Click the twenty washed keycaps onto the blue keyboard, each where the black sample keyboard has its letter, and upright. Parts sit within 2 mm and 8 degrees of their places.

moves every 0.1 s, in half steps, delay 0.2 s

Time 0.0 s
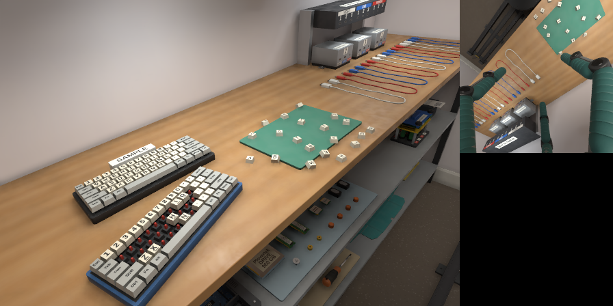C532 R582515467500600500429500430128e597439410

hold
R498502499
R496504495
R484508484502498501500
R468516469502494501500
R451526452500490500500
R433538438501488498500
R421544424500486500500
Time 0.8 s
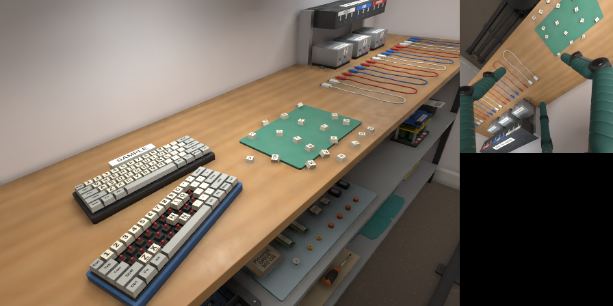C532 R579517464499600500430500429128e596437407

R415546418500486500500
R414548417498486499500
R413546421498486499500
R410548422499484502500
R411548420499484502500
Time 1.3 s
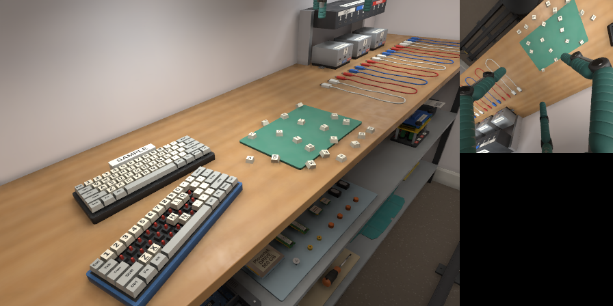C532 R557529443500600500440501420128e586434396

R411548420499486502500
R409546421499486502500
R406546424499484502500
R407546427499484502500
R405548426499486502500
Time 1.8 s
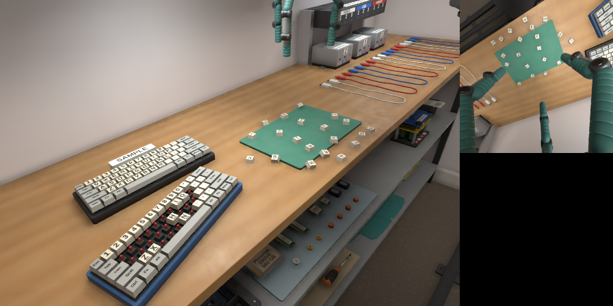C532 R530544419501600500453500412128e565436388

R404546427502486501500
R400548427501484503500
R399548429501484503500
R399546431499486502500
R400546434499486502500
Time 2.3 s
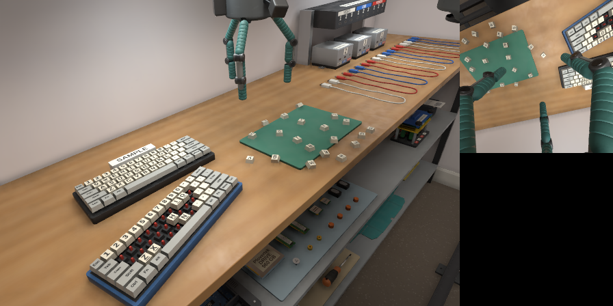C532 R503558399501600500466500406128e541445380

R397548435501484503500
R394546435501484503500
R395544441501486503500
R399544446501486503500
R414536456501488503500
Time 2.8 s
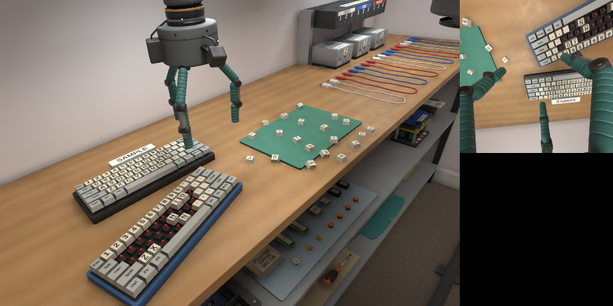C532 R478570382501600500478500402128e522458371

R432528465501492503500
R456518480499494504500
R476508493
R490500500
hold
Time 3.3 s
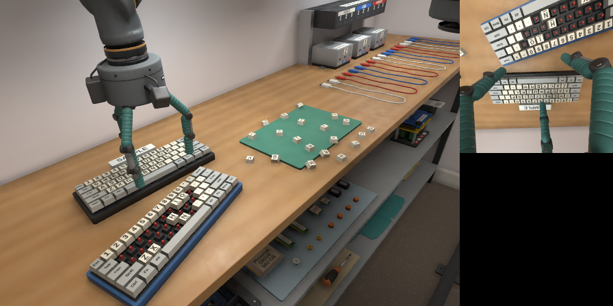C532 R457580370501600500488500401128e508477362

R499500502
hold
hold
R500500500500500500460
R503500502500498500460
R511500505501494498460
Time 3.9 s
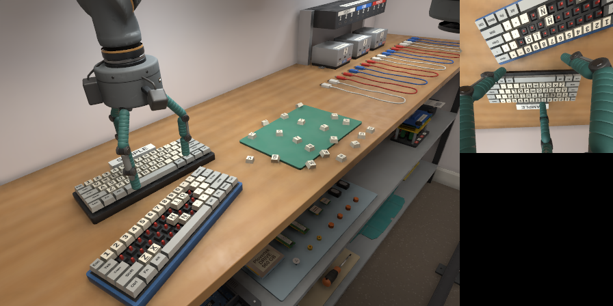C532 R456580370500600500488500401128e508477362

R529500515500482500460
R546500524500468500460
R571498538500454500460
R591498545498442499460
R603500551498434499460
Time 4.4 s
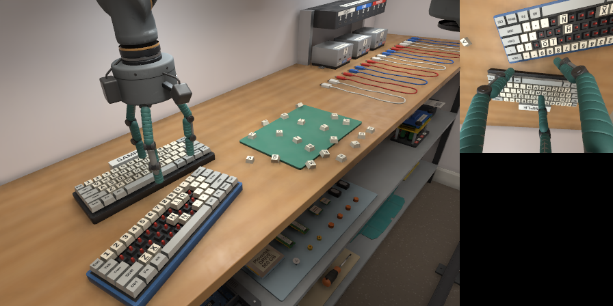C532 R464580374500600500507501400094e511473365

R608502554499432497460
R609508553501432498460
R604516549499434497467
R587524542499444497500
R568530535499454497500
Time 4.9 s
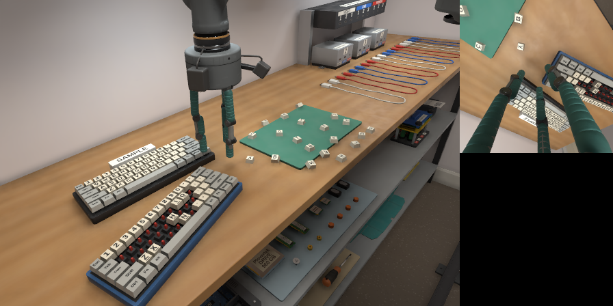C532 R492581388499600500564501424049e526459377

R546532522499470497500
R524528511501484498500
R509522504
R502514501
R500506500
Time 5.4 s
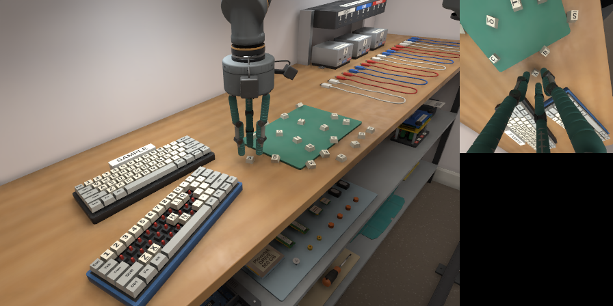C532 R506589395500600500585500448030e531461386

R500502500
hold
hold
R496504502
R493510503
R494514501
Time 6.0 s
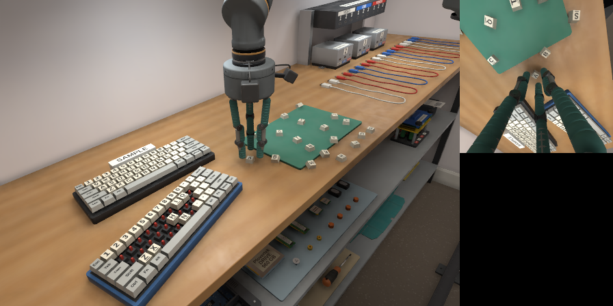C532 R506590395500600500585500447030e531462386

R497514501
R499512502
R500508500500500500484
R500506500
hold
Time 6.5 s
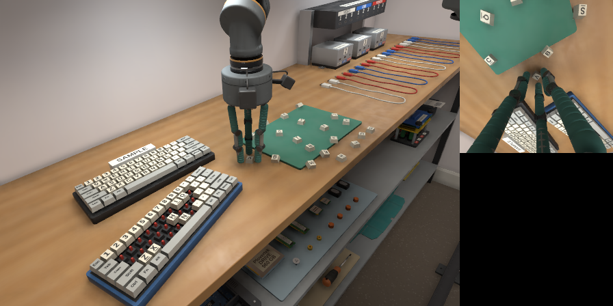C532 R505593395500600500585500447028e529465387

hold
hold
R500492500
R501482498500500500494
R499472494500504500500
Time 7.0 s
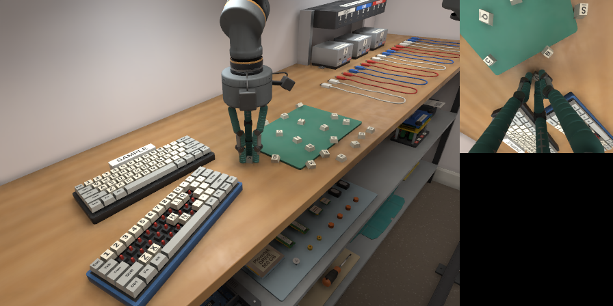C532 R505593395500600500585500447018e529465387

R495464487498510499500
R481462470498524499500
R471466454500540500500
R462476438500554500500
R457486425500564500500
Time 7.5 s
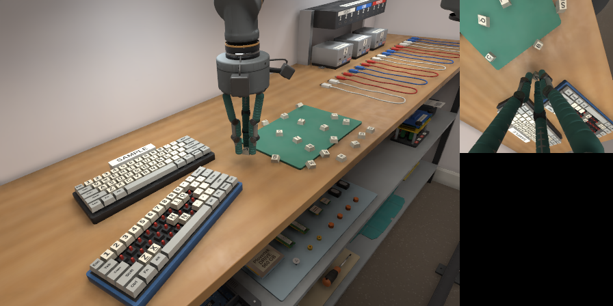C532 R502585391500600500577500436018e531459383

R451494419500570500500
R451500416500572500500
R450502417499572502500
R450500417499574502500
R453500417499574502500
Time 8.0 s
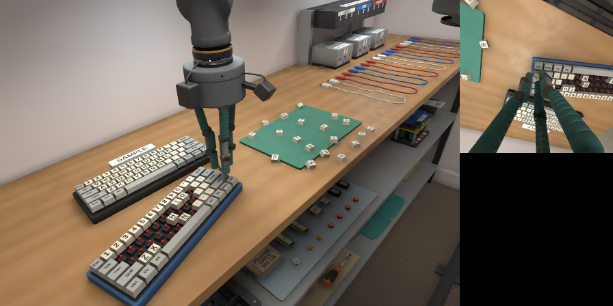C532 R489582369501600500524500403018e523458367

R451500416499572502500
R451500419499572502500
R454500422499570502500
R460500434499558502500
R468500447500546500500
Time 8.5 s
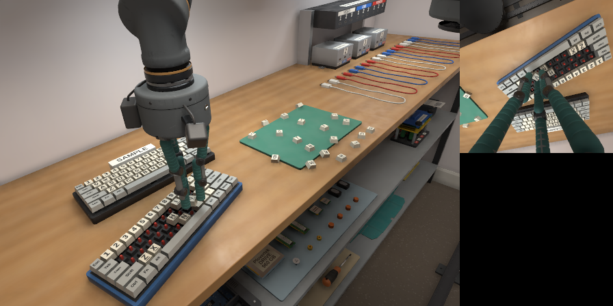C532 R476582347500600500456500410018e515462350

R479502467500532500500
R489506480499516502500
R496508492499506502500
R500508500
R499508502
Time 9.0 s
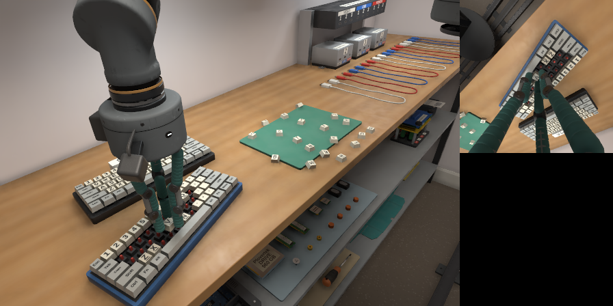C532 R470583336500600500430500428018e511466340

R500506500
hold
hold
hold
R499504502500502500500
R499508502
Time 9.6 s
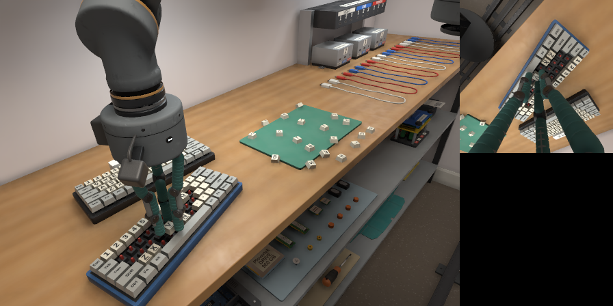C532 R470584336500600500430500428018e511467340

R498510499500502500500
R498510499
R500508500
R500506500
R502504501
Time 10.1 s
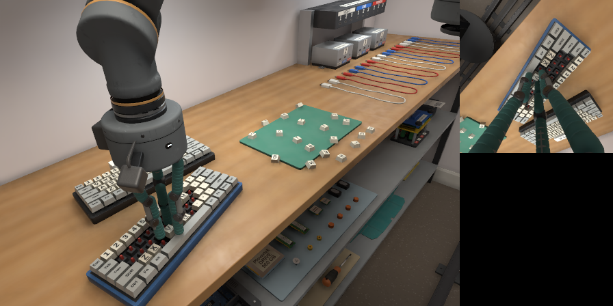C532 R469587336500600500429500430018e510468340

hold
hold
R500502500500500500507
R500500500500500500510
R500500500500500500505
R502500501
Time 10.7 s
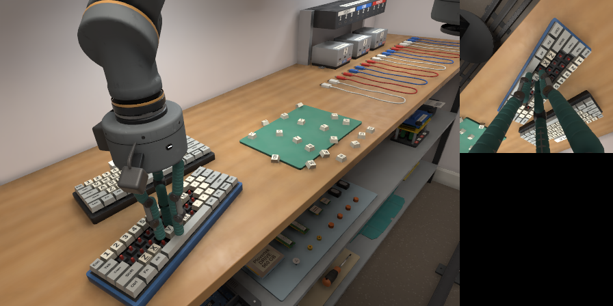C532 R469587336500600500429500430019e510469340

R502496501
R500494500
R500494500
hold
hold
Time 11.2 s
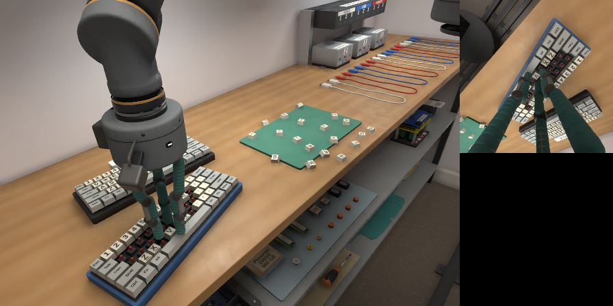C532 R469586336500600500429500430024e510468341

R498500499500500500485
hold
R500500500
hold
hold
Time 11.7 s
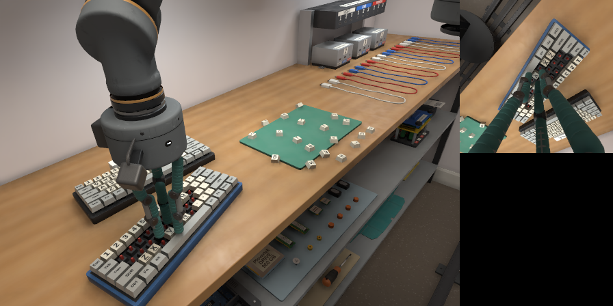C532 R469586336500600500429500430016e510468340

R500506500
R500512500
R500514500
R500516500
R500520500
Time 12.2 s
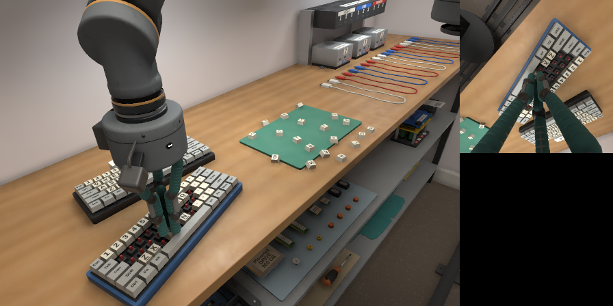C532 R469587336500600500429500430007e510469340

R499524502
hold
R499526502
hold
hold
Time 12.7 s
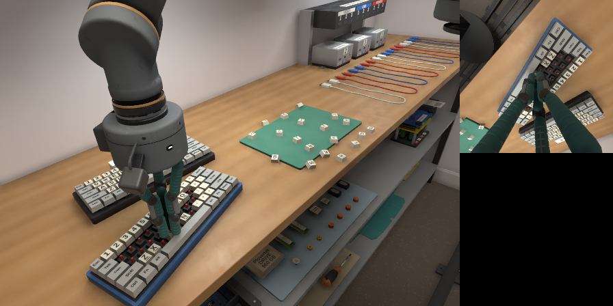C532 R469587336500600499429500430007e509470341

R499518502
R499508502502500501521
R500494500
R503480502
R509470511502498501500
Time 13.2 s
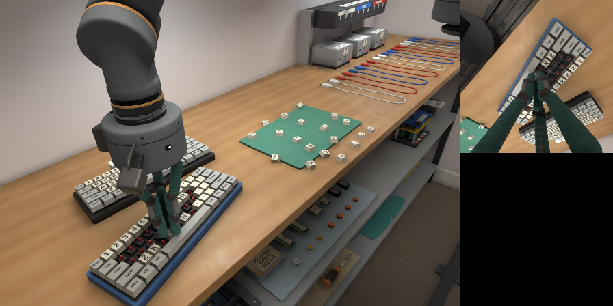C532 R469587336501600500429500430011e509470341

R519472522502498497500
R533484540503496495500
R547494559507494493500
R563500574508494491500
R574500584510494490500
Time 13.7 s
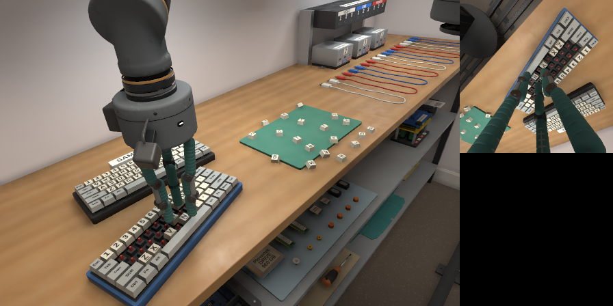C532 R475582343502600502431503428028e513464343

R576500588510492490500
R576500591511492488500
R577500589509492487500
R577502589509492487500
R576506588511492488500
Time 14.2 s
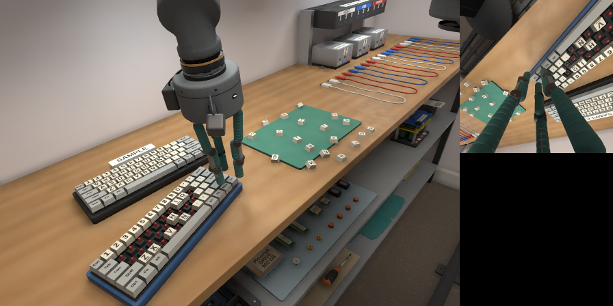C532 R495581366511599511437516424028e518458355

R571512584511492488500
R560518572508494488500
R548524557506496492500
R533528537505498493500
R516526518
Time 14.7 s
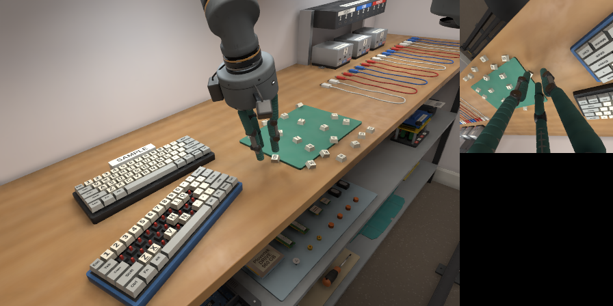C532 R515585390521596519445528421028e522459371

R504520508503498499500
R499514502
hold
R500502500
hold
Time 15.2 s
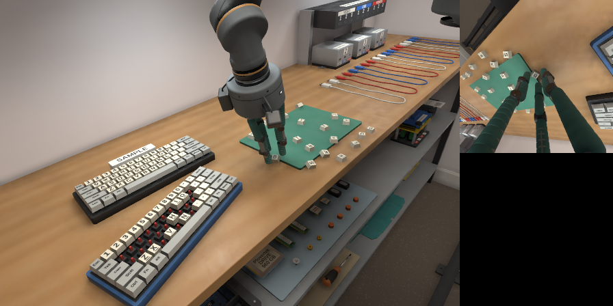C532 R518590392522595521446530421028e520463372

hold
R500498500499500502503
R502496501495500504500
R505494503488498511500
R507494505480498518500
R507496507475496522500
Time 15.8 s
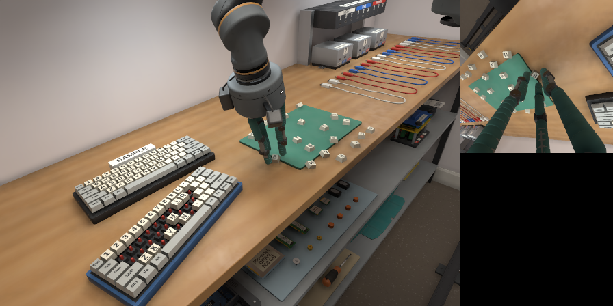C532 R518590392521596520446528421031e521462373

R507502505475496522500
R503504502483498518500
R499504504490498510500
R501504503
R502504501499500502500
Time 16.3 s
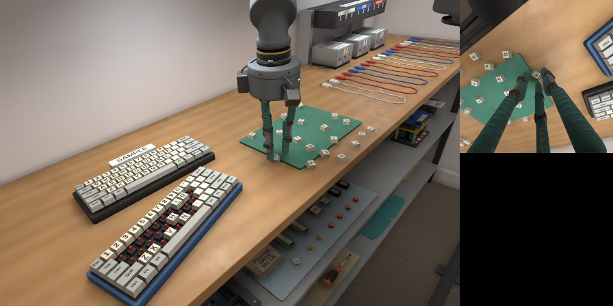C532 R519589394502600502445503416031e530457386

hold
hold
hold
R500498500501500498497
R499496497503500495500
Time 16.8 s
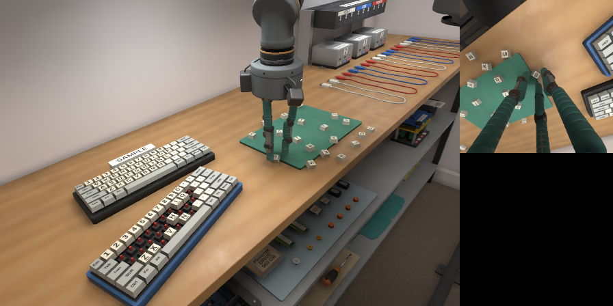C532 R519590394500600500446500416031e530457388

R499496494511502488500
R496496495517504482500e467506453
R492498497522504479500
R492500494527506475500
R493500495526506479500
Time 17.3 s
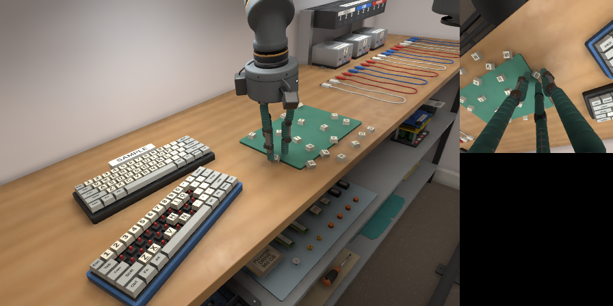C532 R519589393508599507445510417028e527458382

R495502497519504486500
R498504496511500491500
R498506499503500495500
R500504500
hold
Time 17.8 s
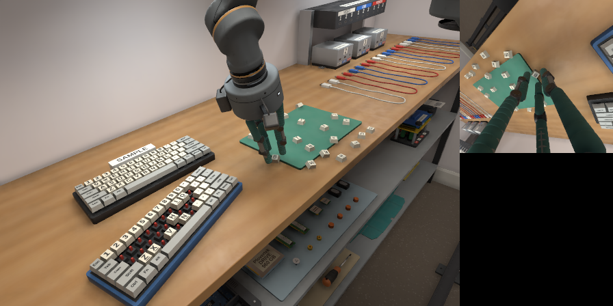C532 R518589392525594524446534423028e517463370

hold
hold
R500498500498500503503
R502496501495498507500
R505494503487498513500
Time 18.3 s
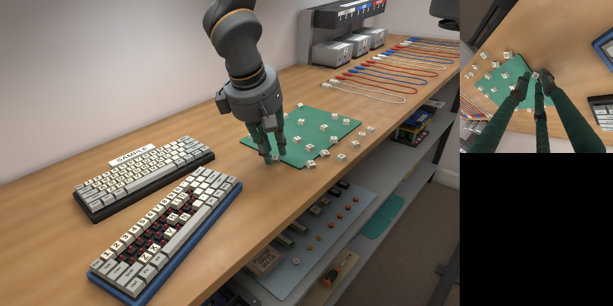C532 R518590392525594524446534423028e517464370

R508496506479498520500
R509498508473496525500
R508502506471496524500
R505504503478498519500
R502504504488498514500
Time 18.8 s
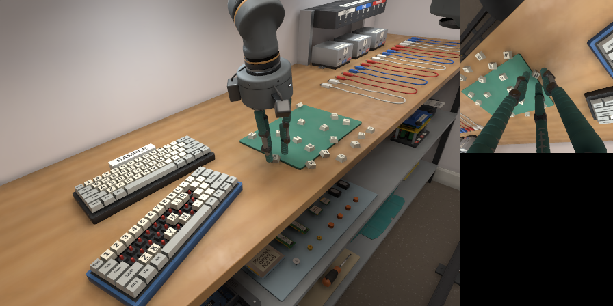C532 R519589393511599510444515418031e525458379

R502504504
hold
R500502500
hold
hold
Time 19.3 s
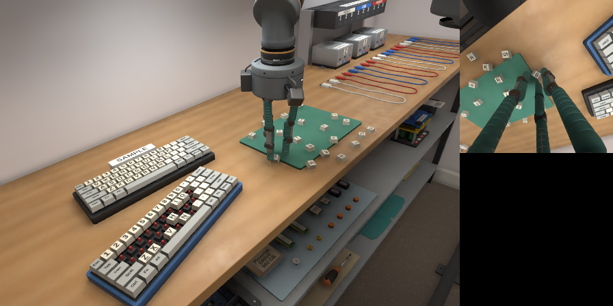C532 R520590394500600500445500417031e530457387

hold
R501498498501500498497
R499498497503500495500
R496498495508502491500
R495496497515502486500e472502456
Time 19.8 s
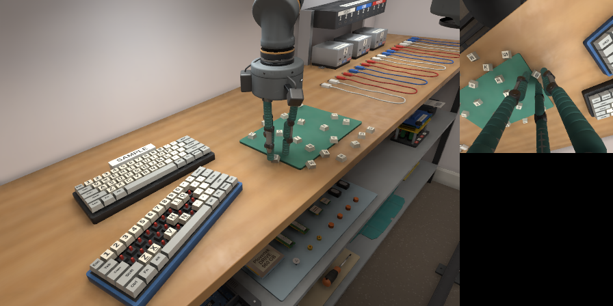C532 R519590394501600500445501417030e530457387

R494496498518502484500
R492498494523502480500
R492500494526502476500
R492502497521502480500
R495504497512502489500
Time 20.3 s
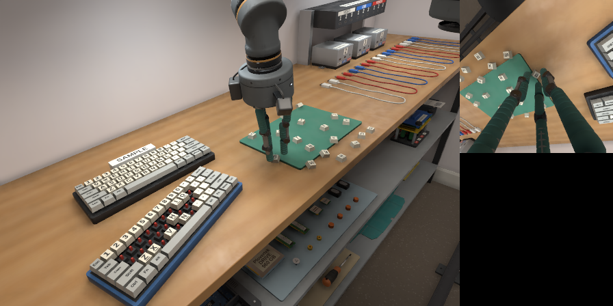C532 R518589393514598513445519419028e522459376

R498504499505500496500
hold
R500502500
hold
hold
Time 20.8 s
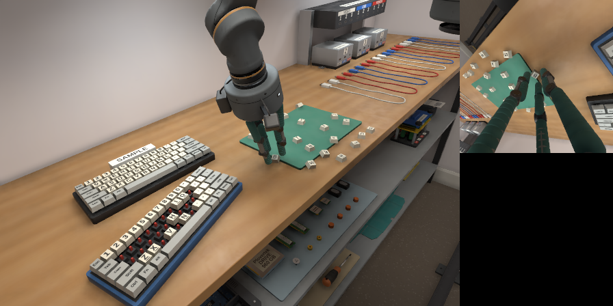C532 R518590392524594523447533422028e516463369

hold
R500500500500500500503
R500498500499500502500
R502494501495500504500
R505494503488498511500
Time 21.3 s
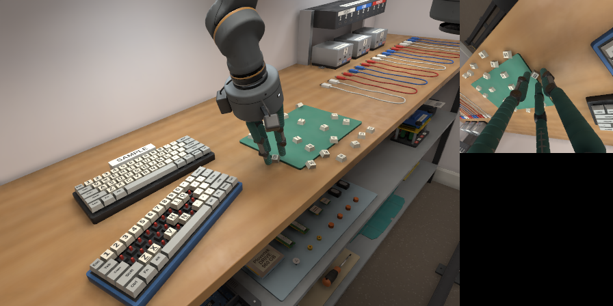C532 R517590392524594523447532422029e516463369

R508494506480498518500
R507496507477498523500
R507500505474498524500
R504504501478498519500
R502506504487498513500
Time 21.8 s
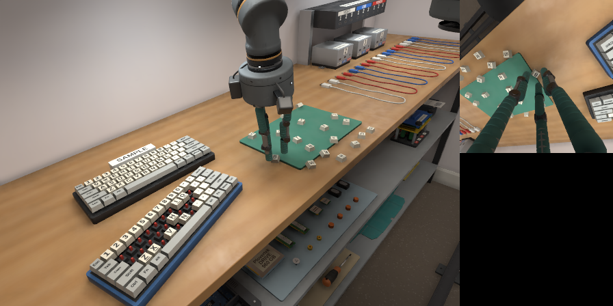C532 R519589393509599509445512418031e524458378

R503506502493500507500
R503504502
R502502501499500502500
hold
R499500497
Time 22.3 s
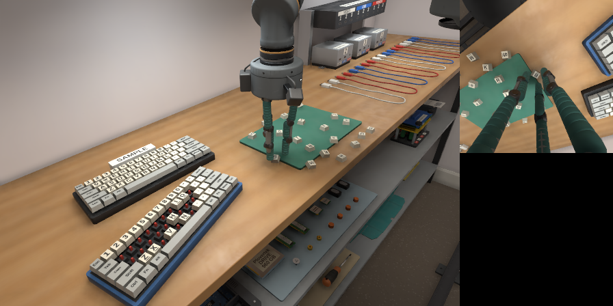C532 R519589394500600500445500417031e529457387

hold
hold
hold
R500498500500502500500
R500498500501508498500
R500496500502520497500
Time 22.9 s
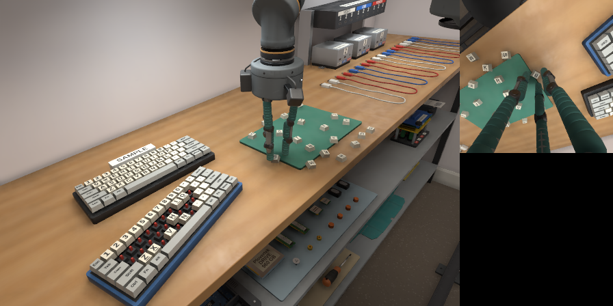C532 R519589394500600500445500417031e529457387

R497496501506534495500
R496496499509548494500
R498498499512558493500e484504463
R498498499516568494500
R497498498519578494500
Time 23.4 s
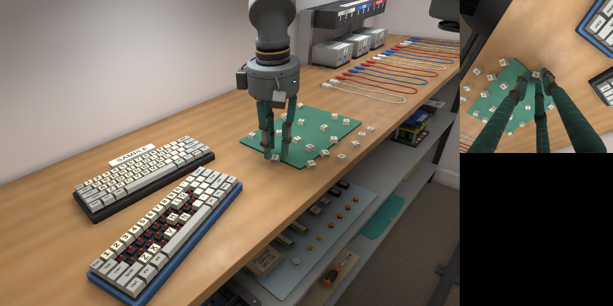C532 R519589394505600504422506437031e528457383

R496498499522580496500
R496498499524580497500
R497498498524578500500
R497498498526576501500
R497500498525566502500
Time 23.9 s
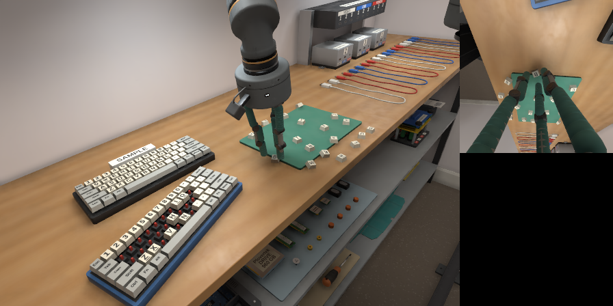C532 R518589393516598515401515507031e523460371

R496502499522554503500
R498504499515538503500
R500506500509520501500
R500506500504510501500
R500504500
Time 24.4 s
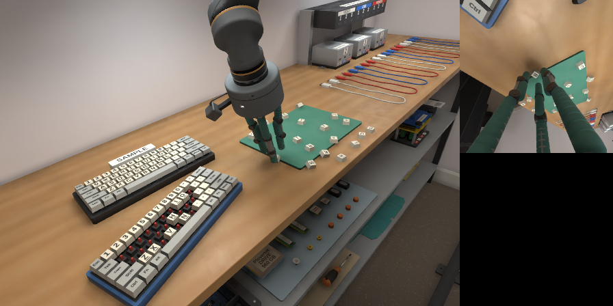C532 R518589393524594523418507556031e520464363

hold
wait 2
R501504498501498498500
R503508499
R504510501501498498500
R504510501501498498500
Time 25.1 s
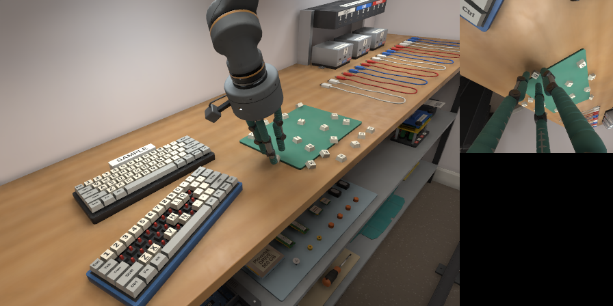C532 R518590393525594524419507558031e519466362

R502506501
R502504501502500501484
R502504501
hold
hold
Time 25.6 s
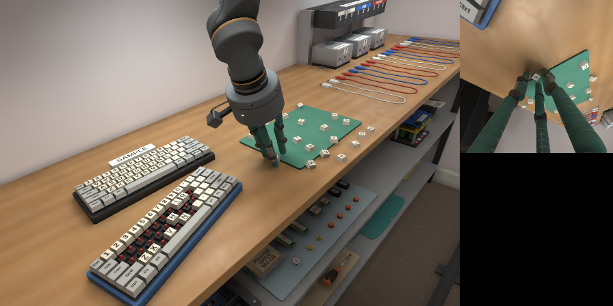C532 R519592393525593525418507558030e519467362

hold
hold
R500492500500500500496
R500484500498498499500
R495472494498496499500
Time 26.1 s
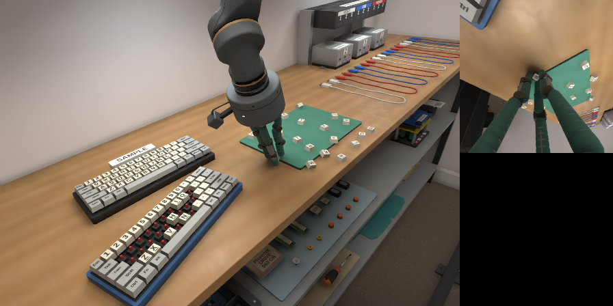C532 R519593393525594525418507558018e519468362

R488466485496492499500
R475464469489478498500
R459468453485466497500
R443480435481454496500
R430490421477444499500
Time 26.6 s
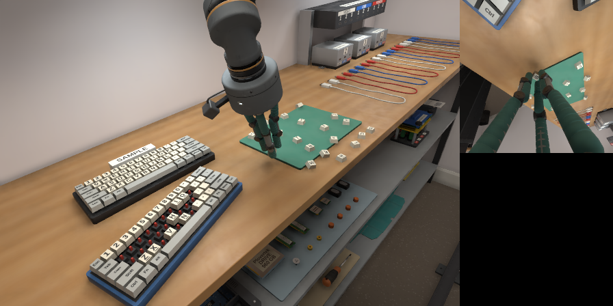C532 R516585389523594524414509549018e520461359

R425498415476438500500
R421500410474434502500
R421502410475434505500
R420502412478434507500
R422502413480434508500
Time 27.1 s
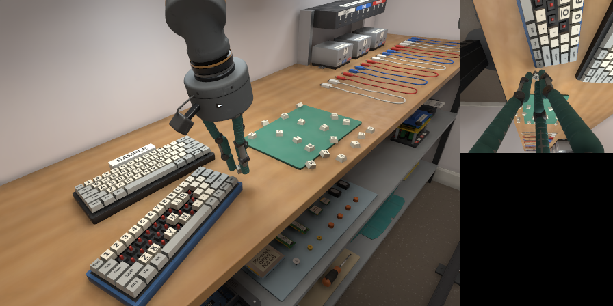C532 R495582366513598513402515490018e515458346

R426502416483438508500
R436500427484446509500
R447502442489458509500
R466504465493472507500
R481506482495484504500
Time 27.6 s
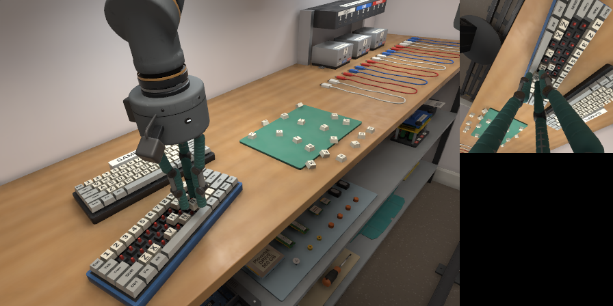C532 R476582344503600502422504437018e511462338

R493510493
R497510498
R497508501
R500506500
hold
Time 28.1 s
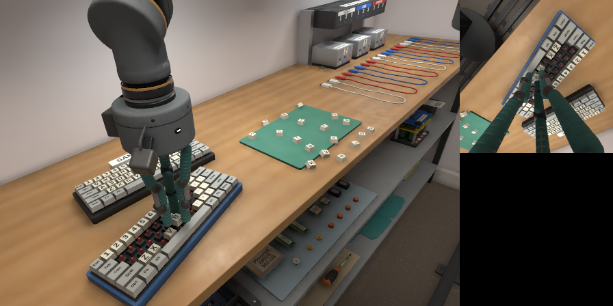C532 R472584340500600500429500429018e510464337

hold
hold
R501502503500504500500
R501506503502506501500
R502510501
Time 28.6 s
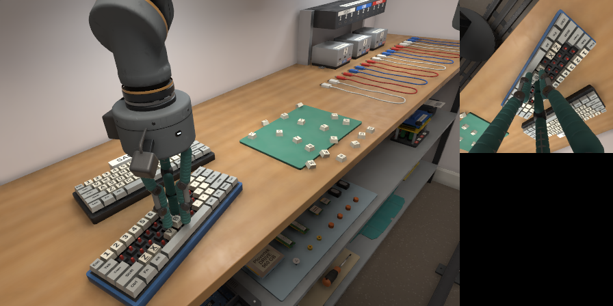C532 R472585340500600500429500430018e510464337

R500510500500502500500
R500508500
R499506502
hold
R500502500
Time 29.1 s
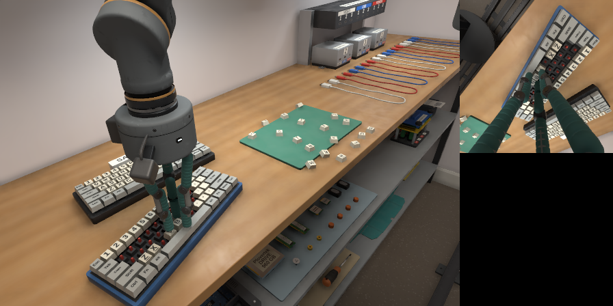C532 R472587340500600500427500432018e509466337

hold
hold
R500500500500500500508
R500498500500500500510
R500498500500500500505
hold
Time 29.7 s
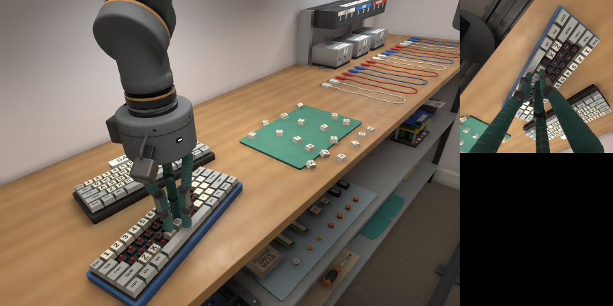C532 R472587340500600500427500432019e509466337

R500496500
R499494502
hold
R500498500
R500498500500500500486
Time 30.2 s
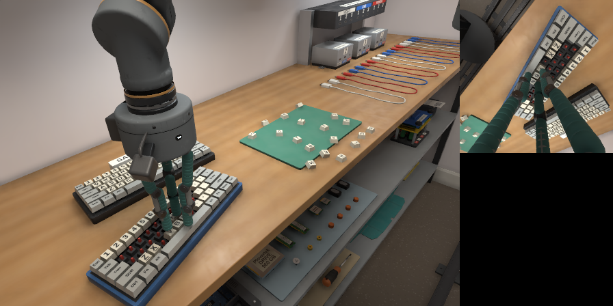C532 R472586340500600500427500432023e509465337

hold
R500500500
hold
hold
hold
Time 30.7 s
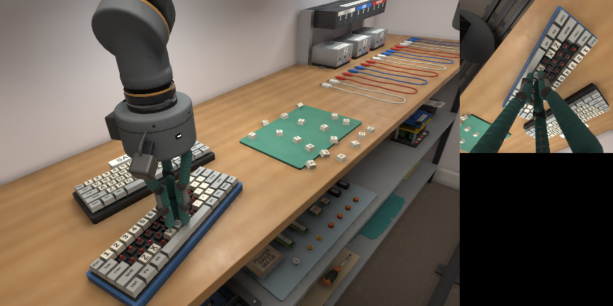C532 R472586340500600500427500432009e509465337

R500502500
R500506500
R500510500
R500514500
R500518500
R500522500
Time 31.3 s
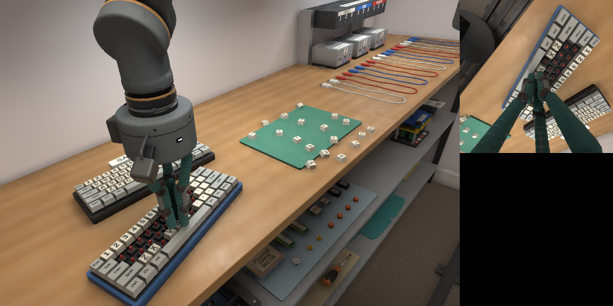C532 R472587340500600500427500432009e509466338

R500526500
R500528500
hold
hold
R500520500
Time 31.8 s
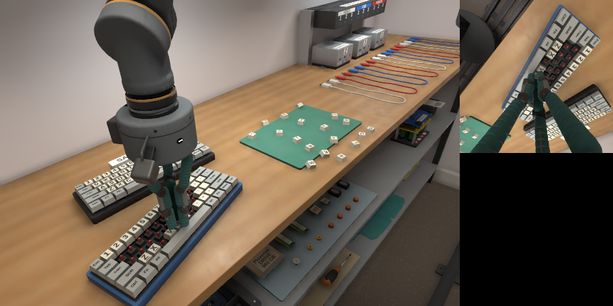C532 R472587340500600500427500432008e508467338

R500514500
R500512500e500508490
Re501512484
R498512499
Re505512486
hold
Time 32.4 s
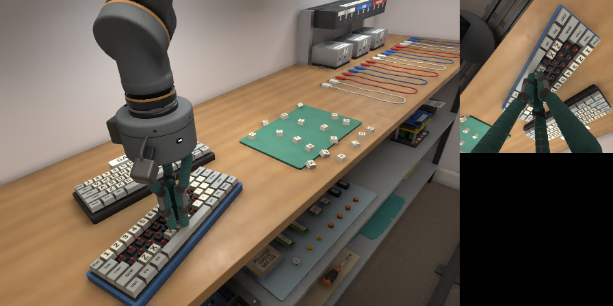C532 R472587340500600500427500432008e509467336

Re507518486
Re512520482
Re514520483
Re512520486
Re512522486
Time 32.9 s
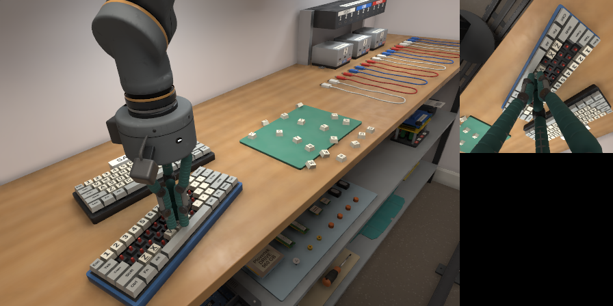C532 R472587340500600500427500432008e511469332

Re511522488
R498506499502500501522e515514486
R500492500e511500491
R505478503500498500500e514484497
R515468510502494501500
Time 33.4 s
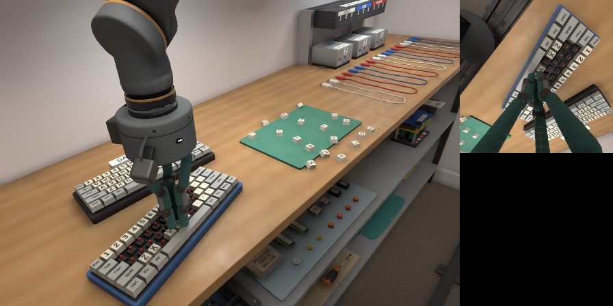C532 R472587340500600500427500432009e515473329

R534474521503488502500
R556486535505478503500
R576496549507470505500
R591500562510464507500
R604500568511460505500
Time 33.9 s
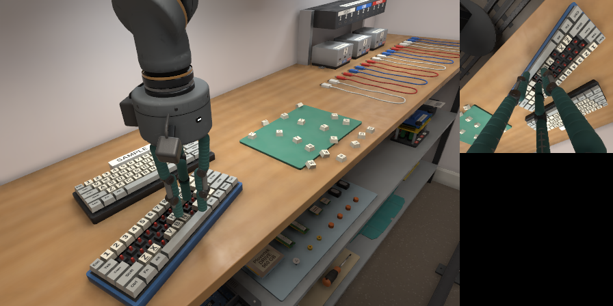C532 R482581346497600503436501423030e524463331

R608500569512460503500
R607500570513460502500e561474539
R609500572515458503500e565478547
R607502570516458501500
R606508572514460500500
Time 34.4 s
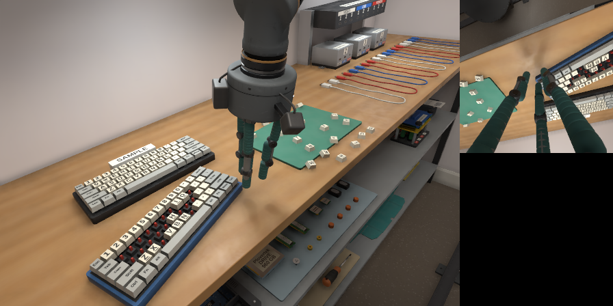C532 R507581363489599510465506406030e538455339

R598512566513464499500
R582520558513470499500
R562524540511478498500
R538524526508486498500e525526527
R518524517504494498500
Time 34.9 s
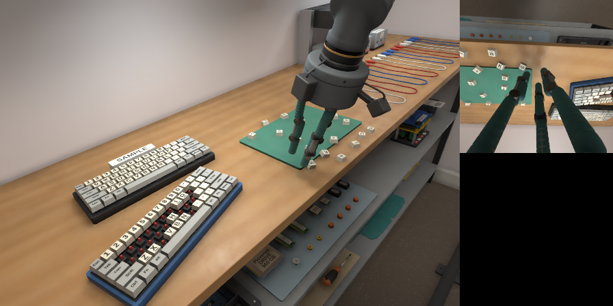C532 R534584381481597518500518402030e555455354

R506520509502498497500
R502512501
hold
hold
hold
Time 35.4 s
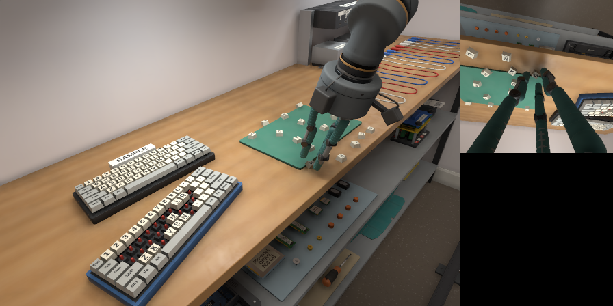C532 R540590384481596520507522403030e559460359

hold
R498496499498500499500
R497494501495500497500
R495492504488500489500
R493490507484500484500
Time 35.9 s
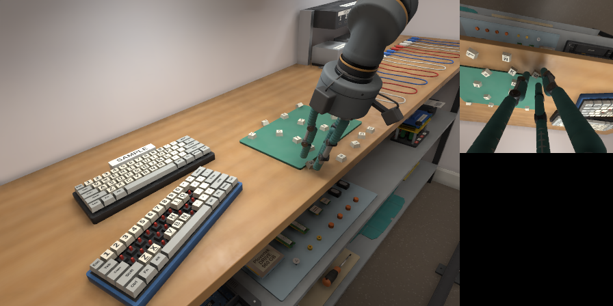C532 R540589384482596519507521403030e558459359

R493494510482500483500
R494500508482502483500
R497502508483500486500
R498504503488500489500
R499504502492500494500
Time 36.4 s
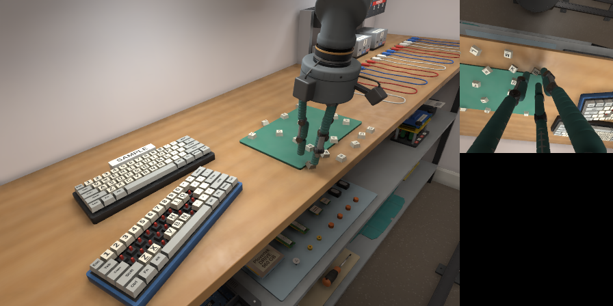C532 R538587386495600506508507401030e548455370

R500504500
R500502500
hold
hold
hold
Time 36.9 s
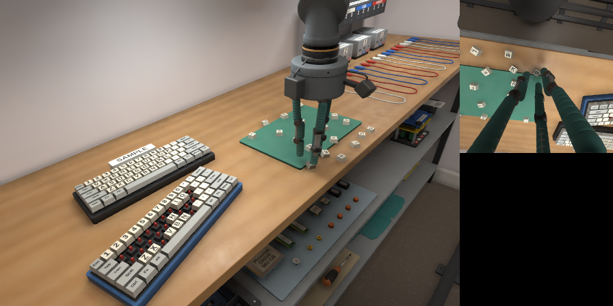C532 R538588387500600500509500400030e542455379

R500500500502500501500
R501498498505500503500
R501496496509500508500
R502494494513500513500
R505494493518498517500
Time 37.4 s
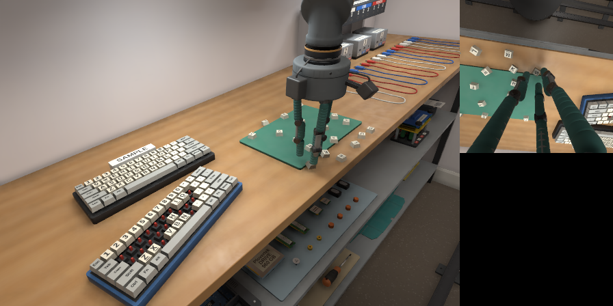C532 R538588386498600502509502400030e543455377

R506496492519498518500
R507500493521500519500
R505504496521500519500e545520458
R506508499515500513500
R504512501510500507500
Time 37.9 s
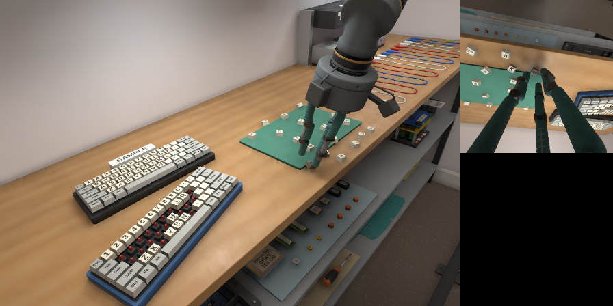C532 R539588384481596518508520402030e557457360

R501510498505500503500e500512507
R502508497e495506511
Re495502507
hold
hold
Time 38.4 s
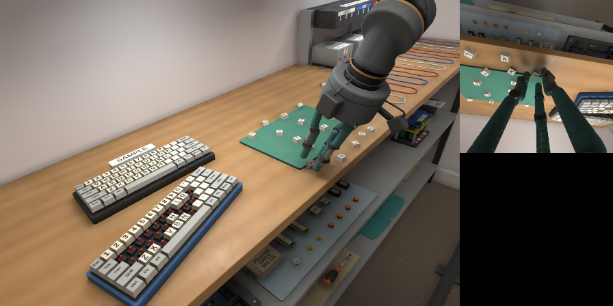C532 R540590384476594525507527404030e560461360

hold
hold
hold
R499498502
R499492502498500496500
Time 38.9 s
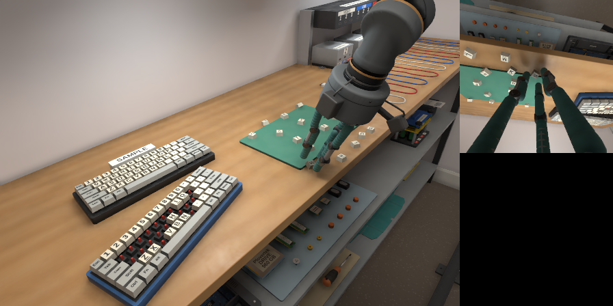C532 R540590384476594525507527404030e560461360

R496488502491500492500
R495488504485500487500
R493494507481500482500
R494498508479500478500
R496500509479500478500
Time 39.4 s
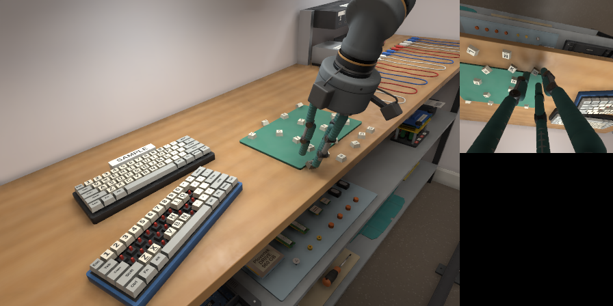C532 R539587385483597517508519402030e557458360

R496504509481500482500
R498506506486500488500
R501504503492500494500
R501502498497500498500
R499504497
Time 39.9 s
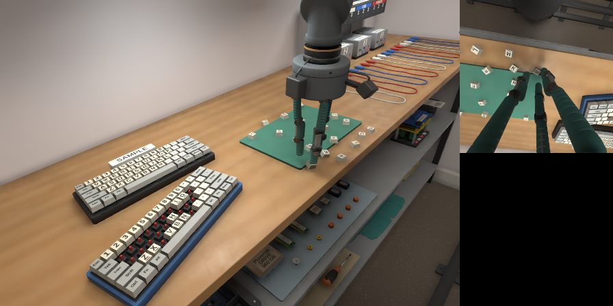C532 R538588387500600501510501400030e544455376

hold
hold
hold
hold
R500498500501500503500
R500496500505500506500
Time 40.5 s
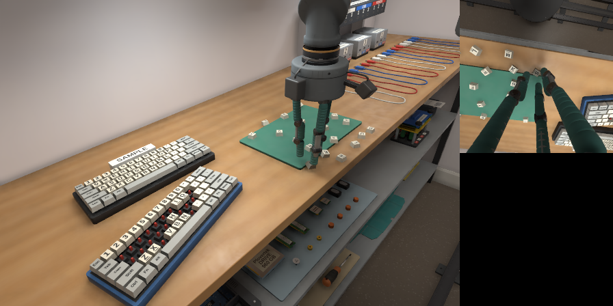C532 R538588387500600500510500400030e543455378

R502496497510500510500
R504496491516498516500
R504496491519498518500
R506500492524498521500e554512438
R508504496525498524500
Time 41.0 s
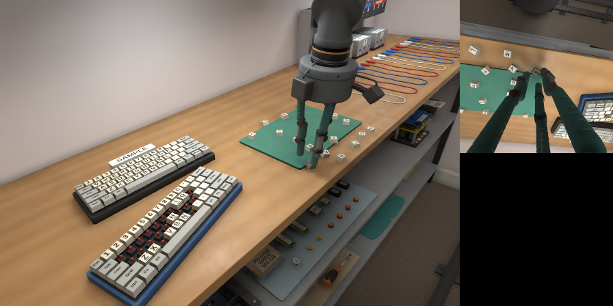C532 R538588386492599507510508401030e549456369

R508508498519500518500
R506508499512500511500
R503508499
R500506500
hold
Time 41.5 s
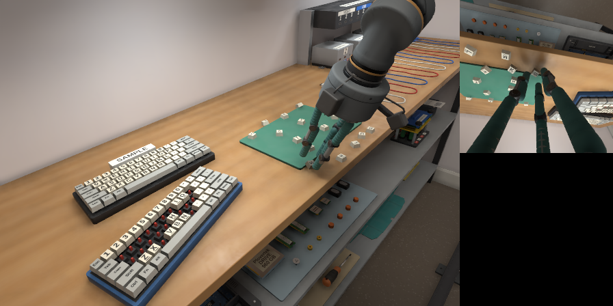C532 R540589384474593525508528404030e560460361

hold
hold
R500496500499500497500
R500492500498500496500
R499490502491502492500
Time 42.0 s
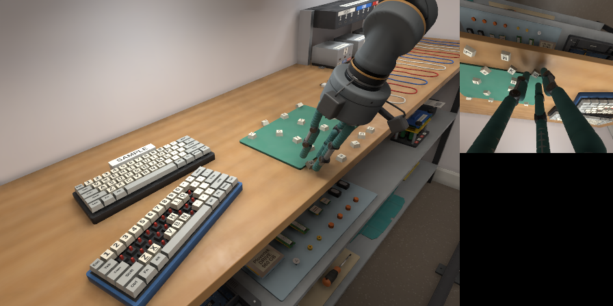C532 R540590384475593525508528404030e560461361

R495490504486502485500
R493492507479500481500
R494496505477500477500
R496502509479500478500
R497504508481500482500
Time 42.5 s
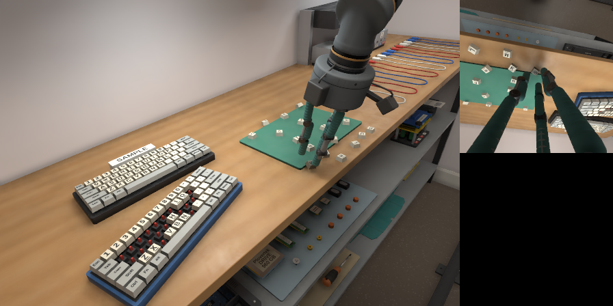C532 R538587385487598514510515402030e555456363

R499504504486500488500
R502504501492500494500
R501504498497500498500
hold
R498502499
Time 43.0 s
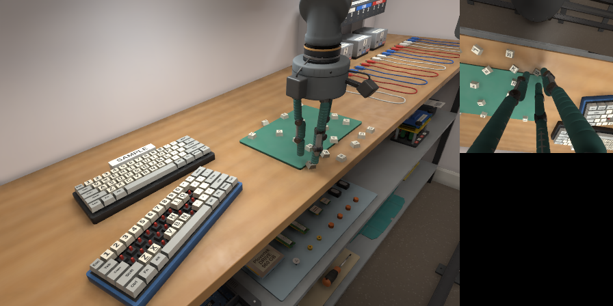C532 R538588387500600501511501401030e543455377

hold
hold
R500498500
R501498498502498504500
R501496496508498510500
R502494494513500513500
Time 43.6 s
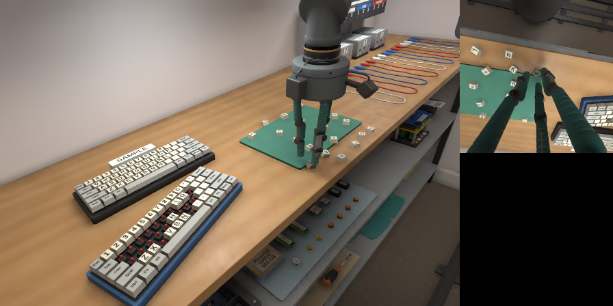C532 R538588386500600501511501401030e543455377

R503494492518500517500
R506498492521500519500
R507502493523500520500
R507504497521500519500e541518468
R506506499515500513500
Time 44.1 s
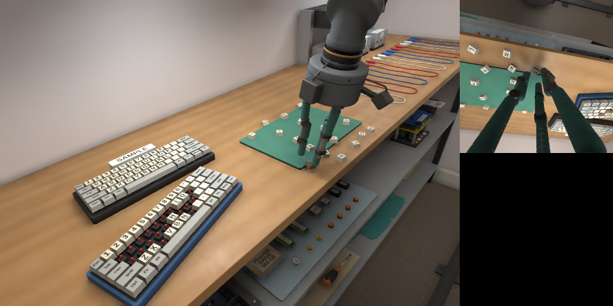C532 R538587385486598513511515402030e554456364

R503510499508502506500
R501510498503502502500
R501506498
R500504500
hold
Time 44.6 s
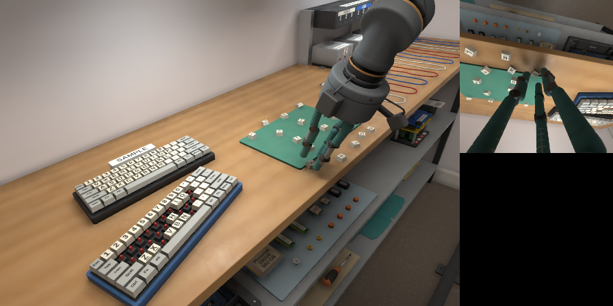C532 R540589384476594525508528404030e560461360

hold
hold
R501502503497502501500
R500506507497504501500
R499510509497506501500
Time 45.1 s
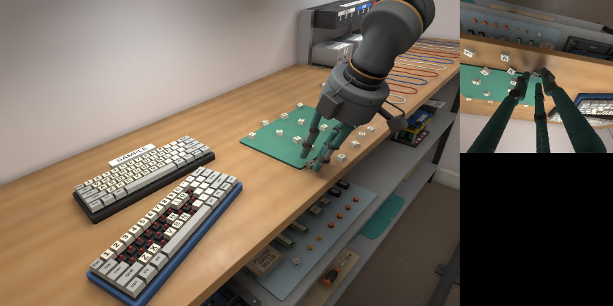C532 R540590384476594525508528404030e560461360

R498510503497504501500
R497506501
R499504502500500500485
hold
R500502500
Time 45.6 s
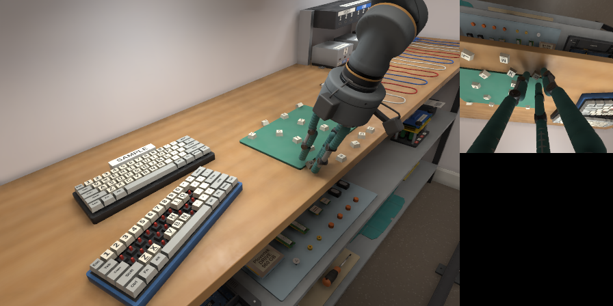C532 R539592385476594524505525403030e559463362

hold
hold
hold
R500500500500500500497
hold
hold
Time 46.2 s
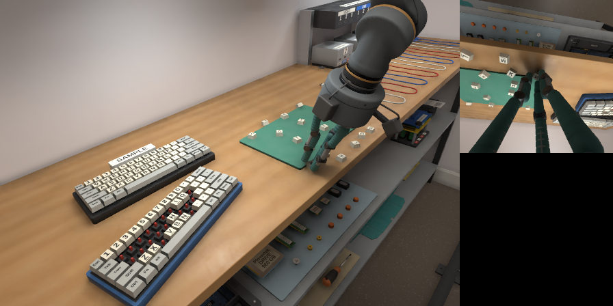C532 R539592385476594524505526403017e559463362

R500494500498500499500
R500488500497500498500
R500482500491500492500
R501480496484500484500
R499482494479502481500
R495488494479504478500
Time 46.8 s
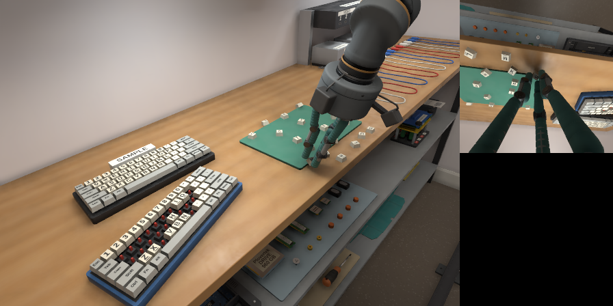C532 R539589385481596519506521402017e558460362

R485494487481506482500
R473496479485508487500
R468496473488510489500
R459494467492512494500
R454492464496514499500
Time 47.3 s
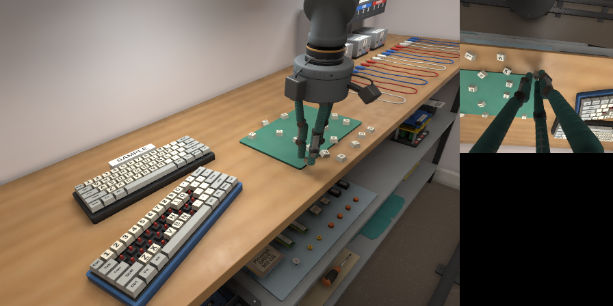C532 R535586381498600503502503400017e544454369

R452492465497514501500
R456494468499512502500
R468496473499510502500
R471496475499510502500e473498494
R473498479499510502500e477496499
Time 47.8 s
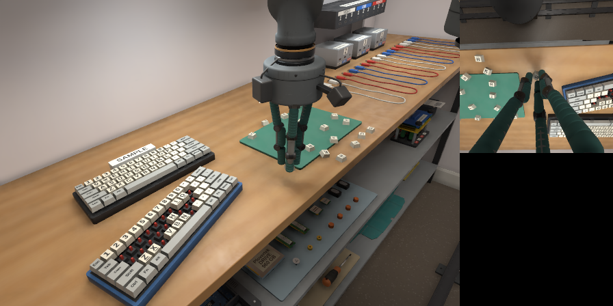C532 R523584373500600500490500401017e531451367

R475500480499508502500e486500495
R476500479499508502500
R475500476499508502500
R464498468499510502500
R432496451499518502500
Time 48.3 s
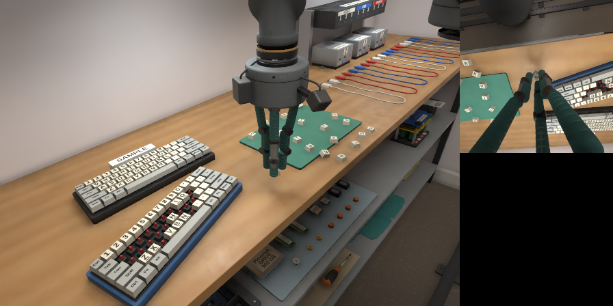C532 R515582368500600500480500402017e527450364

R407498434500528500500
R397498427500530500500
R395498426499532502500
R398500430499532502500
R398500430499530502500
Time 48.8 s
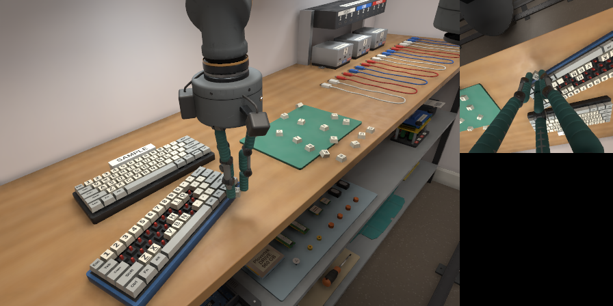C532 R491582350500600500456500410017e518455347

R398498430499530502500
R404498435501528503500
R419498445501524503500
R439500458499518504500
R461502476499512504500
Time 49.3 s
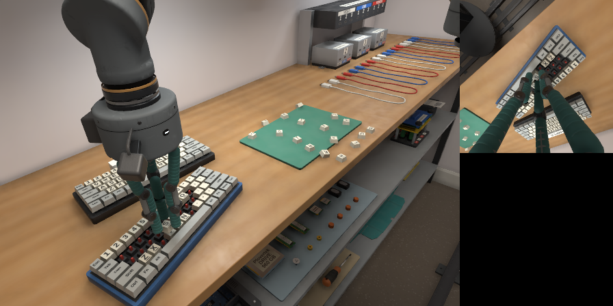C532 R467582333501600500435501424017e510465335

R479506488499506502500
R491508496
R496508499
R499506502
hold
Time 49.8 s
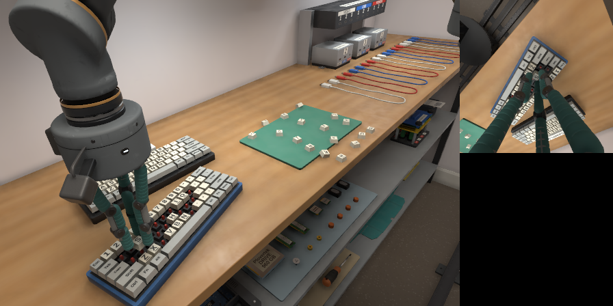C532 R459583328500600500429500430017e506472331

R499502502
hold
R500500500
hold
hold
R500504500500504500500
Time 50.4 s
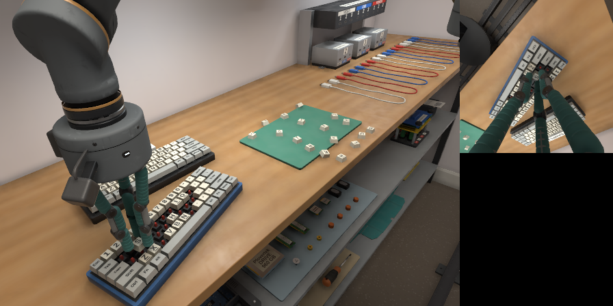C532 R459584328500600500429500429017e506473331

R500508500500508500500
R500512500
R500512500
R500510500
R500508500
hold
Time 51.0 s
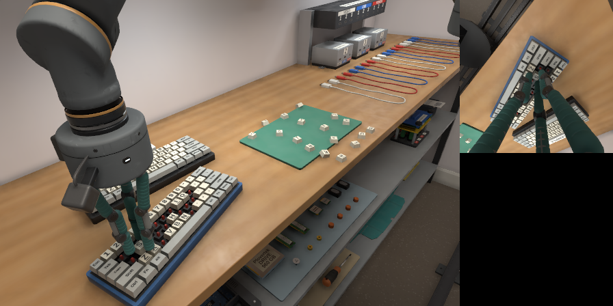C532 R459586328500600500427500432017e505474331

hold
R500500500
R500500500502500501506
hold
R501500498500500500500
hold
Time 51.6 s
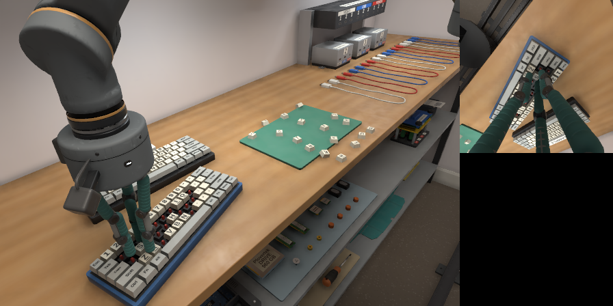C532 R459587328500600500427500432018e505474330

R500500500
R500496500
R500492500
hold
hold
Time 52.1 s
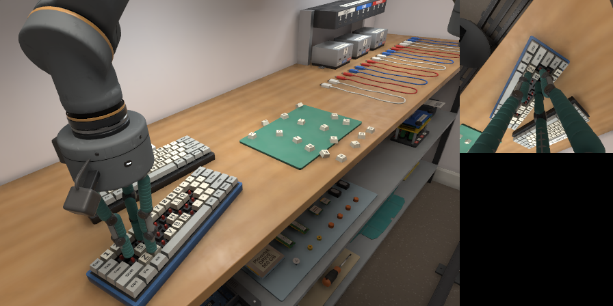C532 R459587328500600500427500432023e505474330

R500500500500500500486
hold
hold
hold
hold
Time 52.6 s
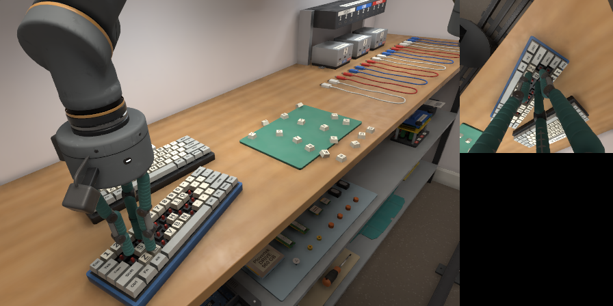C532 R460586328500600500427500432015e506473330

hold
hold
R500504500
R500510500
R500516500
R500518500
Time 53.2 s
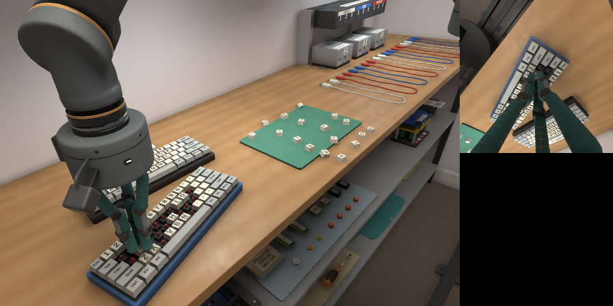C532 R459586328500600500427500432009e506474330

R500522500
R500528500
R499528502
hold
hold
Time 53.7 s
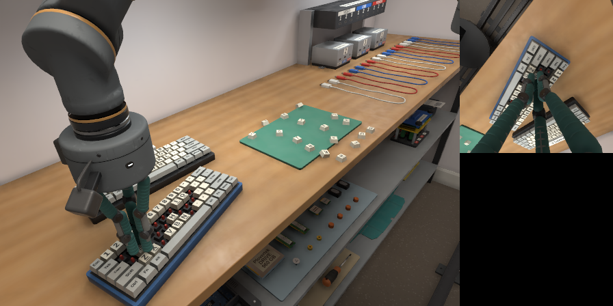C532 R460587328499600500427499432008e505475330

R499520502
R499512502502500501522
R499496502
R502482504
R507470512
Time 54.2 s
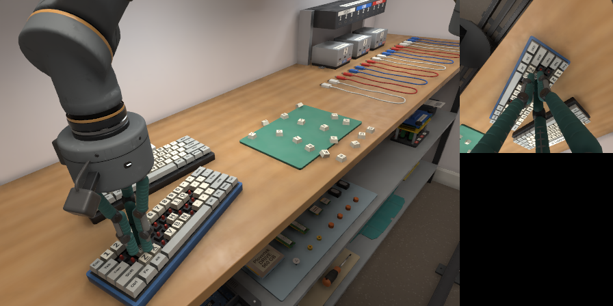C532 R459587328500600500427500432011e505475331

R515470527
R526482551500502500500
R535494572
R546498592
R554500602498502499500
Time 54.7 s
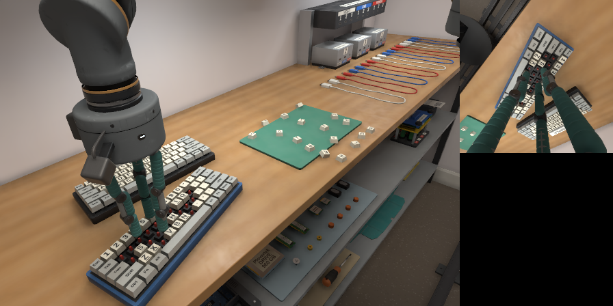C532 R464582337499600500426500433030e508468335

R558500607
R557500612501502498500
R555500610501504498500
R557502609
R558502610501502498500
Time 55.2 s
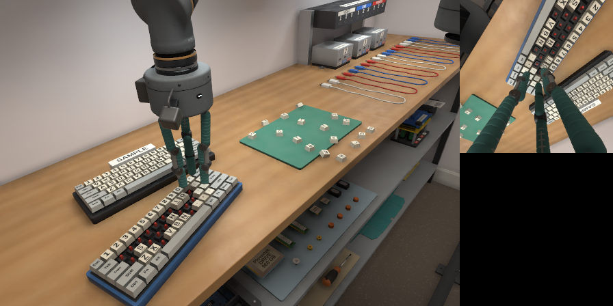C532 R479581365499600500425499434030e514461354

R555500610
R555500610500502500500
R555500608500504500500
R555504608
R552508601501502498500
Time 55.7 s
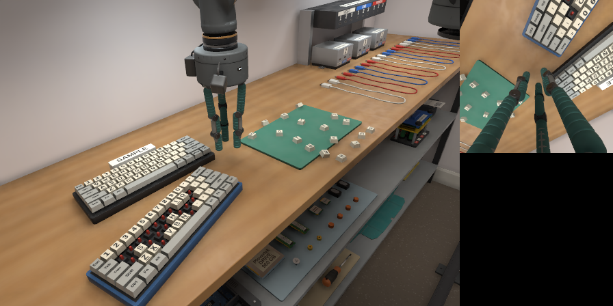C532 R494581396499600500423499436030e524458377

R545516586
R536522571
R523524545
R510522524
R503518509
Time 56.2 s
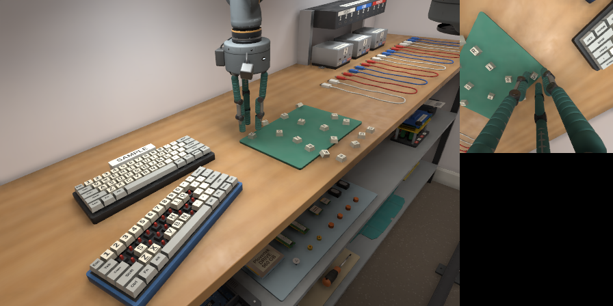C532 R507585419500600499422500437030e532462395

R501512503
R500506500
hold
R501500498500502500500
hold
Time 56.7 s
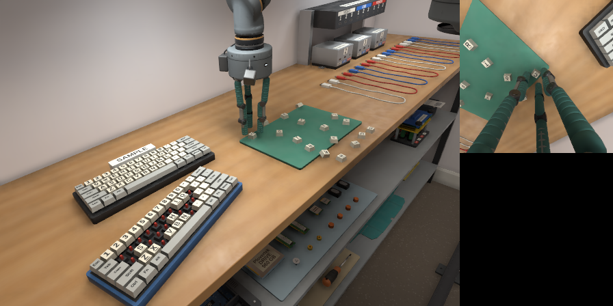C532 R508589421500600500423500437030e532465399

hold
hold
R500504500
R500508500
R500510500500502500500
R500510500
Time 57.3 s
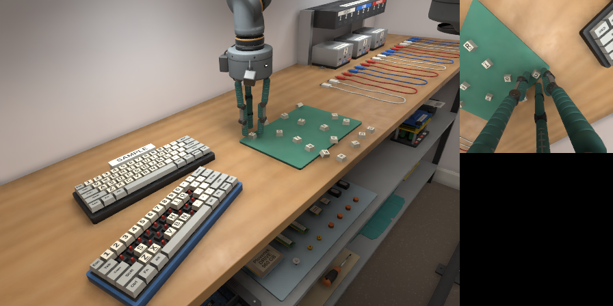C532 R508589421500600500422500437030e532465399

R500510500
R500506500502500501484
R500504500
R500502500500500500500
R500502500
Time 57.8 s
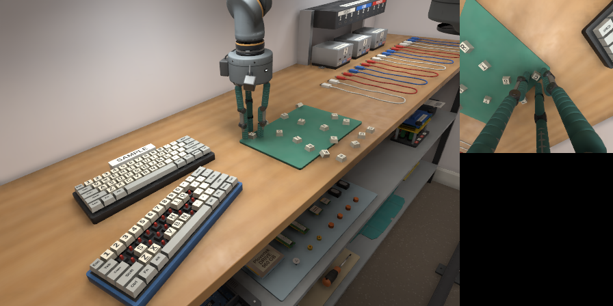C532 R508592421500600500421500438030e532467399

hold
hold
hold
hold
hold
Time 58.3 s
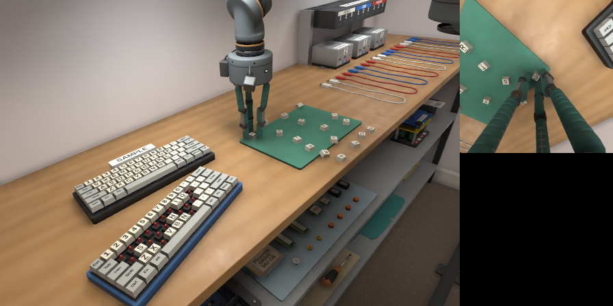C532 R508592421500600500421500438020e531467399

R500494500
R498488499500500500495
R497482493500496500500
R492478483500490500500
R484478460500480500500
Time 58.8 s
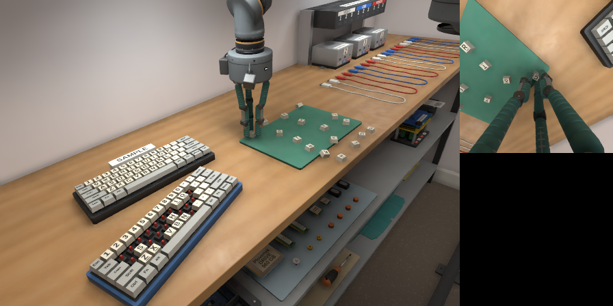C532 R508590421500600500422500438018e532466399

R474480439498468499500
R463480416499456497500
R455480402501448498500
R452482392500444500500
R452486390498442499500
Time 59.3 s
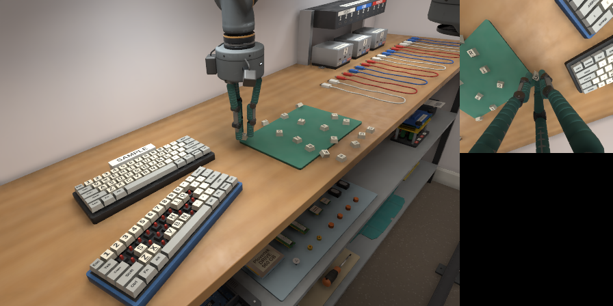C532 R501584405500600500443500418018e529461389

R450492389498440499500
R451498391500440500500
R449500390499440502500
R450500389497442501500
R452500390497442501500
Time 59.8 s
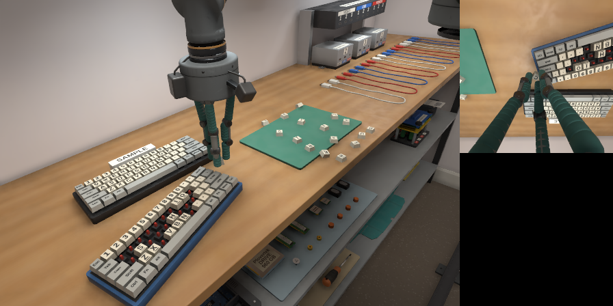C532 R487582375500600501497501400018e520458367

R452500392500442500500
R451500394500442500500
R452500397499446502500
R460500413499454502500
R468500430499462502500
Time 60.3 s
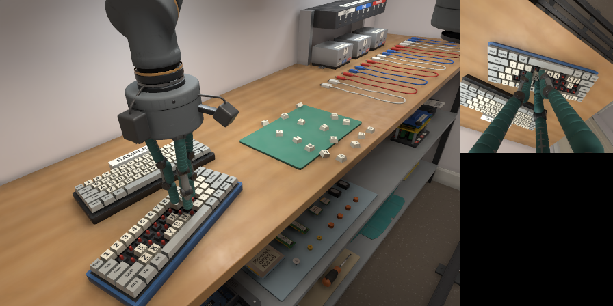C532 R473582345501600500550500413018e513462347

R480504455499476502500
R490508476499486502500
R494510491
R497508498
R500508500
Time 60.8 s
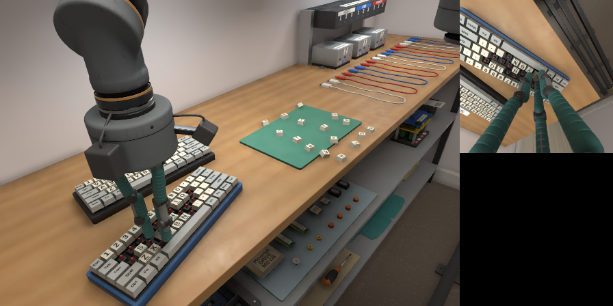C532 R467583331500600500571500429018e510467336

R502506501
hold
hold
hold
R498504503501504498500
R498508503501508498500
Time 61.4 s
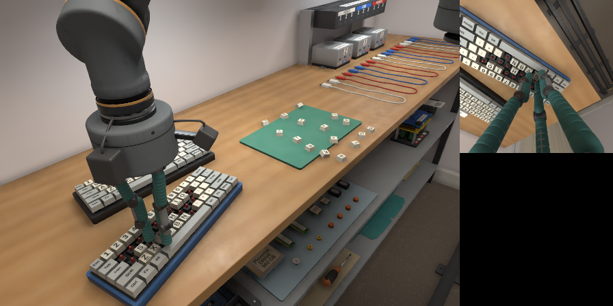C532 R467584331500600500571500429018e509468336

R498510503500506500500
R499508502
R502508501
hold
R500502500
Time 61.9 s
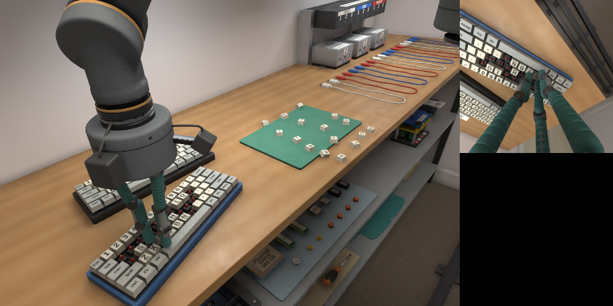C532 R467586332500600500568500427018e508470336

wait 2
R500500500500500500508
R500500500500500500510
R500498500500500500505
hold
R500496500
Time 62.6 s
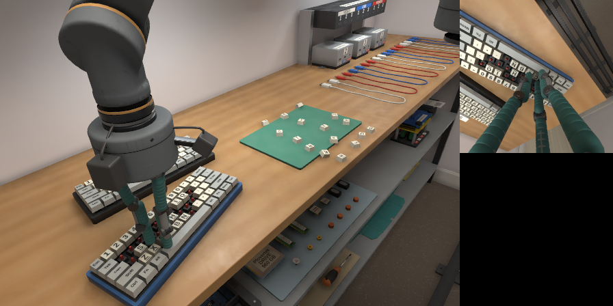C532 R467587332500600500568500427022e508470336

R499494502
R499494502
hold
hold
R500500500500500500486
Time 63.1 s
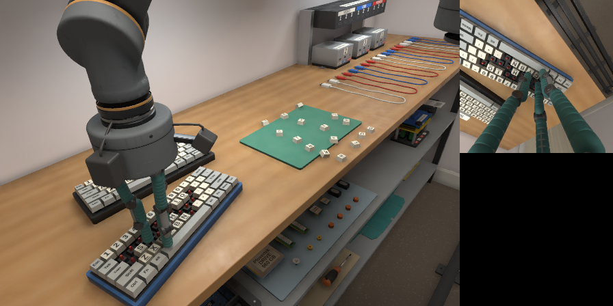C532 R467586332500600500568500427024e509469336

hold
hold
hold
hold
hold
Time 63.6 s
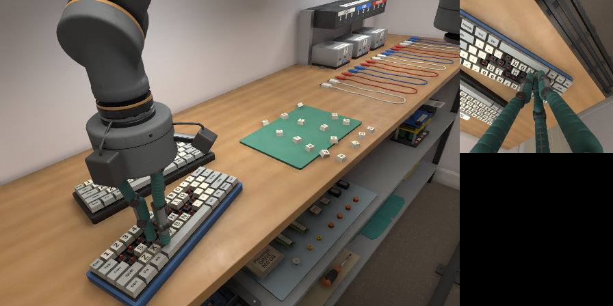C532 R467586332500600500568500427009e509469336

hold
R500506500
R500512500
R500516500
R500518500
R500524500
R500530500
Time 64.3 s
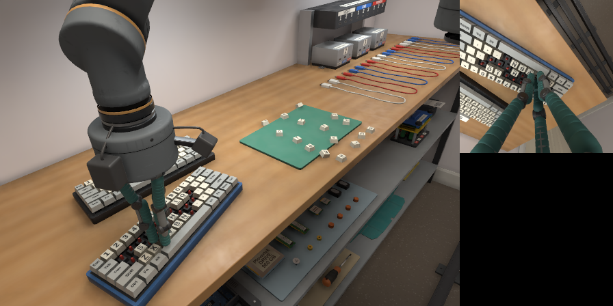C532 R467587332500600500568500427009e508470336

R500530500
hold
hold
R500522500
R500512500503500499522
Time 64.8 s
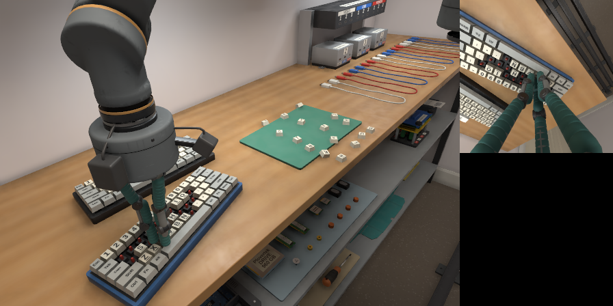C532 R467587332500600499568500427008e508471336

R500498500
R502484501e507480493
R512472508499502502500e512470501
R523468520500504500500
R539480539500508500500
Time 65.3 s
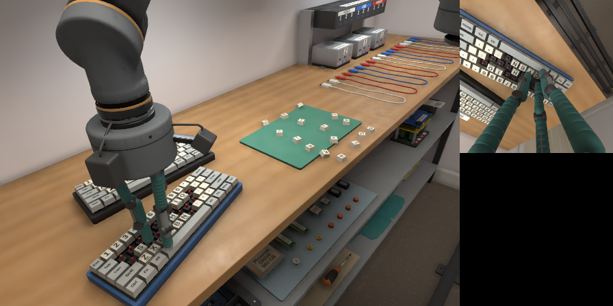C532 R467585332500600500568500427029e508469335

R557494555500510500500
R572500568500512500500
R584500576500516500500
R587500581501516498500
R589500582499516497500
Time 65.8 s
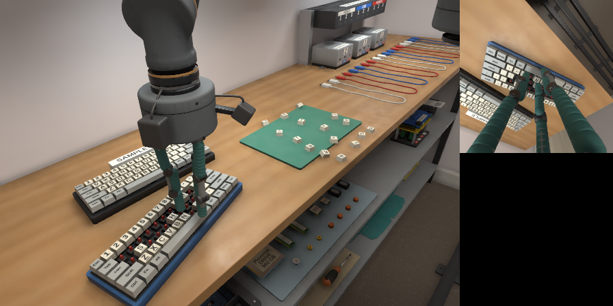C532 R484581348499600500559501420030e517457347

R587500581499516497500
R589500582501516498500
R589502582501516498500
R589502582499514497500
R589500582499514497500
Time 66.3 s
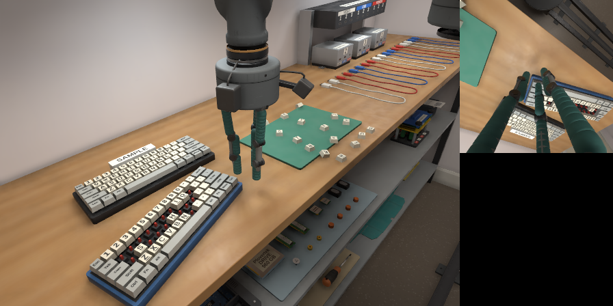C532 R506581369499600500548501412030e525451361

R587500581501516498500
R584504579500516500500
R579508576500514500500
R569514566498512499500
R553518553499510497500
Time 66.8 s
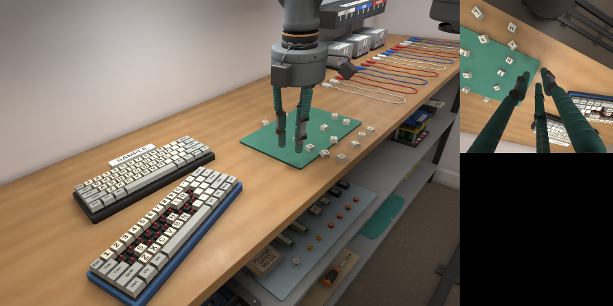C532 R530582391500600500535500406030e538449383

R532520534501506498500
R515520520503504499500
R507518507
R503514502
hold
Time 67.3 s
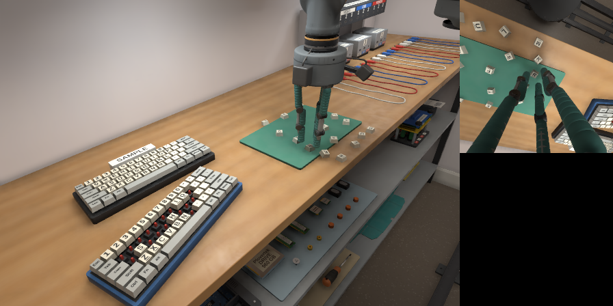C532 R541588401500600500528500404030e544454399

hold
hold
R498504503e490504510
R495510507
R495512507500502500500
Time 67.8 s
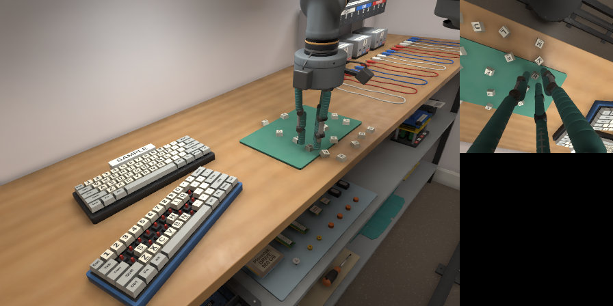C532 R542589401500600500528500404030e543455399

R498512503
R500508500
R500506500500500500485
hold
R500502500
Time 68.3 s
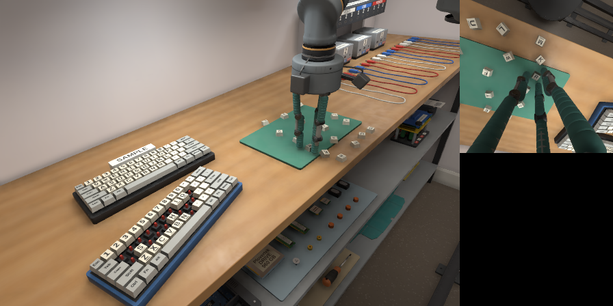C532 R541592402500600500527500404030e541458402

R500502500
hold
hold
R500502500500500500495
hold
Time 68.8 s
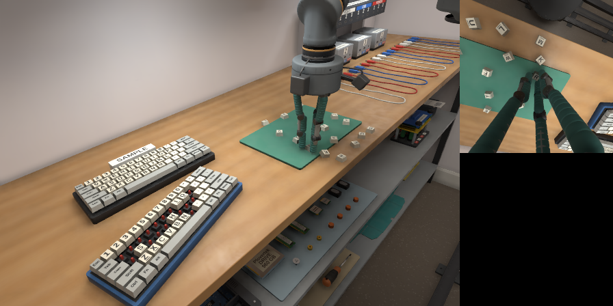C532 R541592402500600500527500404019e540458402

hold
R500496500
R498488499
R493482495499506502500
R488478489499512502500
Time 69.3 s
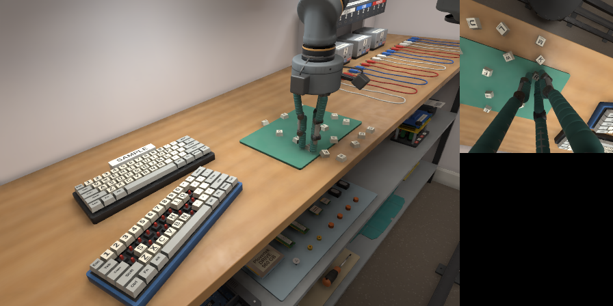C532 R541591402500600500527500404018e540458402

R472480476500528500500
R454484461498544499500
R432484447498560499500
R421484439500572500500
R420484436500576500500
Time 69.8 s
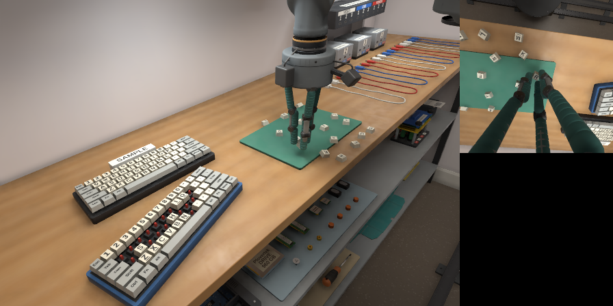C532 R533586396500600500501500400018e539453394

R422484437500574500500
R416486435502576501500
R414492431501580503500
R412496430499584502500
R414498431499582502500
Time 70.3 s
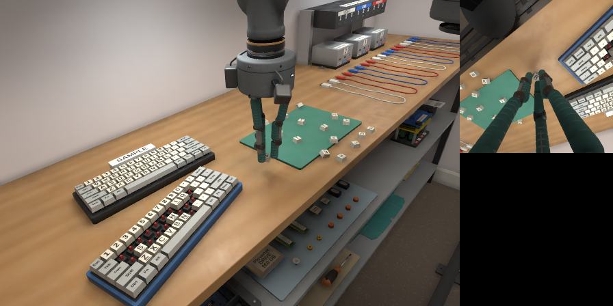C532 R510582378500600500434500424018e527451373

R412500430499582502500
R415500430499582502500
R414500431499582502500
R412500430502582501500
R414500431502582501500
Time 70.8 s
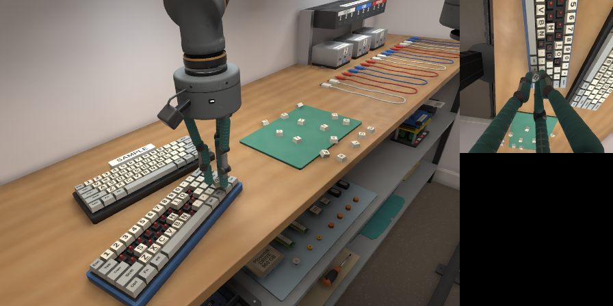C532 R486582359501600499400501493018e517456354

R417498434501578503500
R427498443501568503500
R441500455499556502500
R460502470498538503500
R475506483501522503500
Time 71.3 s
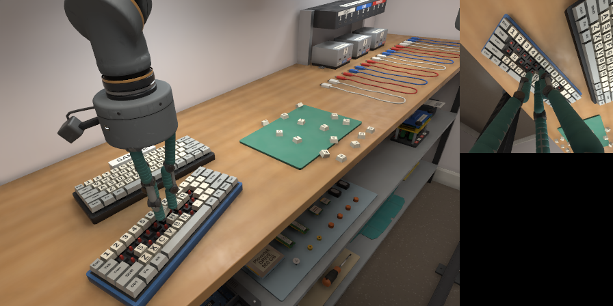C532 R465582342501600500420501560018e508466338

R487508494
R497510498499502502500
R500508500
R501506503
hold
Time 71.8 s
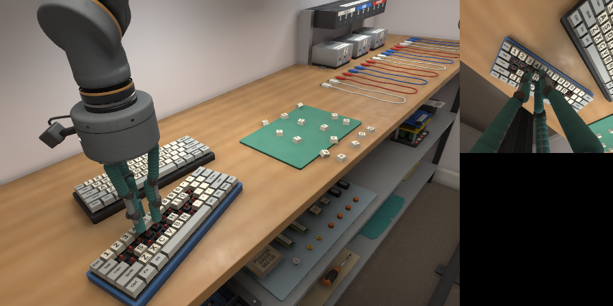C532 R460584338500600500430500571018e506472335

hold
hold
R499504497
R499506494501498498500
R498510496
R498512499
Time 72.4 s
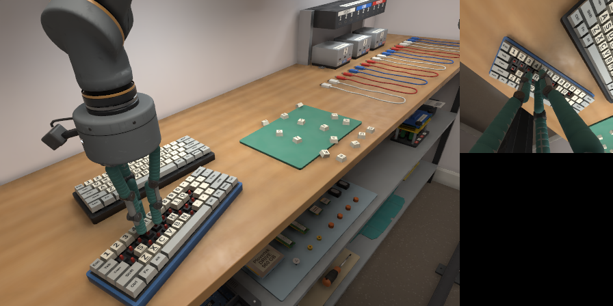C532 R460585338500600500429500571018e506472335

R500508500
R500504500
hold
R500502500
hold
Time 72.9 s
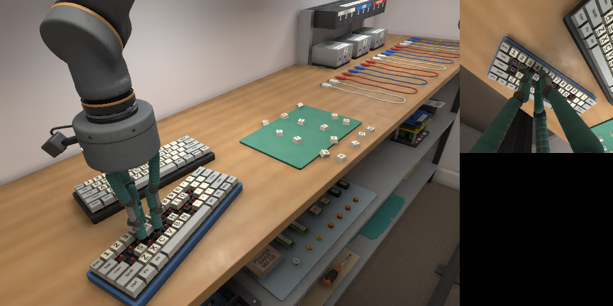C532 R460587338500600500429500570018e505474335

hold
R500500500500500500507
R500498500500500500510
R500498500500500500505
hold
R500496500
R500492500
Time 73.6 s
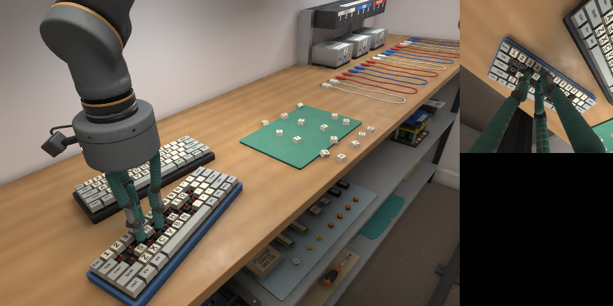C532 R460587338500600500429500570026e505474335

hold
R500498500
R498500499500500500485
hold
R500500500
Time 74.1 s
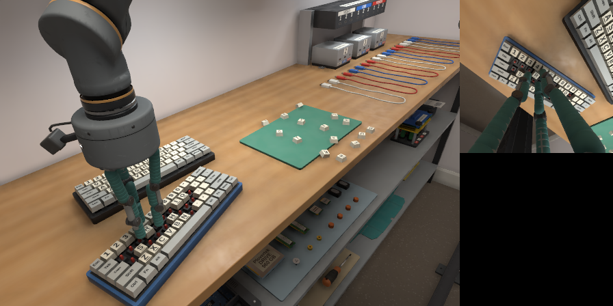C532 R460586338500600500429500570024e505473335

hold
hold
hold
hold
R500504500
R500510500
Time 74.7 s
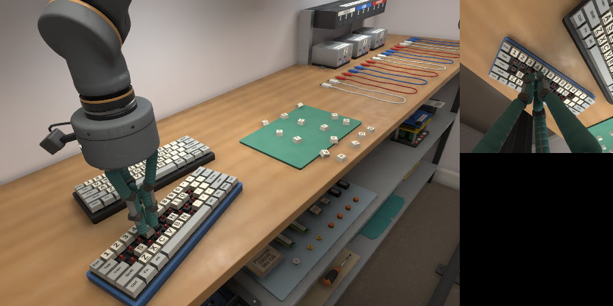C532 R460586338500600500429500570007e505473334

R500516500
R500520500
R500524500
R500530500
hold
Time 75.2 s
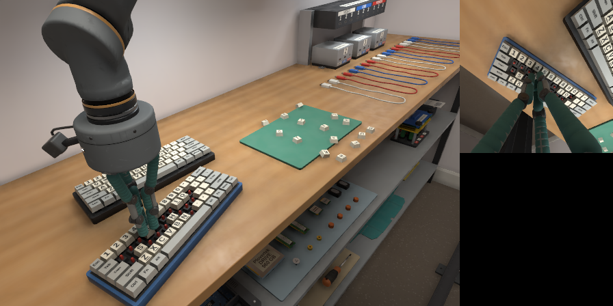C532 R460587338499600500429499570007e505475335

hold
R501522498
R501512498499500497523
R501498498
R503482502
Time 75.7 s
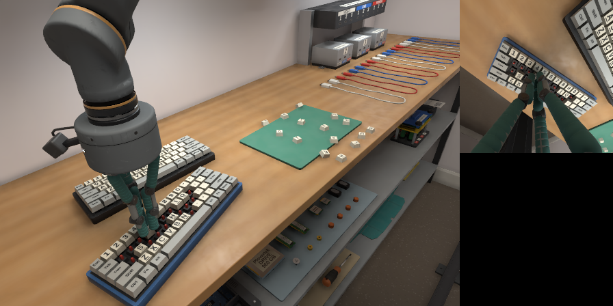C532 R460587338499600501429499570007e505475334

R510470510498496499500
R524468521498492499500
R541482540500484500500
R557494558500476500500
R573498574498472499500
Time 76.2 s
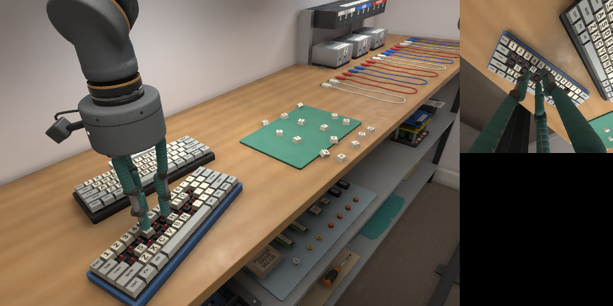C532 R465582342500600500424500565030e508467338

R583498583498468499500
R589500590501466498500
R588502587501464498500
R590502585501464498500
R592500589501464498500
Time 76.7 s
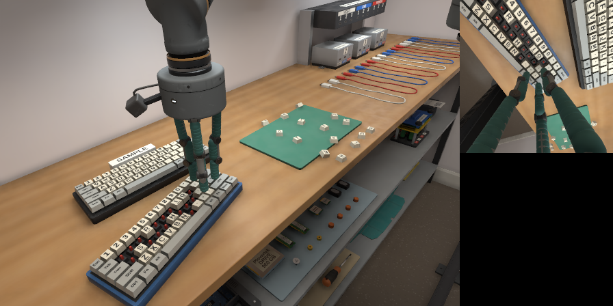C532 R485581363499600500409499542030e516458351

R590500588499466497500
R589500590499466497500
R587502589501464498500
R588502587501464498500
R590504585501464498500
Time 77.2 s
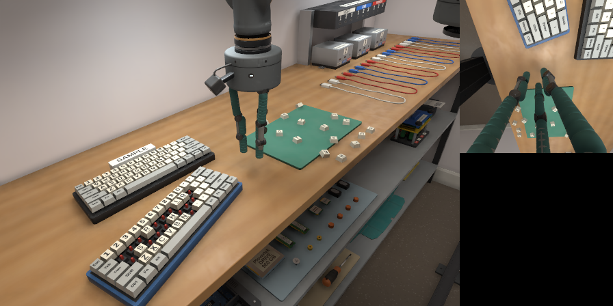C532 R509581387500600500401500510030e527452372

R583508583501466498500
R570516572498472499500
R557522555498478499500
R537524535501484498500
R519522518503492499500
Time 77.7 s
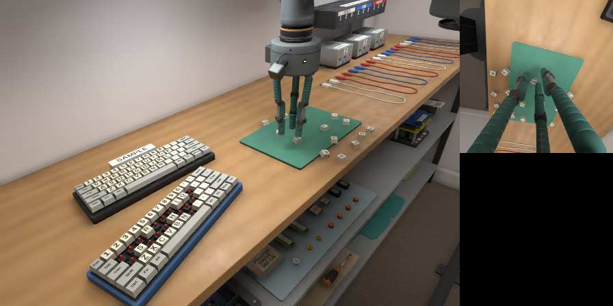C532 R532584408500600499402500480030e541452395

R507518507
R501512503
R499506502500498500500
hold
R500500500500500500500
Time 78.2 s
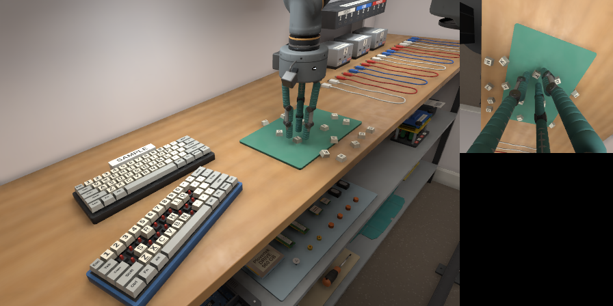C532 R536589412500600500403500475030e543456402

hold
hold
R500504500
R501508503
R501510503
R501510503
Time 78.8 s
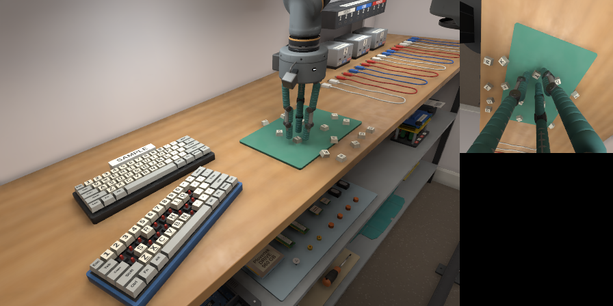C532 R536590412500600500403500474030e543457403

R500508500
R500506500500498500485
hold
R500502500500500500500
hold
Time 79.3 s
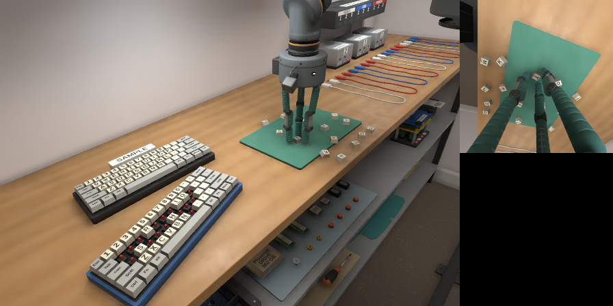C532 R536592413500600500404500473027e542459404

hold
hold
R500502500500500500496
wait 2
R500496500
R498490499
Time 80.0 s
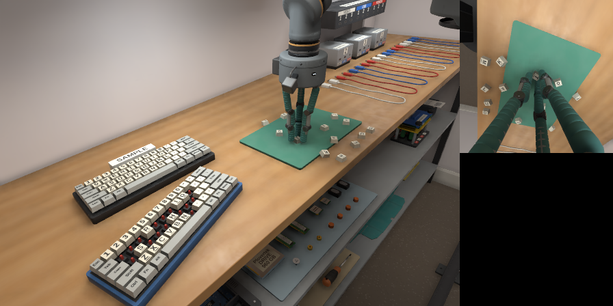C532 R536592413500600500404500474018e542459404

R495482494500498500500
R486480485
R470482470500494500500
R451486452500490500500
R433486435500486500500
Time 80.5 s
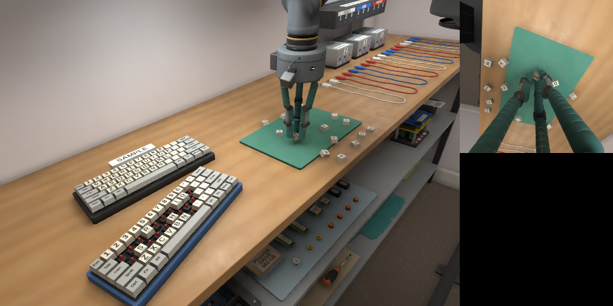C532 R533588410500600500404500472018e542456401

R419484423500484500500
R414482417500482500500
R410482412500482500500
R410488412500482500500
R409494414499482502500
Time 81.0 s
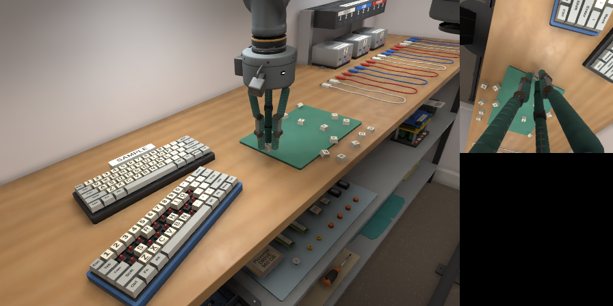C532 R513583391500600500409501458018e530453382

R410498415499482502500
R409498414499482502500
R409500414499482502500
R409500414499482502500
R412500416499482502500
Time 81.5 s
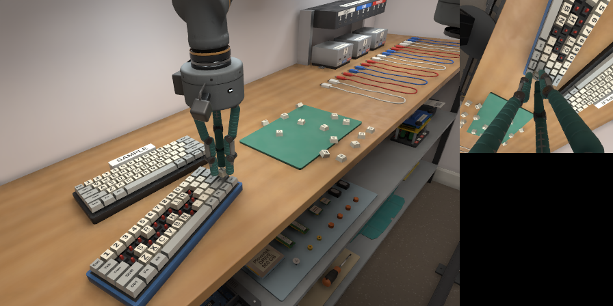C532 R485582365501600500418501442018e516458356

R417500419499484502500
R428500432499486502500
R442500446499488502500
R462502467501492503500
R479506481501496503500
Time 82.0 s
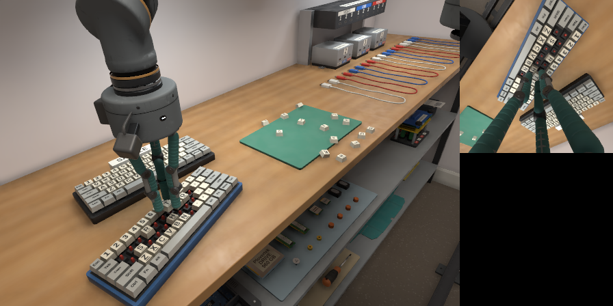C532 R466582345501600500427501431018e509466344

R490508493
R497508501
R499508502
hold
R500502500
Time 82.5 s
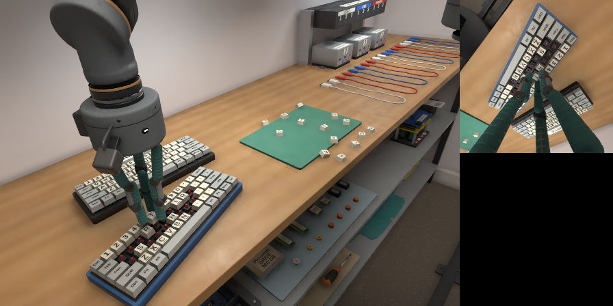C532 R462584342500600500429500429018e506470340

hold
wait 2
R502504501
R504506501
R502508501
R500510500
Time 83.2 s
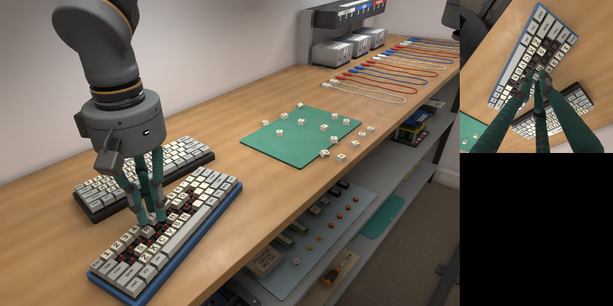C532 R462585342500600500429500429018e506471340

R500508500
R500506500499502502500
hold
hold
hold
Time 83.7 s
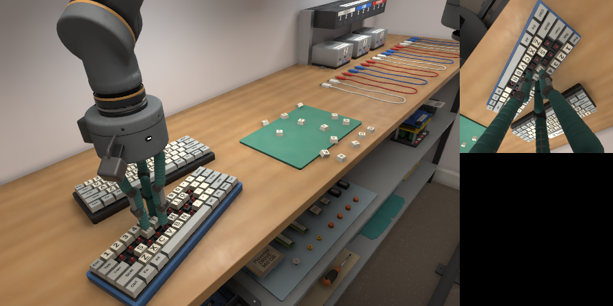C532 R462587342500600500429500430018e506472340

R500500500501500498508
R500498500500500500510
R500498500500500500505
hold
hold
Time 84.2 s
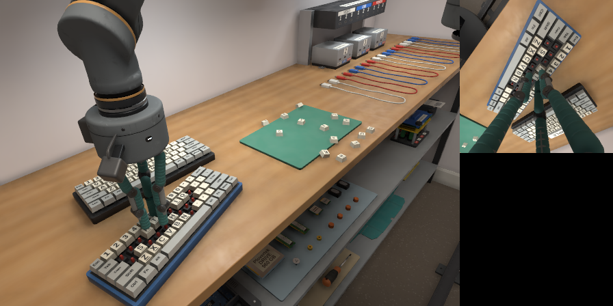C532 R462587342500600500428500430018e506472340

hold
hold
hold
R500496500
R500494500
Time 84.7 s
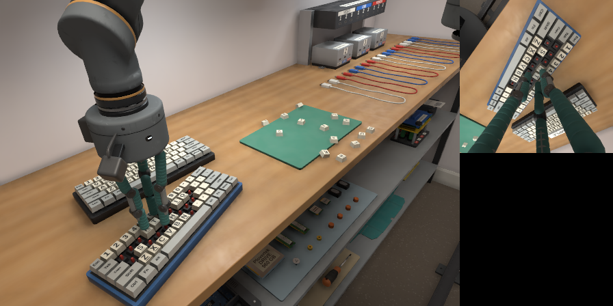C532 R462587342500600500428500430023e506472340

R500494500
hold
hold
R500500500500500500486
hold
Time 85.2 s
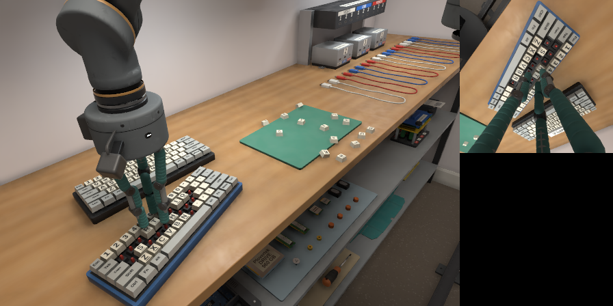C532 R462586342500600500428500430023e506471340

hold
hold
hold
hold
hold
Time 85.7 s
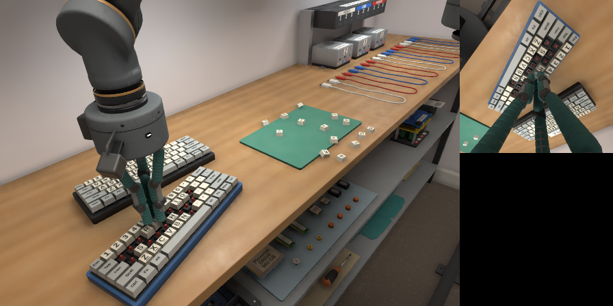C532 R462586342500600500428500430008e506471340

R500506500
R500512500
R500518500
R500520500
R500526500
R500532500
R500534500
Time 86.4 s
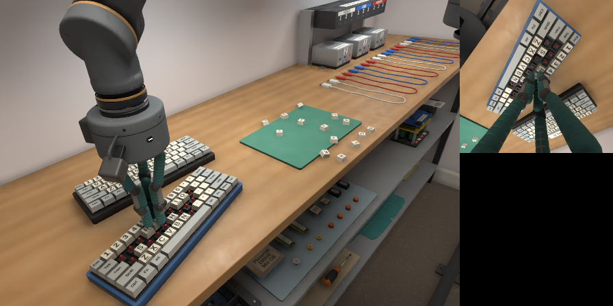C532 R462587342499600500428499430008e505473340

hold
hold
R500524500498498496500
R500516500498498496522
R500500500
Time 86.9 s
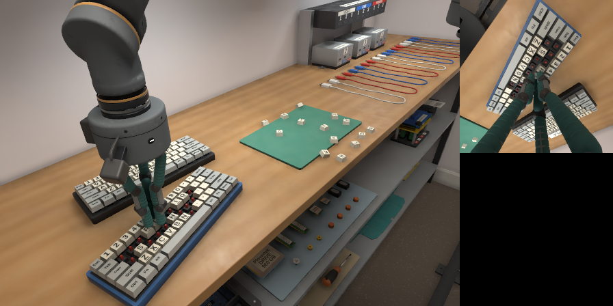C532 R462587342499600501428500430008e505473340

R503484499
R513472506500496500500
R526468515501494503500
R549480528502488504500
R567492541505482503500
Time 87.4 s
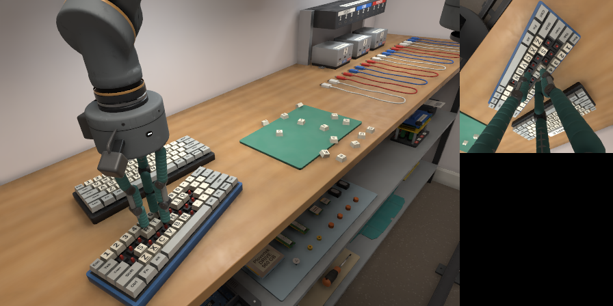C532 R463584343500600500430500429029e507469341

R583498552506478502500
R596500558508476503500
R596500558508476503500
R589500554508478503500
R574502543506482502500
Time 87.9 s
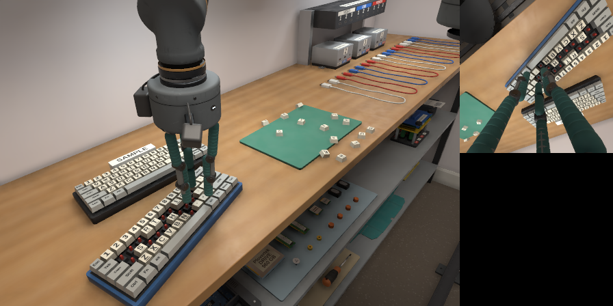C532 R482581354495600505443501418030e516456347

R555502530506486499500
R542502524506488499500
R539502521506490499500
R543502522506490499500
R544500528504490501500
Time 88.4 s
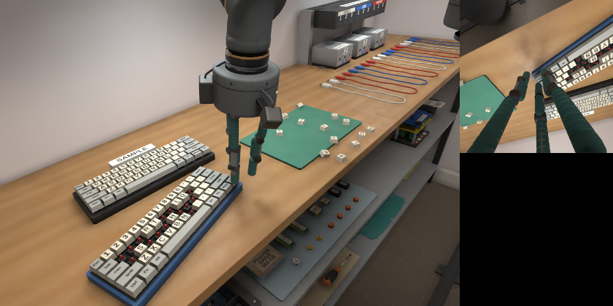C532 R500581365491599508457503410030e523450353

R551500532506488502500
R557500537507486500500
R563500538507484500500
R572500547509482501500
R585500553510482500500
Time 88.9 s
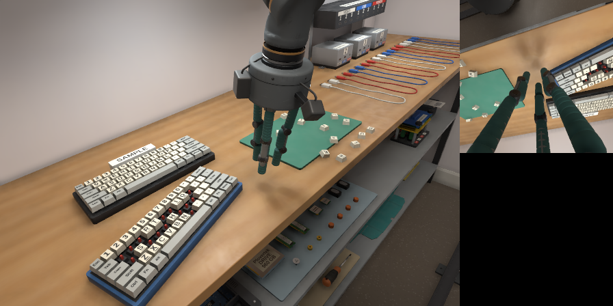C532 R515581373488599511470507405030e539451353

R593502556512480501500
R596508558512478501500
R593514556510478500500
R578522548508482498500
R557526534508488498500
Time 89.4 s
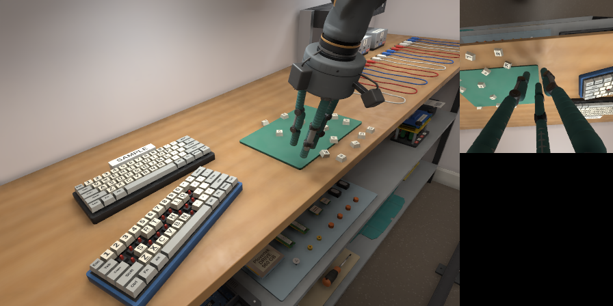C532 R536582386483597516488514402030e558454355

R533526520506494499500
R516522508
R504516505
R501510503
hold
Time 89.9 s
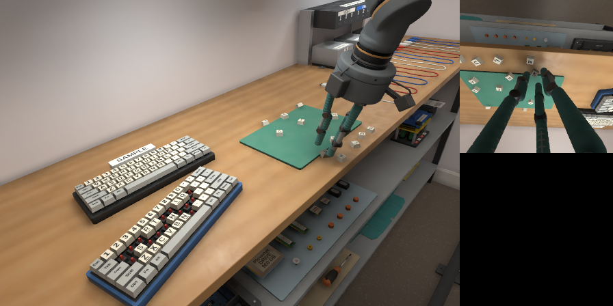C532 R550589394481596519499519402030e571462358

hold
hold
hold
hold
Re492498512
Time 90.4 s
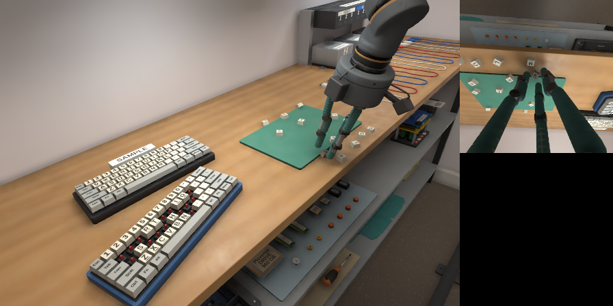C532 R550590394482596519498519402030e571463358

hold
Re491492513
hold
Re492494516
Re489496524
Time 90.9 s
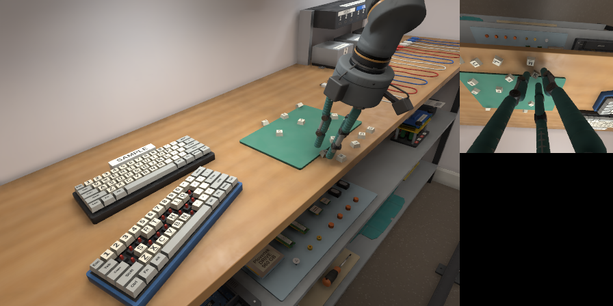C532 R550590394482596519498519402030e569462361

R500502500e490496522
Re490494522
Re489494527
Re489492531
Re487494540
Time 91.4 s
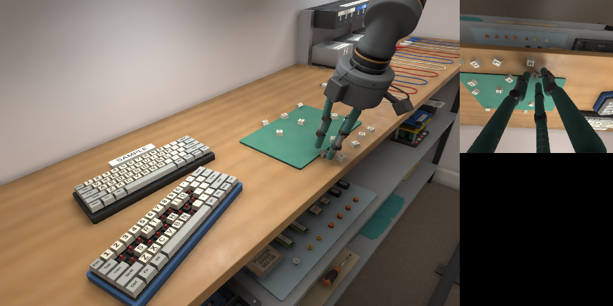C532 R550590394482596519498519402030e567461365

Re493494542
R501504503504498505500
R499508504506498509500
R499508502505498506500
R498508503502498504500
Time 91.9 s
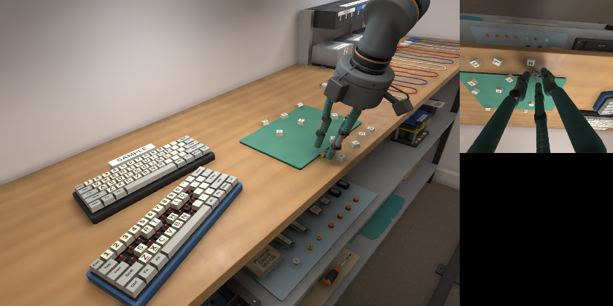C532 R550591395480596521499521402030e566461373

R498508503502500501500
R501506503502500501485
R500502500
R500502500
hold
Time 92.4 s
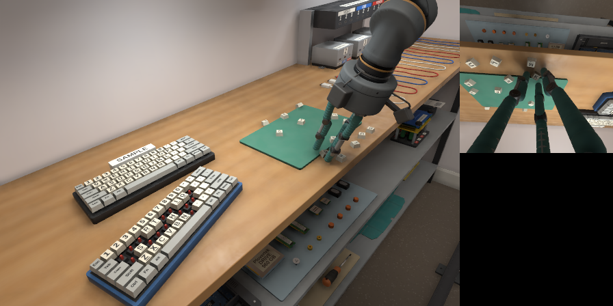C532 R549592395477595523499524403030e567463374

hold
hold
R500500500498502499496
hold
R499500502500500500500
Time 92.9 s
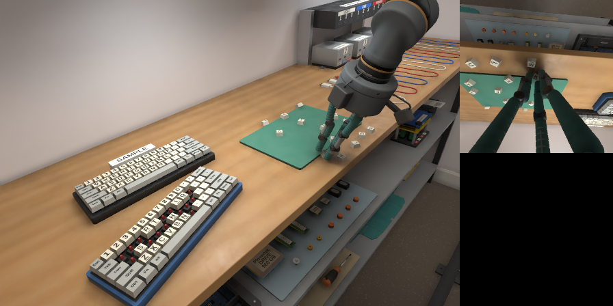C532 R549592395477594523499524403018e567463374

hold
hold
R500494500
R498488499
R493482495499504502500
R488478492496510502500
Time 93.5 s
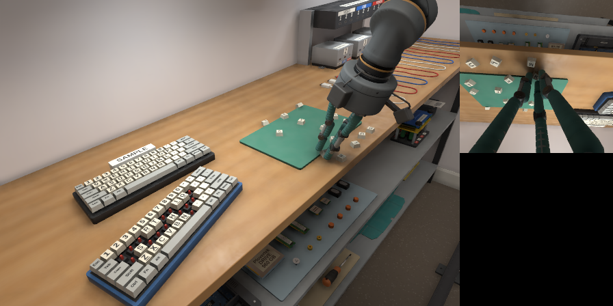C532 R549591395477595523498523403018e567462373

R472480484493524503500
R456484475488538504500
R440488464484550506500
R429490459480560508500
R424490455480568508500
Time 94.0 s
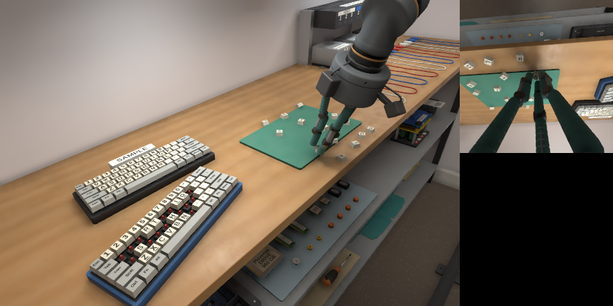C532 R542586391480596521475516404018e557456367

R419486455480570508500
R421486453481570506500
R422488454481570506500
R429492459484564506500
R435496463486558503500e486520442
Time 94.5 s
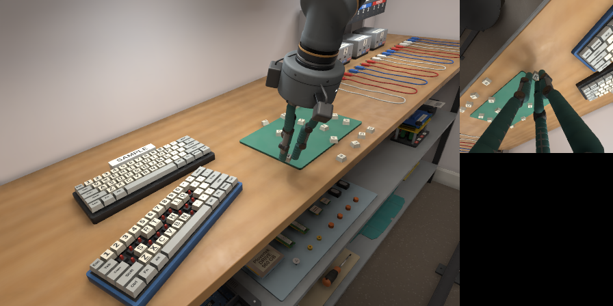C532 R522583380486598515425500433018e543453356

R433498459487558501500e484528441
R428496456490566500500
R422500454487572501500
R419502455487574501500
R421500456488572499500
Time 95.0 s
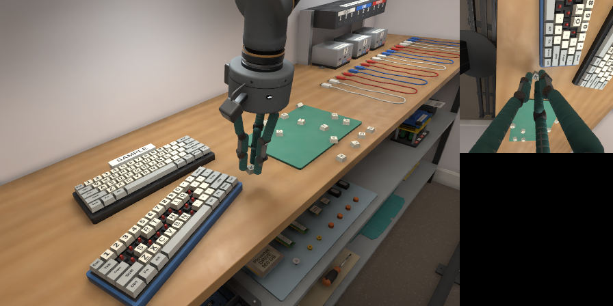C532 R503582368491599509401492488018e534458343

R424500455488570499500
R429500459491566499500
R440500467492554497500
R456502475494540498500
R474504485497526501500
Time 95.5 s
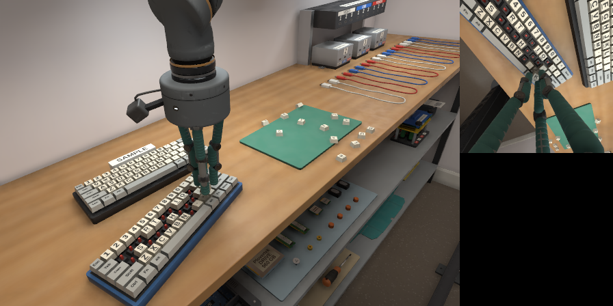C532 R482582356498600503415497553018e522466337

R487506494499512502500
R495508497
R500510500
R500508500
R500504500
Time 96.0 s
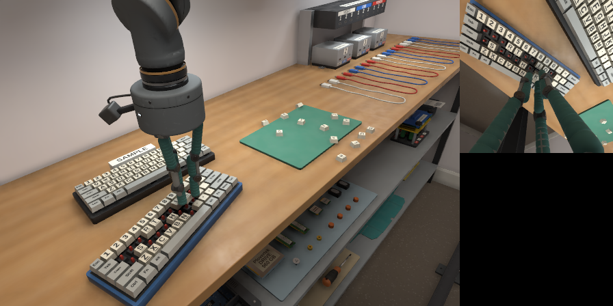C532 R475583352500600500429499570018e517471336

R499502502500500500500
hold
R500500500
hold
hold
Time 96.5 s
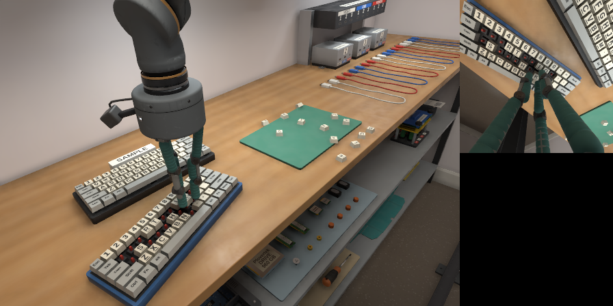C532 R475585353500600500429500570018e517471336

hold
R499502502500506500500
R499506502500510500500
R499510502
R498510499500502500500
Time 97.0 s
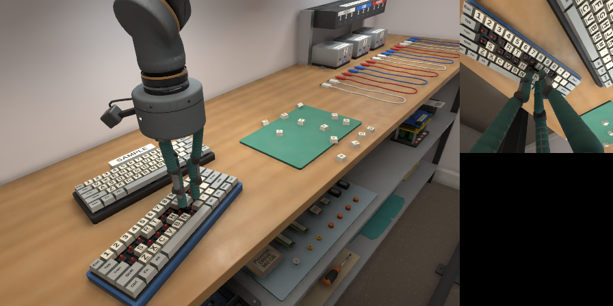C532 R475585352500600500430500572018e517472336

R500508500
R500506500
hold
hold
R500500500500500500508
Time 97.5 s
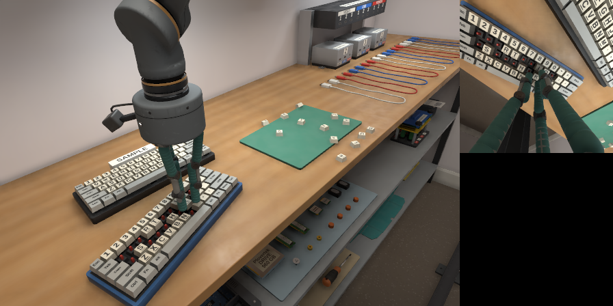C532 R475587353500600500432500574018e516473336

hold
R500500500500500500510
R500500500500500500506
hold
hold
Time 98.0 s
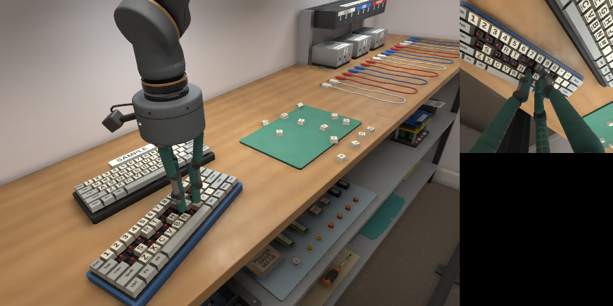C532 R474587353500600500432500574024e516473336

R500500500
R500496500
R500492500
hold
R500498500
R500498500500500500485
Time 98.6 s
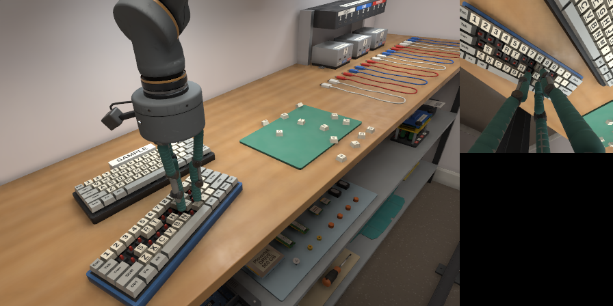C532 R474586353500600500432500574024e516473336

hold
hold
hold
hold
hold
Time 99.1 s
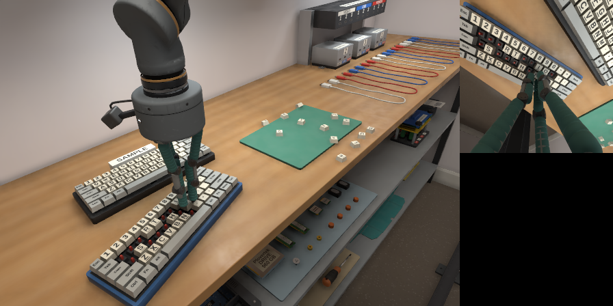C532 R475585353500600500432500574008e517472336

R500502500
R500506500
R499512502
R499516502
R500520500
R500526500
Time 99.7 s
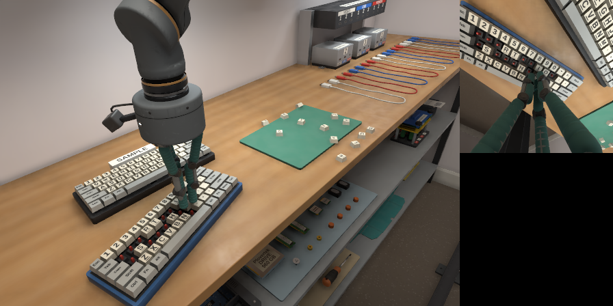C532 R474587353500600500432500574008e516473336

R500530500
R498532499
hold
hold
R500524500
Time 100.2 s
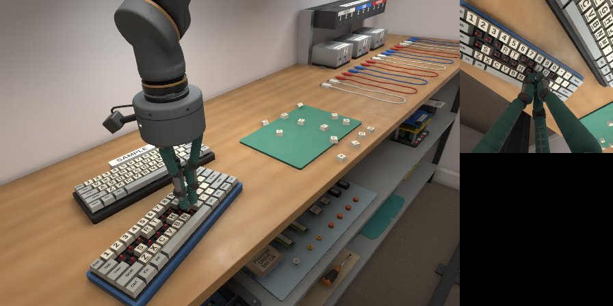C532 R475587353500600501432499574007e515474336

R500514500498500499523
R500500500
R502484501499498502500
R508472510499490502500
R517468521500480500500
R530480545500464500500
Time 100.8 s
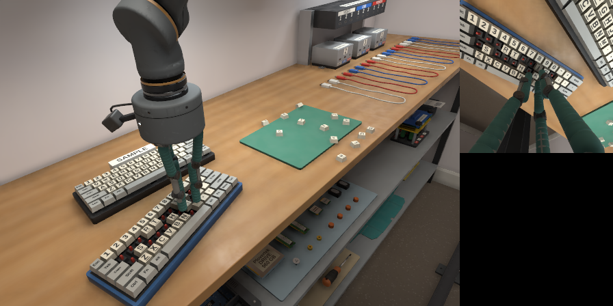C532 R475586353500600500432500573024e516472336

R545492562500448500500
R558498578500434500500
R566500588501424498500e526484561
R570500593499420497500e530488566
R570500593499418497500e532490567
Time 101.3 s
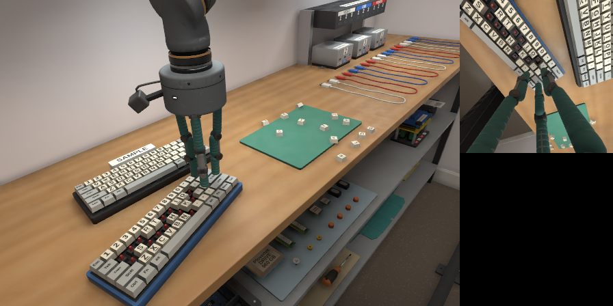C532 R486581369499600500406499534030e524464349

R568502595501416498500
R568500595500416500500
R570500596500416500500
R570502596501416498500
R568504592501418498500
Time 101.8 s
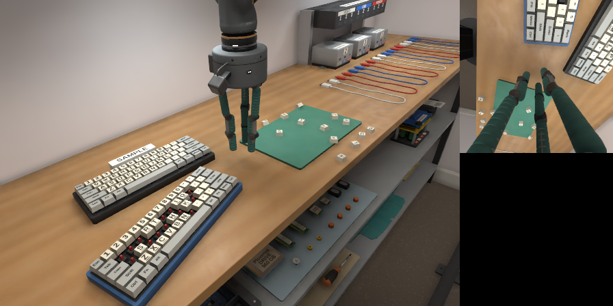C532 R506581395499600500409499458030e533461369

R564508584501424498500
R556516574501434498500
R543522561501446498500
R526524540500464500500
R515522520500482500500
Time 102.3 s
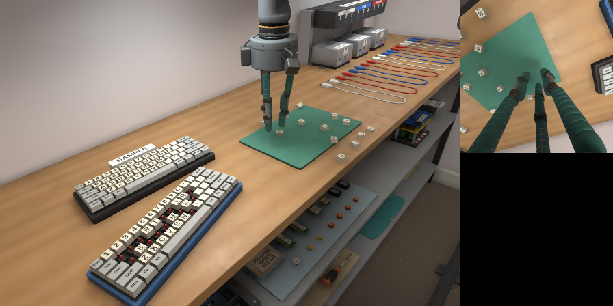C532 R523584418500600500458500409030e541463387

R506518509503492499500
R501512503
R498506499500500500500
R500502500
hold
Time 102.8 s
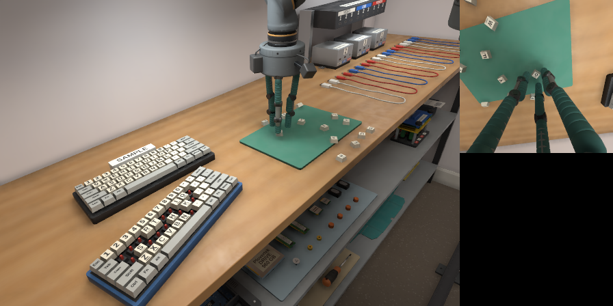C532 R526589422500600500471500404030e542466391

hold
hold
R500504500500502500500
R501508503
R501510503500502500500
R501510503
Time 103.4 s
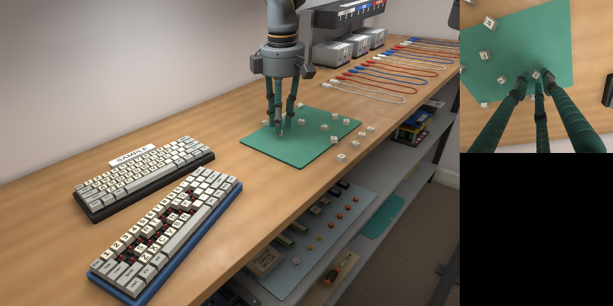C532 R526589422500600500470500405030e542466391

R499508502
R500506500500500500485
R500504500
hold
R500502500
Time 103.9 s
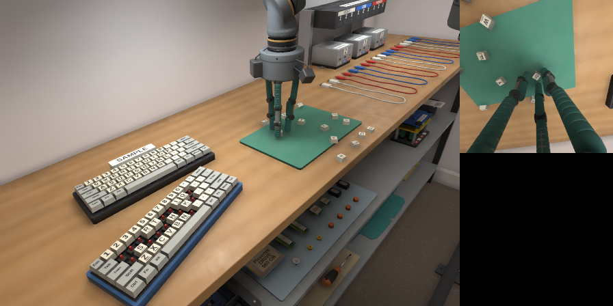C532 R526592423500600500469500405030e541468392

hold
hold
R500500500500500500496
hold
hold
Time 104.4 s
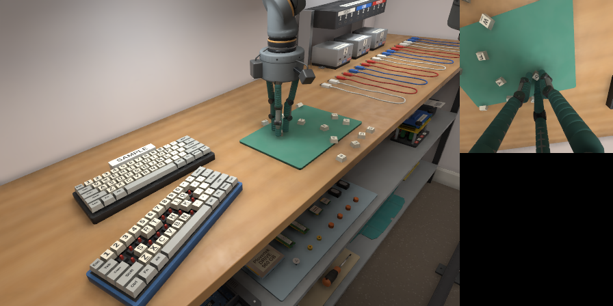C532 R526592423500600500469500405018e541468393

R501496498
R499490497500502500500
R496482492500506500500e502494479
R487478484500510500500e498490472
R472482464501520498500e482486466
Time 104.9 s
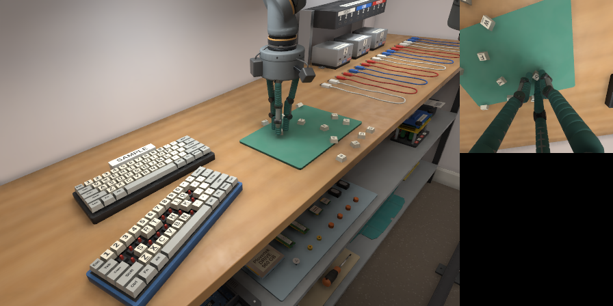C532 R526590422500600500468500405018e542468392

R456488444501534498500
R441488423500546500500
R430484407499554502500
R424482398499560502500
R422482394499564502500
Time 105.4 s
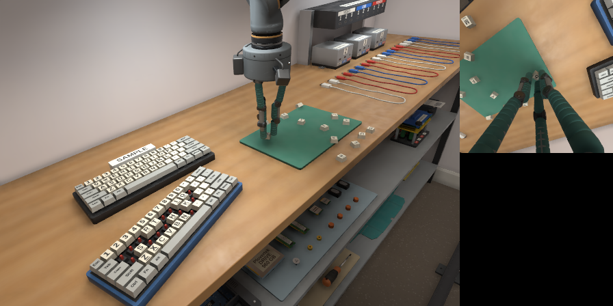C532 R514586408500600500441500419018e536464380

R421486395500564500500
R421492395500564500500
R422498394499564502500
R421500393499564502500e469524418
R421500395499564502500e467528424
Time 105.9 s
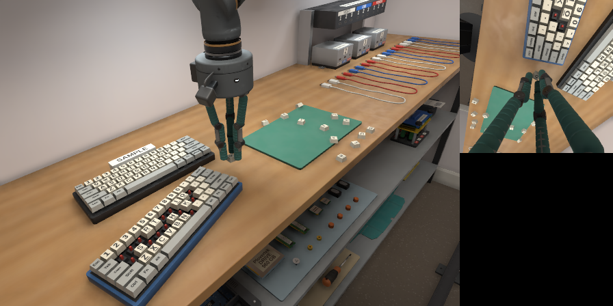C532 R491582376501600501404501473018e523464353

R421500395499564502500
R421500395499564502500
R421500395499564502500
R422500398501562503500
R425500401501560503500
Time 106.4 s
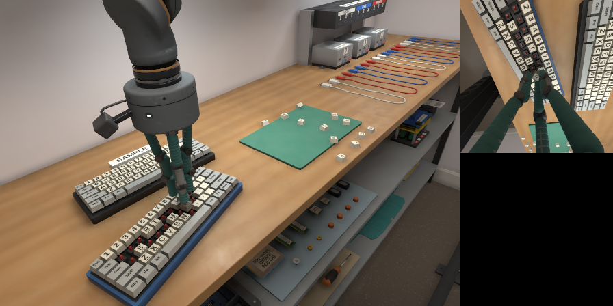C532 R471582350501600500404501526018e516470337

R437500418499552502500
R451502437498540503500
R467504460498526503500
R481506478499516502500
R491508492
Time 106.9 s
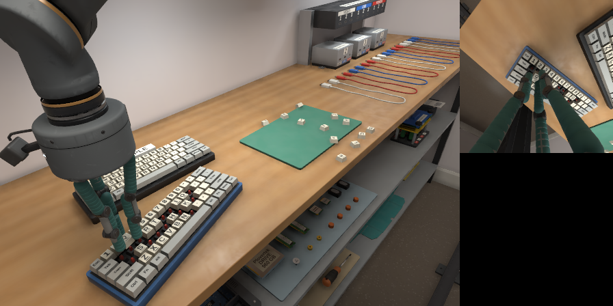C532 R453583326500600500427500569018e507483321

R497510498
R499508502
hold
R502502501
hold
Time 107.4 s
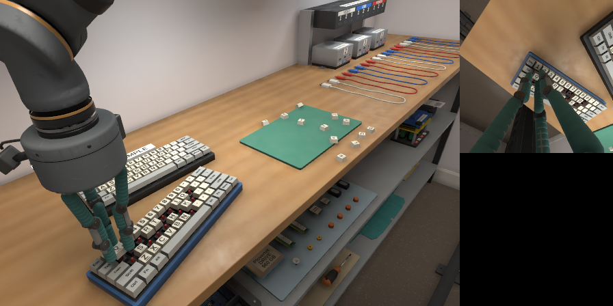C532 R452585325500600500429500571018e506485321

hold
hold
R502504501500496500500
R503506499500490500500
R503508499
R500510500
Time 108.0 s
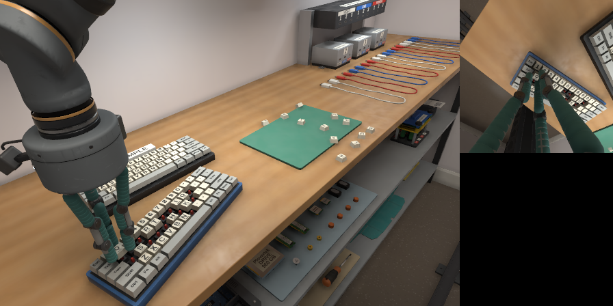C532 R453585325500600500428500570018e506485321

R499510502
R499506502
R500502500
hold
hold
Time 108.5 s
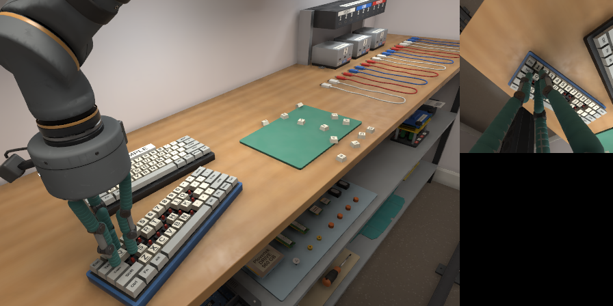C532 R453587325500600500426500568018e506486321

R500500500500500500508
R500500500500500500510
R500500500500500500506
hold
hold
R500500500
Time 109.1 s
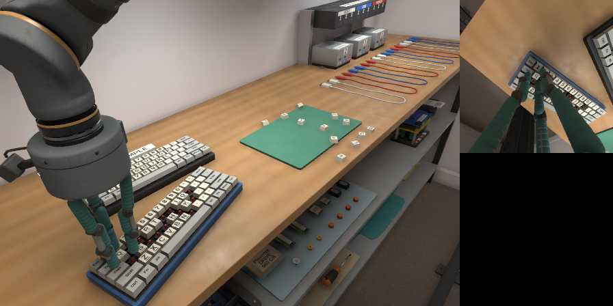C532 R453587325500600500426500568027e506486321

R500496500
R500492500
hold
R500498500
R498500499500500500485
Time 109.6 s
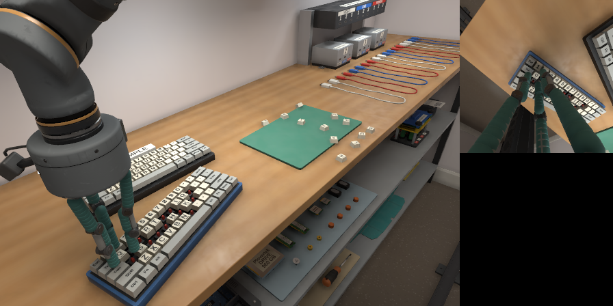C532 R453586325500600500426500568024e506485321

hold
hold
hold
hold
hold
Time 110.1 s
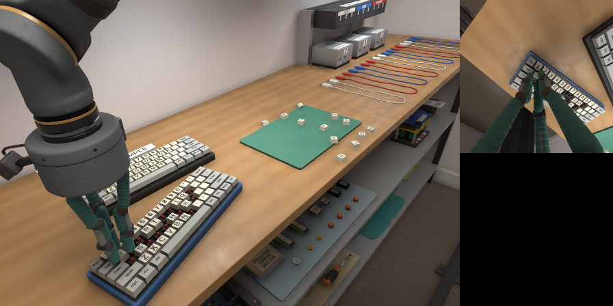C532 R453586325500600500426500568008e506485321

hold
R500504500
R500510500
R499518502
R499520502
R499524502
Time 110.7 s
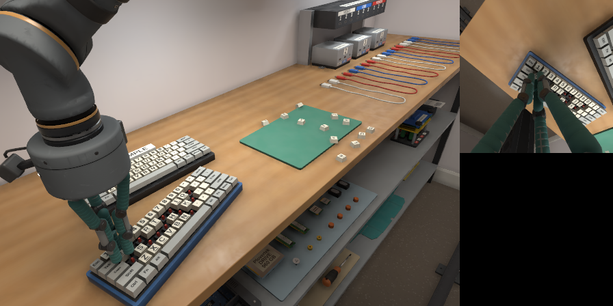C532 R453587325500600500426500568008e506486321

R499530502
R499532502
hold
hold
R499524502
R499514502501500498522
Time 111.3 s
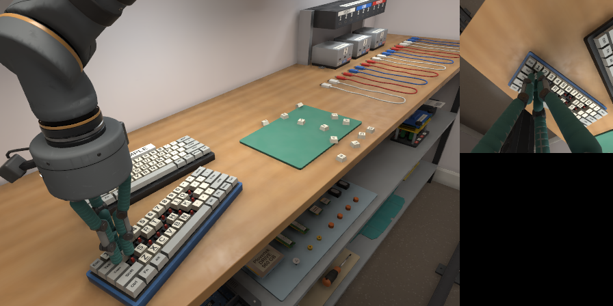C532 R453587325499600499426500568008e505487322

R502500501
R503484502
R513472509501496498500
R528468516500492500500e521462502
R549480531500484500500e534454506
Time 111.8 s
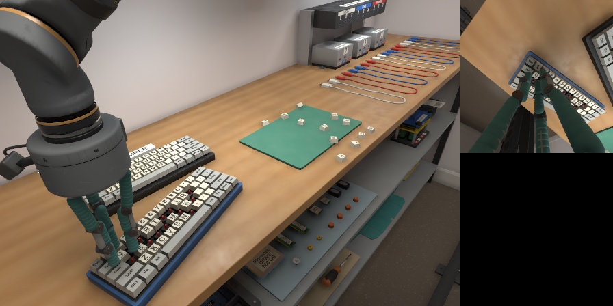C532 R453585326500600500426500567027e506485321

R571492546500478500500
R589498558501472498500
R600498566501468498500
R606500568501466498500
R611500568501466498500
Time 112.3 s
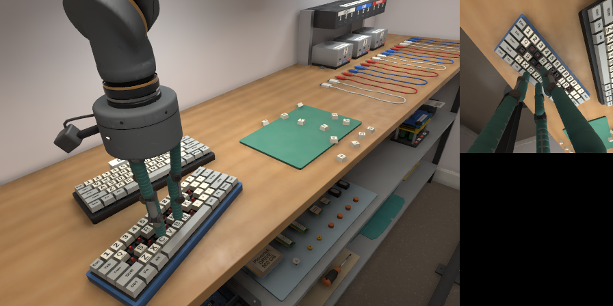C532 R471582337499600500414499551030e515472325

R610502570499466497500e552466545
R610502570501466496500
R610502570502466497500
R610502570502466497500
R609500572499466497500
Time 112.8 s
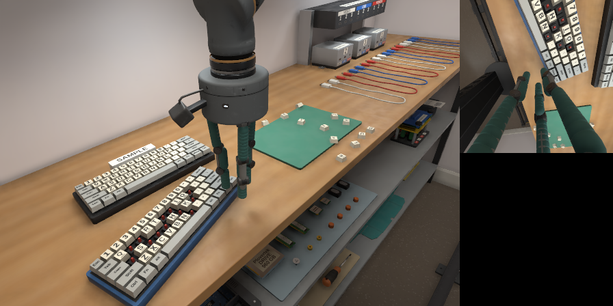C532 R501581356499600500402499521030e530460337

R610500573499466497500
R609500572501466498500e557488558
R608502569502466497500e560492553
R606506568501466496500
R600510566499468497500
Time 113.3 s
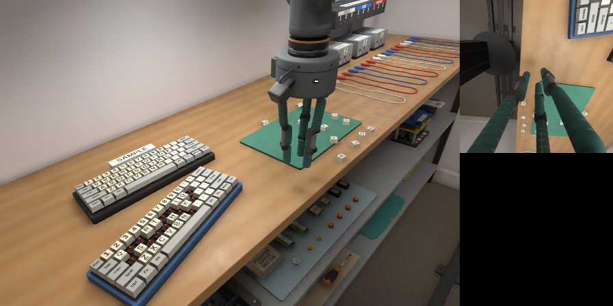C532 R531581376499600500401499489030e546454353

R588518560499474497500
R569524547501478498500
R544526528501486498500
R523524516501492498500
R509520508
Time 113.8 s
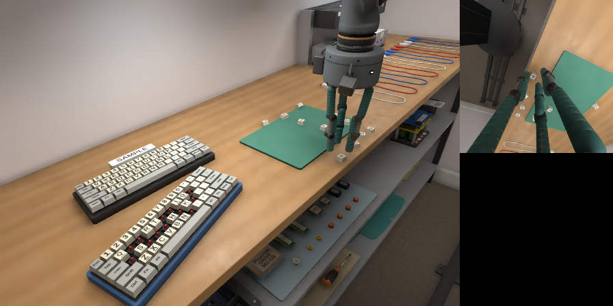C532 R555586391499600500407499464030e560455369

R502514504
R500506500
hold
hold
R500506500
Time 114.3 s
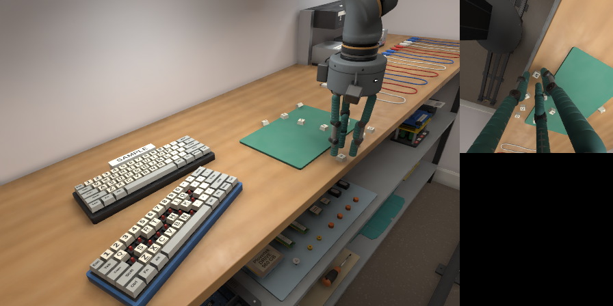C532 R557589392500600500407500462030e561459373

R502510501
R501512503
R500514500
R500512500
R500508500500498500485
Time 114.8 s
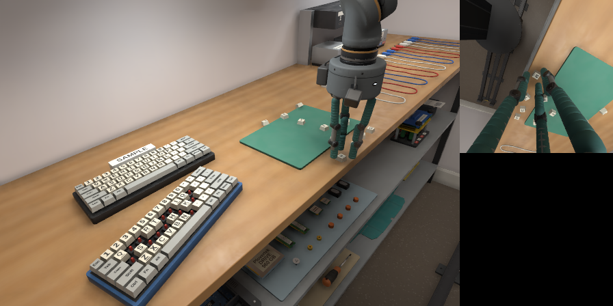C532 R557592392500600500407500462030e561460374

hold
R500502500
R500502500
hold
hold
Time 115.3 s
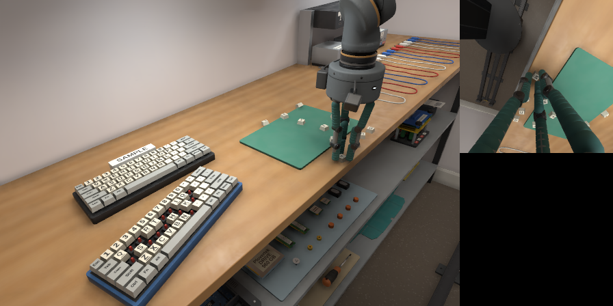C532 R557593392500600500408500461019e561462375

R500502500500500500496
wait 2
R500494500
R498488499
R492480494
R482476490500498500500
R461478479500494500500
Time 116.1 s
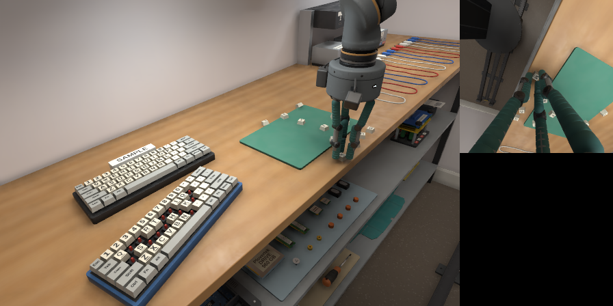C532 R557592392500600500408500461018e561461375

R439482466500492500500e462490457
R416488453500488500500e448494445
R398490443500486500500e438498441
R391486440500486500500e437498436
R387480438499484502500e443496435
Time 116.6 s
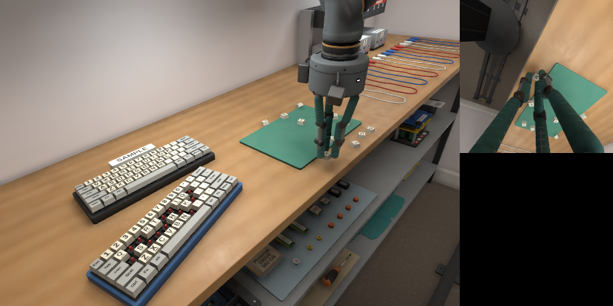C532 R541587383501600500411501454018e549457361

R389484436499484502500
R386488437499484502500
R387494438499484502500
R385498438498484503500
R390500442498484503500
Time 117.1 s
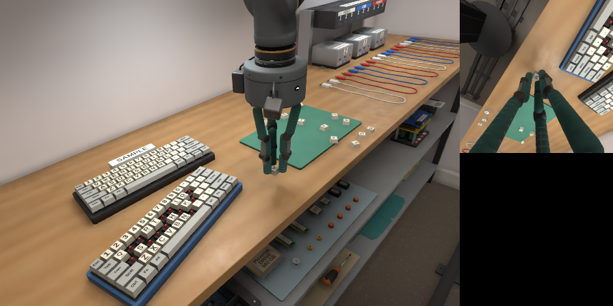C532 R513582368501600501418502443018e536457347

R394502442499486502500
R410502451499488502500
R428502463498490503500
R454504478498494503500
R475506490499496502500
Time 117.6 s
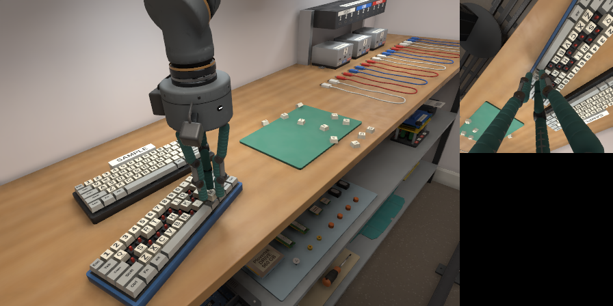C532 R484582351502600501427502432018e520465336

R489508498
R497508501
R500508500
R500506500
R500504500
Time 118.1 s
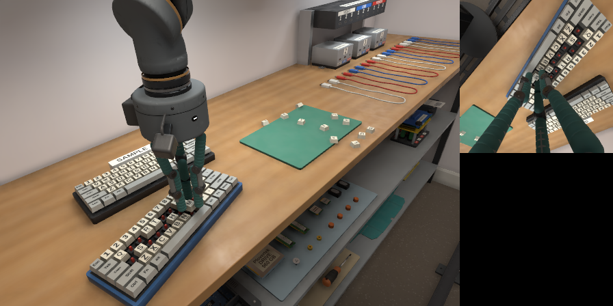C532 R477584348501600500429500429018e517468334

hold
hold
hold
R502502501502502501500
R501506503
R502508501
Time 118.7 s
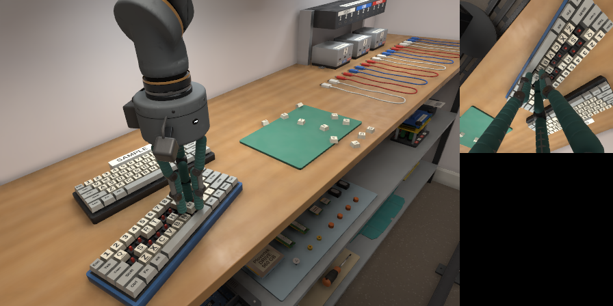C532 R477585348500600500429500430018e517469334

R499508502
R499508502
hold
R500502500
hold
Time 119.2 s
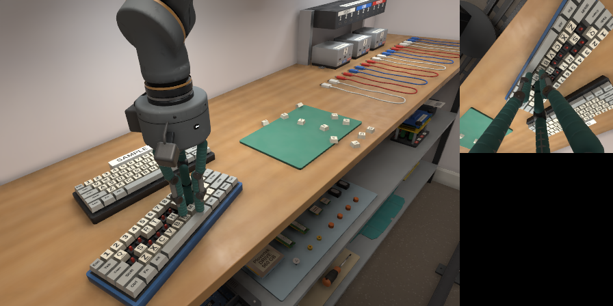C532 R477587348500600501428501430018e516470334

hold
R500500500500500500508
R500498500500500500510
R500498500500500500505
hold
R500496500
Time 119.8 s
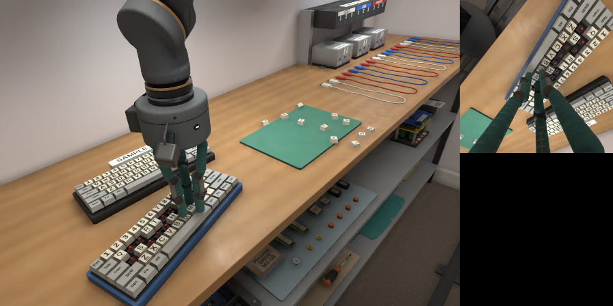C532 R477587348500600501428500430022e516470334

R502494501
R502496501
R500498500
R500498500500500500486
R499500502e505506496
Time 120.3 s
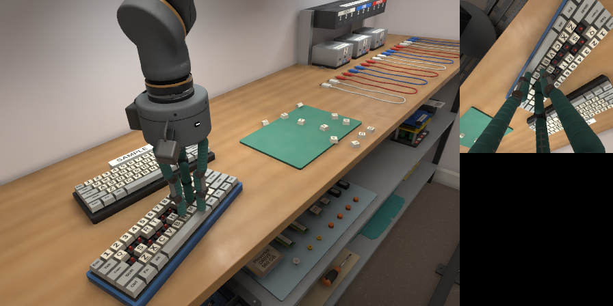C532 R477586349500600501428500430023e516469334

hold
hold
hold
hold
hold
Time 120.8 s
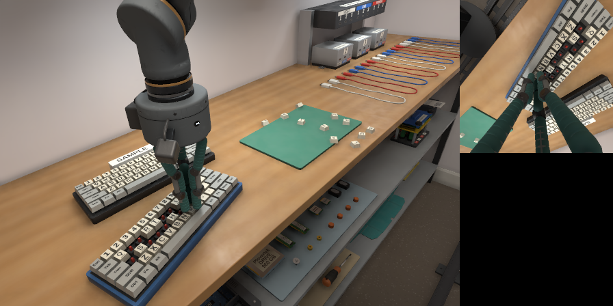C532 R477586349500600501429500430009e517470334

R501504498
R500510500
R500518500
R500522500
R500526500
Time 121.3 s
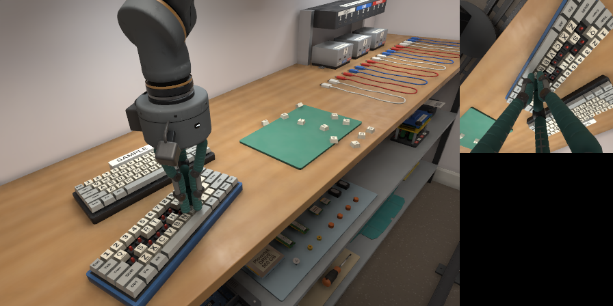C532 R477587349500600501428500430009e516471334

R498532499
R498534499
hold
hold
R498526499
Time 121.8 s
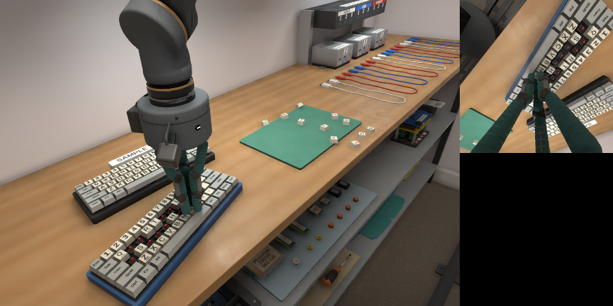C532 R477587349500600500429500430008e516471334

R500516500500500500522
R500502500
R501486503
R507474512500502500500
R512468525498502499500
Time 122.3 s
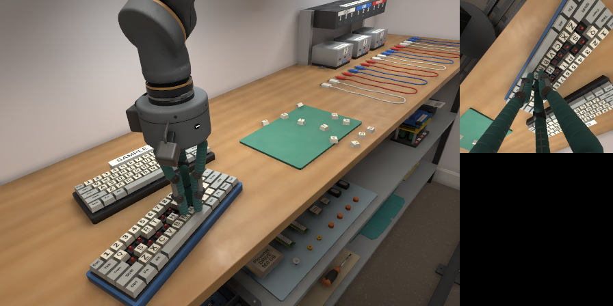C532 R477587349500600500429500430020e516471335

R521478551498504496500
R528492572496504495500
R537498591495506494500
R546500604493508493500
R547500609493506493500
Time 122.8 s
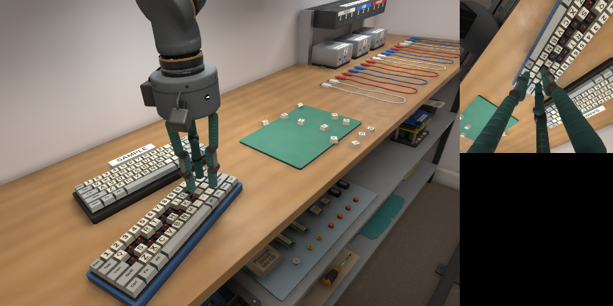C532 R482581362503600498427500432030e519466342

R547502609493506493500
R545500608495508494500
R547500609496508492500
R545500608496506492500e516528583
R546500611495508494500
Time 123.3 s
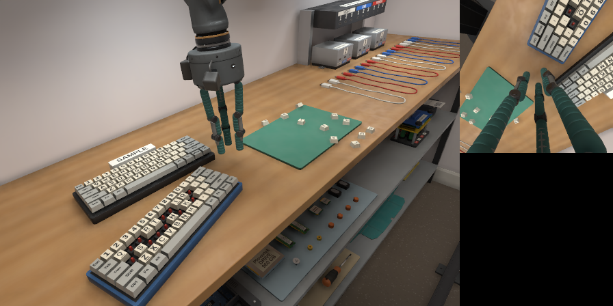C532 R495581391509599491422501438030e523468367

R547500609495508494500
R548502610494506491500
R547506609496506492500
R541512603496506492500
R535518587496506495500
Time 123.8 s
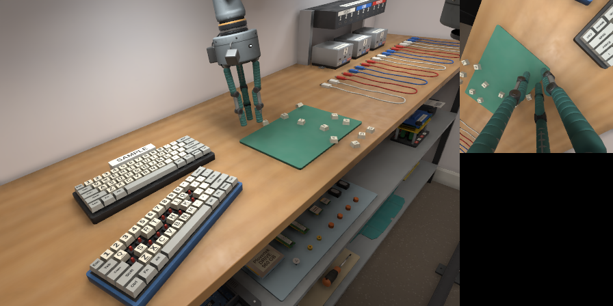C532 R508581422516597484418504443030e528476391

R530526569498506496500
R520528545
R508526524
R500520510500500500500
R499514504
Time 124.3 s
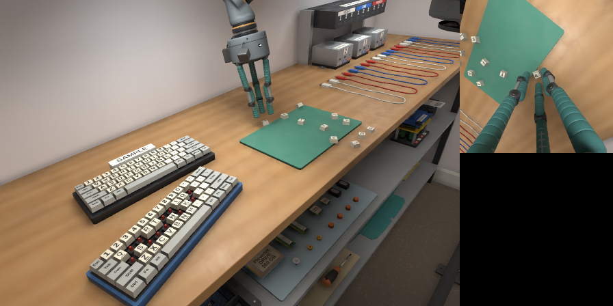C532 R517587440519596480416505446030e534490411

hold
R500502500
hold
hold
hold
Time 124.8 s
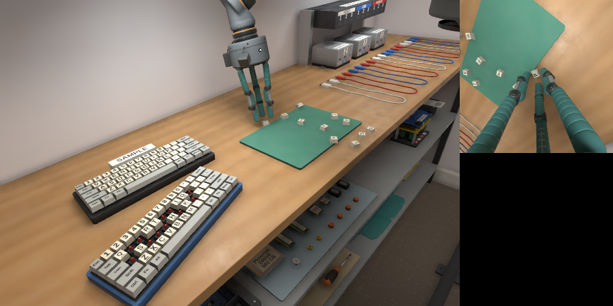C532 R517590441519596480416505446030e534494412

R502504497499500497500
R503506492498502496500
R503508492498502496500
R502510497
R501508498498500499500
R503506499498500499485
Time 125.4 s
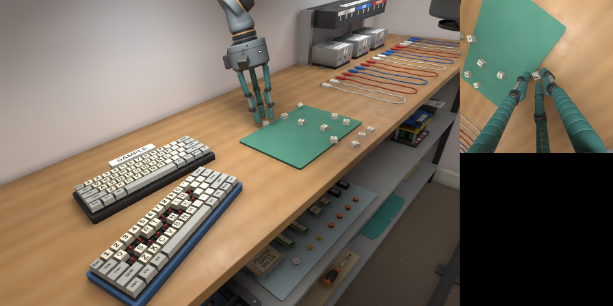C532 R517591440521595478416507447030e534496412

R503504499
R499504497
hold
hold
hold
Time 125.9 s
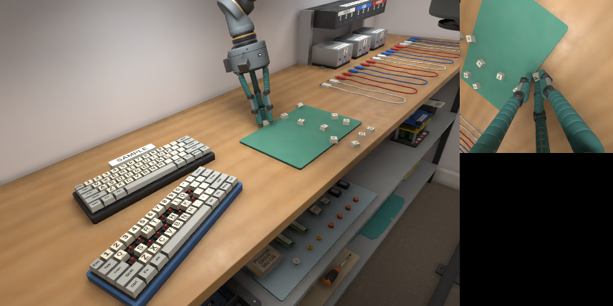C532 R518593440522595478416507447019e534497413

R498496499500500500496
R499488497
R499480494499496502500
R495476487499490504500
R485478473497476508500
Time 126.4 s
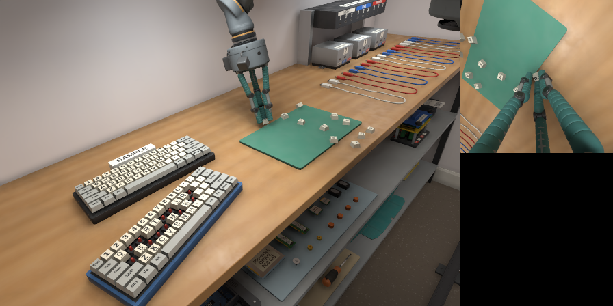C532 R517591439522595478416507446017e534496412

R475484454495462511500
R465488438495448514500e475456444
R459488426493436517500e476452433
R455486416493430517500e474450432
R455484416495430518500e477450431
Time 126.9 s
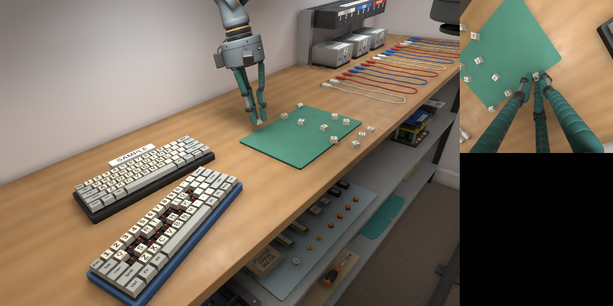C532 R511586428518597481439496421017e530485404

R455486416496428517500
R455488416496428517500
R454492415497428515500
R454496415497428515500
R454500418498428513500
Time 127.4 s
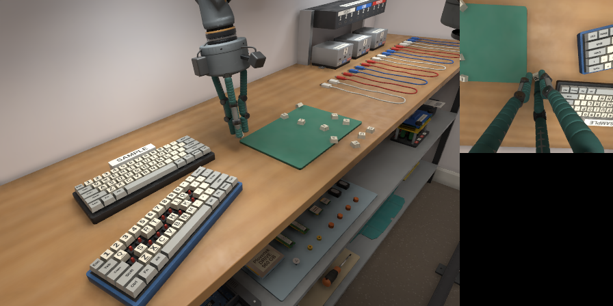C532 R498582405512599488505488401017e524472384

R454500418501428513500
R454500415502428511500
R455498416502428511500
R456500419503428509500
R457500425503432509500
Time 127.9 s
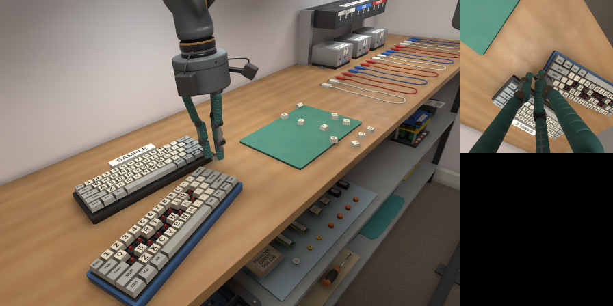C532 R484582379505600496574493433017e517465362

R465500435503442507500
R471500446502454504500
R481504468502470504500
R488508482501484503500e499508480
R496508492e501510488
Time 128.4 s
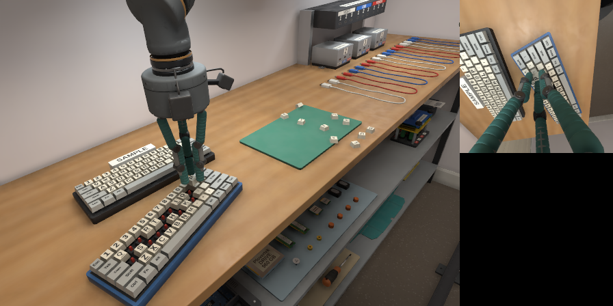C532 R475582363501600500597499474017e513464351

R499508497e496508499
R500508500
R501506503500500500500
hold
hold
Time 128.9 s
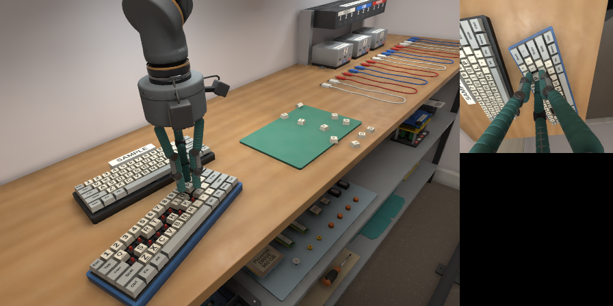C532 R475585362500600500598500479017e512466349

hold
R501504503500498500500
R499508504500496500500
R498510503
R499510502
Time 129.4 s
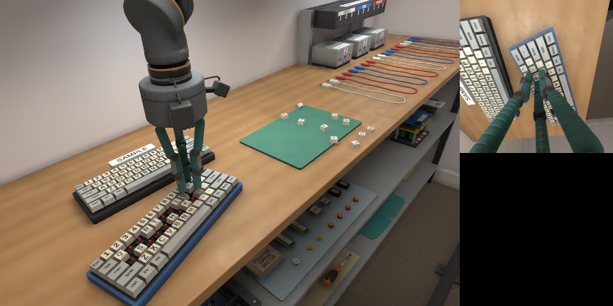C532 R475585362500600500598500480017e512466349

R500508500
R500504500
R500504500
hold
hold
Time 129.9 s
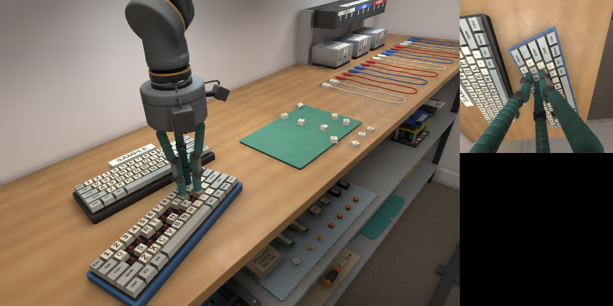C532 R474587363500600500598500480017e511468350

R500502500500500500509
R500500500500500500510
R500500500500500500506
hold
hold
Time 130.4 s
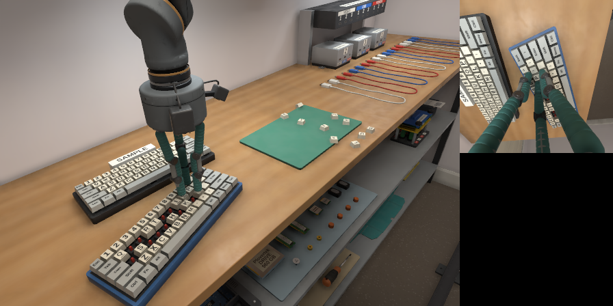C532 R474587363500600500598500480024e511468350

R500500500
R500498500
R500494500
R500494500
hold
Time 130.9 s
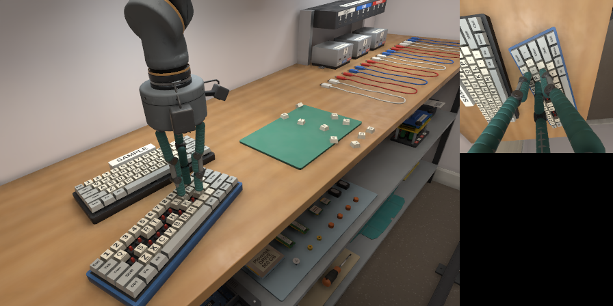C532 R474587363500600500598500480024e511467350

hold
R500500500500500500485
hold
hold
hold
hold
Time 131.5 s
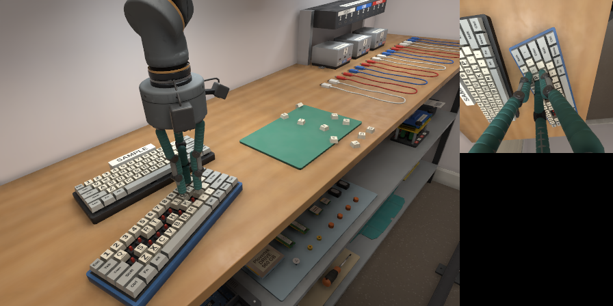C532 R475586363500600500598500480016e512467350

hold
R500502500
R500508500
R500514500
R500518500
R500522500
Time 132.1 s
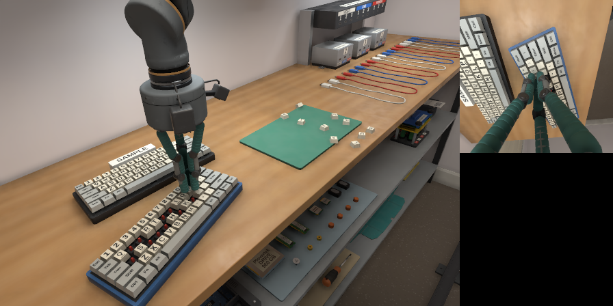C532 R475587363500600500598500480008e511467350

R499530502
R499532502
hold
hold
R499524502
R499516502500498500523
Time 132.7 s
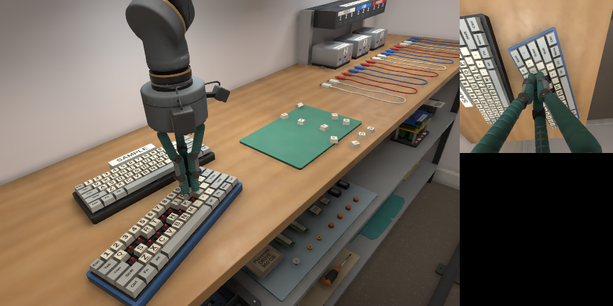C532 R475587363500600500598500480007e511469350

R499500502
R502486501500500500500
R514474507500506500500
R529468515502512501500
R551478528500520500500
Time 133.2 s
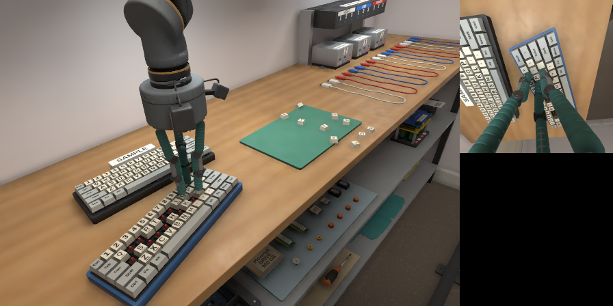C532 R476584363500600500598500479030e513465350

R573492542500530500500
R593500556500538500500
R606500560498542499500
R613500565499546497500e554480549
R611500564501546498500
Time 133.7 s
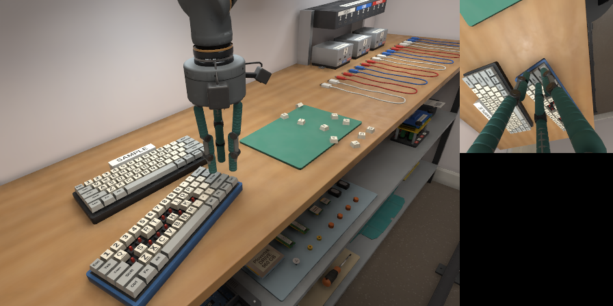C532 R494582374499600500589501455030e521458356

R613500562501546498500
R613502565499546497500
R614502568499548497500
R612502567501546498500
R611504564501546498500
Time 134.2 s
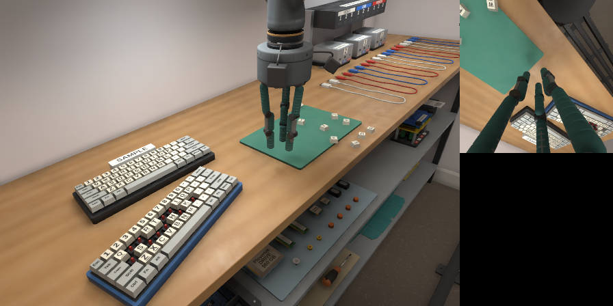C532 R525582391499600500561500421030e537452371

R606508560498544499500
R591514555498536499500e563510553
R572522544501528498500
R545524526501518498500
R523522513501510498500
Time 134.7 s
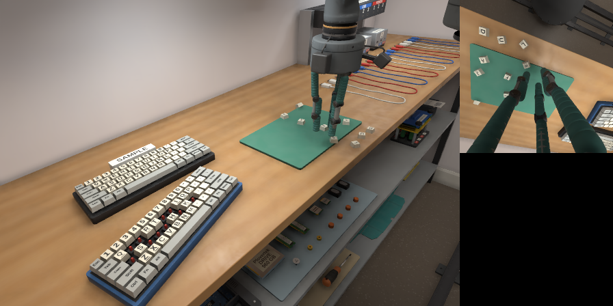C532 R555585408499600500523500403030e559453391

R510518507
R502512501
R500506500
hold
hold
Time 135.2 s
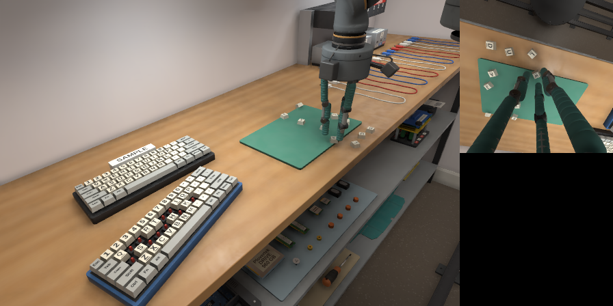C532 R558589410500600500519500402030e561457395

R500504500
R502508501
R502510501
R502510501
R500508500
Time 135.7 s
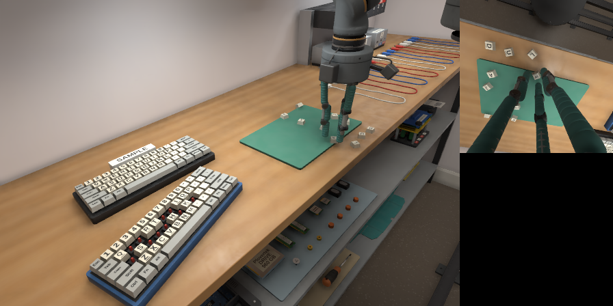C532 R558590410500600500519500402030e560458396

R501506498500500500485
R500504500
R500504500
hold
R500500500
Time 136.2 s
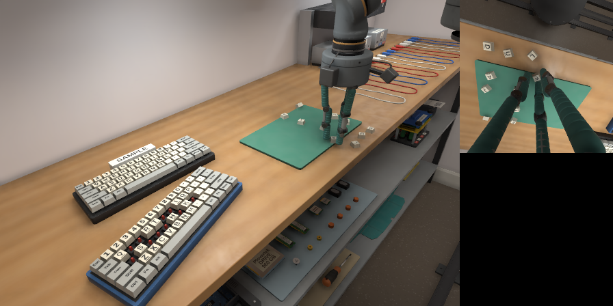C532 R558592410500600500519500402022e560459397

hold
R500500500500500500495
hold
hold
R500494500
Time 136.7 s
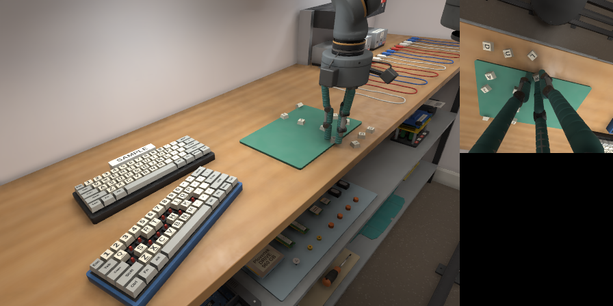C532 R558592410500600500519500402019e560460397

R498488499
R495482494
R485480487500502500500
R465482474500504500500
R446488458498506499500
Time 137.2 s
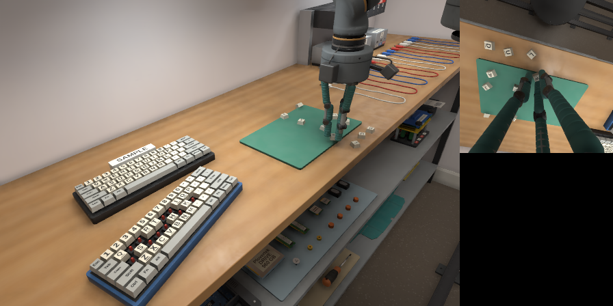C532 R557589409500600500519500402018e560457395

R426494442500508500500
R412498430499510502500
R405492423499510502500
R400486422499512502500
R399482421500512500500e442496407
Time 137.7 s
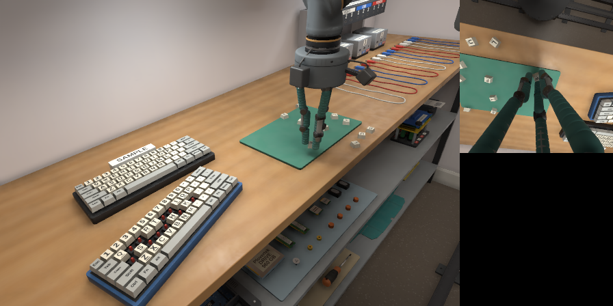C532 R539586395500600500512500401018e548455383

R400480422499512502500
R401486421499512502500
R402494424499510502500
R399498424499510502500
R400498422501512503500
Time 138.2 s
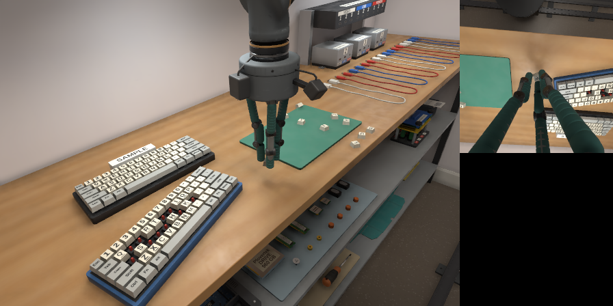C532 R511582373501600500501500400018e532454359

R400498422501512503500
R402500424499510502500
R401500425498510503500
R401500425498510503500
R403500426499510502500
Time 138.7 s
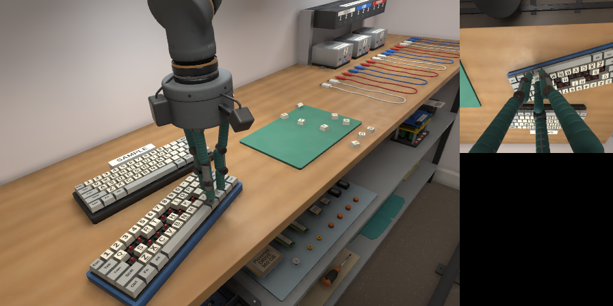C532 R483582352501600500490501400018e519460341

R405500430501510503500
R421500442501510503500
R438500453498508503500
R459504472498504503500
R476508486
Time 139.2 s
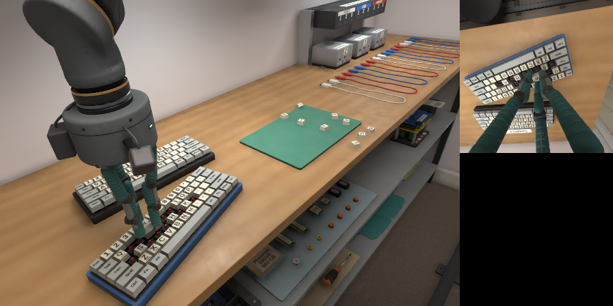C532 R459582333501600501481501402018e508472328

R488510497
R496510499
R499508502
R501506503
hold
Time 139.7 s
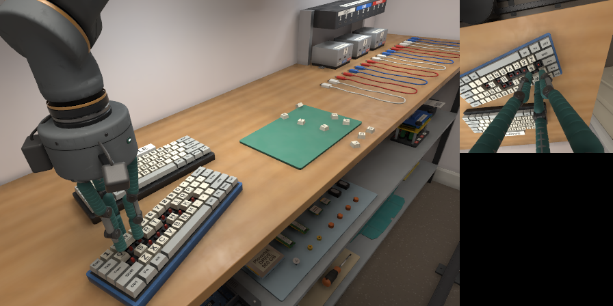C532 R455584330500600500480500402018e505478327

hold
hold
R504504498500504500500
R505506496
R504508498500502500500
R500510500
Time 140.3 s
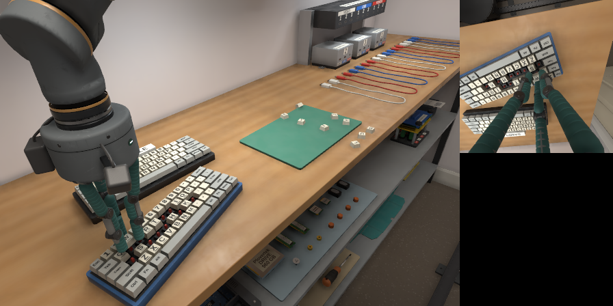C532 R455585330500600500478500402018e505478327

R500510500
R498506499
hold
hold
R500500500500500500507
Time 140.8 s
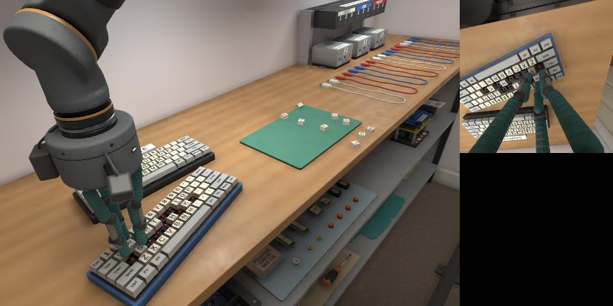C532 R455587329500600500478500403018e505480326

R500498500500500500510
R500498500500500500505
hold
R500496500
R500494500
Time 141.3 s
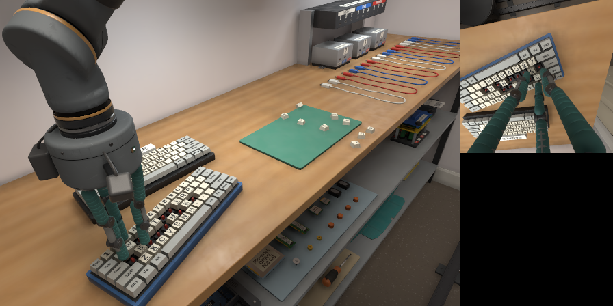C532 R455587329500600500478500403026e505479326

R502494501
hold
hold
R498500499500500500485
hold
R500500500
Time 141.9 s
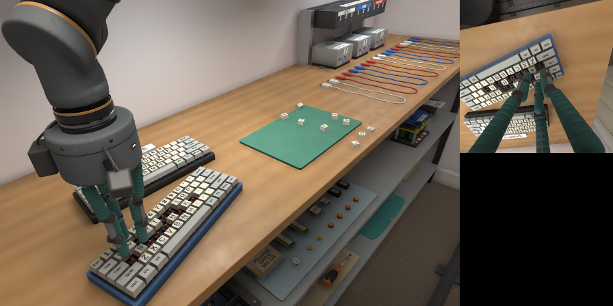C532 R456586330500600500478500403024e505478326

hold
hold
hold
hold
hold
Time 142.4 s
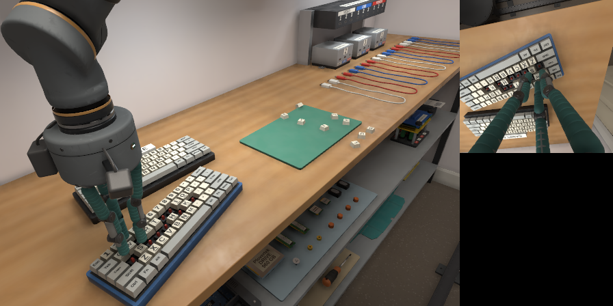C532 R455586329500600500478500403017e505478326

R500502500
R500506500
R500510500
R500516500
R500518500
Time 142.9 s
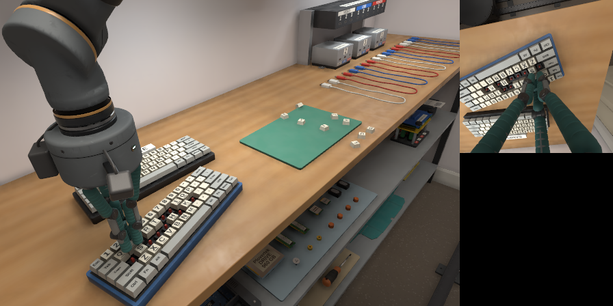C532 R455587329500600500478500403007e505479326

R500524500
R500530500
hold
R500530500
hold
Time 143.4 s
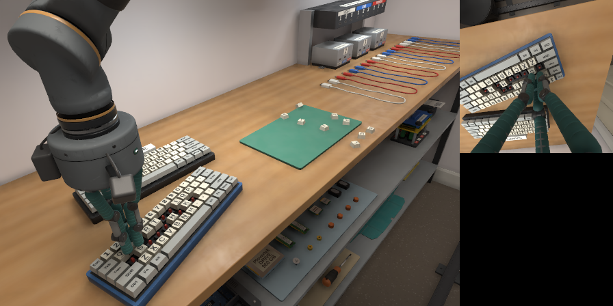C532 R456587330499600500477500403007e504480326

hold
R500522500e501518496
R500512500499500497523e502510497
R500498500
R502482501
R509472511500502500500
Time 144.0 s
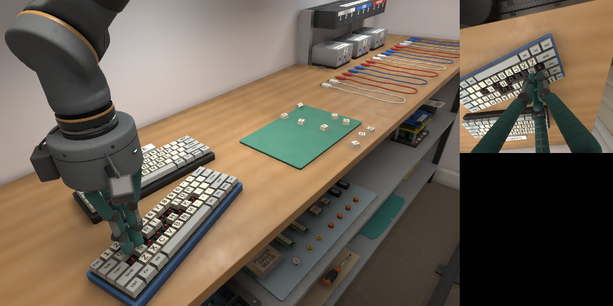C532 R455587329500600500477500403011e505480326

R522470525500504500500
R537480545500508500500
R553492565500510500500
R566498581500512500500
R577500593501514498500
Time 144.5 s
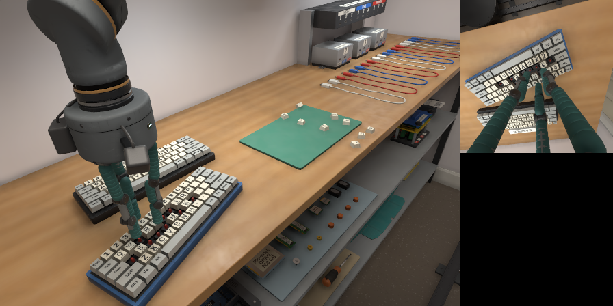C532 R461582337500600500473500404030e508473329

R582500600499516497500
R582500600499516497500
R582502600501514498500e540478561
R581502598501514498500e539486563
R582500597501516498500e540488566
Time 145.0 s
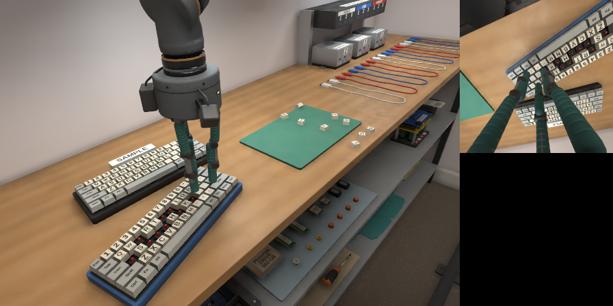C532 R483581363500600500460500408030e517462345

R581500601501516498500
R583500602501516498500
R581500598501514498500
R581500598501514498500
R582500600500516500500
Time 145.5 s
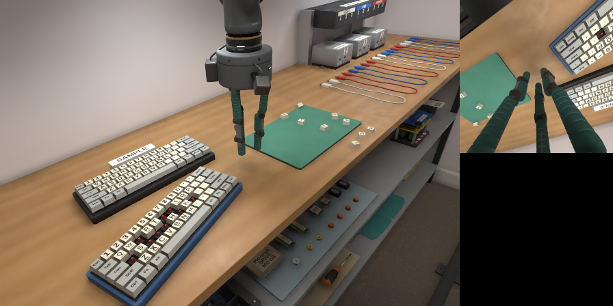C532 R508581393499600500446500416030e532458368

R582500600500516500500
R581502598501516498500
R579504597501514498500
R577508593501514498500e547518566
R564516580501512498500e539524553
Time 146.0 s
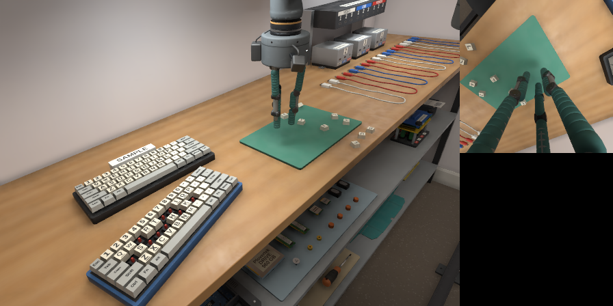C532 R530582420500600500435500424030e546459389

R549520563500510500500
R532524541500506500500
R519524522501504498500
R506518509
R500510500
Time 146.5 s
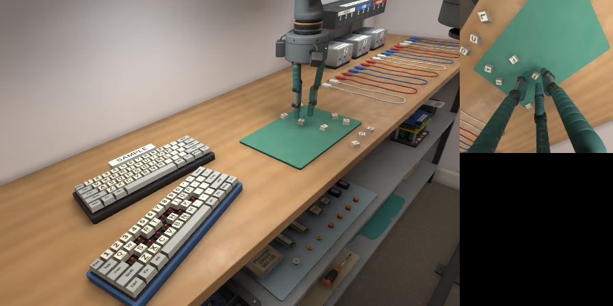C532 R543587435500600499429500430030e553465401

R500506500
hold
R500500500
hold
hold
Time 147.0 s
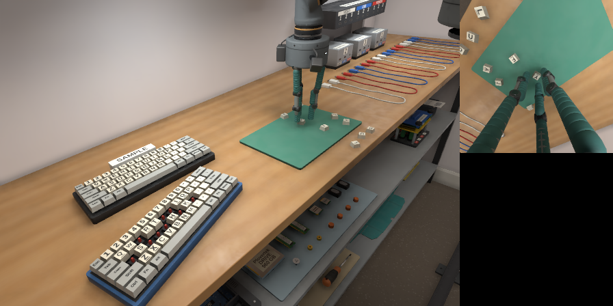C532 R543589435500600500428500430030e553467402

hold
R499504504
R498508506
R498510506
R499510504
R499508502
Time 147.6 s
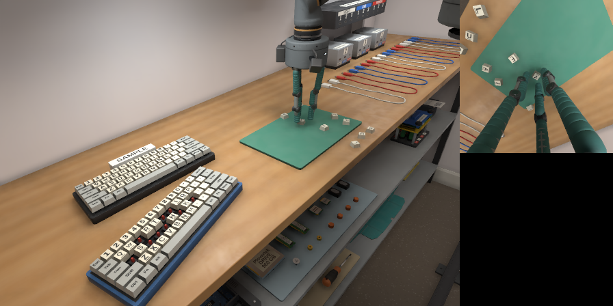C532 R543590436500600500428500430030e553467402

R500506500499502502485
R500504500
hold
hold
hold
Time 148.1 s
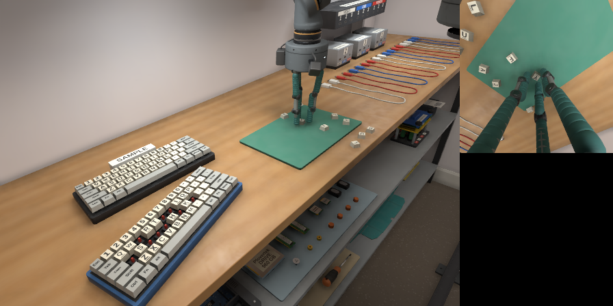C532 R543592437500600499428499431021e553469404

hold
R500502500500500500496
hold
hold
R500496500
R498490499501498498500
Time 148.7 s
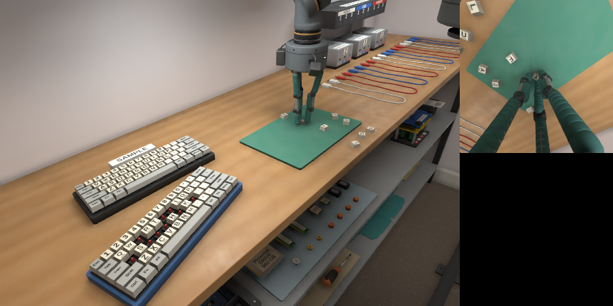C532 R543592437500600500428499431018e553469404

R495482494501496498500
R487480484500492500500
R470482465500484500500
R455488445500474500500
R437494426500462500500
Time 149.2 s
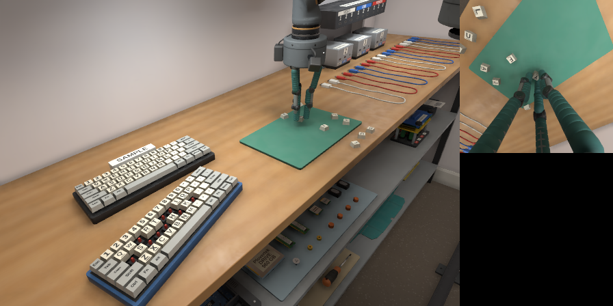C532 R541588434500600500431500427018e552466401

R424500412500456500500
R417498405500452500500
R418494403498452499500
R419488402498452499500e450490425
R417482402499452502500e456492419
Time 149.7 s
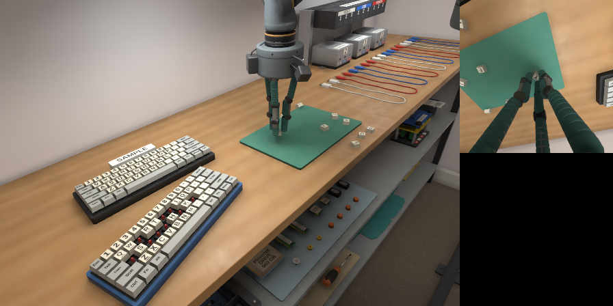C532 R521586412500600501464501407018e540462386

R415482401499452502500
R417486402500452500500
R417492402500450500500
R417496402497452501500
R415500401497452501500
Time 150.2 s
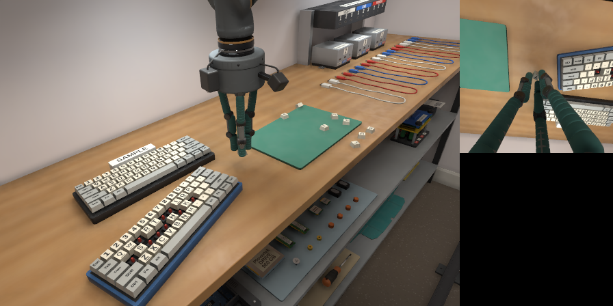C532 R498582385500600501510501401018e527460365

R416502404499452502500
R419500406499452502500
R422500408499454502500
R432500422499460502500
R447502440499470502500
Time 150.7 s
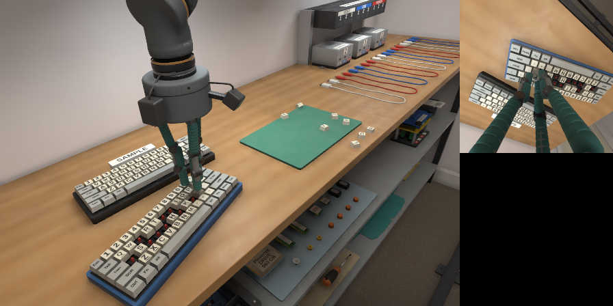C532 R473582355501600500558500418018e512465343

R465504462499480502500
R482506480499490502500
R493508493
R498508499
R499508502
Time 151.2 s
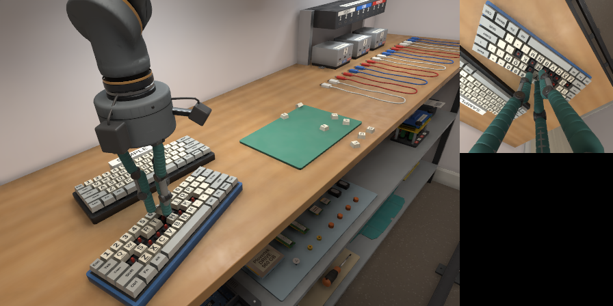C532 R465583345500600500571500429018e509470337

R500506500500500500500
hold
hold
R502500501
hold
hold
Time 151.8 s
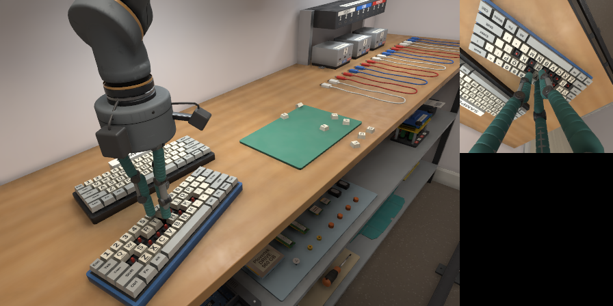C532 R464585345500600500571500429018e508471337

hold
R499504502500498500500
R498506503502496501500
R498508503
R498508499500500500500
R498508499
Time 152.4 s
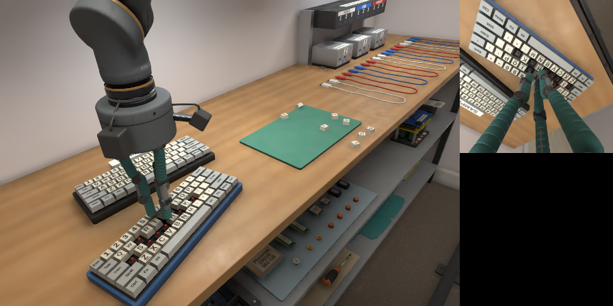C532 R464586346500600500572500430018e508471337

R500506500
hold
hold
R500500500500500500508
R500500500500500500510
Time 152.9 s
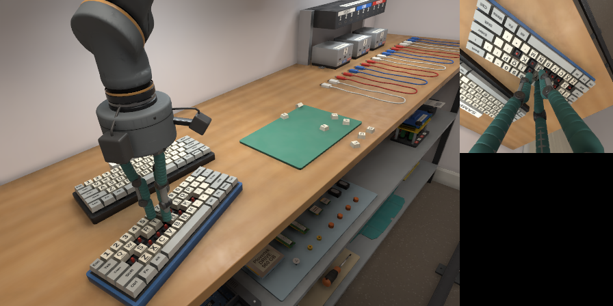C532 R464587346500600500572500430018e507472338

R500500500500500500506
hold
hold
hold
R499496502
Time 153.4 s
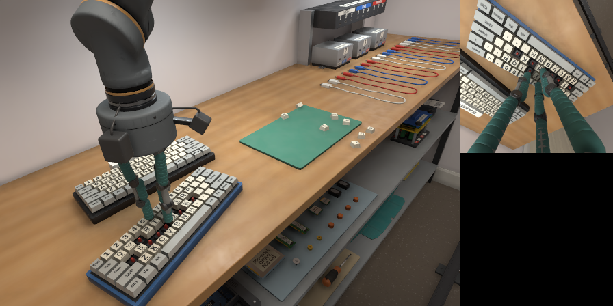C532 R464587346500600500572500430024e507472338

R497494501
R498494499
hold
hold
R500500500500500500485
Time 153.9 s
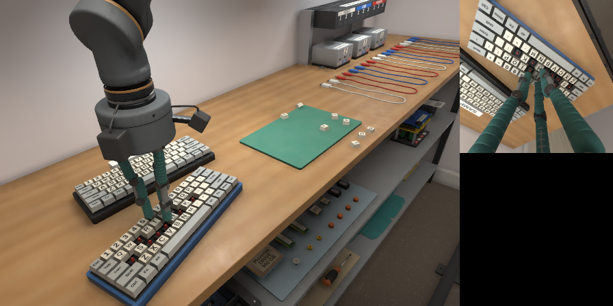C532 R464586346500600500572500430024e507472338

hold
hold
hold
hold
hold
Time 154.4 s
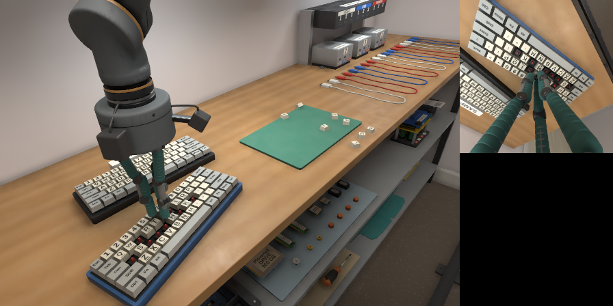C532 R464586346500600500572500430008e508472338

hold
R500506500
R500512500
R499516502
R499520502
R500526500
R499532502
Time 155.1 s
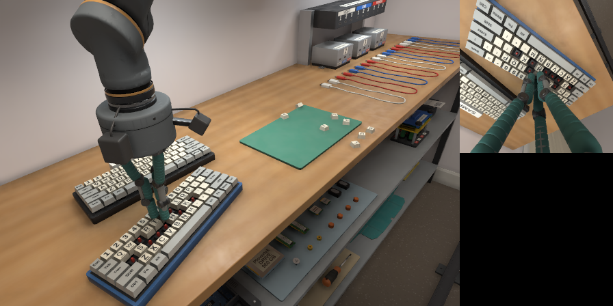C532 R464587346500600500572500430008e507473338

hold
R499532502
hold
hold
R499524502
R499516502501500498523
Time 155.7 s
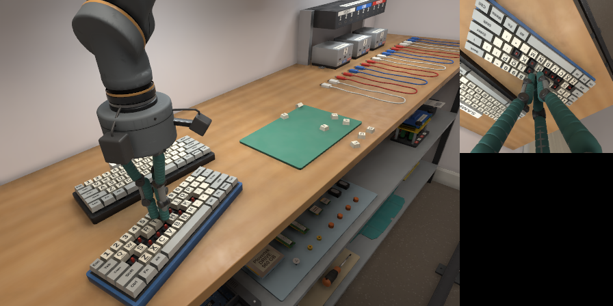C532 R464587346500600500572500430007e507473338

R499500502
R503484502502500501500
R513474506e515474496
R527468514e522468500
R551478528500504500500
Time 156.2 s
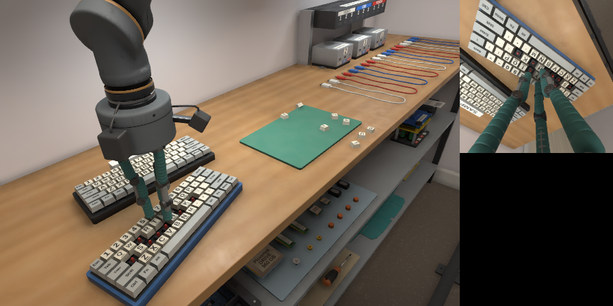C532 R464585346500600500572500430028e508471338

R571492541500506500500
R589500554501506498500
R603500558499508497500
R608500562499508497500
R611500564501508498500
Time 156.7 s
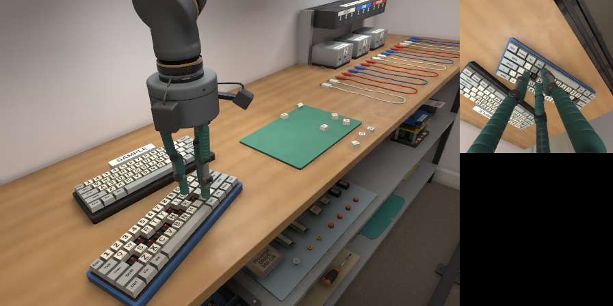C532 R483581357499600501569501427030e516461343

R611502564501508498500e550476551
R611502561499508497500e553480553
R611500561499508497500
R611500564499510497500
R611502564499510497500
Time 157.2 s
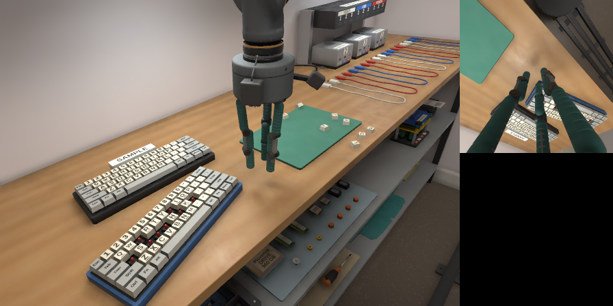C532 R513581373499600500563501422030e530452357

R609502564501508498500e565494564
R610500563501508498500e576502552
R609500560499508497500e580502542
R608506562499508497500e579510544
R605512562499508497500e576514549
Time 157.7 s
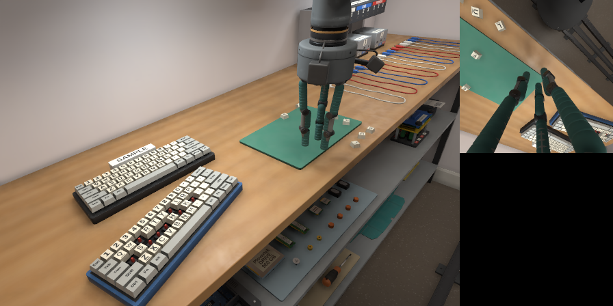C532 R546581392499600500555501417030e553450377

R589518554501506498500
R570522543501504498500
R546526529501504498500
R525526517
R510520507
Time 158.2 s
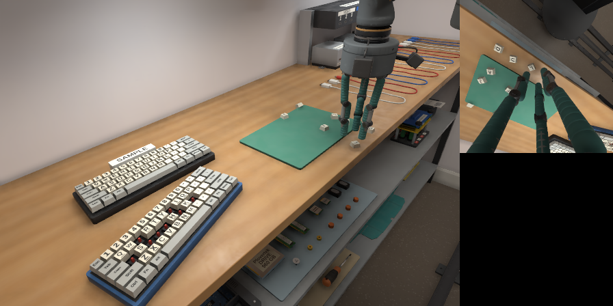C532 R568586404499600500551500414030e569454390

R502512501
R500506500
hold
hold
R502506501
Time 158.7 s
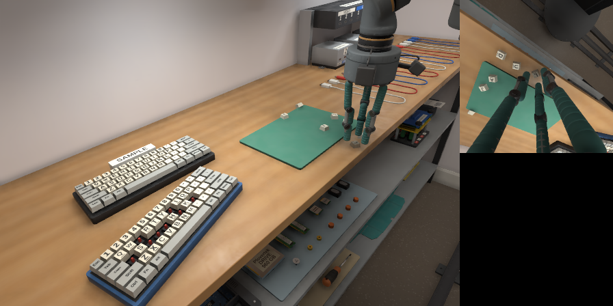C532 R569590405500600500551500414030e569457393

R503510502500502500500
R504512505
R502512504
R500512500
R498508499500500500485
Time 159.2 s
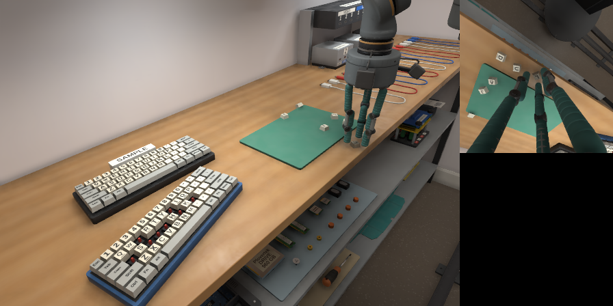C532 R570592406500600500550500413030e570459394

R500504500
R500502500
R500502500
hold
hold
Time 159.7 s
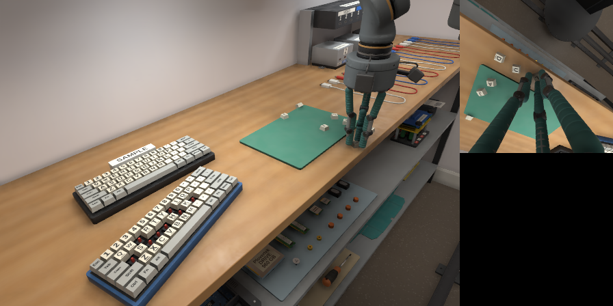C532 R570593406500600500550500413019e570460395

R500502500500500500496
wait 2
R500494500
R498488499
R493480495
R483474489498504499500
R461476479498510499500
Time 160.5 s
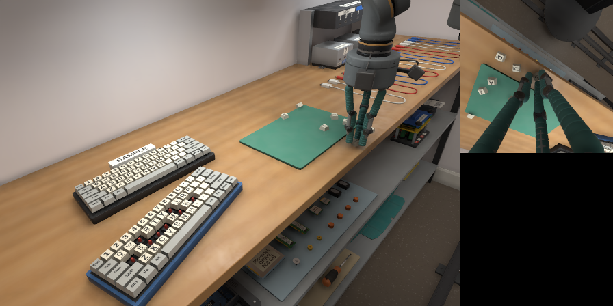C532 R570591406500600500550500413018e570459395

R438484467500514500500
R413492453500518500500
R397496445499522502500e430504421
R390496442501526503500e432506415
R389492436501528503500e430502428
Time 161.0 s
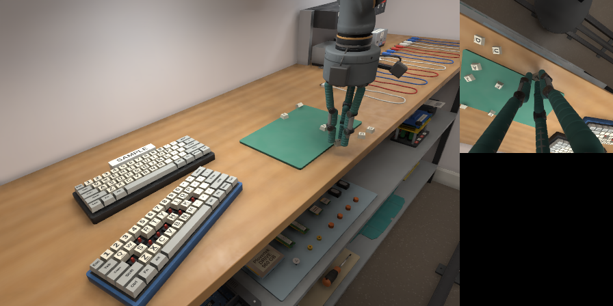C532 R554587397501600500539499408018e559455385

R386486440499526502500e432496432
R385482441499526502500e439500427
R386482440499526502500
R387486438501526503500
R386494440501524503500
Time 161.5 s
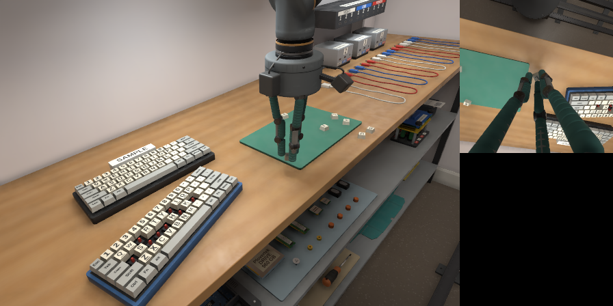C532 R519583379501600500512500401018e537455359

R387498442499524502500
R389498443499526502500
R393498444499524504500
R411500454499520504500
R428502463498516503500
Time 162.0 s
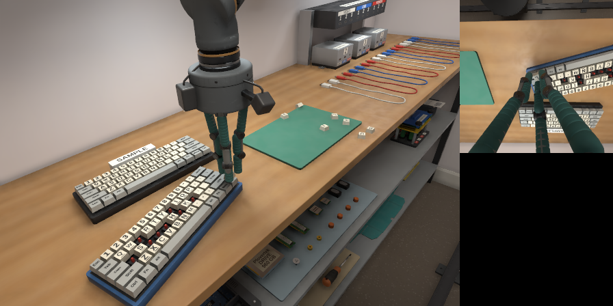C532 R491582364501600500490501400018e524460347

R453504480499510502500
R474506492499506502500
R489508498
R497510501
R502508501
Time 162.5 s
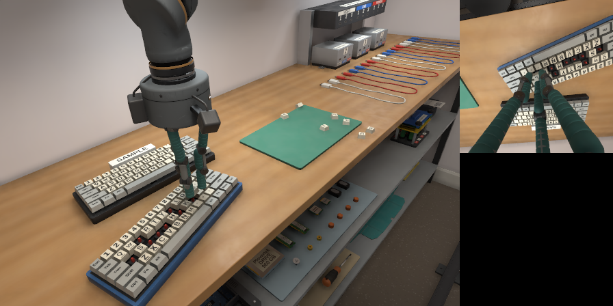C532 R477583356500600500479500402018e516466341

R502506501
R500504500
hold
hold
hold
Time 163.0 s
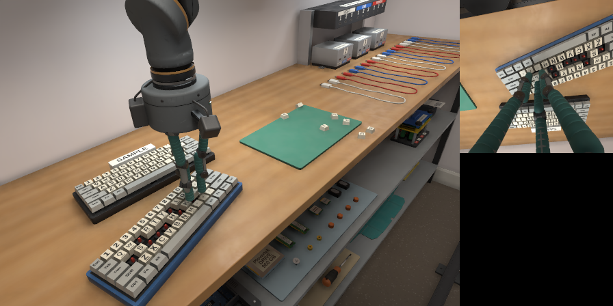C532 R477585356500600500479500402018e516467341

R499502502
R497506501
R498508499
R500510500
R500508500
R500506500
hold
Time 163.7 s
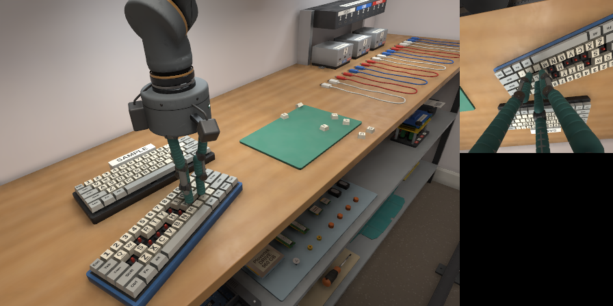C532 R477586357500600500479500402018e515469341

hold
R500500500500500500508
hold
R500500500500500500510
R500500500500500500505
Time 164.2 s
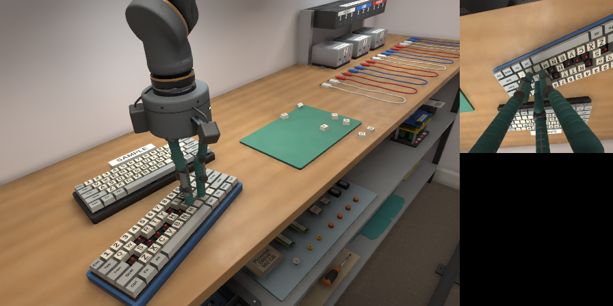C532 R477587357500600500479500402018e515469341

R500500500
R502496501
R500492500
R500494500
hold
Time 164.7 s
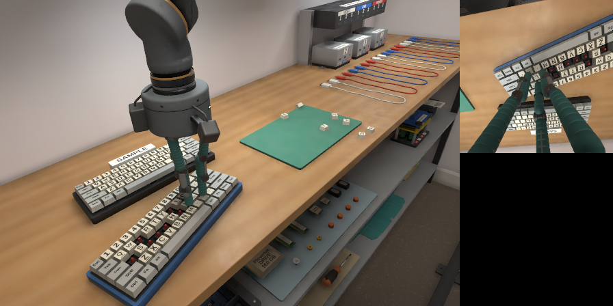C532 R477586357500600500479500402024e515469341

R500498500500500500485
hold
R500500500
hold
hold
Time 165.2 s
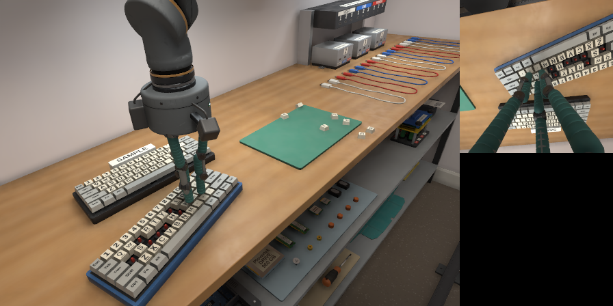C532 R477585357500600500479500402015e515468341

hold
hold
R500506500
R500512500
R500516500
R500520500
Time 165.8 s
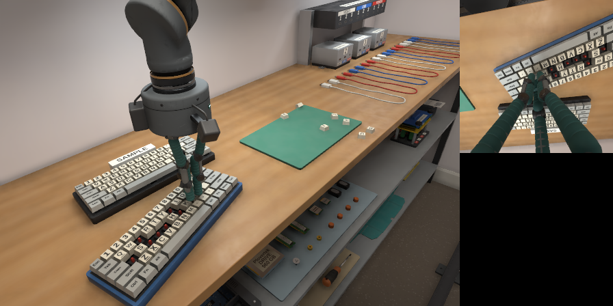C532 R477586357500600500479500402007e515469341

R500524500
R500530500
R498530499
hold
hold
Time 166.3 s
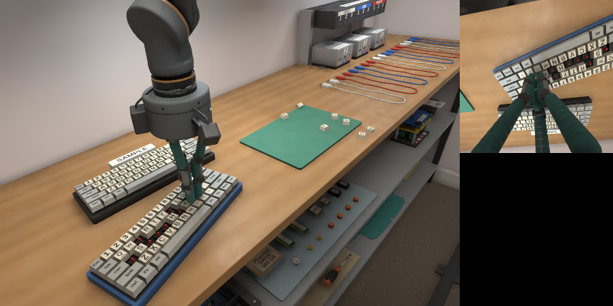C532 R477587357500600500479500402006e514470342

R498522499
R498514499500498500524
R500498500
R502484501
R510472510499502502500
R524468519500504500500
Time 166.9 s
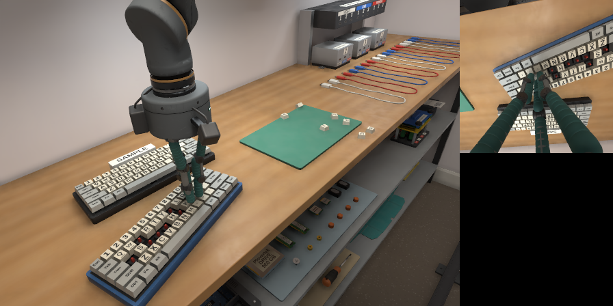C532 R477587357500600500480500402016e514469341

R543480536500508500500
R558492554500510500500
R575498571500512500500
R588500577500512500500
R593500580500514500500e549486555
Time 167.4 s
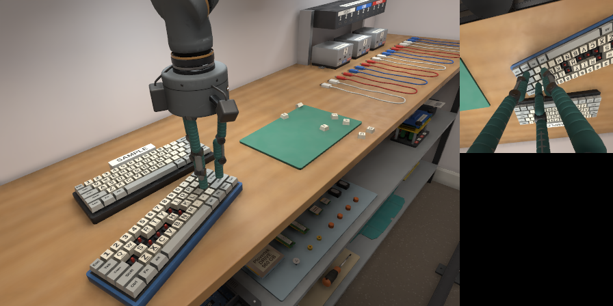C532 R486581364500600500475500403030e521462346

R592500582501514498500
R593502580499514497500
R592502582499514497500
R593502583501514498500
R595500581501514498500
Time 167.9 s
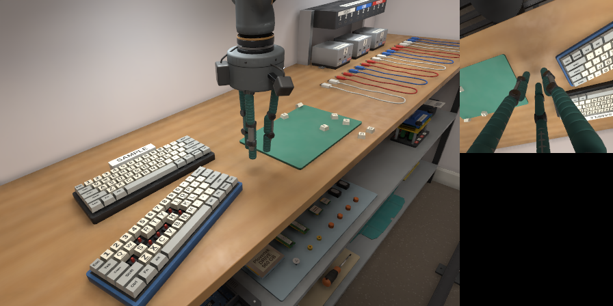C532 R511581386499600500462499407030e534457362

R593498580501516498500
R592500582501516498500e557502555
R591506584501514498500e557510555
R585510577501512498500
R573516564499512497500
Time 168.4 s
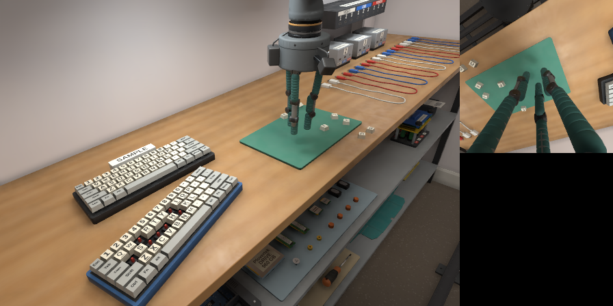C532 R537581409499600500449500414030e549456380

R557520551500510500500
R537522535
R521522519501502498500
R507518507501502498500
R502514501
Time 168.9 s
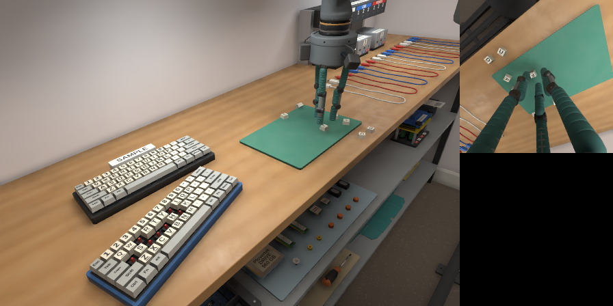C532 R555586425499600500442499419030e561462395

hold
hold
hold
R501504498
R504508498
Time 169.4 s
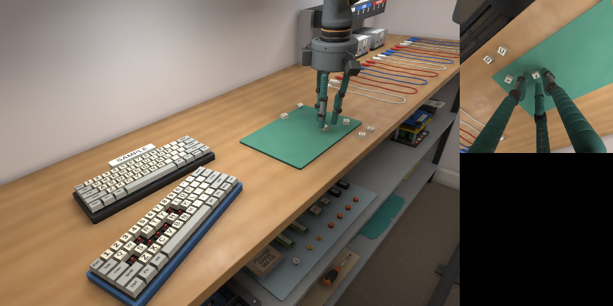C532 R556589426500600500441500419030e561463396

R504510498
R503510499
R500508500
R500506500500500500485
hold
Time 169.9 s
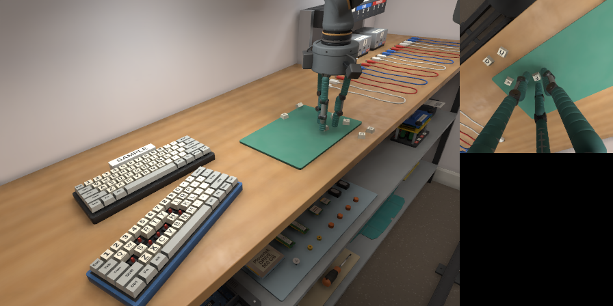C532 R556591425500600500441500419030e561465396

R500502500
hold
hold
hold
hold
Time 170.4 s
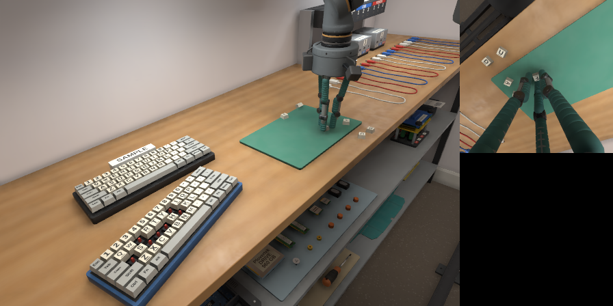C532 R556592425500600500441500419018e561465397

R500502500500500500496
hold
hold
R500496500
R499490497
R495484494
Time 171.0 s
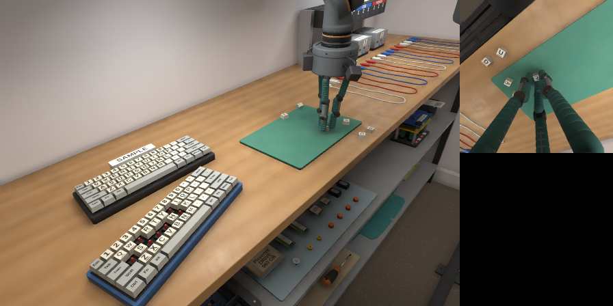C532 R556592425500600500441500419018e561465397

R487480487
R469482471500496500500
R452490453498492499500
R433496435499490497500
R420498422500490500500
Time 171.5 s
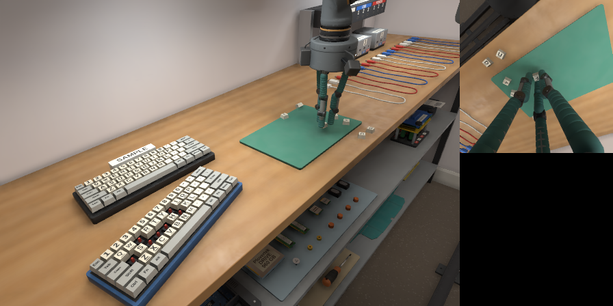C532 R553588422500600500442500419018e559461393

R413498414500490500500
R413494414499488502500e449498426
R412488413499488502500e450494425
R413482414499488502500e453490427
R412482413500488500500
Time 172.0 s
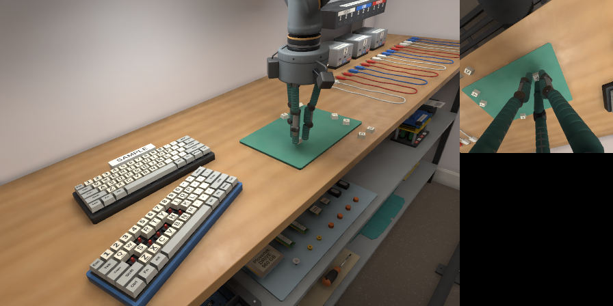C532 R532586401501600500451500413018e544460376

R410484415499488502500
R413492414499488502500
R412496413499488502500
R410500415499488502500
R412500416499488502500
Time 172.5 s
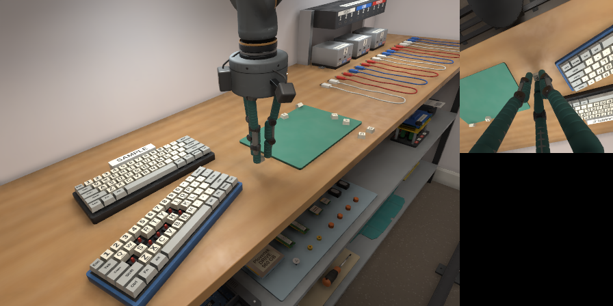C532 R507582377501600500461500408018e531458356

R413500414499488502500
R413500414499490502500
R414500417499490502500
R418500422499488502500
R430500433499490502500
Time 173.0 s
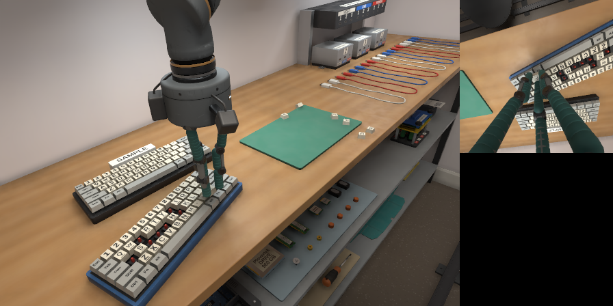C532 R481582351501600500472501404018e516465336

R445502446499492502500
R463504465
R480506484
R492508494
R497508501
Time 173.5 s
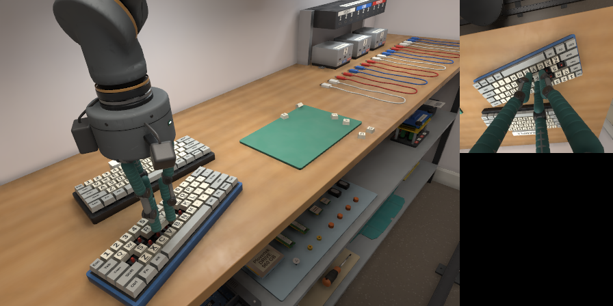C532 R466583337501600500479501402018e510471328

R500506500
R500504500
hold
hold
hold
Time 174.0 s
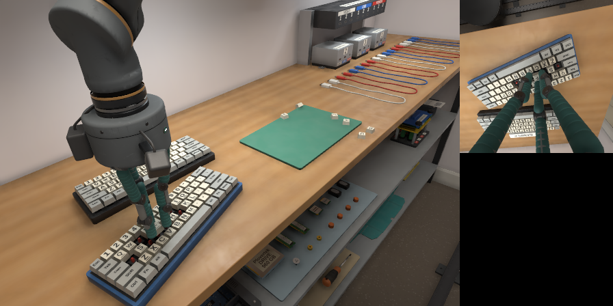C532 R465584336501600500479500402018e509472328

R502504501501492503500e505504496
R502508501501488503500
R502510501500492500500
R500510500
R500510500
R500506500
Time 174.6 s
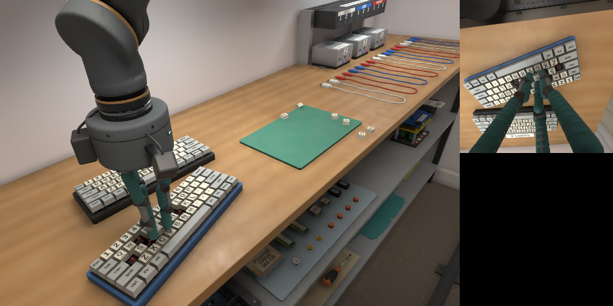C532 R465586336500600500484500401018e510473328

hold
hold
R500500500500500500509
R500500500500500500510
R500500500500500500506
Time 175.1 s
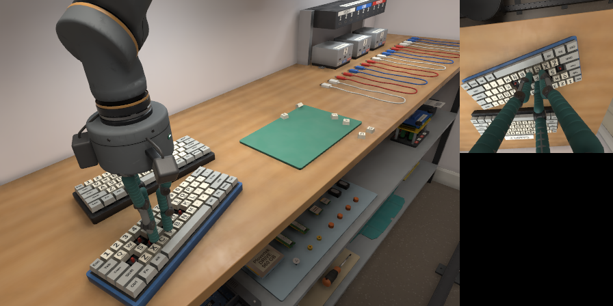C532 R465587336500600500484500401018e509474328

hold
hold
hold
R502496501
R502494501
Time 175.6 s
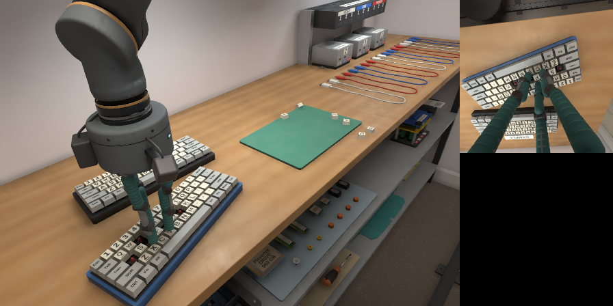C532 R465587336500600500484500401024e509474328

R500494500
hold
hold
R500500500500500500485
hold
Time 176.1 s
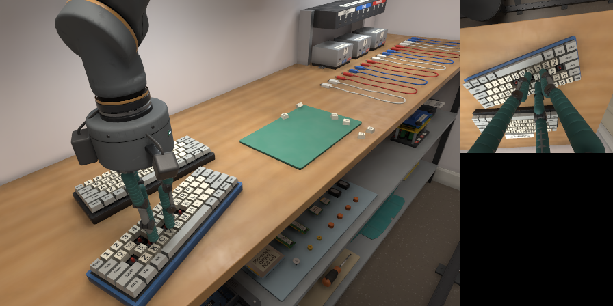C532 R465586336500600500484500401024e510473328

hold
hold
hold
hold
hold
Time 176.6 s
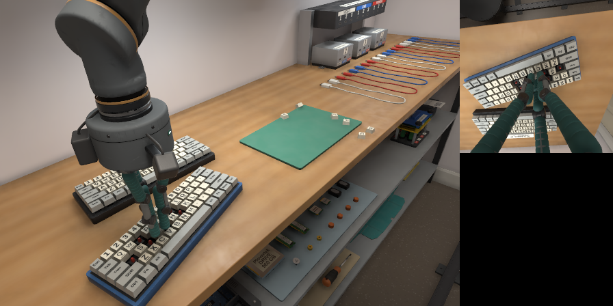C532 R465586336500600500484500401008e510473328

R499506502
R499512502
R500516500
R498518499
R498526499
R498530499
R498532499
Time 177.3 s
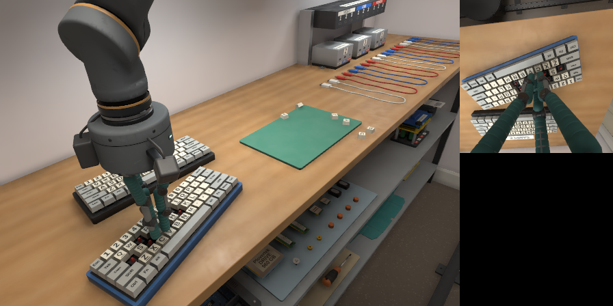C532 R465587336500600500484500401008e509475328

hold
hold
R498524499
R500514500501500498523
R500500500
R502484501500500500500
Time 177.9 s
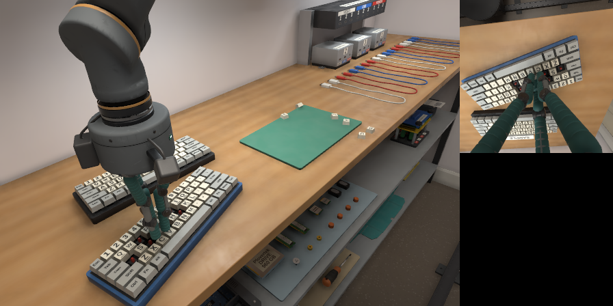C532 R465587336500600500484500401008e509475328

R508472510499502502500
R518470524500504500500
R529480546500506500500
R539492568500510500500
R551498588500512500500
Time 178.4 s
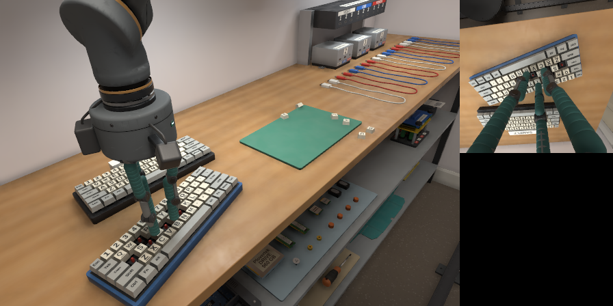C532 R467583339500600500483500402031e511470330

R559500598500514500500
R563500603498516499500e531490565
R564500604499516497500e533492566
R563500603501514498500
R562502605501516498500
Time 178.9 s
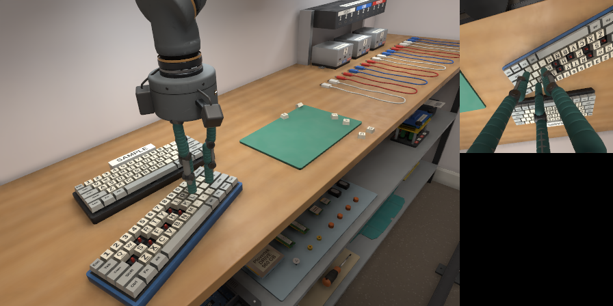C532 R483581366499600499469499405031e520464349

R562500605501516498500
R564500604501516498500
R563500603500516500500
R563502603500514500500
R562502605501514498500
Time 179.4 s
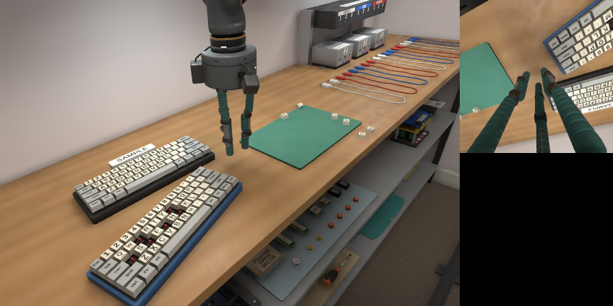C532 R499581391500600500457500410031e527462365

R563500606501516498500e539512568
R563500606500516500500e543514565
R563500603502516501500
R561504602503514499500
R559510598501514498500
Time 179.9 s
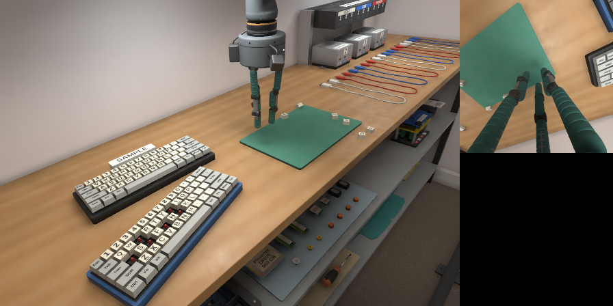C532 R518581423500600499443499418031e540465389

R549516584500512500500
R538520565502510501500
R525522541503506499500
R513522523503504499500
R503518509
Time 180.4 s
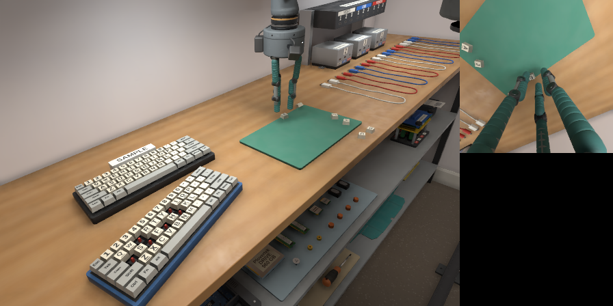C532 R531585444500600499434499425031e547471403

R502512501
R500506500
hold
hold
hold
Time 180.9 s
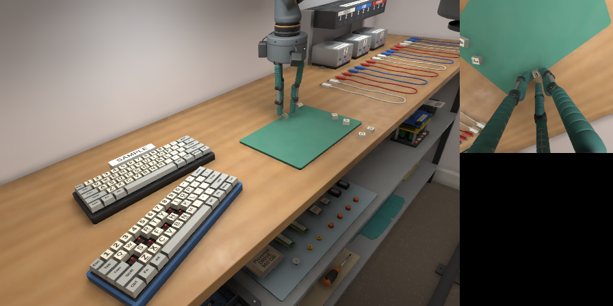C532 R533589447500600500433500426031e548475406

hold
R502504497500502500500
R503508495500504500500
R503510495
R502508497498502499500
R501506498
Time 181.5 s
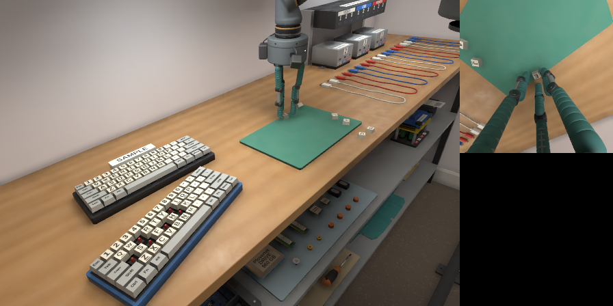C532 R533590447500600500432500427030e548475406

R499506502500500500484
hold
R500502500
hold
hold
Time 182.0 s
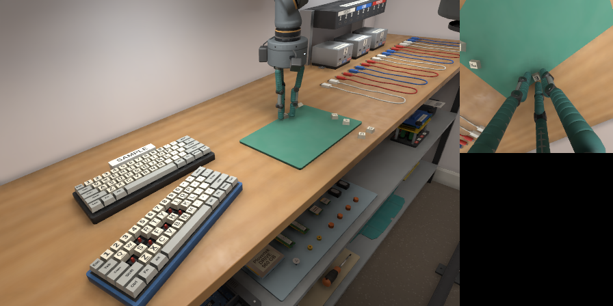C532 R533592446500600500431500427021e548476406

hold
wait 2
R500496500
R498490499
R496482492
R490478483500498500500
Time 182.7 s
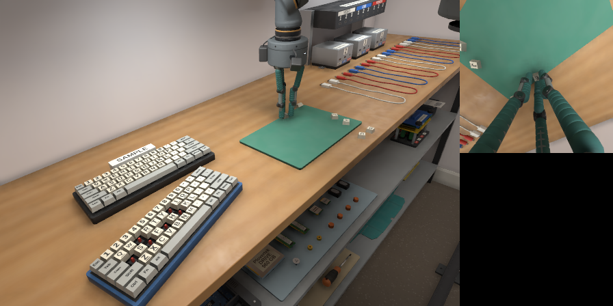C532 R533591446500600500431500427018e548476406

R475482461500494500500
R460488439500492500500
R445494417500490500500
R435498403498486499500e458486430
R429498394498484499500e455492421
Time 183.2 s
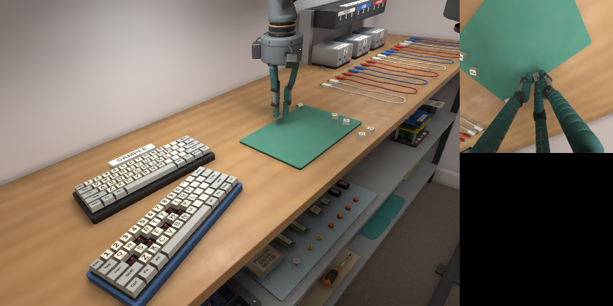C532 R527587436500600500435500424018e545471399

R429496391498486499500e455484424
R427488390500486500500e455478424
R427482390499484502500e461480418
R427480390497484501500
R430484389498486499500
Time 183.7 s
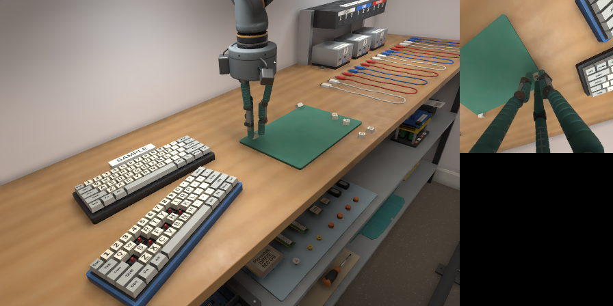C532 R507585407500600501446500416018e533466379

R427492390500486500500
R426496392499484502500
R427498390499484502500
R429500391499484502500
R429500391499486502500
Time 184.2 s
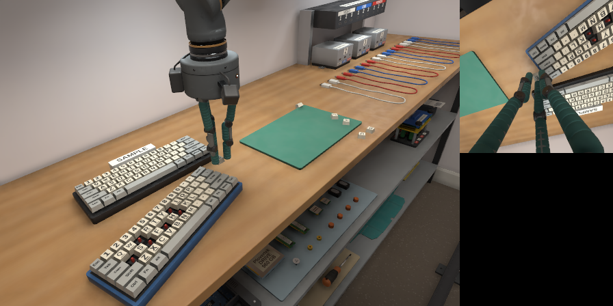C532 R485582374500600500460500408018e520464352

R426500392499486502500
R428500393499484502500e471530429
R432500398499486502500
R443500413499488502500
R456500434499490502500
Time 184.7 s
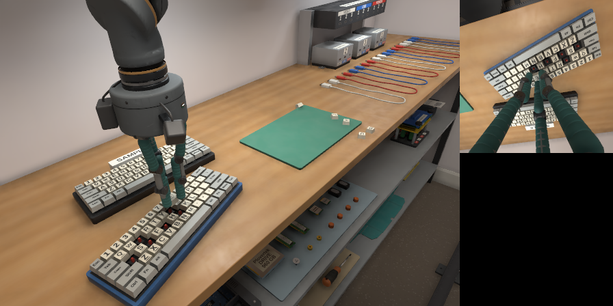C532 R467582347500600500473500404018e512469337

R469502460499494502500
R484506477
R492508490
R497510498
R499508502
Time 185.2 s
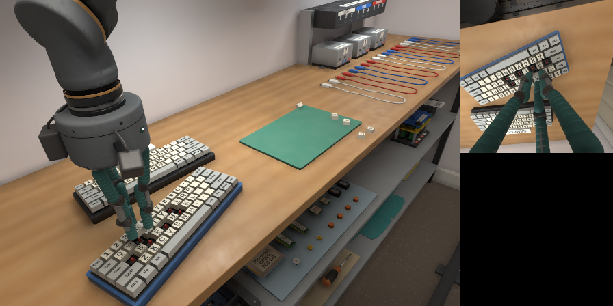C532 R458583333500600500478500402018e507476327

R501506503
hold
hold
hold
R500504500500496500500
R499508502500492500500
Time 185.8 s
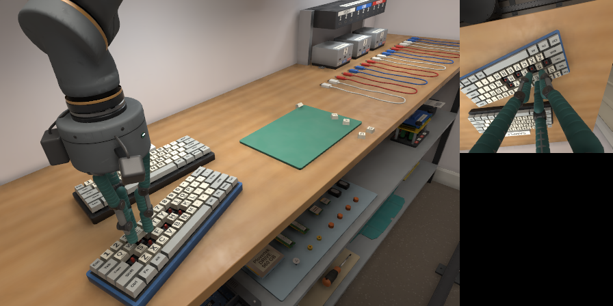C532 R458584333500600500478500402018e507477327

R499510502
R500512500
R500510500
R500506500
hold
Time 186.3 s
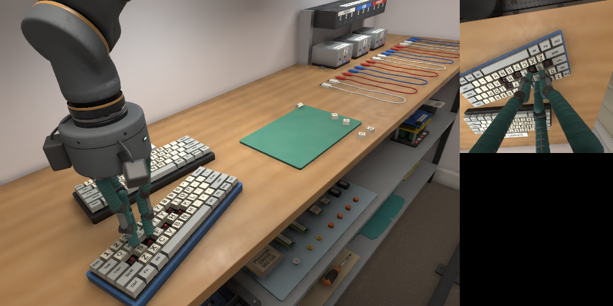C532 R458587333500600500482500402018e506479327

hold
R500500500500500500509
R500498500500500500510
R500498500500500500506
hold
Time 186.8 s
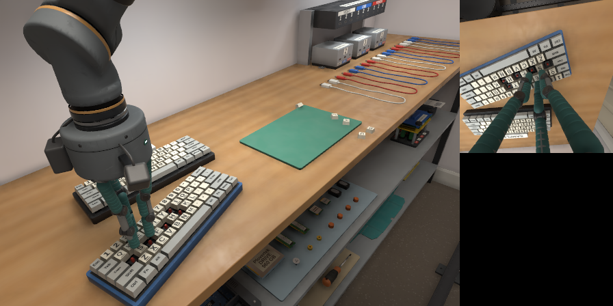C532 R458587333500600500482500402019e506479327

hold
hold
R500496500
R501494498
R501494498
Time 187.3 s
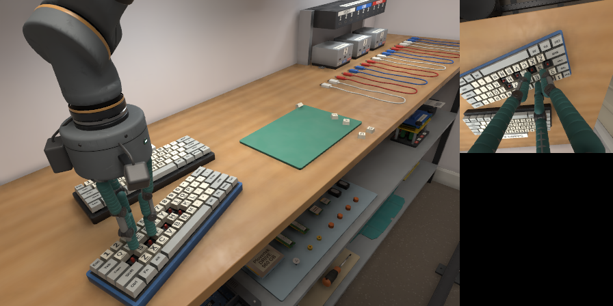C532 R458587333500600500482500402024e506478327

hold
hold
R500502500500500500485
hold
R500500500
hold
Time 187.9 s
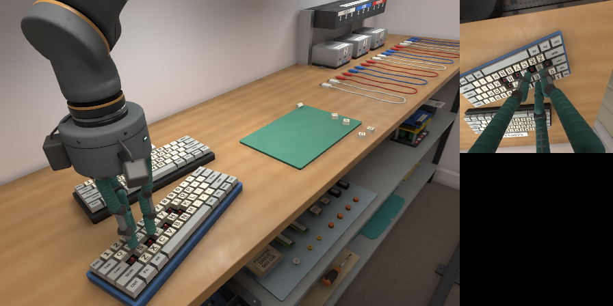C532 R458586333500600500482500402024e507478327

hold
hold
hold
R500506500
R500512500
R498516499
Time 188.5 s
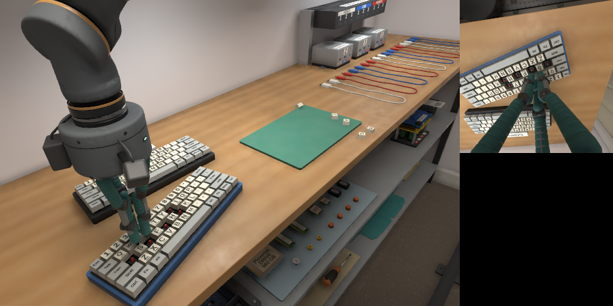C532 R458586333500600500482500402008e507478327

R498518499
R500526500
R500530500
R500532500
hold
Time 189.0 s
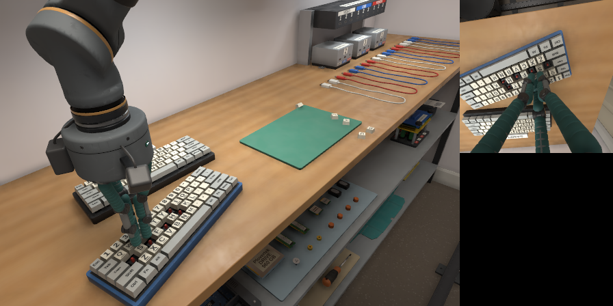C532 R458587333499600500482500402008e506479327

hold
R500524500
R500514500499498497523
R500500500
R502484501
R512472508500498500500
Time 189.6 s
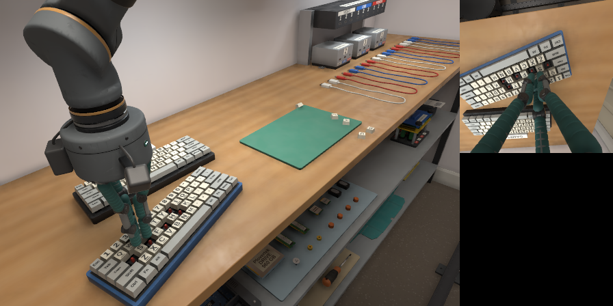C532 R458587333500600500482500402010e506479327

R525468517500494500500
R546480532500488500500
R566492545500482500500
R583498556500478500500e541456528
R596500565500474500500
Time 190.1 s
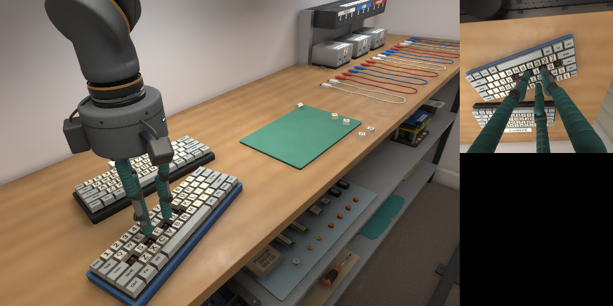C532 R465582338500600500489500401030e510471329

R599500568501474498500
R601502571502474497500
R601502571499474497500
R602500570499472497500
R602500570502472497500
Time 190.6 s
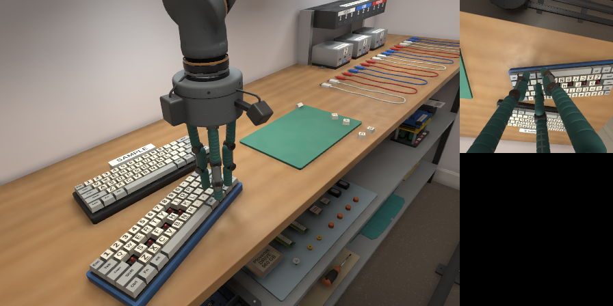C532 R494581359499600500516500401030e524457344

R601502569502474497500e548484554
R600502570499474497500
R601502569499472497500
R601502571501472498500
R601502569501472498500
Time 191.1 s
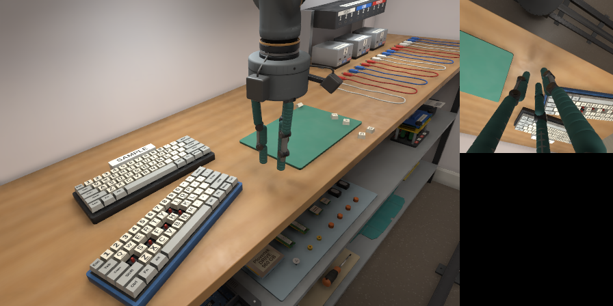C532 R520581376499600500539500408030e535453357

R601500569499472497500
R601500571499472497500e567498565
R601500571501474498500
R601502569501474498500
R601506569501472498500
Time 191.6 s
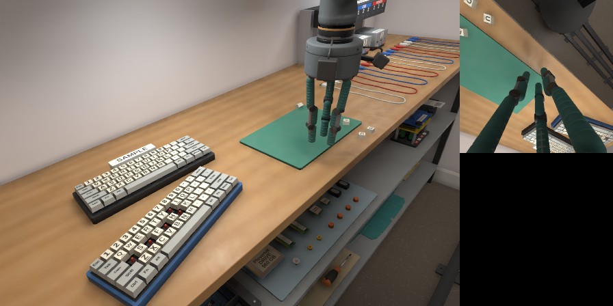C532 R548581395499600500561500421030e552450377

R595512567501474498500
R582518558501478498500
R564522544501482498500
R541524528501488498500
R521524515501494498500
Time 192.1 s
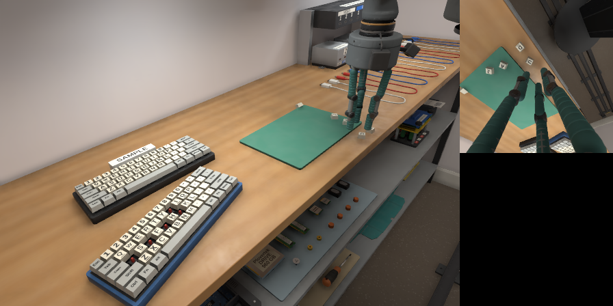C532 R573585412499600499578501437030e571453394

R508520506
R502514501501500498500
hold
hold
R500500500
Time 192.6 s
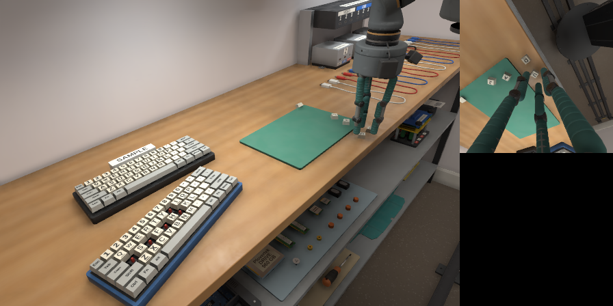C532 R577590415500600500580500441030e576458400

hold
hold
R499504504
R498510506
R499512504
R499512502
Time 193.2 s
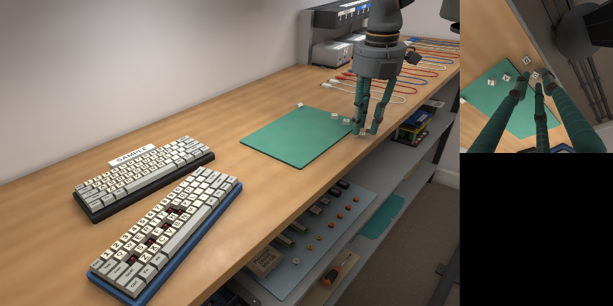C532 R577590415500600500580500440030e576458400

R499510502
R499506502500500500484
R500504500
hold
R500502500
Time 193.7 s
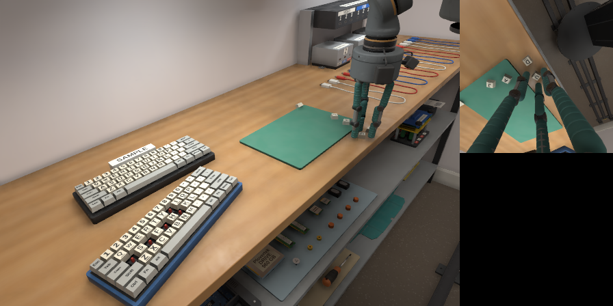C532 R577593416500600500580500440029e576461402

hold
hold
hold
R500502500500500500496
hold
hold
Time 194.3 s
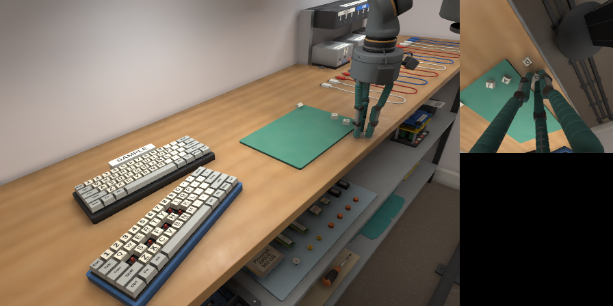C532 R577593416500600500580500440018e576461402

R500494500
R499488497
R495480494500502500500
R483476489500508500500
R463478480500516500500
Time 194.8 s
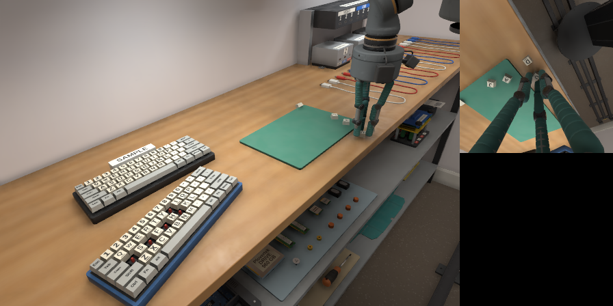C532 R577592416500600500580500440018e575460402

R443482466500524500500
R422490452500534500500
R404498442500542500500
R396502436499548502500
R394500435499550502500e423502435
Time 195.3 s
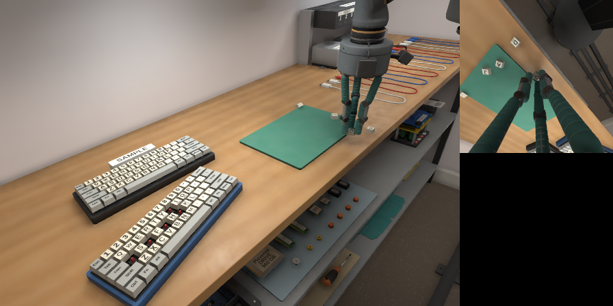C532 R564587408500600500568500426018e566455393

R396496436499548502500e429502427
R396490436499548502500
R394486435499548502500
R395482438501548503500
R393482437501550503500
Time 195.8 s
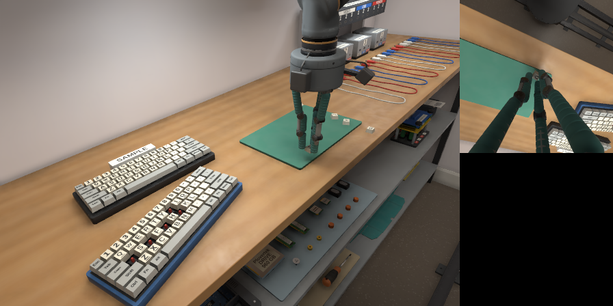C532 R533585389501600500524500403018e541455370

R394486435499548502500
R396492436499548502500
R395498438499548502500
R394500440501548503500
R395500438501548503500
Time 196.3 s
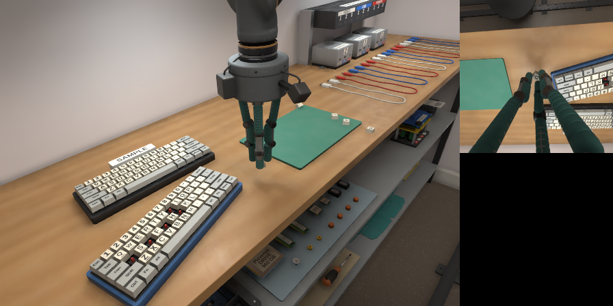C532 R507582373501600500483501401018e529456355

R397500437499546504500
R403500444499544504500
R414500451498540503500
R431502463499530502500
R455504477499520502500
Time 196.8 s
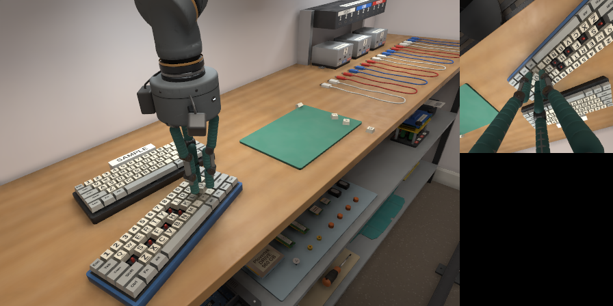C532 R476582355501600500439501420018e514467339

R476506489501512503500
R492508497
R497508501
R499508502
R500506500
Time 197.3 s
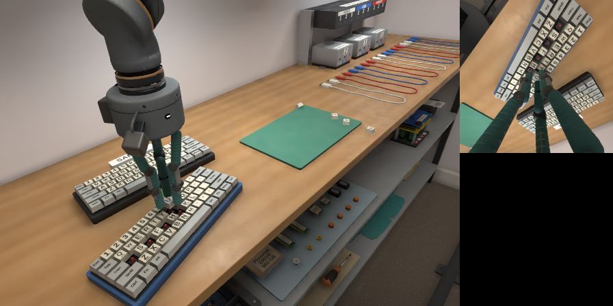C532 R467583350500600500429500429018e511471337

R500504500
hold
hold
R499502502
R499506502
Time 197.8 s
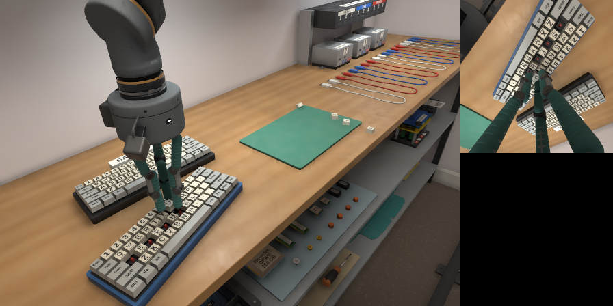C532 R467585350500600500429500429018e511472337

R499508502
R500510500
R500508500
R500506500
hold
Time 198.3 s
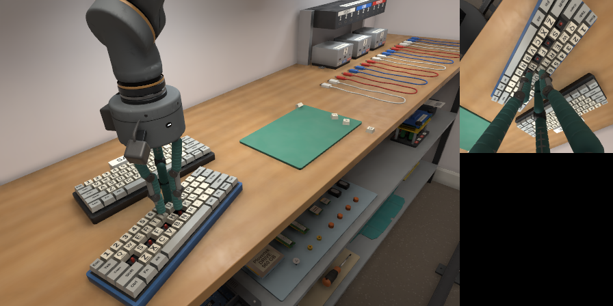C532 R467587350500600500429500429018e510473337

hold
R500500500498502499508
R500500500498502499510
R500500500500500500505
hold
R500500500
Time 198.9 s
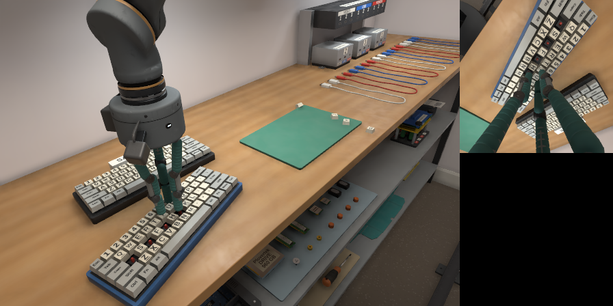C532 R467587350500600500429500430021e510473338

Re506504495
R500496500
R500492500
hold
hold
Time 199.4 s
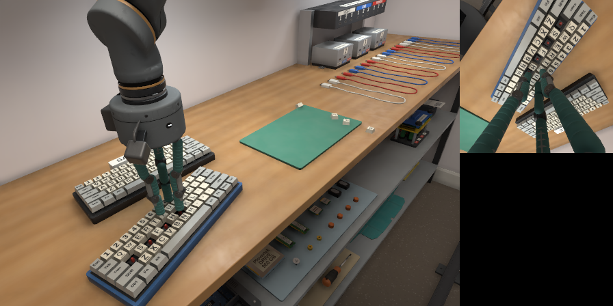C532 R467587350500600500429500430023e511474337

R500500500500500500486
hold
hold
hold
hold
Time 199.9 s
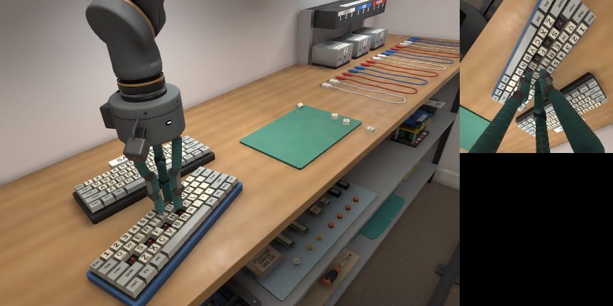C532 R467586350500600500429500430014e511473337

hold
hold
R500506500
R500512500
R500516500
R500518500
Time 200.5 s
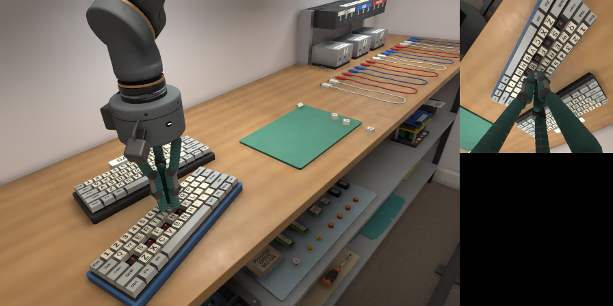C532 R467587350500600500429500430009e511474337

R500526500
R500532500
R500532500
hold
hold
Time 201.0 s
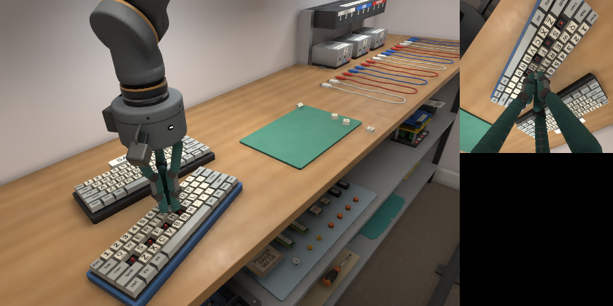C532 R467587350499600501429500430008e510475337

R500524500
R500516500499498497522
R500500500
R503484502
R510472510497498501500
R525468520497496501500
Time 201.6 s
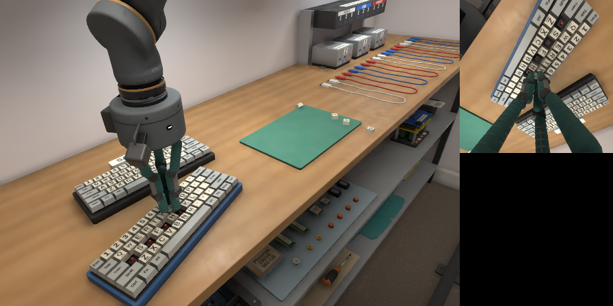C532 R467587350500600501429501430008e510474337

R546478536500492500500
R563492550501486498500
R578498563501482498500
R591500572500482500500
R600500578498480499500
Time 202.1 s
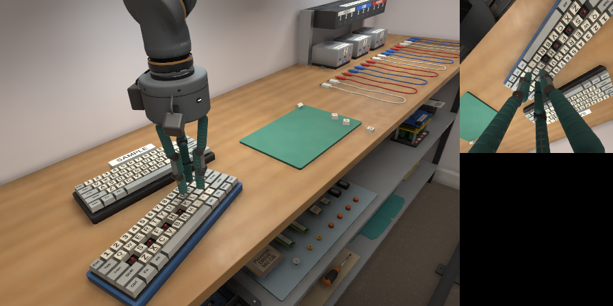C532 R479581359500600500435500424026e516466341

R600500578499480497500e545480558
R598502576501480498500e551482554
R598502576501480498500e550486558
R600500578501480498500
R599500579501480498500
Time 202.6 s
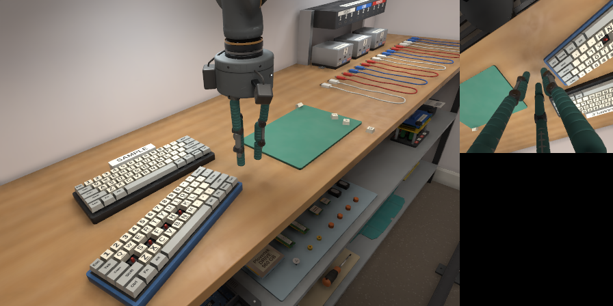C532 R506581380499600500451499413030e529458357

R597502578499480497500
R597500578499478497500
R600500578501478498500
R598500576501480498500
R598500576501480498500
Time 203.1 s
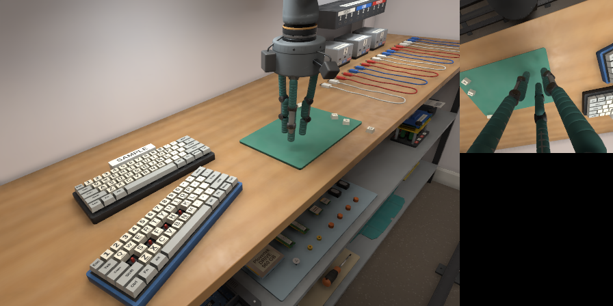C532 R536581404499600500471499404030e548454379

R599502579501480498500
R595504577501480498500e562510554
R591508572501480498500e560514551
R579516561501484498500e551518549
R563522550501488498500e540522544
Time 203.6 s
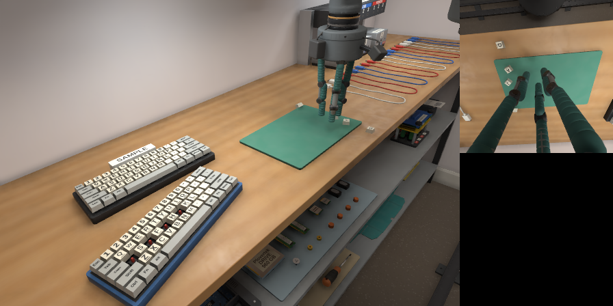C532 R562582424499600500489500401030e565456396

R539524531501492498500e524522529
R519522515501496498500
R507516507501498498500
R501512503
hold
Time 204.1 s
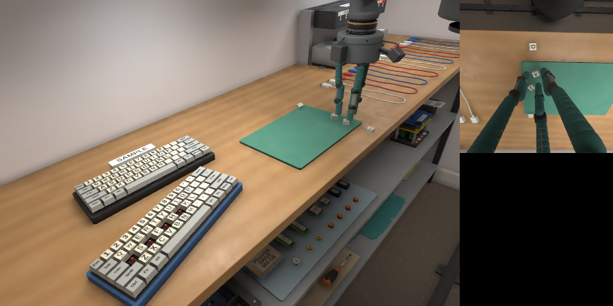C532 R572588432500600499496499400030e572462404

R500502500
hold
hold
hold
R501504498
R504508498500498500500
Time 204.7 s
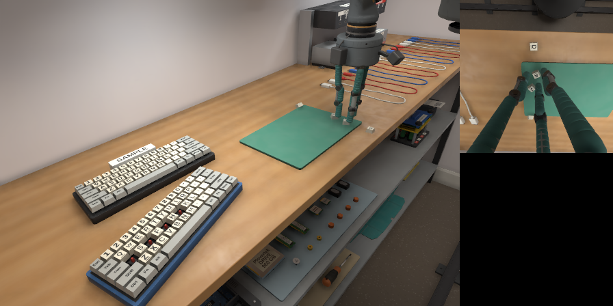C532 R572589433500600500496500400030e572462404

R503510499
R503510499
R502508501
R500504500500500500485
R500502500
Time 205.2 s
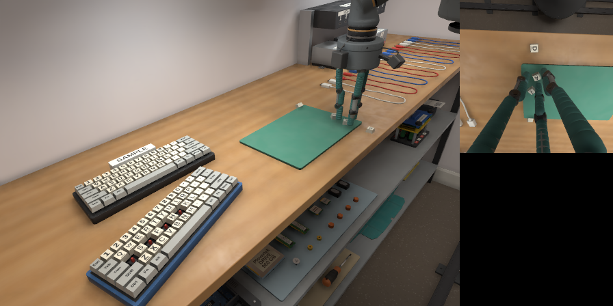C532 R573591432500600500497500400030e572464405

R500502500
R500502500
hold
hold
R500502500500500500496
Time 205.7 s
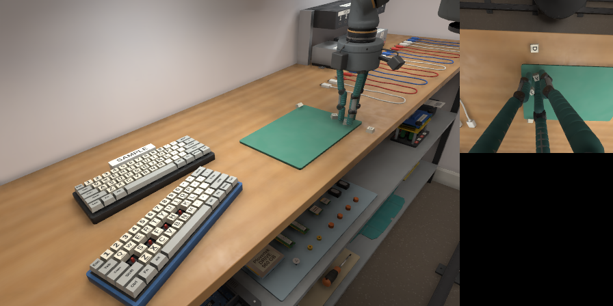C532 R573592432500600500497500400018e572464405

hold
hold
R500496500
R498490499
R495484494
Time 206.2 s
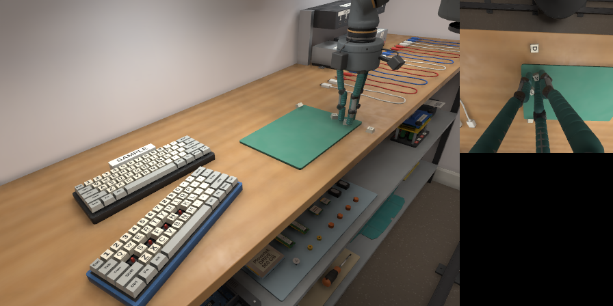C532 R573591432500600500497500400018e572464405

R486480485
R468482469500502500500
R449488453
R433496435498504499500
R418500422
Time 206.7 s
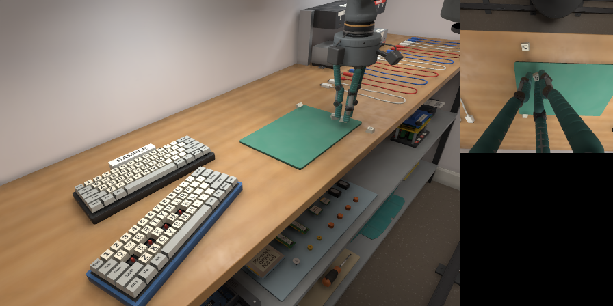C532 R568587427500600500496500400018e570460401

R412500416499504502500
R409500414499504502500
R407498413499504502500
R409496414500504500500e438500421
R408492411500504500500e440494418
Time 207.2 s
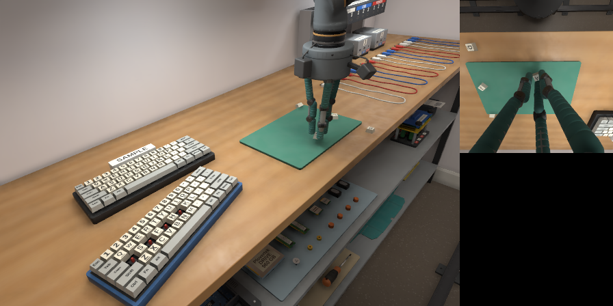C532 R545587406500600500493500400018e554457387

R410484412499504502500e448490421
R409482414499504502500
R409482414499504502500
R409488414499504502500
R408494415499504502500
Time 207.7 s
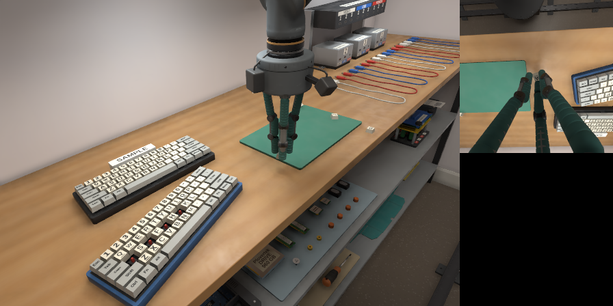C532 R519583382501600500489500401018e537456364

R408498415499504502500
R409500414499504502500
R410500412499504502500
R409500414499504502500
R406500414498504503500
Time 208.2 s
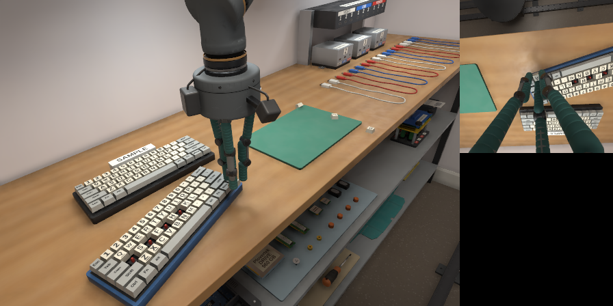C532 R492582355501600500485500401018e522459341

R409500416498504503500
R411500418501504503500e468540444
R414500420501504503500e471548446
R426500430
R441500448499502502500
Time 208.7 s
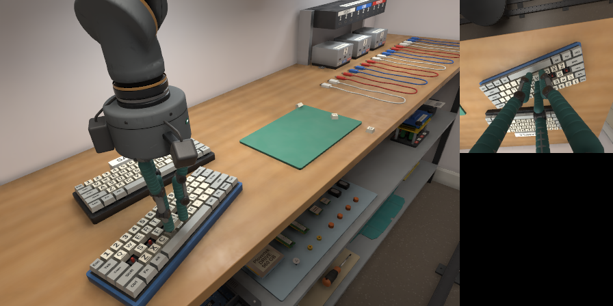C532 R469582334501600500481500402018e513467328

R461502469
R480506484
R492508494
R497508498499500502500
R499508502
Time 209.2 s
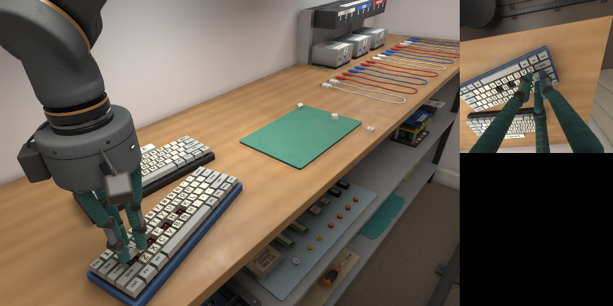C532 R458583323501600500479500402018e507476321

R502508501
R500504500
hold
hold
hold
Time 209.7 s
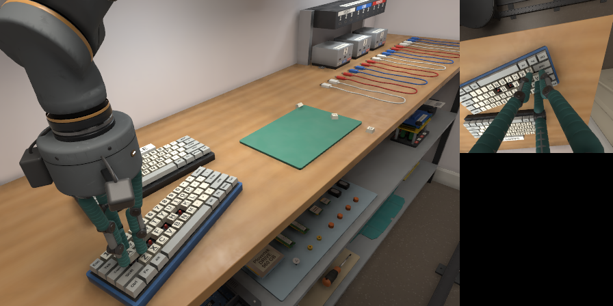C532 R457585323500600500479500402018e507478321

R501502503500496500500
R501506503500494500500
R499510502
R499510502502498501500
R499508502
R500506500500500500500
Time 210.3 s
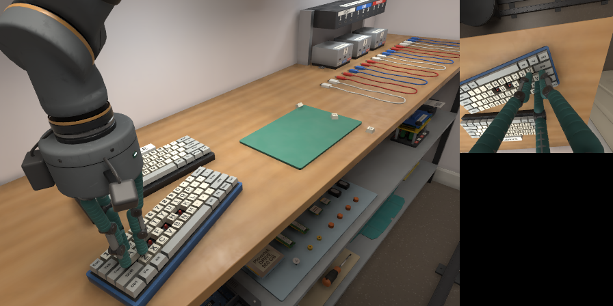C532 R457586324500600500482500402018e507478321

hold
hold
R500500500500500500508
hold
R500500500500500500510
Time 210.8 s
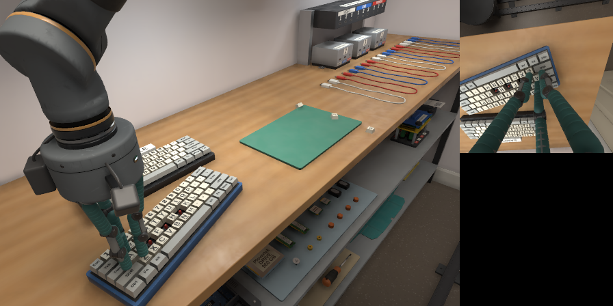C532 R457587324500600500483500402018e506479321

R500500500500500500506
hold
hold
hold
R500496500
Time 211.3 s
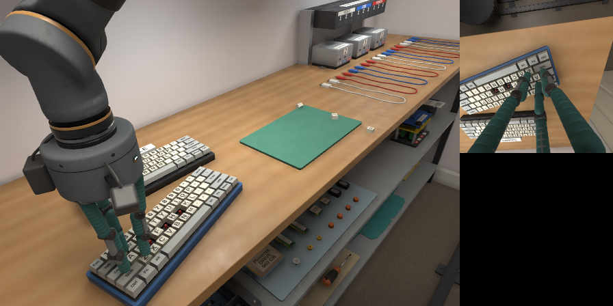C532 R457587324500600500483500402024e506479321

R500492500
hold
R500496500
R500498500500500500485
hold
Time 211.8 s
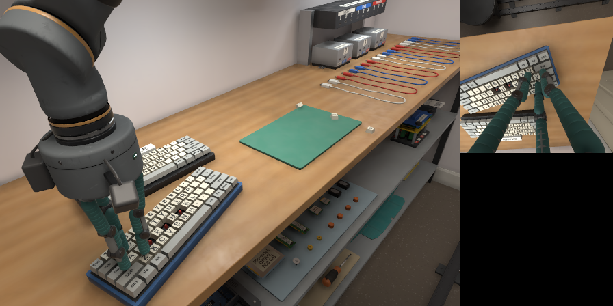C532 R457586324500600500483500402024e507478321

hold
hold
hold
hold
R499502502
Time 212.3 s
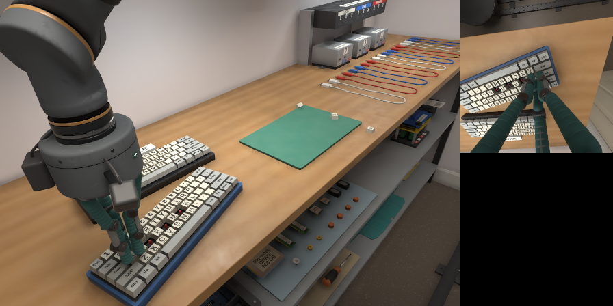C532 R457586324500600500483500402008e507478321

R499506502
R500510500
R500516500
R500520500
R500526500
R500532500
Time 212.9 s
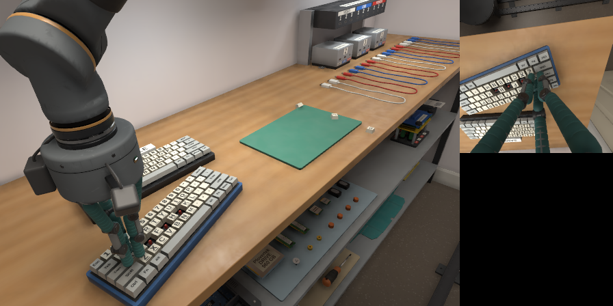C532 R457587324500600500483500402008e506480321

R500532500
hold
hold
R500524500
R500516500500500500523
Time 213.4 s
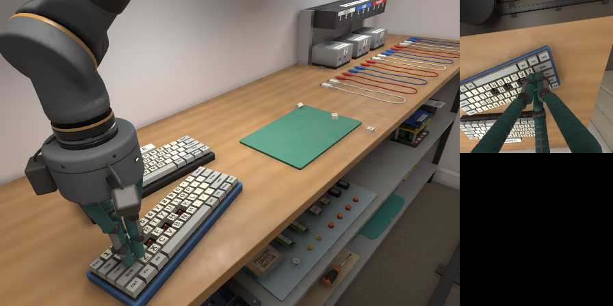C532 R457587324500600500483500402007e506480321

R500500500
R503484502
R512472511
R521468522
R538480540500502500500
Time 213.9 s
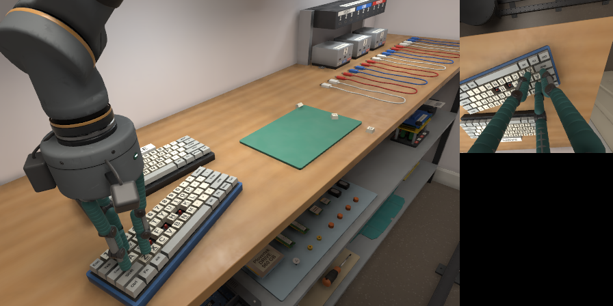C532 R458585324500600500483500402030e506478321

R554492559
R569498576501502498500
R581500587501504498500e535464548
R585500592e539470553
R583500591500502500500
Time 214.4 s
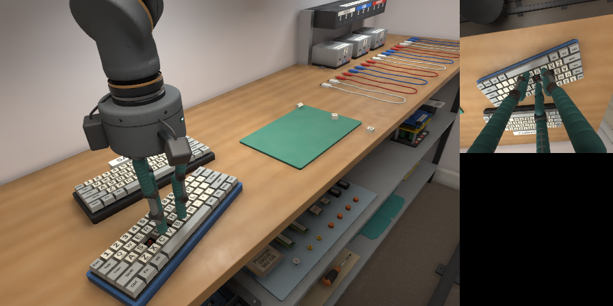C532 R472581340500600500481500402030e513467328

R585500592501504498500
R585500592
R585500592499502497500
R585502592499504497500
R584502593501504498500
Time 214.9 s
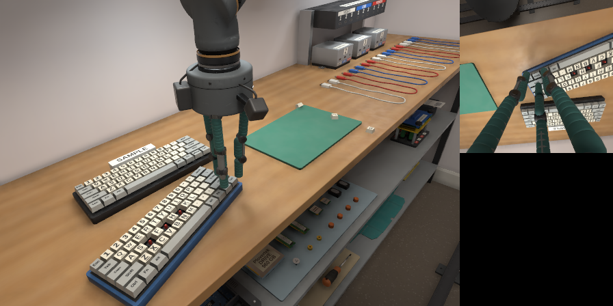C532 R495581365499600500478500402030e524458345

R585500592501504498500e547494566
R585500592
R583500591501502498500
R582500592501504498500
R584500593
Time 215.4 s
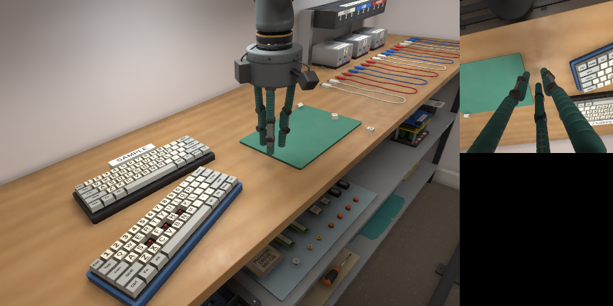C532 R519581390499600500475499403030e536455365

R585500592501504498500
R585500592
R585502592501504498500
R585502592e555516562
R582504590500502500500e556518560
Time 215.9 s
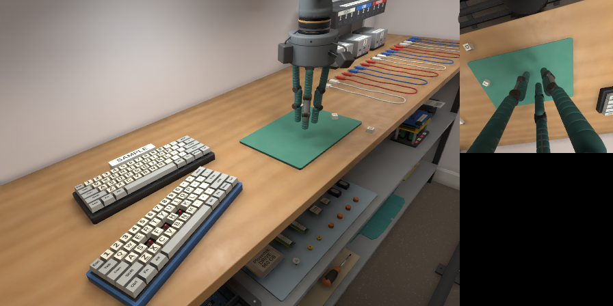C532 R543581415500600500472500404030e551455385

R580506586501504498500e552520559
R567514572
R553520558
R535524538
R519524522502502501500
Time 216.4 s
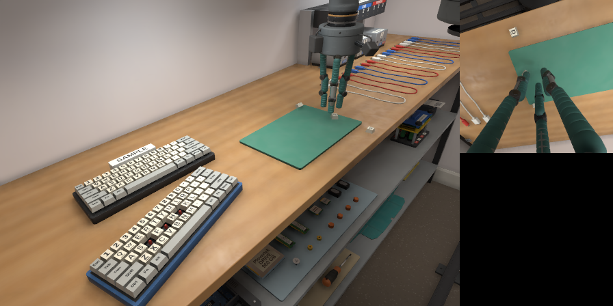C532 R565585439500600499470499405030e567462404

R506518509
R501512503
hold
R498502499
hold
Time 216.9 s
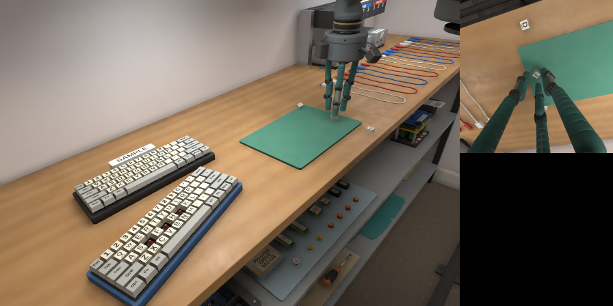C532 R567589442500600500469500405030e569465408

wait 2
R500504500
R500508500
R500510500
R500510500
R500506500
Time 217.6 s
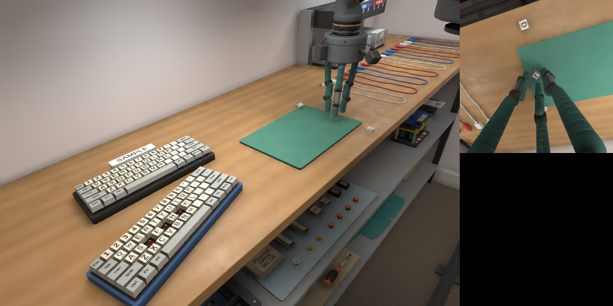C532 R567590442500600500469500405030e569466408

R500504500500498500485
R500504500
hold
R500502500
hold
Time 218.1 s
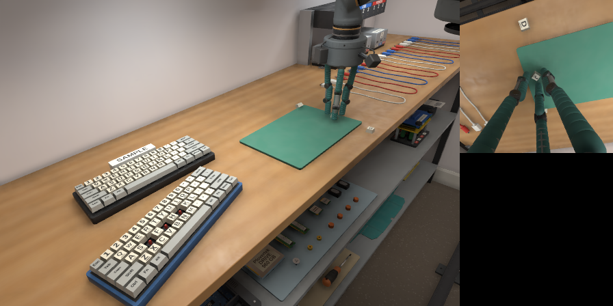C532 R567592442500600500470500405027e569467409

hold
R500502500500500500496
hold
hold
R500496500
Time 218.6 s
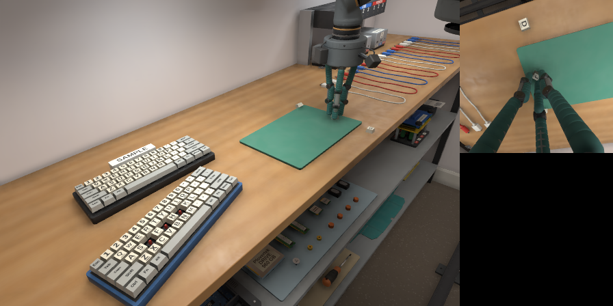C532 R567592442500600500470500405018e569467409

R498490499
R495484494498502499500
R486480485
R468482469501504498500
R450488449500508500500
R431494431500510500500
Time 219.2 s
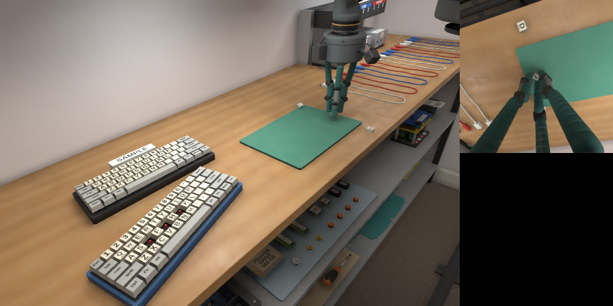C532 R565588440500600500468500405017e566464405

R419500420500512500500
R410502415500512500500
R408500411499512502500e440496432
R408500408499514502500e441500423
R408498408499514502500e441498426
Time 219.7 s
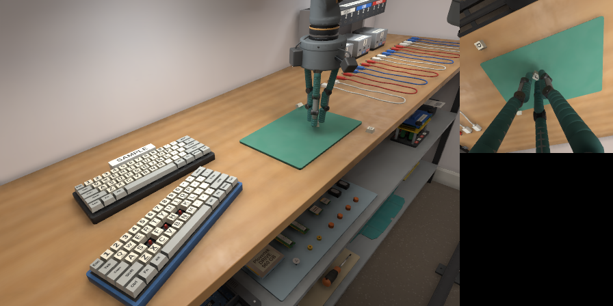C532 R546587422501600500460501408017e554461393

R409492409500512500500
R408486411500512500500
R410482412499514502500
R408480411499514502500
R407486410499514502500
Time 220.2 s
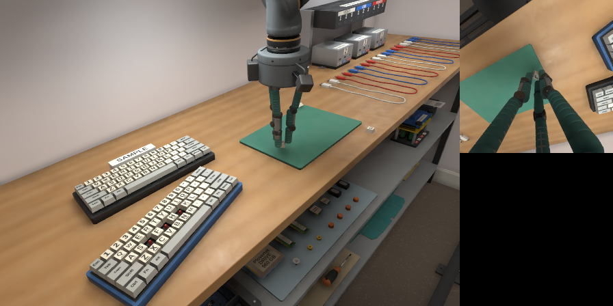C532 R518585394501600501448501415017e535459368

R409494409499512502500
R408498411499512502500
R408500411499514502500
R410502412499514502500
R414500417499512502500e466528440
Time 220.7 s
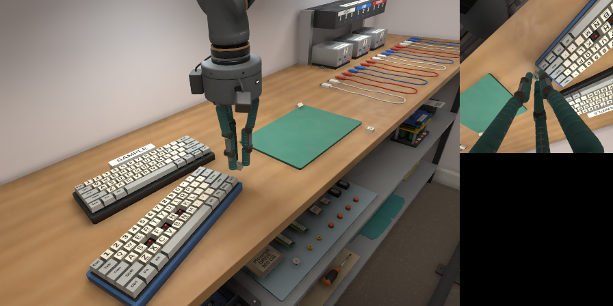C532 R493582370501600500437501422017e522461348

R427500429499510502500e471530451
R443500445499508502500
R463502465
R481506482499502502500
R490508493
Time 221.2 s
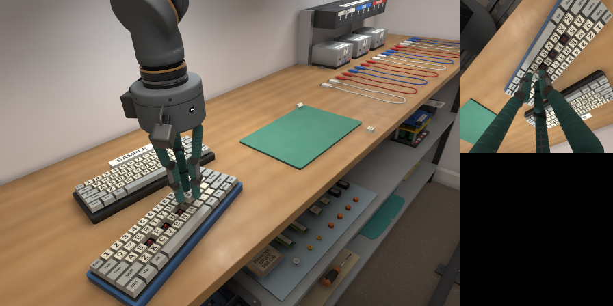C532 R474582351501600500430501429017e515467337

R497510498
R500508500
R502504501
R501502503
hold
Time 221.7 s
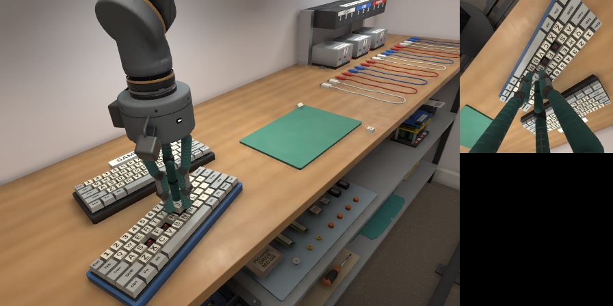C532 R471585348501600500429500429017e513470336

hold
R500500500
hold
hold
R500502500500510500500
R500506500500516500500
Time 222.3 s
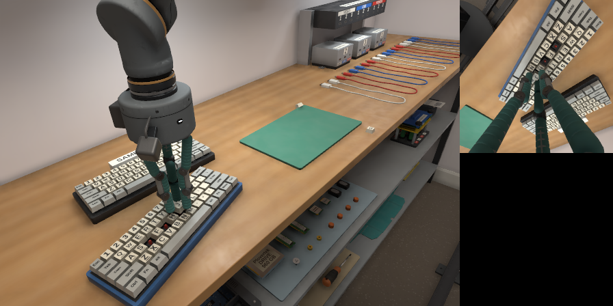C532 R471585349501600500429500429017e513470336

R500508500502510501500
R501510498
R503508499500502500500
R500506500
hold
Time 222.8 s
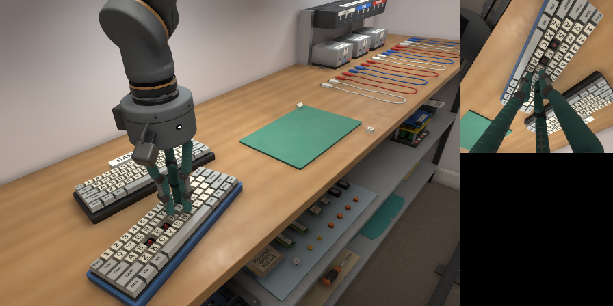C532 R472587349500600500424500435017e513471336

R500502500
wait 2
R500500500500498500509
R500500500500498500510
R500500500500500500506
hold
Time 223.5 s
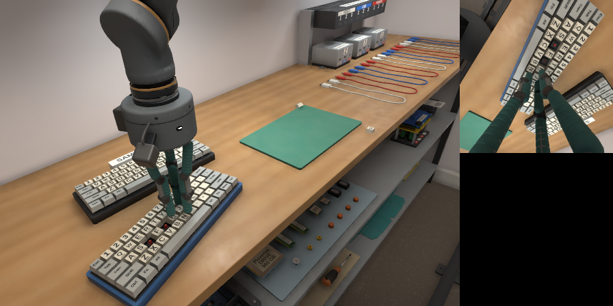C532 R472587349500600500424500435019e512471336

hold
R501500498
R501496498
R500494500
R500494500
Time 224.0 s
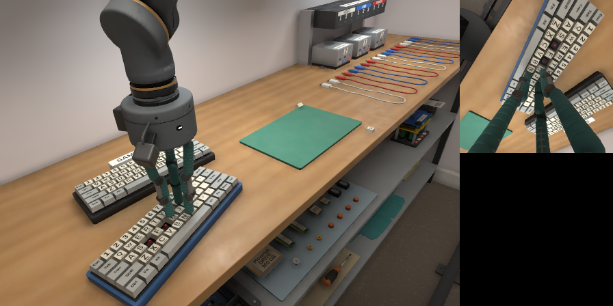C532 R472587349500600500424500435024e513471336

hold
hold
R500500500500500500485
hold
hold
hold
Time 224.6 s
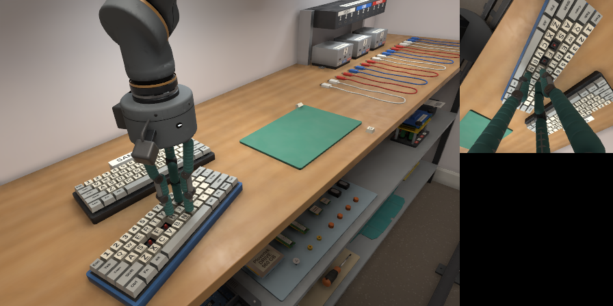C532 R472586349500600500424500435024e513470336

hold
hold
hold
R499506502
R500512500
R500516500
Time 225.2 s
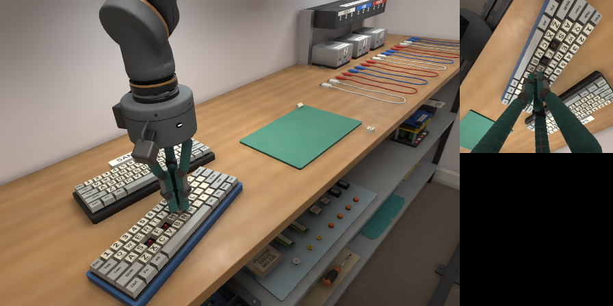C532 R472586349500600500424500435007e513470336

R500520500
R500526500
R500532500
hold
hold
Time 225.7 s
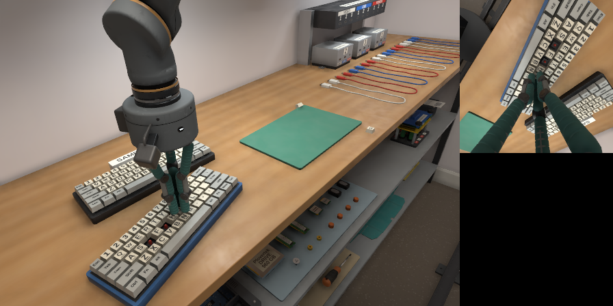C532 R472587349500600500424500435007e512472336

R500526500
R500516500501500498523
R500502500
R503486502
R514474507500498500500
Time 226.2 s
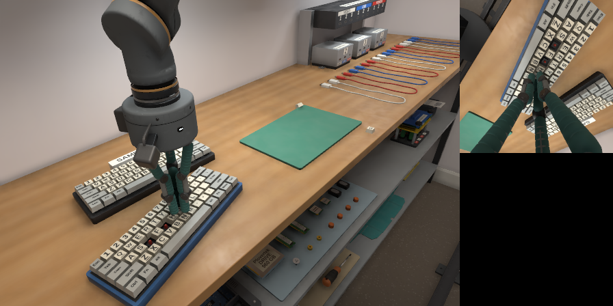C532 R472587349500600500424500435010e512472336

R526468515
R547478530500494500500
R568492546500492500500
R586498559500490500500e543474536
R599500565499488497500
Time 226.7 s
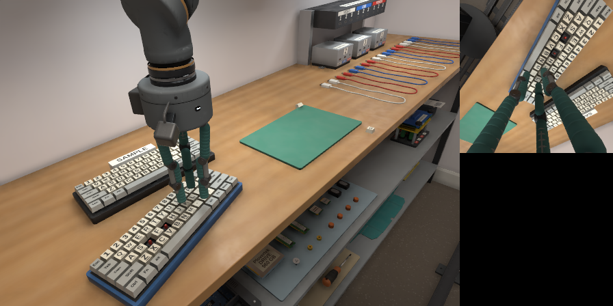C532 R482582355499600500427500432030e519463340

R606500568499488497500
R607500570501488498500
R607500570501488498500
R606500568499488497500
R605502569499488497500
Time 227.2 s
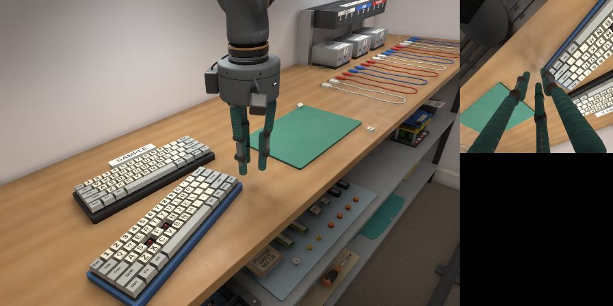C532 R510581374499600500435500424030e533455354

R604502568501488498500e559492555
R605500569501488498500
R605500566499488497500
R605500569499488497500
R606500572501488498500
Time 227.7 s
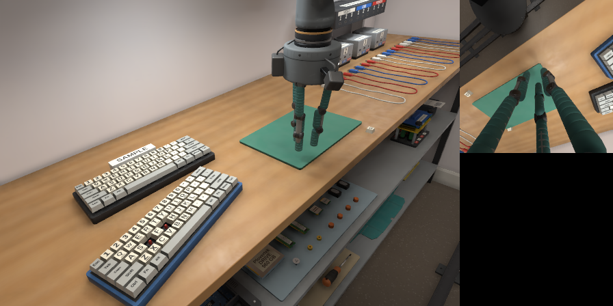C532 R540581392499600500444499417030e550452371

R605500569501488498500
R606502568501488498500
R604506568499488497500
R599510565499488497500e565514547
R584516555501490498500
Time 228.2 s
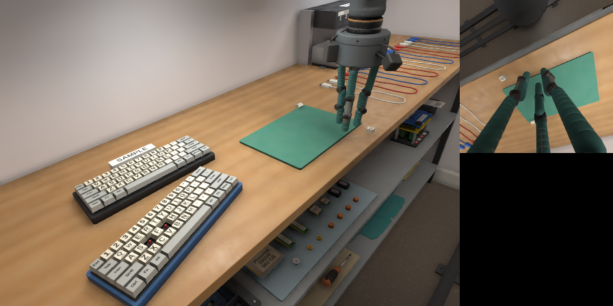C532 R566582409499600500453499412030e566452385

R567522541501494498500
R541526528501496498500
R522526517
R509518508
R502512501
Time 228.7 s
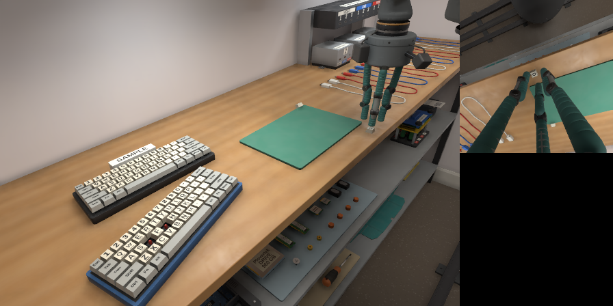C532 R585588421500600499460499409030e581459398

hold
R500502500
hold
hold
R500506500
R501510503
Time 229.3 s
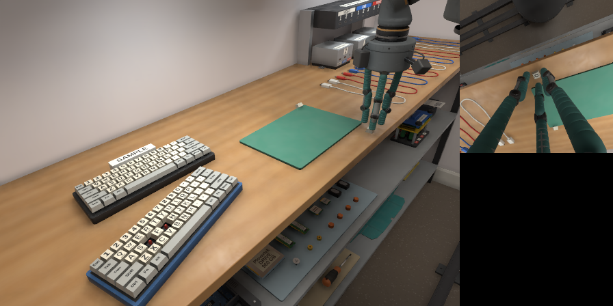C532 R585590422500600500459500409030e581460399

R501512503
R501512503
R502510501
R500508500500500500485
R500506500
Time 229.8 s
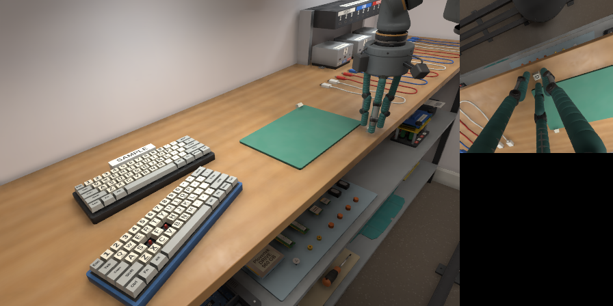C532 R585592422500600500460500409030e581463400

R500504500
hold
hold
R500494500
R498486499500500500496
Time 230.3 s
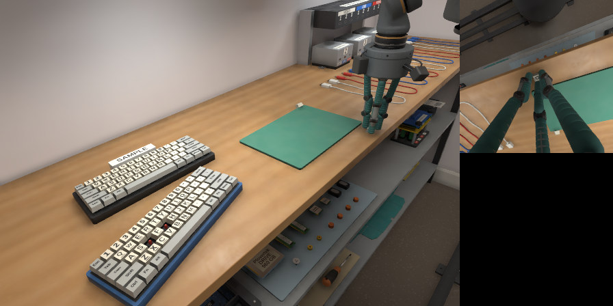C532 R585593422500600500460500409018e581464401

R493480493
R483476486500504500500
R463476472500512500500
R443484456500518500500
R420492440500526500500
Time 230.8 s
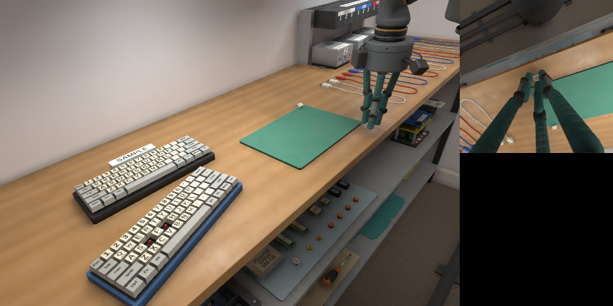C532 R581588419500600500456500410018e578459396

R405498430500530500500
R395500424499532502500
R394500421499534502500
R393500420499536502500
R393500420501536503500e426502423
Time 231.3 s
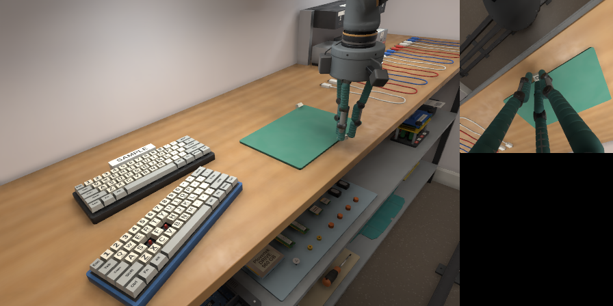C532 R558587402500600500435500424018e563456385

R393494420501536503500e434502416
R394486421499534502500
R391482421499534502500
R391480421499536502500
R394484421499536502500
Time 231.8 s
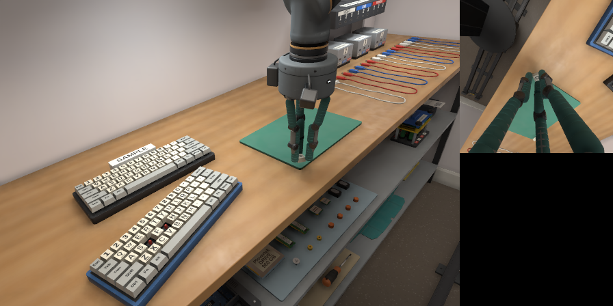C532 R529585380501600501414501449018e543456364

R391492421499534502500
R391498421498534503500
R393500422499534504500
R393500422501534503500
R391500421499536502500
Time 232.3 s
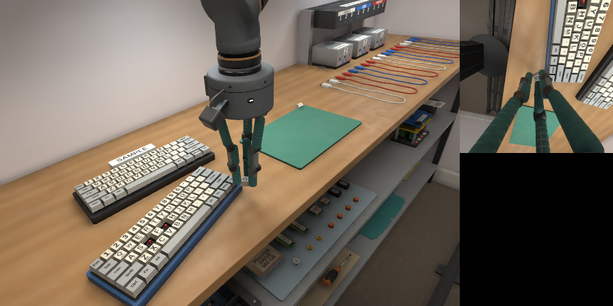C532 R499582358501600500402501480018e528458343

R394500425499534502500
R399500429499532504500
R415500440499528504500
R432500454499522502500
R456504472499514502500
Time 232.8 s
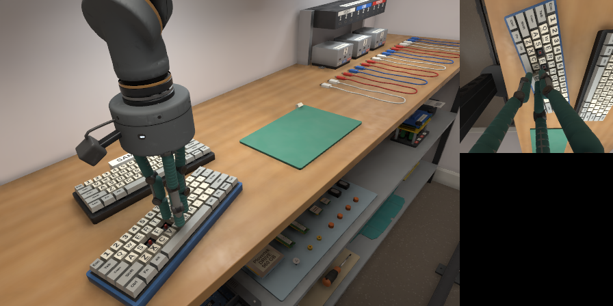C532 R470582337501600501401501511018e515468328

R476508486499508502500
R491510496
R497508501
R499508502
R499506502
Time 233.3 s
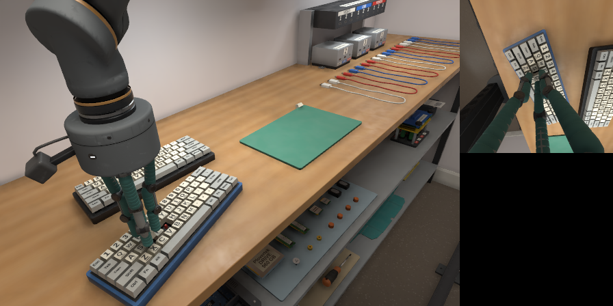C532 R462584331501600500402500521018e509475324

hold
hold
R502500501
hold
hold
hold
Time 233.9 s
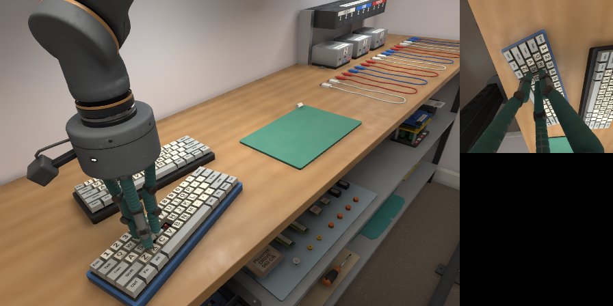C532 R462585331500600500402500521018e509475324

R500504500
R501506503500502500500
R501508503e504508498
R500508500
R499508497
R500506500
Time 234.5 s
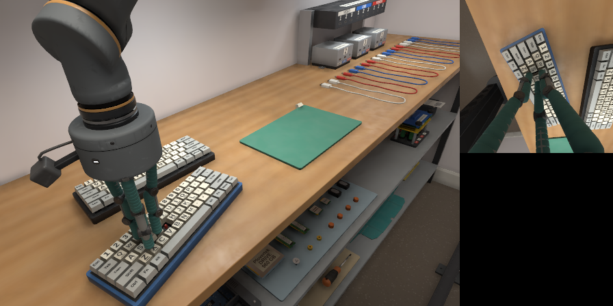C532 R462586332500600500402500521018e509477325

hold
hold
R500500500502500501508
R500500500502500501510
R500500500500500500505
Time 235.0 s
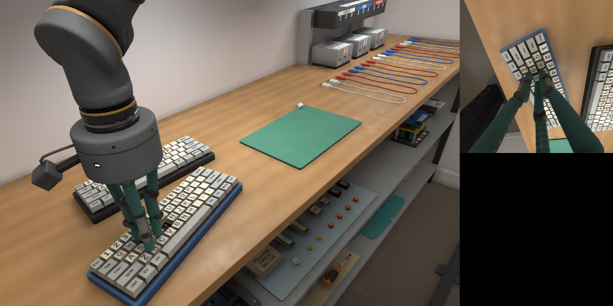C532 R462587332500600500402500521018e509477324

hold
R501498498
R501494498
R498494499
R498496499
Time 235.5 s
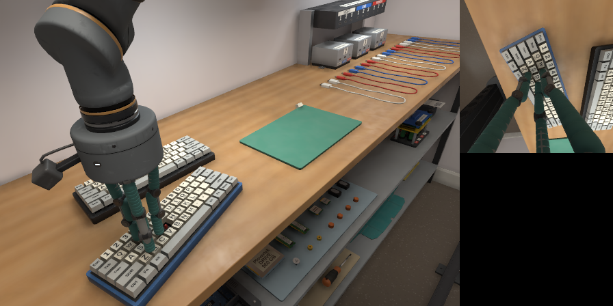C532 R462587332500600500402500521023e509477324

hold
hold
R500500500500500500486
hold
hold
hold
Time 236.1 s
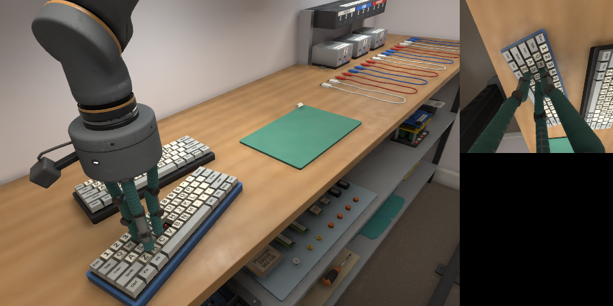C532 R462586331500600500402500521021e510476324

hold
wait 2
R500506500
R500512500
R500518500
R500520500
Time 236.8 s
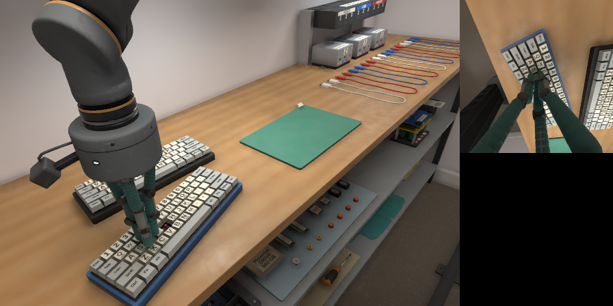C532 R462586332500600500402500521009e509477324

R500528500
R499532502
R499534502
hold
hold
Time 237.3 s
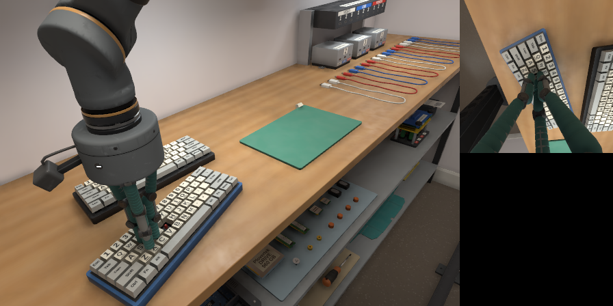C532 R462587331499600500402500521008e509478324

R499526502
R499516502503500499526
R501502503
R502486504
R509474511500498500500
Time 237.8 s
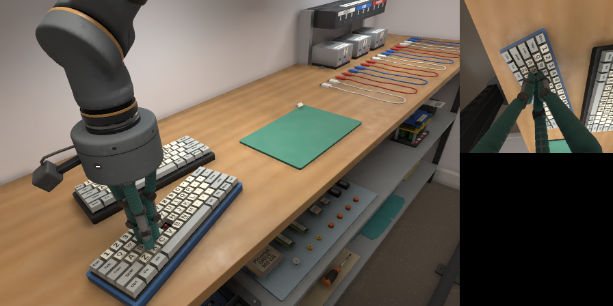C532 R462587331500600500402500521010e509478324

R516468523
R529478546500496500500
R540490569500494500500
R552498586500492500500
R563500599500490500500
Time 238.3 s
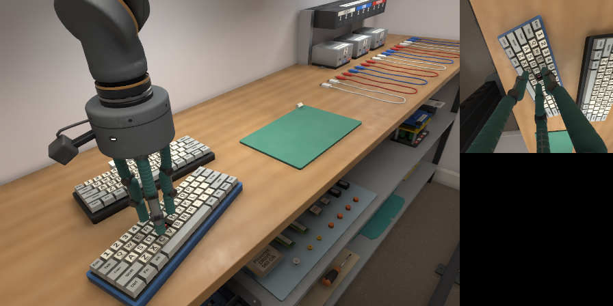C532 R467582339500600500402500519034e512471327

R566500603501490498500e530484562
R564500604501490498500
R564500602501490498500
R565500607501490498500
R564502604499490497500
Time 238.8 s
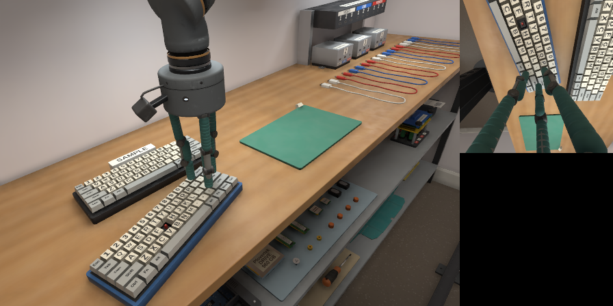C532 R484581366499600500400499509034e520465344

R564500604501490498500
R566500603500490500500
R566500603500490500500
R566500605501490498500
R564500604501490498500e536508571
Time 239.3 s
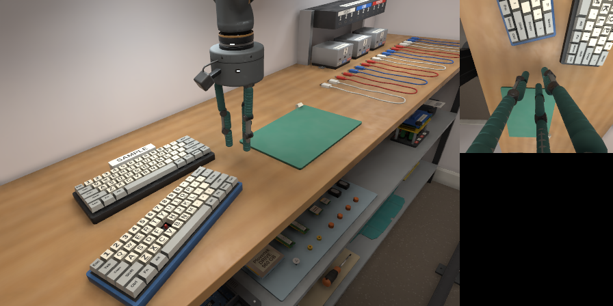C532 R502581395499600500400499500034e529462365

R563500603501490498500e538512565
R566500603500490500500
R566500605500490500500
R566502605501490498500
R563500603503490499500
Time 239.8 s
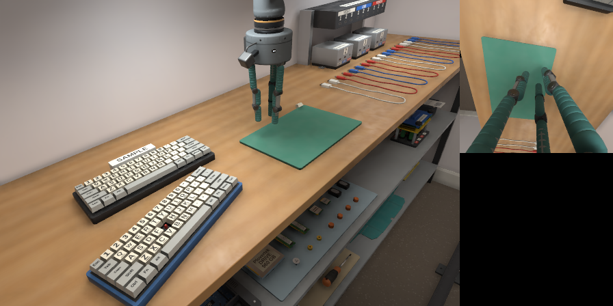C532 R520581424500600499401500490034e539464385

R563500603502490501500
R562502600500490500500
R561506599500490500500
R552514584502492501500
R543520565502494501500
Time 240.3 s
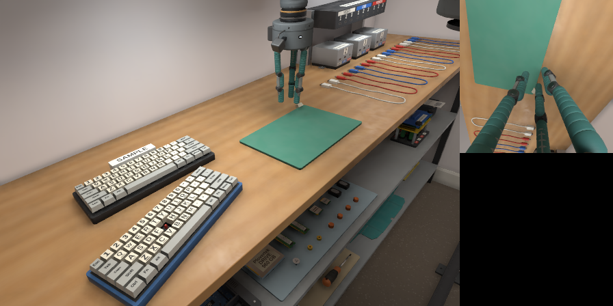C532 R540582455500600499402500479034e553471410

R525522541503496499500
R511520522503498499500
R502516508
R501512503
hold
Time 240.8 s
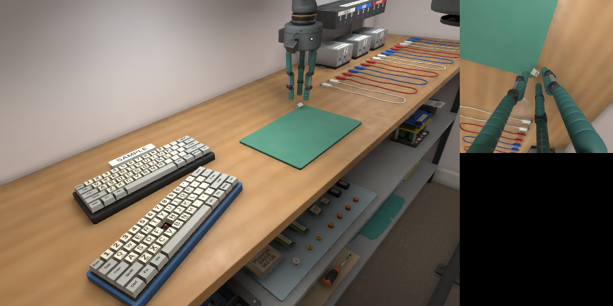C532 R546587465500600500403500476034e558478419

hold
hold
R499506497
R499512497
R501516498
R500516500
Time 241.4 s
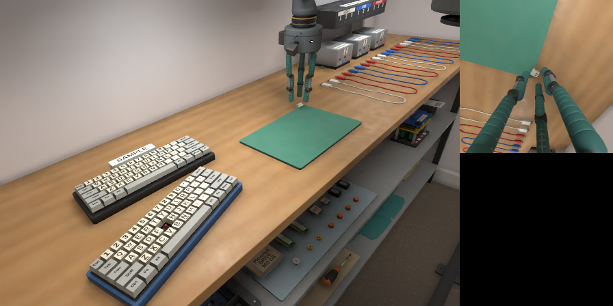C532 R546588465500600500403500476034e558478419

R500514500
R499510502
R498506503
R494502505
R492500509
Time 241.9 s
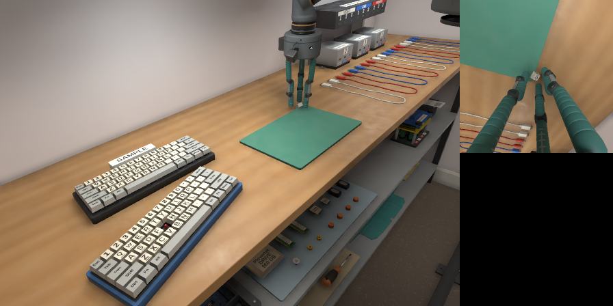C532 R546592465500600500403500476034e558481419

R492500509
R490500510
R492500509
R493500507
R495500504
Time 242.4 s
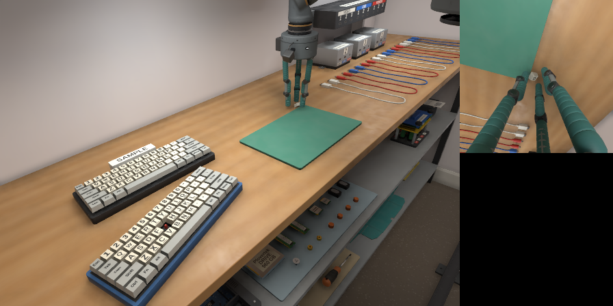C532 R544593467500600500403500476034e557483421

R499496502
R501494498
R502490497
R502488497500502500496
R503490495
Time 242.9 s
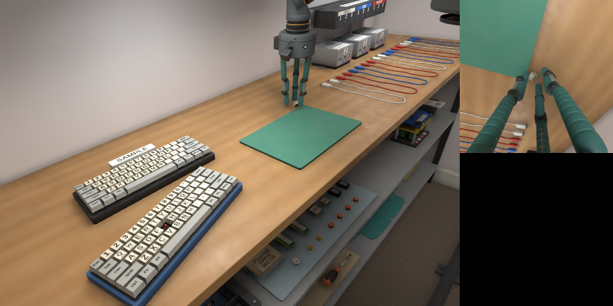C532 R543592468500600500403500476034e556483421

R503494495500502500500
R502498497500502500500
R502500497498502499500
R501500498
R500500500500502500500
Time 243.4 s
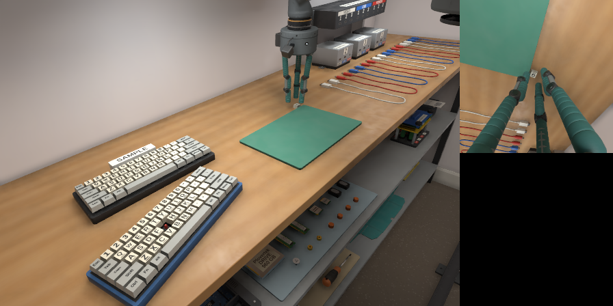C532 R544590467500600501403500477030e557481420

hold
hold
R503504499500482500500
R508510498500468500500
R508512498500474500500
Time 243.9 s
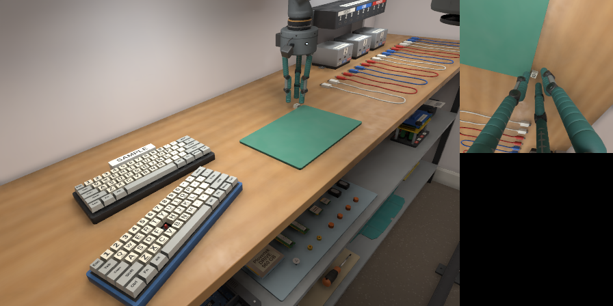C532 R544590467500600500402500479030e557481420

R503512499500484500500
R500510500500492500500
R500506500500498500485
R502504501
hold
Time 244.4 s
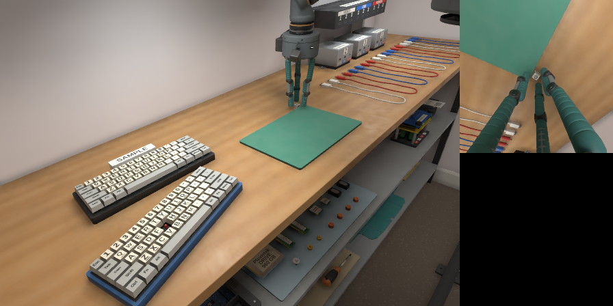C532 R545593467500600500408500460030e557482421

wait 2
R500500500
R500500500500500500497
hold
R500494500
R498486499500498500500
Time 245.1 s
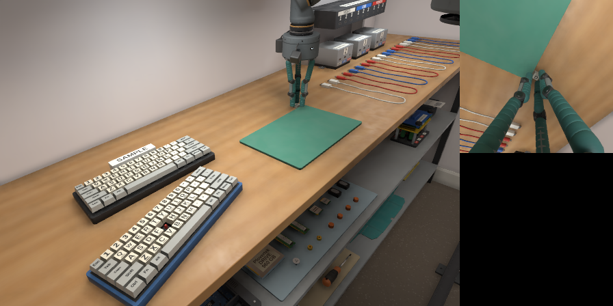C532 R546593467500600500408500460017e558482421

R496480492500496500500
R489476480500492500500
R475478461500484500500
R464484439498474499500
R448490416498464499500
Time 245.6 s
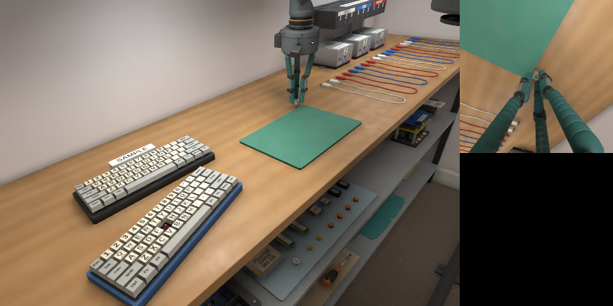C532 R544588464500600501411500455017e557478419

R439496401500458500500
R433500392500454500500
R433500389498452499500
R431500388498452499500
R433500389498452499500
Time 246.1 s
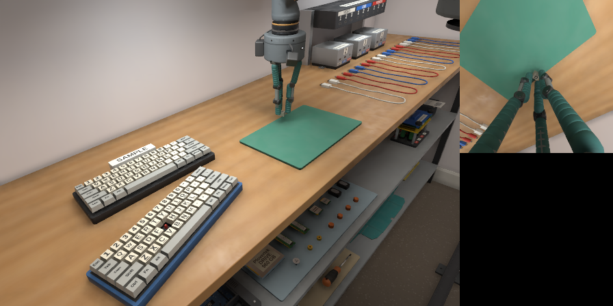C532 R528587439500600501433500425017e546469404

R433498389498452499500e453486420
R432492391500452500500
R431486388497452501500
R433480389497452501500
R433482392500452500500
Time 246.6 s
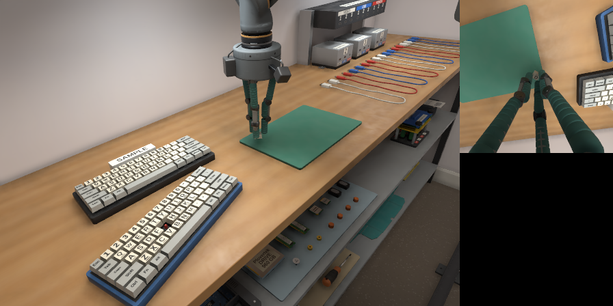C532 R507585405500600500479500402017e530462379

R433486392500452500500
R431494388498452499500
R431498388498452499500
R432500391499452502500
R432500391499452502500
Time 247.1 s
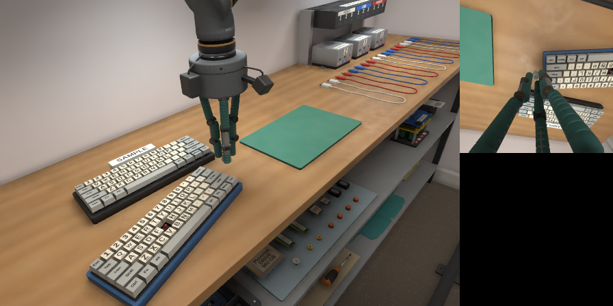C532 R490582378500600500520500402017e521460361

R435500393499454502500
R436500396499454502500
R446500412499462502500
R458500430500470500500
R472502456499480502500
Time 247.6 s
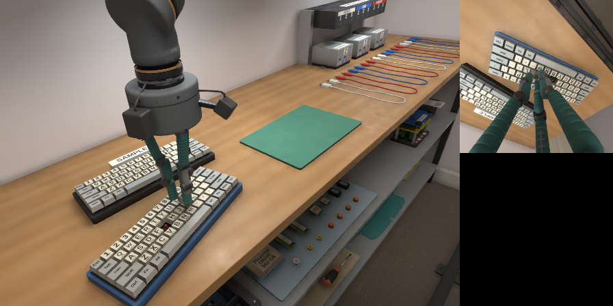C532 R472582348500600500561500421017e512463340

R484506477499490502500
R495508494
R498508499
R499508502
hold
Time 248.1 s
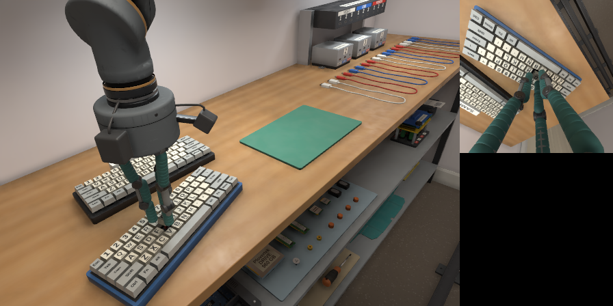C532 R467583339500600500571500429017e509467333

hold
R500500500500498500500
hold
R500500500500500500500
hold
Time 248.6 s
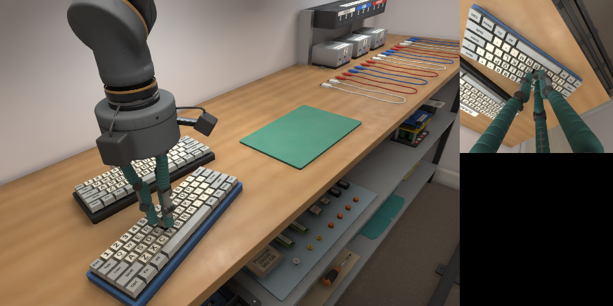C532 R467584340500600500571500430017e508467333

hold
R499504502500492500500
R498508503500486500500
R498512503500490500500
R499512502
R500510500
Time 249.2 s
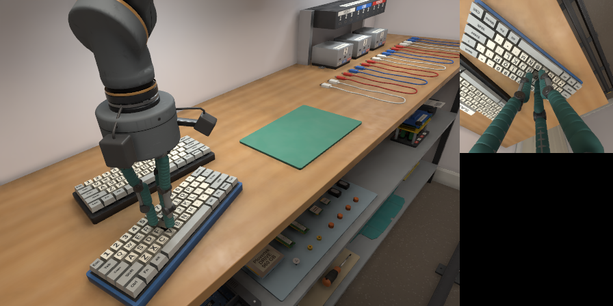C532 R467585340500600500575500434017e508468334

R500506500
R500504500
R500502500
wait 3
R500500500500500500506
hold
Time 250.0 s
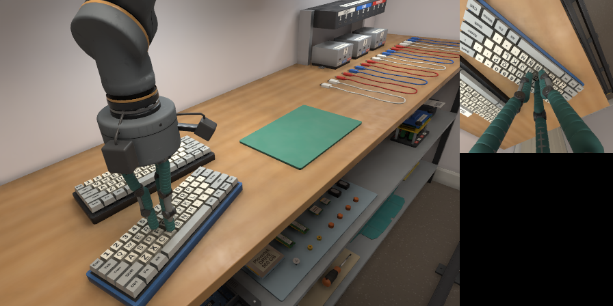C532 R466587340500600500575500434017e507470334

hold
hold
R500500500
R500496500
R500494500
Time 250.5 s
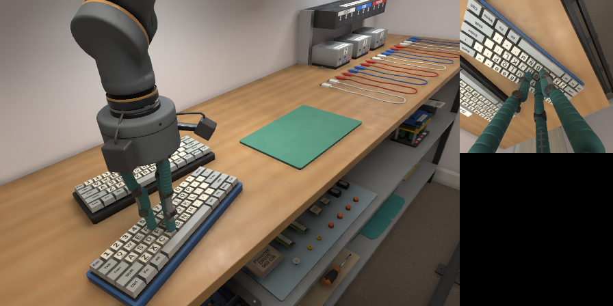C532 R466587340500600500575500434023e507469334

R500494500
hold
hold
R500500500500500500486
hold
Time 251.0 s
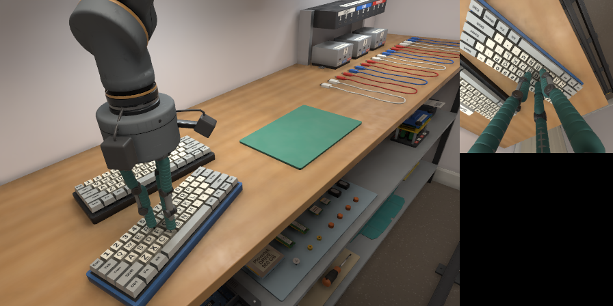C532 R466586340500600500575500434024e508469334

hold
hold
hold
hold
R500502500
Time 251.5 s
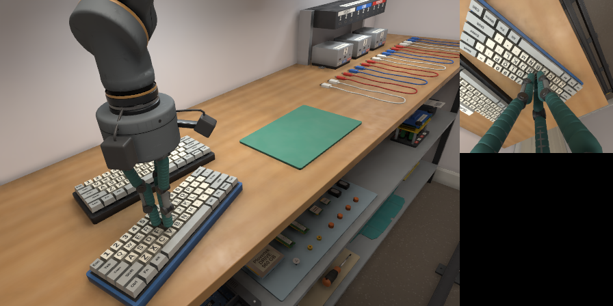C532 R466586340500600500575500434009e508469334

R500506500
R500510500
R500516500
R500520500
R500526500e496522495
R500532500
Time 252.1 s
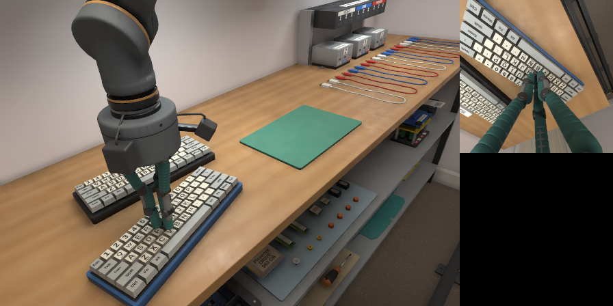C532 R467587340499600500575500434009e507470334

R500534500
hold
hold
R500524500
R500512500498498499540
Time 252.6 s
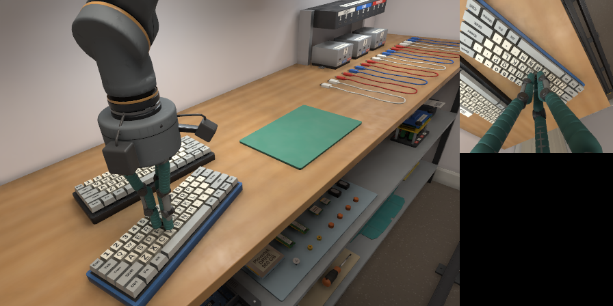C532 R467587340499600500575501434009e507471333

R500492500498500499540
R502468501500500500540
R506444499499500502540
R514434497500500500540
R520436499500500500540
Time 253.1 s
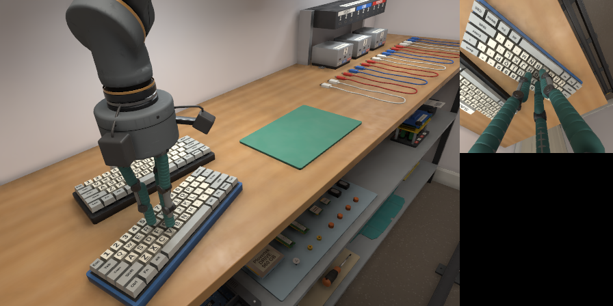C532 R466583340500600500575500434026e509468334

R526440498500500500540
R534446496501500498540
R538456497501498498540
R534474496498500499540
R527488496498500499540
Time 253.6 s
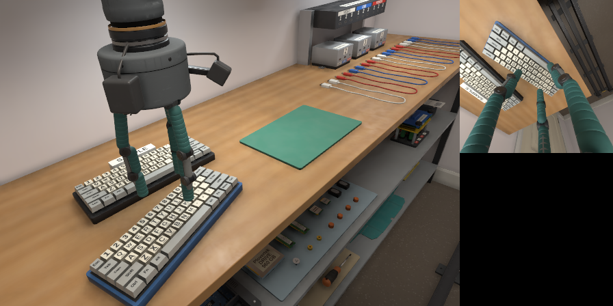C532 R473566339499600500575501434071e517454332

R517496500501500498540
R510500500501500498535
hold
hold
R500500500
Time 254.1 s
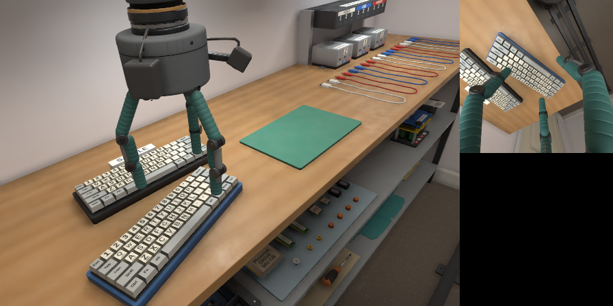C532 R479563339499600500576500435120e522448331

hold
hold
hold
hold
hold
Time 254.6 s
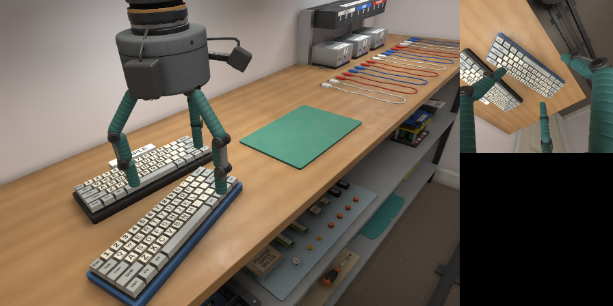C532 R479563339500600500576500435128e522448331

hold
hold
hold
hold
hold
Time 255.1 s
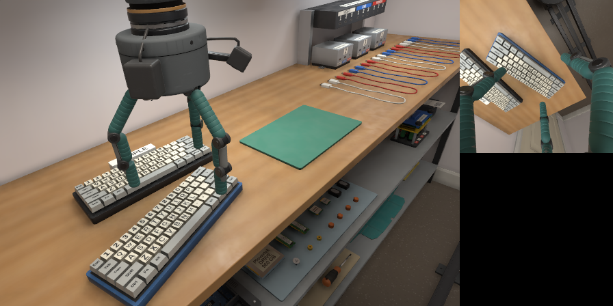C532 R479563339500600500576500435128e522448331

done
